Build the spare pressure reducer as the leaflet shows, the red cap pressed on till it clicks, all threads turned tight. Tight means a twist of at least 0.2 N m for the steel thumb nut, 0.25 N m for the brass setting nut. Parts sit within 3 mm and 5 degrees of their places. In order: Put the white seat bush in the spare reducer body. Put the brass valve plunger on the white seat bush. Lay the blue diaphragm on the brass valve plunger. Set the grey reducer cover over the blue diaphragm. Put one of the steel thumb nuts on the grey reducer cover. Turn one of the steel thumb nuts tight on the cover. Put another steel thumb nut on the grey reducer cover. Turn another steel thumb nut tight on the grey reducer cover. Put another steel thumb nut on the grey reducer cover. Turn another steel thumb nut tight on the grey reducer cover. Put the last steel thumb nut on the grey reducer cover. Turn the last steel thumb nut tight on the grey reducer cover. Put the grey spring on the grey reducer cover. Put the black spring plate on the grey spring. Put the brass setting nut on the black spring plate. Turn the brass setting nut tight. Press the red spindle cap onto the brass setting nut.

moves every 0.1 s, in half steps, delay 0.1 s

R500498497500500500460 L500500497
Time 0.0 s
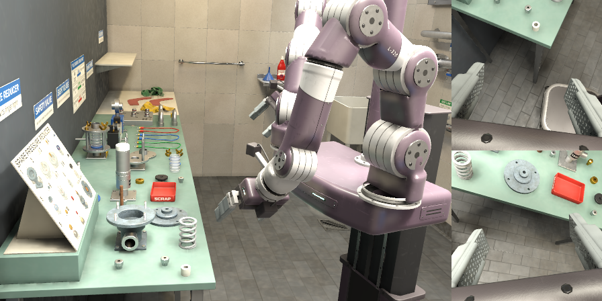C517 R532594642432573502459460581094e563495604 L513607483462573556589514543094e557500459

R492506483500498497500
R479518461500496493500
R464530435496496488500
R453542413496494485500
R446548401497490482500
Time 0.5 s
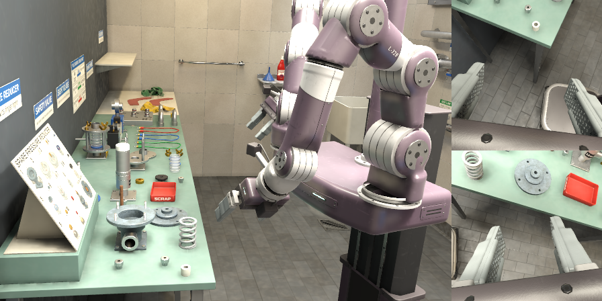C517 R527600632437577499454464581054e560493602 L514607483461573556589514543094e557500459

R445550399496490481500
R445552399496490481500
R445552399497490482500
R445550399498490484500
R447550398498488484500
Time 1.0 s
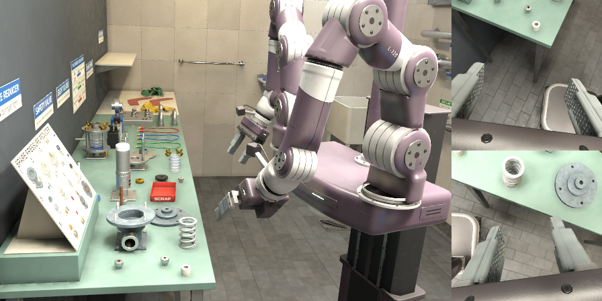C517 R512615604452587491441476577054e545495601 L513607482461573556589514543094e557500459

R447550398498488484500
R445550399496488485500
R445550399496488485500
R443550400498488487500
R443550400499488488500
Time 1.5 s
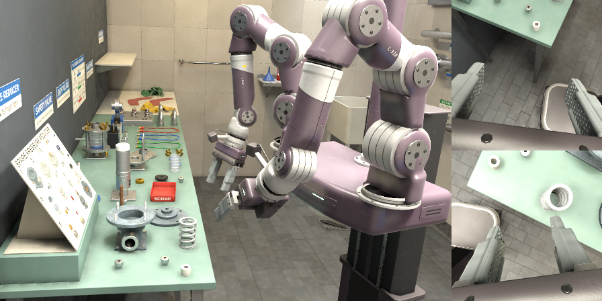C517 R498629576469594485429488570054e518505588 L513607482461574556589514543094e557500459

R442550399497486490500
R442554401497486490500
R445564406496488491500
R456576423495490494500
R468590447496494495500
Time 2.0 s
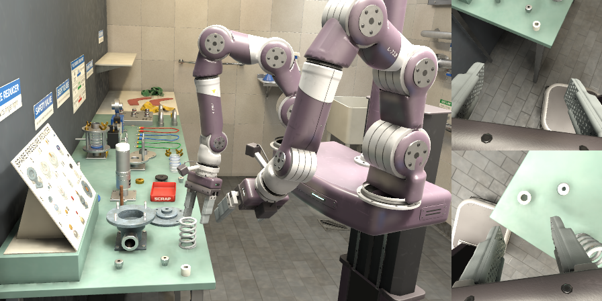C517 R484646550483597481421498561054e495519563 L513608482462573556589514543094e557500459

R480584470497496500500
R490564487
R496536498
R498512501
L503498500
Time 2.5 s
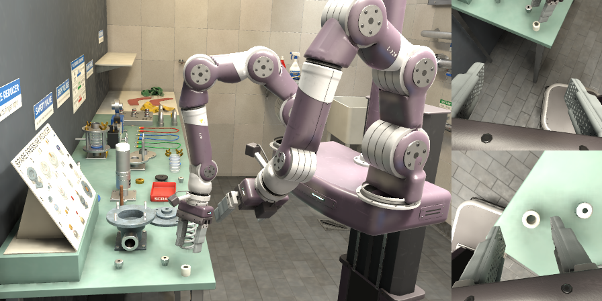C517 R480663544485597479419500559054e486538556 L513607482462573556589514543094e557500459

R499498498
R499498498500500500500
hold
hold
hold
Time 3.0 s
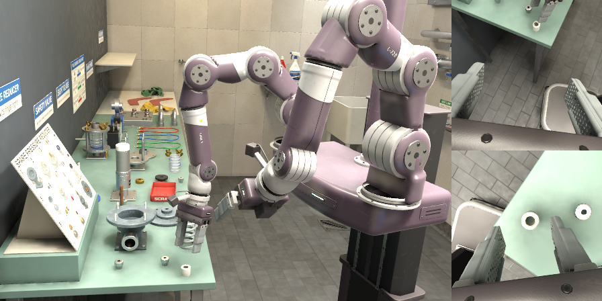C517 R480663544485597479419500559054e486538556 L513607482462573556589514543094e557500459

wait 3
R503496500
hold
hold
R502502499
R498522497
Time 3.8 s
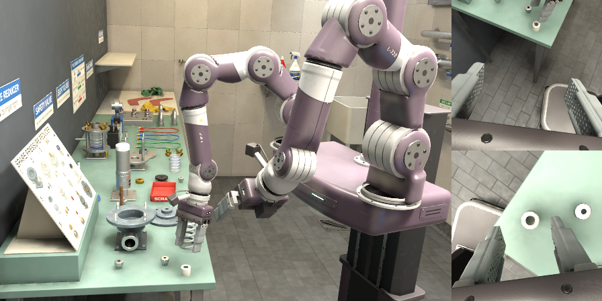C517 R480663544485597479419500559054e486538556 L513607482462573556589514543094e557500459

R495542496
R496552498
R500552500
R503546500
R503536500
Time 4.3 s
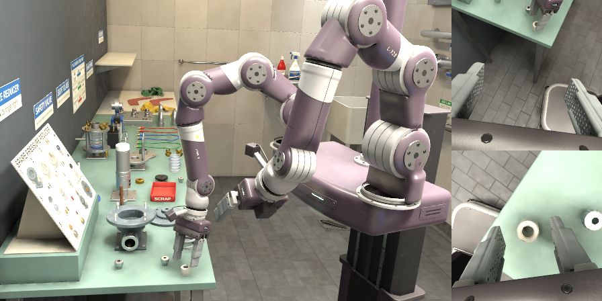C517 R479676543485597479419500559054e483549556 L513607482462573556589514543094e557500459

R503520500
hold
hold
hold
R502498499500500500460
R502498499500500500460
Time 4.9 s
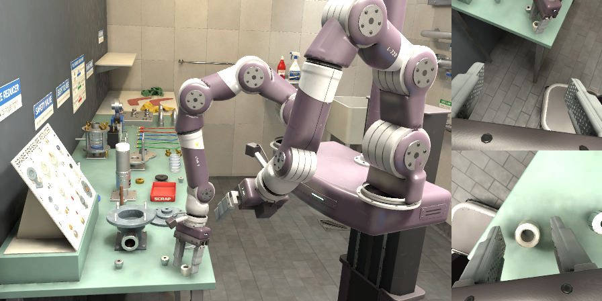C517 R479680543485597479419500559054e483554556 L513607482462573556589514543094e557500459

R503498500500500500460
R501498502500500500473
hold
hold
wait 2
R503472500
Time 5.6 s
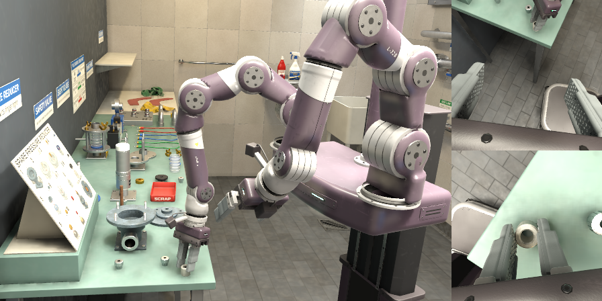C517 R479680543485597479419500559026e483554556 L513607482462573556589514543094e557500459

R499444506
R489420518500504500500
R475408533500506500500
R458414554500508500500
R442428570500510500500
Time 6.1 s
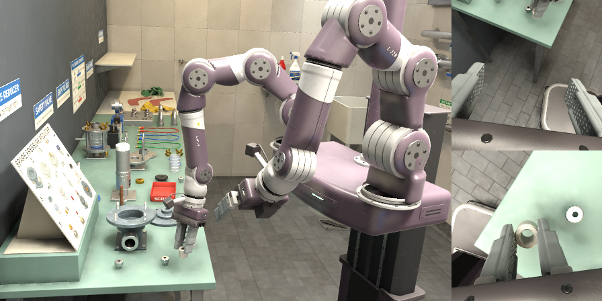C517 R476664547484597479420500561026e485538560 L513607482462573556589514543094e557500459

R434438579500512500500
R432444583500512500500
R434446582500512500500
R437446579502512499500
R437446579502512499500
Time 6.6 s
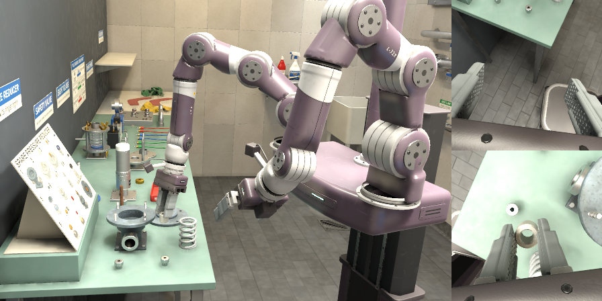C517 R458647567482596480427500568026e485523576 L513607482462573556589514543094e557500459

R436446582502512499500
R440460580503516500500
R446480572503520500500
R465506546503520500500
R486526518501518502500
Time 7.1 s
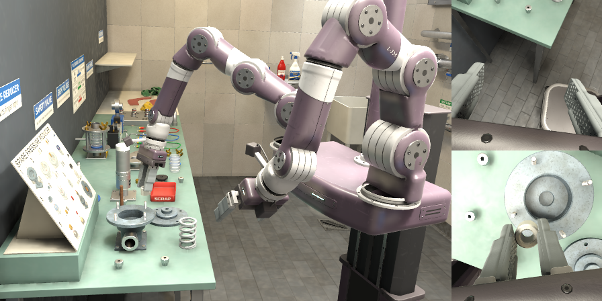C517 R440636588480596483437500578026e487521585 L513607482462573556589514543094e557500459

R498522501
R503506498500504500500
hold
R503498498
hold
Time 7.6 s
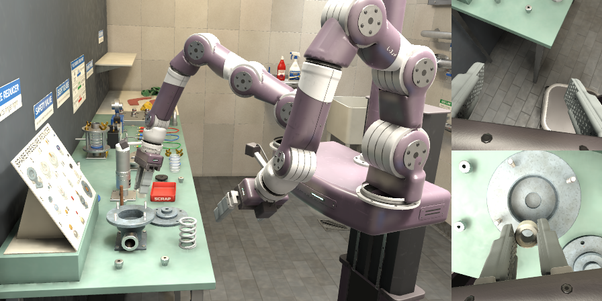C517 R437640591478597485445500583026e485525586 L513607482462573556589514543094e557500459

hold
hold
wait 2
R506496498
hold
hold
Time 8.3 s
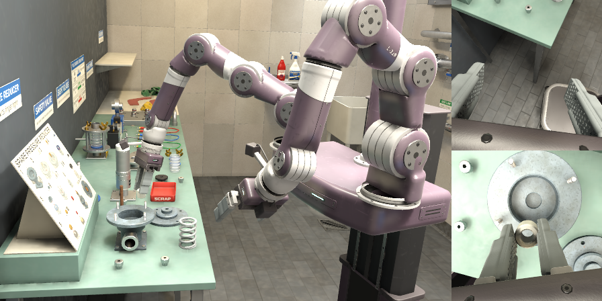C517 R438640591478597485444500583026e485525586 L513607482462573556589514543094e557500459

R502498499
hold
R499506498
R492522496
R484538495501500502500
R476546495
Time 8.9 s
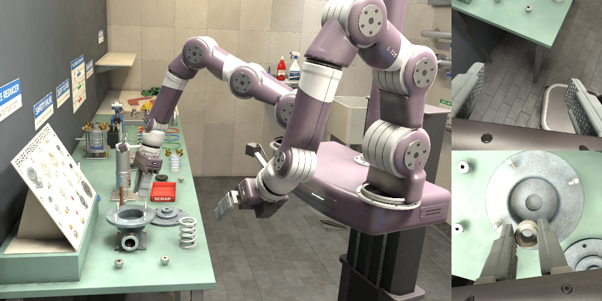C517 R436644590479597485444500583026e484528586 L513607482462573556589514543094e557500459

R474552495500500503500
R474554495
R479550495
R488540497
R496532498
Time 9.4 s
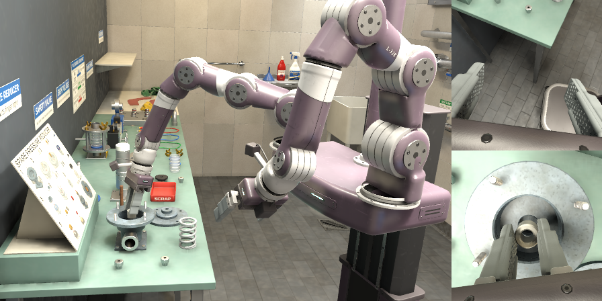C517 R429658589478596485444500583026e478543586 L513607482462573556589514543094e557500459

R502524499
R502520499
R502518499
R502514499
hold
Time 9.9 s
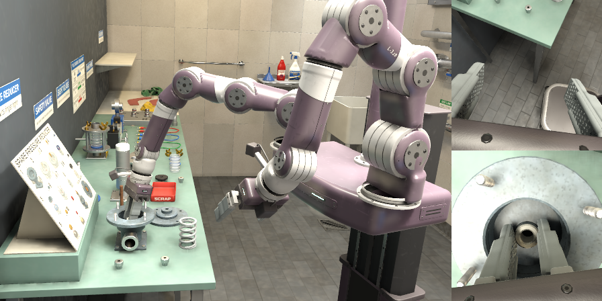C517 R429665589477596485444500583026e477550586 L513607482462573556589514543094e557500459

hold
R502498499500500500510
R502496499
hold
hold
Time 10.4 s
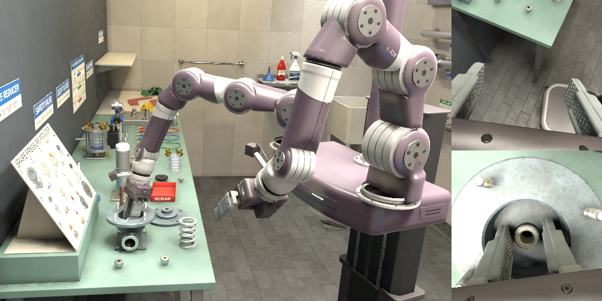C517 R429665589478596485444500583036e477551586 L513607482462573556589514543094e557500459

hold
hold
hold
hold
R502470499
R503440498
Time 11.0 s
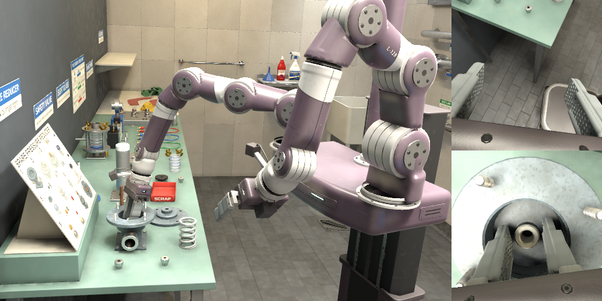C517 R429665589478596485444500583036e477550586 L513607482462573556589514543094e557500459

R510412490500500503500
R519396478500498503500
R531392462498496501500
R542398446498496501500
R546402438497496502500
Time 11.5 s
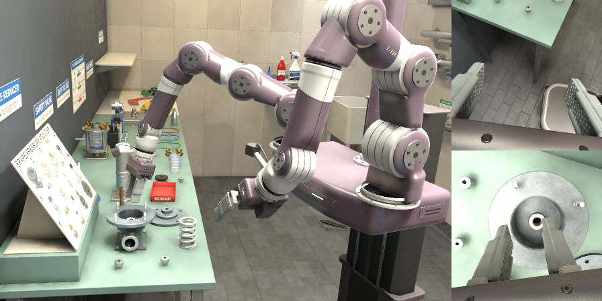C517 R432642585476596485443499582036e482528583 L513607482462573556589514543094e557500459

R548404437497494502500
R548408440497494500500
R544416445497496500500
R533436458497496500500
R523458471497496500500
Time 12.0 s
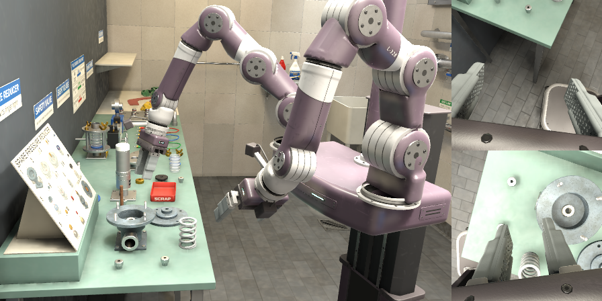C517 R444617569474595482440499580036e497504572 L513607482462573556589514543094e557500459

R514478485
hold
R502498499500500500500
hold
hold
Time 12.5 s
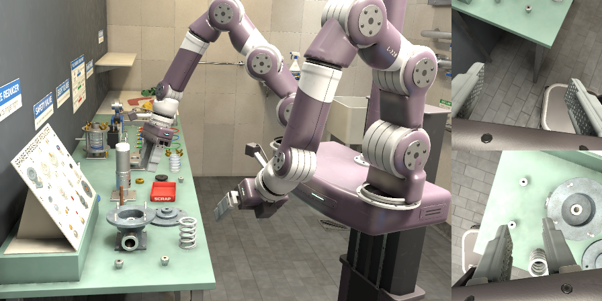C517 R447612565474595481439500579036e501500570 L513607482462573556589514543094e557500459

R504498499
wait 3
R503498500
hold
R501498502
hold
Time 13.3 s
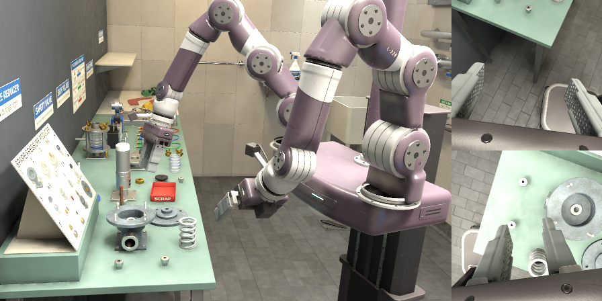C517 R447612565474595481439500579036e501500570 L513607482462573556589514543094e557500459

R503498500
hold
hold
B500499500
B499495500
B499489501
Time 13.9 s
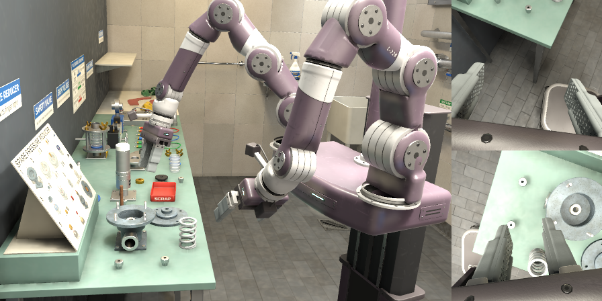C517 R447612566474595481439499579036e501500570 L513607482462573556589514543094e557500459

B498482501
B497477501
B497471502
B497466502
B496461502
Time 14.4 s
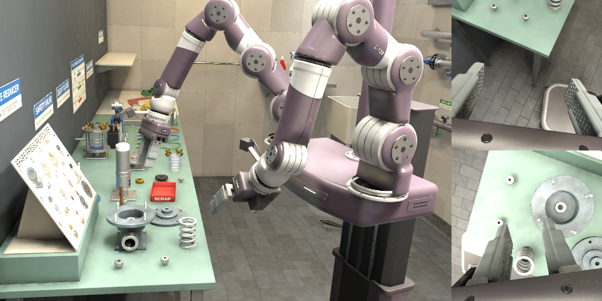C517 R443612576474595481439499579036e498500580 L510607494461573556589514544094e554500469

B495457502
B495452503
B494448503
B494444503
B494441503
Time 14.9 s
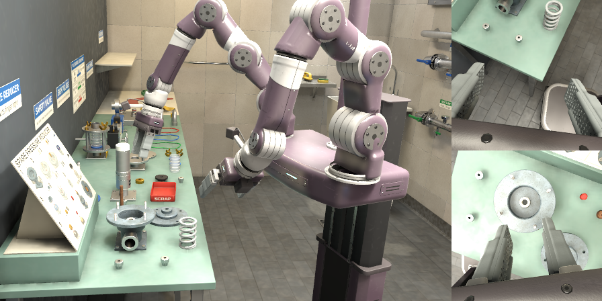C517 R434612600475595481438499578036e490500603 L502607518461573556588514545094e547500492

B493438504
B493436504
B493434504
B493433504
B493432504
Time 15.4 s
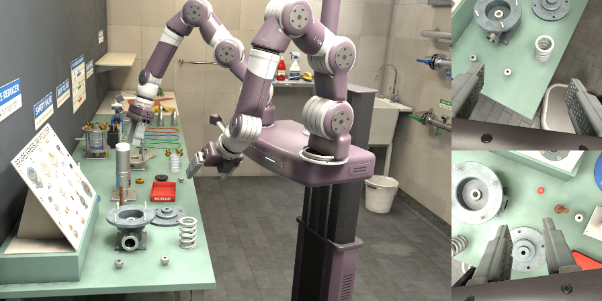C517 R422612631475595480437499577036e478500634 L491607550460573555588514546094e537500525

B493431504
B492431504
B492432503
B493434503
B493436504
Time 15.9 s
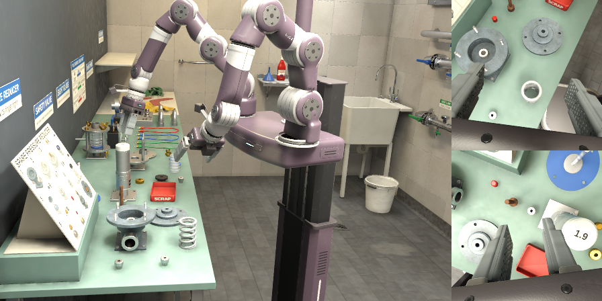C517 R409612666475595480436500576036e464500669 L479607585459573554587514547094e525500560

B493437504
B494440503
B494443503
B494447503
B495450503
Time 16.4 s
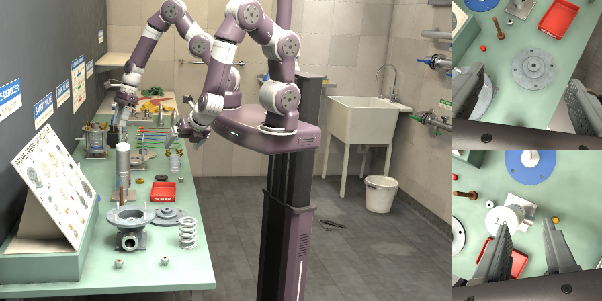C517 R396612695476595479435500576036e452500700 L467607616459574554587514548094e514500592

B495455503
B496459502
B496464502
B497470502
B497476502
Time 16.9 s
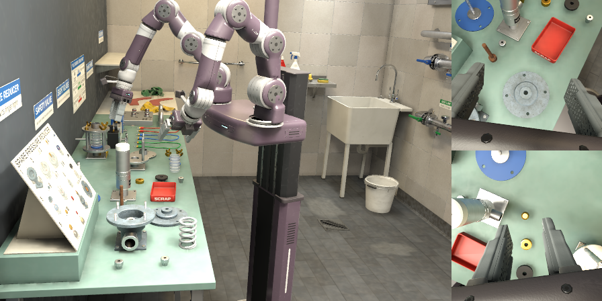C517 R387612717476595479434500575036e441500724 L459607638458574553586514549094e505500617

B498481501
B498486500
B499492500
hold
hold
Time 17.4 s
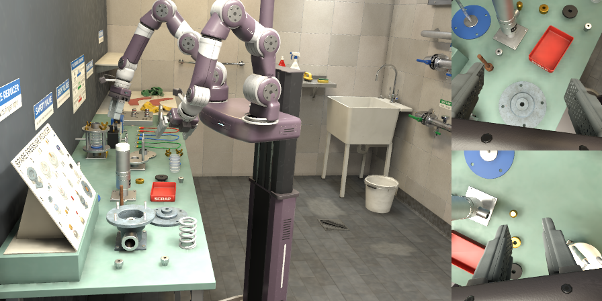C517 R385612722476595479434500575036e439500730 L457607644458574553586514549094e503500623

hold
hold
hold
R506526495500500500513 L511498477496486495500
R510556487498498501500 L521500445492470489500
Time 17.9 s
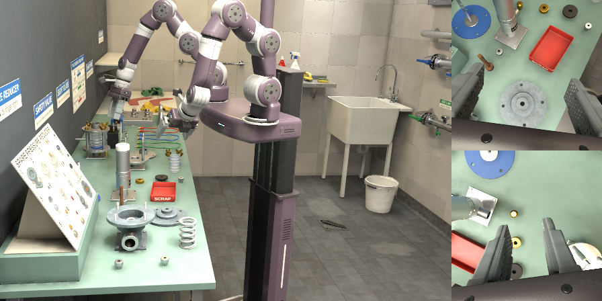C517 R385612722475595479434499575037e439500730 L457607643458574552585513550094e503500623

R515584476497498502500 L530500416487458482500
R517604472497498502500 L537502393484446475500
R520616473500498503500 L545504382485440469500
R519618476500496503500 L549502381488438467500
R519614476 L553502381491436467500
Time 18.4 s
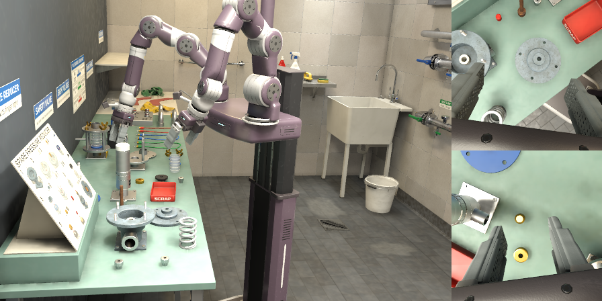C517 R389640716476594477432500573049e426516728 L467608617458588523556505583094e511494621

R518604477500498503500 L556500381494436472500
R514580482 L560500383497436480500
R510552487 L564500385499436486500
R506524495500500503500 L569498389500434493500
L569498392499434498500
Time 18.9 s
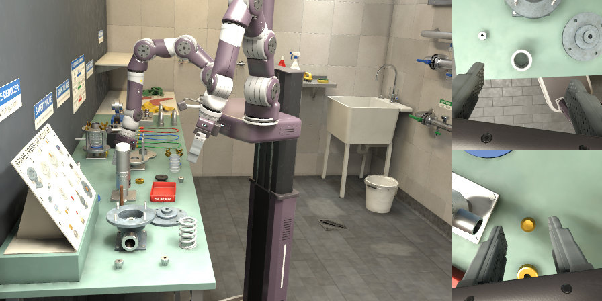C517 R393663711476594477431500572049e421539725 L482608586470595501500499600094e516490612

L567498398498438504500
L561496408496442505500
L548496430495456504500
L533498453497470502500
L518498477498484501500
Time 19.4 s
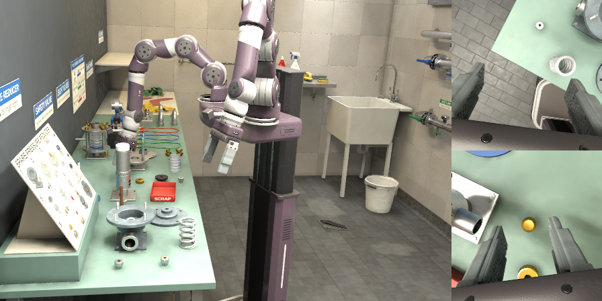C517 R393663711475594476431500572049e421540725 L497608563470594484452499588094e524492604

hold
L503498500
hold
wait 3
L504496502
hold
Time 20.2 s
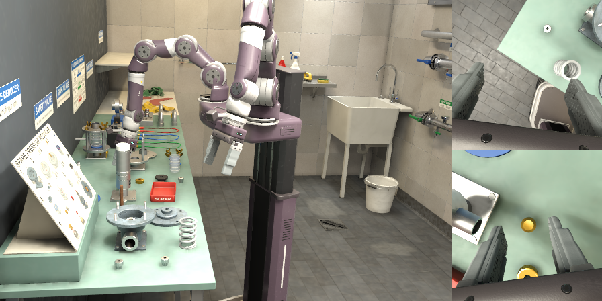C517 R393663711475594476431500572049e421540725 L498608561471594482448500586094e525492603

L501498502
hold
hold
R502522499
R500546497
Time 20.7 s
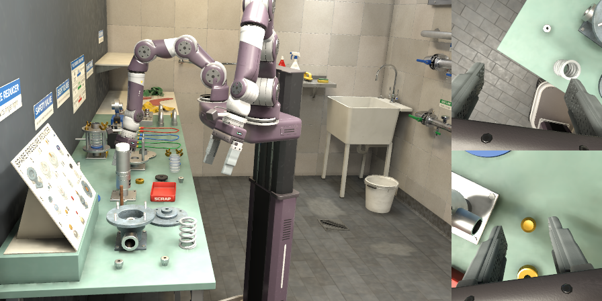C517 R393663711475594476431500572049e421540725 L498607561471594482448500586094e525492604

R500554497
R500552500
R501544502
R502536503
R501520502500500500500
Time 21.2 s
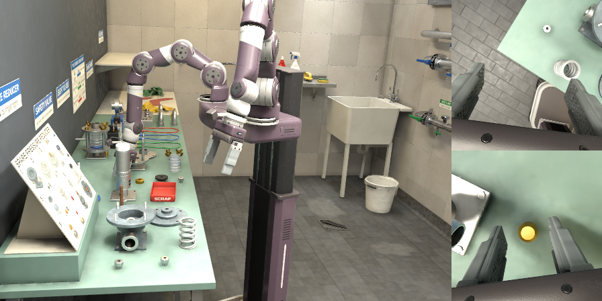C517 R392676710476594476431500572049e419554725 L498607561471594482448500586094e525492604

hold
hold
hold
R503498500500500500460
R503498500500500500460
R501498502500500500460
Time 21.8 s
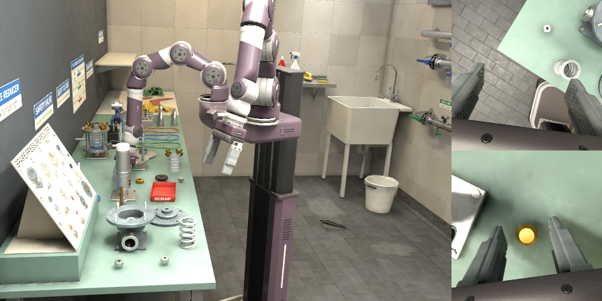C517 R393679710476594476431500572041e419556725 L499607561471594482448500586094e525492604

R501498502
hold
hold
R501472502
R501442502
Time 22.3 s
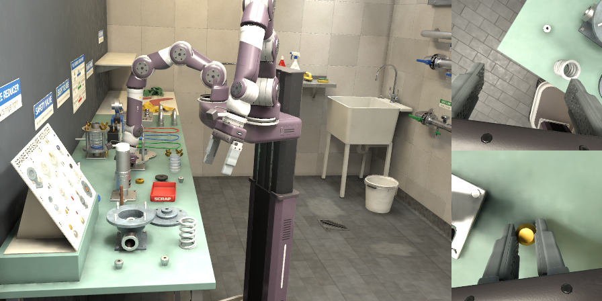C517 R393679710476594476431500572022e419556725 L498607561471594482448500586094e525492604

R503412500
R503392500
R503382500
R504380499
R504380499
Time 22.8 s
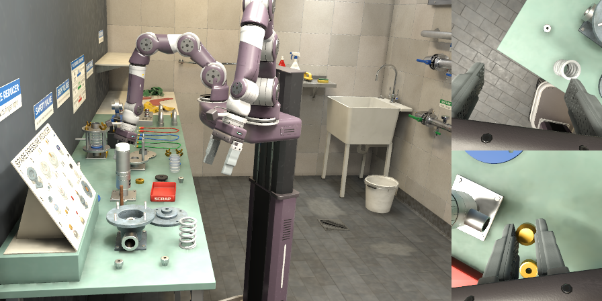C517 R393652711475594477431500572022e423533725 L499607561471594482448500586094e525492604

R503380500
R503380500
R506382495499498498500
R513392473499494498500
R521408447500490497500
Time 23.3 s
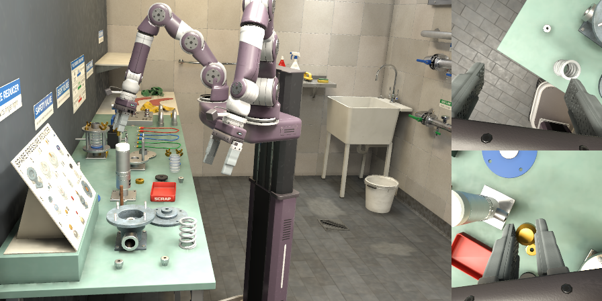C517 R393619709475594476430500571022e435504724 L498607561471594482448500586094e525492604

R528444417502484499500
R531478395500480500500
R531500385498478501500
R533510383497478500500
R534512385497478500500
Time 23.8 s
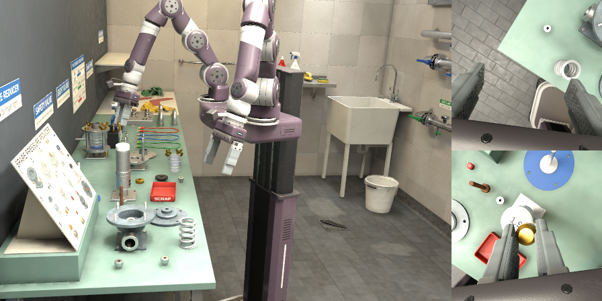C517 R401611684479594473419499559022e446496712 L499607561471594482448500586094e525492604

R534512385497478500500
R534512385497478500500
R534510385498478501500
R534510385498478501500
R533512383499478498500
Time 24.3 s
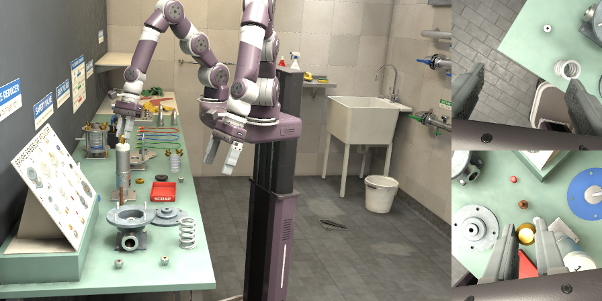C517 R412615649486594469408499540022e448502691 L499607561471594482448500586094e525492604

R531512385499480498500
R531510385498480501500
R534510385498478501500
R534512385497478500500 L502498503
R533518386497476500500
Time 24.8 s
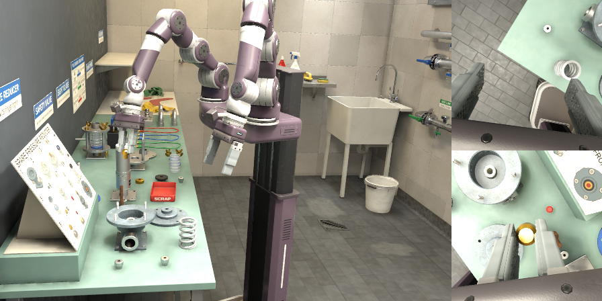C517 R420619620492594468403500523022e452510677 L499607561471594482448500586094e525492604

R532530392498474501500
R528556410498468501500
R523580431497462500500
R515594459497462500500
R506596485496466501500
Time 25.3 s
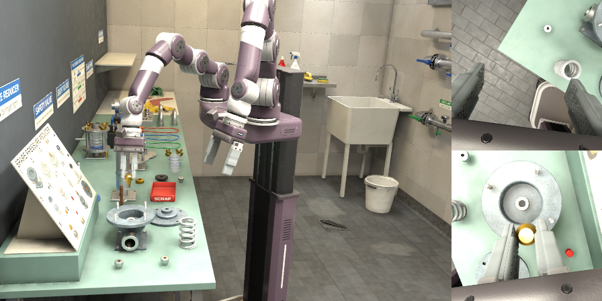C517 R428634596502594467400500494022e453530661 L499608561471594483448500586094e525492604

R504576499496474501500
R502550503497482500500
R504524505500490500500
R502508503
hold
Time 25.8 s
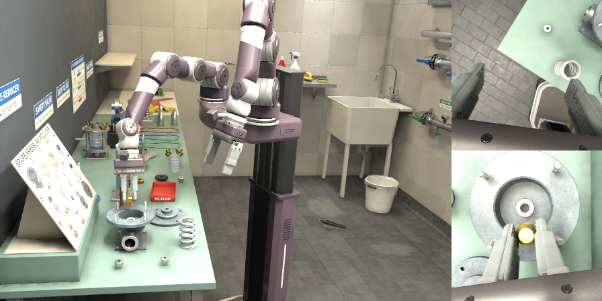C517 R429650595508594467403500476022e449546657 L499607561471594483448500586094e525492604

hold
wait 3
R501496504
R499496506
hold
hold
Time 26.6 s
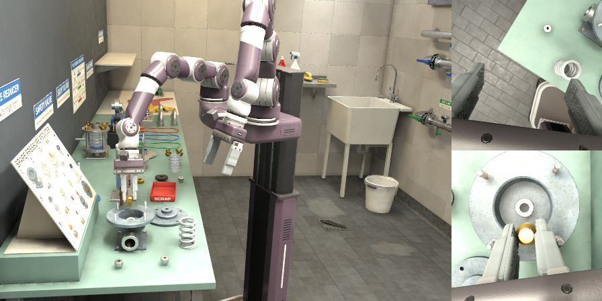C517 R428650595508594467403499476022e449546657 L499607561471594483448500586094e525492604

hold
R508510484
R513524468
R512532469
R508532477
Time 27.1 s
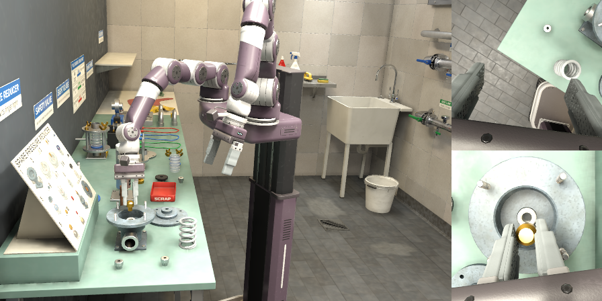C517 R430653591508594467403500476022e450551655 L499607561471594483448500586094e525492604

R504526489
R500518500
R500516503
R501516504
R500514503
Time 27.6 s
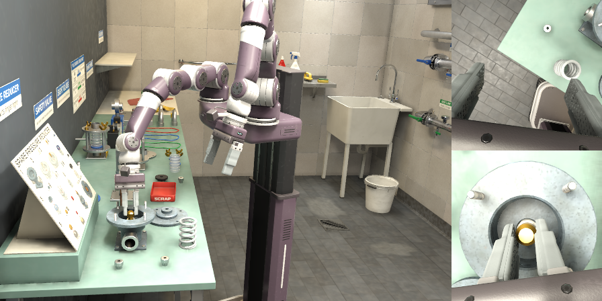C517 R431660588508594467403500476022e451560654 L499607561471594483448500586094e525492604

R501512502
R501506502
hold
hold
hold
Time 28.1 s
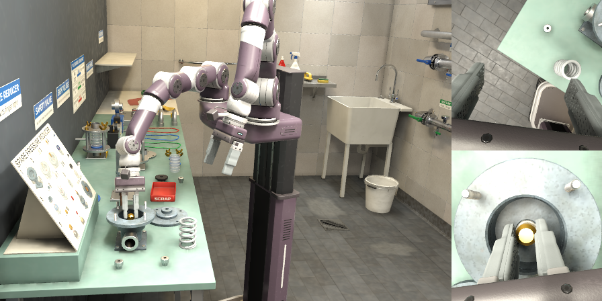C517 R431662588508594467403500476022e451563654 L499607561471594483448500586094e525492604

R501500502500500500510
R502498503
hold
hold
R502496503
hold
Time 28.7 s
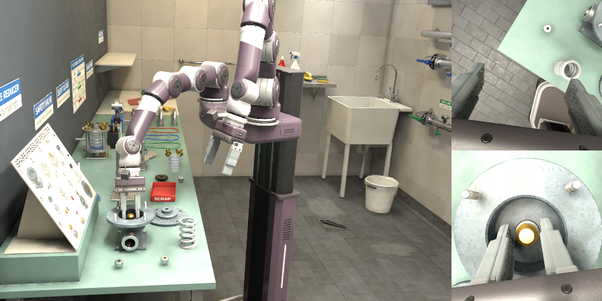C517 R431663588508594467403500476032e451563654 L499608561471594483448500586094e525492604

hold
hold
R500472503
R499442506
R494416515499504498500
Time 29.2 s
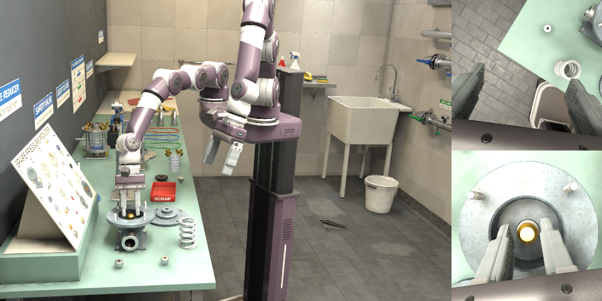C517 R431658588508594466403500476032e451560654 L499608561471594483448500586094e525492604

R483404530499510498503
R465414553497520500500
R449434575497530500500
R437456589497536500500
R432474596497540500500
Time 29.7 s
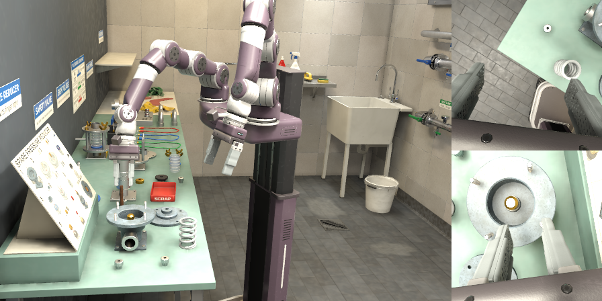C517 R421638601502593463400500494035e448536661 L499607561471594483448500586094e525492604

R429484600497540500500
R429486600497540500500
R429486600497540500500
R429486602498542501500
R429486602497542502500
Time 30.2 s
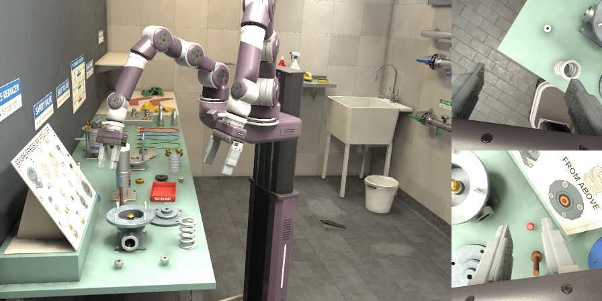C517 R401633626488592462405501532035e439525675 L499608561471594483448500586094e525492604

R429486602497540502500
R429486602497540502500
R429486602498542504500
R429486602500542503500
R431488601500540503500
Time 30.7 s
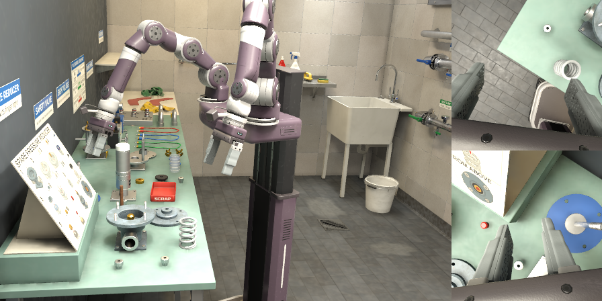C517 R380629653472590466424501565035e432520690 L499607561471594483448500586094e525492604

R435502593500536503500e470506540 Le501500502
R443518577500532503500e468522531
R462532546500520503500e475532516
R483534518e481532504
R495520504501502502500e489520498
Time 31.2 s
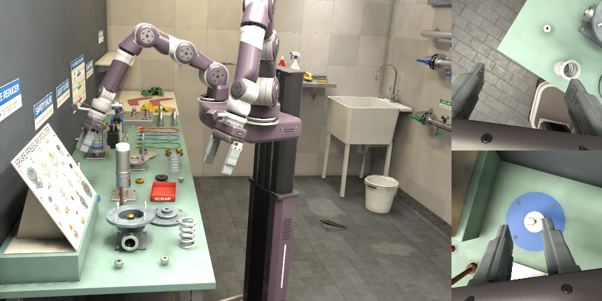C517 R366634671463589474443501582035e424523700 L498607561471594482448500586094e525493604

Re496508498
R503498500
hold
hold
hold
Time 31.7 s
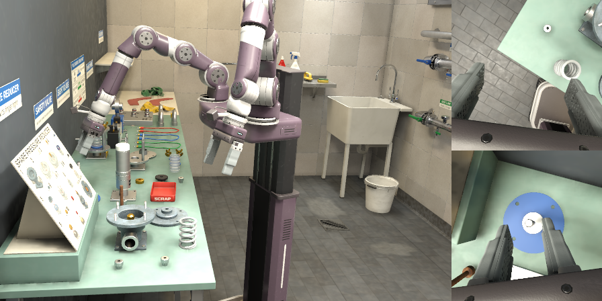C517 R365635671463589474444500583035e423526700 L499607561471594482448500586094e525492604

hold
hold
R503500500
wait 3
R497520500
R490542497
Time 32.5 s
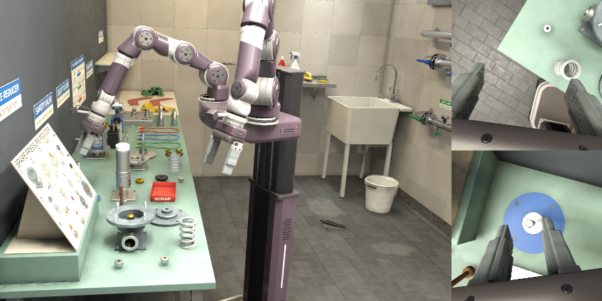C517 R365636671463589474444500583035e423528699 L499607561471594483448500586094e525492604

R490550497
R493550498
R496546498
R497536500
R500518500
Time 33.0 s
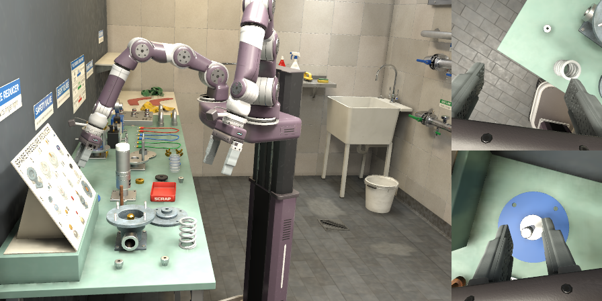C517 R363649670463589475444500583035e420538698 L498607561471594483448500586094e525492604

hold
hold
R501498502
R501498502498500501464
hold
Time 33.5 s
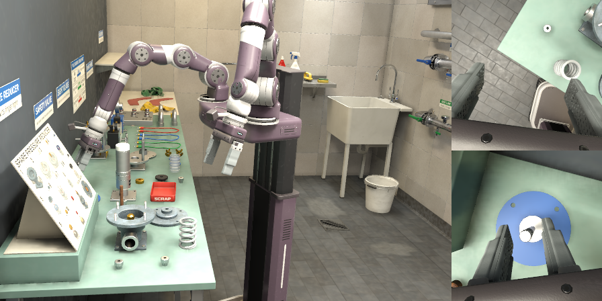C517 R363651669463589474444500583035e419541698 L499607561471594483448500586094e525492604

hold
hold
hold
R501500502500500500500
hold
hold
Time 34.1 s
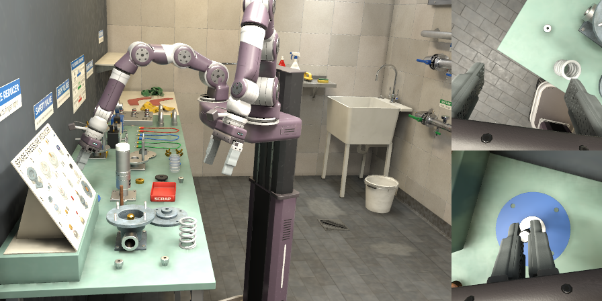C517 R363651669462589474444500583011e420541698 L499607561471594483448500586094e525492604

R502472503
R504442502
R501414502
R501398502
R501386502
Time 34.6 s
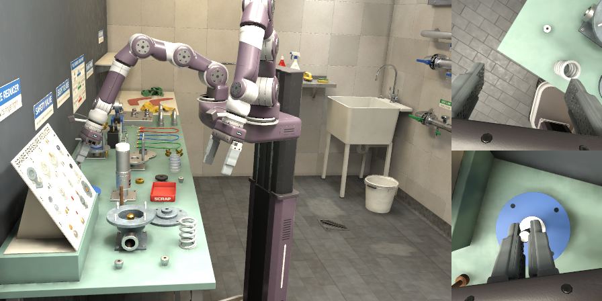C517 R363641670463589474444500583011e421531699 L498607561471594483448500586094e525492604

R498380501500500500500
R497376502
R495370504500502503500
R497368500
R500368497500498503500
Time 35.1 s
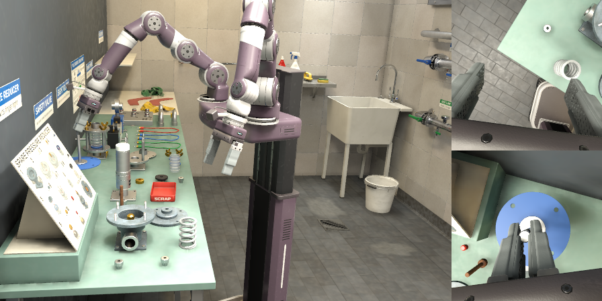C517 R363609670463589474444501583011e432510703 L499607561471594483448500586094e525492604

R513378480500490503500
R530394450500480503500
R547426423500468503500
R562460402500460503500
R569484392498454501500
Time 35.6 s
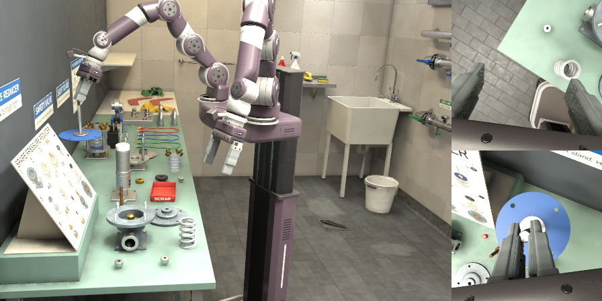C517 R371580657468589468430500571011e447498702 L499607561471594482448500586094e525492604

R572496392499452498500
R572498392499452498500
R572498392498452501500
R573500394498452501500
R574504395497452500500
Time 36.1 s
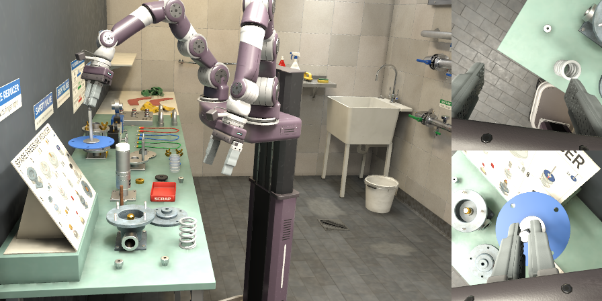C517 R389580630483589458408500538011e449500693 L499607561471594482448500586094e525492604

R570524403497446500500
R561556418500438500500
R544582442500436500500
R527598473497442500500
R514590495497454500500
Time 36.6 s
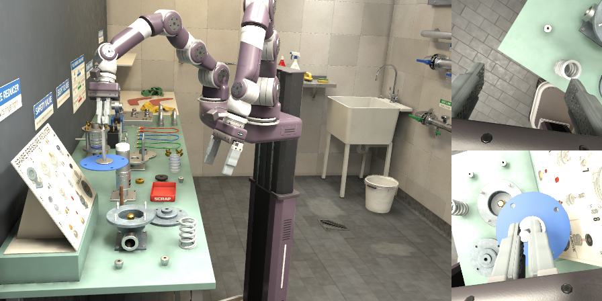C517 R406593606506589456401500486011e446513678 L499608561471594483448500586094e525492604

R506566505500468500500
R505536506500482500500
R505512504500492500500
hold
hold
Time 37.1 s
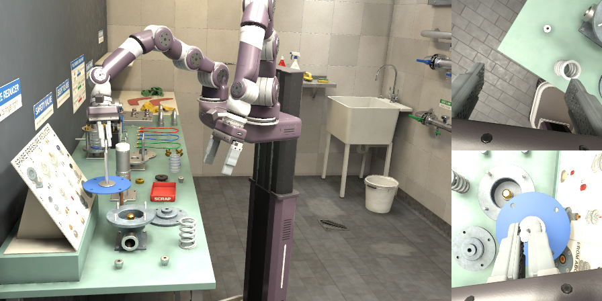C517 R408609605518589458408500460011e440524673 L499607561471594483448500586094e525492604

hold
hold
hold
hold
R500494507
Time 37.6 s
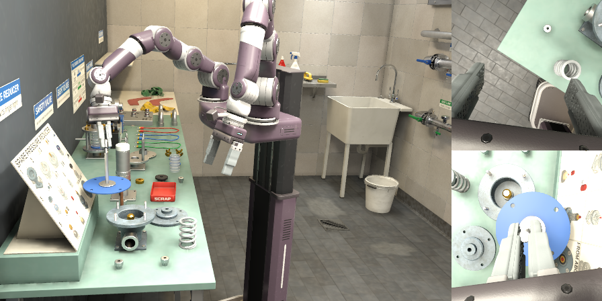C517 R408609605518589459408500460011e440524673 L499608561471594483448500586094e525492604

hold
hold
hold
R519498488
R540500473
R554500462
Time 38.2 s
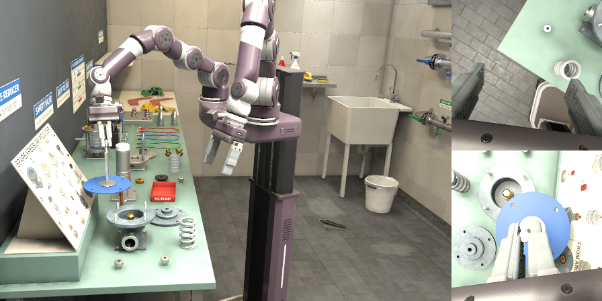C517 R409609604518589459408500460011e441524673 L499607561471594483448500586094e525492604

R558500457
R558502457498500501500
R557506460
R553514463
R545526469
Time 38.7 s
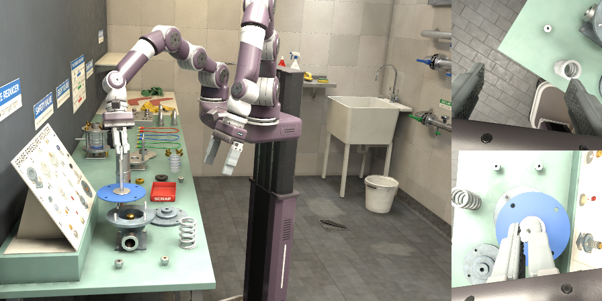C517 R425611592517589458408499460011e449524666 L499608561471594483448500586094e525492604

R528532481
R511528494497500500500
R502516503
hold
hold
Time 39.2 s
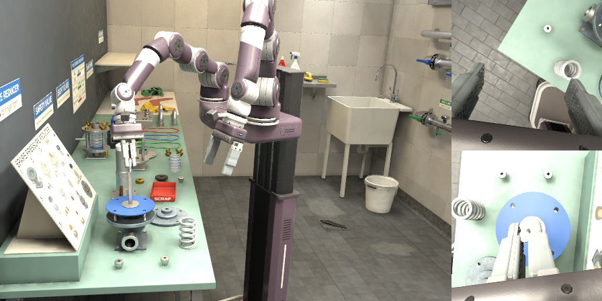C517 R431618587518589457408499461011e451529662 L499608561471594483448500586094e525492604

hold
R502496503
hold
hold
R502496506
R502496509
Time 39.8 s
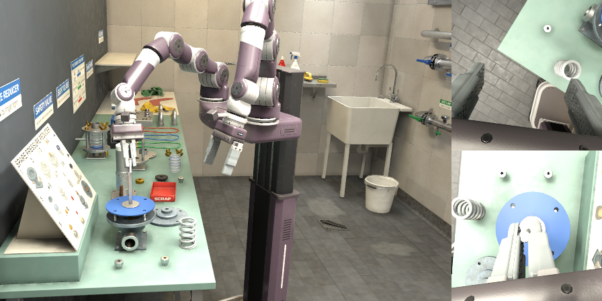C517 R431618587518589457408499460011e451529662 L499608561471594483448500586094e525492604

R500500507500498500500
R501504504
R502506503
R502506503
R501506504
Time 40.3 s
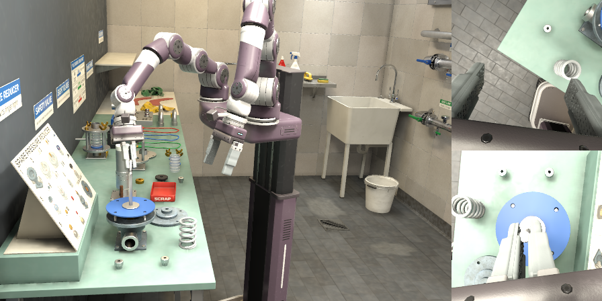C517 R431620588518589458408499460011e451529662 L499608561471594483448500586094e525492604

R501506504
R501506504
R501506504
R501506504
R501506504
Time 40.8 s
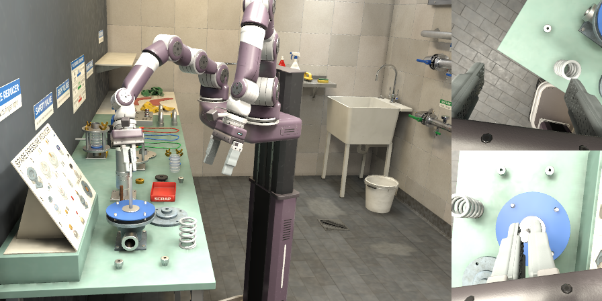C517 R431623588518589458408499460011e451531661 L499607561471594483448500586094e525492604

R502506503
R502506503
R502506503
R501506504
hold
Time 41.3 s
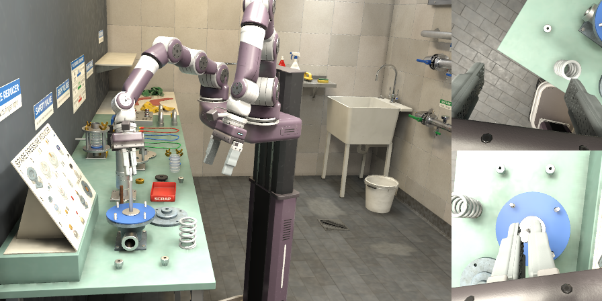C517 R431626588518589458408499460011e450533661 L499608561471594483448500586094e525492604

hold
hold
R502498503500500500510
R501496502500500500507
hold
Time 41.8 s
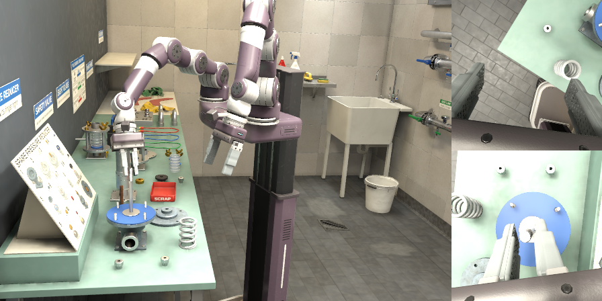C517 R431626588519589458408500460021e450533661 L499608561471594483448500586094e525492604

hold
R501498504
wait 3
R502472503 L497502510499522498460
R503448508500500500540 L492508519499548498460
R511448532497502500540 L489514526500572497463
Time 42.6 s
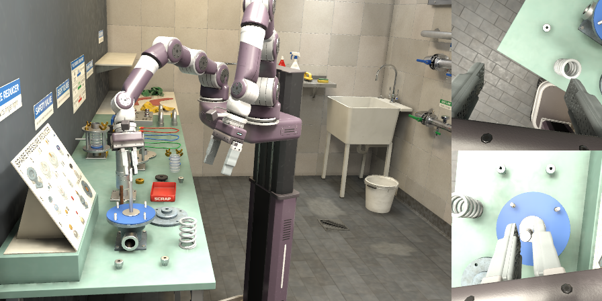C517 R431624588518589458408500460018e450532661 L498608561470594484454500589089e525493604

R520468557495504496540 L488516531499588496500
R530502577492506496540 L486518535499596496500
R536536593492506496540 L486520535499598496500
R536552598492506496540 L488520534499598496500
R536554598492508496536 L488520531499598496500
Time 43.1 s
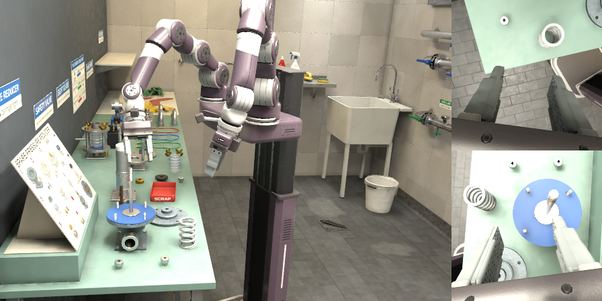C517 R437620604518586452407500464058e452518669 L495613569471595510534501594052e522498597

R536554598492508496500 L490520530498598497500
R537554597490508497500e477520519 L491518529496598498500
R537554597490508497500e468530517 L493518528496598498500
R534554597490508497500e464544519 L493520528496598498500e475512496
R530564587490508497500 L489520526496598498500e454514505
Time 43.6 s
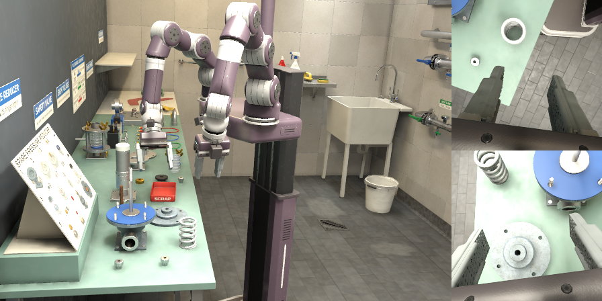C517 R446636630517581444404500472094e446521675 L492619576493596527596500527052e512503593

R527574577489510498500 L488518524496598498500
R519582556486512498500 L489520523496598501500
R512586533486512498500 L489520523497598502500
R508568517490508497500 L488518521497598502500
R503544508494506499500e497558510 L487518520497598502500e478504514
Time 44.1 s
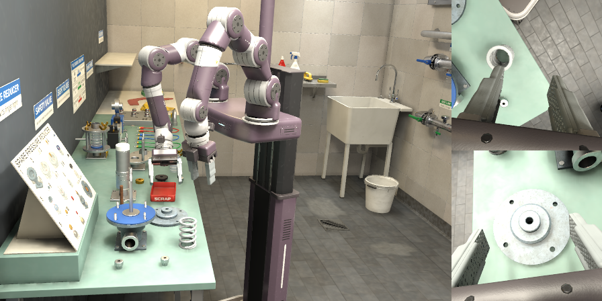C517 R452659649512573433402500482094e433550680 L488625582517597517571500430052e498507598

R501522502e506528508 L487520520497598502500e465506526
L487520520497598502500e466508528
R501498502500500500500 L485518521500598503500e473506527
L483518520500598503500e477506527
L482518519500598503500
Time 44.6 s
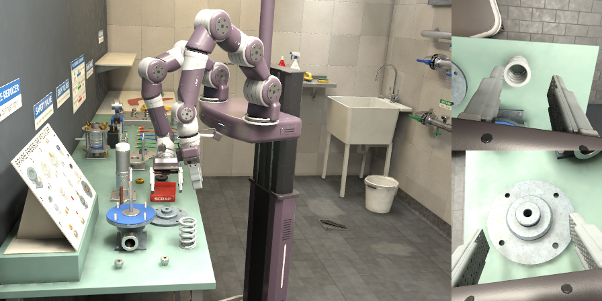C517 R452663649511572431401500484094e434554681 L485631587521598499493500400052e491509603

L481518522500598503500
L482520523501598502500
L483518520501592502500
L490510513501556502500
L499500506501518502500
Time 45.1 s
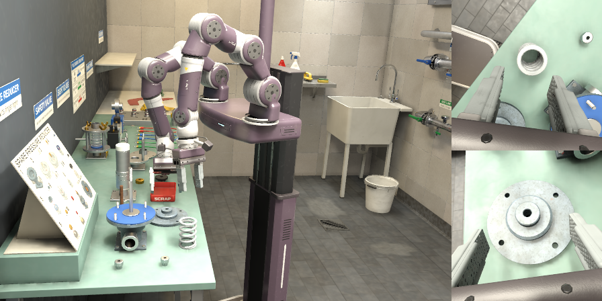C517 R451663649511572431401500484094e434554681 L479636592510598484416500446052e487512610

L501498502
hold
hold
hold
R502500499
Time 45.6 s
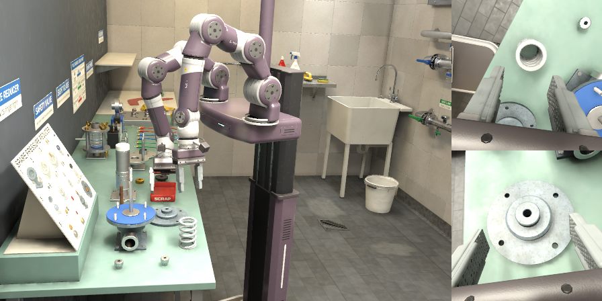C517 R451663649511572431401500484094e434554681 L479637593509598484412500453052e487512610

hold
hold
hold
L493508510500542500500
L483516520503584500500
L482518526503600500500
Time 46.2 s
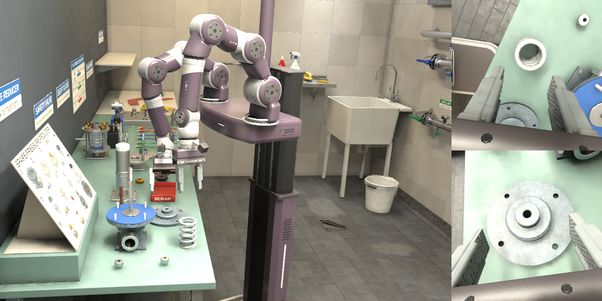C517 R451664648511572431401500484094e434554681 L478638593506598483407500464052e488513611

L481520529502600499500
L480522530502598499500
L477524532502600499500
L475528536502600499500
L474530539502598499500
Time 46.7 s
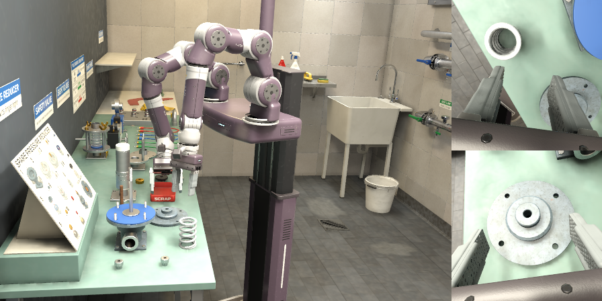C517 R451664648511572431401500484094e434554681 L472644601493599487417501555052e490519616

L472530543498598501500
L471532544499598506500
L473528540500594510500
L478522534499586516500
L483516528503570518500e530534503
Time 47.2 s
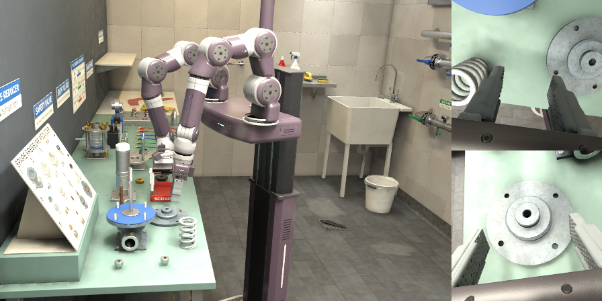C517 R451664649511572431401500484094e434554681 L464654611483599499495500600052e495531622

L488510521506554518500e504518485
L486506515507546520500e499512478
R500500500 L486506515510548520500e497516472
L488508521515560524500
L490510527519570526500e485536454
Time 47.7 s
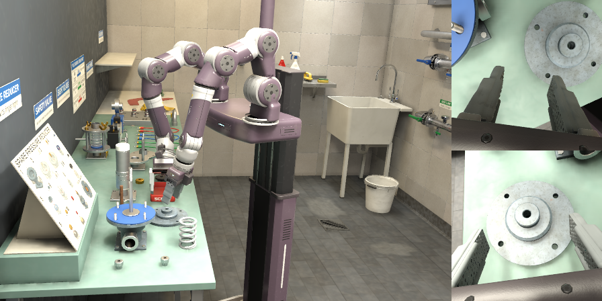C517 R451664648511572431401500484094e434554681 L460657617470594517549499587052e498538619

L494510529522574523500
L493510528527574520500
L496508528528570514500
L501508522524560509500
L504506515519544506500
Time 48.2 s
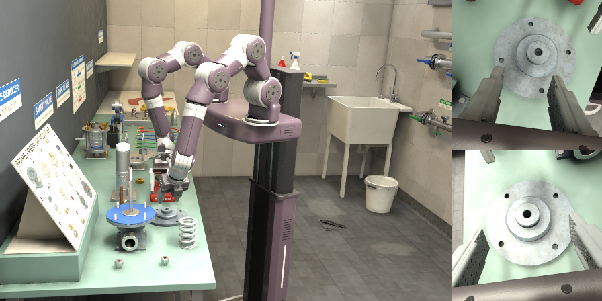C517 R451664648511572432401500484094e434554681 L457660625477579557593500537052e491550607

L504502512512526503500
hold
hold
hold
hold
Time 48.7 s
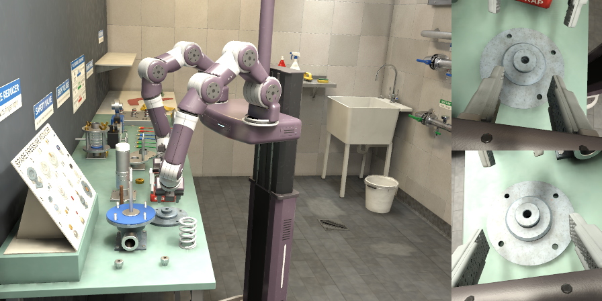C517 R451664648511572431401500484094e435554681 L457661627489572568599500516052e487556605

hold
hold
hold
L500498503
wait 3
R504518492 L499514516500502500500
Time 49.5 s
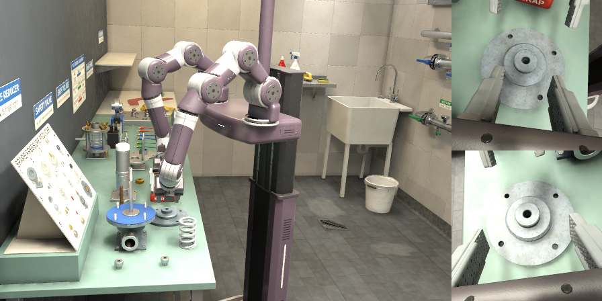C517 R451664648511572431401500484094e434554681 L457661627489572568599500516052e487556605

R506536481 L497530532
R507542475500502500500 L496536538
R504538472 L494536539
R506536471 L497534540
R507534470 L497532537501500502500
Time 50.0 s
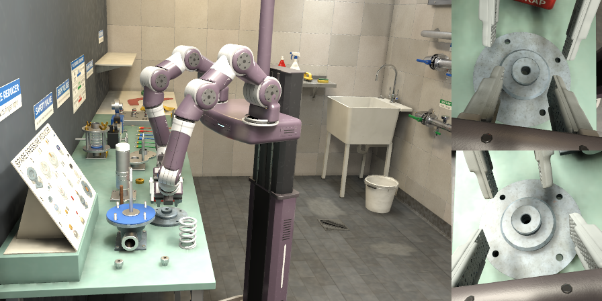C517 R452672643511572431401500485094e438562676 L455668634490572568599500515052e484563609

R505528474 L498528531
R505520479 L498522524
R503510490e526510511 L500512513
R502502499 L501502504500500500500
hold
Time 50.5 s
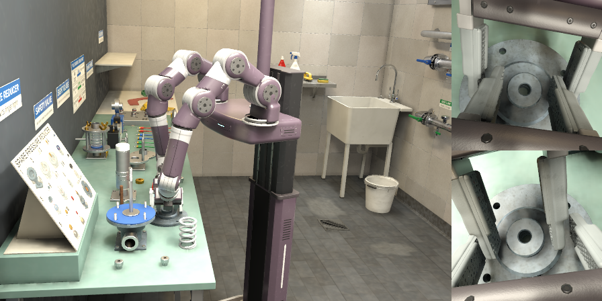C517 R453679636511572431401500485094e444569674 L454676641490572569599500515052e482569612

hold
R500498500498500501460 L501498502500500500460
R500498500500500500460 L501500502500500500460
R501498502500500500460 L503500500500500500461
R498498501500500500490
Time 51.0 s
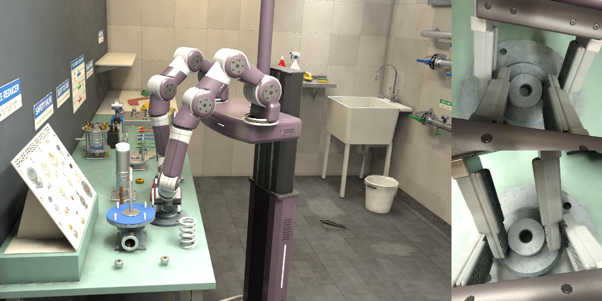C517 R454679636511572431401500485078e444569674 L454675641490572569599500515040e482569612

R498498501500500500490
R498498501500500500490
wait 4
R500482500 L503482500
R500462500 L503462500
R500436500 L501436502
R502418503 L505418504
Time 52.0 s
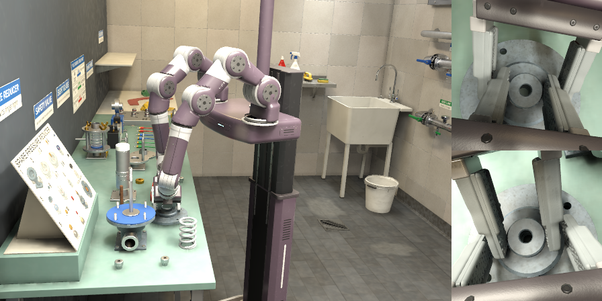C517 R453676636511572431401500485078e444565673 L454672641490572569599500515040e482566613

R502402503 L505402504
R501396502 L502396503
R500394500498500501500 L501394502
R500394500 L502388499
R500394500 L502386499
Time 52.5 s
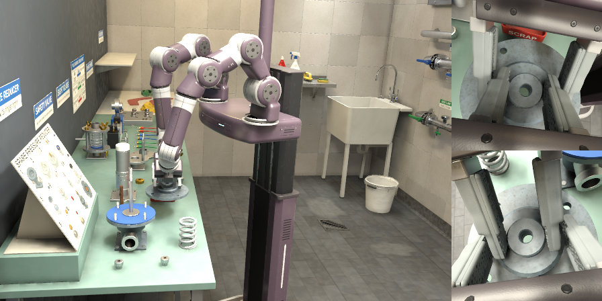C517 R454651636510572432401500485078e447540676 L454648642490572568599500515040e487543615

R501396502 L501388502
R500398500 L501388502
R498398497 L500390497
R494402485498498501500 L495392486503500500500
R486410471 L487400470
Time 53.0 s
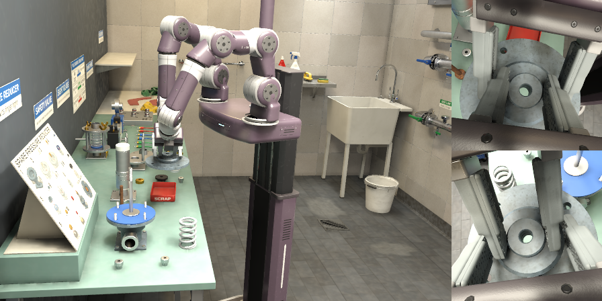C517 R454623636510572432401500485078e456513686 L454619641489573568599500516040e496521620

R473428447498496501500 L476418448503498500500
R464450427498494501500 L464438427504496502500
R457470415498492501500 L460460415504494502500
R453484410500492500500 L456474411501494502500
R454490412500494500500 L459480411501494502500
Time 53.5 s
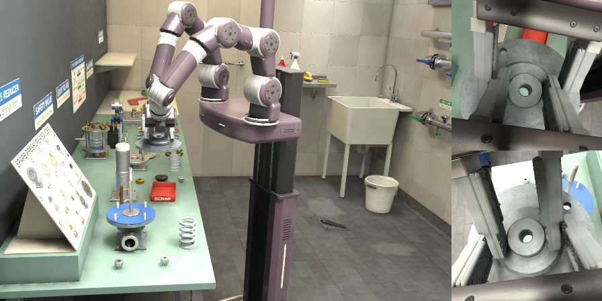C517 R447606620514572432402500480078e460503686 L447602626487572568598499520040e498515615

R456490413498494501500 L460480413501494502500
R457490415498494501500 L461478414501494502500
R456494418500494503500 L461482417501492502500
R462512431500492503500 L468502429501490502500
R469532448498490501500 L475520446501488502500
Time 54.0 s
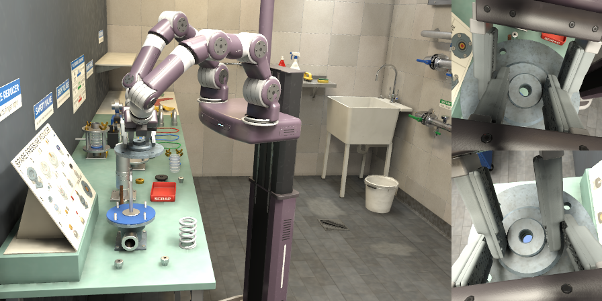C517 R435603595519572434404500473078e454513674 L435600600482572567596499526040e491524601

R483536473498492501500 L487526472501490502500
R494530495500496500500 L498520494501494502500
R499516506500498500500 L505504504501496502500
L506492505
hold
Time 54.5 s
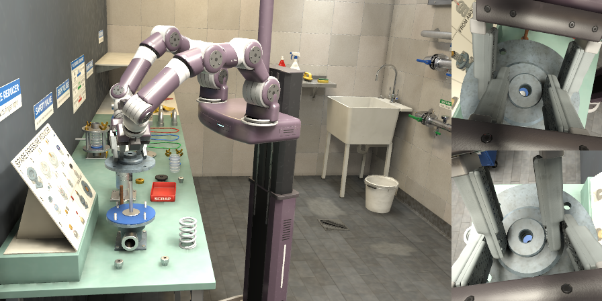C517 R432611587524572435406500465078e449524668 L430608592476572566594500534040e489531596

hold
L504490502
hold
hold
hold
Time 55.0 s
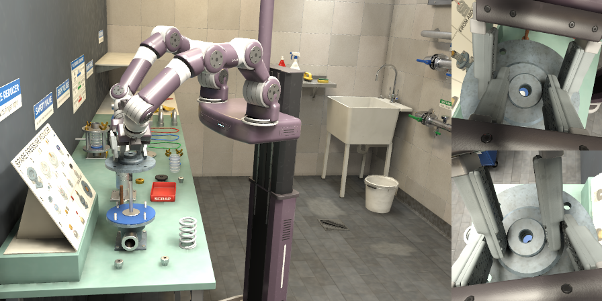C517 R432611586524572435406500465078e449524668 L431608592476572566594500534040e489532596

R498516507 L505506506500502500500
R498530507499504498500 L504524505499504498500
R498530507499504498500 L502524503
R498516504e495510496 L501512502e496526498
R499510506e494510495 L502506503e499520498
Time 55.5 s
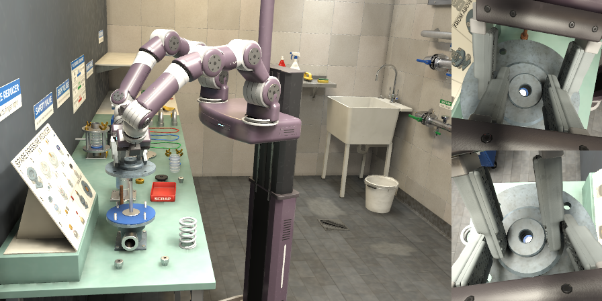C517 R431617587524572434406501467078e448527667 L430613593478572566595499532040e487536596

R502506506e494512495 L505502504
R502502506e495512496 L505498504
L502494503
hold
hold
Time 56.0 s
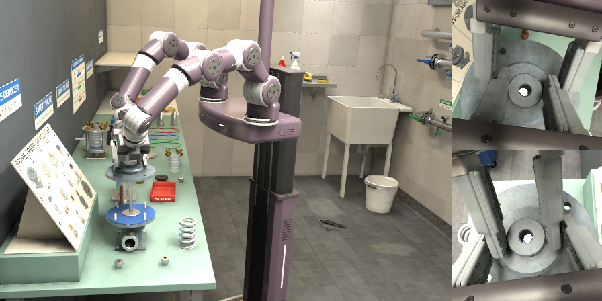C517 R431619587524572434406501467078e447529666 L431615593478572566595499533040e487538595

R501510504 L502508503
R501528504 L502526503
R501544504 L502542503
R501554504 L502552503
R501560504 L502558503
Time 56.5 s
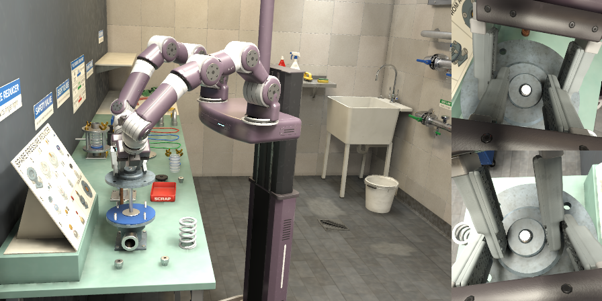C517 R431625587524571434406501467078e446534665 L430622593478572566595499532040e486542594

R501558504 L502558503
R502558506 L504558505
R502552506 L504554505
R502540506 L504542505
R502526506 L504528505
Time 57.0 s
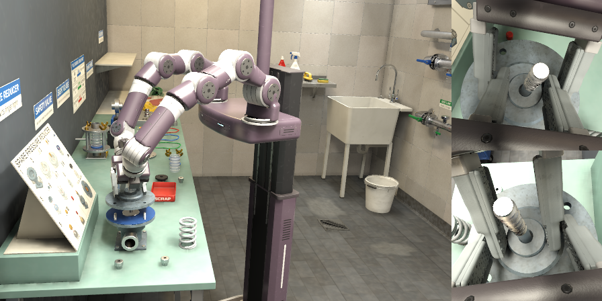C517 R431643587524572434406501467078e444548662 L430639592478572566595499532040e484555592

R502508506 L504510505
L504498505
hold
hold
R501494504 L502498503
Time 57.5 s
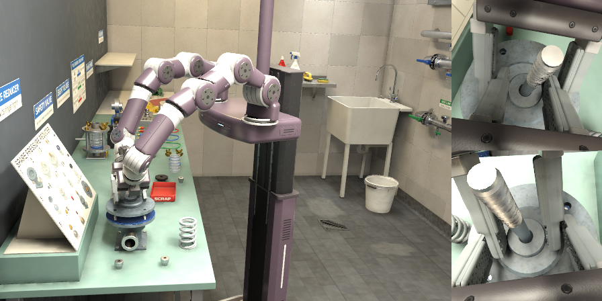C517 R431647587523572435406500467078e444552661 L430644593478572566595499532040e483559592

R501498504 L502502503
R502502506 L502504503
R502502506 L502504503
R502500506 L502504503
R502500506 L502502503
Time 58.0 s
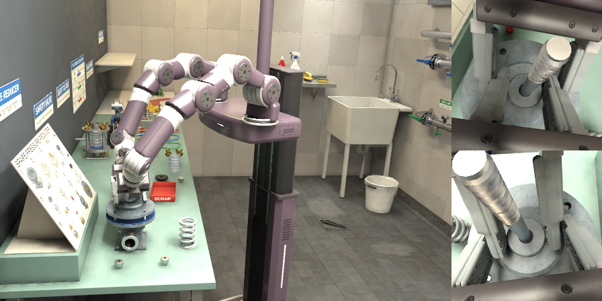C517 R431649587523572435406500467078e444554661 L430646593478572566595499532040e483560592

R502500506 L502504503
R502502506 L502504503
R502494506 L504490502500500500500
hold
hold
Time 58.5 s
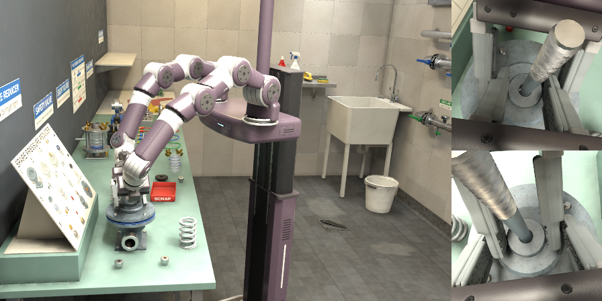C517 R431651587523572435406501467078e444555661 L430648593478572566595499532040e483562592

hold
hold
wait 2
R501496504 L502492503
R502500506 L502496503500498500500
R502502506497500500500 L502498503
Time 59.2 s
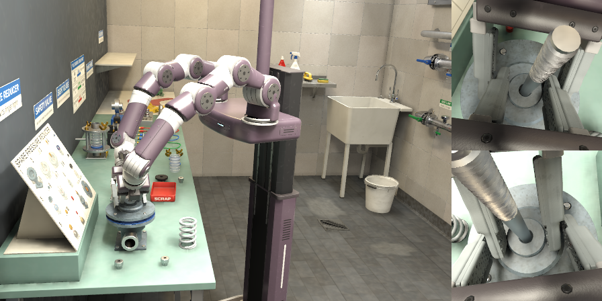C517 R431651587523572435406501467078e443555661 L430647593478572566595499532040e483562592

R504502505 L502500503
R502502503499500498500 L502500503500498500500
R502502503 L502500503
hold
L502496503
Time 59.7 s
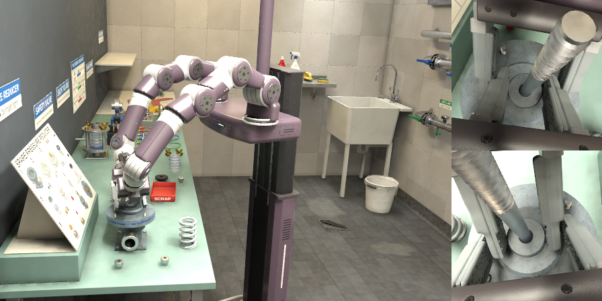C517 R431653587524571434406500466078e443558661 L430649593478572565594499533040e483563592

hold
R501496504500500500500 L501492502500500500500
hold
hold
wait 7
R502498503500500500512 L502498503500500500512
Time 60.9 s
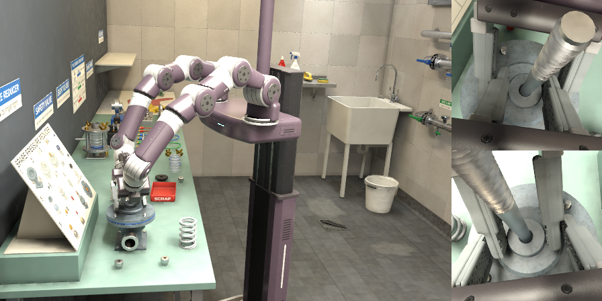C517 R431653587524571434406500466078e443558661 L430649593478572565594499533040e483563592

hold
R504498505 L504498505
hold
hold
hold
R501494504 L503494500
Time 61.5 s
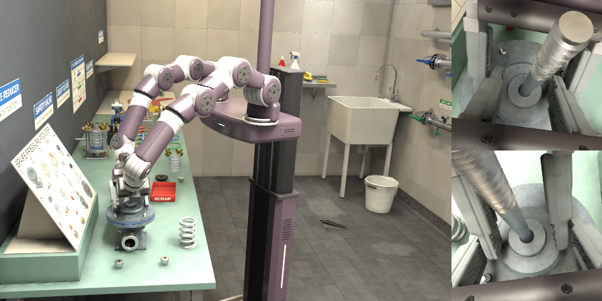C517 R431653587524571434406500466090e443558661 L430649593478572565594499533052e483563591

R497480520499500498500 L507480490
R492464536 L513462473
R486450548 L517448460
R483442555 L520440453
R485446551 L516446458
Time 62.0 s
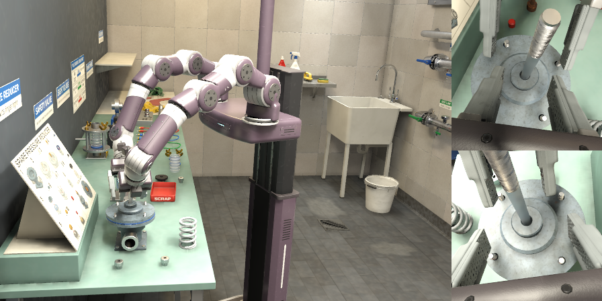C517 R428645595524571434406501467090e441549664 L433641585477572565594499534052e485559589

R490458540 L513458468
R495476524 L508478484
L502492496
hold
hold
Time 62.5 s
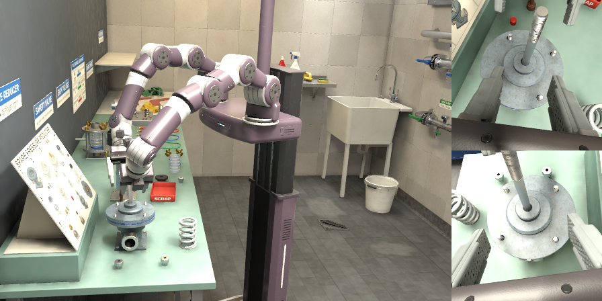C517 R426638601524571434406501466090e439540669 L435634579478572565594499533052e487556585

hold
hold
R502496506 L502496506
L502496506
hold
hold
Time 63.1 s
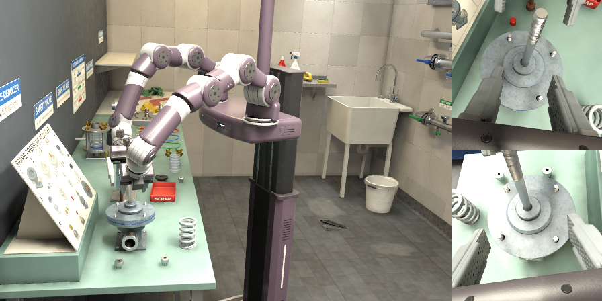C517 R426638601524571434406501466090e439539670 L435634579478572565594499533052e487555586

R497490530507498502500 L502500499496478498500
R494480559515496506500 L501504494493456498500
R492468590522496509500 L501502494490444497500
R489464613528494511500 L502504493491438494500
R485462624531494512500 L504506489491436494500
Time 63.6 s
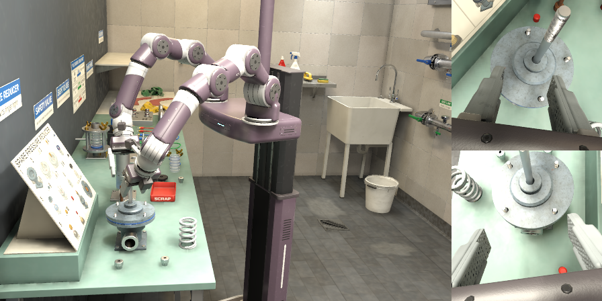C517 R424633615522580443407500464090e439531674 L435635578460576551578499563052e492547588

R483462625533496511500 L503506488492436493500
R483460625533502511500 L503506488494436492500
R482460623527510510500 L505508486494438492500
R483460622522524506500 L508506487495438494500
R485458621518538504500 L509506488497436492500
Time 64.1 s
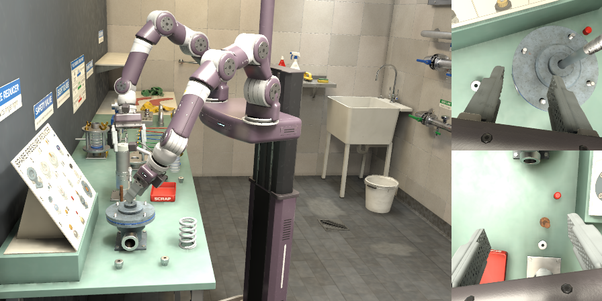C517 R418622648512593465405500468090e441511689 L436638574445582516528500596052e497537597

R484456619511556502500 L512508489498436491500
R481458616506570501500 L513508488500436493500
R482460610500578500500 L516512485500436493500
R482464600496578501500 L518514484499436496500
R486472578497564502500 L520516480500434497500
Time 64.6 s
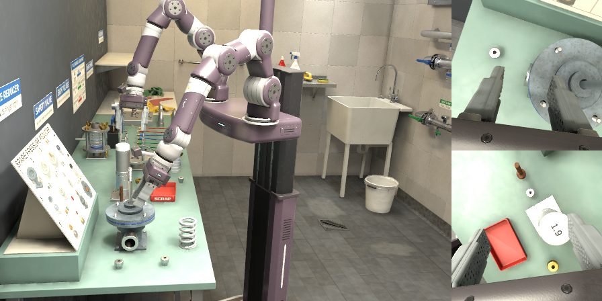C517 R412611679491594468404500527090e449497708 L440641570452586483467500594052e498534606

R494482552498544501500 L525520479502434499500
R499492526500522500500 L529524479502436499500
R500498510 L533528478503436498500
L536532478510442493500
L537532480514450489500
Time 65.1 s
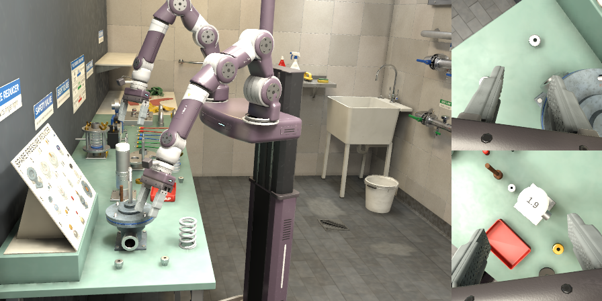C517 R410608689482594470415500552090e454493715 L448648564473588462418500558052e498541612

L537532483519460488500
L535532487524468489500
L533532488527474490500
L533530488530476490500
L533528488530478493500
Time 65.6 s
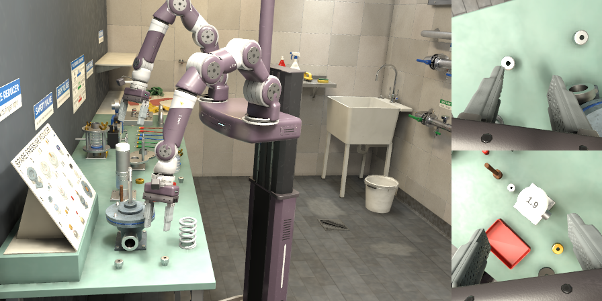C517 R410608689482594470415500552090e454493715 L458658560494597477404501527052e487540598

L530526487528478494500
L523520491525482497500
L516514495519486498500
L509506498509492498500
hold
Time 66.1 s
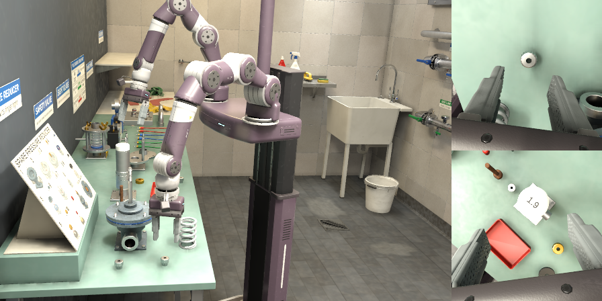C517 R410608688482594471415500552090e454493715 L464664558500600499401500511052e486545584

hold
hold
hold
R503498500
hold
hold
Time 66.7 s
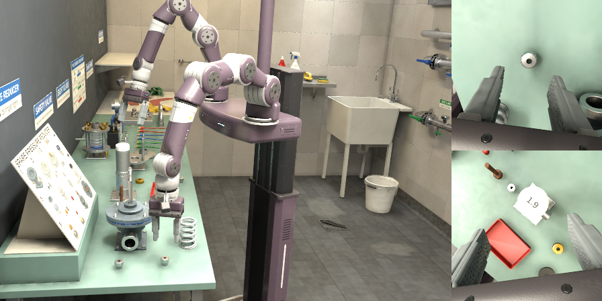C517 R410608688482594471415500552090e454493715 L464664558501600499401501510052e486545584

hold
hold
R501500502 L502498499
hold
R503500500
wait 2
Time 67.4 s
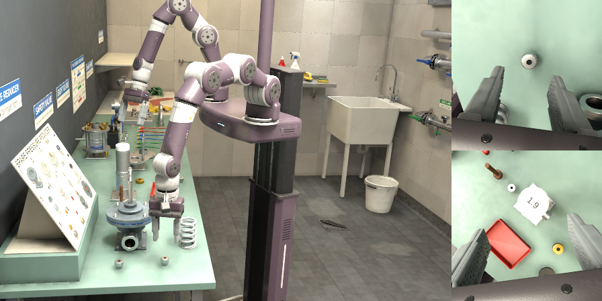C517 R410608688482594471415500552090e454493715 L464664557501600499401501510052e486546584

hold
L498522501501500502500
L496544501
L497552500
L498552501
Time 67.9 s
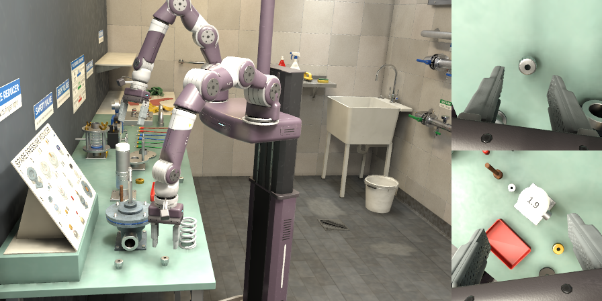C517 R410608688482594471415500552090e454493715 L463671557500600500401500510052e486551583

L501546502
L501534502
L501518502
hold
hold
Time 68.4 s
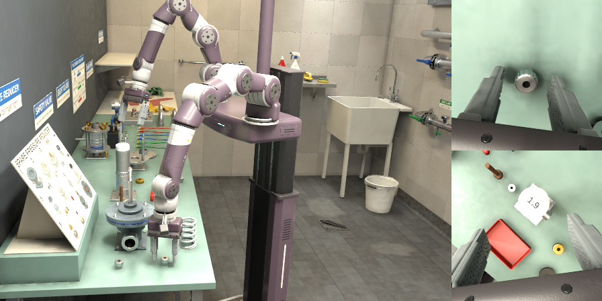C517 R410608688482594471415500552090e454493715 L463680557500600500401500510052e485561582

hold
L502498503501500502460
L501498502501500502460
L501498502500500500460
L501498502500500500475
hold
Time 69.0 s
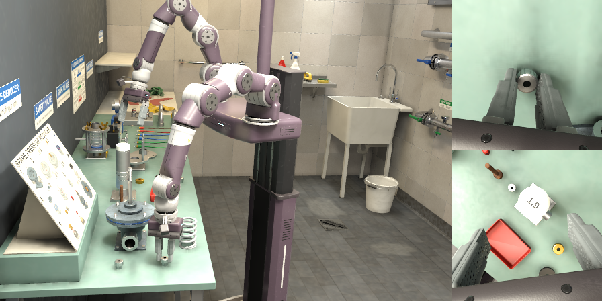C517 R410608688482594471415500552090e454493715 L463680557500600500401500510025e485561582

hold
hold
hold
L501470504500496500500
L498438511500488500500
L489410526500466500500
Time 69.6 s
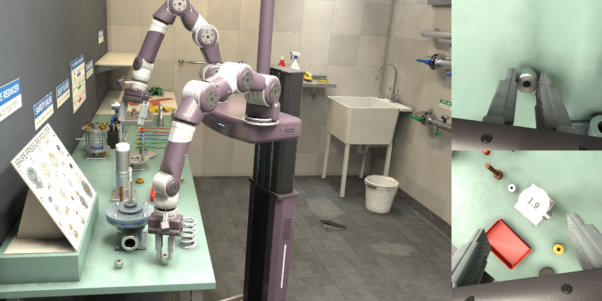C517 R410608688482594471415500552090e454493715 L463676558499600500400499508025e485559582

L484394542500444500500
L479384553500430500500
L479384558503424500500
L477386559503422500500
L477386557503420500500
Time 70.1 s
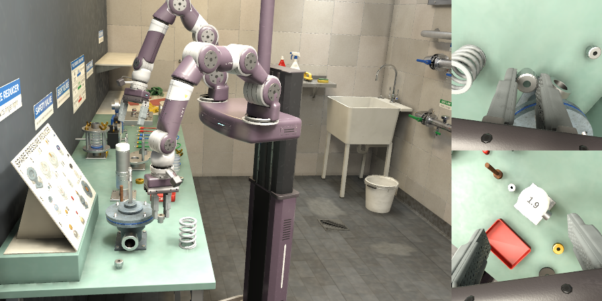C517 R410608688482594471415500552090e454493715 L458647570499600499412499452025e484532592

L477386557503420500500
L479386558503422500500
L477386559503422500500
L477388559503420500500
L477400557503414500500
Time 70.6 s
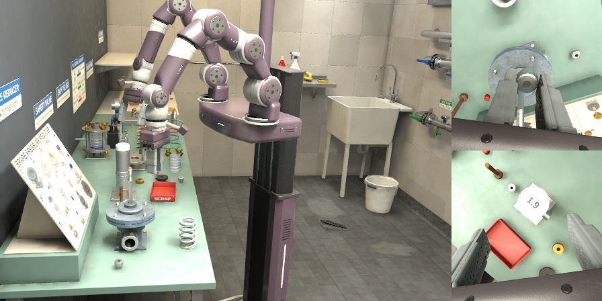C517 R410608688482594471415500552090e454493715 L451617585499600498468498405025e489508609

L479426553504408502500
L483494540504408502500
L489562526503412500500
L496604511503424500500
L498618501501436502500e444566475
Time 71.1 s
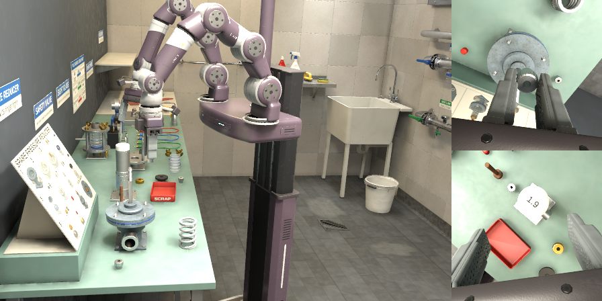C517 R410608688482594470415500552090e454493715 L446615595501600499549499413025e489504617

L502618499500442503500e445574473
L503610500500448503500e453576477
R504498502 L504584502500460503500e465564483
L503554500500474503500e478544491
L503526500498486501500e489524496
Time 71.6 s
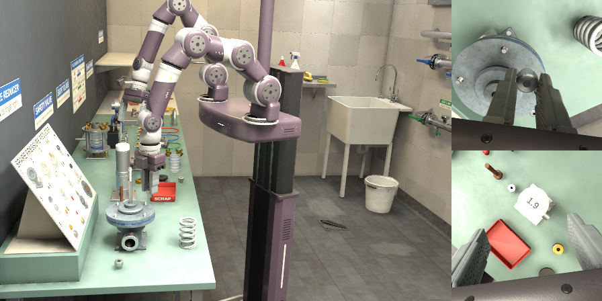C517 R410608688482594471415500552090e454493715 L446643595500600500583500444025e476523611

L503508500e496510498
Le499502498
hold
hold
L489498518
L477500537
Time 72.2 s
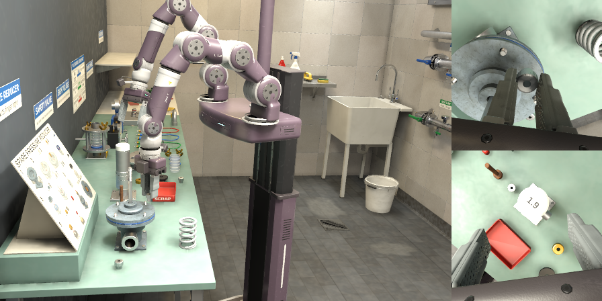C517 R410608688482594471415500552090e454493715 L446645596500600499585499447025e475526610

L479508538
L483516530503500500500
L492516516
L501514504
L503512500
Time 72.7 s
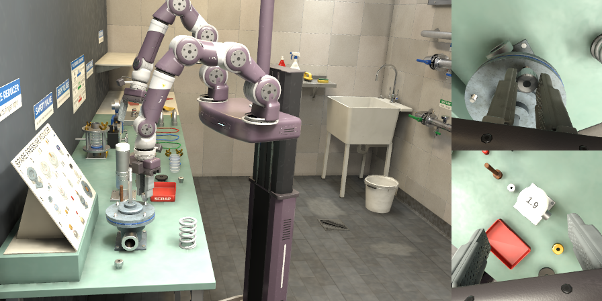C517 R410608688482594470415500552090e454493715 L441649603501600500585500447025e470529615

L502510499
L502506499
hold
hold
hold
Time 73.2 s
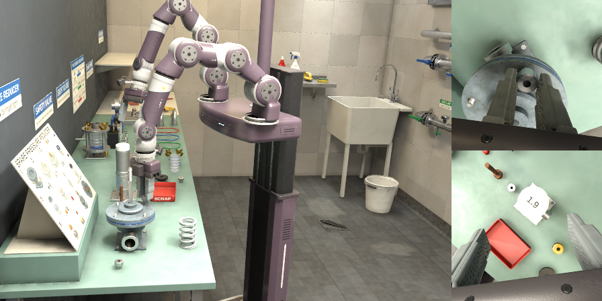C517 R410608688482594470415500552090e454493715 L441651603501600500585500447025e470531614

L500500500498550501500
L501498502498598501500
L501498502500616500500
L501498502499616498500
L501498502498616501500
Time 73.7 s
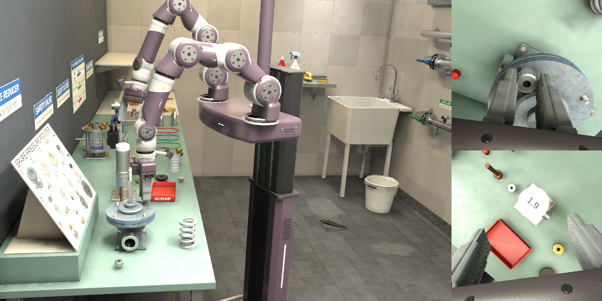C517 R410608688482594471415500552090e454493715 L441651603500600500520500402025e470531615

L501498502498616501500
L501498502497616500500
L503498500497616500500
L503498500497616500500
L503498500497616500500
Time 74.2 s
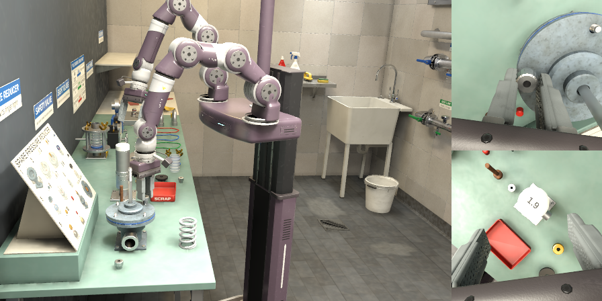C517 R410608688482594471415500552090e454493715 L441651603500600501429501430025e470531615

L503498500497616500500
L503498500498616501500
L503498500498616501500
L503498500498616501500
L503498500498616501500
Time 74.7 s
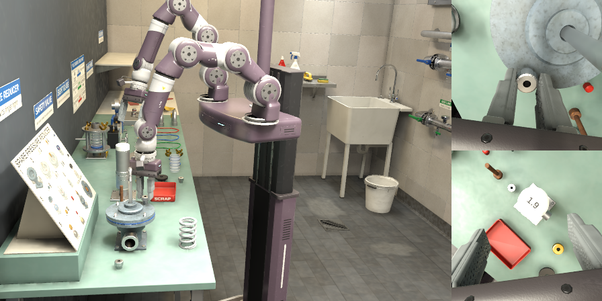C517 R410608688482594471415500552090e454493715 L441651603500600500409500542025e470531615

L503498500498608501500
L503498500500568500500
hold
hold
L503498500500500500500
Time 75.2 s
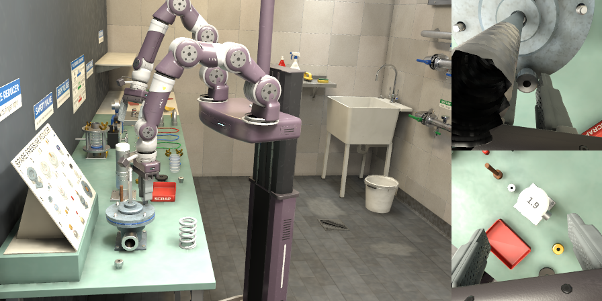C517 R410608688482594471415500552090e454493715 L441651603500600500442500582025e470531615

L503498500500492500510
L503498500500452500508
L501498502500408500500
L501498502500386500500
L501498502501382502500
L500498500501382502500
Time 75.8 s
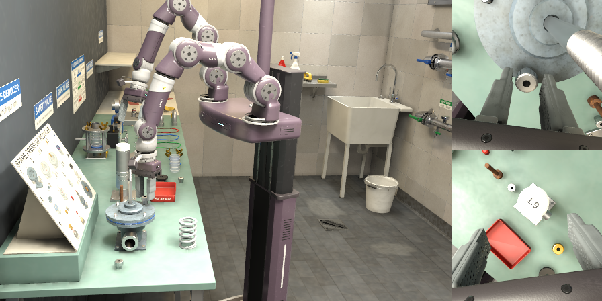C517 R410608688482594470415500552090e454493715 L441651603500600499407501536033e470531615

L502498499501382502500
L502498499500382500500
L502498499502384499500
L503500500501384502500
L503498500501382502500
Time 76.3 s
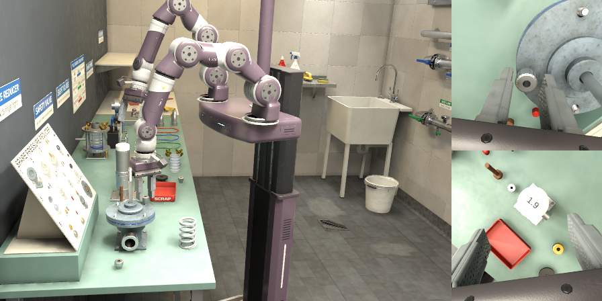C517 R410608688482594470415500552090e454493715 L441651603501600500427500432033e470531615

L503498500501382502500
L502498499501382502500
L502498499500382500500
L503498500500384500500e493500498
L501498502501384502500
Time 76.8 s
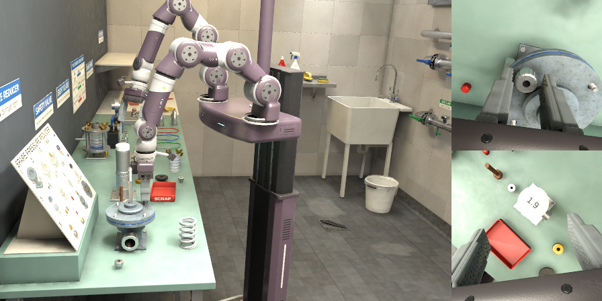C517 R410608688482594471415500552090e454493715 L441651603500600499530499405033e471531615

L501498502501382502500
L503500500501382502500
L503498500501382502500
L504498499501382502500
L503498500501384502500
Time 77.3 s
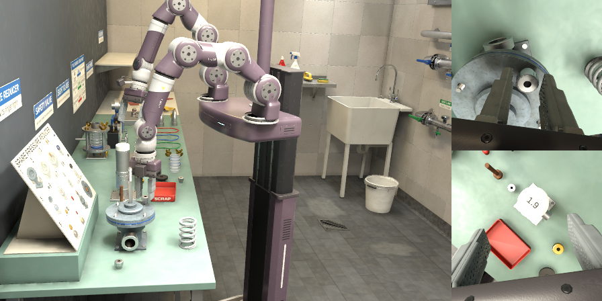C517 R410608688482594471415500552090e453493715 L441651603500600500599500485033e470530615

L503498500501384502500
L503498500500382500500
L503498500500382500500
L501498502501384502500
L501498502501382502500
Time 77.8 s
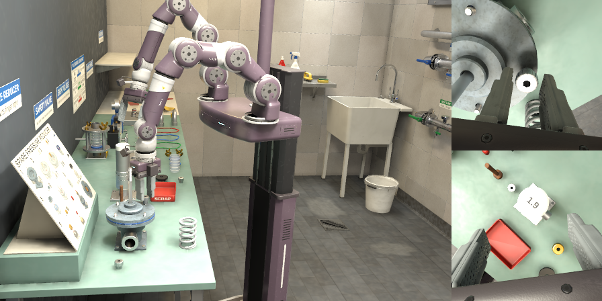C517 R410608688482594471415500552090e453493715 L441651603501600500557500582033e470531615

L502498499501390502500
L502498499500432500500
hold
hold
hold
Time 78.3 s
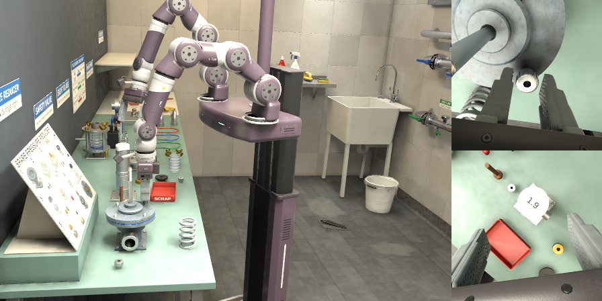C517 R410608688482594471415500552090e453493715 L441651603501600500485500599033e470531615

L501498502498550501467
L503498500498600501500
L503500500500616500500
L503500500499616498500
L503500500499618498500
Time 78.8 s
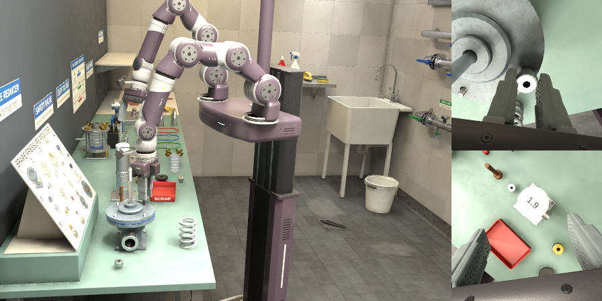C517 R410608688482594471415500552090e453493715 L441651603500600500543500590024e470531615

L503500500499618498500
L503500500499618498500
L502500499499618498500
L502498499500618500500
L502498499500618500500
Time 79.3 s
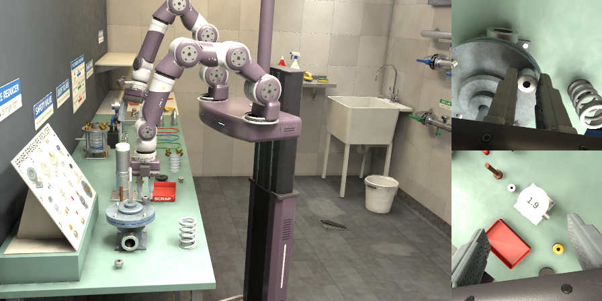C517 R410608688482594471415500552090e453493715 L441651603500600500600500500024e470531615

L502498499499618498500
L502498499497616500500
L502498499497616500500
L502498499497618500500
L502498499497618500500
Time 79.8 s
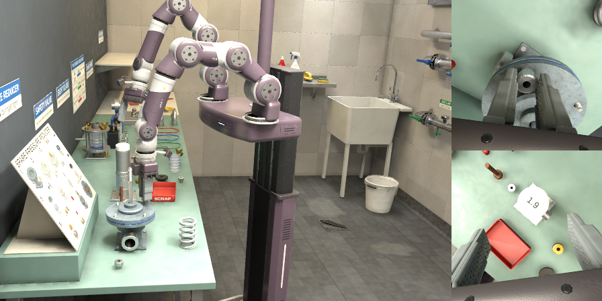C517 R410608688482594471415500552090e453493715 L441651603500600500544500410024e470531615

L500498500497618500500
L500498500497618500500
L501500502497618500500
L501500502497618500500
L501500502497618500500
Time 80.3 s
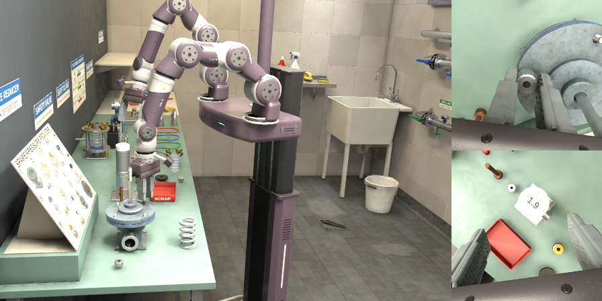C517 R410608688482594471415500552090e453493714 L441651603501600501430501429024e470531615

L501500502498618501500
L501500502498618501500
L501500502498618501500
L501500502498618501500
L501500502500616500500
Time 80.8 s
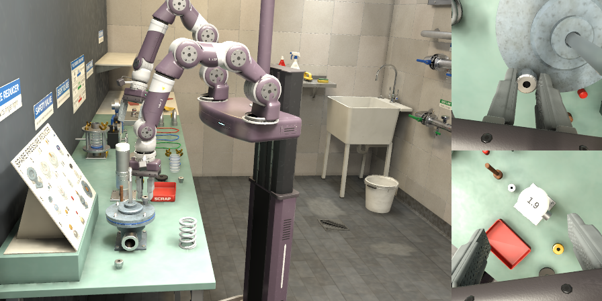C517 R410608688482594471415500552090e453493715 L441651603501600500402501521024e470531615

L503500500500608500500
L503500500500568500500
L503498500500524500500
hold
hold
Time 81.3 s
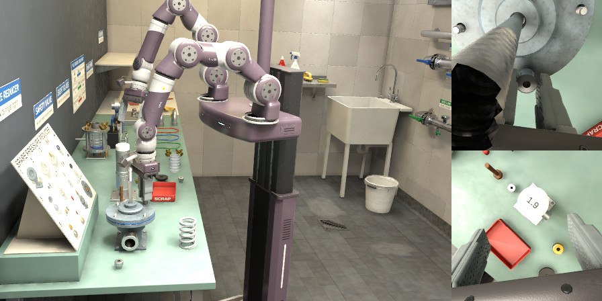C517 R410608688482594471415500552090e453493715 L441651603500600500443500582024e470531615

hold
hold
hold
L504498499
hold
hold
L503498500
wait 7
L503498500500450500510
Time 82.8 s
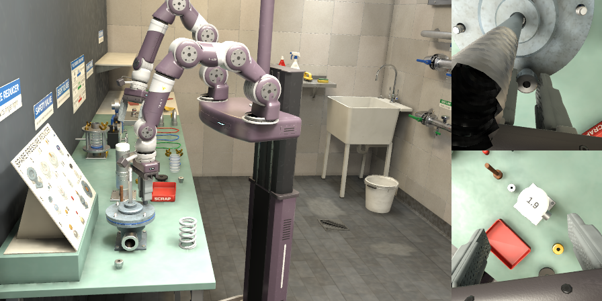C517 R410608688482594471415500552090e454493715 L441651603500600500443500582024e470531615

L504498499501400502509
L504498499501384502500
L503500500500384500500
L501500502500382500500
L501498502501382502500
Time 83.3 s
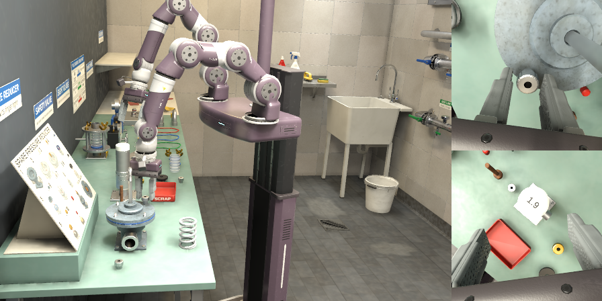C517 R410608688482594471415500552090e453493715 L441651603500600500400500504033e471531615

L502498499501384502500
L502498499500384500500
L503498500500382500500
L503498500501382502500
L503498500501382502500
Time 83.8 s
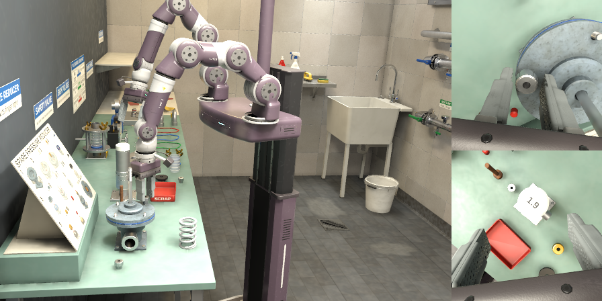C517 R410608688482594471415500552090e453493715 L441651603500600500453500412033e471531615

L503498500501382502500
L501498502501382502500
L501498502503382500500
L503498500502384499500
L502500499500384500500
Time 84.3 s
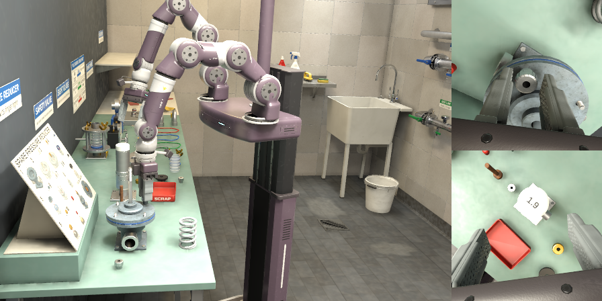C517 R410608688482594471415500552090e453493715 L441651603500600500559500419033e471531615

L502500499501382502500
L503498500501382502500
L503498500501382502500
L501498502500382500500
L501498502500384500500
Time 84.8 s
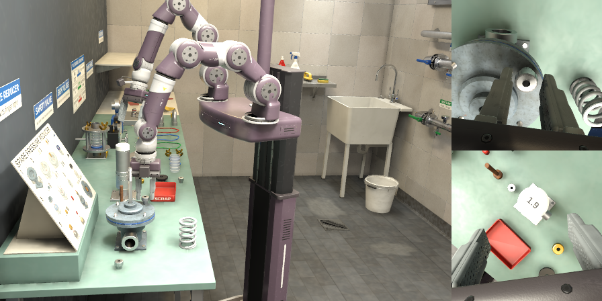C517 R410608688482594471415500552090e453493715 L441651603500600500598500518033e471531615

L503498500501384502500
L503498500501382502500
L503498500500382500500
L503498500500382500500
L502498499500392503500
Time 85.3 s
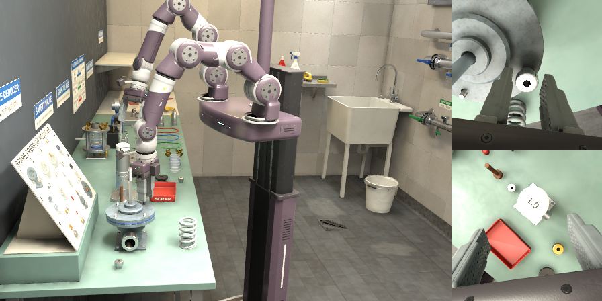C517 R410608688482594471415500552090e453493715 L441651603501600500527500596033e471531615

L500498500498432501500
L501498502500476500500
hold
hold
L503498500500550500467
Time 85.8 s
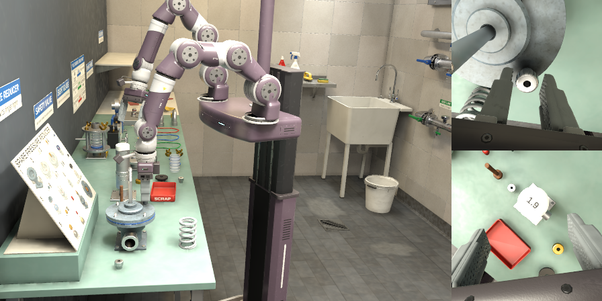C517 R410608688482594471415500552090e453493715 L441651603500600500485500599033e471531615

L503498500500600500500
L502500499499618498500
L503500500499618498500
L503500500500618500500
L503500500500618500500
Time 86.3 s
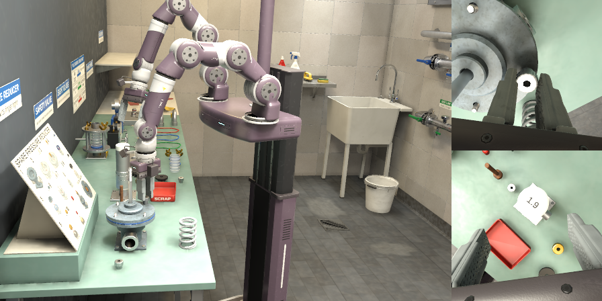C517 R410608688482594471415500552090e453493715 L441651603500600500571500571025e471531615

L503500500500618500500
L503500500499618498500
L503500500497616500500
L503500500500616500500
L503500500499618498500
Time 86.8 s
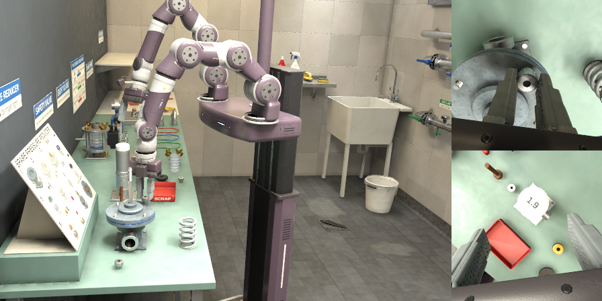C517 R410608688482594471415500552090e453493715 L441651603500600500595500468025e471531615

L504500499499618498500
L504500499499618498500
L504500499499618498500
L504500499499618498500
L504500499497618500500
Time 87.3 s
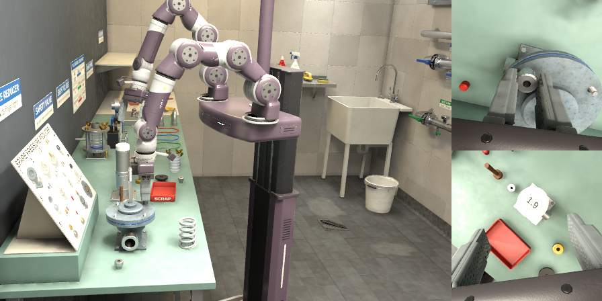C517 R410608688482594470415500552090e453493715 L441651603500600501512501401025e471531615

L504500499497618500500
L504500499497618500500
L504500499497618500500
L504500499497618500500
L504500499498618501500
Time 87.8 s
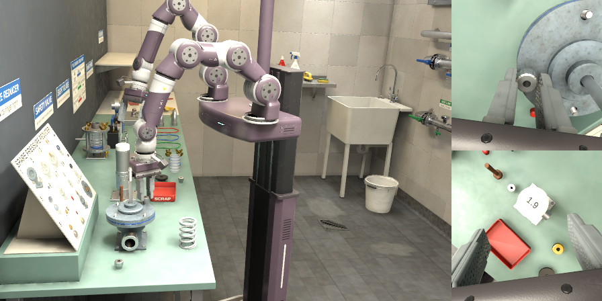C517 R410608688482594470415500552090e454493715 L441651603501600501416501446025e471531615

L503500498498618501500
L503500498498618501500
L503500498498618501500
L503500498498618501500
L503500498498610501500
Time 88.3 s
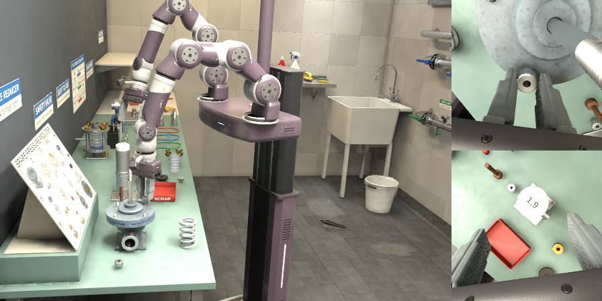C517 R410608688482594470415500552090e453493715 L441651603500600500415500552025e471532615

L503500498498568501500
hold
L503498498499504498500
hold
hold
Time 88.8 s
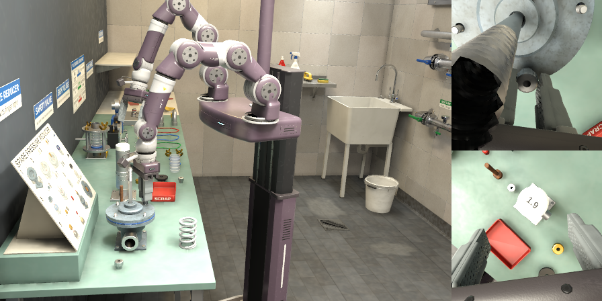C517 R410608688482594470415500552090e453493715 L441651603500600500444500583025e471531615

L502498499498452501510
L502498499500406500509
L502498499500390500500
L502498499500390500500
L503498500500392500500
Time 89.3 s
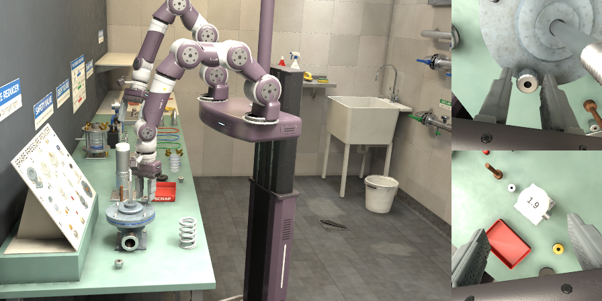C517 R410608688482594471415500552090e453493715 L441651603501600500405500530035e471532615

L503498500500390500500
L503498500500390503500
L501498502500390503500
L501498502500390500500
L503498500502392499500
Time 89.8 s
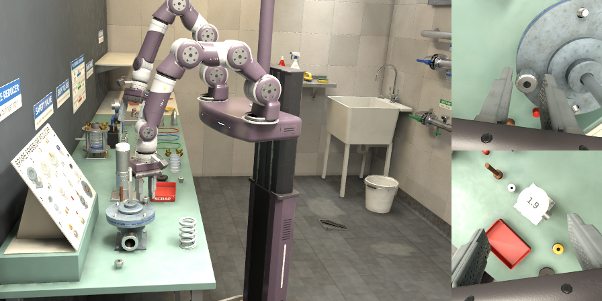C517 R410608688482594471415500552090e453493715 L441651603500600499426500433034e471531615

L502500499501392502500
L502500499501390502500
L503498500501390502500
L503498500501390502500
L503498500501390502500e494500499
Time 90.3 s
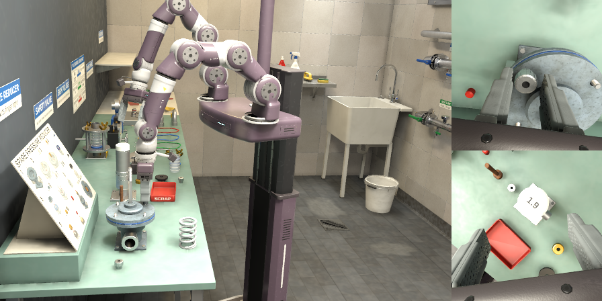C517 R410608688482594471415500552090e453493715 L441651603500600500520500402034e471532615

L503498500500392500500
L501498502502392499500
L501498502501390502500
L502498499501390502500
L503498500501390502500
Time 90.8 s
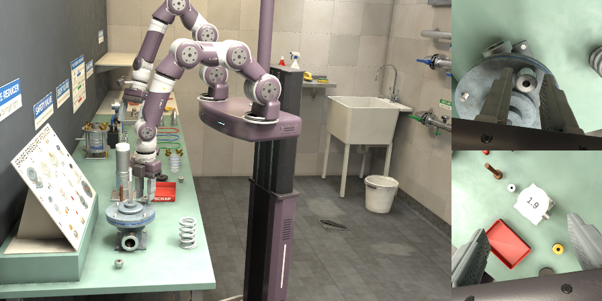C517 R410608688482594471415500552090e453493714 L441651603500600500595500468034e471531615

L503498500501390502500
L503498500501392502500
L503498500500392500500
L501498502500390500500
L500498500501390502500
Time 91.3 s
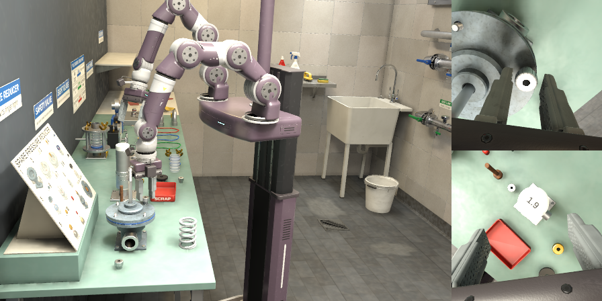C517 R410608688482594471415500552090e453493714 L441651603501600500575500566034e471531615

L502498499501390502500
L503498500500390500500
L503498500500398500500
L503498500500438500500
hold
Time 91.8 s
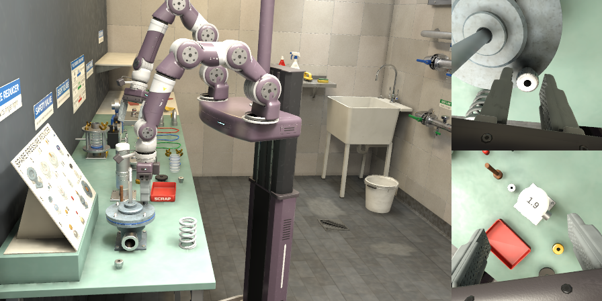C517 R410608688482594471415500552090e453493714 L441651603501600500487500599034e471531615

L501498502498498501500
hold
L503498500500500500500
hold
L502500499500508500467
L502500499500546500500
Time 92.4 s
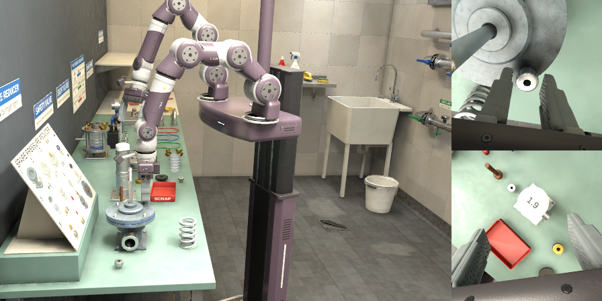C517 R410608688482594471415500552090e453493714 L441651603500600500484500599034e471531615

L503498500500588500500
L502498499500608500500
L502498499500610500500
L503498500500610500500
L503498500499610498500
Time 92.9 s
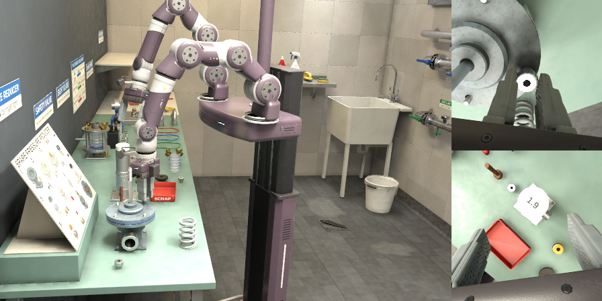C517 R410608688482594471415500552090e453493714 L441651603500600500557500582024e471531615

L503498500497608500500
L503498500499608498500
L503498500500610500500
L503498500500610500500
L503498500499610498500
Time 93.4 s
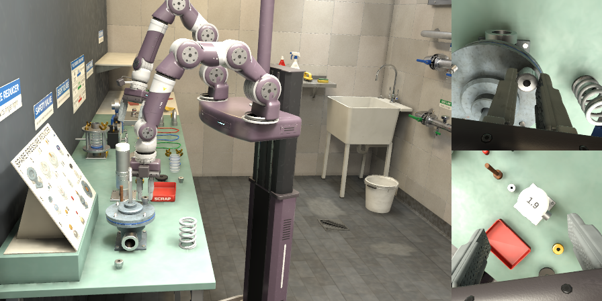C517 R410608688482594471415500552090e453493714 L441651603500600500600500493024e471531615

L503498500499610498500
L504498499497610500500
L504498499497610500500
L504498499499610498500
L504498499498610497500
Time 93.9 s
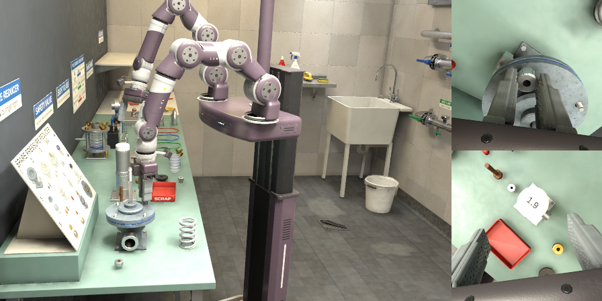C517 R410608688482594471415500552090e453493714 L441651603499600501534501406024e471531615

L504498499496610498500
L504498499497610500500
L504498499497610500500
L504498499497610500500
L504498499497610500500
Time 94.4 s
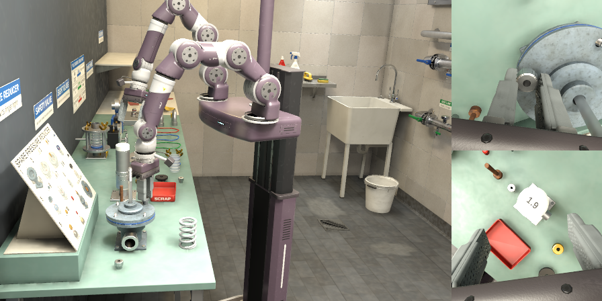C517 R410608688482594471415500552090e453493714 L441651603500600501445501417024e471532615

L504498499498610501500
L503498498498610501500
L503498498498610501500
L503498498498610501500
L503498498498610501500
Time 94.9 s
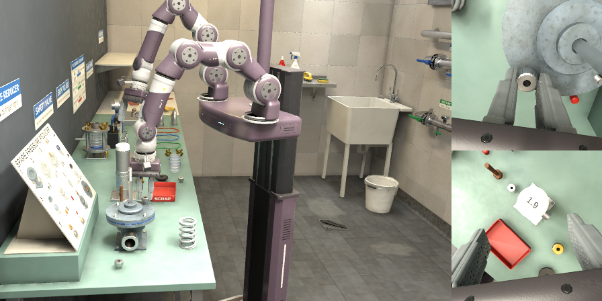C517 R410608688482594470415500552090e453493714 L441651603501600501400501506024e471532615

L503498498498610501500
L503498498498602501500
L503498498498564501500
L503498498498522501500
hold
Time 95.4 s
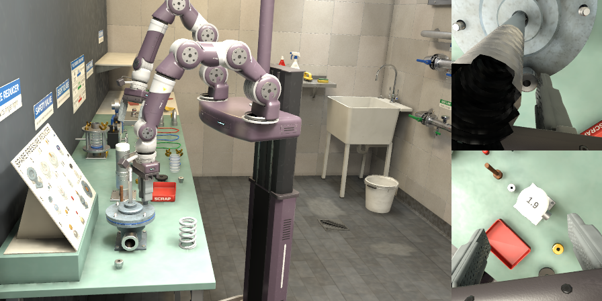C517 R410608688482594470415500552090e453493714 L441651603501600500443500582024e471532615

hold
L502498499498454501510
L502498499498406501509
L502498499500390500500
L502498499500390500500
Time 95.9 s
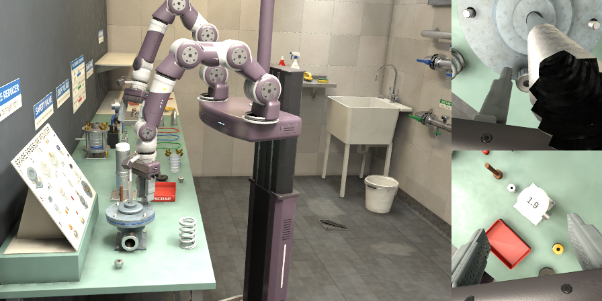C517 R410608688482594471415500552090e453493714 L441651603500600500419500559034e471532615

L503498500500390500500
L503498500501392502500
L503498500501392502500
L503498500500390500500
L501498502500390500500
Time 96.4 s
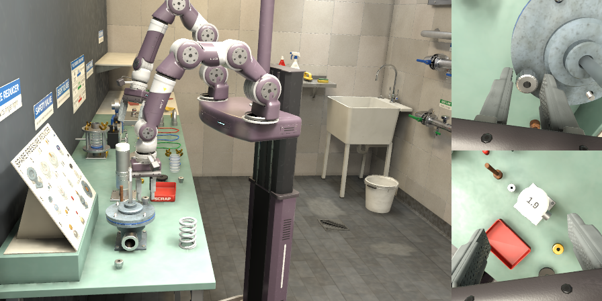C517 R410608688482594471415500552090e453493714 L441651603500600500408500460033e471532615

L501498502501390502500
L503498500501390502500
L502498499500390500500
L502498499500390500500
L503498500501392502500
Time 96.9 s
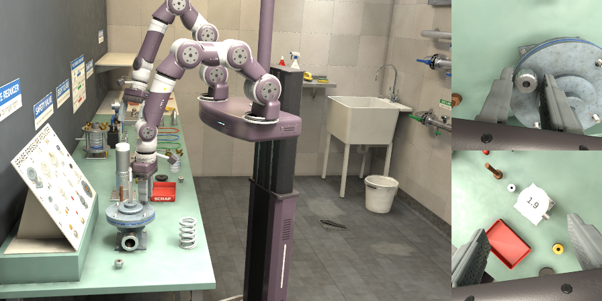C517 R410608688482594471415500552090e453493714 L441651603500600500489500401033e471531615

L503498500501392502500
L503500500501390502500
Re500500500 L503500500501390502500e493498498
L503498500501390502500
L501498502501390502500
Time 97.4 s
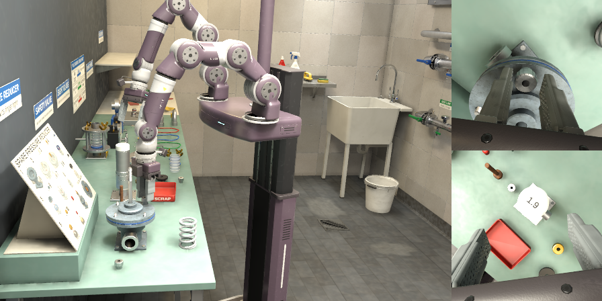C517 R410608688482594471415500552090e453493714 L441651603500600500580500440033e471531615

L501498502502390499500
L503498500502392499500
L503498500501392502500
L503498500500390503500
L503498500500390500500
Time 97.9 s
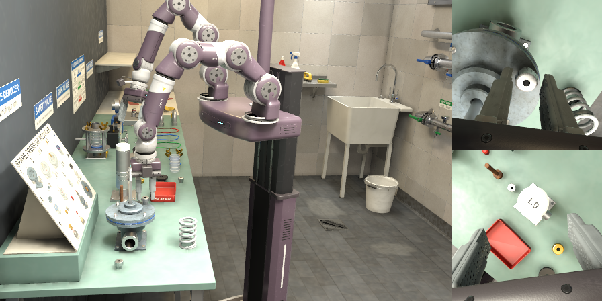C517 R410608688482594471415500552090e453493714 L441651603501600500592500539033e471531615

L503498500500390500500
L502498499501390502500
L501498502501392502500
L501498502500398500500
L503498500500436500500
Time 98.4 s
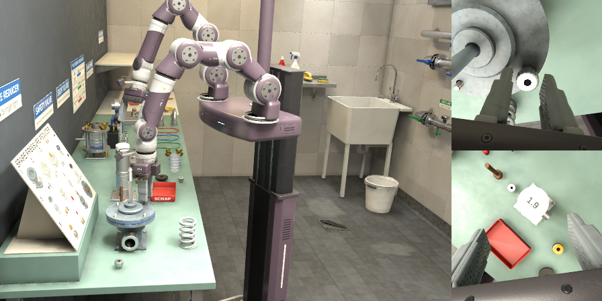C517 R410608688482594471415500552090e453493714 L441651603500600500512500599033e471531615

hold
L502498499498498501500
hold
hold
L503500500500546500467
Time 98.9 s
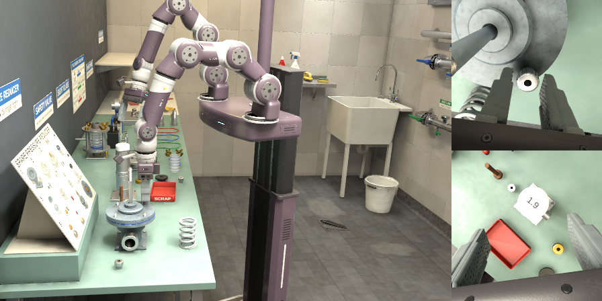C517 R410608688482594471415500552090e453493714 L441651603500600500484500599033e471531615

L503500500500592500500
L503498500500608500500
L502498499499610498500
L500498500499610498500
L501498502500610500500
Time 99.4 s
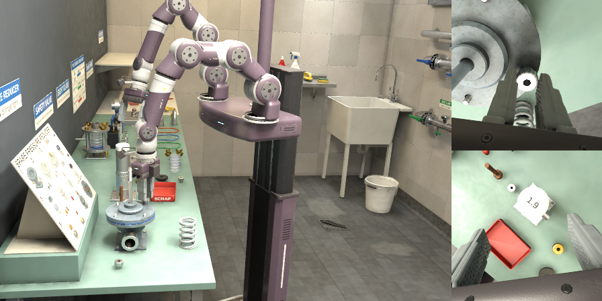C517 R410608688482594471415500552090e453493714 L441651603501600500565500576025e471531615

L503498500500610500500
L503498500500610500500
L503498500500610500500
L504498502499610498500
L504498502497608500500
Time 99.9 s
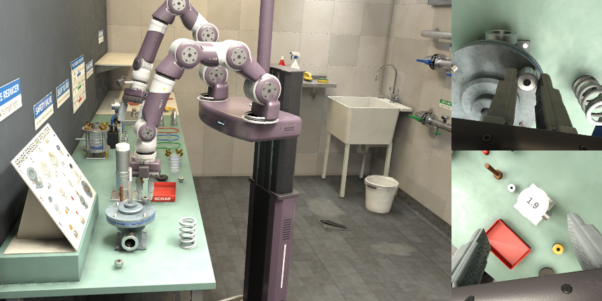C517 R410608688482594471415500552090e453493715 L441651603500600500600500493025e471531615

L504498502499608498500
L504498502499610498500
L506498501499610498500
L506498501499610498500
L506498501498610497500
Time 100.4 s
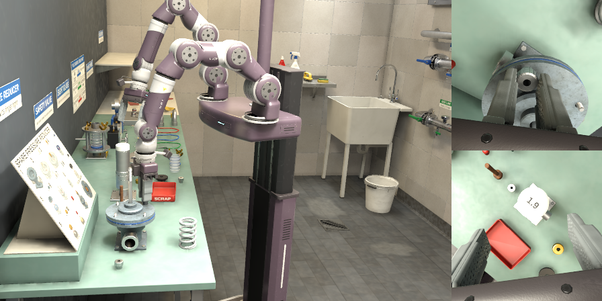C517 R410608688482594471415500552090e453493715 L441651603499600500544501410025e471531615

L506498501496610498500
L506498498497610500500
L506498498497610500500
L506498498497610500500
L506498498497610500500
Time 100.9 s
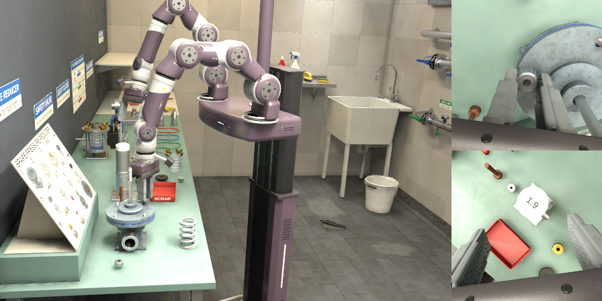C517 R410608688482594470415500552090e453493715 L441651603500600501445501417025e471531615

L506498498497610500500
L505498496497610500500
L505498496497610500500
L503498498498610501500
L503498498500612500500
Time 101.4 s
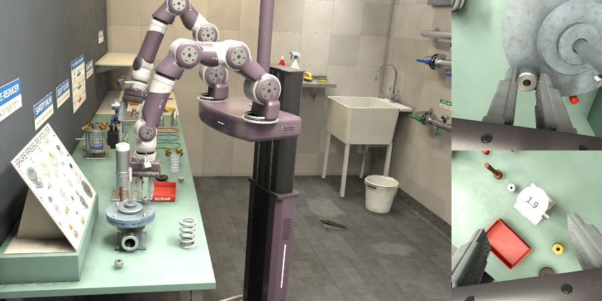C517 R410608689482594470415500552090e453493715 L441651603501600500400501505025e471531615

L504498499499612498500
L506498501499604498500
L506498501500566500500
L504498499500524500500
hold
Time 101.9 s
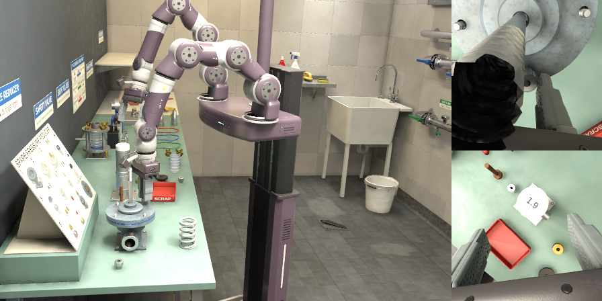C517 R410608688482594470415500552090e453493715 L441651603500600500441500581025e471531615

hold
L503498500500502500510
L503496500500500500500
hold
hold
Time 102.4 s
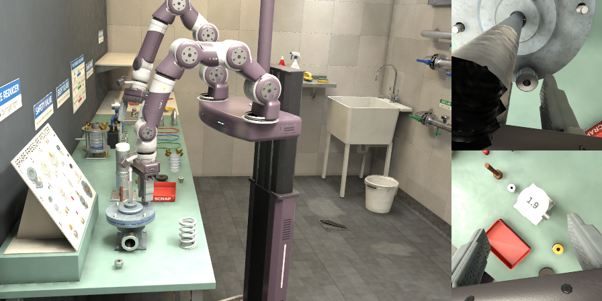C517 R410608688482594471415500552090e453493714 L441651603500600500443500582034e471531615

hold
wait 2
L506474495501496502500
L513450488501490502500
L536440468500476500500
L558442447500458500500
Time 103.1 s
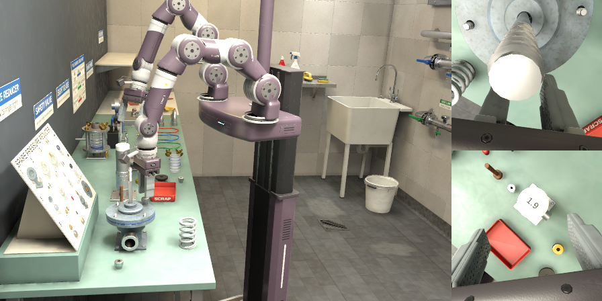C517 R410608688482594471415500552090e453493714 L442646602500600501440499580034e473527614

L572446432500446500500
L577450426502442499500
L578450424500442497500
L578450424500442497500
L580452426499440498500
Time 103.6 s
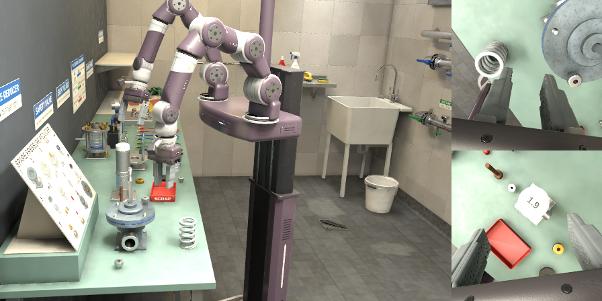C517 R410608688482594470415500552090e453493715 L460631584499600501410499543034e489513605

L580452426499440498500
L580450426500440497500
L578450424500440497500
L578450424499442498500
L577450426499440498500
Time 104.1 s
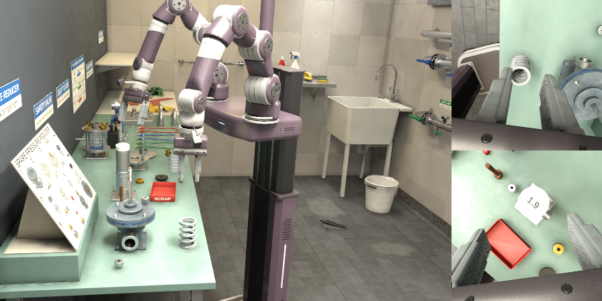C517 R410608688482594470415500552090e453493715 L481618564499600501401499488034e506505598

L578454427500432497500
L575460430500426497500
L560476443499418498500
L545496459500412500500
L525514477500414500500
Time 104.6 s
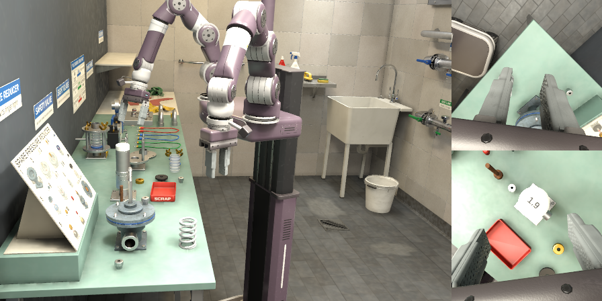C517 R410608688482594471415500552090e453493714 L500607546499600501429500429034e518502593

L511522492499422498500
L504520499499442498500
L502512503500462500500
L501506504500480500500
hold
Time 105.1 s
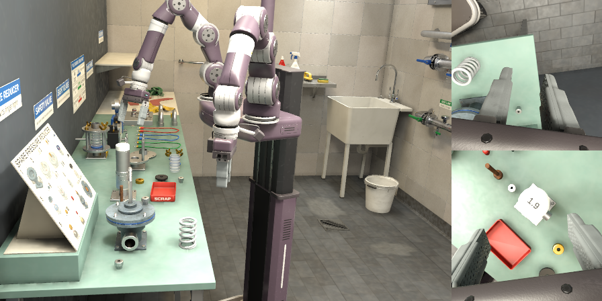C517 R410608688482594471415500552090e453493714 L504612542500600500484500401034e519505590

hold
hold
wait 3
L501498504
hold
hold
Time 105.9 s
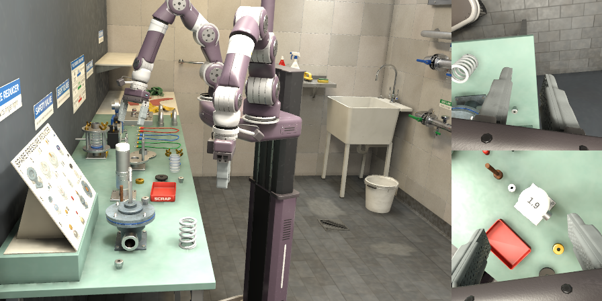C517 R410608688482594471415500552090e453493714 L504613543500600500487500401034e519505590

hold
B500500497
B499500489
B497500477
B496500464
L501496504 B495499453
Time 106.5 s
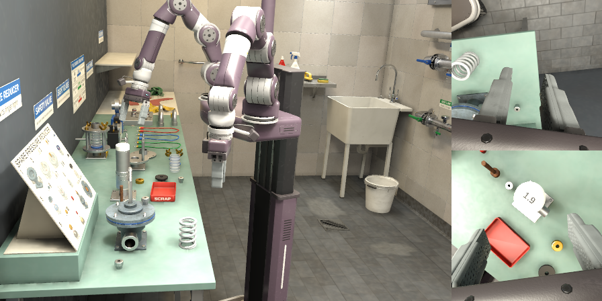C517 R411608692481594471417500555090e455493717 L499613544500600500484500401034e516505590

L501496504 B494499444
B493499436
B492500430
B491500426
B491500425
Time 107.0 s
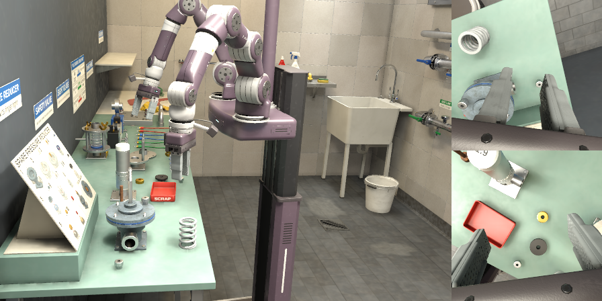C517 R417608720475594476431500572090e466493734 L470612555500600500462500407034e497505597

B492499425
B492499428
B492500433
B493500439
B495499447
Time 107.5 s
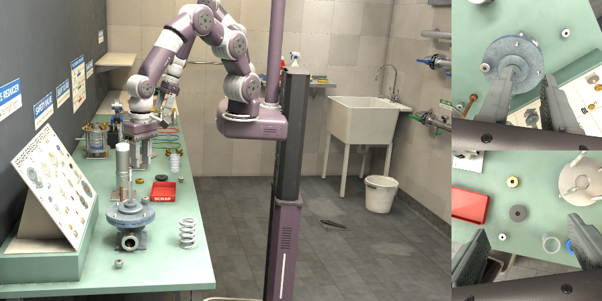C517 R434608751470594484453500589090e484493751 L440612578500600500438500421034e477506610

B496499458
B496500469
B497500481
hold
hold
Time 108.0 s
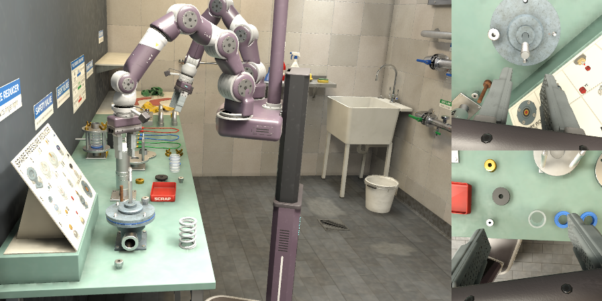C517 R446608765468594488467500594090e496493758 L426612593500600500427500431034e468506619

hold
hold
hold
hold
L506478491500490500518
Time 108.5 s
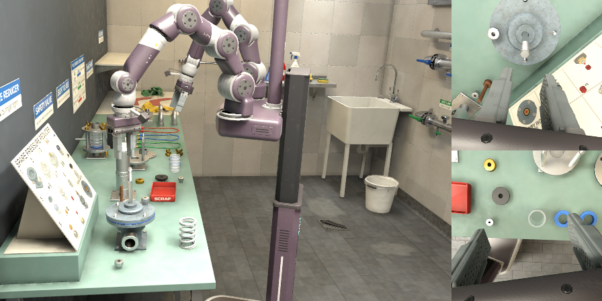C517 R446608764468594489467500594090e496493758 L426613593500600500427500431034e468505619

L505464474500476500500
L508478444500450500500
L511502417500426500500
L510514403500414500500
L509516398500410500500
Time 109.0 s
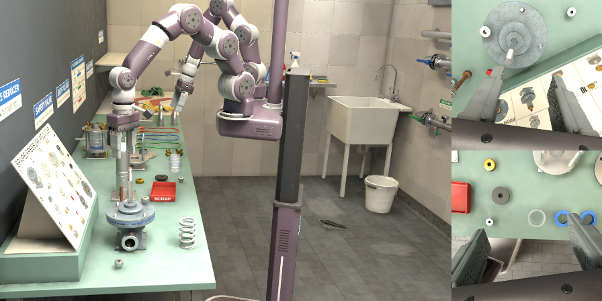C517 R446608765468594488467500594090e496493758 L428609582500600501456500410052e469506614

L512520399498408501500
L511528404498410501500
L511550417498412501500
L508576434498416501500
L505598459498432501500
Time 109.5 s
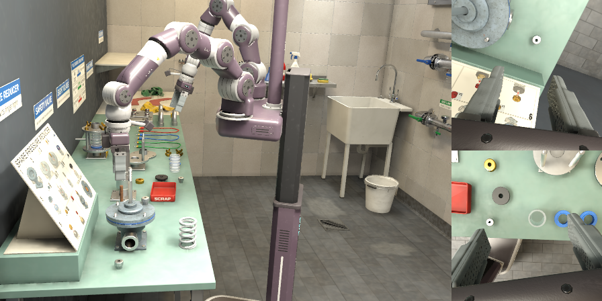C517 R446608764468594488467500594090e496493758 L430617555500600501539501408052e468521598

L504610482498448501500
L502614496498456501500
L501612502498460501500
L501606502498464501500
L501596502497468502500
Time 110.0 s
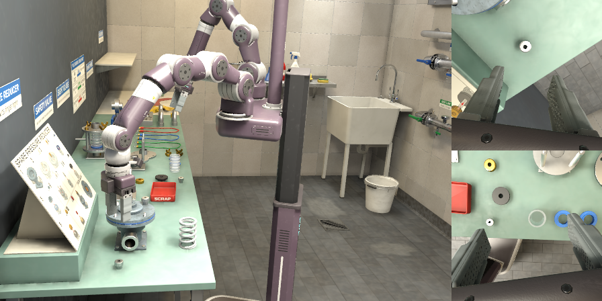C517 R446608764468594488467500594090e496493758 L431647549500600501579500439052e464544590

L502574503497476502500
L502548503498486501500
L501522502498494501500
L501504502498498501500
hold
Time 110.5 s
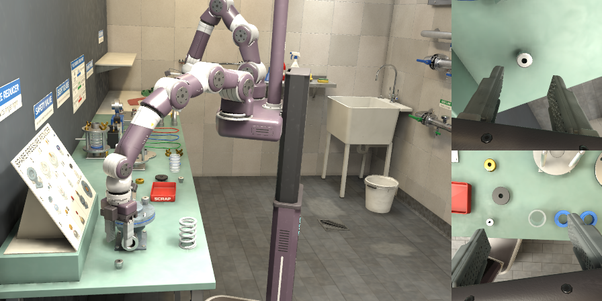C517 R446608764468594489467500594090e496493758 L431664549500600500590500456052e463559588

L502498503500500500500
hold
L501498502
hold
hold
L500520503
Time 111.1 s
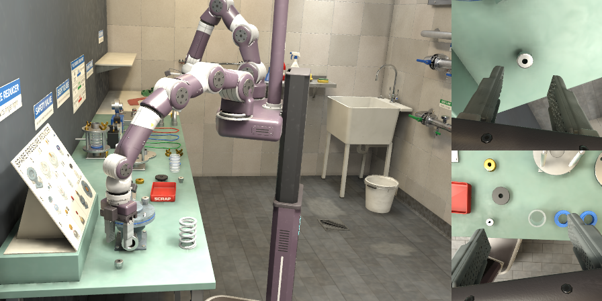C517 R446608764468594489467500594090e496493758 L431664550500600500590500456052e463559589

L498542504
L500552503
L501552502
L501548502
L501536502
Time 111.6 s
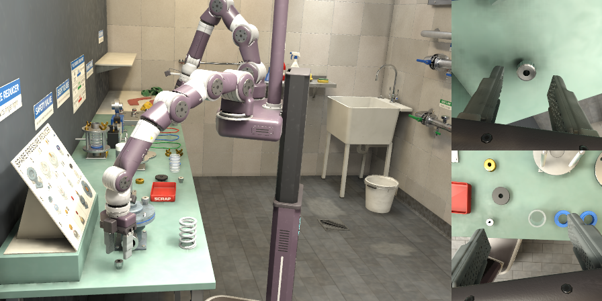C517 R446608764468594489467500594090e496493758 L430675550500600500590500456052e463571589

L502518503
hold
hold
L503498500
hold
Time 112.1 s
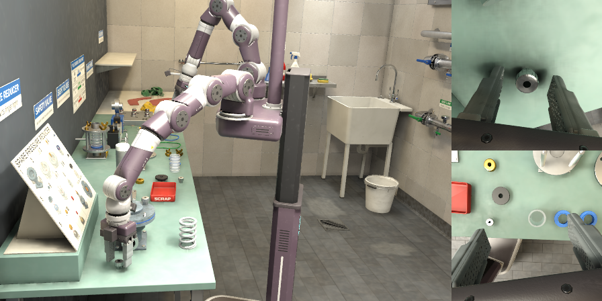C517 R446608764468594489467500594090e496493758 L430680550500600500590500456052e463576590

L503498500500500500460
L501498502500500500460
L502498503498500501460
hold
L502498503500500500500
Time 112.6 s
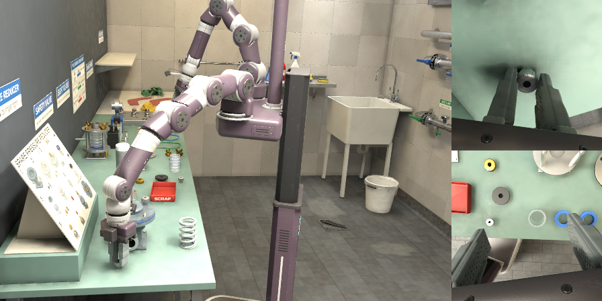C517 R446608764468594489467500594090e496493758 L430681550500600500590500456024e463576590

hold
hold
L501470502500498500500
L502438503500494500500
L500408510500482500500
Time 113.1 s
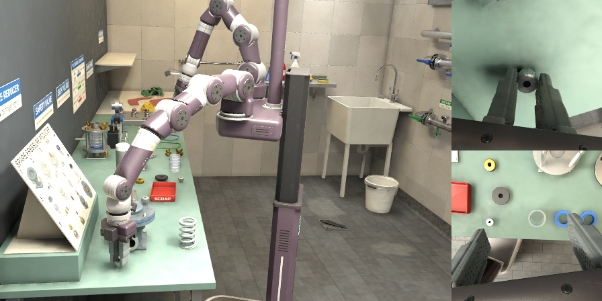C517 R446608764468594489467500594090e496493758 L430679550500600500590500457024e463574589

L498388521501466502500
L495380534503444500500
L492380543502426499500
L491382549502414499500
L491386552503406500500
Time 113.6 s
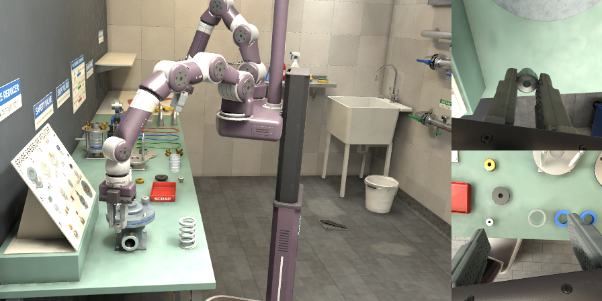C517 R446608764468594489467500594090e496493758 L428651556500600499600500496024e462543593

L492398553503404500500
L491414549503404500500
L494456542503402500500
L495502531503404500500
L496550518501412502500
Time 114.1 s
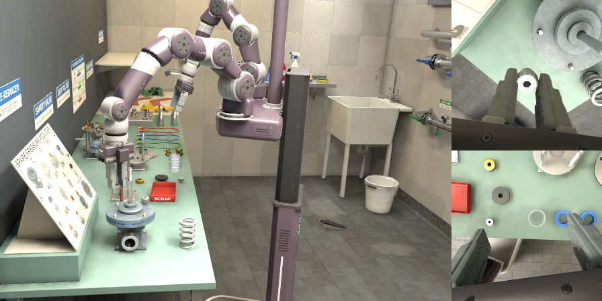C517 R446608765468594489467500594090e496493758 L425628570500600500558500582024e462524604

L498580507500424503500
L501574502500444503500
L503550500498466501500
L504524502500484500500
hold
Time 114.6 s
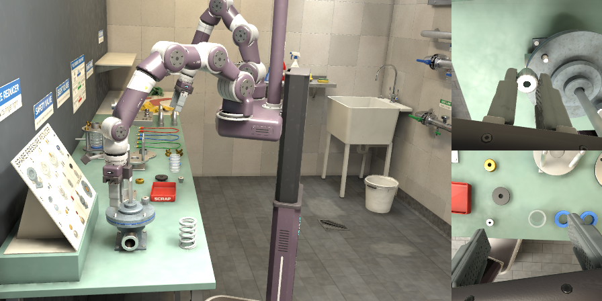C517 R446608764468594489467500594090e496493758 L424644571500600500509500600024e459534601

hold
L502496503498500501500
L501498502
hold
hold
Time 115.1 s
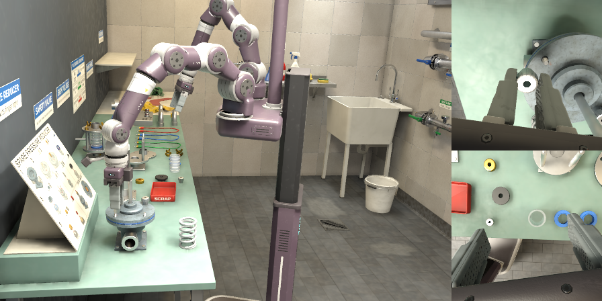C517 R446608764468594489467500594090e496493758 L425645572500600500506500600024e459535601

hold
L495498516502500499500
L485500531
L484508529500500497500
L489514523
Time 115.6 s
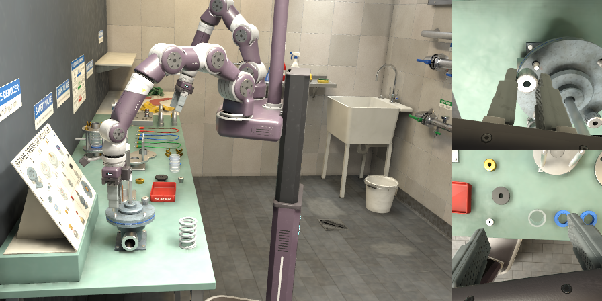C517 R446608764468594489467500594090e496493758 L422646575501600501506499600024e457535603

L494514512
L501514504
L504512502
L504510502
L504512502
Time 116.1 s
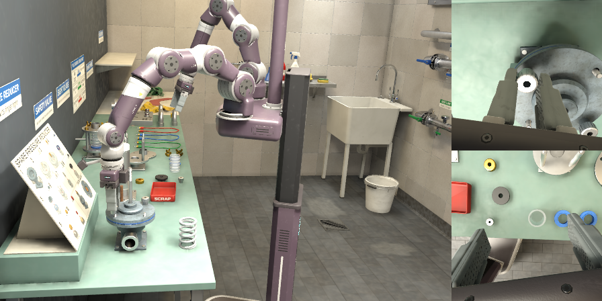C517 R446608764467594488467500594090e496493758 L421649577501600501506499600024e455538604

hold
hold
L504504502
L504498502
L504496502
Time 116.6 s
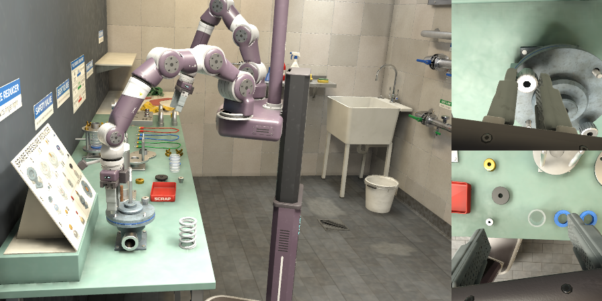C517 R446608764468594488467500594090e496493758 L421649577501600501506499600024e455538604

hold
hold
hold
L503496500
hold
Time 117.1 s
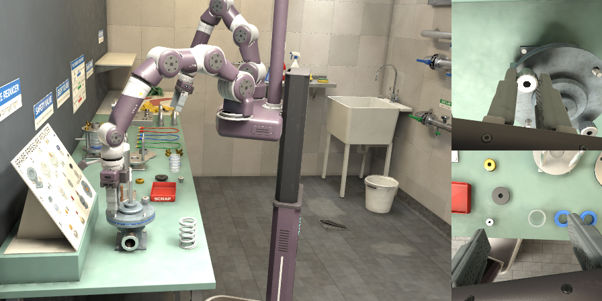C517 R446608764468594489467500594090e496493758 L421649577502600501506499600024e455538604

L501500502
L501504502
L503506500
hold
hold
hold
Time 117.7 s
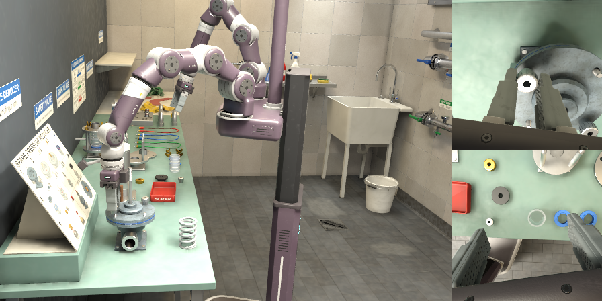C517 R446608765468594488467500594090e496493758 L421649577501600501506499600024e455538604

L501506502
L504504502
L506504501
L504506499
L502506499
L502504499
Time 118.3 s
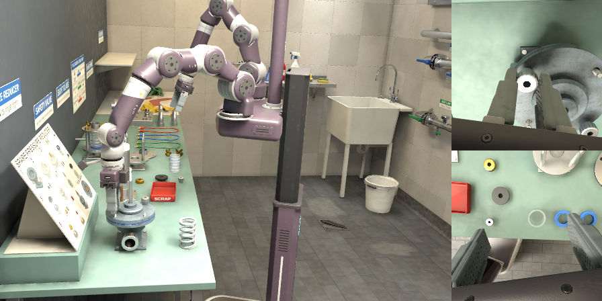C517 R446608765468594488467500594090e496493758 L421649577502600501506499600024e455538604

hold
hold
L500506500
L500506503
L501504504
L502504503
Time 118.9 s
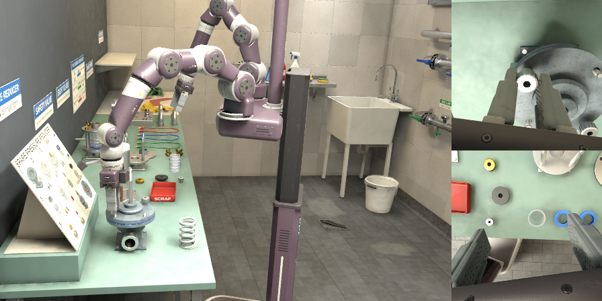C517 R446608765467594488467500594090e496493758 L421649577502600501506499600024e455538604

hold
L504506505
L506506505
L508504504
hold
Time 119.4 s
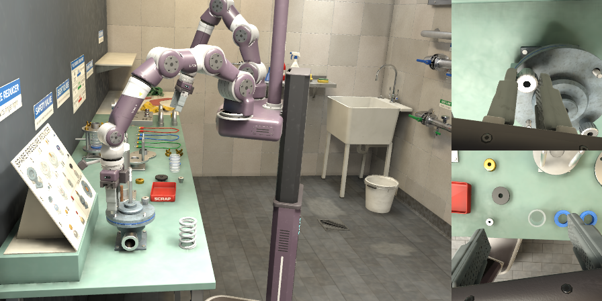C517 R446608764468594488467500594090e496493758 L421649577501600500506500600024e455538604

L508506501
L507506500500500500500
L508504497
hold
L502504496
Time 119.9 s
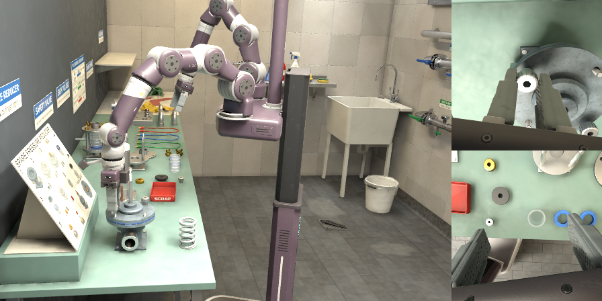C517 R446608765468594488467500594090e496493758 L421649577501600500507500600024e455538604

L501506494
L498504497
L497504500
L496504501
L497506502
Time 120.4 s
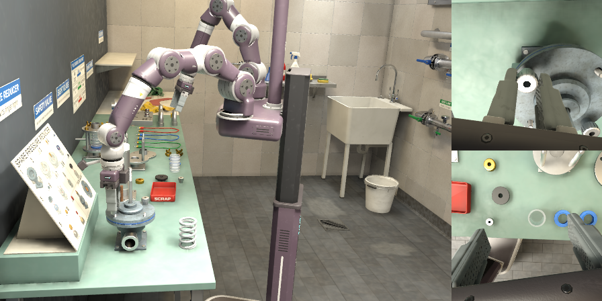C517 R446608765468594488467500594090e496493758 L421649577502600501506499600024e455538604

L498506504
L498504507
L499504508
L502506509
L505506506
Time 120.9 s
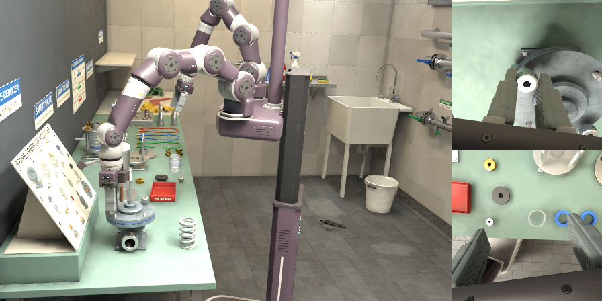C517 R446608764468594489467500594090e496493758 L420649577501600500506500600024e455538604

L508506507
L510504510
L512506509
L511506504
hold
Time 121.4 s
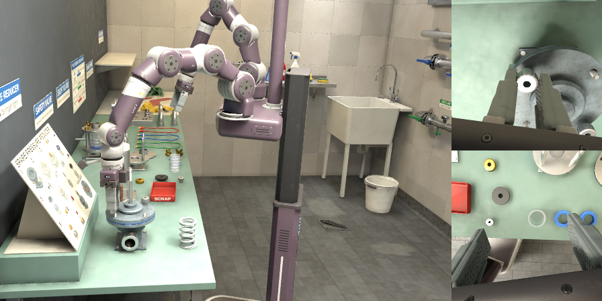C517 R446608764468594489467500594090e496493758 L420649578501600500506500600024e455538605

L510504500
L510504500
L510506500
L509506498
L508504497
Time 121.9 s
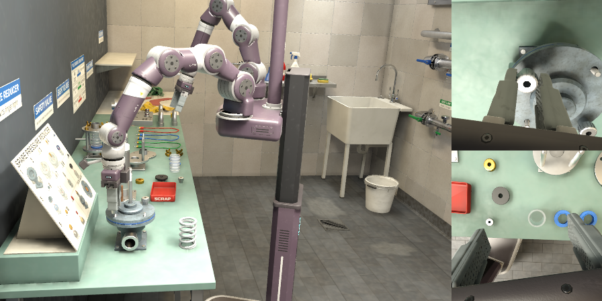C517 R446608765468594488467500594090e496493758 L421649578501600500507500600024e455537604

hold
L503502500
L502500503
L503500500
L503502500
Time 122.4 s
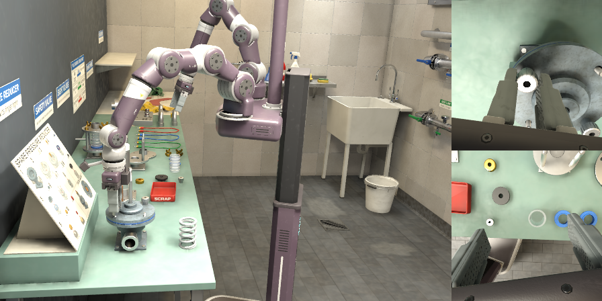C517 R446608764468594489467500594090e496493758 L422651578501600501506499600025e455538604

L503504500
L502506503
L502508503
L502508503502500499500
L504508502
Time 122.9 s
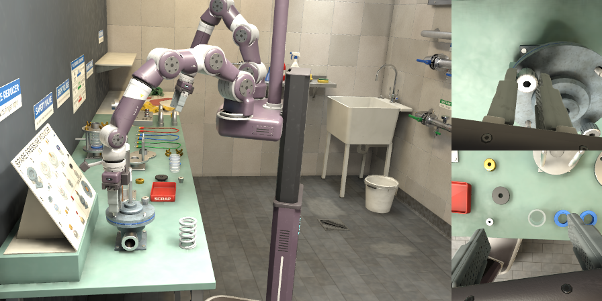C517 R446608764468594488467500594090e496493758 L422651578501600500506499600024e455539604

L504506502
hold
L504506502502500499500
L502498499500500500500
hold
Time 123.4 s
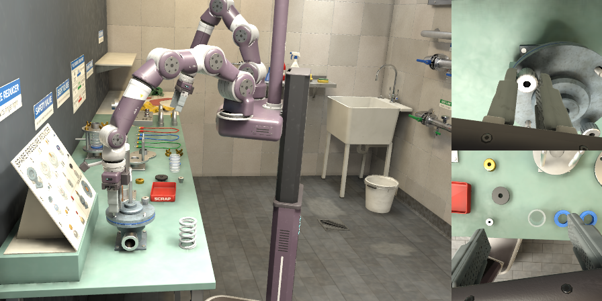C517 R446608765468594488467500594090e496493758 L422651578502600501506499600024e455539604

hold
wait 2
L502502499
L502504499
hold
hold
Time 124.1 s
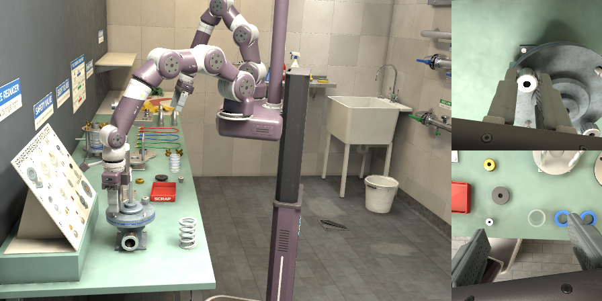C517 R446608765467594488467500594090e496493758 L422651578502600501506499600024e455539604

L502502499500550500500
L502500499500600500500
L502498499500616500500
L502498499502616499500
L502498499502618499500
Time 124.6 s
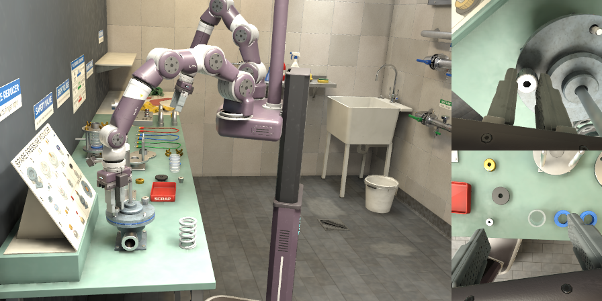C517 R446608764468594488467500594090e496493758 L422651578502600500576499565024e455539604

L502498499502618499500
L503498500502618499500
L503498500502618499500
L501498502502618499500
L503498500502616499500
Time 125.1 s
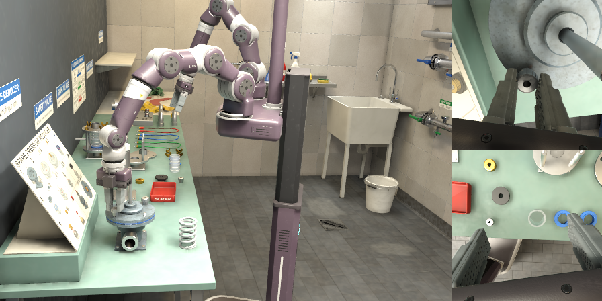C517 R446608764468594489467500594090e496493758 L422651577501600500595499470024e455538604

L503498500502616499500
L503498500500616500500
L503498500500618500500
L503498500502618499500
L503498500502616499500
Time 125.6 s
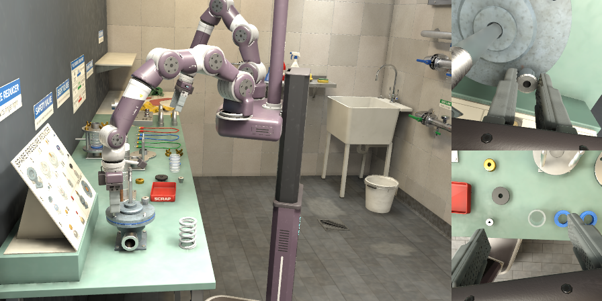C517 R446608764468594488467500594090e496493758 L422651578501600500515500401024e455539604

L503498500500616500500
L503498500500616500500
L503498500502616499500
L503498500502618499500
L503498500502618499500
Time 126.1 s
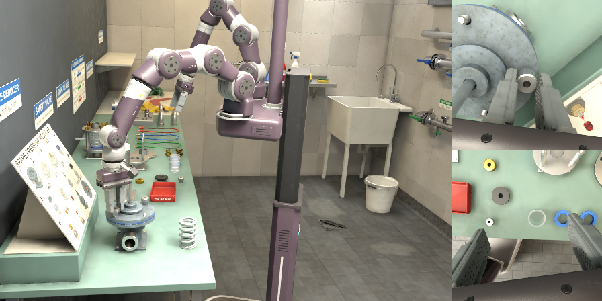C517 R446608764468594488467500594090e496493758 L422651578501600500419501442024e455539604

L503498500502616499500
L503498500502616499500
L502498499502616499500
L502498499500608500500
L502498499500568500500
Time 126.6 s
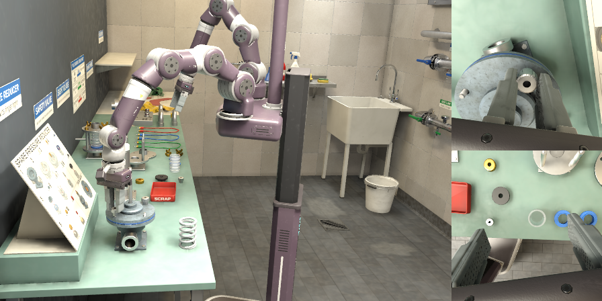C517 R446608764468594488467500594090e496493758 L422651578502600501411501546024e455539604

L502498499500524500500
hold
hold
L502498499498454501510
L502498499498406501509
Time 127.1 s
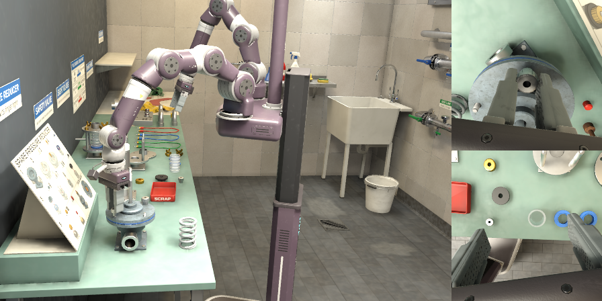C517 R446608764468594488467500594090e496493758 L422651578502600501420501560024e455539604

L502498499498390501500
L503500500499390498500
L502498503499390498500
L502498503498390501500
L502498503498390501500
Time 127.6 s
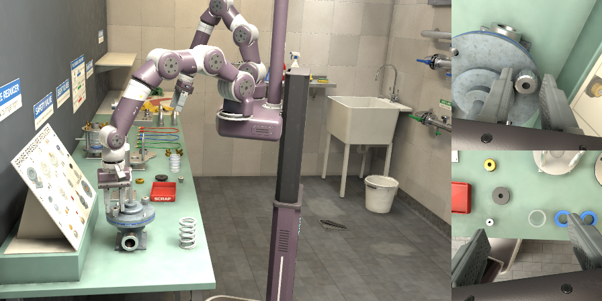C517 R446608764468594489467500594090e496493758 L422651577502600501408502462033e455539604

L504498502500392500500
L503498500500392500500
L503498500500390500500
L501498502500390500500
L501496502497392500500
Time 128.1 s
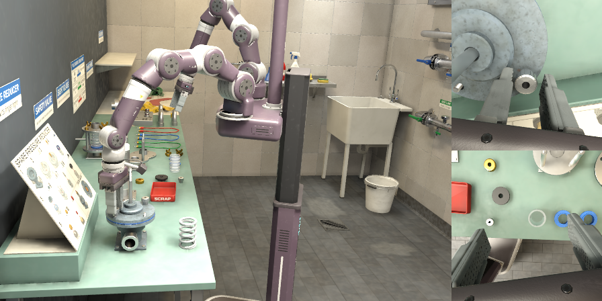C517 R446608764468594489467500594090e496493758 L422651577502600501486501401033e455539604

L503496500497392500500
L504498502500390500500
L504498502500390500500
L503498500498392501500
L501498502498392501500
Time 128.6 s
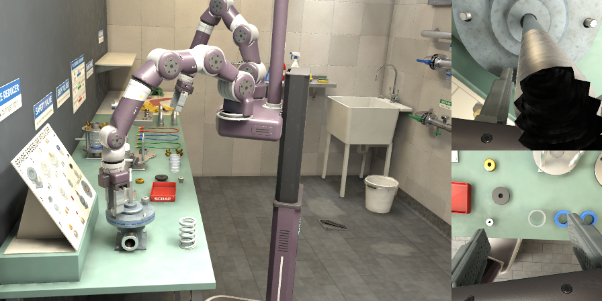C517 R446608764468594489467500594090e496493758 L422651577502600501578499438033e455539604

L501498502498390501500
L501496502498390501500
L503496500498392501500
L504498502500392500500
L502498503500390500500
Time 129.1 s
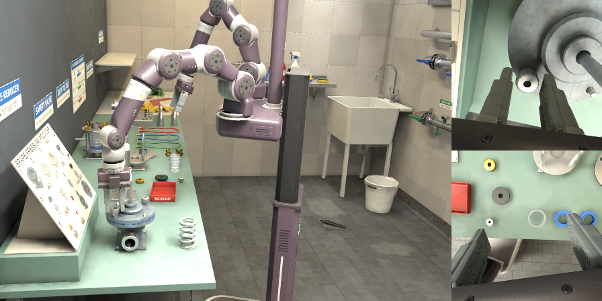C517 R446608764468594489467500594090e496493758 L422651577502600501589498546033e455539604

L501498502498390501500
L503498500498392501500
L503496500498392501500
L501496502498390501500
L501498502500390500500
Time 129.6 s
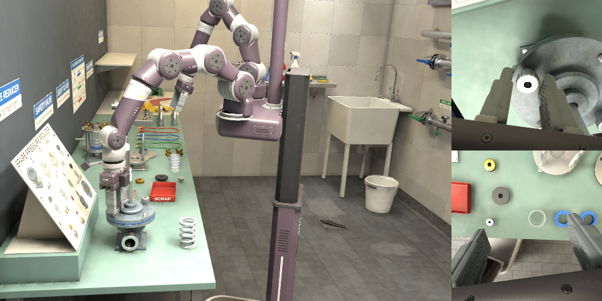C517 R446608764468594489467500594090e496493758 L422651577501600501516499599033e455539604

L501498502500398500500
L503498500499438498500
L504496502500480500500
L502496503498498501500
hold
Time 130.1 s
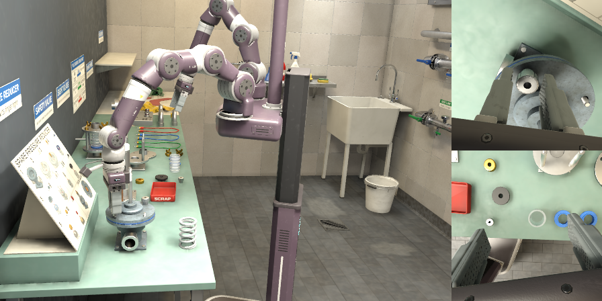C517 R446608764468594489467500594090e496493758 L422651577502600501458500591033e455539604

L503498500500500500500
hold
hold
L501498502500546500467
L501498502500592500500
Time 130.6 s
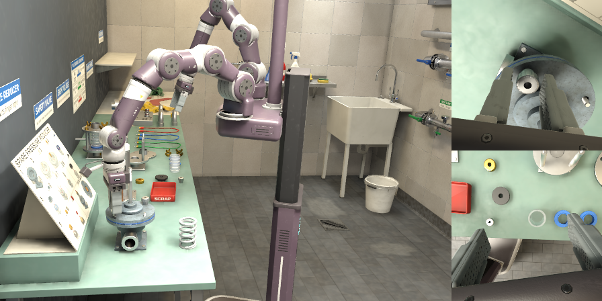C517 R446608764468594489467500594090e496493758 L422651577502600501462500592033e455539604

L503498500500608500500
L503498500501610502500
L503496500501610502500
L503496500502610499500
L503496500502610499500
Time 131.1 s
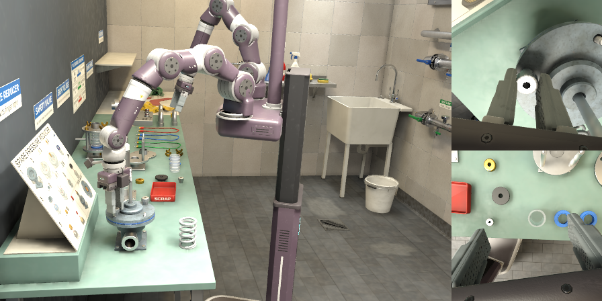C517 R446608764468594489467500594090e496493758 L422651578501600500559499581025e455539604

L503496500502610499500
L503496500502608499500
L503496500502608499500
L503496500502610499500
L503496500502610499500
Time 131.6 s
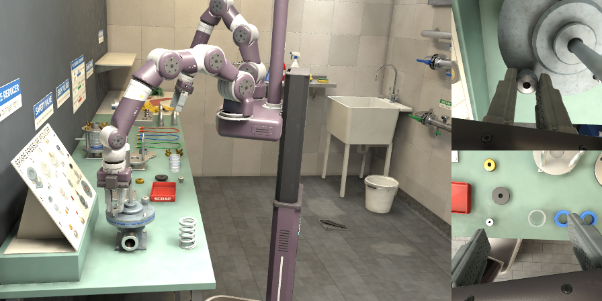C517 R446608764468594489467500594090e496493758 L422651578501600501599499490025e455539604

L503498500502608499500
L503498500500608500500
L503498500500610500500
L503498500500610500500
L503496500500610500500
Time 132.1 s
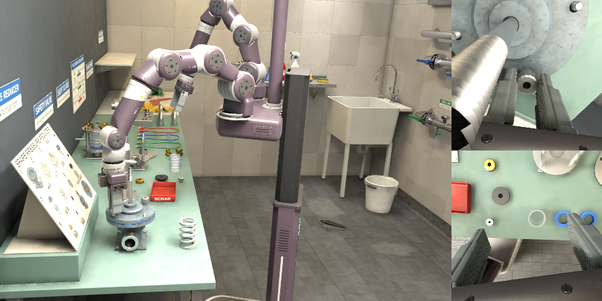C517 R446608764468594489467500594090e496493758 L422651578501600501541500409025e455539604

L503496500500610500500
L503496500500608500500
L503496500502608499500
L503496500502610499500
L503498500502610499500
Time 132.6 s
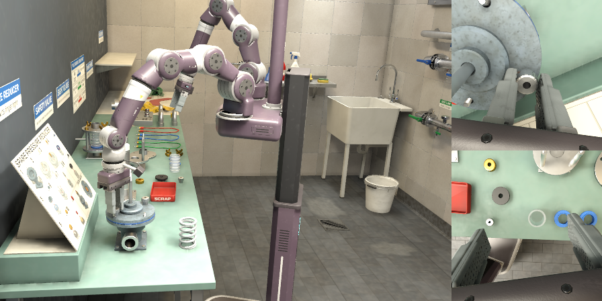C517 R446608764468594489467500594090e496493758 L422652578501600500442501418025e455539604

L503498500502610499500
L503498500502610499500
L503498500502608499500
L503498500502608499500
L503498500502610499500
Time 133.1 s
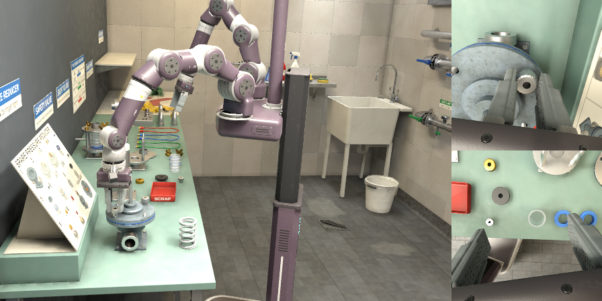C517 R446608764468594489467500594090e496493758 L422652578501600501400501508025e455539604

L503498500500602500500
L503498500500562500500
L503496500500522500500
hold
hold
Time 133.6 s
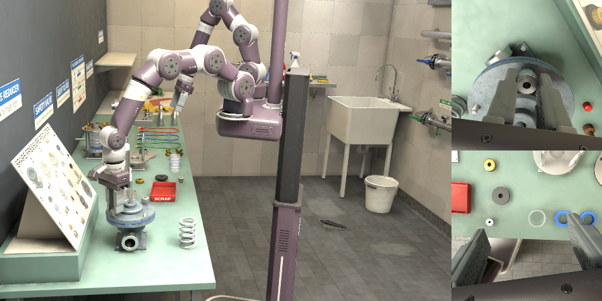C517 R446608764468594489467500594090e496493758 L422652578501600501422501563025e455539604

L503496500500454500510
L503496500499408498508
L503498500499392498500
L501498502498390501500
L502498503498390501500
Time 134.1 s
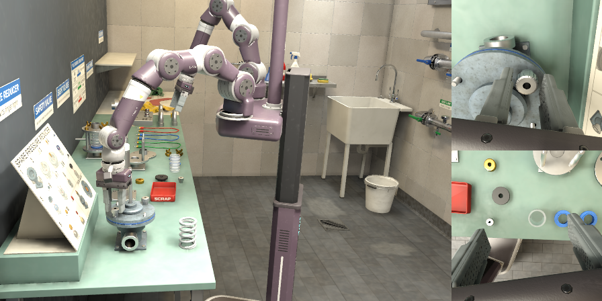C517 R446608764468594489467500594090e496493758 L422651577502600501400502503033e455539604

L502498503500390500500
L503498500499392498500
L503498500497392500500
L501498502498390501500
L501496502500390500500
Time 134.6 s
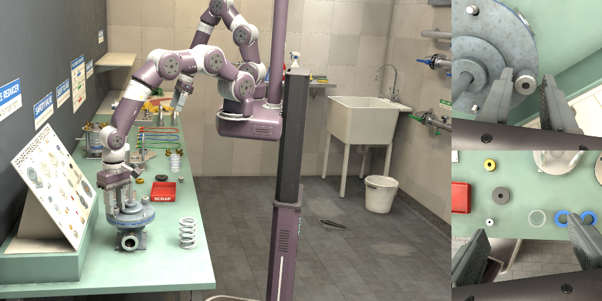C517 R446608764468594489467500594090e496493758 L422652577502600500447501415033e455539604

L503496500500392500500
L504498502498392501500
L504498502498390501500
L501496502500390500500
L501496502500390500500
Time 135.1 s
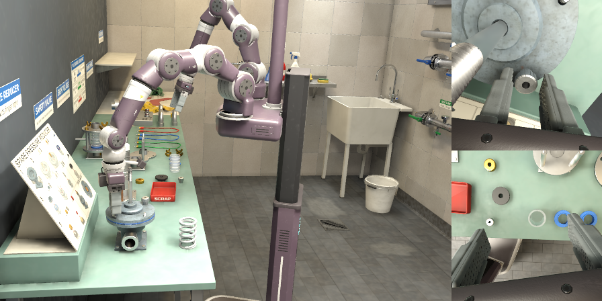C517 R446608764468594489467500594090e496493758 L422651577502600501556500417033e455539604

L501498502500392500500
L503498500498392501500
L503498500497390500500
L504498502500390500500
L502496503498392501500
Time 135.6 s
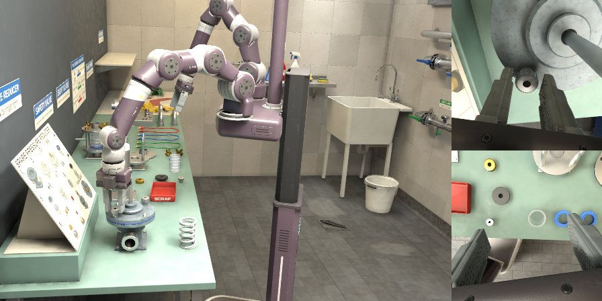C517 R446608764468594489467500594090e496493758 L422652577502600500600498496033e455539604

L501496502498392501500
L501498502498390501500
L503498500500390500500
L504498502500392500500
L503498500498392501500
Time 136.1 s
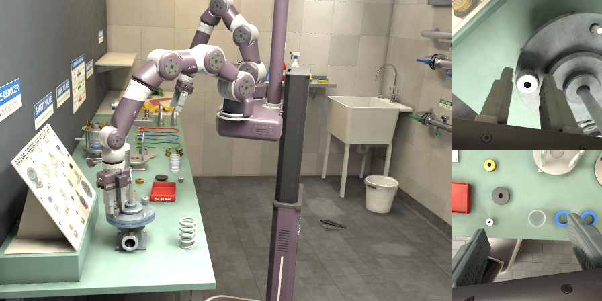C517 R446608764468594489467500594090e496493758 L422651577502600501554498584033e455540604

L501496502498390501500
L502496503498390501500
L502498503499398498500
L503498500500438500500
L503498500500480500500
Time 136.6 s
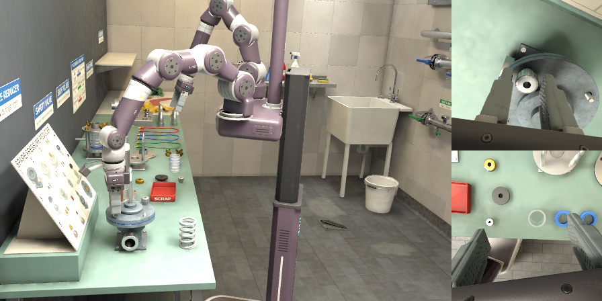C517 R446608764468594489467500594090e496493758 L422651577502600501459500591033e455540604

hold
hold
L501496502500546500467
L501498502500592500500
L503498500501608502500
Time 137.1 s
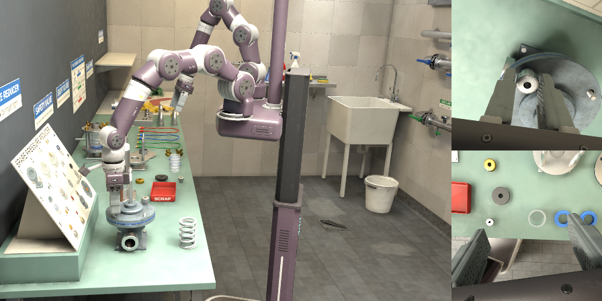C517 R446608764468594489467500594090e496493758 L422651578502600501480500598025e455540604

L503498500501610502500
L503498500500610500500
L503498500502610499500
L503498500502608499500
L503498500502608499500
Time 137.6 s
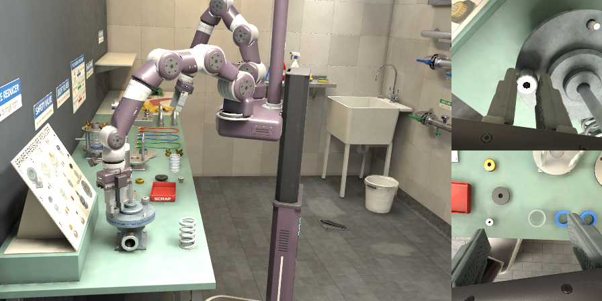C517 R446608764468594489467500594090e496493758 L422651578502600500575499566025e455539604

L503498500502610499500
L502498499502610499500
L502498499502608499500
L502498499502608499500
L502498499502610499500
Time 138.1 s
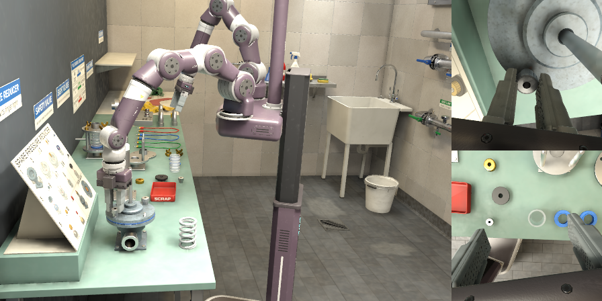C517 R446608764468594488467500594090e496493758 L422652578501600501595499470025e455539604

L502498499500610500500
L502498499500608500500
L502498499500608500500
L502498499500610500500
L502498499500610500500
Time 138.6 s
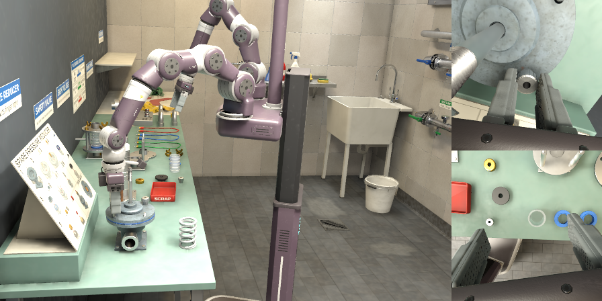C517 R446608764468594488467500594090e496493758 L422652578502600501522500402025e455539604

L502498499500610500500
L502498499500608500500
L503498500502608499500
L503498500502610499500
L503498500502610499500
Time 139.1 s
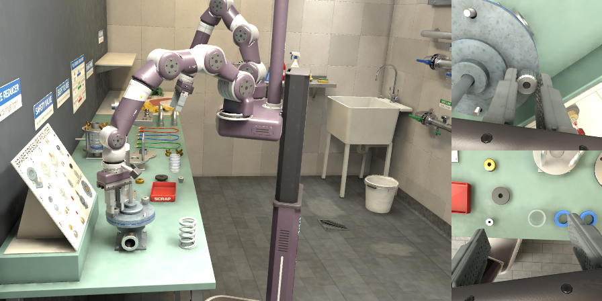C517 R446608764468594488467500594090e496493758 L422652578501600500427501432025e455539604

L503498500502610499500
L503498500502608499500
L503498500502608499500
L503498500502610499500
L503498500502602499500
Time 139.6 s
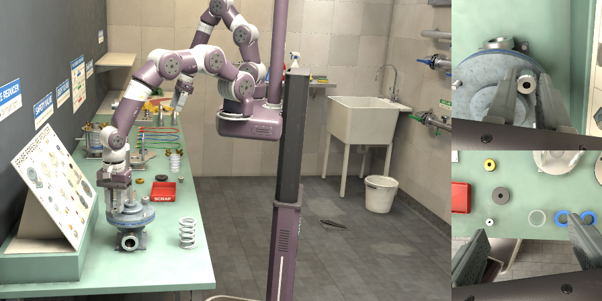C517 R446608764468594489467500594090e496493758 L422652578501600501404501529025e455539604

L503498500500564500500
hold
hold
hold
L503498500499454498510
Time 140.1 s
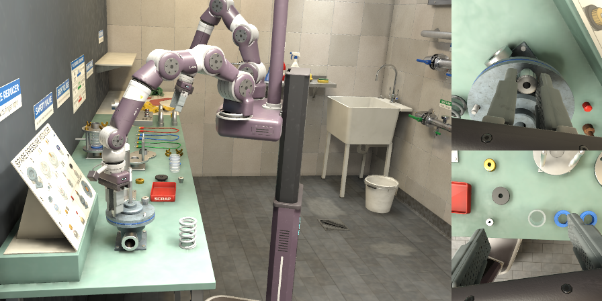C517 R446608764468594489467500594090e496493758 L422652578501600501422500563025e455539604

L503498500499408498508
L503498500497392500500
L503498500498390501500
L502496503498390501500
L502496503500392500500
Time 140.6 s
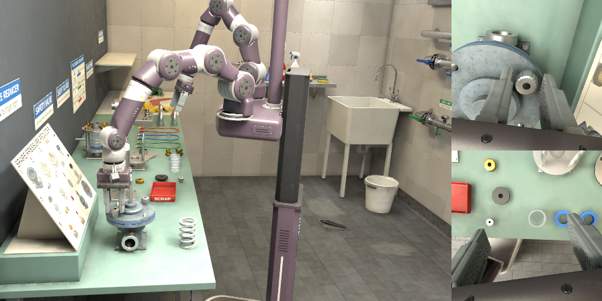C517 R446608764468594489467500594090e496493758 L422652577501600501404501471033e455539604

L501498502500392500500
L503498500499390498500
L503498500499390498500
L501498502498392501500
L502496503498392501500
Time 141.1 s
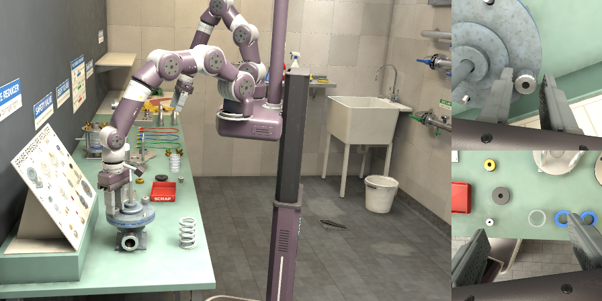C517 R446608764468594489467500594090e496493758 L422652577502600501466501406033e455540604

L504496502500390500500
L503498500500390500500
L501498502498390501500
L501496502498392501500
L503496500500392500500
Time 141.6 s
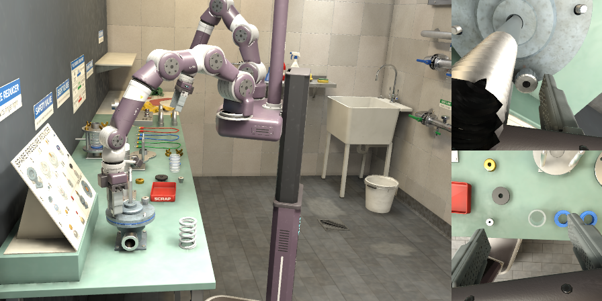C517 R446608764468594489467500594090e496493758 L422652577501600500564500423033e455540604

L503498500500390500500
L502498503500390500500
L502498503498392501500
L503498500497392500500
L503496500500390500500
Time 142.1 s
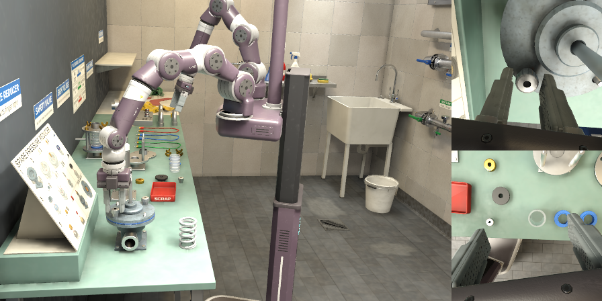C517 R446608764468594489467500594090e496493758 L422652577501600500599498516033e455539604

L501496502500390500500
L501498502498392501500
L504498502498392501500
L504496502498390501500
L501496502499390498500
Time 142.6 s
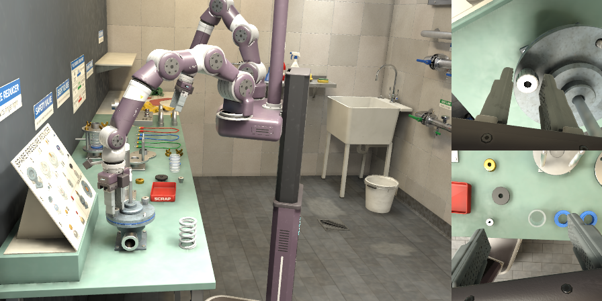C517 R446608764468594489467500594090e496493758 L422652577501600501536499593033e455540604

L501498502500392500500
L503498500498400501500
L504498502498438501500
L502498503500478500500
hold
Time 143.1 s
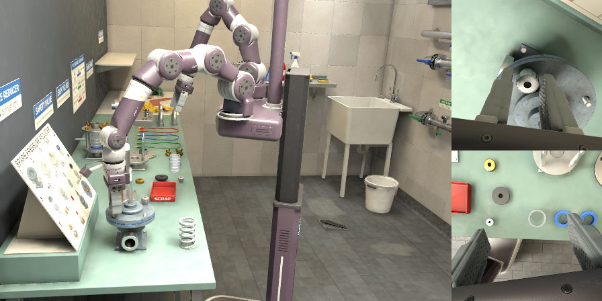C517 R446608764468594489467500594090e496493758 L422652577501600501458500591033e456539604

hold
L503496500500546500467
L503496500500592500500
L503498500500608500500
L503498500500610500500
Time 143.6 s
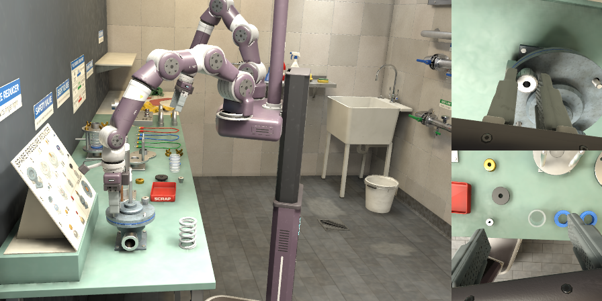C517 R446608764468594489467500594090e496493758 L422651578502600501501499600025e455539604

L503498500500610500500
L503498500503610500500
L503498500503610500500
L503498500502608499500
L503498500500608500500
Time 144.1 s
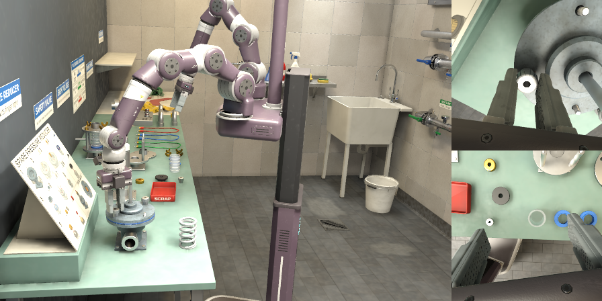C517 R446608764468594489467500594090e496493758 L422651578501600501587499550024e455539604

L503498500502610499500
L503498500502610499500
L503498500500608500500
L503498500500608500500
L503498500500610500500
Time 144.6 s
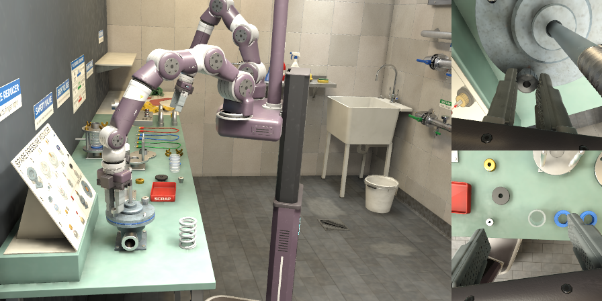C517 R446608764468594489467500594090e496493758 L422652578501600501587499451024e455539604

L503498500500610500500
L503498500502610499500
L503498500502610499500
L503498500500608500500
L503498500501608502500
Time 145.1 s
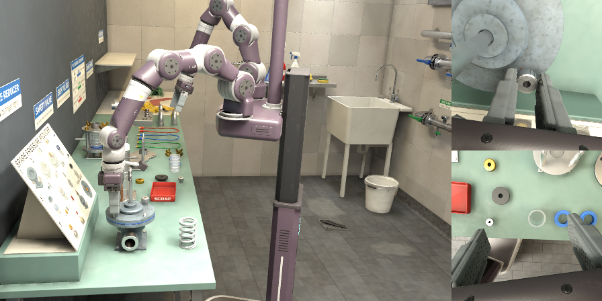C517 R446608764468594489467500594090e496493758 L422652578502600500501500400024e455539604

L503498500502610499500
L503498500502610499500
L503498500502610499500
L503498500502608499500
L503498500502608499500
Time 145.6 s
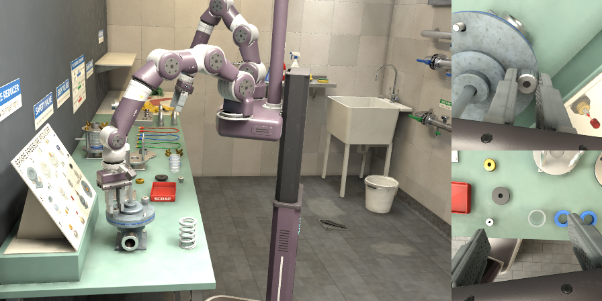C517 R446608764468594489467500594090e496493758 L422652578501600500414501449024e455539604

L503498500502610499500
L503498500502610499500
L503498500500608500500
L503498500500602500500
L503498500500564500500
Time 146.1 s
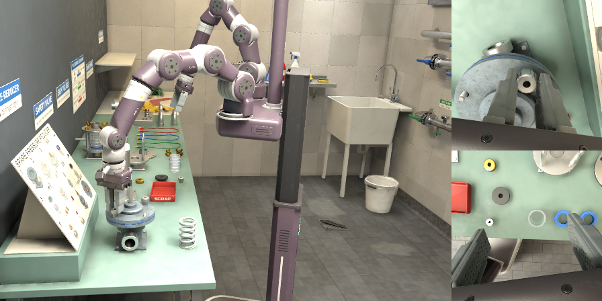C517 R446608764468594489467500594090e496493758 L422652578502600501412501547024e455540604

L503498500500522500500
hold
hold
L503498500500452500510
L503498500500404500509
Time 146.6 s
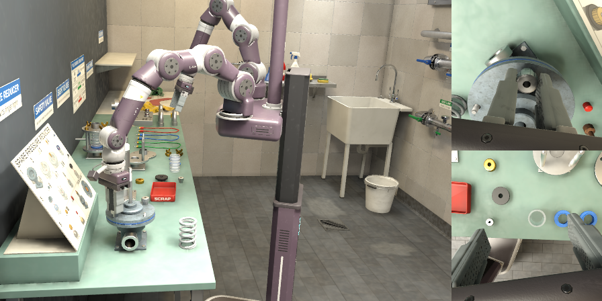C517 R446608764468594489467500594090e496493758 L422652578502600501419501559024e455540604

L503498500498390501500
L503498500497390500500
L501496502499388498500
L501496502500388500500
L502498503498388501500
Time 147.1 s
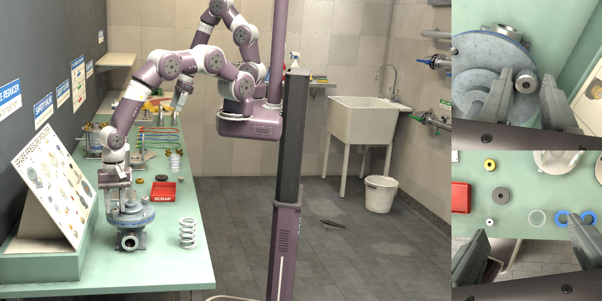C517 R446608764468594489467500594090e496493758 L422652577502600501409502459033e455540604

L504498502498388501500
L503498500500388500500
L503498500500388500500
L501498502500388500500
L502498503500390500500
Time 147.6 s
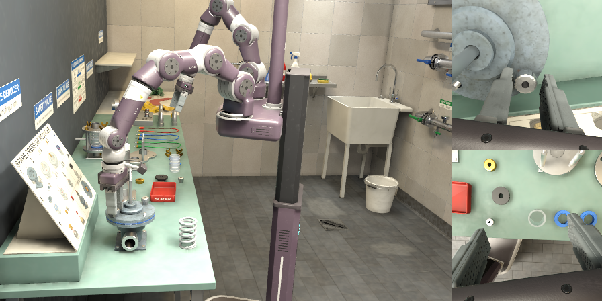C517 R446608764468594489467500594090e496493758 L422652577501600501491501400033e455540604

L502496503497390500500
L503496500497388500500
L503498500500388500500
L501498502500388500500
L501498502498388501500
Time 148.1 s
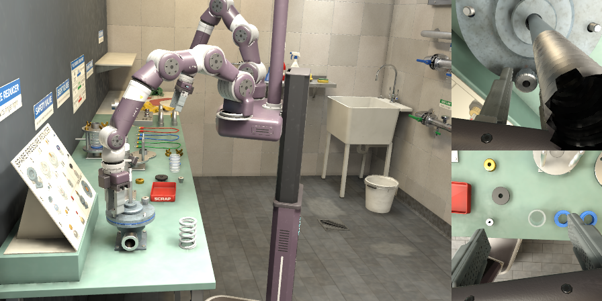C517 R446608764468594489467500594090e496493758 L422652577502600501583499444033e455540604

L504498502498388501500
L504496502498388501500
L501496502498388501500
L501498502500390500500
L503498500500390500500
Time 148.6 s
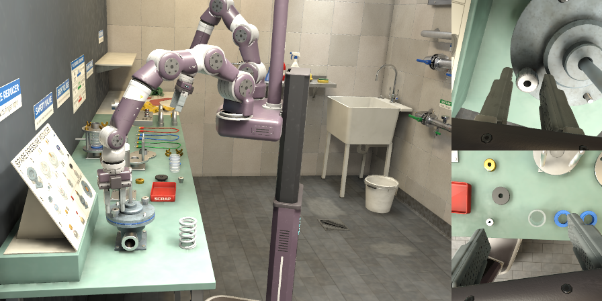C517 R446608764468594489467500594090e496493758 L422652578502600501589498545033e455540604

L503498500498388501500
L504498502498396501500
L502496503500436500500
L501496502500478500500
hold
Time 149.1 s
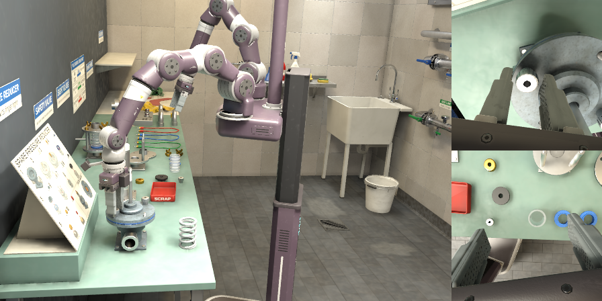C517 R446608764468594489467500594090e496493758 L422652577502600501528499596033e456540604

hold
L503498500500546500467
L504498502500592500500
L502498503500606500500
L501498502500608500500
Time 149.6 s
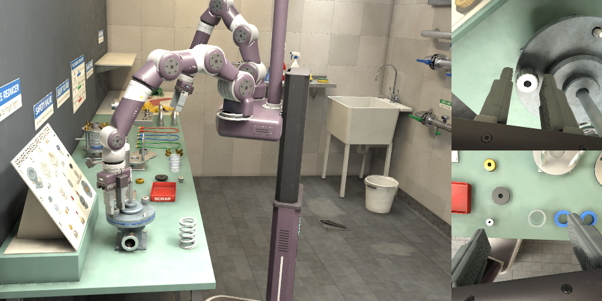C517 R446608764468594489467500594090e496493758 L422652577502600501566498575033e455540604

L503498500500608500500
L503496500502608499500
L503496500503608500500
L503496500501606502500
L503496500500606500500
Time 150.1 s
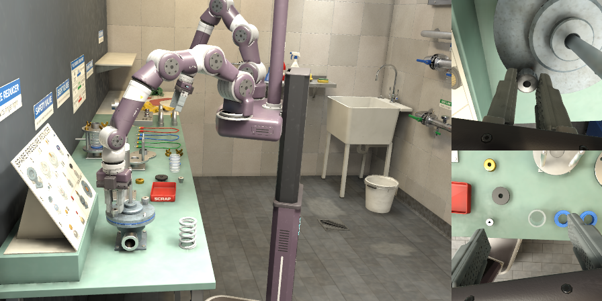C517 R446608764468594489467500594090e496493758 L422652578502600501598499482025e455540604

L503496500500608500500
L503496500500608500500
L503496500500608500500
L503496500502608499500
L503496500502608499500
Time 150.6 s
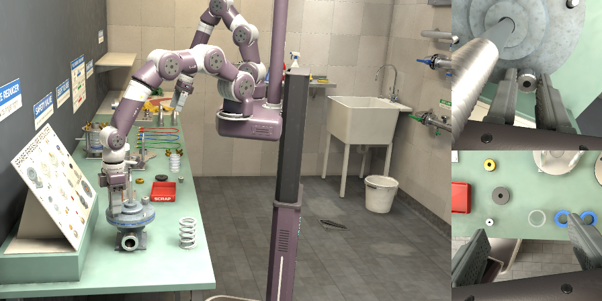C517 R446608764468594489467500594090e496493758 L422652578501600500536500407025e455540604

L503496500502608499500
L503496500502608499500
L503496500503608500500
L503496500503608500500
L503496500500608500500
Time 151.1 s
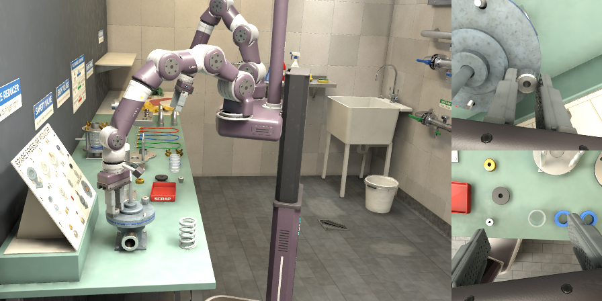C517 R446608764468594489467500594090e496493758 L422652578501600501439501421025e455540604

L503496500500600500500
L503496500500562500500
L502496499500522500500
hold
hold
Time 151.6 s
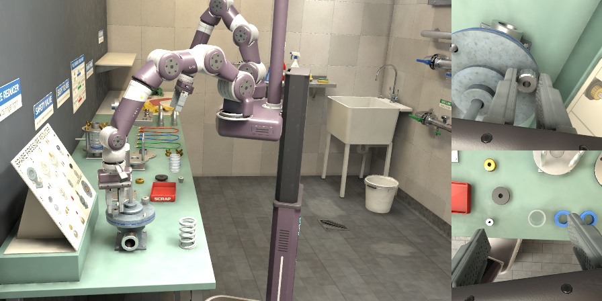C517 R446608764468594488467500594090e496493758 L422652578501600501406501467025e455540604

L502496499500502500510
L502496499500500500500
hold
hold
L502498503
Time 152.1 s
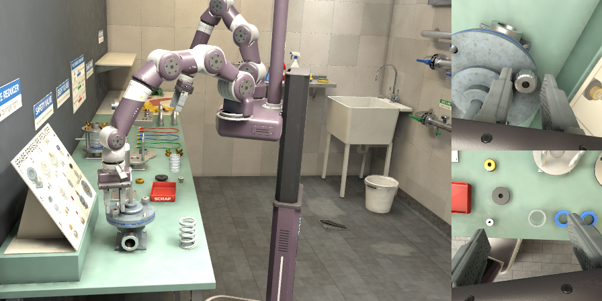C517 R446608764468594489467500594090e496493758 L422652577501600501405502467035e455540604

hold
hold
hold
L503472500
L504440502
L504410502
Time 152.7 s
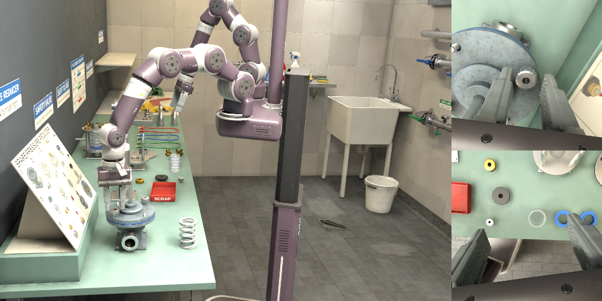C517 R446608764468594489467500594090e496493758 L422646577501600501405501467035e457535605

L505392504
L502380503
L502376503
L503378508
L500386517502500499518
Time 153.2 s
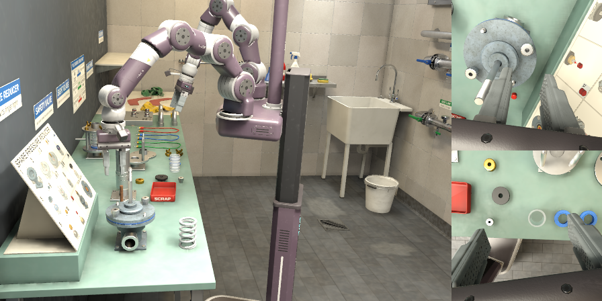C517 R446608764468594489467500594090e496493758 L422618578501600500405501467035e463518610

L497426552
L493474588500502500500
L489522603
L487552604502502499500
L488566601
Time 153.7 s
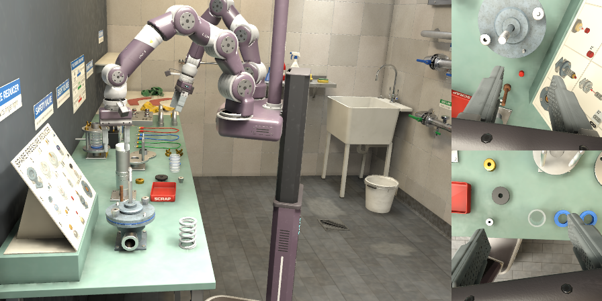C517 R446608765468594489467500594090e496493758 L419609596501600500405501468053e466507621

L489570600501502502500
L491570599
L489568600501502502500
L489568603501504502500
L489568603
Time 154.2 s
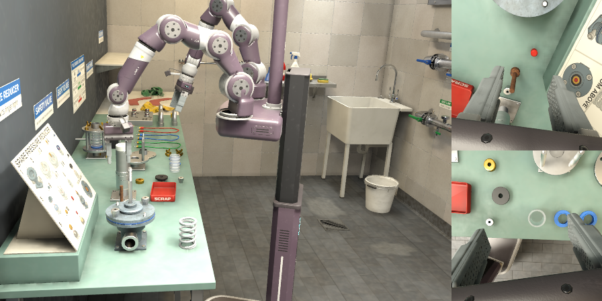C517 R446608764468594489467500594090e496493758 L415628623501600500405501470053e456514632

L491568602501502502500
L489568600
L489570600501502502500
L491570599
L492574586501504502500
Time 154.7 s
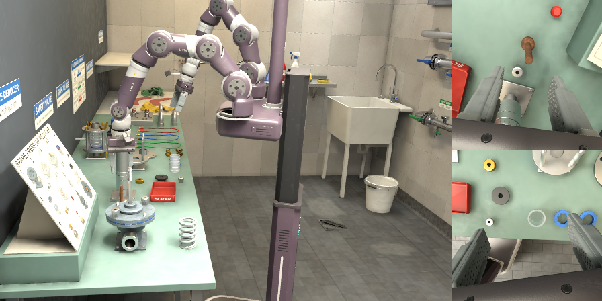C517 R446608765468594489467500594090e496493758 L411647650501600499404501472053e447527648

L494576566
L497566540502504503500
L499548516502504503500
L502526503
hold
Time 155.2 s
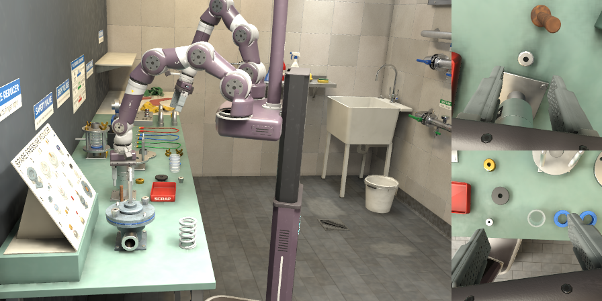C517 R446608765468594488467500594090e496493758 L410664662500600499403500475053e441543658

hold
hold
hold
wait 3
L500498497
hold
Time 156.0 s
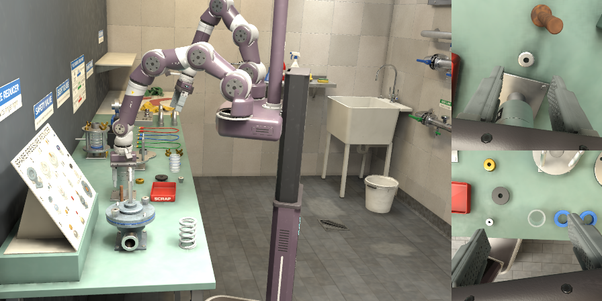C517 R446608765468594488467500594090e496493758 L410664662499600500403499475053e441544658

hold
hold
L504522499
L506546498500500497500
L505554496
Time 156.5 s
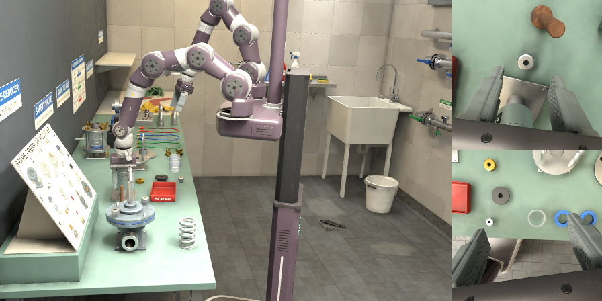C517 R446608765468594488467500594090e496493758 L410668662500600500403500476053e441546658

L503552498
L502546499
L503536500
L503520500
hold
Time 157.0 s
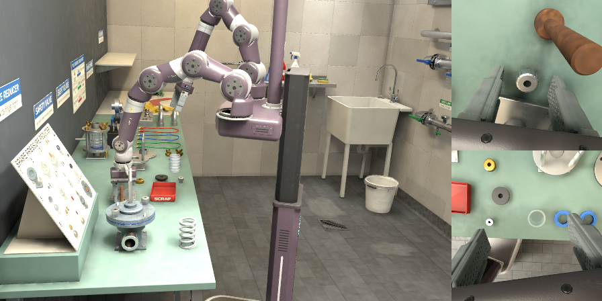C517 R446608765468594488467500594090e496493758 L410681662501600500403501476053e439559658

hold
hold
L502498499500500500460
L502498499500500500460
L502498499500500500460
L503498500500500500490
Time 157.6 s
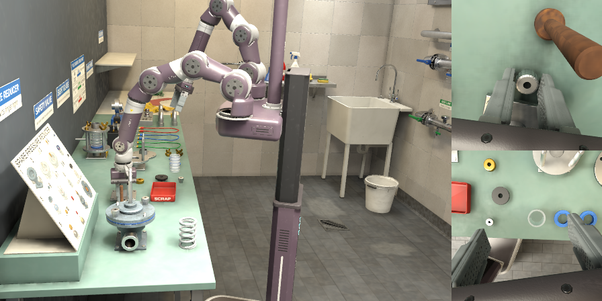C517 R446608765468594488467500594090e496493758 L410681661501600500403501476025e439560658

L503498500501500502490
L502498499501500502490
L502498499
hold
hold
hold
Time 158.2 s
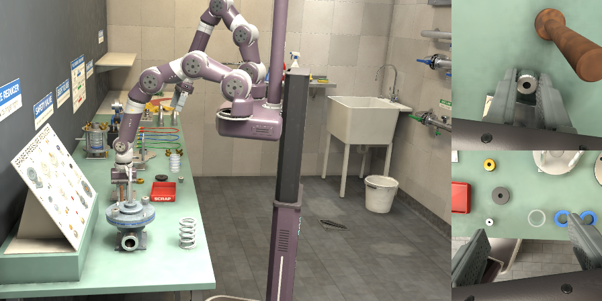C517 R446608765468594488467500594090e496493758 L410681662500600500403500475025e439560658

hold
L503470500
L503436500
L502406499
L502386496499498498500
L508378484499488498500
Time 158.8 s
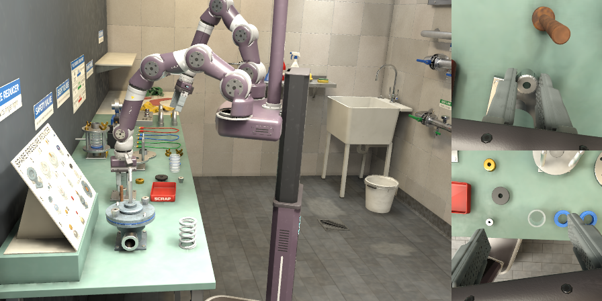C517 R446608765468594488467500594090e496493758 L410666661500600500403500475025e440548657

L513380468499476498500
L520394440500460497500
L526408418500446497500
L531422405500434500500
L535430397499428498500
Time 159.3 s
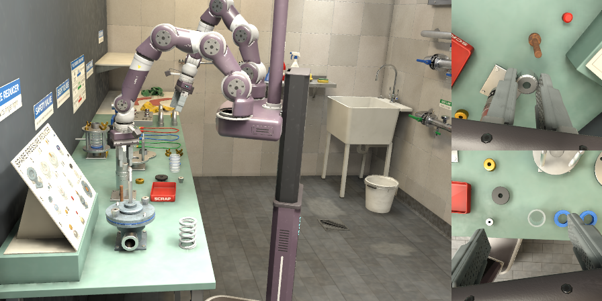C517 R446608765468594488467500594090e496493758 L415637647500600500417500444025e450522649

L536434394499424498500
L536436394499424498500
L536436394499426498500
L536436394499426498500
L537436393499424498500
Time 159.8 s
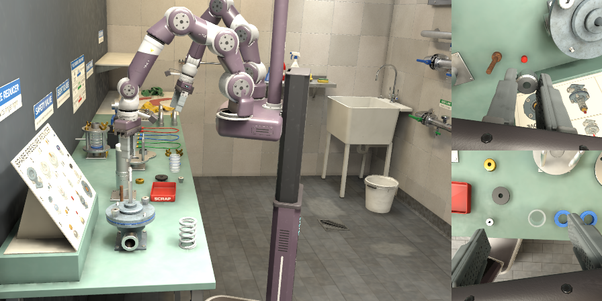C517 R446608765468594488467500594090e496493758 L424620619500600501473501404025e463508634

L537434393497424500500
L539434394497424500500
L537438395499424498500
L535454397500416500500
L533482403498408501500
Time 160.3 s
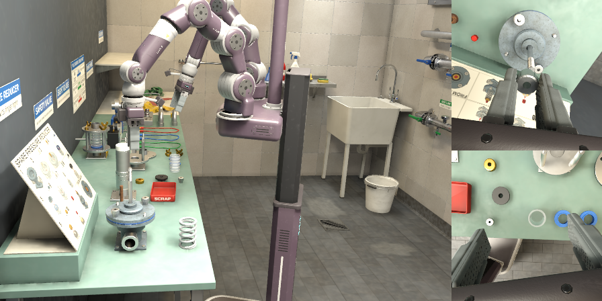C517 R446608764468594488467500594090e496493758 L435603588500600500551500414025e477500620

L524536428499408498500
L515584456500414500500
L507612480498422501500
L502620493498430501500
L503618500498436501500
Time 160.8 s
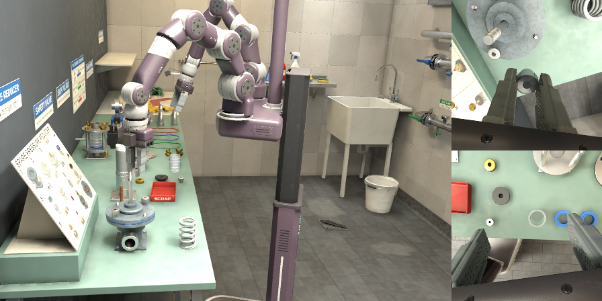C517 R446608764468594488467500594090e496493758 L438622577501600501595499468025e472510610

L504610502497442502500
L504584502497456502500
L503554500500470503500
L503524500500484503500
L504506502
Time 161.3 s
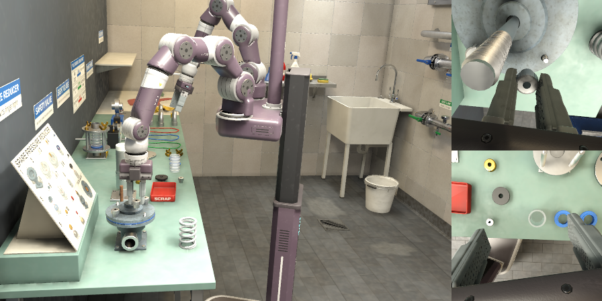C517 R446608764468594489467500594090e496493758 L438645577500600500600500509025e465527603

hold
hold
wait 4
L504496502
hold
hold
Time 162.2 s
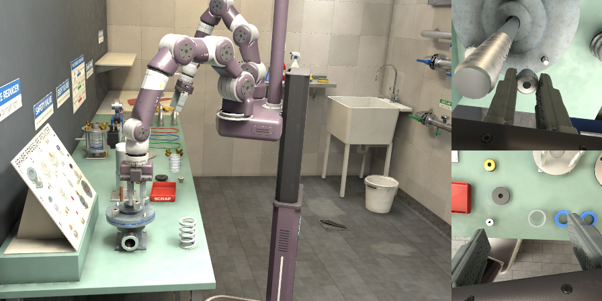C517 R446608764468594489467500594090e496493758 L439645577500600500600500510025e465528603

hold
L517498512
L531502522
L530510520499500498500
L521518515500500497500
L510520507
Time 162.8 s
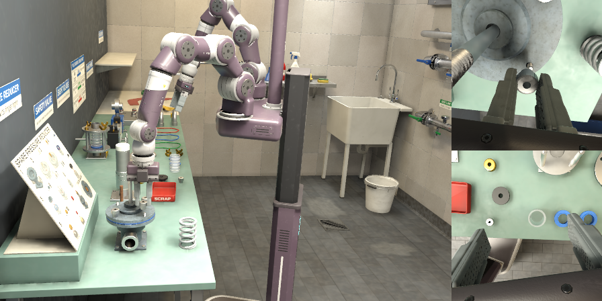C517 R446608764468594489467500594090e496493758 L444647581501600499600499510025e466527603

L504516502
L503512500
L503510500
hold
L502500503
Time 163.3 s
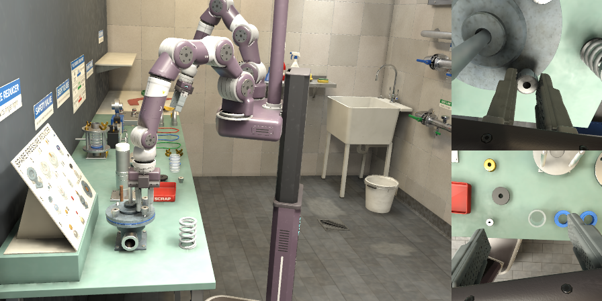C517 R446608764468594489467500594090e496493758 L444651581501600500600499510025e465530602

hold
hold
L502498503500546500500
L502498503500594500500
L502498503500610500500
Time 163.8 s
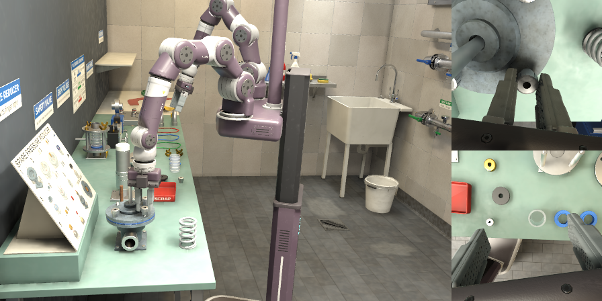C517 R446608764468594489467500594090e496493758 L444651581501600500599499486025e465530602

L502498503499612498500
L502498503499612498500
L504498502500612497500
L504498502500612497500
L504498502499612498500
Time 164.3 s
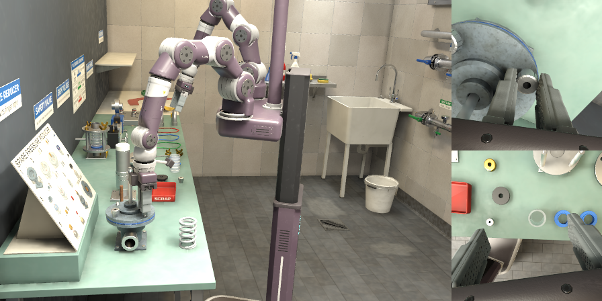C517 R446608764468594489467500594090e496493758 L444651581500600500536500407025e465530602

L504498502499612498500
L504498502499610498500
L504498502499612498500
L504498502499612498500
L504498502499612498500
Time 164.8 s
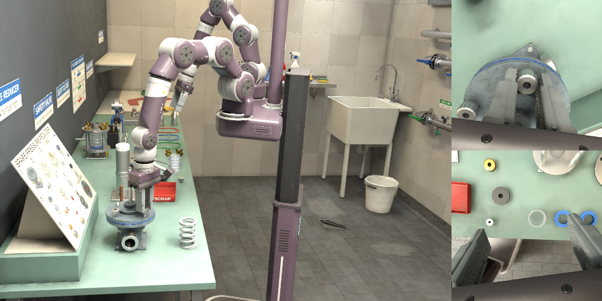C517 R446608764468594489467500594090e496493758 L444651581500600500436501424025e465530602

L504498502499612498500
L503498500499612498500
L503498500499612498500
L503498500499612498500
L503498500499604498500
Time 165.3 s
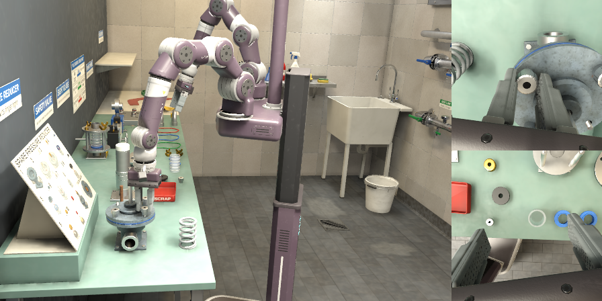C517 R446608764468594489467500594090e496493758 L444651581500600500402500519025e465530602

L503498500499564498500
L503498500499522498500
hold
hold
L503498500499454498510
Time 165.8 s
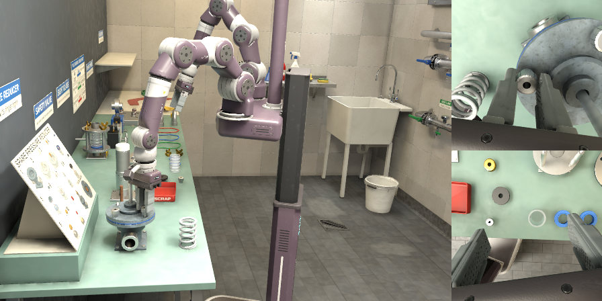C517 R446608764468594489467500594090e496493758 L444651581500600500417500555025e465530602

L503498500500406500508
L503498500498390501500
L503498500498390501500
L504498502500392500500
L502496503500390500500
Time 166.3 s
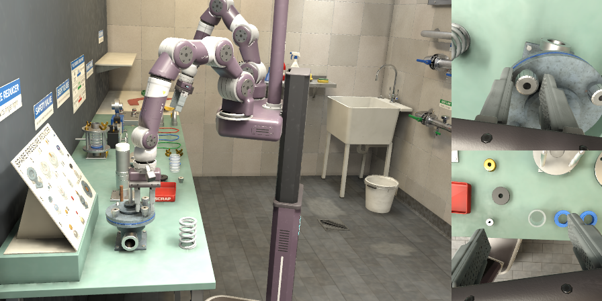C517 R446608764468594489467500594090e496493758 L444651581500600499404500472033e465530602

L502498503500390500500
L503498500501390502500
L503498500500390503500
L503496500498390501500
L502498503500390500500
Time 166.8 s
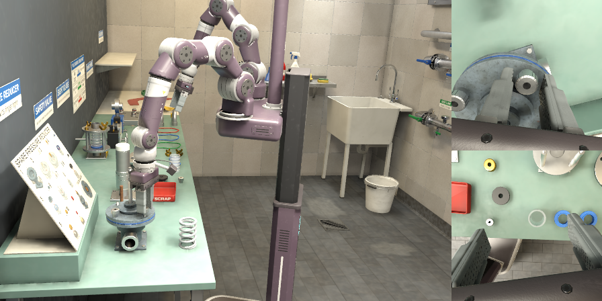C517 R446608764468594489467500594090e496493758 L444651581501600499476499403033e465530602

L501498502501390502500
L503498500500392503500
L503496500500392503500
L501498502501390502500
L501498502501390502500
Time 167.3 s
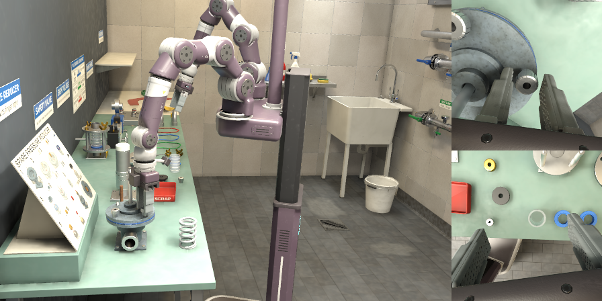C517 R446608764468594489467500594090e496493758 L444651581501600500571499430033e465530602

L503498500498390501500
L503498500498390501500
L501498502500390503500
L503496500501390502500e498498497
L504496502501392502500
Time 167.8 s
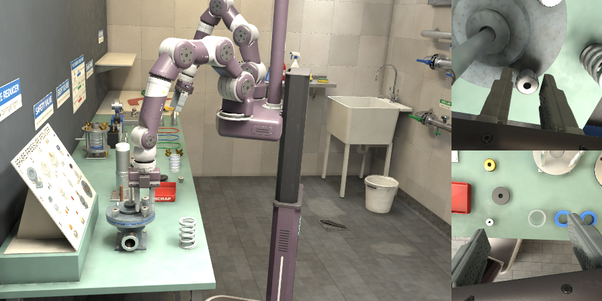C517 R446608764468594489467500594090e496493758 L444651581501600499596499527033e465531602

L503498500500392503500
L501498502498390501500
L501498502498390501500
L504498502500390503500
L503496500500390503500
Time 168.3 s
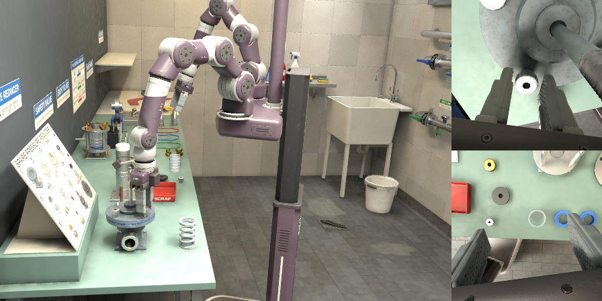C517 R446608764468594489467500594090e496493758 L444651581501600499525500597033e465530602

L503496500501390502500
L501498502501398502500
L502498503500438500500
L504498502500480500500
hold
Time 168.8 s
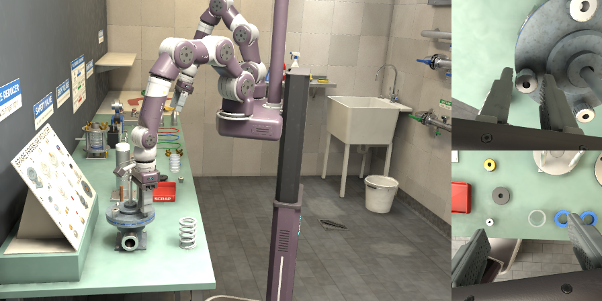C517 R446608764468594489467500594090e496493758 L444651581501600500448500585033e465530602

hold
L501498502499546498467
L501498502499592498500
L503498500500608500500
L503498500500610500500
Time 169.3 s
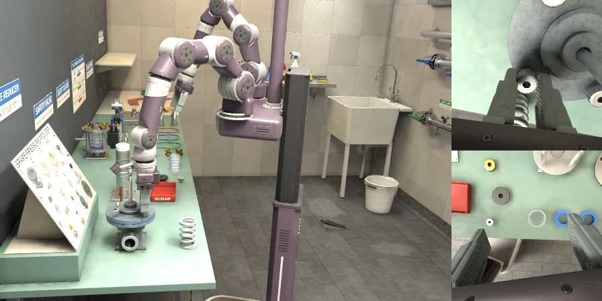C517 R446608764468594489467500594090e496493758 L444651581501600500489500599025e465530602

L501498502499610498500
L501498502499610498500
L501498502502608499500
L502498503502608499500
L502498503499610498500
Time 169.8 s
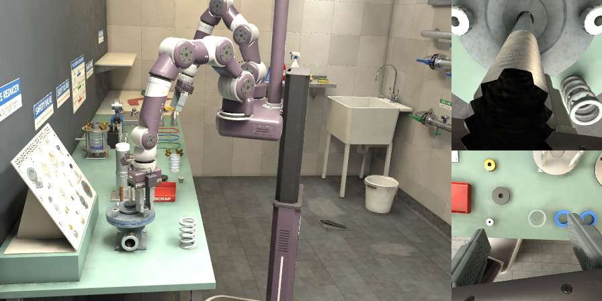C517 R446608764468594489467500594090e496493758 L444651581501600500580500560025e465530602

L502498503499610498500
L502498503500610497500
L504498502500610497500
L504498502500608497500
L504498502500608497500
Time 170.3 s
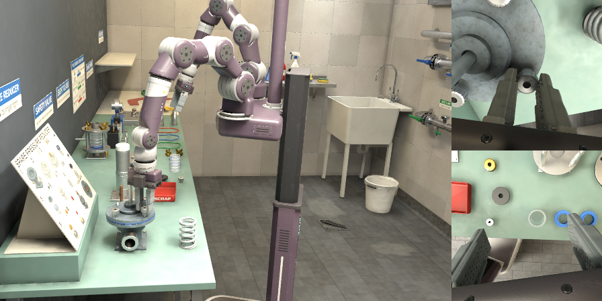C517 R446608764468594489467500594090e496493758 L444651581500600499587500451025e465530602

L504498502500610497500
L504498502500610497500
L504498502498610497500
L504498502498610497500
L504498502499610498500
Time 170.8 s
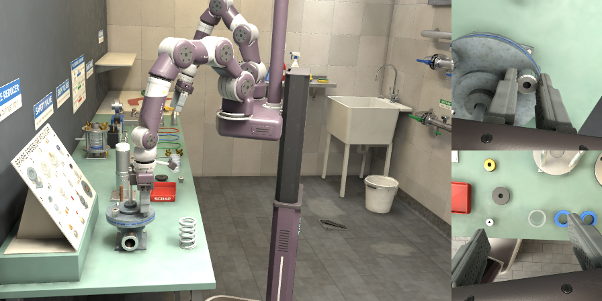C517 R446608764468594489467500594090e496493758 L444651581500600500512500401025e465530602

L504498502499610498500
L504498502499610498500
L504498502499610498500
L504498502499608498500
L503498500499608498500
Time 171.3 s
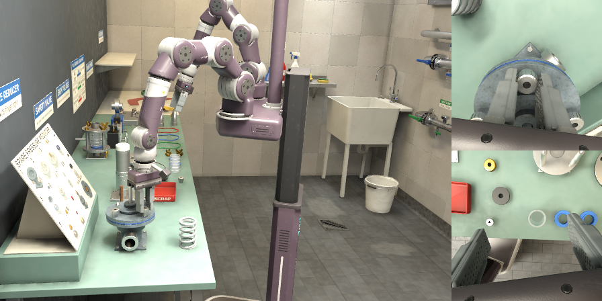C517 R446608764468594489467500594090e496493758 L444651581501600500420500440024e465530601

L503498500499610498500
L503498500499610498500
L503498500499608498500
L503498500500602497500
L503498500500564497500
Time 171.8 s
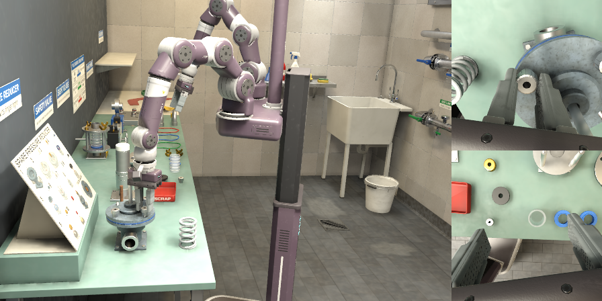C517 R446608764468594489467500594090e496493758 L444651581500600500407500537024e465530601

L503498500499522498500
hold
hold
L503498500500450500510
L503498500500400500509
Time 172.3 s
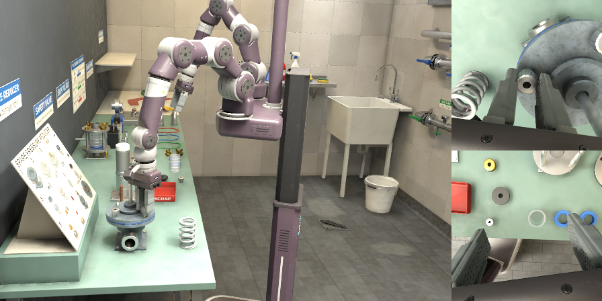C517 R446608764468594489467500594090e496493758 L444651581500600500413500550030e464530601

L503498500498384501500
L502498503498384501500
L502498503500382500500
L503498500501382502500
L503498500500382503500
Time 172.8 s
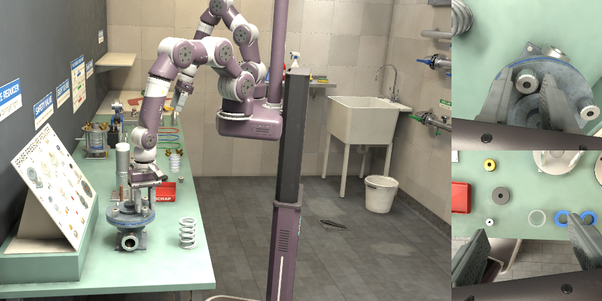C517 R446608764468594489467500594090e496493758 L444651581501600500416501445033e464530602

L503496500498382501500
L502496503500382500500
L501498502501382502500
L503498500500384503500
L504498502500384503500
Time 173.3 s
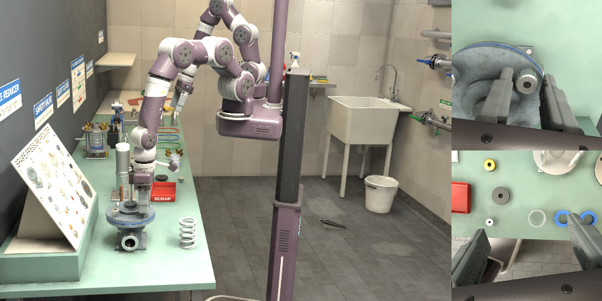C517 R446608764468594489467500594090e496493758 L444651581501600500513499401033e465530602

L504498502501382502500
L503498500501382502500
L501498502501382502500
L501498502498382501500
L503498500498384501500
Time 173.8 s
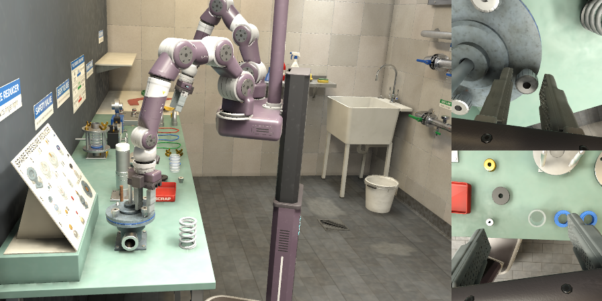C517 R446608764468594489467500594090e496493758 L444651581501600500595499469033e465530602

L503496500500384503500
L504496502500382503500
L502498503501382502500
L501498502501384502500
L502498499500384503500
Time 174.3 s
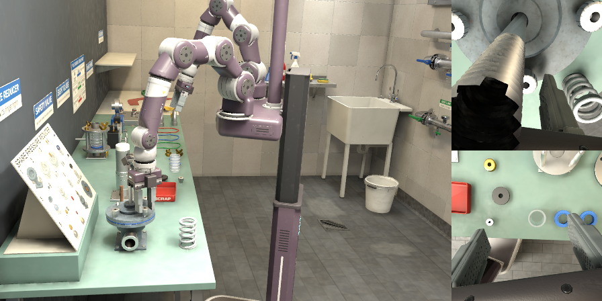C517 R446608764468594489467500594090e496493758 L444651581501600500570499571033e465530602

L503498500498382501500
L502498503498382501500
L501498502500382503500
L503496500500392503500
L504498502500432500500
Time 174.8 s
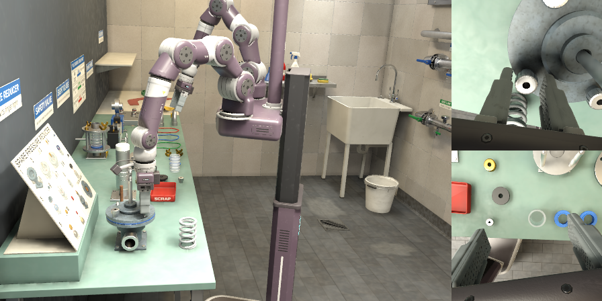C517 R446608764468594489467500594090e496493758 L444651581500600499467501594033e465531602

hold
hold
hold
L503498500500546500467
L503498500500592500500
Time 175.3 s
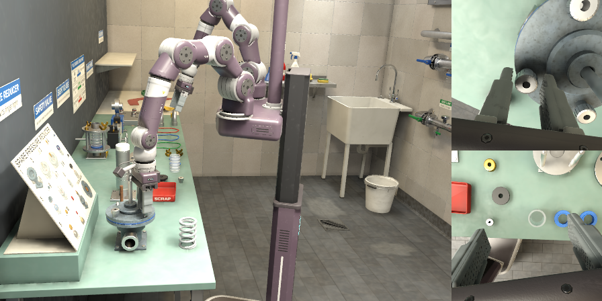C517 R446608764468594489467500594090e496493758 L444651581501600499453501588031e465531602

L503498500500610500500
L501498502499610498500
L501498502499610498500
L501498502500610497500
L501498502500610497500
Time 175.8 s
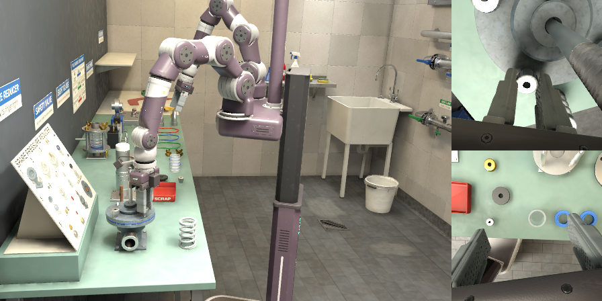C517 R446608764468594489467500594090e496493758 L444651581500600499552500586024e465531602

L502498503502610499500
L502498503502608499500
L504498502500608497500
L504498502500610497500
L504498502500610497500
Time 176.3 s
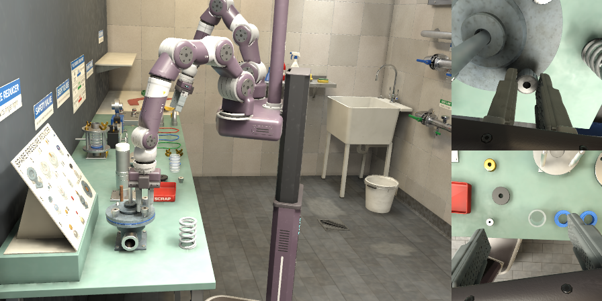C517 R446608764468594489467500594090e496493758 L444652581500600500600500499024e465530602

L504498502500610497500
L504498502498610497500
L504498502498610497500
L504498502498610497500
L504498502498610497500
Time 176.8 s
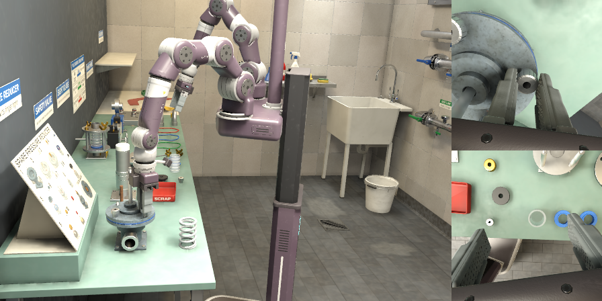C517 R446608764468594489467500594090e496493758 L444652581500600500549500413024e465530602

L504498502498610497500
L504498502499610498500
L504498502499610498500
L504498502499608498500
L504498502499608498500
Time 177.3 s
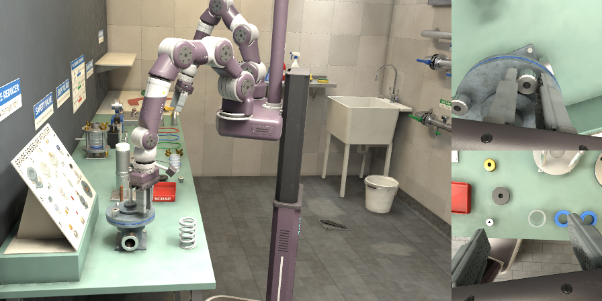C517 R446608764468594489467500594090e496493758 L444652581500600500449500414024e465530601

L504498502499610498500
L503498500499610498500
L503498500499610498500
L503498500499610498500
L503498500499610498500
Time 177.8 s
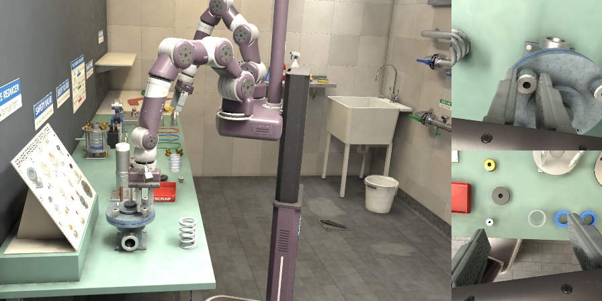C517 R446608764468594489467500594090e496493758 L444652581500600500400500500024e465530601

L503498500499602498500
L503498500499562498500
L503498500499522498500
hold
hold
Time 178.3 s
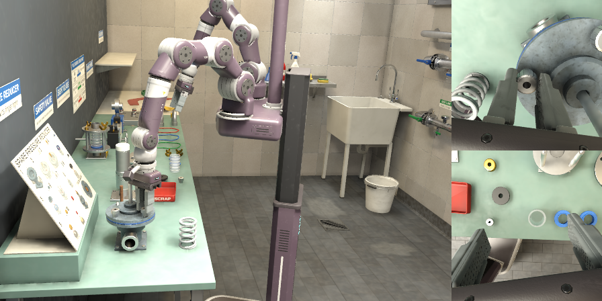C517 R446608764468594489467500594090e496493758 L444652581500600500417500556024e465530601

L503496500499452498510
L503496500499406498509
L503498500500392500500
L504498502498390501500
L504498502498390501500
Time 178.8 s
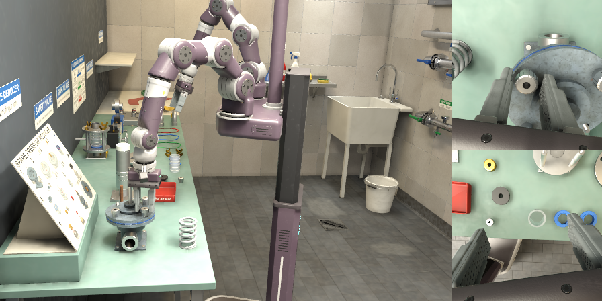C517 R446608764468594489467500594090e496493758 L444652581500600500400500494033e465530601

L501498502500390500500
L501498502500388500500
L503496500501390502500
L503496500500390503500
L504498502498390501500
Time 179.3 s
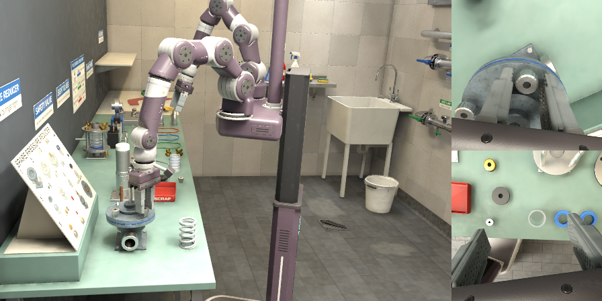C517 R446608764468594489467500594090e496493758 L444651581500600500456500410033e465530602

L502498503500390500500
L501498502501390502500
L503498500500390503500
L503498500500390503500
L504496502501390502500
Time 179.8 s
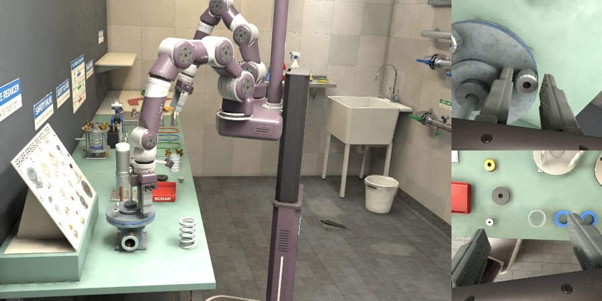C517 R446608764468594489467500594090e496493758 L444652581501600499556499417033e465531602

L503496500501390502500
L501498502498390501500
L501498502498390501500
L501498502500390503500
L503498500501390502500
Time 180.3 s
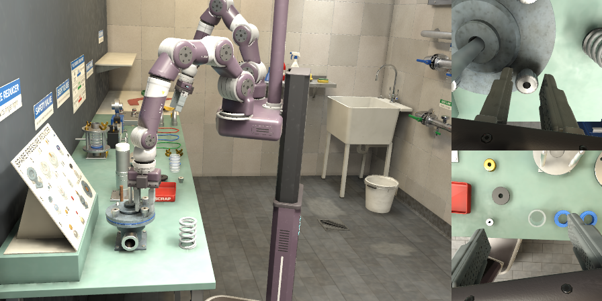C517 R446608764468594489467500594090e496493758 L444651581501600499600499507033e465531602

L503496500501390502500
L503496500500390503500
L503498500498390501500
L502498503498390501500
L502498503500390503500
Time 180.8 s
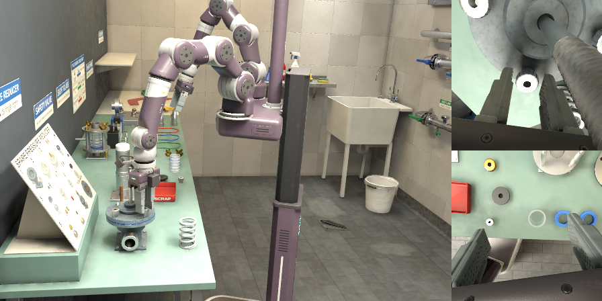C517 R446608764468594489467500594090e496493758 L444651581501600500544500590033e465531602

L504498502500390503500
L503498500501390502500
L503498500501398502500
L503498500500438500500
L501498502500478500500
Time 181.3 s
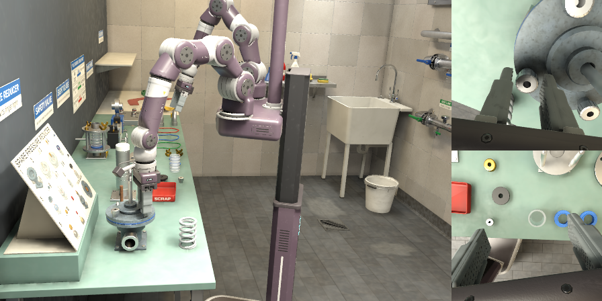C517 R446608764468594489467500594090e496493758 L444651581501600500450500586033e465531602

hold
hold
L504496502499548498467
L504498502499594498500
L503498500500608500500
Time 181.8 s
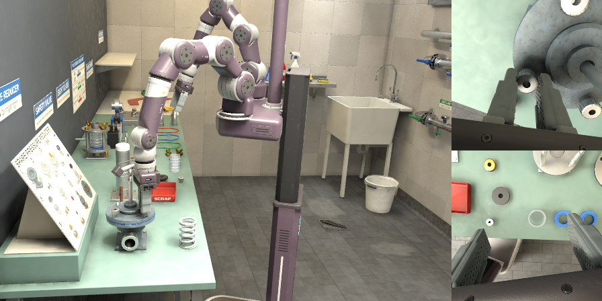C517 R446608764468594489467500594090e496493758 L444651581501600500468501595025e465531602

L503498500500610500500
L503498500500610500500
L504498502499610498500
L504498502499610498500
L504498502500610497500
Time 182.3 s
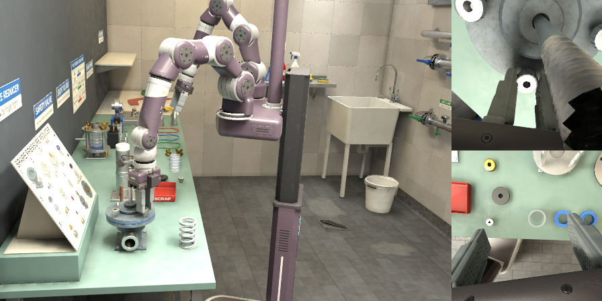C517 R446608764468594489467500594090e496493758 L444651581501600499566500575025e465531602

L504498502500610497500
L504498502500610497500
L504498502500608497500
L504498502500610497500
L504498502500610497500
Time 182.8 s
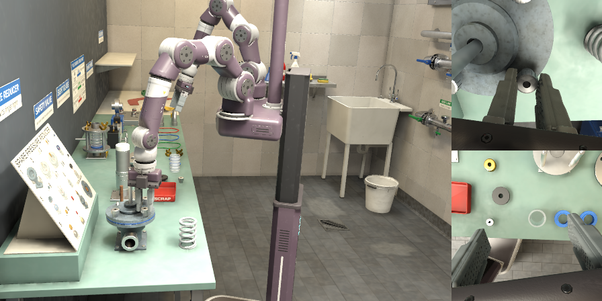C517 R446608764468594489467500594090e496493758 L444651581500600500598500481025e465530602

L504498502499610496500
L504498502498610497500
L504498502499610498500
L504498502499610498500
L504498502499610498500
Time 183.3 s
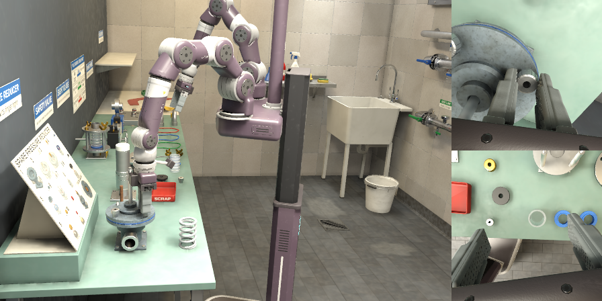C517 R446608764468594489467500594090e496493758 L444652581500600500533500405025e465530602

L504498502498610497500
L504498502499610498500
L504498502499610498500
L504498502499610498500
L504498502500610500500
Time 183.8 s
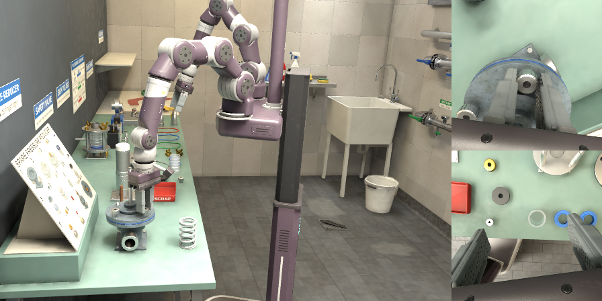C517 R446608764468594489467500594090e496493758 L444652581501600500434500425025e465530602

L504498502500608500500
L504498502499608498500
L504498502499610498500
L504498502499610498500
L504498502500602497500
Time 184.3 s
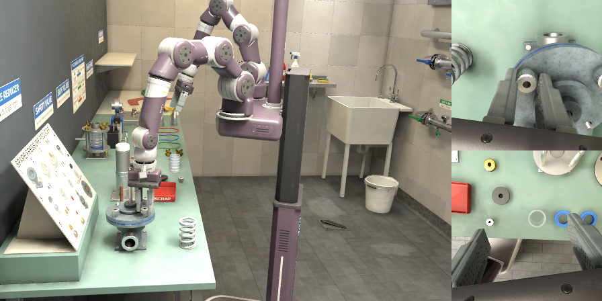C517 R446608764468594489467500594090e496493758 L444652581500600500402500519025e465530601

L504498502500564497500
L504498502499522498500
hold
hold
L504498502499454498510
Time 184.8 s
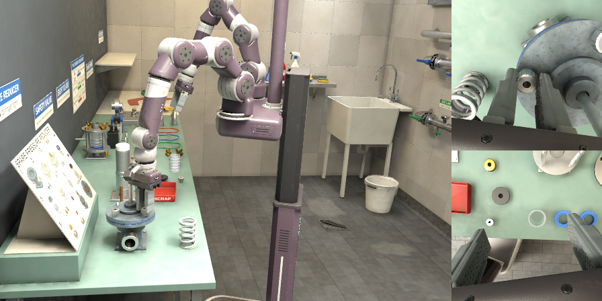C517 R446608764468594489467500594090e496493758 L444652581500600500416500555024e465530601

L504498502500406500509
L501498502498390501500
L500496500498390501500
L502496499500392500500
L503498500500390500500
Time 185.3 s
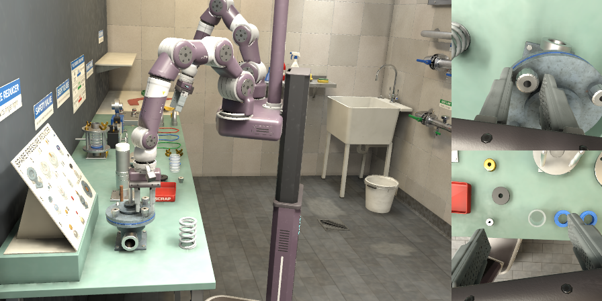C517 R446608764468594489467500594090e496493758 L444652581501600500404500472033e465530602

L503498500498390501500
L501498502500390503500
L501498502501390502500
L503496500501390502500
L504496502498392501500
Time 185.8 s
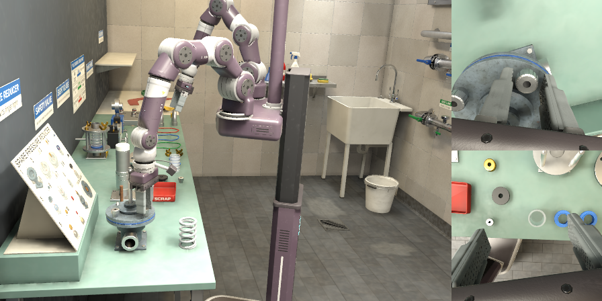C517 R446608764468594489467500594090e496493758 L444652581501600500477500403033e465531602

L504498502498392501500
L501498502501390502500
L503498500501390502500
L503498500500390503500
L501498502500390503500
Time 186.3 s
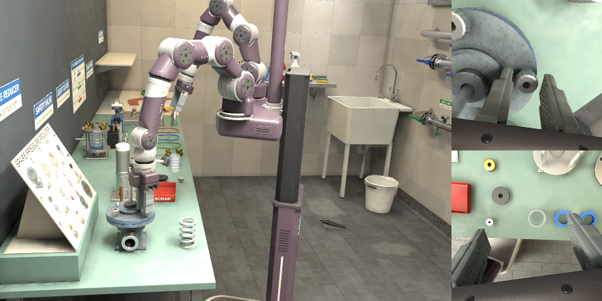C517 R446608764468594489467500594090e496493758 L444652581501600500572499431033e465531602

L501496502501392502500
L503496500501392502500
L503498500498390501500
L503498500498390501500
L501498502500390503500
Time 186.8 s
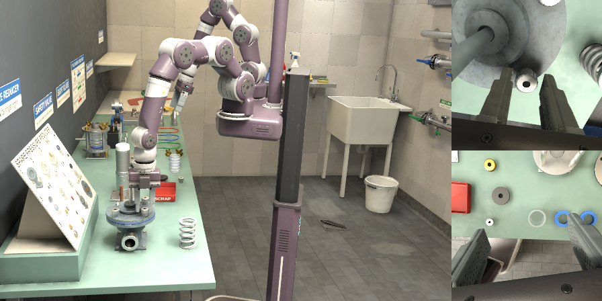C517 R446608764468594489467500594090e496493758 L444652581501600499593499537033e465531602

L502498503500392503500
L504498502501392502500
L504498502501390502500
L503498500500390500500
L501498502498392501500
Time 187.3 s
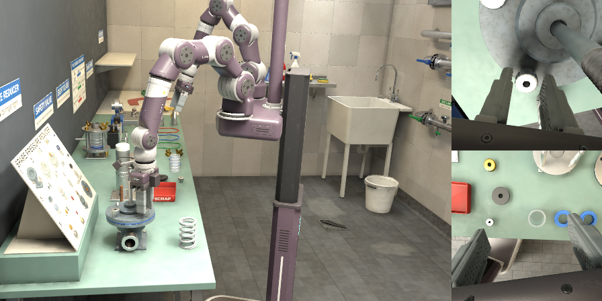C517 R446608764468594489467500594090e496493758 L444652581501600500525500597033e465531602

L501498502498392501500
L504496502500398503500
L504496502501436502500
L503498500500478500500
hold
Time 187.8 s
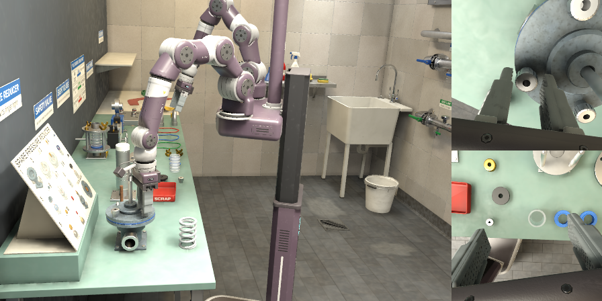C517 R446608764468594489467500594090e496493758 L444651581501600500448500585033e465531602

hold
L501498502500548500467
L501498502500596500500
L504498502500610500500
L504498502499612498500
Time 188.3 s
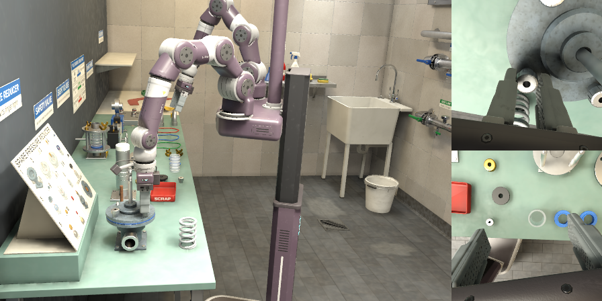C517 R446608764468594489467500594090e496493758 L444652581501600500491500600025e465531602

L504498502499612498500
L504498502500612497500
L504498502500612497500
L504498502502612499500
L504498502502612499500
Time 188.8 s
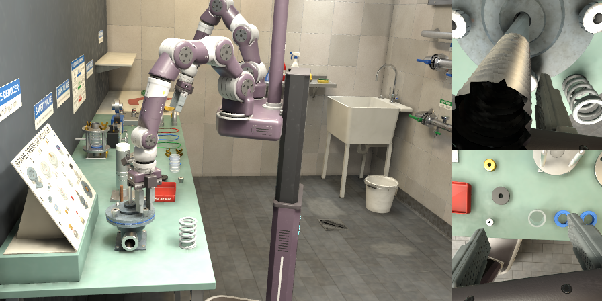C517 R446608764468594489467500594090e496493758 L444652581500600499583500556025e465531602

L504498502500612497500
L504498502500612497500
L504498502499612496500
L504498502498614497500
L504498502499614498500
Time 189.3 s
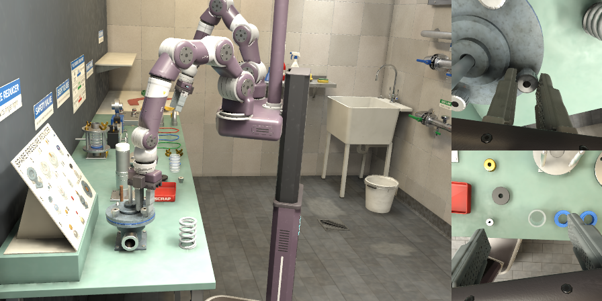C517 R446608764468594489467500594090e496493758 L444652581500600500589500455025e465531602

L504498502499612496500
L504498502498612497500
L504498502499612498500
L504498502499612498500
L504498502499612498500
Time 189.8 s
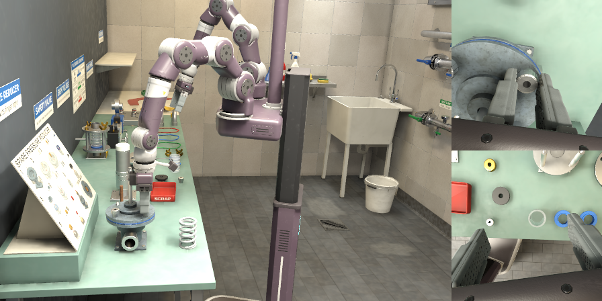C517 R446608764468594489467500594090e496493758 L444652581500600500503500400025e465531602

L504498502499612498500
L504498502499612498500
L504498502499612498500
L504498502499612498500
L504498502499614498500
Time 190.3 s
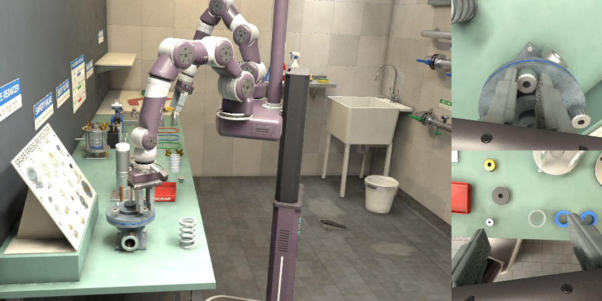C517 R446608764468594489467500594090e496493758 L444652581501600500414501448025e465531602

L502496503499614498500
L502496503500606500500
L503498500500568500500
L503498500500526500500
hold
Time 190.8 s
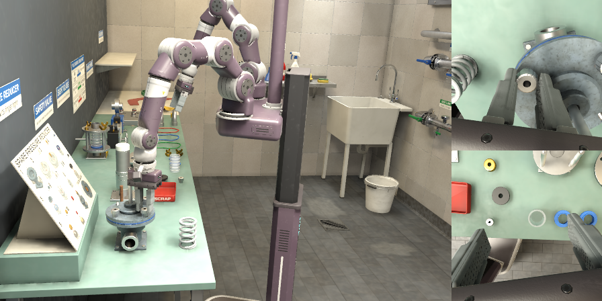C517 R446608764468594489467500594090e496493758 L444652581501600500404501528025e465530602

hold
L503498500500520500500
L503498500500536500500
L503498500500526500500
L503498500500512500500
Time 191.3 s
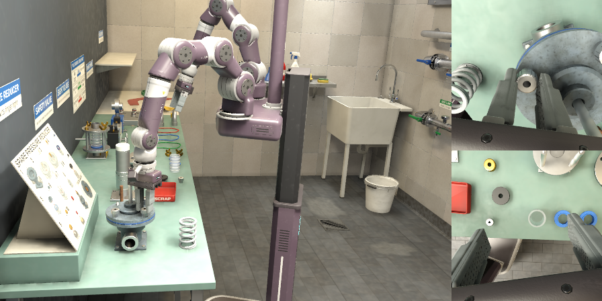C517 R446608764468594489467500594090e496493758 L444652581500600500409500542025e465530601

hold
hold
L502496503500502500510
L502496503500500500500
hold
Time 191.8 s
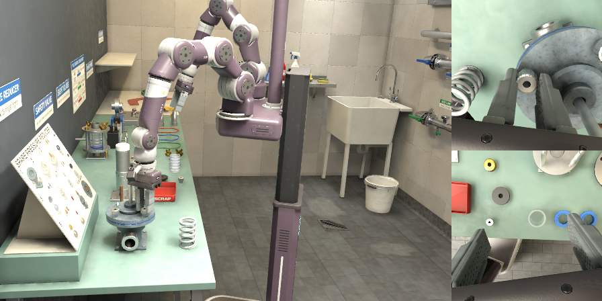C517 R446608764468594489467500594090e496493758 L444652581500600500410500544035e465531601

L502498503500500500500
hold
hold
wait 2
R512498519500506500500 L503470500
R520498540500514500500 L503438500
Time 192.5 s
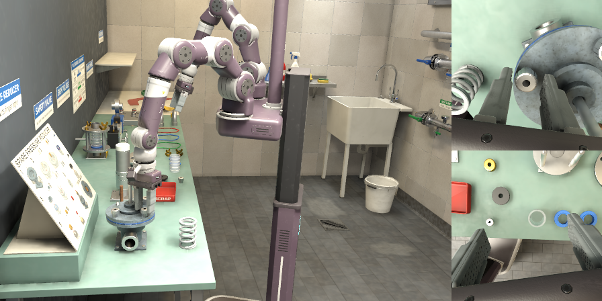C517 R446608764468594489467500594090e496493758 L444652581501600500410501544035e465530602

R531498562500522500500 L504406502
R536500575500526500500 L504388505
R537500577500528500500 L502378503
R534500569502526499500 L502380506502498499518
R524500552502518499500 L506402528502496499500
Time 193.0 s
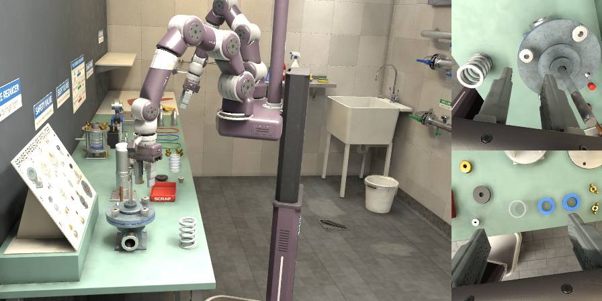C517 R453608781466594495487501599090e500493764 L444627581500600499410500544035e472511609

R515500534500512500500 L509434556502494499500
R508500517 L510482584502492499500
R505498506502502499500 L513522608502490499500
L511540616502488499500
L513544618503488500500
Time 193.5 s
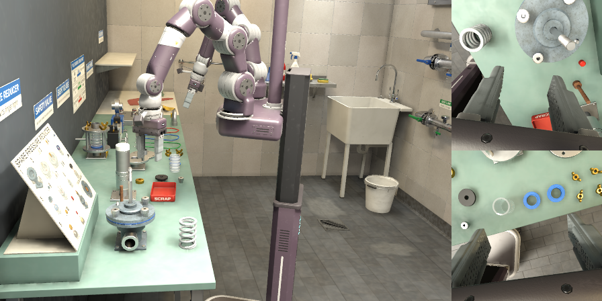C517 R456608789466594498497500600090e502493768 L446615599501600499407501538053e477500623

R502500499 L514544616501488502500
L514542616501488502500
L515542618503488500500e465516556
L517542620503488500500e462522563
L514542619503488500500e466528572
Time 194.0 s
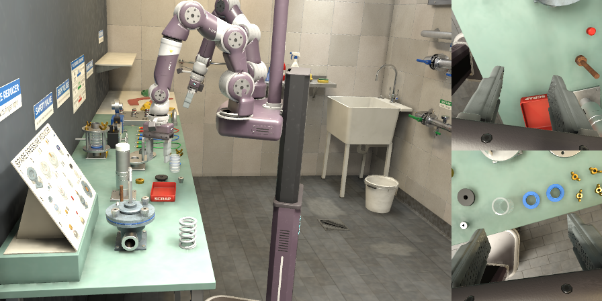C517 R456608789466594499497500600090e502493768 L449627630501600499404501527053e470503637

L514544619503490500500
L514542619504490502500e486538585
Re502502499 L517542620504488502500e504542589
Re498500501 L518542618503488500500e512544590
Re495498504 L515540618500488500500e520544590
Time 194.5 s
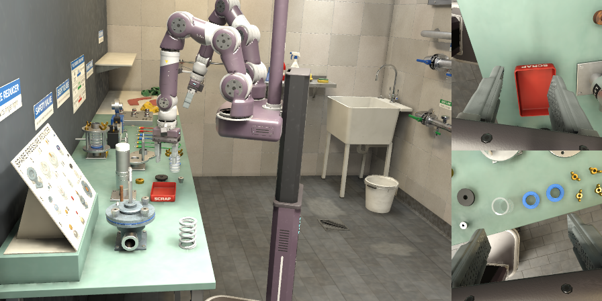C517 R456608789466594499497500600090e502493767 L452639662500600500401500517053e463512660

L514540619501488502500
L515540618503488500500
L518542618504488499500
L517542620503488500500
L515542618503488500500
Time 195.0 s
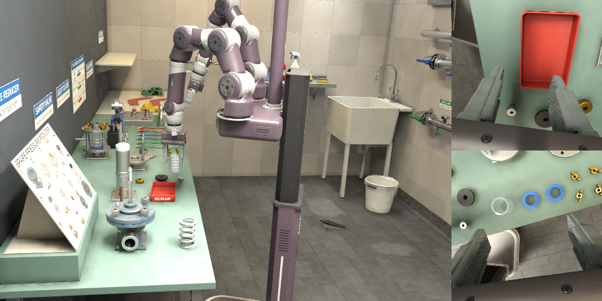C517 R456608789466594499497500600090e502493768 L455650694500600499400501506053e467525684

L516540615504488499500
L517538610504488499500
L517536600503490500500
L513528578503492500500
L508518551
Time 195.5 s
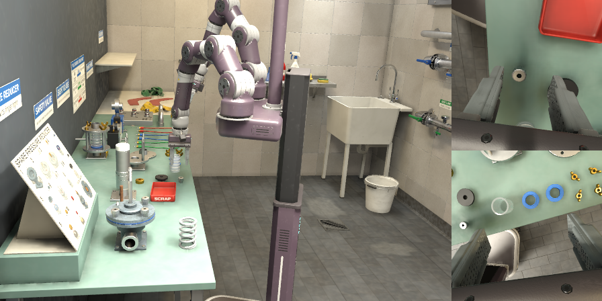C517 R456608789466594499497500600090e502493768 L458661724500600499400500495053e473539703

L503508525503498500500
L502502506
hold
hold
hold
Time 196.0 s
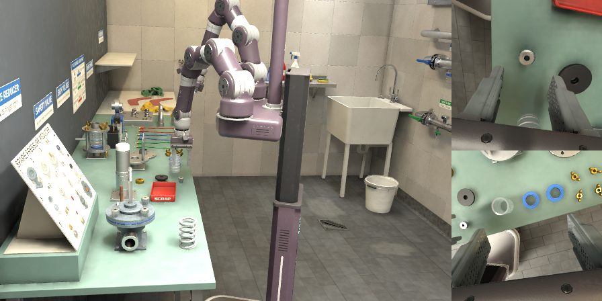C517 R456608789466594499497500600090e502493768 L459664731500600500400500493053e474543707

hold
hold
R501498494
L499500496
hold
hold
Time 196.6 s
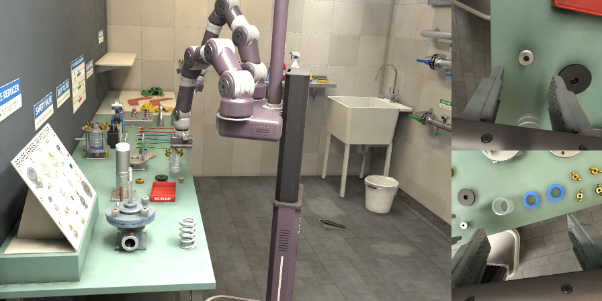C517 R456608789466594499497500600090e501493767 L458664731500600500400500493053e474543707

hold
L504520495
L506544491
L504552492
L502552496
L500546497
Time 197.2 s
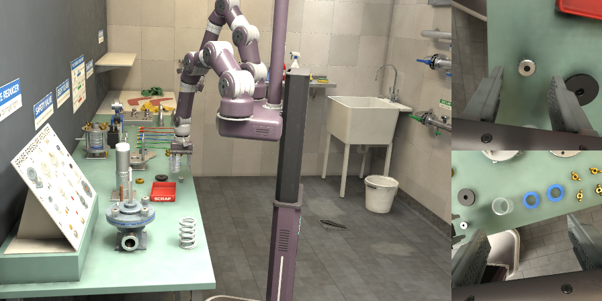C517 R456608789466594499497500600090e501493767 L459672730500600499400500493053e473550708

L502536496
L503520498
hold
hold
hold
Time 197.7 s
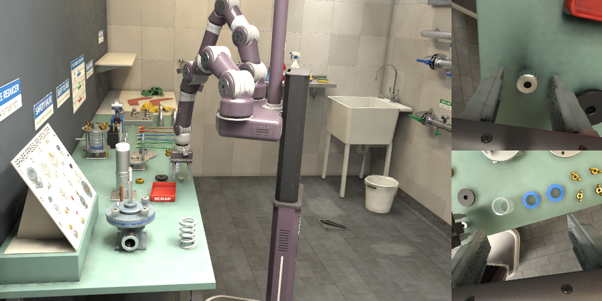C517 R456608789466594499497500600090e502493767 L459681730500600500400500493053e473558708

L500498497502500499460
L500498497502500499460
L500498497500500500460
hold
hold
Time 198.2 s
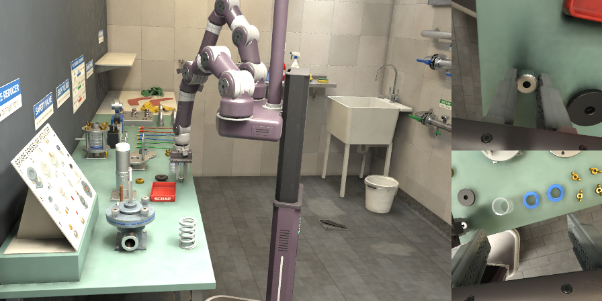C517 R456608789466594499497500600090e501493767 L459680729500600500400500493025e473558708

hold
L500472493500496500500
L497444482500492500500
L485430454500480500500
L473424423500466500500
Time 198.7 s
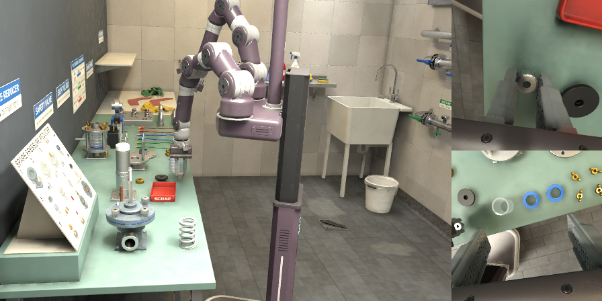C517 R456608789466594499497500600090e501493767 L457671725500600501401500485025e471548705

L467426405500458500500
L467430398499454498500
L467432398497452500500
L465430399497452500500
L467430398497454500500
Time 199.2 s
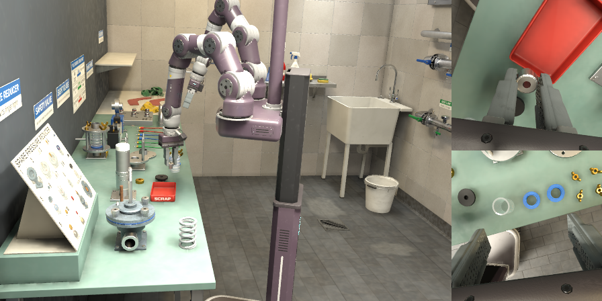C517 R456608789466594499497500600090e501493768 L448651699500600501416501446025e465527686

L467430398498454501500
L465430396498452501500
L465430396497452500500
L467432395499454498500
L465430396499454498500
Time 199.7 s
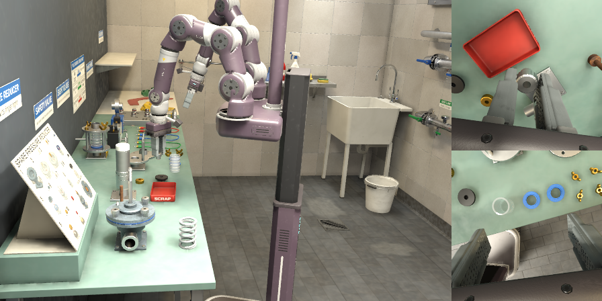C517 R456608789466594499497500600090e501493768 L440635675500600501444501417025e465514667

L467430398497452500500
L467430398497452500500
L467430398497452500500
L467430398497452500500
L467428398497454500500
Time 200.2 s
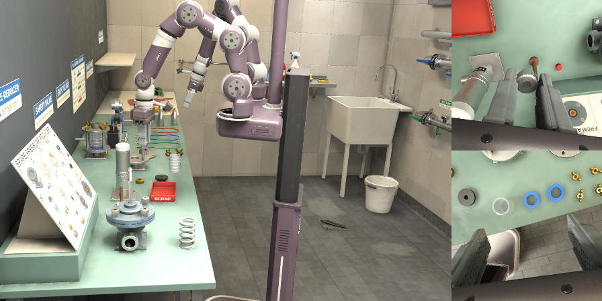C517 R456608789466594499497500600090e501493768 L431616648500600501485501401025e470502649

L467428398497454500500
L467430398498452501500
L467430398498452501500
L468428399499454498500
L470434403499454498500
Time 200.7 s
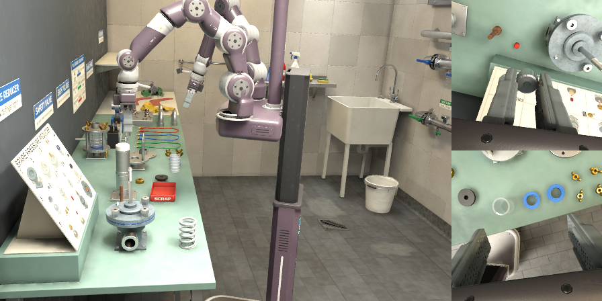C517 R456608789466594499497500600090e501493768 L422597621500600501528501404025e474497638

L475454419498458501500
L481476437498462501500
L482486446498466501500e481504474
R503498500e506504495 L483490448498466501500e474496472
Re505504494 L486532458498454501500
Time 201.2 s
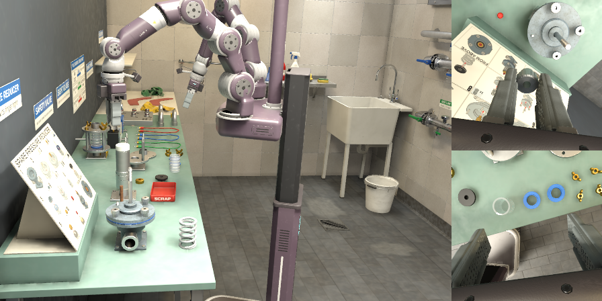C517 R456608789466594499497500600090e501492768 L415588601500600500561500421025e471498629

L493588470500442500500
L495614484501440502500
L499622496500444503500
L501622502500448503500
L502622503500450503500
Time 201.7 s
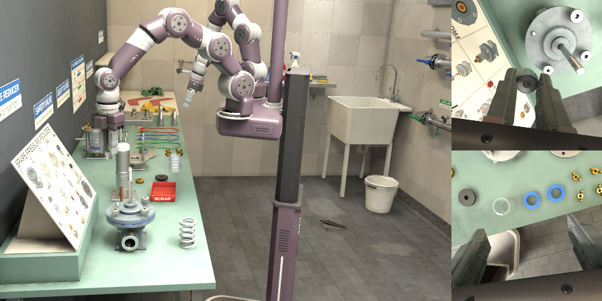C517 R456608788466594499497500600090e502493767 L413614596500600501592500462025e460509621

L502618503498450501500
L501610502498454501500
L501586502500464503500
L502560503500474503500
L502530503500486503500
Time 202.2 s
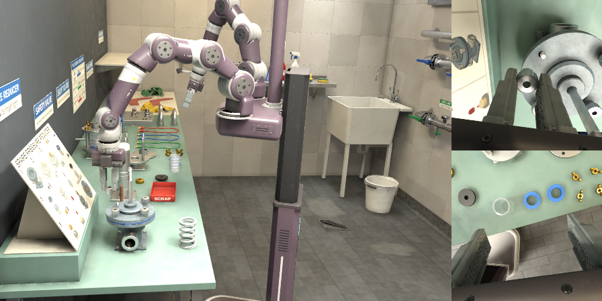C517 R456608788466594499497500600090e502493767 L413643596500600500600500501025e451528615

L504508502
hold
hold
hold
hold
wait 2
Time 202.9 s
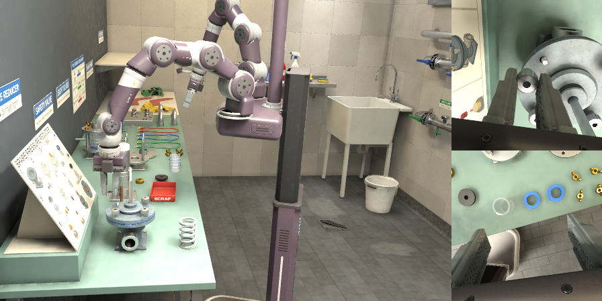C517 R456608788466594499497500600090e502493767 L413646596499600500600501505025e450531615

L502496503
hold
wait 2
L516500508500500497500
L528502517
L528506517
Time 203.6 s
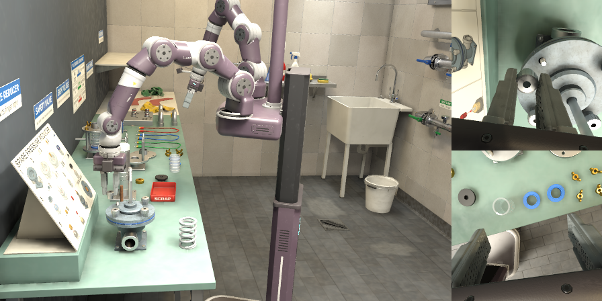C517 R456608788466594499497500600090e502493767 L414646597500600500600500505025e450531615

L522512513
L512516506
L504514502
L500512500
L501510502
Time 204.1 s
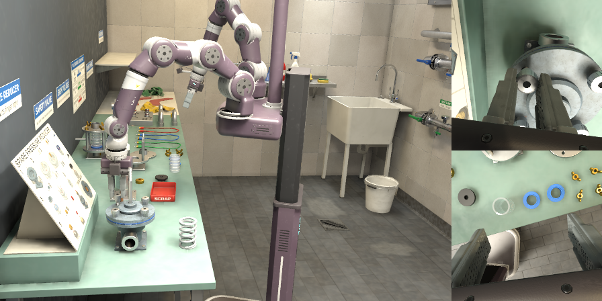C517 R456608789466594499497500600090e502493767 L419649600501600500600499505025e450531616

L503506500
hold
hold
hold
L503500500500544500500
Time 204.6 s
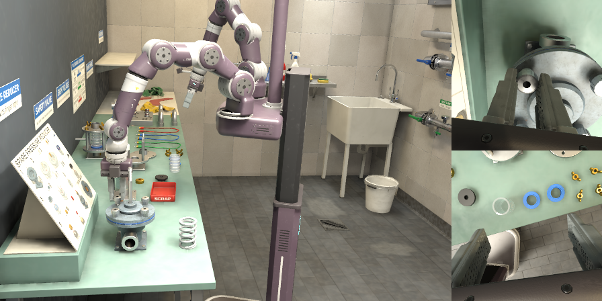C517 R456608789466594499497500600090e502493767 L419651600501600500600499505025e449533616

L503498500500590500500
L503498500500606500500
L503498500499606498500
L503498500499606498500
L504498499500606500500
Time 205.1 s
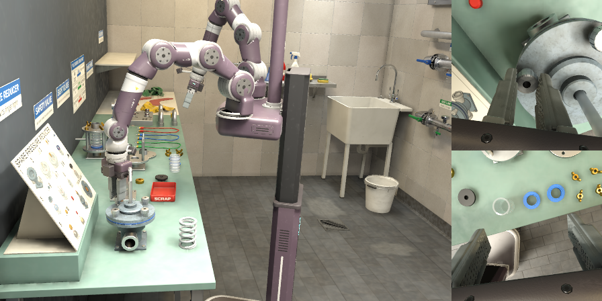C517 R456608788466594499497500600090e502493767 L419651600501600500577500437025e449533616

L504498499499606498500
L504498499499606498500
L504498499499606498500
L504498499499606498500
L504498499500606500500
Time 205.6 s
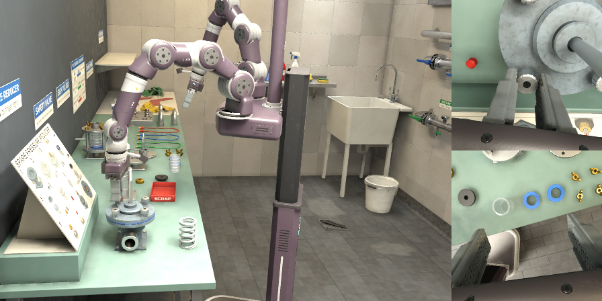C517 R456608789466594499497500600090e502493767 L419651600501600500488500401025e449533616

L504498499500606500500
L504498499499606498500
L503498498499606498500
L503498498500608500500
L503498498500608500500
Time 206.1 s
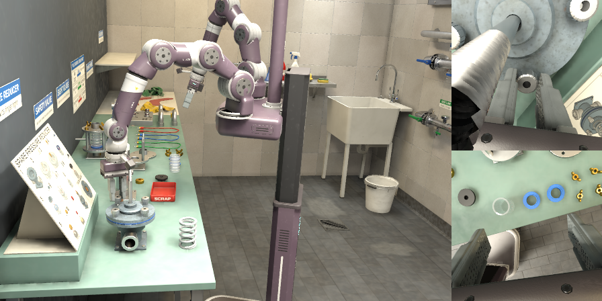C517 R456608789466594499497500600090e502493767 L419651600501600500409501458025e449533616

L503498498499606498500
L503498498499606498500
L503498498500606500500
L503498498500598500500
L503498498499562498500
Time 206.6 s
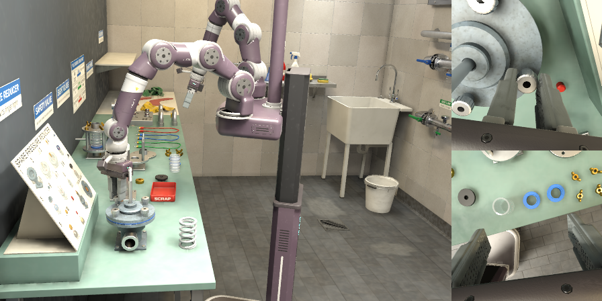C517 R456608789466594499497500600090e502493767 L419651600501600501416500555025e450533616

hold
hold
hold
L503498500500500500500
hold
hold
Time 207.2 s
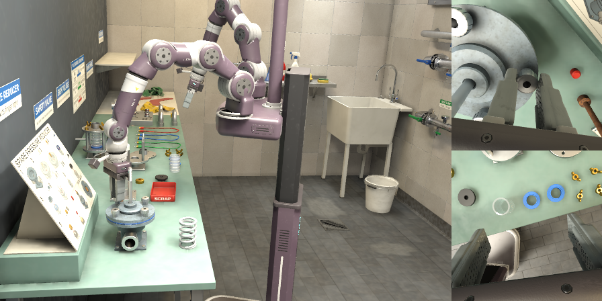C517 R456608789466594499497500600090e502493767 L419651600501600501434500575025e449533616

hold
L502498499498450501510
L503500498498400501508
L503500498500384500500
L503498500500384500500
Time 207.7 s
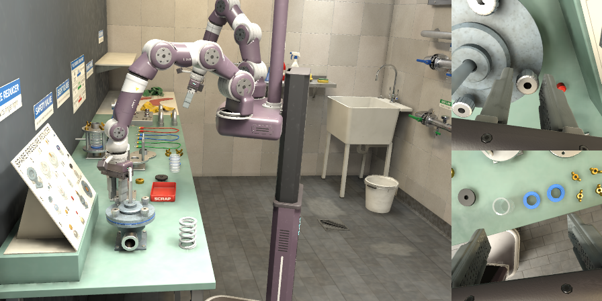C517 R456608789466594499497500600090e502493767 L419651600501600500407501536033e450533616

L501496502500382500500
L501498502500382500500
L503498500500382500500
L503498500500382500500
L502498499500382500500
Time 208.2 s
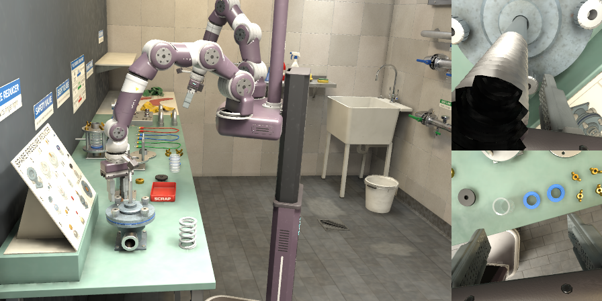C517 R456608789466594499497500600090e502493767 L419651600501600500427501432033e450533616

L501498502500384500500
L501498502498384501500
L503498500498382501500
L503498500500382500500
L503498500501382502500
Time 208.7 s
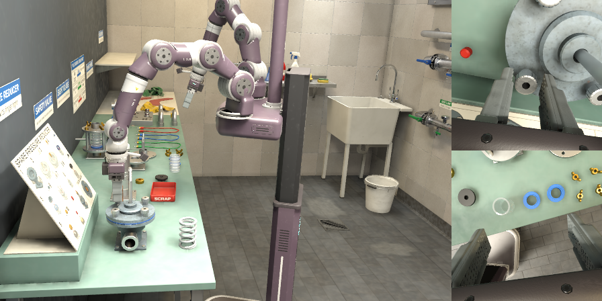C517 R456608789466594499497500600090e502493767 L419651600501600500529499404033e450533616

L503498500501382502500
L503498500500382500500
L501498502500384500500
L501498502500384500500
L503498500500382500500
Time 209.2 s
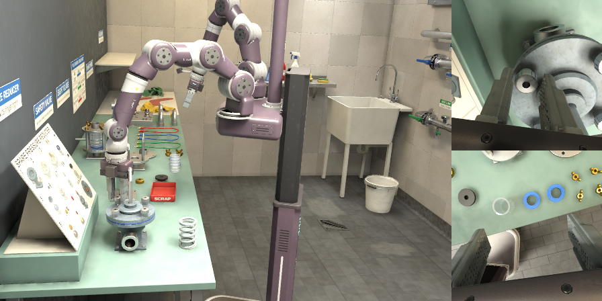C517 R456608788466594499497500600090e502493767 L419651600501600500599499484033e450533616

L503498500498382501500
L503498500498382501500
L503498500500382500500
L502498499501382502500
L502498499498384501500
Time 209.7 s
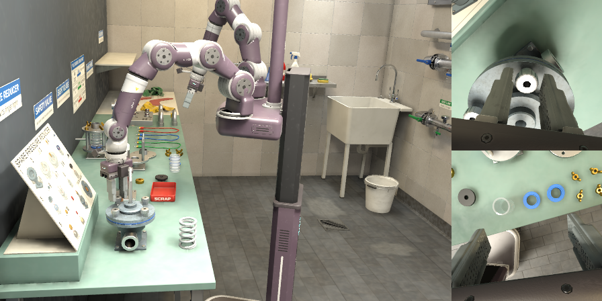C517 R456608789466594499497500600090e502493767 L419651600501600500557499582033e450534616

L503498500498384501500
L501498502500390500500
L501498502500432500500
hold
L503498500500496500500
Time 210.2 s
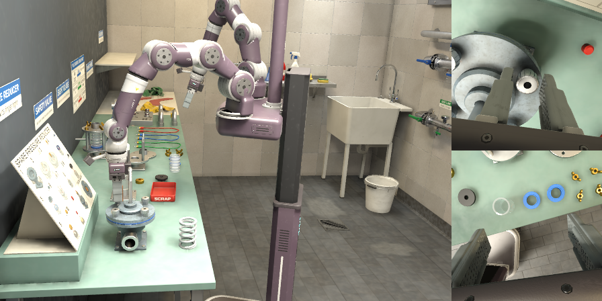C517 R456608788466594499497500600090e502493767 L419651600501600500475500597033e450534616

hold
hold
L503498500500548500467
L503498500500594500500
L502498499500608500500
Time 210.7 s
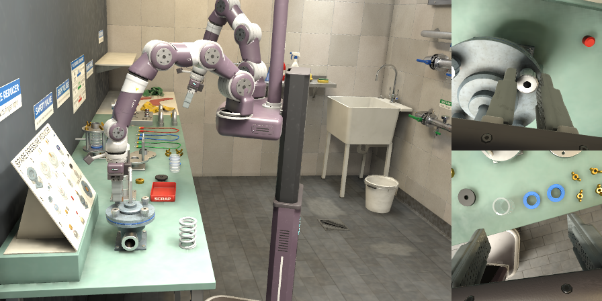C517 R456608789466594499497500600090e502493767 L419651600502600500498500600025e450534616

L502498499500610500500
L502498499500610500500
L502498499500610500500
L503498500500610500500
L503498500500608500500
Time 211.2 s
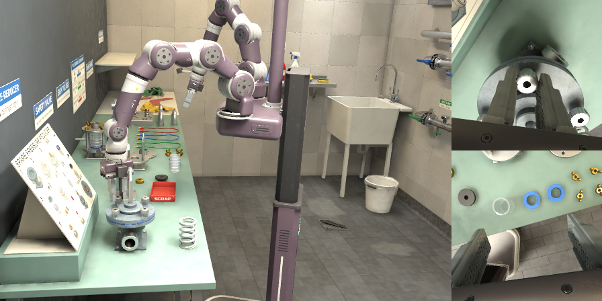C517 R456608789466594499497500600090e502493767 L419651600501600500586499552025e450534616

L503498500502608499500
L503498500502610499500
L503498500500610500500
L503498500500610500500
L503498500499610498500
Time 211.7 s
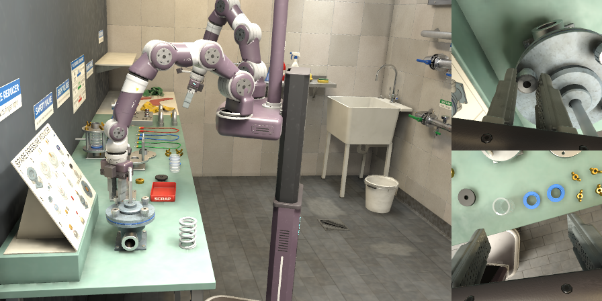C517 R456608789466594499497500600090e502493767 L418651600500600500588500452025e450534616

L504498499499608498500
L504498499499608498500
L504498499499610498500
L504498499499610498500
L504498499499610498500
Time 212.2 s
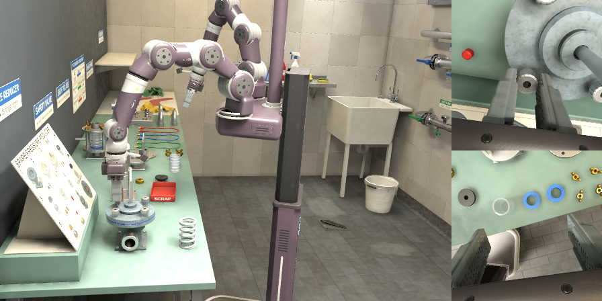C517 R456608789466594499497500600090e502493767 L418651600500600501503500400025e450534616

L504498499499610498500
L504498499499610498500
L504498499499610498500
L504498499499610498500
L503498498500610500500
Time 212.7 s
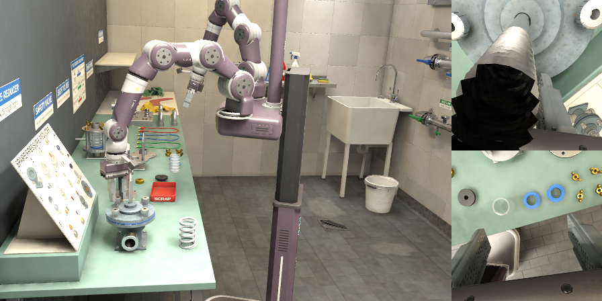C517 R456608789466594499497500600090e502493767 L418651600501600501415501447025e450534616

L503498498500610500500
L503498498497608500500
L503498498498608501500
L503498498500610500500
L503498498499602498500
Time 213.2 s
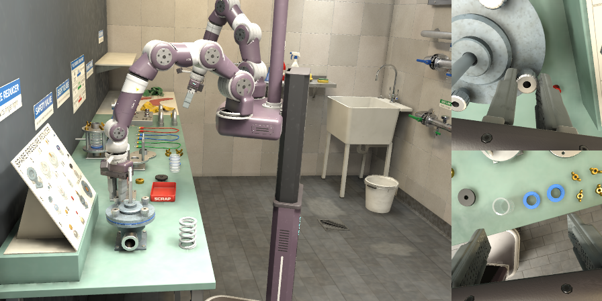C517 R456608789466594499497500600090e502493767 L419651600501600501411500546025e450534616

L503498498500564500500
hold
hold
hold
L502498499500454500510
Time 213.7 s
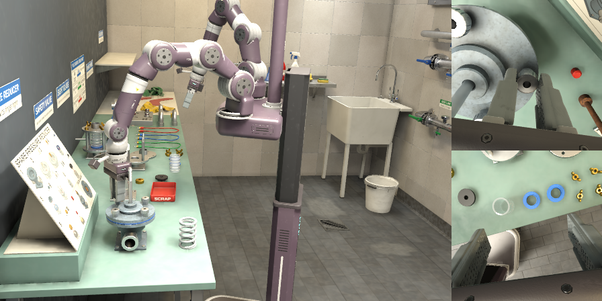C517 R456608789466594499497500600090e502493767 L419651600501600501435500576025e450534616

L502498499498408501508
L502498499498392501500
L503498500500390500500
L503498500500390500500
L501498502500390500500
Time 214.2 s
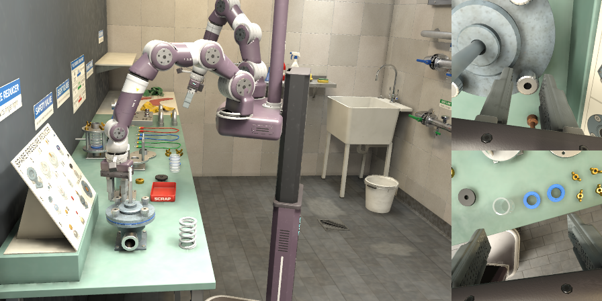C517 R456608788466594499497500600090e502493767 L419651600501600500400501500033e450534616

L501498502500390500500
L503498500500392500500
L502498499500392500500
L502498499500390500500
L503498500500390500500
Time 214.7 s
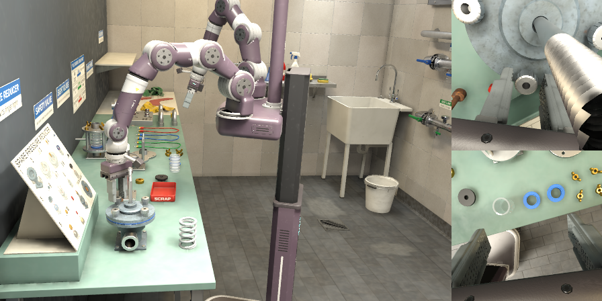C517 R456608788466594499497500600090e502493767 L419651600501600500449501414033e450534616

L504498502500390500500
L503498500500390500500
L503498500500392500500
L503498500498392501500
L501498502498390501500
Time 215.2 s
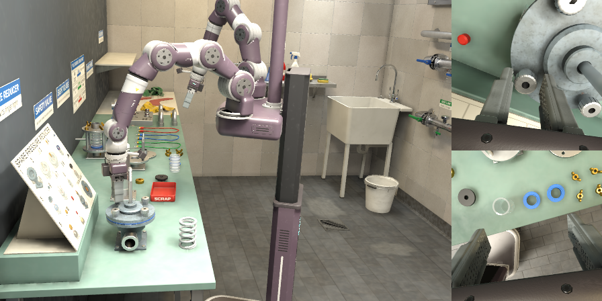C517 R456608788466594499497500600090e502493767 L419651600501600500549499413033e450534616

L501498502501390502500
L503498500501390502500
L503498500500390500500
L503498500500392500500
L503498500498392501500
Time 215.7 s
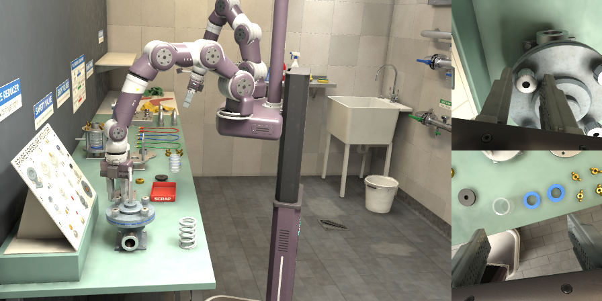C517 R456608788466594499497500600090e502493767 L419652600501600500600499499033e450534616

L503498500498390501500
L501498502500390500500
L500498500501390502500
L502498499498392501500
L503496500498392501500
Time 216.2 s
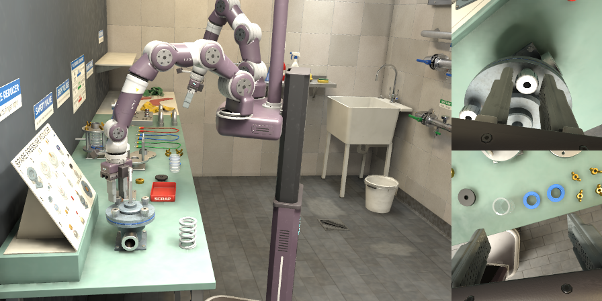C517 R456608789466594499497500600090e502493767 L419652600501600501552499586033e450534616

L501496502500390500500
L503498500500398500500
L503498500498438501500
L503498500498478501500
hold
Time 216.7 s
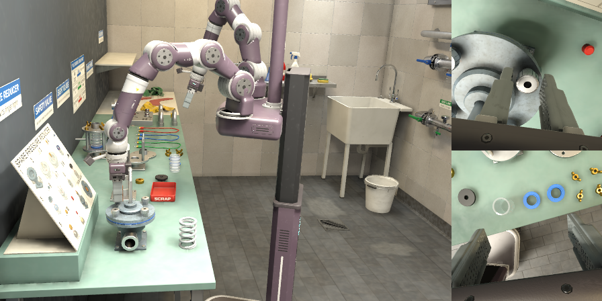C517 R456608788466594499497500600090e502493767 L419651600501600500475500597033e450534616

hold
L500498500500548500467
L500498500502594499500
L503498500500608500500
L502498499500608500500e496498498
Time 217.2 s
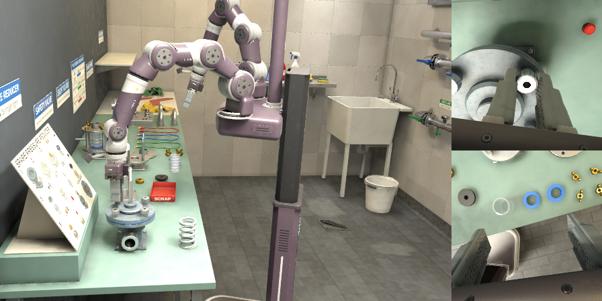C517 R456608789466594499497500600090e502493767 L419651600501600500519500598025e450534616

L502498499502610499500
L503498500500610500500
L503498500500610500500
L503498500502610499500
L503498500502610499500
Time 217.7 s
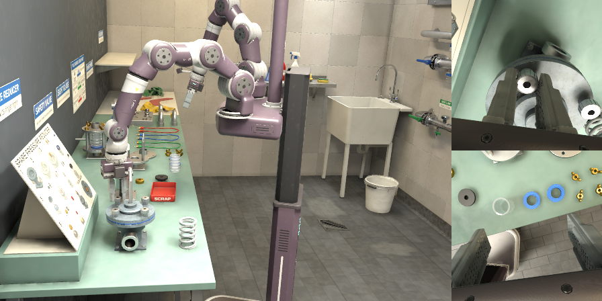C517 R456608788466594499497500600090e502493767 L419652600501600500594499533025e450534616

L503498500500610500500
L503498500499610498500
L503498500499610498500
L504498499499610498500
L504498499499610498500
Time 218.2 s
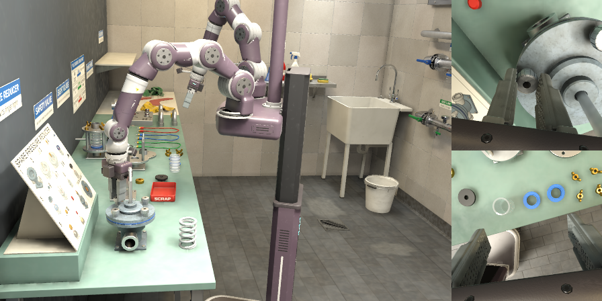C517 R456608788466594499497500600090e502493767 L419652600500600500576500435025e450534616

L504498499499608498500
L504498499499608498500
L504498499499610498500
L504498499499610498500
L504498499499610498500
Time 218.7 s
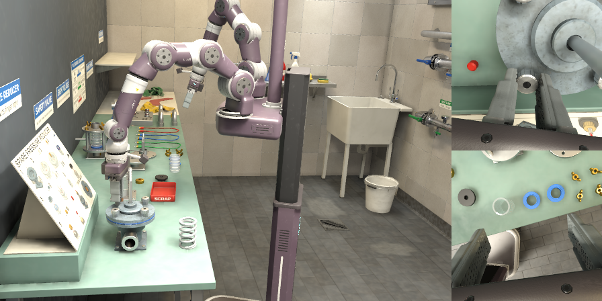C517 R456608789466594499497500600090e502493767 L418652600500600501483501402025e450534616

L504498499499610498500
L504498499497610500500
L504498499498610501500
L503498498500610500500
L503498498500610500500
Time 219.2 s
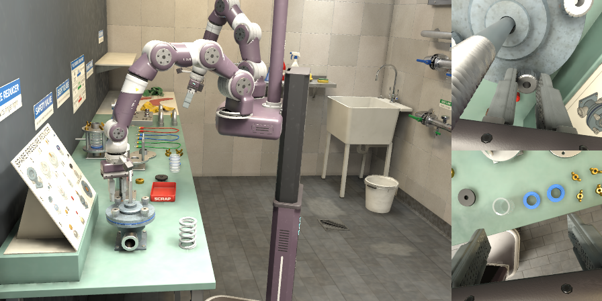C517 R456608789466594499497500600090e502493767 L419652600501600501403501476025e450534616

L503498498498610501500
L503498498498610501500
L503498498500610500500
L503498498500602500500
L503498498498564501500
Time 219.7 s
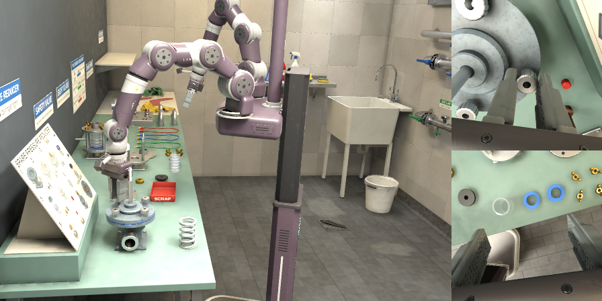C517 R456608789466594499497500600090e502493767 L419652600501600501423500563025e450534616

hold
hold
L502498499500500500500
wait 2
L503498498500452500510
L503498498500406500508
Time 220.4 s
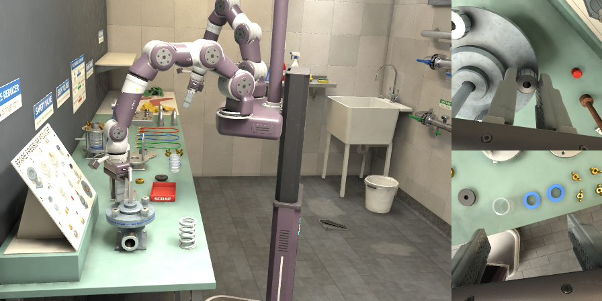C517 R456608789466594499497500600090e502493767 L419652600501600500436500577025e450534616

L503498498500390500500
L503498498500388500500
L503498498500388500500
L503498498500388500500
L503498500500390500500
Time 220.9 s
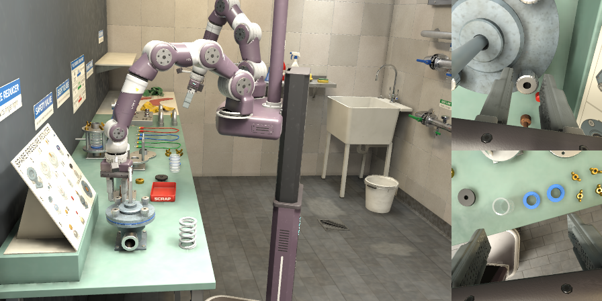C517 R456608789466594499497500600090e502493767 L419652600501600501400501491033e450534616

L501498502500390500500
L501498502500390500500
L501498502500390500500
L503498500500392500500
L503498500500392500500
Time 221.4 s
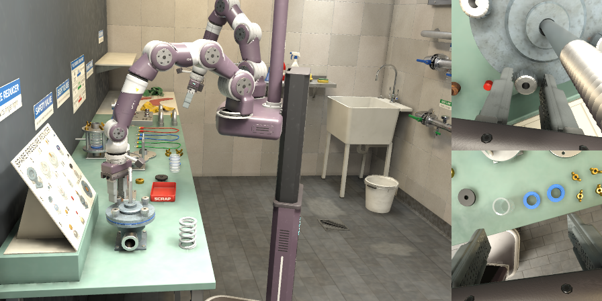C517 R456608789466594499497500600090e502493767 L419652600501600501459501409033e450534616

L503498500500390500500
L503498500500390500500
L501498502500390500500
L501498502500390500500
L503498500498392501500
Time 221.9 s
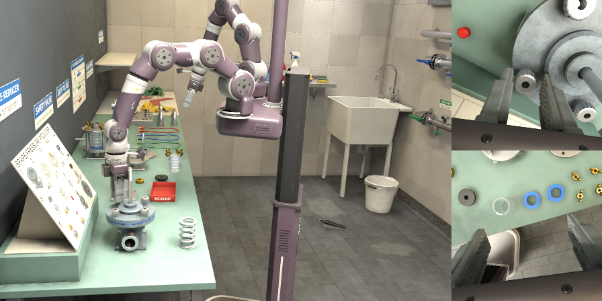C517 R456608788466594499497500600090e502493767 L419652600501600500558500418033e450534616

L503498500498392501500
L503498500500390500500
L503498500501390502500
L503498500501390502500
L503496500500390500500
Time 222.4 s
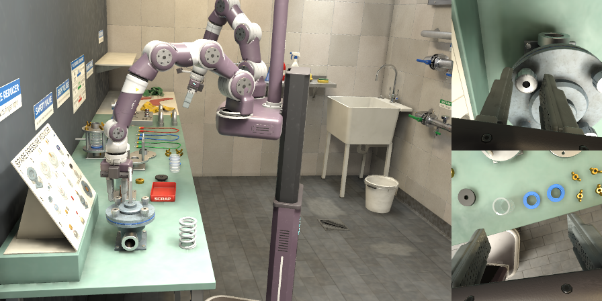C517 R456608789466594499497500600090e502493767 L419652600501600500600499509033e450534616

L500496500500392500500
L500498500498392501500
L503498500498390501500
L503498500500390500500
L503498500500390500500
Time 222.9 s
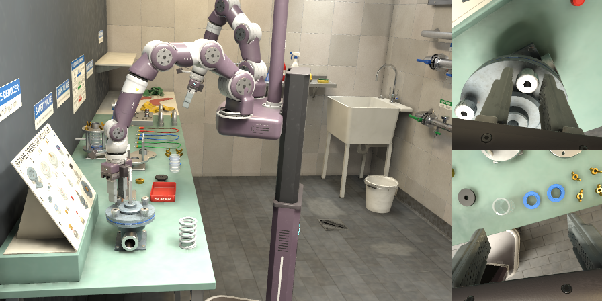C517 R456608788466594499497500600090e502493767 L419652600501600500543499590033e450534616

L503498500500398500500
L501498502498438501500
L501498502498478501500
hold
hold
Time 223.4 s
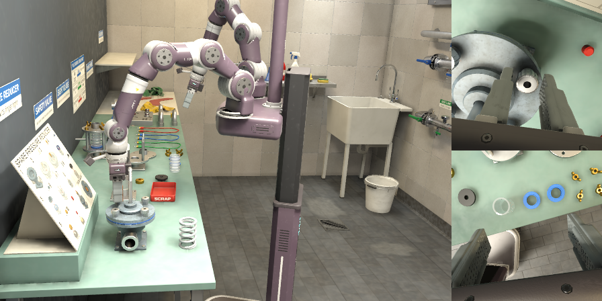C517 R456608788466594499497500600090e502493767 L419652600501600500474500597033e450534616

L502498499500548500467
L502498499500594500500
L502498499500608500500
L502498499500610500500
L502498499500610500500
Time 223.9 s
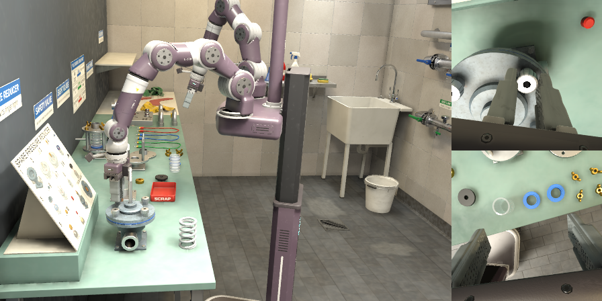C517 R456608789466594499497500600090e502493767 L419652600501600500529500596024e450534616

L503498500500610500500
L503498500499610498500
L503498500499610498500
L503498500502610499500
L503498500502610499500
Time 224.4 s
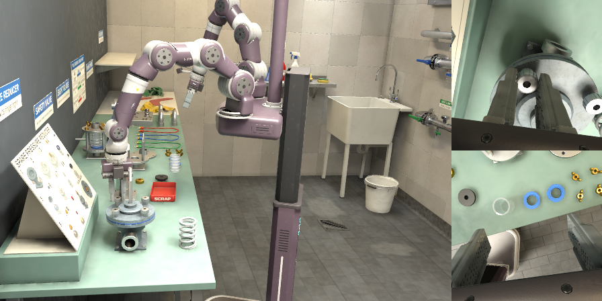C517 R456608788466594499497500600090e502493767 L419652600501600500597500523024e450534616

L503498500499608498500
L503498500499608498500
L504498499499610498500
L504498499499610498500
L504498499499610498500
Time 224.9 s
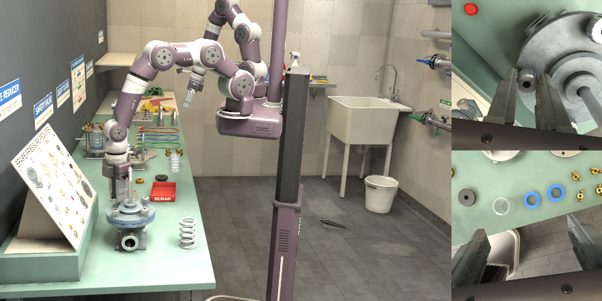C517 R456608788466594499497500600090e502493767 L419652600500600500569500428024e450534616

L504498499499610498500
L504498499499610498500
L504498499499610498500
L504498499499610498500
L504498499499610498500
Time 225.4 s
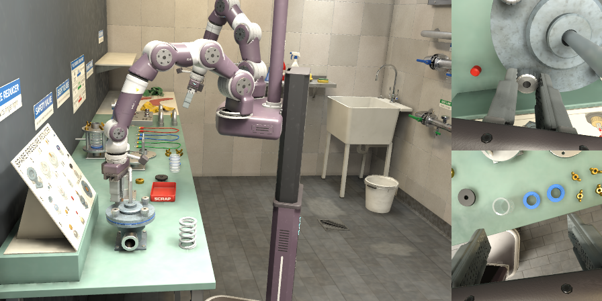C517 R456608789466594499497500600090e502493767 L418652600501600501472501404024e450534616

L504498499497610500500
L504498499497610500500
L503498498500610500500
L503498498500610500500
L503498498500608500500
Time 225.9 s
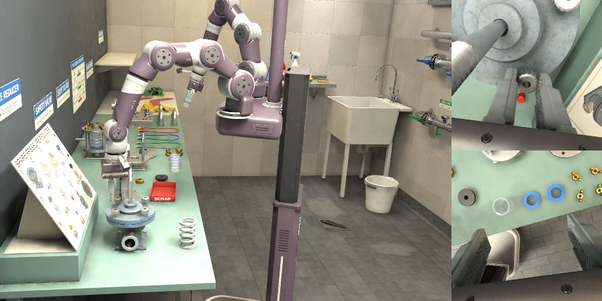C517 R456608789466594499497500600090e502493767 L419652600501600501403501476024e450534616

L503498498500608500500
L503498498500610500500
L503498498500602500500
L503498498500564500500
hold
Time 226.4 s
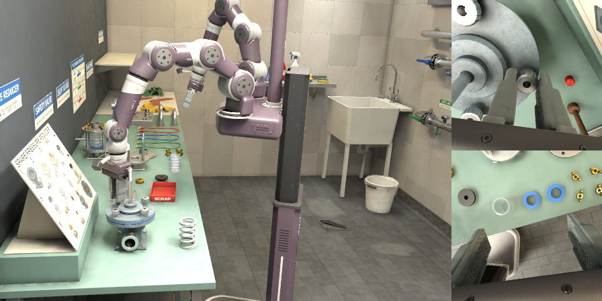C517 R456608789466594499497500600090e502493767 L419652600501600501428500570024e450534616

L502498499500504500500
hold
hold
L503498498498452501510
L503498498498406501509
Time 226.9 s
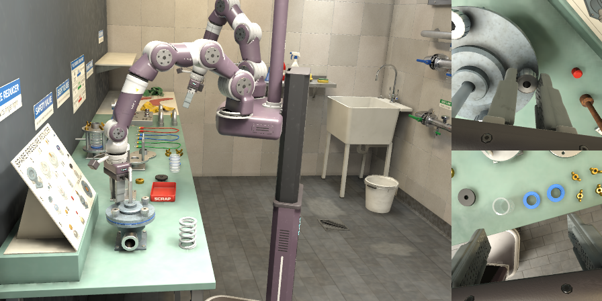C517 R456608789466594499497500600090e502493767 L419652600501600501436500577024e450534616

L503498498500390500500
L502498499500390500500
L501498502500390500500e494498499
L501498502500390500500
L503498500500392500500
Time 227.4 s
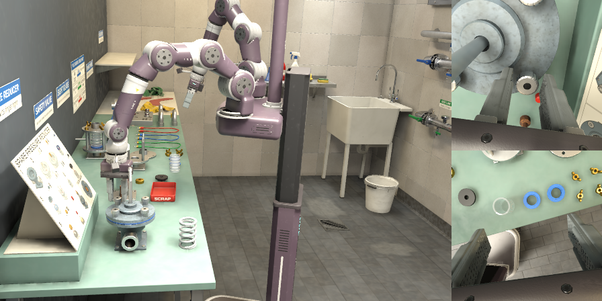C517 R456608788466594499497500600090e502493767 L419652600501600500400501490033e450534616

L503496500498392501500
L503496500498390501500
L501498502500390500500
L501498502500390500500
L503498500500390500500
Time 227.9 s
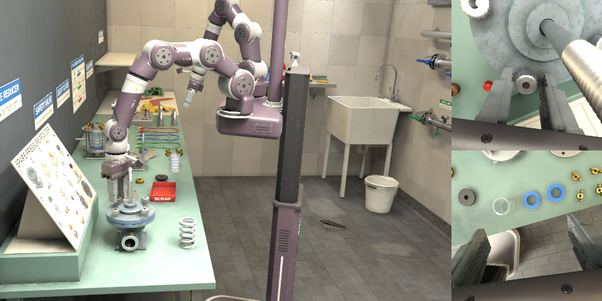C517 R456608788466594499497500600090e502493767 L419652600501600500458500409033e450534616

L503498500501390502500
L503498500501390502500
L503498500500392500500
L503498500500392500500
L501498502500390500500
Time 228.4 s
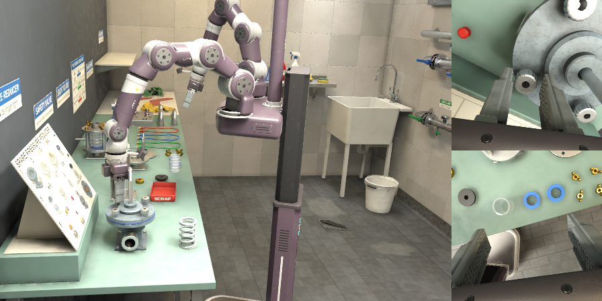C517 R456608788466594499497500600090e502493767 L419652600501600500557500418033e450534616

L501498502500390500500
L503498500498390501500
L503498500498390501500
L503498500500392500500
L503498500501392502500
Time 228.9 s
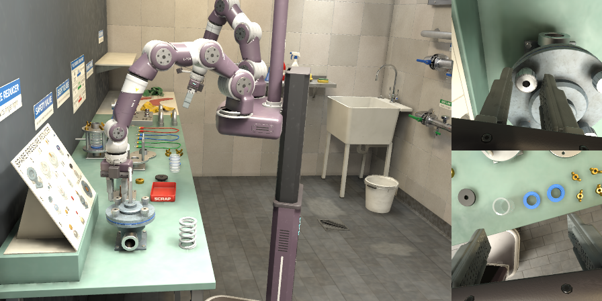C517 R456608788466594499497500600090e502493767 L419652600501600500600499509033e450534616

L502498499500390503500
L503498500500390500500
L503498500500390500500
L501498502500390500500
L501498502500390500500
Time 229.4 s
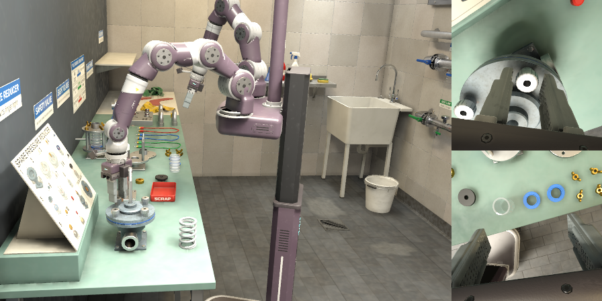C517 R456608788466594499497500600090e502493767 L419652600501600500533499594033e450534616

L503498500498398501500
L503498500498438501500
L503498500500480500500
hold
L500498500500500500500
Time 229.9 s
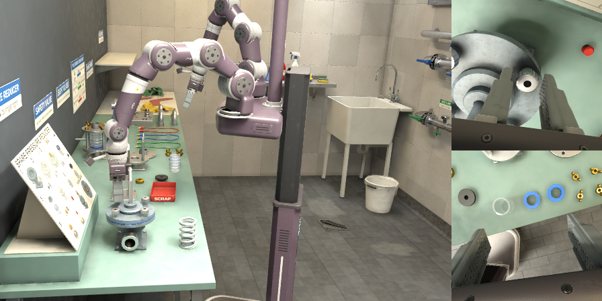C517 R456608788466594499497500600090e502493767 L419652600501600500474500597033e450534616

hold
L503498500
L503498500500508500467
L503498500500550500500
L502498499500594500500
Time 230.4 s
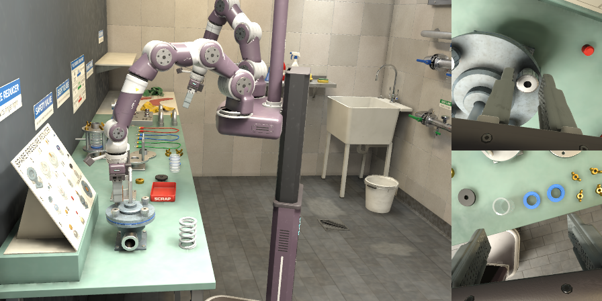C517 R456608789466594499497500600090e502493767 L419652600501600500476500597025e450534616

L502498499500614500500
L502498499500616500500
L502498499500616500500
L503498500500616500500
L503498500500618500500
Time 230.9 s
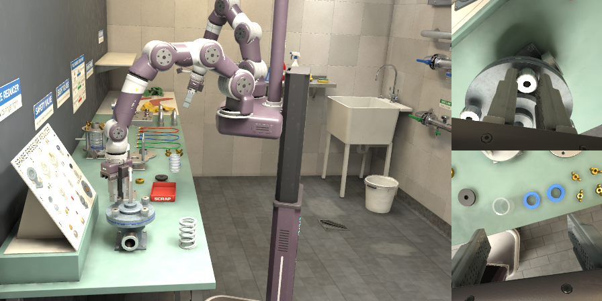C517 R456608789466594499497500600090e502493767 L419652600501600500570499572024e450534616

L503498500500618500500
L503498500500616500500
L503498500500616500500
L503498500500616500500
L503498500499618498500
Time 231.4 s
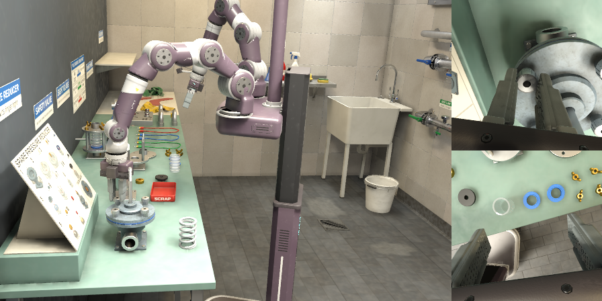C517 R456608788466594499497500600090e502493767 L419652600501600500595500469024e450534616

L504498499499618498500
L504498499499616498500
L504498499499616498500
L504498499499618498500
L504498499499618498500
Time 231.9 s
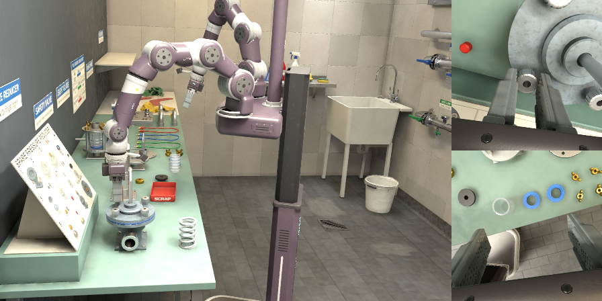C517 R456608789466594499497500600090e502493767 L418652600500600501503501400024e450534616

L504498499499616498500
L504498499499616498500
L504498499499618498500
L504498499499618498500
L503498498500618500500
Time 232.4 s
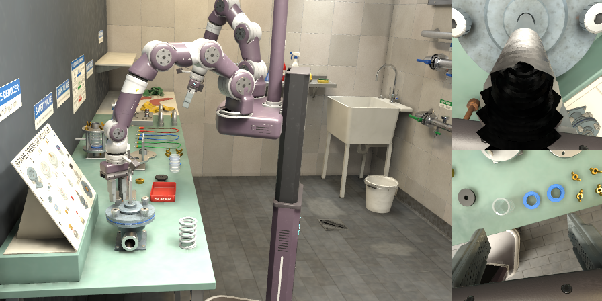C517 R456608789466594499497500600090e502493767 L419652600501600501412501453024e450534616

L503498498500618500500
L503498498500608500500
L503498498498570501500
hold
hold
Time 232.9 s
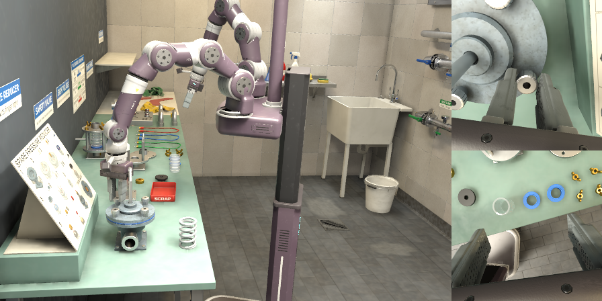C517 R456608788466594499497500600090e502493767 L418652599500600500406500535025e450534616

hold
L504496502500500500510
L503496500500500500509
hold
hold
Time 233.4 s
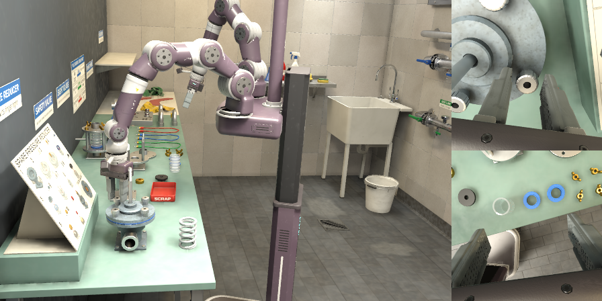C517 R456608788466594499497500600090e502493767 L419652600500600500406500535035e450534616

L503500500500498500500
hold
hold
hold
L501468502
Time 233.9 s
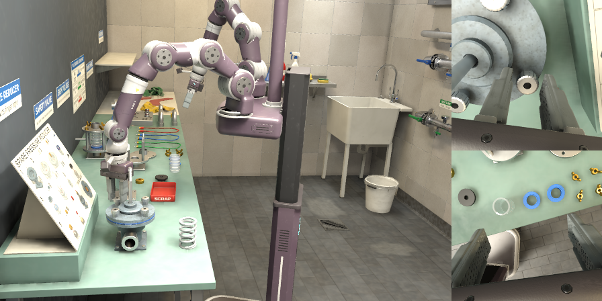C517 R456608788466594499497500600090e502493767 L419652599501600500406500534034e450534616

L501436502
L505406504
L514394512500498500540
L542428543496492501540
L572474571491484502536
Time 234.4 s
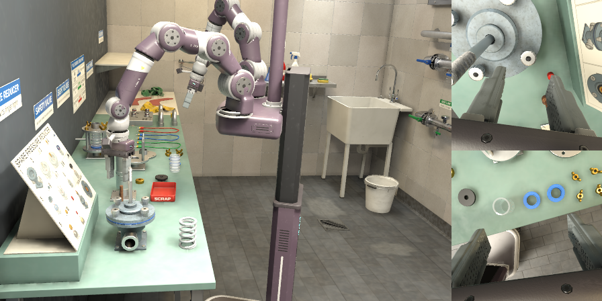C517 R456608788466594499497500600090e502493767 L420632601499600499406500533064e456519619

L593504575488478501500
L604518563487474502500
L614524533484470502500
L621526502482466503500e583520531
L622526469480466503500
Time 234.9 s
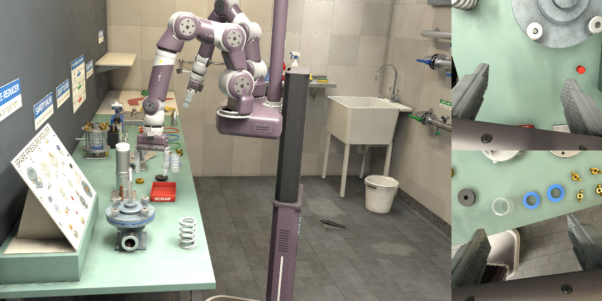C517 R456608789466594499497500600090e502493767 L447635616499599485401501510085e467511632

Re500502500 L615526444480466500500e584536502
Re495498504 L595524417482468499500e552530476
Re495500504 L573522396483474498500e525530454
Re497500502 L555530392486478495500e510536443
Re497500502 L541540405489482496500e501544442
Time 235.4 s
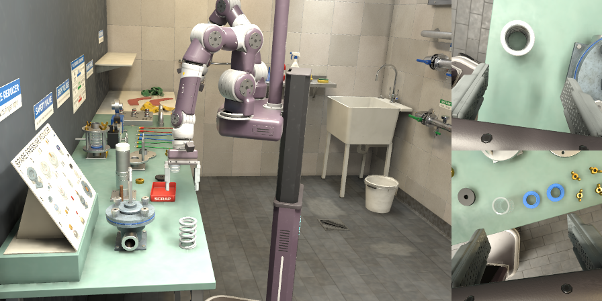C517 R456608789466594499497500600090e502493767 L473642597505595471402499483085e486520629

Re497500502 L525542439e495546459
L513538473494496499500e492540479
L504524492
hold
L502498499
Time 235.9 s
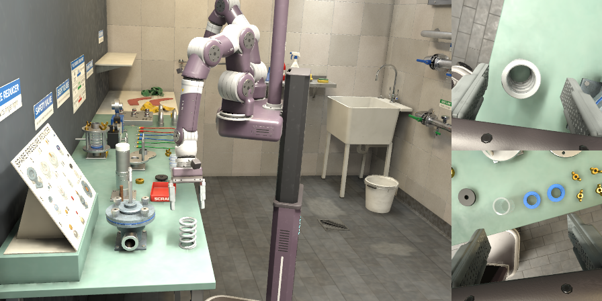C517 R456608788466594499497500600090e501493768 L477652587508594467403500476085e485530619

hold
hold
hold
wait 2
L500500500
hold
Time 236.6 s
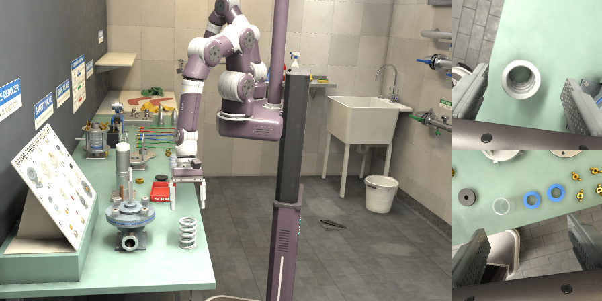C517 R456608789466594499497500600090e501493767 L477652587508594467403500476085e485530619

hold
hold
L505522504
L508544507e494542495
L505554506e487548490
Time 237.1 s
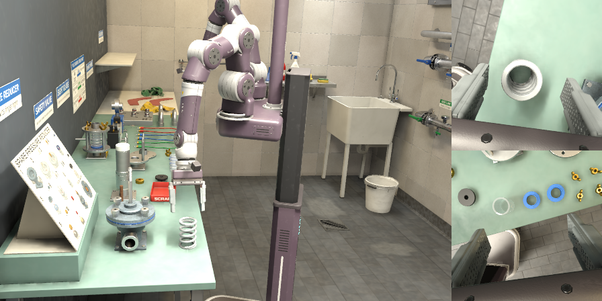C517 R456608789466594499497500600090e501493767 L478655587508594467403500476085e485532619

Re502502499 L502554503e485548486
Re498500501 L503546500e488544487
L502536499e490534490
Re498500501 L500520500e494520495
Le497506500
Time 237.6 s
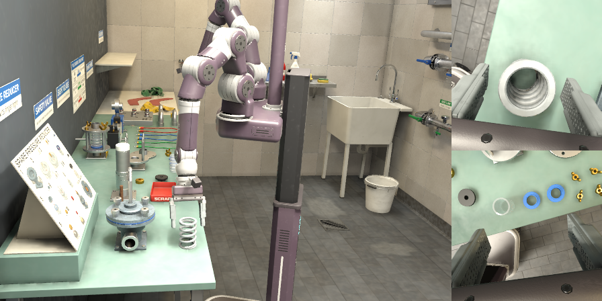C517 R456608788466594499497500600090e502493767 L478668588509594467403501476085e482544615

L501498502
hold
hold
hold
L502500499500500500460
L503500500500500500460
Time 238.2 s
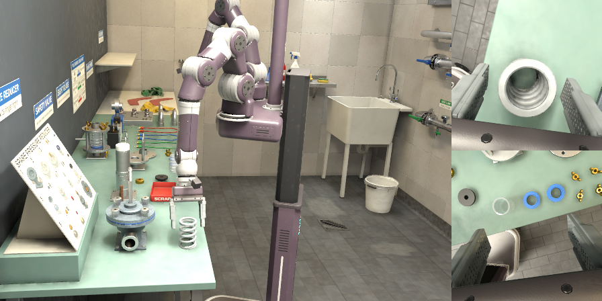C517 R456608789466594499497500600090e502493767 L478668588508594467403500476085e481545615

L501498502500500500460
L501498502500500500490
L500498500498500501490
L502498499498500501490
L502498499500500500500
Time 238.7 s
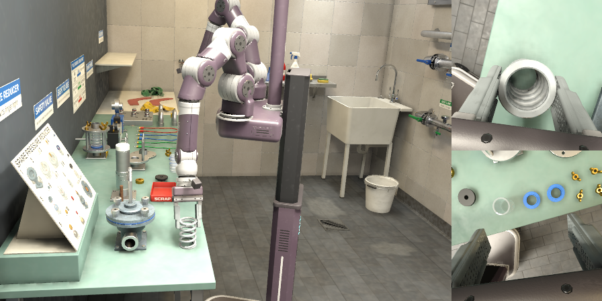C517 R456608789466594499497500600090e502493767 L478668588508594466403500476058e482545616

hold
L501498502
hold
hold
hold
hold
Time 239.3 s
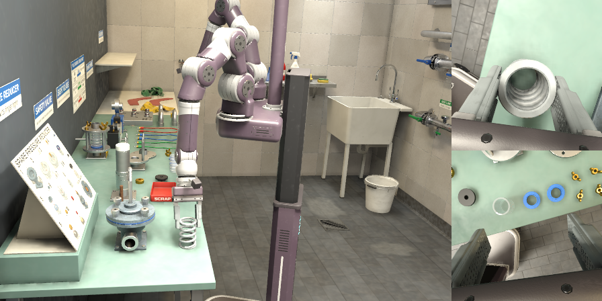C517 R456608788466594499497500600090e502493767 L478668588508594467403500476058e481545616

hold
L501496502
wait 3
L501472504e493474498
L496446511500502500500e489446498
Re497498502 L483426528500508500500e485426516
L473414547500514500500
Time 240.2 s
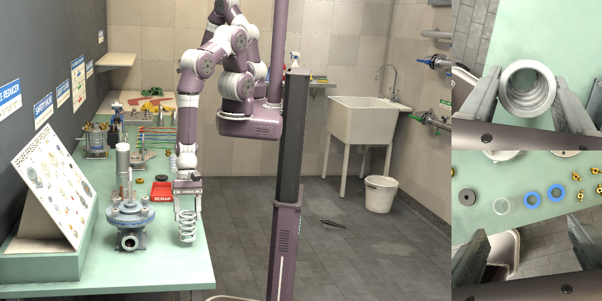C517 R456608788466594499497500600090e501492768 L477661590508594467403500478058e480539616

L465406556500516500500
L456406555500518500500
L451406544500520500500
L444404532500520500500
L439402522500522500500
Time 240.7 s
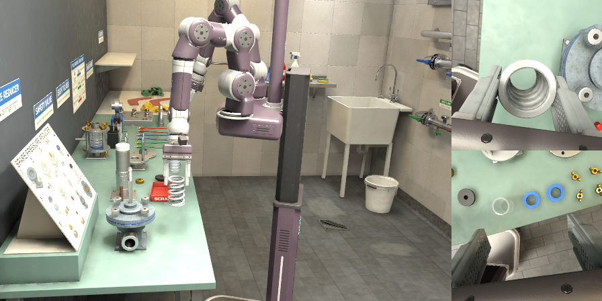C517 R456608789466594499497500600090e501492768 L465635602502594465400500494058e477515628

L438402516500522500500
L440402512500520500500
L439402508500520500500
L436404495500520500500
L434408482500520500500
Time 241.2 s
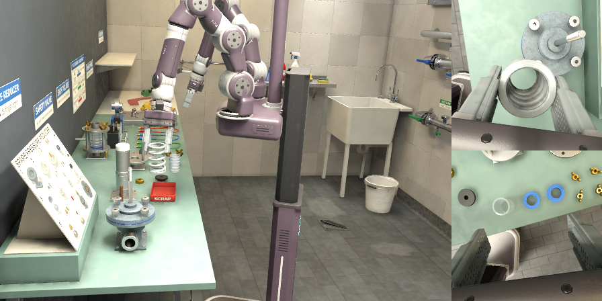C517 R456608789466594499497500600090e501492768 L448609606496594466401501514058e477492635

L434424472500520500500
L439448468500518503500
L463486477
L486516491498504501500
L499518498
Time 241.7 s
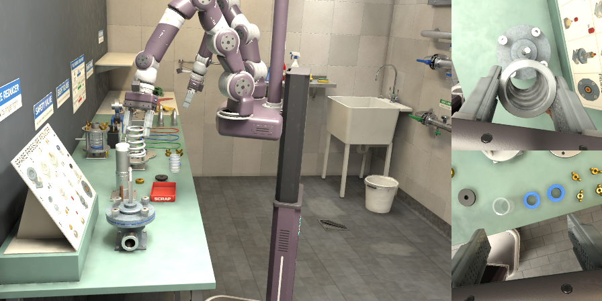C517 R456608788466594499497500600090e501492768 L434597599491594467404500527058e479487635

hold
hold
hold
L503496500
hold
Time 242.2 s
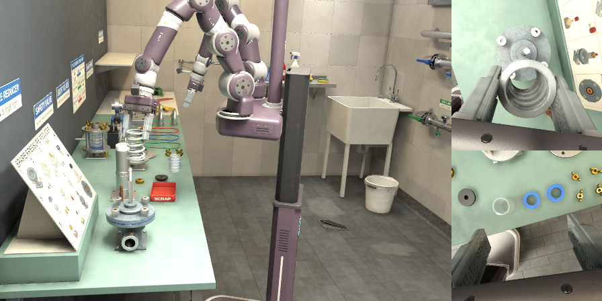C517 R456608789466594499497500600090e501492768 L434599599491594467404500528058e477489634

hold
hold
hold
hold
L504496499
L504496499
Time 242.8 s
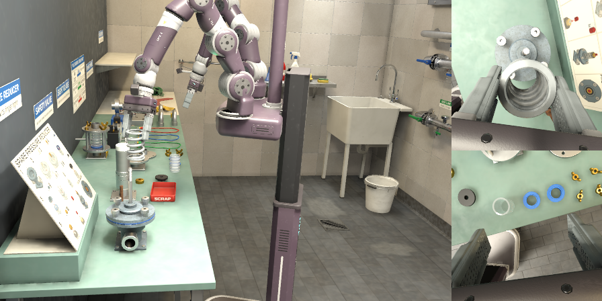C517 R456608789466594499497500600090e501492768 L433599599491594467404500528058e477489634

hold
hold
L498498481
L493500463
L489508458498500501500
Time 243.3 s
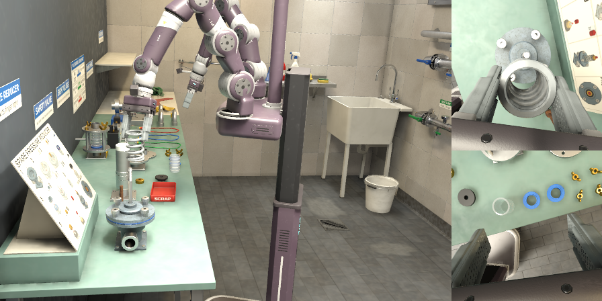C517 R456608789466594499497500600090e501492768 L433599596491594467404500528058e477489633

L490518463
L495536476
L500554493
L503566500
L504572502
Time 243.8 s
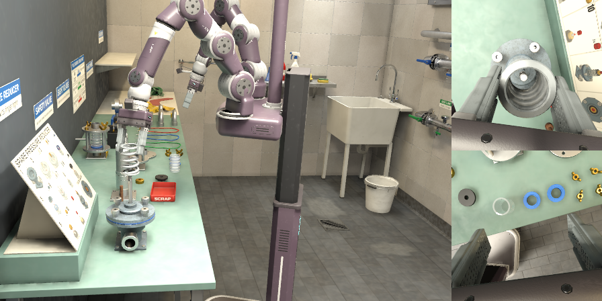C517 R456608788466594499497500600090e501492768 L431610589490594466404500528058e470495627

L505574504
L505572504
L502562503
L502550503
L505536504
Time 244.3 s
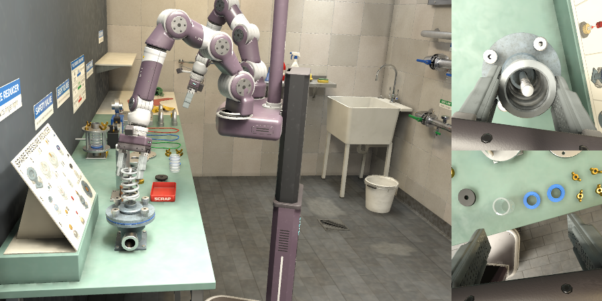C517 R456608788466594499497500600090e501492768 L431631590491594466404500528058e460512621

L505524504
L504518502
L503516500
L503508500
hold
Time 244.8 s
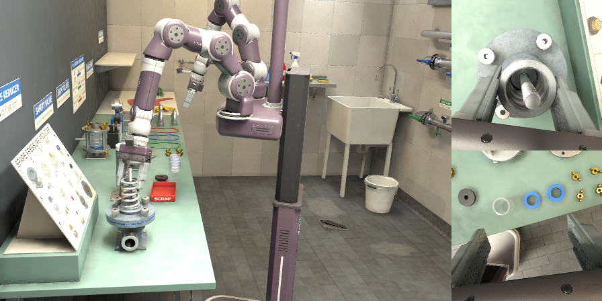C517 R456608788466594499497500600090e501492768 L431636589490594466404500528058e458517620

hold
L503500500500500500510
L503498500500500500509
hold
hold
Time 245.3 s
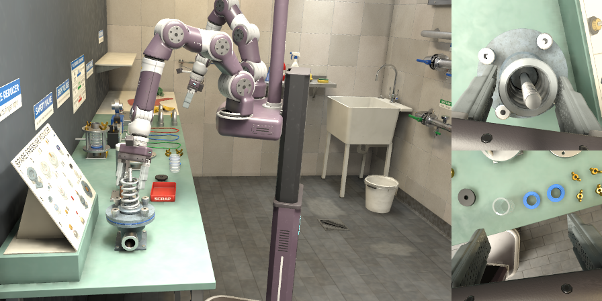C517 R456608789466594499497500600090e501492768 L431636590491594466404500528067e458517620

hold
hold
L502498499
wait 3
L503470500
L505442506500502500518
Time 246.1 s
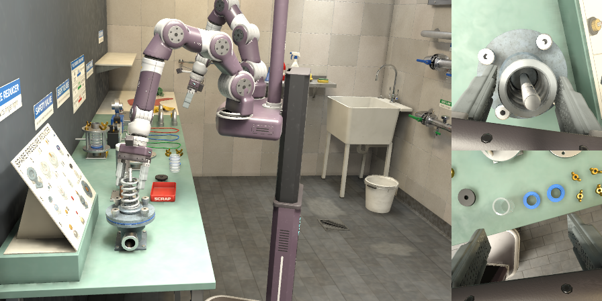C517 R456608788466594499497500600090e501492768 L431634589490594466404500528067e459515621

L516442535500510500500
L527460570500518500500
L534490597502526499500
L539520613502532499500
L537534620502534499500
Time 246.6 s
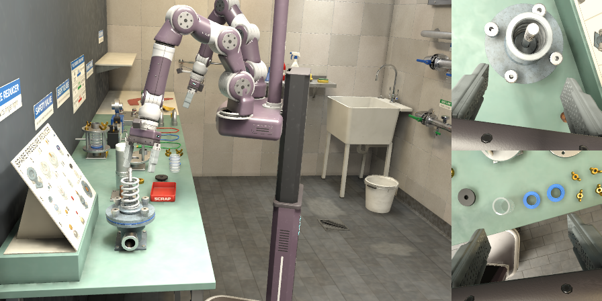C517 R456608789466594499497500600090e501492768 L436627606486594468409500542085e465506630

L533536622503534500500
L526536623504534499500
L522536623503534498500
L516538625503534498500
L511538629504536499500
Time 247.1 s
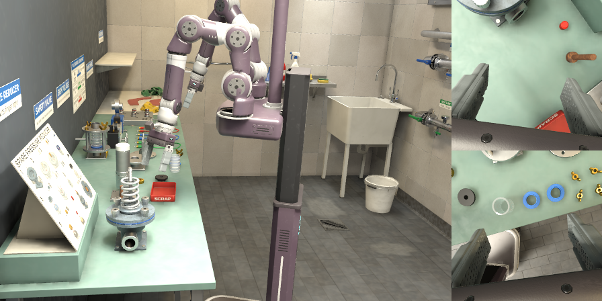C517 R456608789466594499497500600090e501492768 L443637639477594474427501568085e471514650

L508536628504536499500
L507534627504534499500
L510534627504534499500
L508536628503536500500
L505536628503536500500
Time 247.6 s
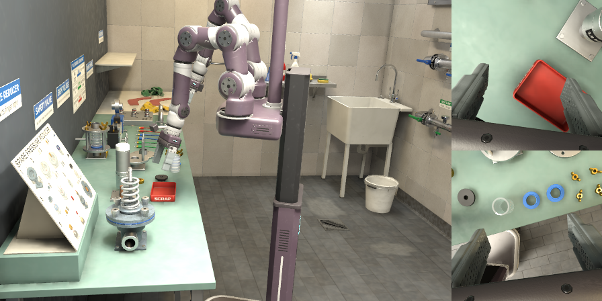C517 R456608789466594499497500600090e501492768 L444647672471594483452501588085e472523673

L503534628503536498500
L497534627503536498500
L490534627504536499500
L486532625504534499500
L482532623502534499500
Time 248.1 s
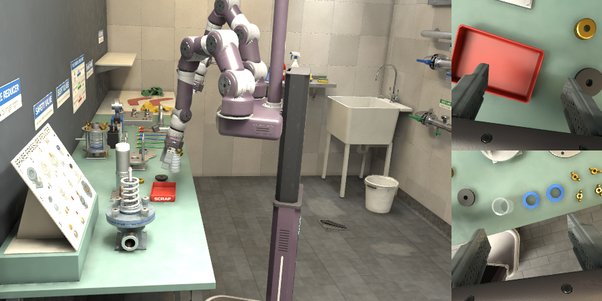C517 R456608789466594499497500600090e501492768 L442657707469595494483501599085e472534695

L477530617502532499500
L475528608503530500500
L480520584503524500500
L489512556503516500500
L496504528503508500500
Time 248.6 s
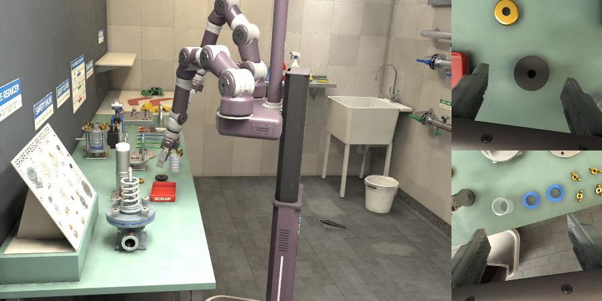C517 R456608789466594499497500600090e501492768 L436665734469595501508501600085e469544710

L499500508503504500500
hold
hold
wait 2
L502498499
L502510496
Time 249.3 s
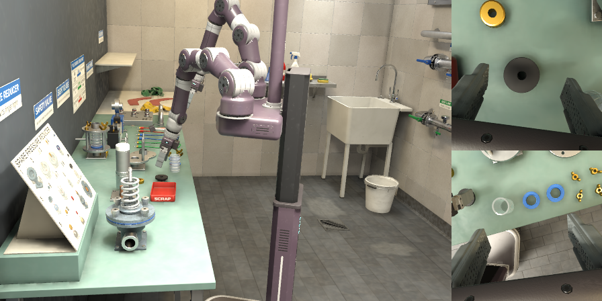C517 R456608789466594499497500600090e501492768 L435665736469595503511500599085e469546712

L502534493
L500550493
L499554496
L500550497
L503542498
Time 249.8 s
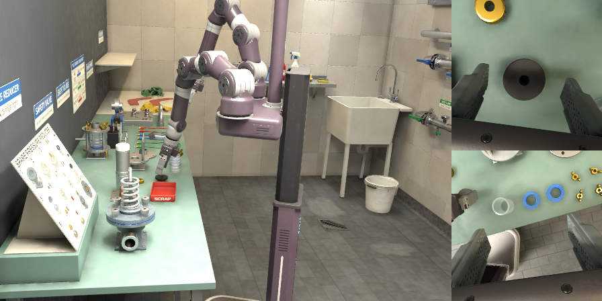C517 R456608789466594499497500600090e501492768 L435676735469595503511500599085e468558712

L503528498
L502512499
hold
hold
hold
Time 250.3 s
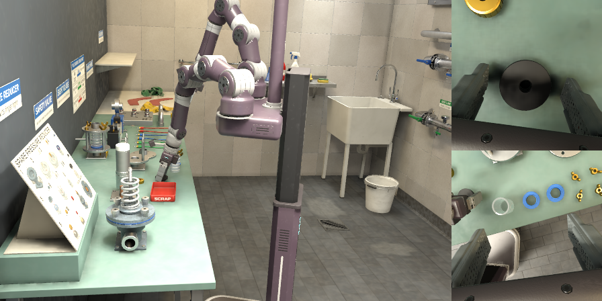C517 R456608789466594499497500600090e501492768 L435682735469595503511500599085e468562712

hold
hold
L499498496
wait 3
L500498497500500500460
L500498497500500500460
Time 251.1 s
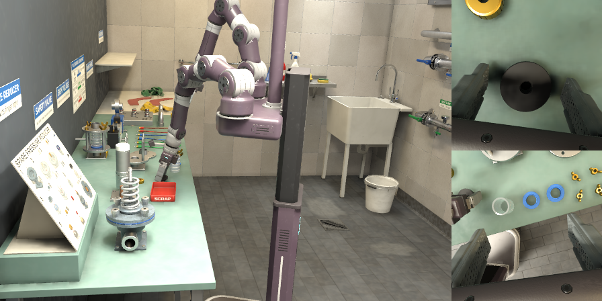C517 R456608789466594499497500600090e501492768 L435682735469595503511500599084e468562712

L503498498500500500460
L503498498500500500490
L503498498500500500490
L502498496500500500490
hold
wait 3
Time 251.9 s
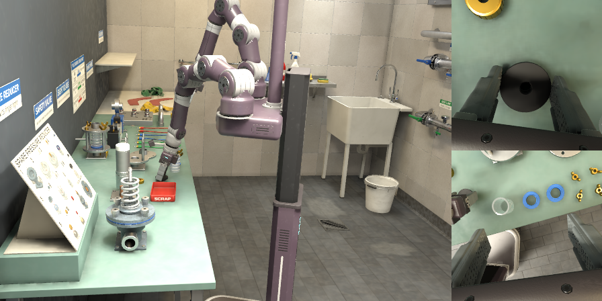C517 R456608789466594499497500600090e501492768 L435682735469595503511500599057e468562712

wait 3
L502498496
hold
hold
L502472493
L502442489500498500500
L500418470500490500500
L501406444500484500500
L500416416500476500500
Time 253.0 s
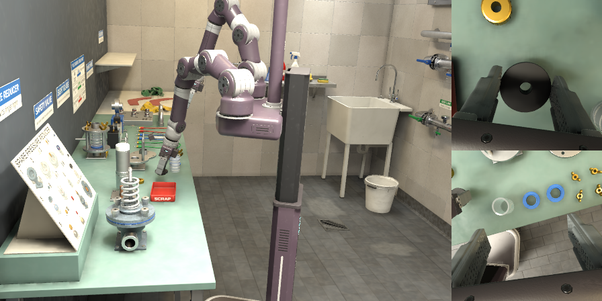C517 R456608789466594499497500600090e501492768 L435671732469595502508500600057e468551710

L497436392500470500500e489430448
L497448382500466500500e489442441
L498452380498464501500e490448436
L498454377497464500500
L499454378499466498500
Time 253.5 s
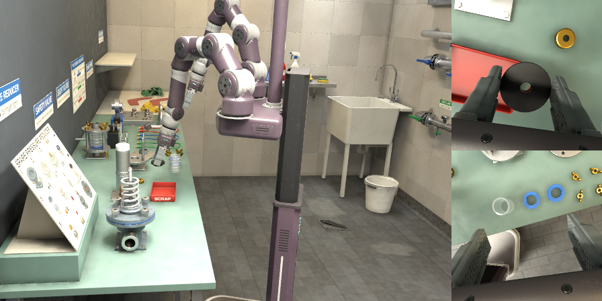C517 R456608789466594499497500600090e501492768 L434654705469595495481499598057e466532694

L499454378500466500500
L499454378498464501500
L499454378497464500500
L498454380497464500500
L498454380498464501500
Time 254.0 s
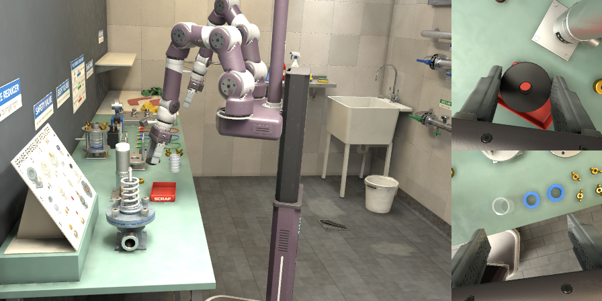C517 R456608789466594499497500600090e501492768 L434642673473595486450499587057e465519674

L499452378498466501500
L499452378497466500500
L501454380497464500500
L501454380497464500500
L501452380497464500500
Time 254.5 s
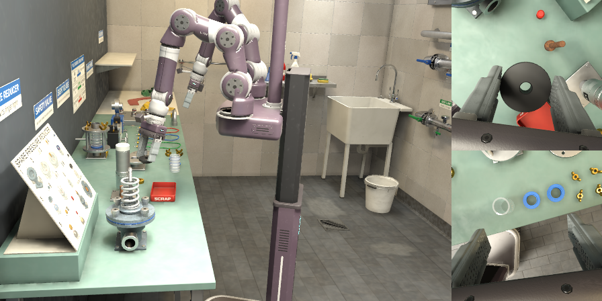C517 R456608789466594499497500600090e501492768 L434630642480595478425499566057e466508653

L501452380498464501500
L502454382498466501500
L504454388497468500500
L504458398497470500500
L502468422497476500500
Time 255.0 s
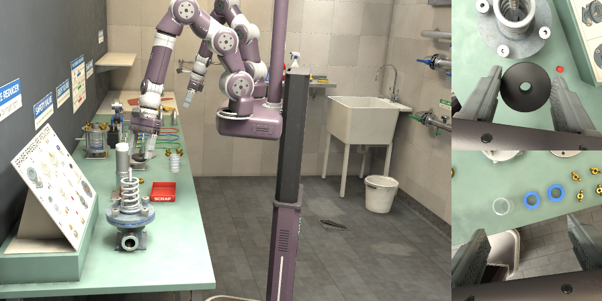C517 R456608789466594499497500600090e501492768 L434618611488595473408500540057e467498635

L502476449498484501500
L501484474498492501500
hold
hold
hold
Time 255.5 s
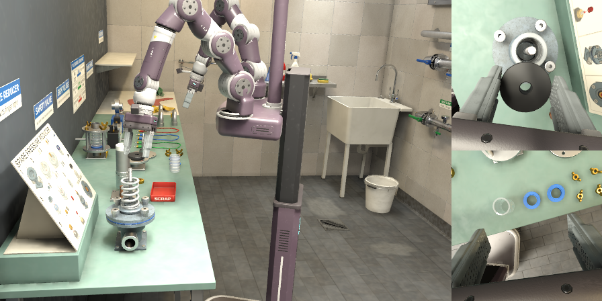C517 R456608788466594499497500600090e501492768 L434613598491595470404500528057e469496629

hold
hold
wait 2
L502496503
hold
hold
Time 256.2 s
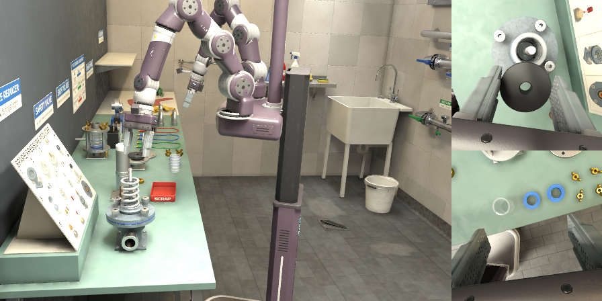C517 R456608788466594499497500600090e501492768 L434613599491595470404500528057e469496629

hold
L495500476
L488502454499500498500
L486506451
L487510460
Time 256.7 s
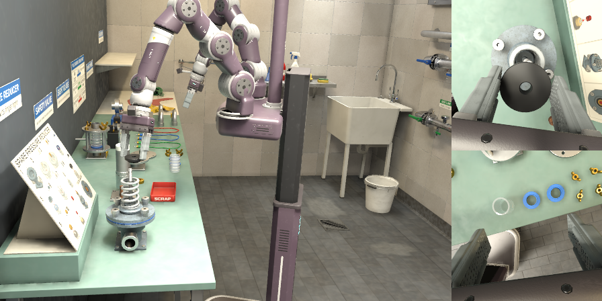C517 R456608789466594499497500600090e501492768 L432614593492595470404501528057e467497626

L496512478
L501512494
L502510503
L502508503
hold
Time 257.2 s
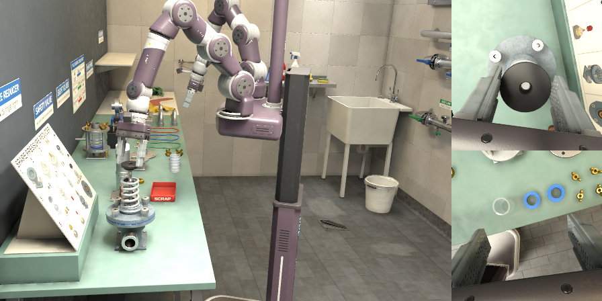C517 R456608788466594499497500600090e501492768 L431618589492595470404501528057e465501622

L503500500
hold
hold
hold
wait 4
L502512503
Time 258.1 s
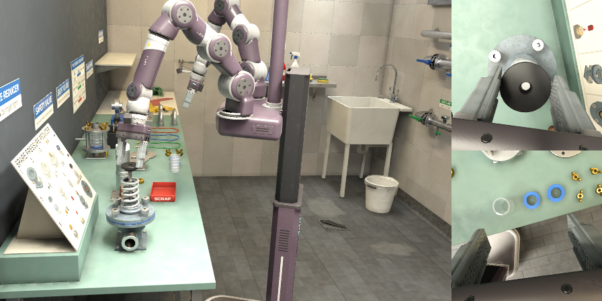C517 R456608788466594499497500600090e501492768 L431618589492595470404501528057e464502622

L501528502499500498500
L501536502
L504534502
L503526500
L504520502
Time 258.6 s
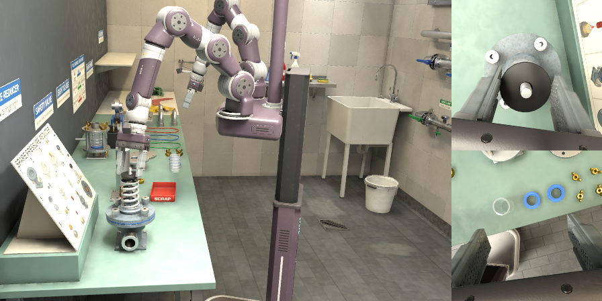C517 R456608788466594499497500600090e501492768 L431627589493595470404502528057e460508620

L504510502
hold
hold
hold
L503500500
hold
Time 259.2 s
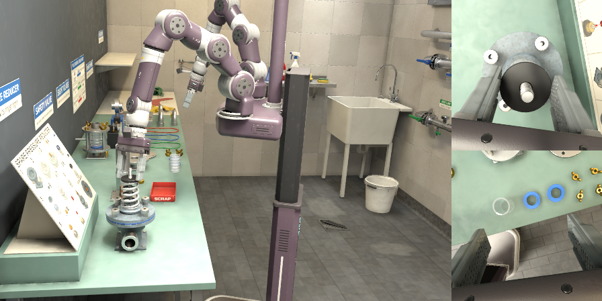C517 R456608788466594499497500600090e501492768 L431629589493595470404501528057e459510620

L503502500
hold
hold
L503500500500500500510
L504498502
L504496502
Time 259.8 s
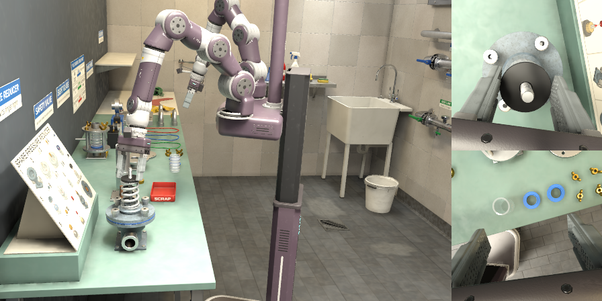C517 R456608789466594499497500600090e501492768 L431629589492595470404501528065e459510619

hold
L503498500
hold
hold
hold
L503470500
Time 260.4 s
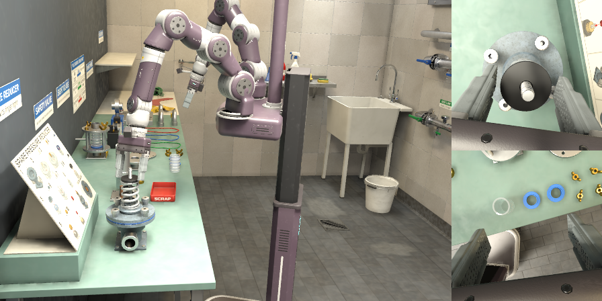C517 R456608789466594499497500600090e501492768 L431629589492595470404501528067e459510620

L505440504500498500497
L515420521
L527414543503496498500
L541450572506492498500
L553496598506490498500
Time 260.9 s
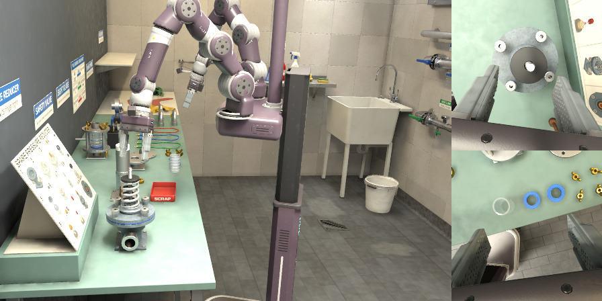C517 R456608788466594499497500600090e501492768 L436612598494595471403501524064e469495629

L554526607506488498500
L550542607509488498500
L544548609510488497500
L536550613510488497500
L523552615510488500500
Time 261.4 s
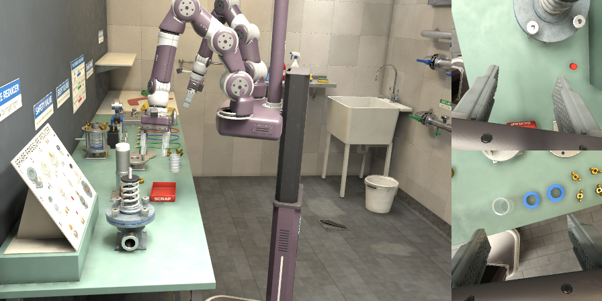C517 R456608789466594499497500600090e501492768 L446621624498597475401501515064e467497640

Re502500499 L511552616510488500500e464540572
L503552615512488499500
L496552615512488499500
L490552614510486500500
L490550614510486500500
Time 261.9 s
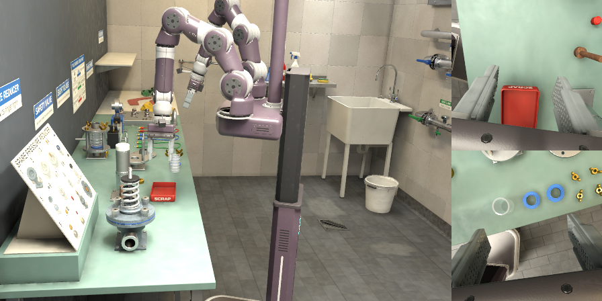C517 R456608789466594499497500600090e501492768 L446635655500598482400501503064e458508660

L490550614511488502500
L485550614511488502500
L478550611511488502500
L468550608511488502500
L459548605510488500500
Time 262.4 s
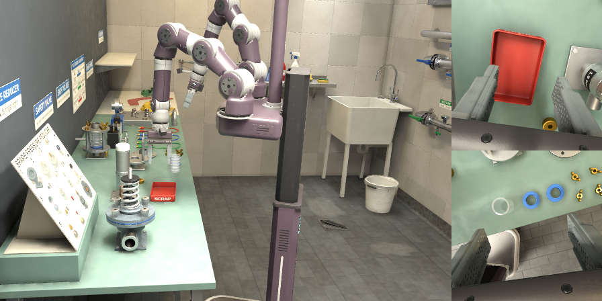C517 R456608789466594499497500600090e501492768 L439650688501599489400500490064e452525686

L448546601510488500500
L439544595511488502500
L432542590510488503500
L432540583510490503500
L435536573510492503500
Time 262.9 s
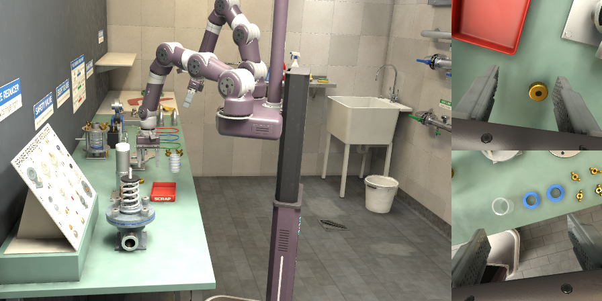C517 R456608789466594499497500600090e501492768 L424661712502600495402501480064e449540694

L449526555507492502500
L466516538
L484506519504498502500
hold
L500498497
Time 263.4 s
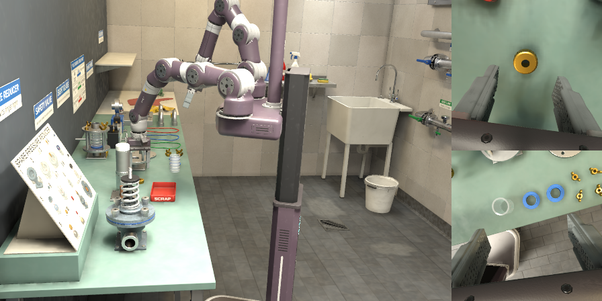C517 R456608789466594499497500600090e501492768 L414667723501600499403501476064e448555697

hold
hold
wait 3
L502498496
L501500494
hold
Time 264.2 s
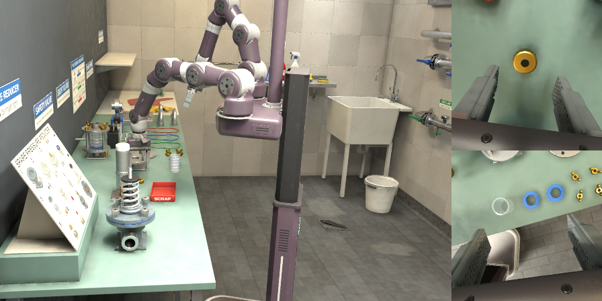C517 R456608789466594499497500600090e501492768 L414667723501600500403501476064e448555697

hold
hold
L504520502
L505542506500500503500
L505552504
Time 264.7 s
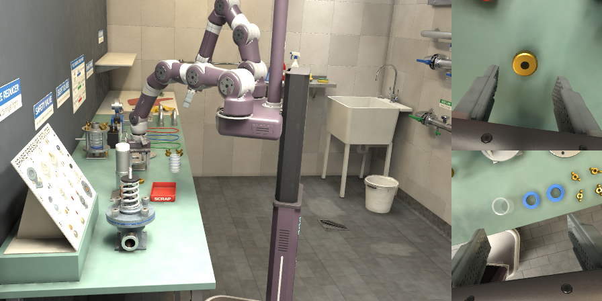C517 R456608789466594499497500600090e501492768 L414671723501600500403501476064e448557697

L503552500
L502546499
L500536497
L500520497
hold
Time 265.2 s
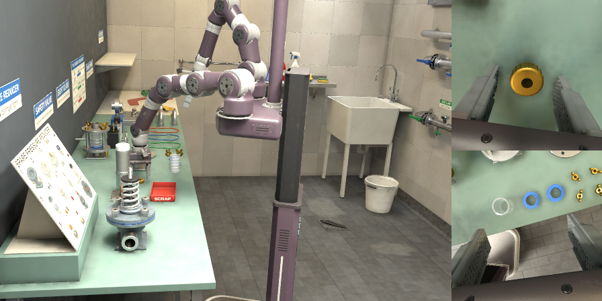C517 R456608789466594499497500600090e501492768 L414683724500600499403500476064e449571697

hold
hold
L503498498500500500460
L503498498500500500460
L500498497500500500460
L500498497500500500490
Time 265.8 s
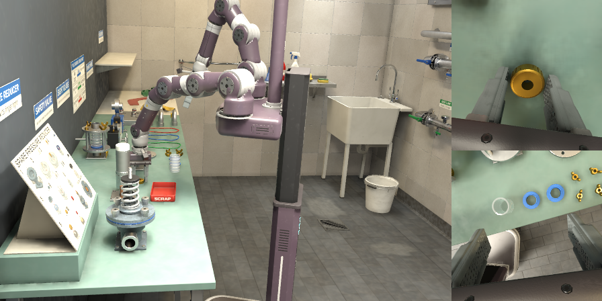C517 R456608789466594499497500600090e501492768 L414683724500600499403500476037e449572697

L500498497501500502490
L502498499501500502490
hold
hold
hold
hold
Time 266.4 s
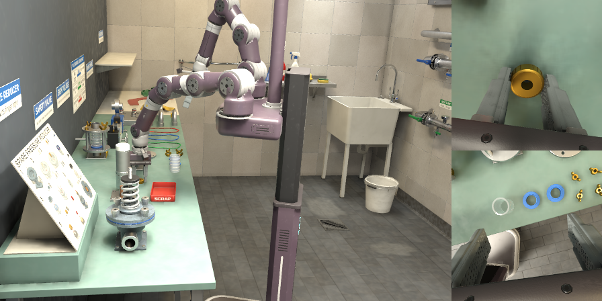C517 R456608789466594499497500600090e501492768 L414683724499600500403499476037e449572697

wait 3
L504472495502498499500
L506442491502496499500
L517418480500486500500
L536408461499472498500
L555418439499458498500
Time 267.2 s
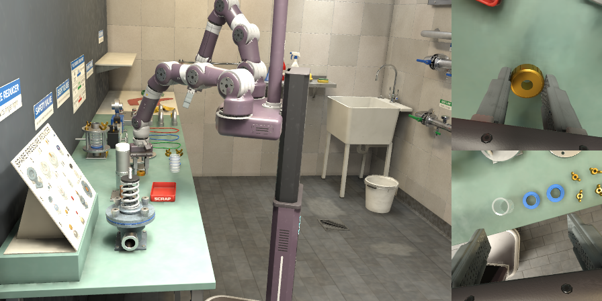C517 R456608789466594499497500600090e501492768 L417671721499600500405499468037e448558697

L569438422499448498500
L573450414500442497500
L572454409500440497500
L564454405500436497500
L557454403499434498500
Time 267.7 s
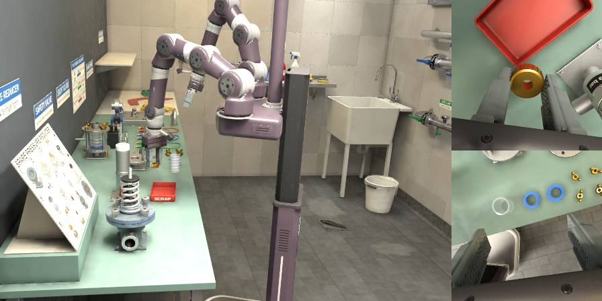C517 R456608789466594499497500600090e501492768 L435655700499600501433500426037e450532690

L548452397499432498500
L539450391499430498500
L529450389502430499500
L525452387502430499500
L521452385500428497500
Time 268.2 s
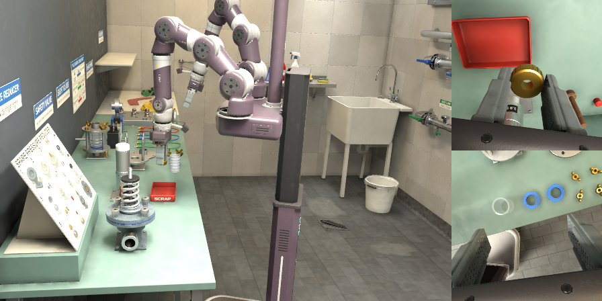C517 R456608789466594499497500600090e501492768 L446642672499600501492501400037e451516672

L515450386499428498500
L515448386497428500500e542454402
Re500504497 L517448388499428498500e562456406
L512448389500430500500e562460412
L508450387500430500500e552464419
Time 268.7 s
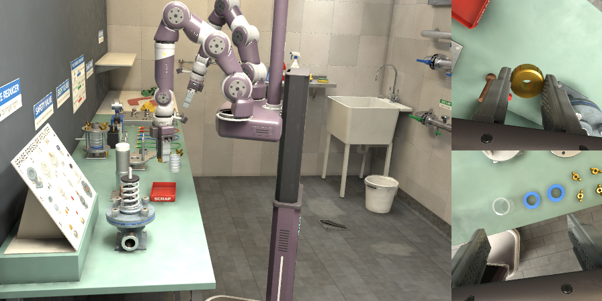C517 R456608789466594499497500600090e502493767 L450629642500600500556500417037e460503645

L500452386499430498500e546470431
L487452385499430498500e544476442
L475452386497434500500
L469454388497436500500
L462454391497436500500
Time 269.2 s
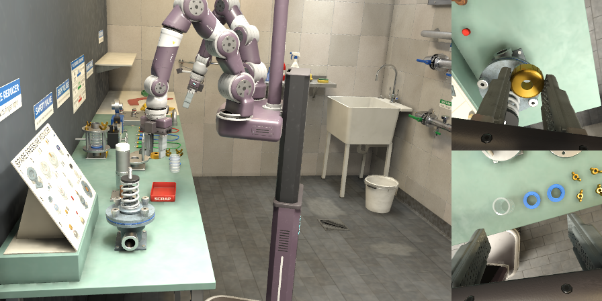C517 R456608789466594499497500600090e501493768 L447616612500600501594500467037e473496627

L457458395497440500500
L456474403498444501500
L461492417498450501500
L475514446498468501500
L492528476
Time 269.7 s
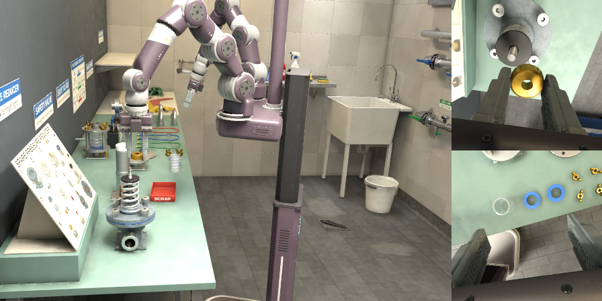C517 R456608788466594499497500600090e501493768 L436612586501600501598499518037e471501615

L501520494498496501500
hold
hold
hold
hold
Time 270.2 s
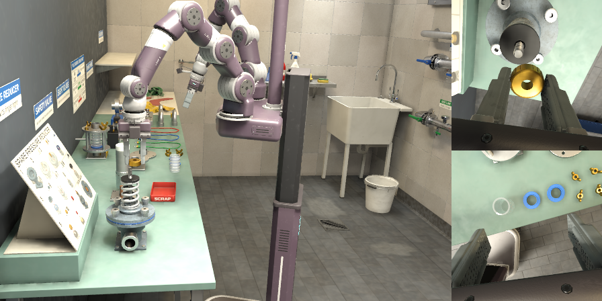C517 R456608789466594499497500600090e501492768 L436614585500600501598499520037e470503613

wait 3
L502498503
hold
hold
L504496502
hold
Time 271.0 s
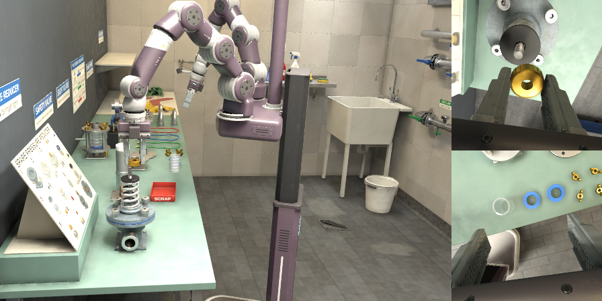C517 R456608788466594499497500600090e501493768 L436614586500600501598499520037e470503614

L501498502
L491498512
L482500523497500500500
L482506523
L488512517498500501500
L494514509
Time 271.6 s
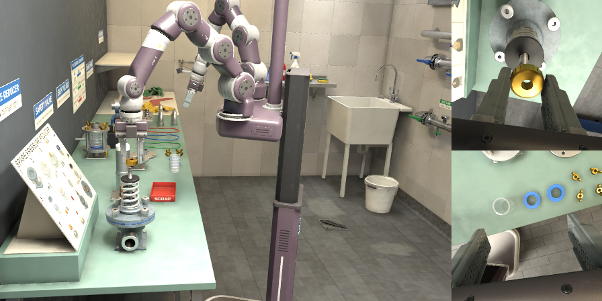C517 R456608789466594499497500600090e501493768 L432616590501600499598499520037e467504616

L501512502
L504512499
L503512500
hold
hold
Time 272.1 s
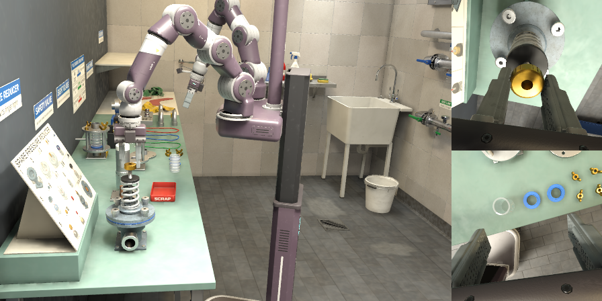C517 R456608788466594499497500600090e502492768 L431620590500600499598500520037e465506615

hold
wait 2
L504508502
L504518502
L504522502
L504520502
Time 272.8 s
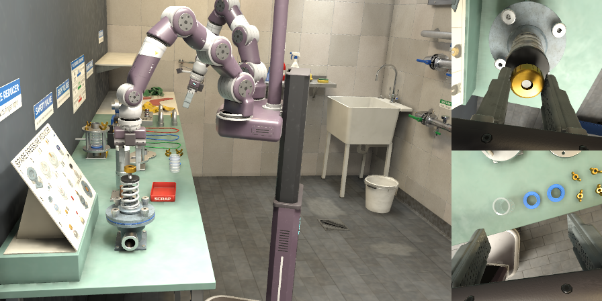C517 R456608788466594499497500600090e501492768 L431622590500600499598500520037e464508614

L504512502
hold
hold
L504498502500546500500
L504498502499592498500
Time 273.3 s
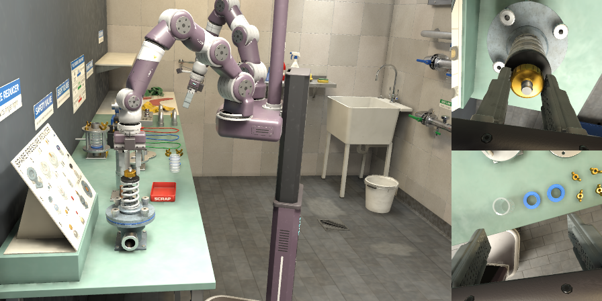C517 R456608788466594499497500600090e501492768 L431625590500600499598500520037e463510613

L504498502499606498500
L504498502500606497500
L506498501499608496500
L507498502498608497500
L507498502498608497500
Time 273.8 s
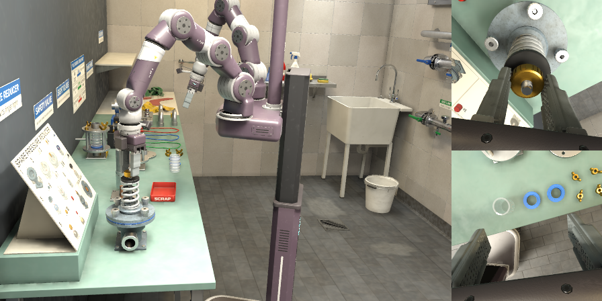C517 R456608788466594499497500600090e502492768 L431625590499600500573500432037e463510613

L508498501496608495500
L508498501496606495500
L507498500496606495500
L507498500495608496500
L507498500496608498500
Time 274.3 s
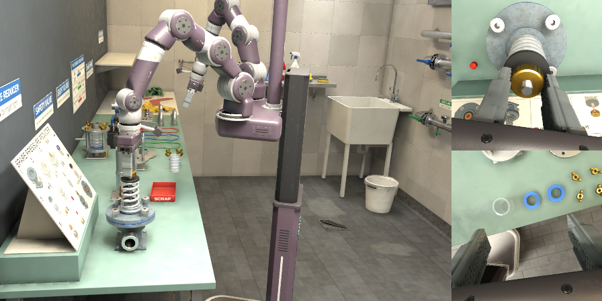C517 R456608789466594499497500600090e502492767 L431625590500600500481500402037e463510613

L509498498496608498500
L508498497496608498500
L508498497497606500500
L508498497497606500500
L506498495497608500500
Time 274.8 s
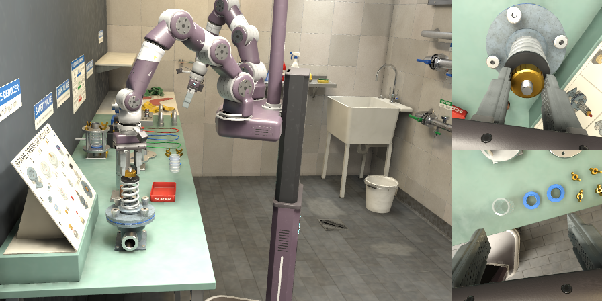C517 R456608789466594499497500600090e502492767 L431625590500600500406500465037e463510613

L505498496496608498500
L505498496496606498500
L505498496499600498500
L505498496499562498500
L505498496499522498500
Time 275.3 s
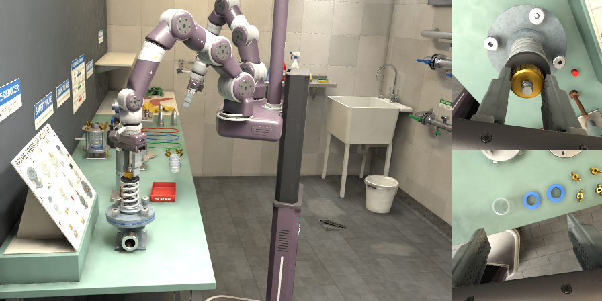C517 R456608789466594499497500600090e502492767 L431625590499600500420500560037e464510613

hold
hold
L503498500500500500500
hold
hold
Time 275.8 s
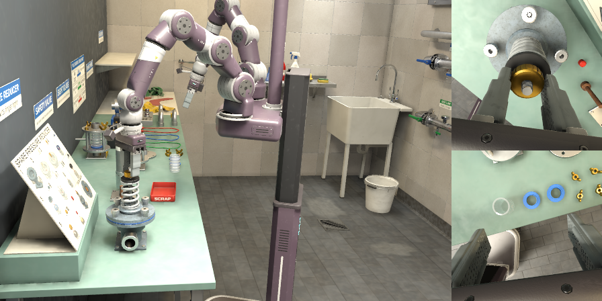C517 R456608788466594499497500600090e502492767 L431625590499600500427500568037e464510613

hold
L503498498499452498510
L503498498499406498508
L503498498500390500500
L502498499500390503500
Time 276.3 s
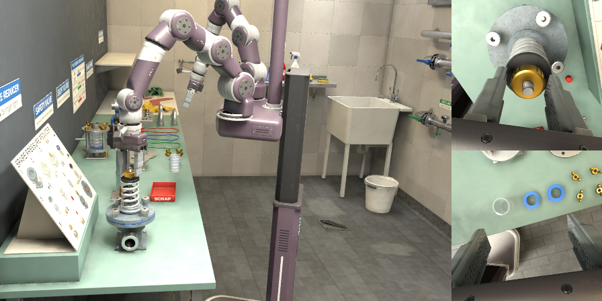C517 R456608789466594499497500600090e501492768 L431625590500600499402500519045e464510613

L502498499500390503500
L503498500500390500500
L503498500501390502500
L501498502501390502500
L503498500501390502500
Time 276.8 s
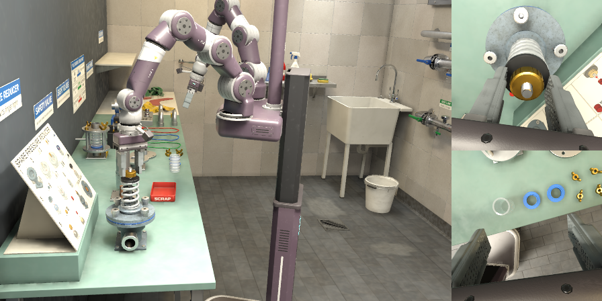C517 R456608789466594499497500600090e501493768 L431625590500600499427499431045e464510613

L503498500500390503500
L503498500500390503500
L503498500501390502500
L503498500501390502500
L501500502501390502500
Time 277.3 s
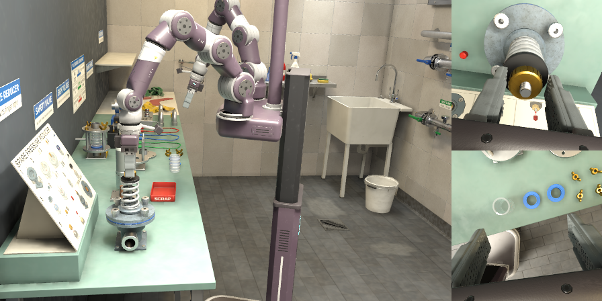C517 R456608789466594499497500600090e501493768 L431625590500600499523499403045e464510614

L501498502501390502500
L503498500500390503500
L503498500500390503500
L503498500501390502500
L503498500501390502500
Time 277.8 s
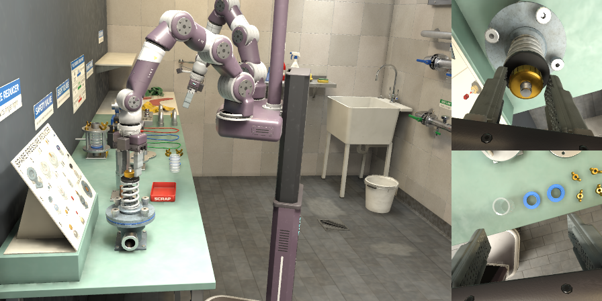C517 R456608788466594499497500600090e501492768 L431625590501600499596499472045e464511614

L503498500500390503500
L503498500500392503500
L503498500500392503500
L503498500500390503500
L503498500500390503500
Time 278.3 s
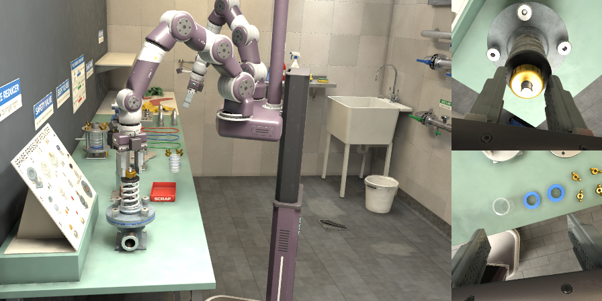C517 R456608788466594499497500600090e501493768 L431625590501600499573500568045e464511614

L503498500500390503500
L503496500500390503500
L503498500501390502500
L503498500501398502500
L503498500500436503500
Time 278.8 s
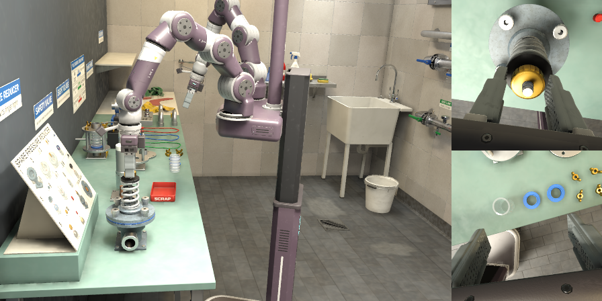C517 R456608789466594499497500600090e501493768 L431625590501600499478501597045e464511614

hold
L503498500500498500500
hold
hold
L503498500500546500460
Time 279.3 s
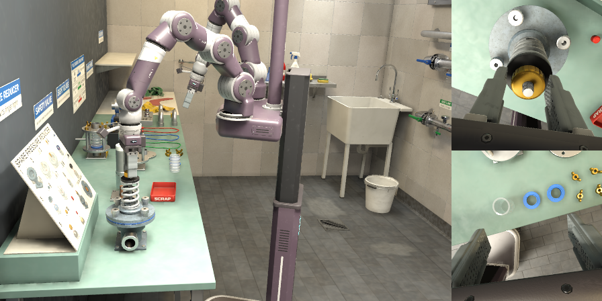C517 R456608789466594499497500600090e501493768 L431625590500600499460501592045e464511614

L504498502499594498460
L504498502499610498460
L504498499499610498490
L504498499499610498490
L504498499498610497490
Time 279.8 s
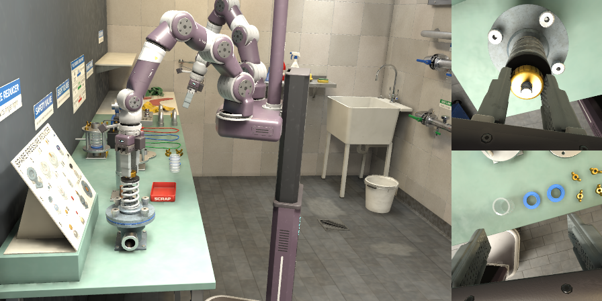C517 R456608788466594499497500600090e502492768 L431625590500600499553501585037e464511614

L504498499498610497500e493500498
L504498499499610498500
L504498499499610498500
L504498499498610497500
L504498499498610497500
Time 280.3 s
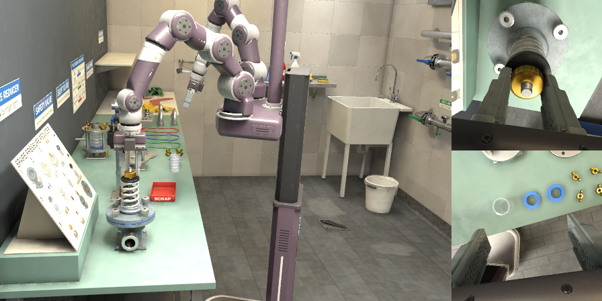C517 R456608789466594499497500600090e501492768 L431625590500600499600500507036e464510614

L504498499500610497500
L504498499499610496500
L504498499498610497500
L504498499498610497500
L504500499498610497500
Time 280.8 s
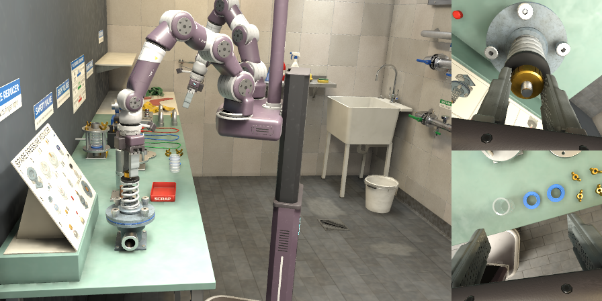C517 R456608789466594499497500600090e501492768 L431625590499600500556500417036e464510613

L504500499496610495500
L506500498496610495500
L506500498496610498500
L504500499496610498500
L504500499496610498500
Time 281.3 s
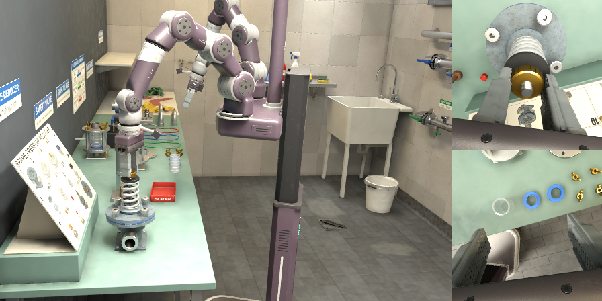C517 R456608789466594499497500600090e501492768 L431626590500600501456500410036e464511613

L504498499496610498500
L504498499496610498500
L504498499497610500500
L504498499497610500500
L504498499497610500500
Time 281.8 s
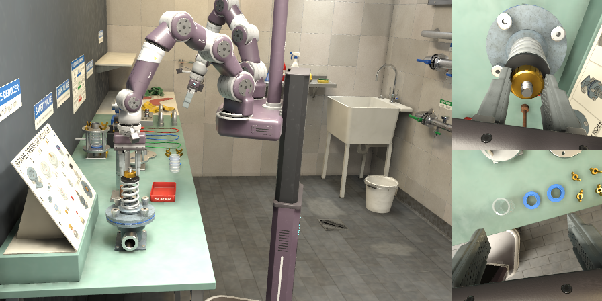C517 R456608789466594499497500600090e501492768 L431626590500600500400500493036e464511613

L504498499499610498500
L504498499499602498500
L504498499499564498500
hold
L504498499497504500500
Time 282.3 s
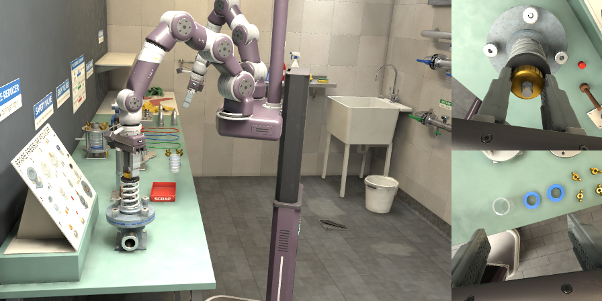C517 R456608789466594499497500600090e501492768 L431626590500600500426500567036e464511613

hold
hold
L504498499499452498510
L504498499500406500509
L503498498498392501500
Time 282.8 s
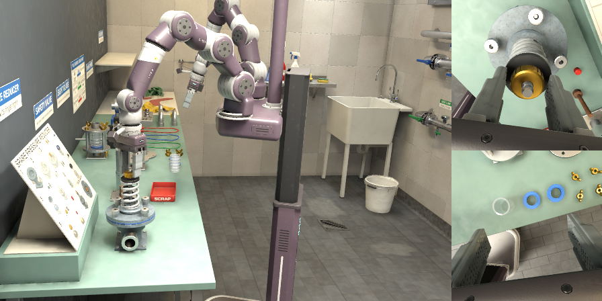C517 R456608788466594499497500600090e501492768 L431626590500600499412501548046e464511614

L502498499498390501500
L501498502501390502500
L501498502501390502500
L503498500500390503500
L503498500500392503500
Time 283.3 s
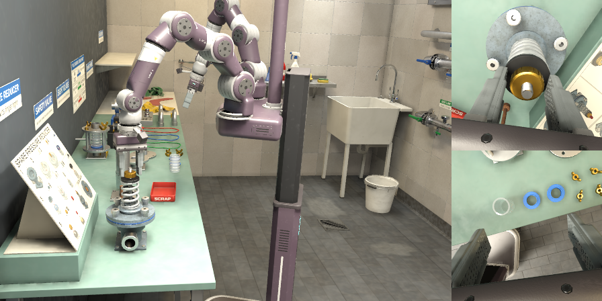C517 R456608788466594499497500600090e501492768 L431626590501600499415500448045e464511614

L503498500501392502500
L503498500501390502500
L503498500501390502500
L501498502500390503500
L503498500500390503500
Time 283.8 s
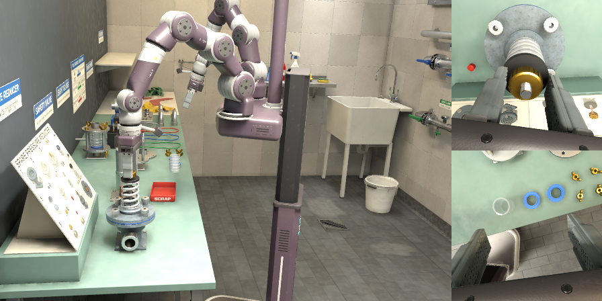C517 R456608788466594499497500600090e501492768 L431626590500600499502499400045e464511614

L503498500501390502500
L503498500501390502500
L503498500501392502500
L503498500500392503500
L503498500500390503500
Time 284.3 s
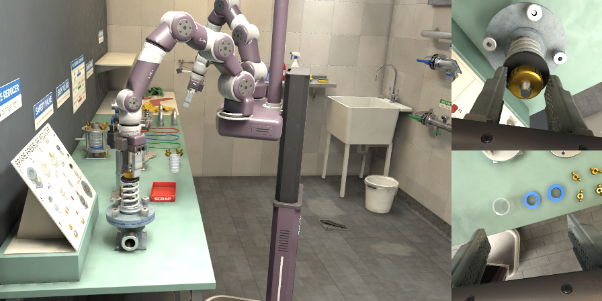C517 R456608788466594499497500600090e501492768 L431626590501600499587499451045e464511614

L503498500500390503500
L503498500501390502500
L503498500502392503500
L503498500500392503500
L503498500500390503500
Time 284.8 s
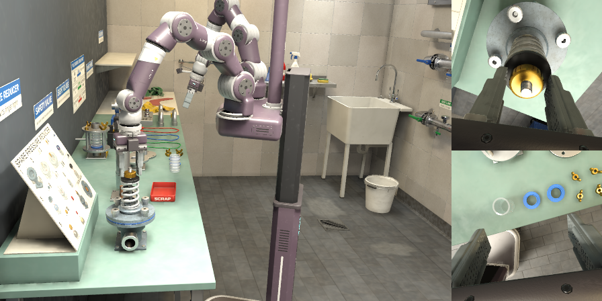C517 R456608788466594499497500600090e501492768 L431626590500600499586500551045e464511614

L501498502500390503500
L503498500501390502500
L503498500501390502500
L503498500500392503500
L503498500500400503500
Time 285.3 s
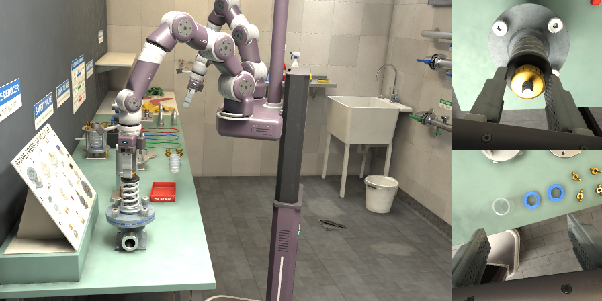C517 R456608788466594499497500600090e501492768 L431626590500600499489501599045e464511614

L504498502501436502500
L503498500500478500500
hold
hold
L503498500500546500460
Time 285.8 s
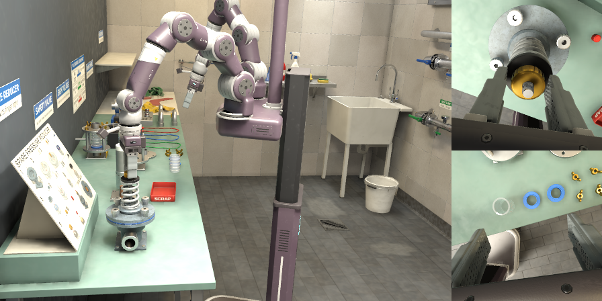C517 R456608788466594499497500600090e501492768 L431626590500600499461501592045e464512614

L503498500499592498460
L503498500499608498460
L502498499499610498490
L502498499499610498490
L503498500499610498490
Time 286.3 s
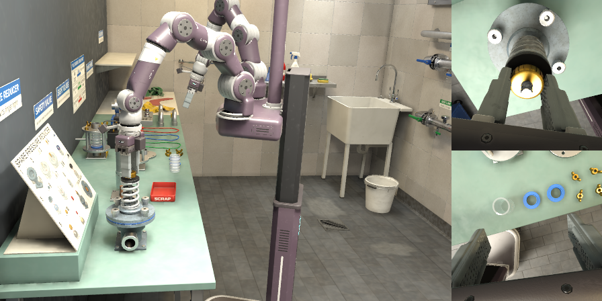C517 R456608788466594499497500600090e501492768 L431626590500600499545501589036e464512614

L503498500499610498500
L503498500499610498500
L503498500500610497500
L504498502499610496500
L504498502498610497500
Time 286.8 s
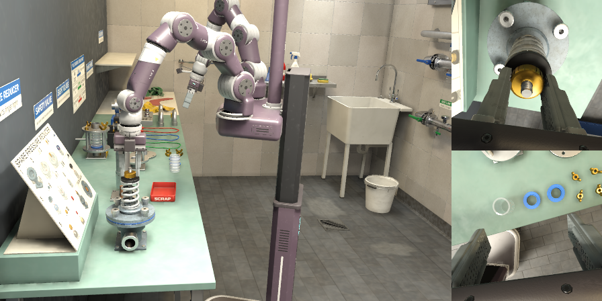C517 R456608788466594499497500600090e501492768 L431626590499600499600501506036e464512614

L506498501498610497500
L506498501499610496500
L506498501498610494500
L506498501496608495500
L506498501498608497500
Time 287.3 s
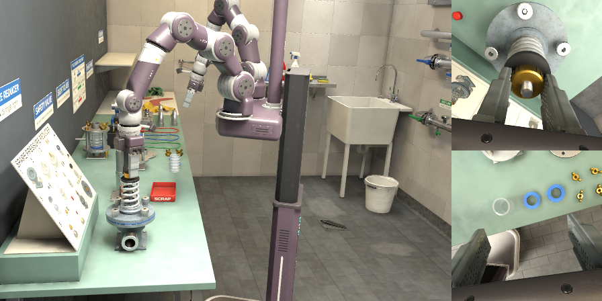C517 R456608788466594499497500600090e501492768 L431626590500600500555500417036e464512614

L507498500498610497500
L507498500496610498500
L507498500496610498500
L506498498496610498500e494498502
L506498498496610498500
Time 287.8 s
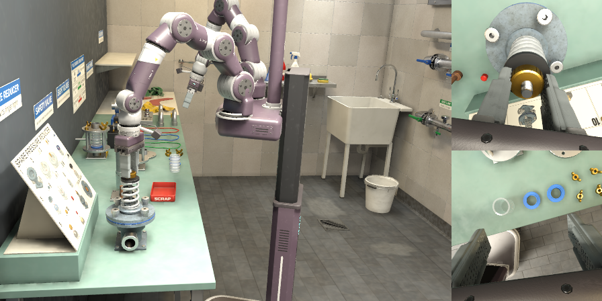C517 R456608789466594499497500600090e501492768 L431626590500600501456500410036e464512614

L506498498496610498500
L506498498496610498500
L505498496497610500500
L505498496497610500500
L505498496496610498500
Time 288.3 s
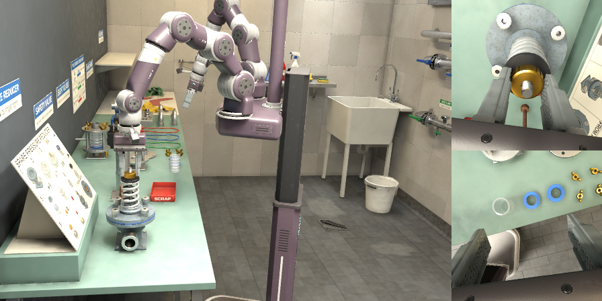C517 R456608789466594499497500600090e501492768 L431626590500600500400500493036e464511614

L505498496496610498500
L505498496498602497500
L503498498498562497500
L503498498499522498500
hold
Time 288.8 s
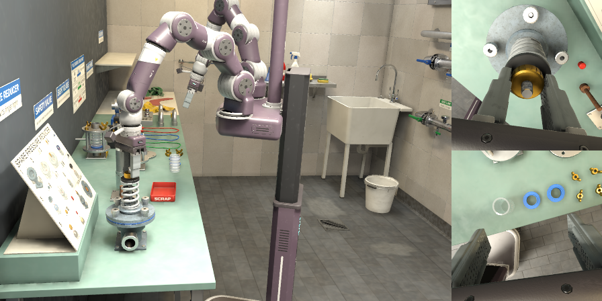C517 R456608789466594499497500600090e501492768 L431626590500600500425500567036e464511614

hold
L503498498497452500510
L503498498497406500509
L503498498500390500500
L502498499501390502500
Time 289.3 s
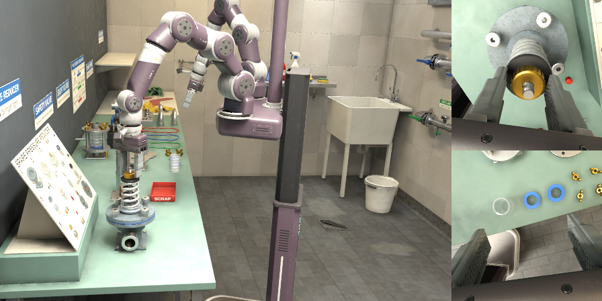C517 R456608788466594499497500600090e501492768 L431626590500600499404501528045e464511614

L501498502501390502500
L501498502498390501500
L503498500498392501500
L503498500501392502500
L503498500502390503500
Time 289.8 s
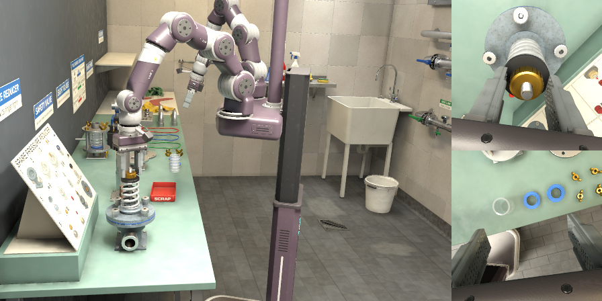C517 R456608789466594499497500600090e501492768 L431626590500600499427499431045e464512614

L503498500501390502500
L503498500501390502500
L503498500500390503500
L503498500500390503500
L503498500501390502500
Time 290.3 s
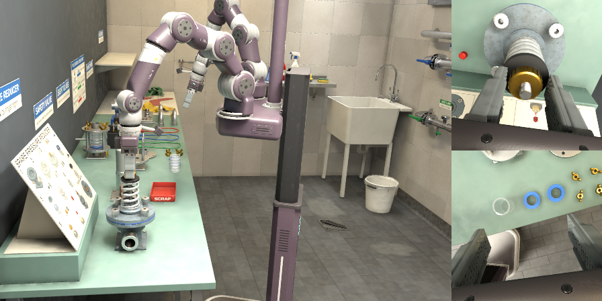C517 R456608788466594499497500600090e501492768 L431626590500600499523499403045e464512614

L503498500501390502500
L503498500501392502500
L503496500500392503500
L503496500500390503500
L501498502501390502500
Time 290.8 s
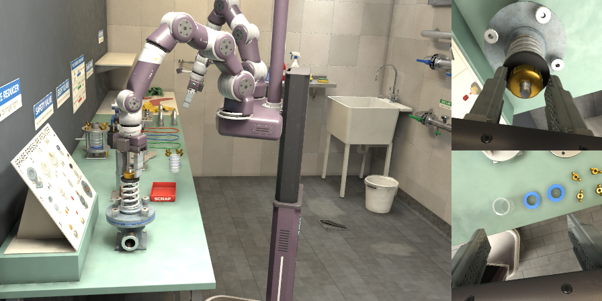C517 R456608788466594499497500600090e501492768 L431626590500600499596499471045e464512614

L503498500501390502500
Re502500499 L503498500500390503500e495496496
L503498500500390503500
L503500500500392503500
L503498500500392503500
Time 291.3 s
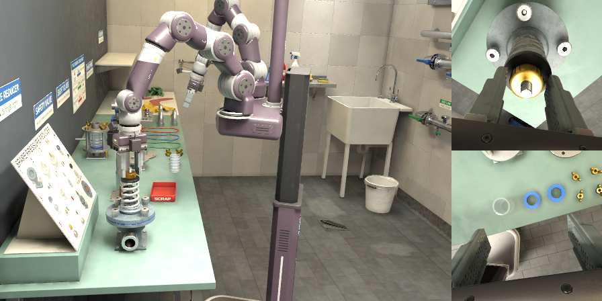C517 R456608788466594499497500600090e501492768 L431626590501600499573500568045e464511614

L503498500500390503500
L503498500501390502500
L503498500501390502500
L503498500500398503500
L503498500500438503500
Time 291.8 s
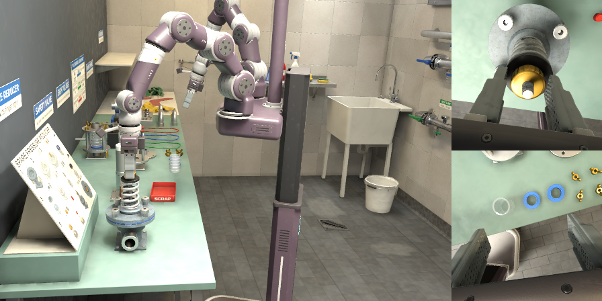C517 R456608788466594499497500600090e501492768 L431626590501600499478501598045e464512614

L503498500500478500500
hold
hold
L501498502500548500460
L503498500500594500460
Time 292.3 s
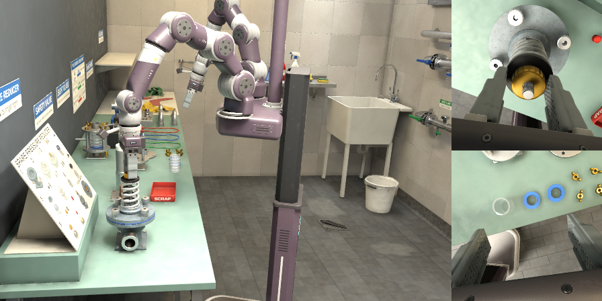C517 R456608788466594499497500600090e501492768 L431626590501600499465501594043e464512614

L503498498500608500464
L503498498499610498500
L504498499499612498500
L503498500499610498500
L503498500499610498500
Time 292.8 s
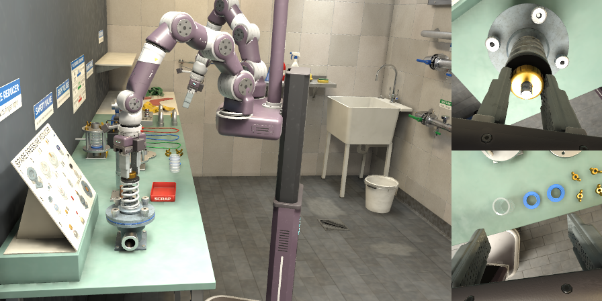C517 R456608788466594499497500600090e501492768 L431626590500600499562500578036e464512614

L504498499498610497500
L504498499498610497500
L504498499498610497500
L504498499498610497500
L504498499499610496500
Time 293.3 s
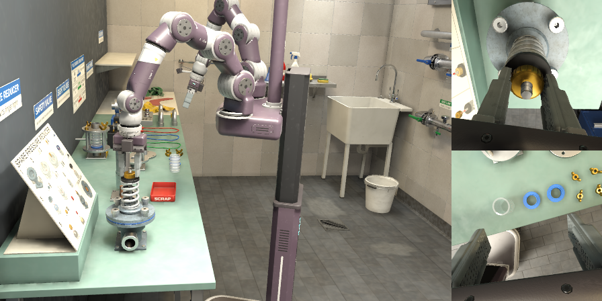C517 R456608789466594499497500600090e501492768 L431626590499600499599501486036e464511614

L504498499499610496500
L504498499498610497500
L504498499496610495500
L504498499496610495500
L504498499495610496500
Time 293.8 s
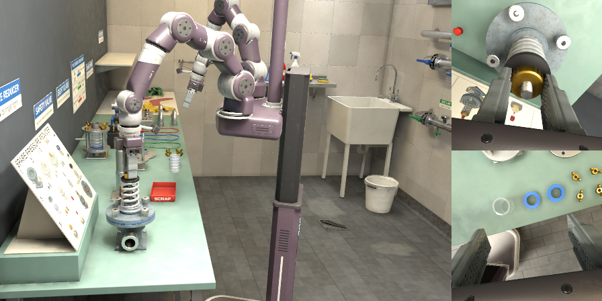C517 R456608788466594499497500600090e501492768 L431627590500600500537500407036e464512613

L506498498496610498500
L506498498496610498500
L506498498496610498500
L506498498496610498500
L506498498496610498500
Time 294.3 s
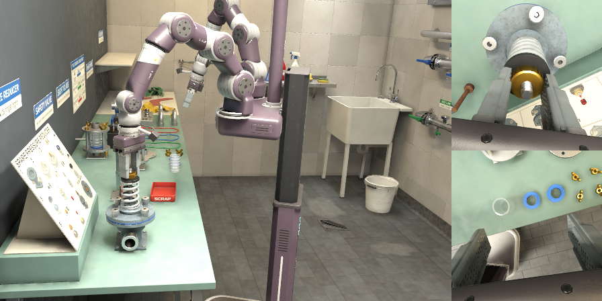C517 R456608789466594499497500600090e501492768 L431627590500600500438501421036e464512613

L506498498497610500500
L506498498497610500500
L505498496497610500500
L503498498497610500500
L503498498496610498500
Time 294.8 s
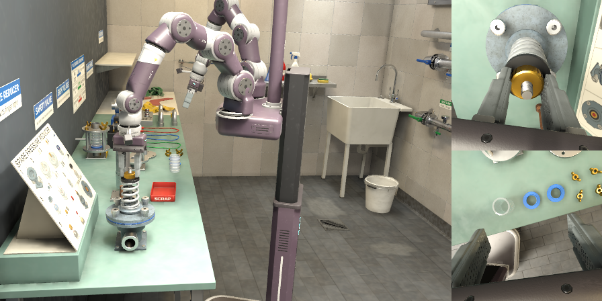C517 R456608789466594499497500600090e501492768 L431627590500600500401500514036e464512613

L503498498496602498500
L503498498498564497500
hold
hold
L503498498497500500500
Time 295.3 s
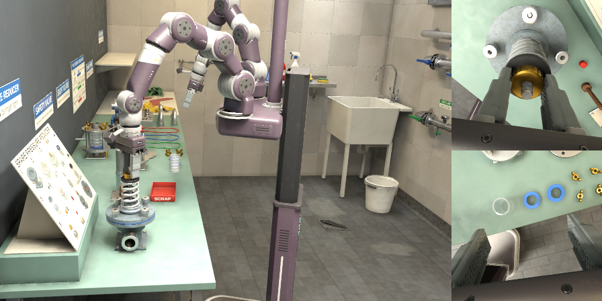C517 R456608789466594499497500600090e501492768 L431627590500600500427500568036e464512613

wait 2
L503498498497452500510
L503498498497406500509
L503498498498390501500
L503498500500390503500
L503498500501390502500
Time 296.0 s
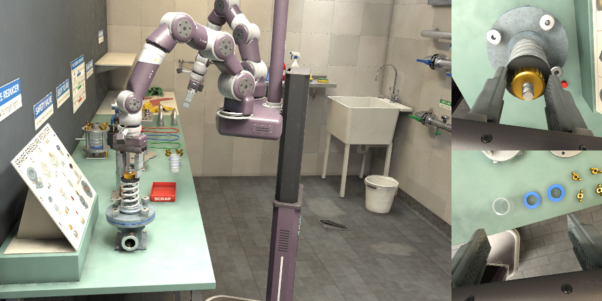C517 R456608788466594499497500600090e501492768 L431627590500600499402500519045e464512614

L503498500501390502500
L503498500500390500500
L501498502500390500500
L501498502500390503500
L503498500500390503500
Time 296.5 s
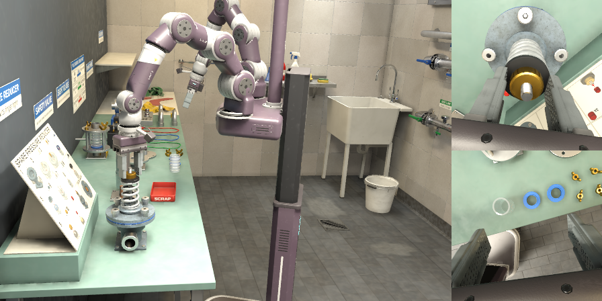C517 R456608788466594499497500600090e501492768 L431627590501600499435500424045e464512614

L503498500501390502500
L503498500501390502500
L503498500500390503500
L503498500500390503500
L504498502501392502500
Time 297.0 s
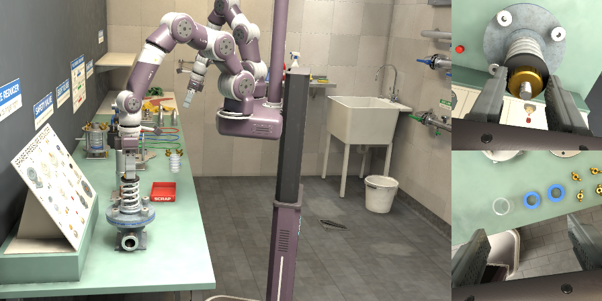C517 R456608788466594499497500600090e501492768 L431627590501600499533498406045e464512614

L503498500501392502500
L503498500500390503500
Re502500499 L503498500500390503500e498494497
L503496500501390504500
L503498500501390504500
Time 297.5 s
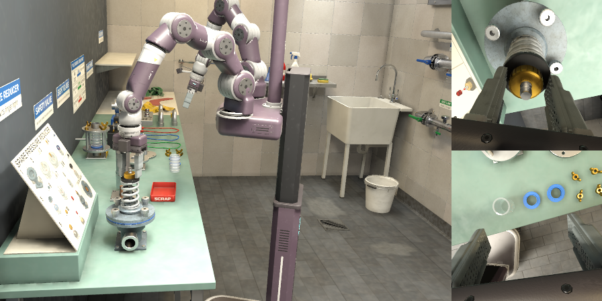C517 R456608789466594499497500600090e501492768 L431627590501600499598499481045e464512614

L503498500501390502500
L503498500501390502500
L503498500500390503500
L503498500500390503500
L503498500501392502500
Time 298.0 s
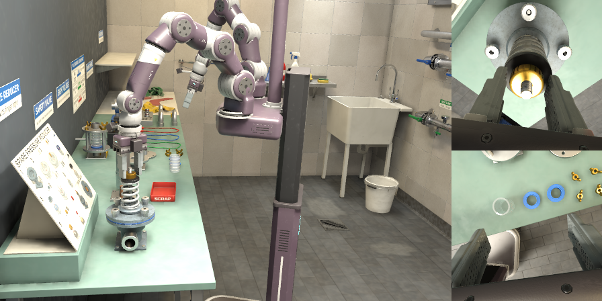C517 R456608788466594499497500600090e501492768 L431627590500600499565501576045e464512614

L503498500501392502500
L503498500500390503500
L503498500500398503500
L501498502500436500500
L501498502500478500500
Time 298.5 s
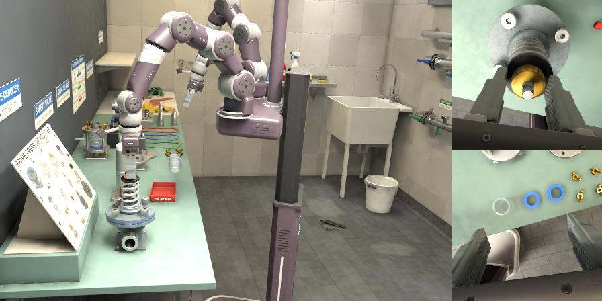C517 R456608788466594499497500600090e501492768 L431627590500600499470501595045e464512614

L503498500
hold
hold
hold
L503498500500548500460
L503498500499598498460
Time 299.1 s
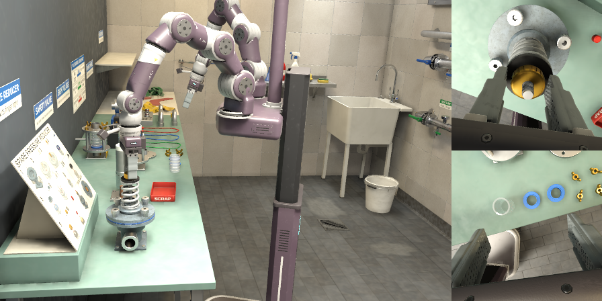C517 R456608788466594499497500600090e501492768 L431627590500600499461501592045e464512614

L502498499499614498463
L502498499499616498500
L502498499499616498500
L502498499499616498500
L503498500499616498500
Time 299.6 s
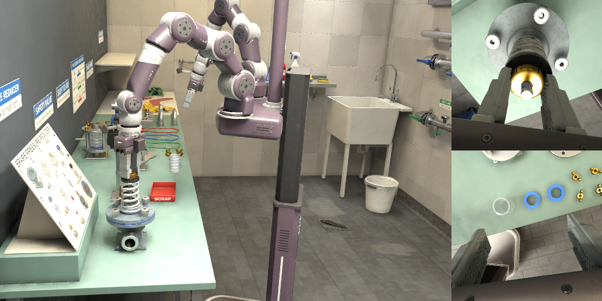C517 R456608788466594499497500600090e501492768 L431627590500600499558500582037e464512614

L503498500499614498500
L503498500499614498500
L504498502499616496500
L504498502498616497500
L506498501498616497500
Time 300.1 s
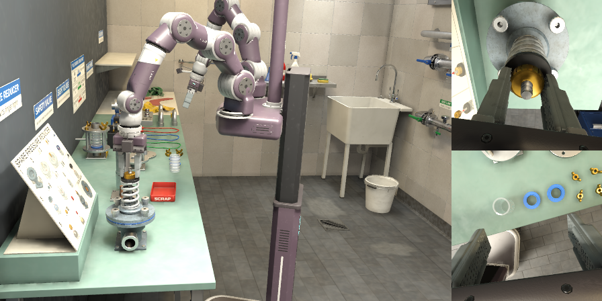C517 R456608788466594499497500600090e501492768 L431627590499600499599500486037e464512614

L506498501499616496500
L506498501498614494500
L506498501498614497500
L506498501498616497500
L507498500496616498500
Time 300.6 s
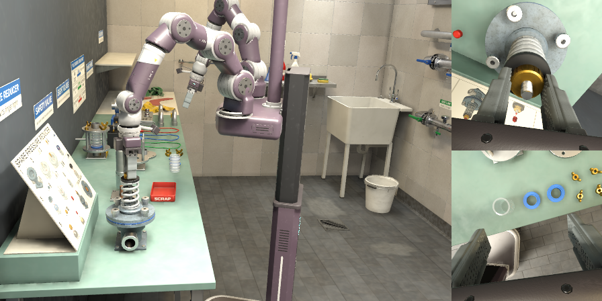C517 R456608788466594499497500600090e501492768 L431627590500600500533500406037e464512613

L506498498496616498500
L506498498496614498500
L506498498496614498500
L506498498498616497500
L506498498499616498500
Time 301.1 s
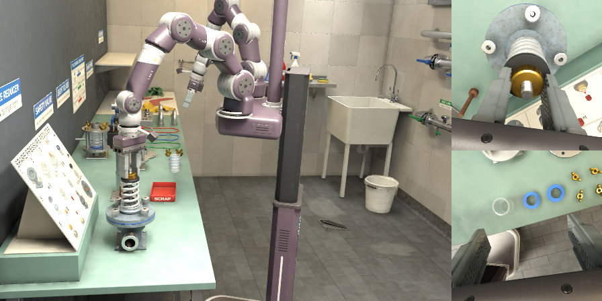C517 R456608789466594499497500600090e501492768 L431627590500600499431500427036e464512614

L505498496499618498500
L504498499499612498500
L504498502497572500500
hold
hold
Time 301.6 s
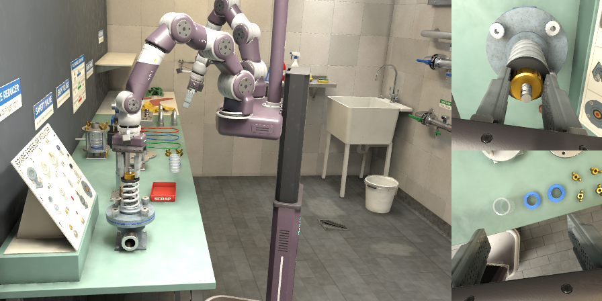C517 R456608788466594499497500600090e501492768 L431627590501600499401501511038e464512613

L505498504500504500500
L505498504500504500510
L504498502500502500509
L502496499
L500496500500498500500
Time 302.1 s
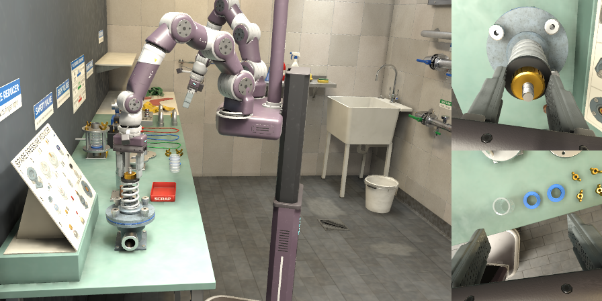C517 R456608788466594499497500600090e501492768 L431627590500600499401501514046e464512614

L500498500
hold
hold
hold
hold
L503470500
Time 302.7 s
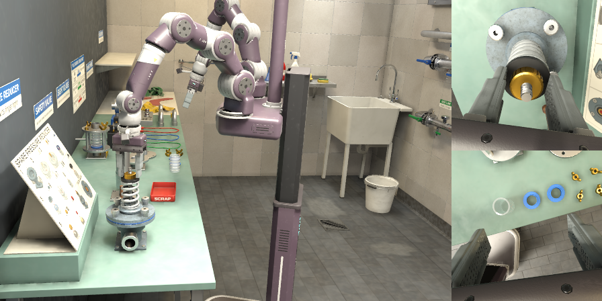C517 R456608788466594499497500600090e501492768 L431627590501600499401501513046e464512614

L503438500
L502410503500502500500
L498402514500504500500
L476446545496514501500
L454506576493526500500
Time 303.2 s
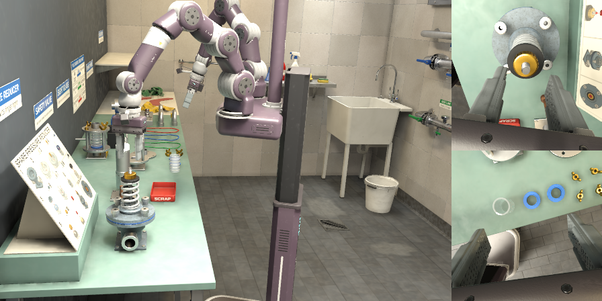C517 R456608788466594499497500600090e501492768 L431610591500600498401500515046e470502619

L443544587491534502500
L440558590491534504500
L442564590492532506500
L447566587494532505500
L456580575495532506500
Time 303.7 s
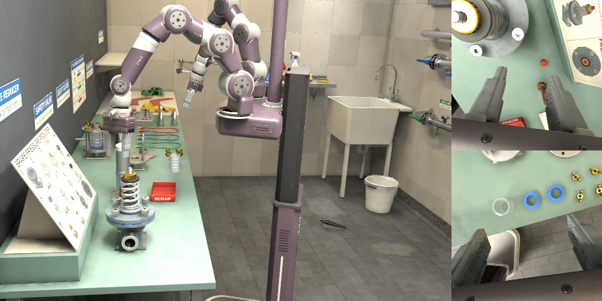C517 R456608789466594499497500600090e501492768 L415620613497599490409501542046e459507631

L464596559493532508500
L476610538495528506500
L487616520495524506500e456590508
L495616506498520507500
L500606503498518507500
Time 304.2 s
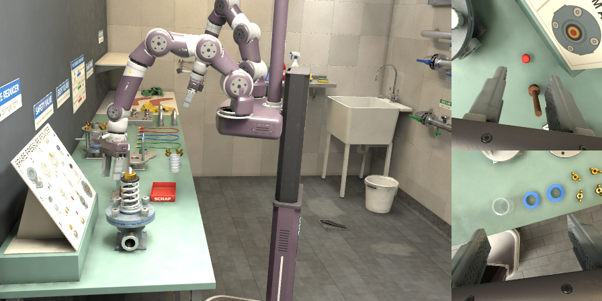C517 R456608789466594499497500600090e501492768 L407647626490598485423501564046e445528639

L502580499496514505500
L503552500498508504500
L503526500500504503500
hold
hold
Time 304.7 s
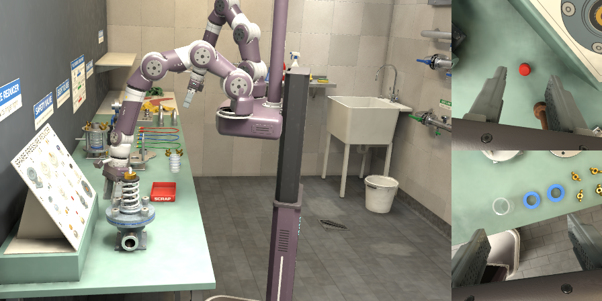C517 R456608789466594499497500600090e501492768 L406666626485598485431500572046e443545639

hold
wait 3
L500498497
hold
hold
hold
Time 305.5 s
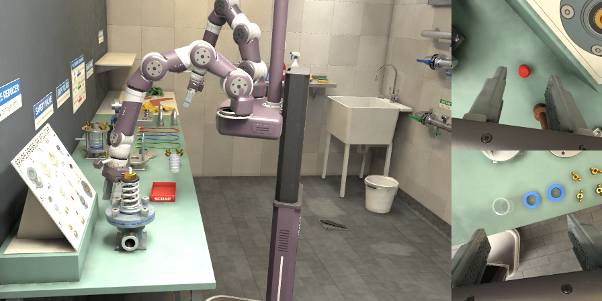C517 R456608789466594499497500600090e501492768 L406666626485598485431500572046e443546638

L504522502
L504546502
L503554500
L503552500
L503548500
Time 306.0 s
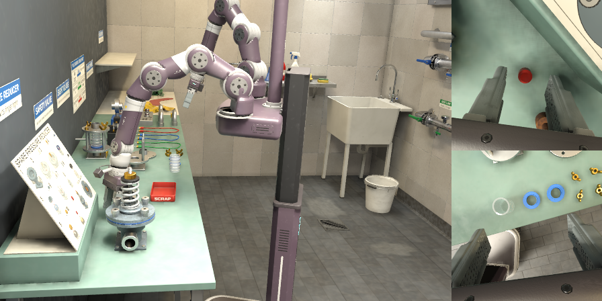C517 R456608789466594499497500600090e501492768 L406676626485598485431500572046e442553638

L502538499
L502520499
hold
hold
hold
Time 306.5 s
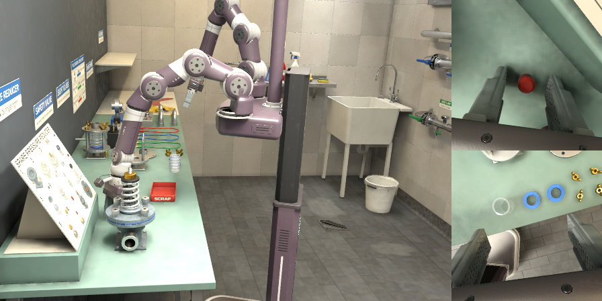C517 R456608789466594499497500600090e501492768 L406683626485598485431500572046e442562638

L503498500500500500460
L503498500500500500460
L502498499500500500460
L502498499500500500482
hold
hold
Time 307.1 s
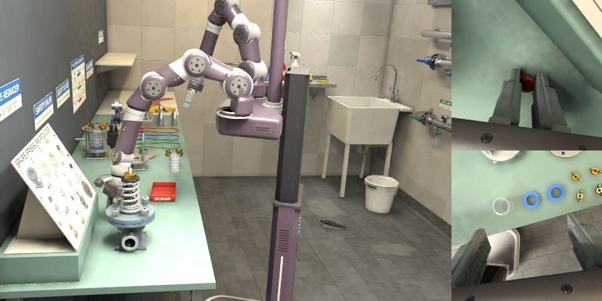C517 R456608789466594499497500600090e501492768 L406683626485598485431500572018e442562638

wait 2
L503470500
L503438500
L503408500
L506386498
L512376489502496499500
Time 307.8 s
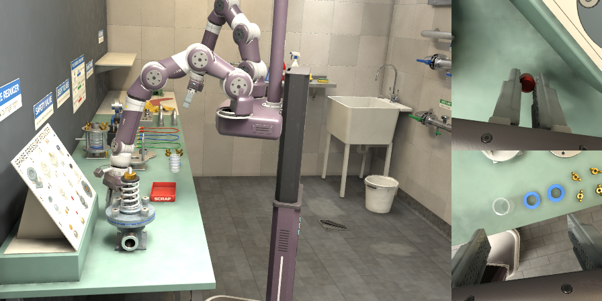C517 R456608789466594499497500600090e501492768 L406671626484598485431500572018e443550638

L519378478502490499500
L529384466500482497500
L539390451500476497500
L546396441500472497500
L552402432502468499500
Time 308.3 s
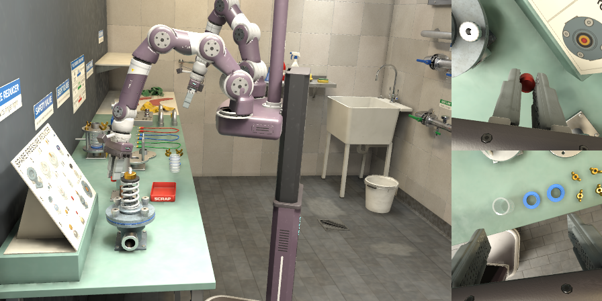C517 R456608789466594499497500600090e501492768 L412639619486598484423499563018e450520635

L555404429499466498500
L553406431499466498500
L553416431500466497500
L550434436500468497500
L533478458499480498500
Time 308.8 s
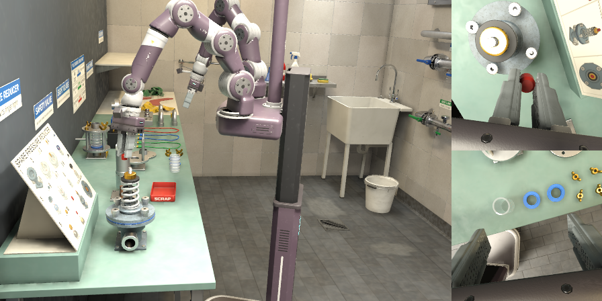C517 R456608789466594499497500600090e501492768 L425614601492598481407499537018e467500628

L515518479500492500500
L505524494500496500500
hold
hold
hold
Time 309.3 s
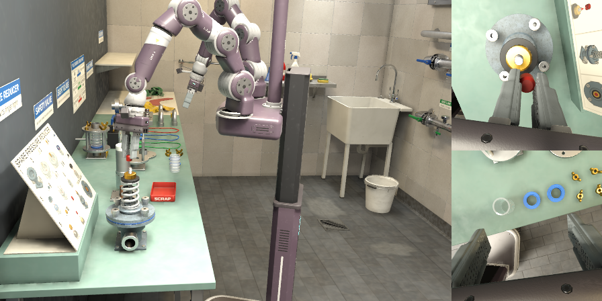C517 R456608788466594499497500600090e501492768 L429614595494598481404500528018e468500625

hold
hold
hold
L504500485
L507502470497500500500
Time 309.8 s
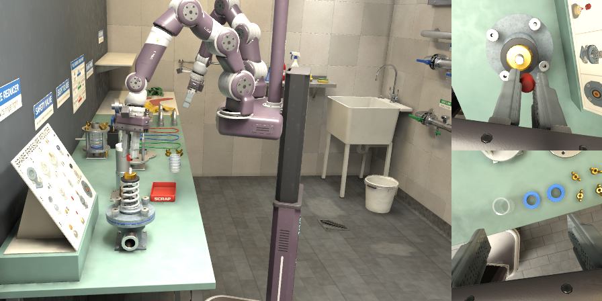C517 R456608789466594499497500600090e501492768 L430614595494598481404500528018e468500625

L509510471
L507518482
L504516492
L503514498
L503512500
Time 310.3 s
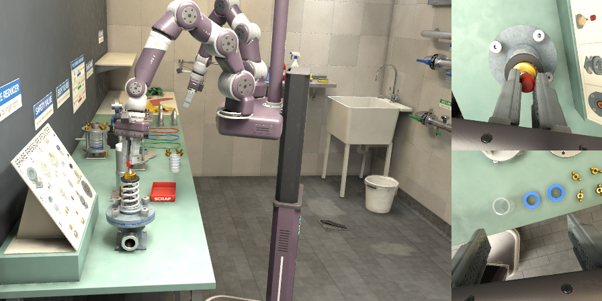C517 R456608788466594499497500600090e501492768 L431617590494598480404500528018e467503621

L503510500
L503510500
L499506498
hold
hold
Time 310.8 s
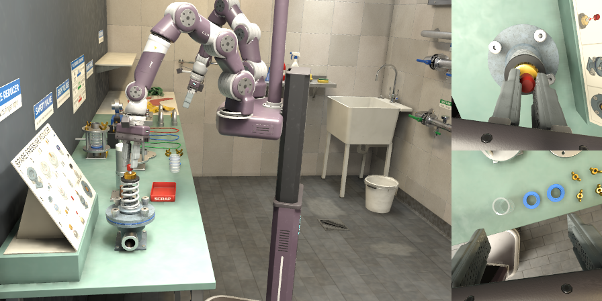C517 R456608788466594499497500600090e501492768 L431620590495598480404501528018e466504621

L500502500
L500508500
L500514500
L502516499
L502522499
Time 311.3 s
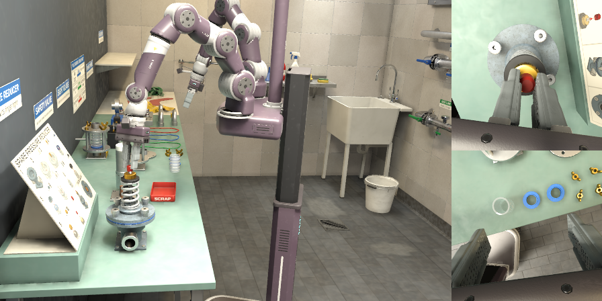C517 R456608789466594499497500600090e501492768 L431620590494598479404500528018e466505621

L502526499
hold
L500526500
hold
hold
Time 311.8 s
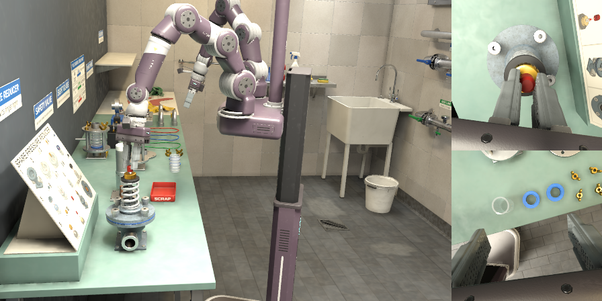C517 R457608789466594499497500600090e501492768 L431621590493597478404500527018e465506620

L500516500502500499500
L499508498500500500500
L499502498
L500496500
L500494500
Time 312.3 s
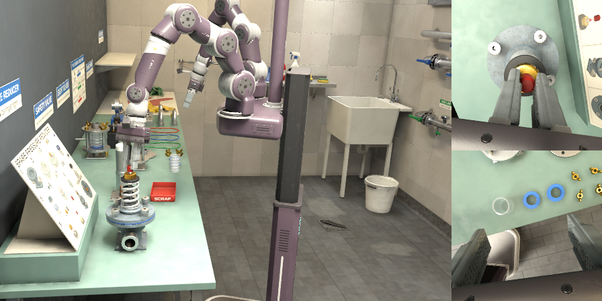C517 R456608789466594499497500600090e501492768 L431621590494597478404500527018e466505621

hold
hold
L499496498500500500510
hold
L499498498
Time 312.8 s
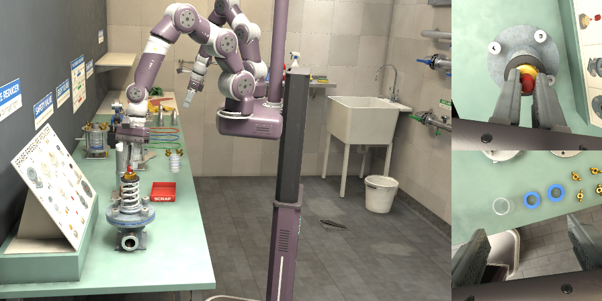C517 R456608789466594499497500600090e501492768 L431620590494597479404500527028e466505621

L503500500
hold
hold
hold
hold
hold
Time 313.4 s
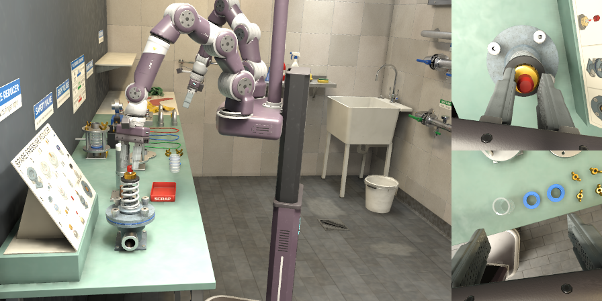C517 R456608789466594499497500600090e501492768 L431621590494597479404500527028e466505621

L506476501498500501532
L511452504496500501500
L521434512490500503500
L530430517486500505500
L528442517486500505500
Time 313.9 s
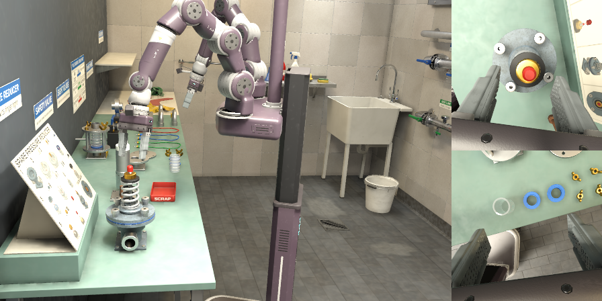C517 R456608788466594499497500600090e501492768 L433610591492596473404500528060e471499625

L520460510490500503500
L511480504
L503496500499500498500
hold
L502500499
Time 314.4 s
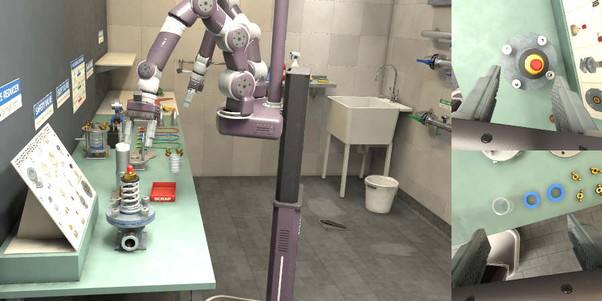C517 R456608789466594499497500600090e501492768 L437603593491594467404500528060e479493632

hold
hold
hold
hold
hold
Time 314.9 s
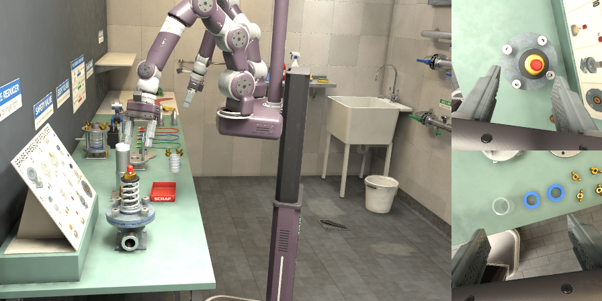C517 R456608789466594499497500600090e501492768 L437603593491594467404500528060e479493632

hold
hold
hold
hold
hold
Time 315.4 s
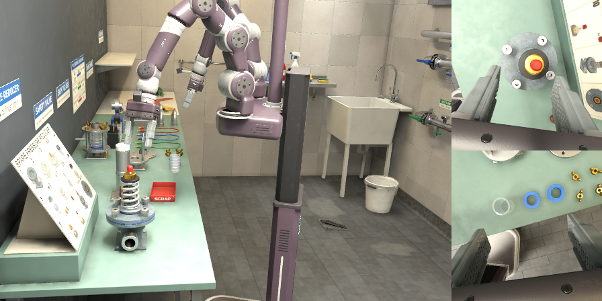C517 R456608789466594499497500600090e501492768 L437603593491594467404500528060e479493632

hold
hold
hold
hold
hold
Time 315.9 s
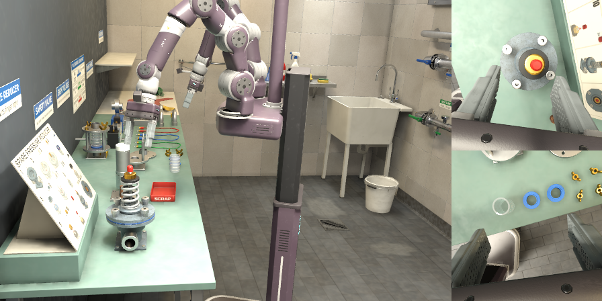C517 R456608789466594499497500600090e501492768 L437603593491594467404500528060e479493632

done
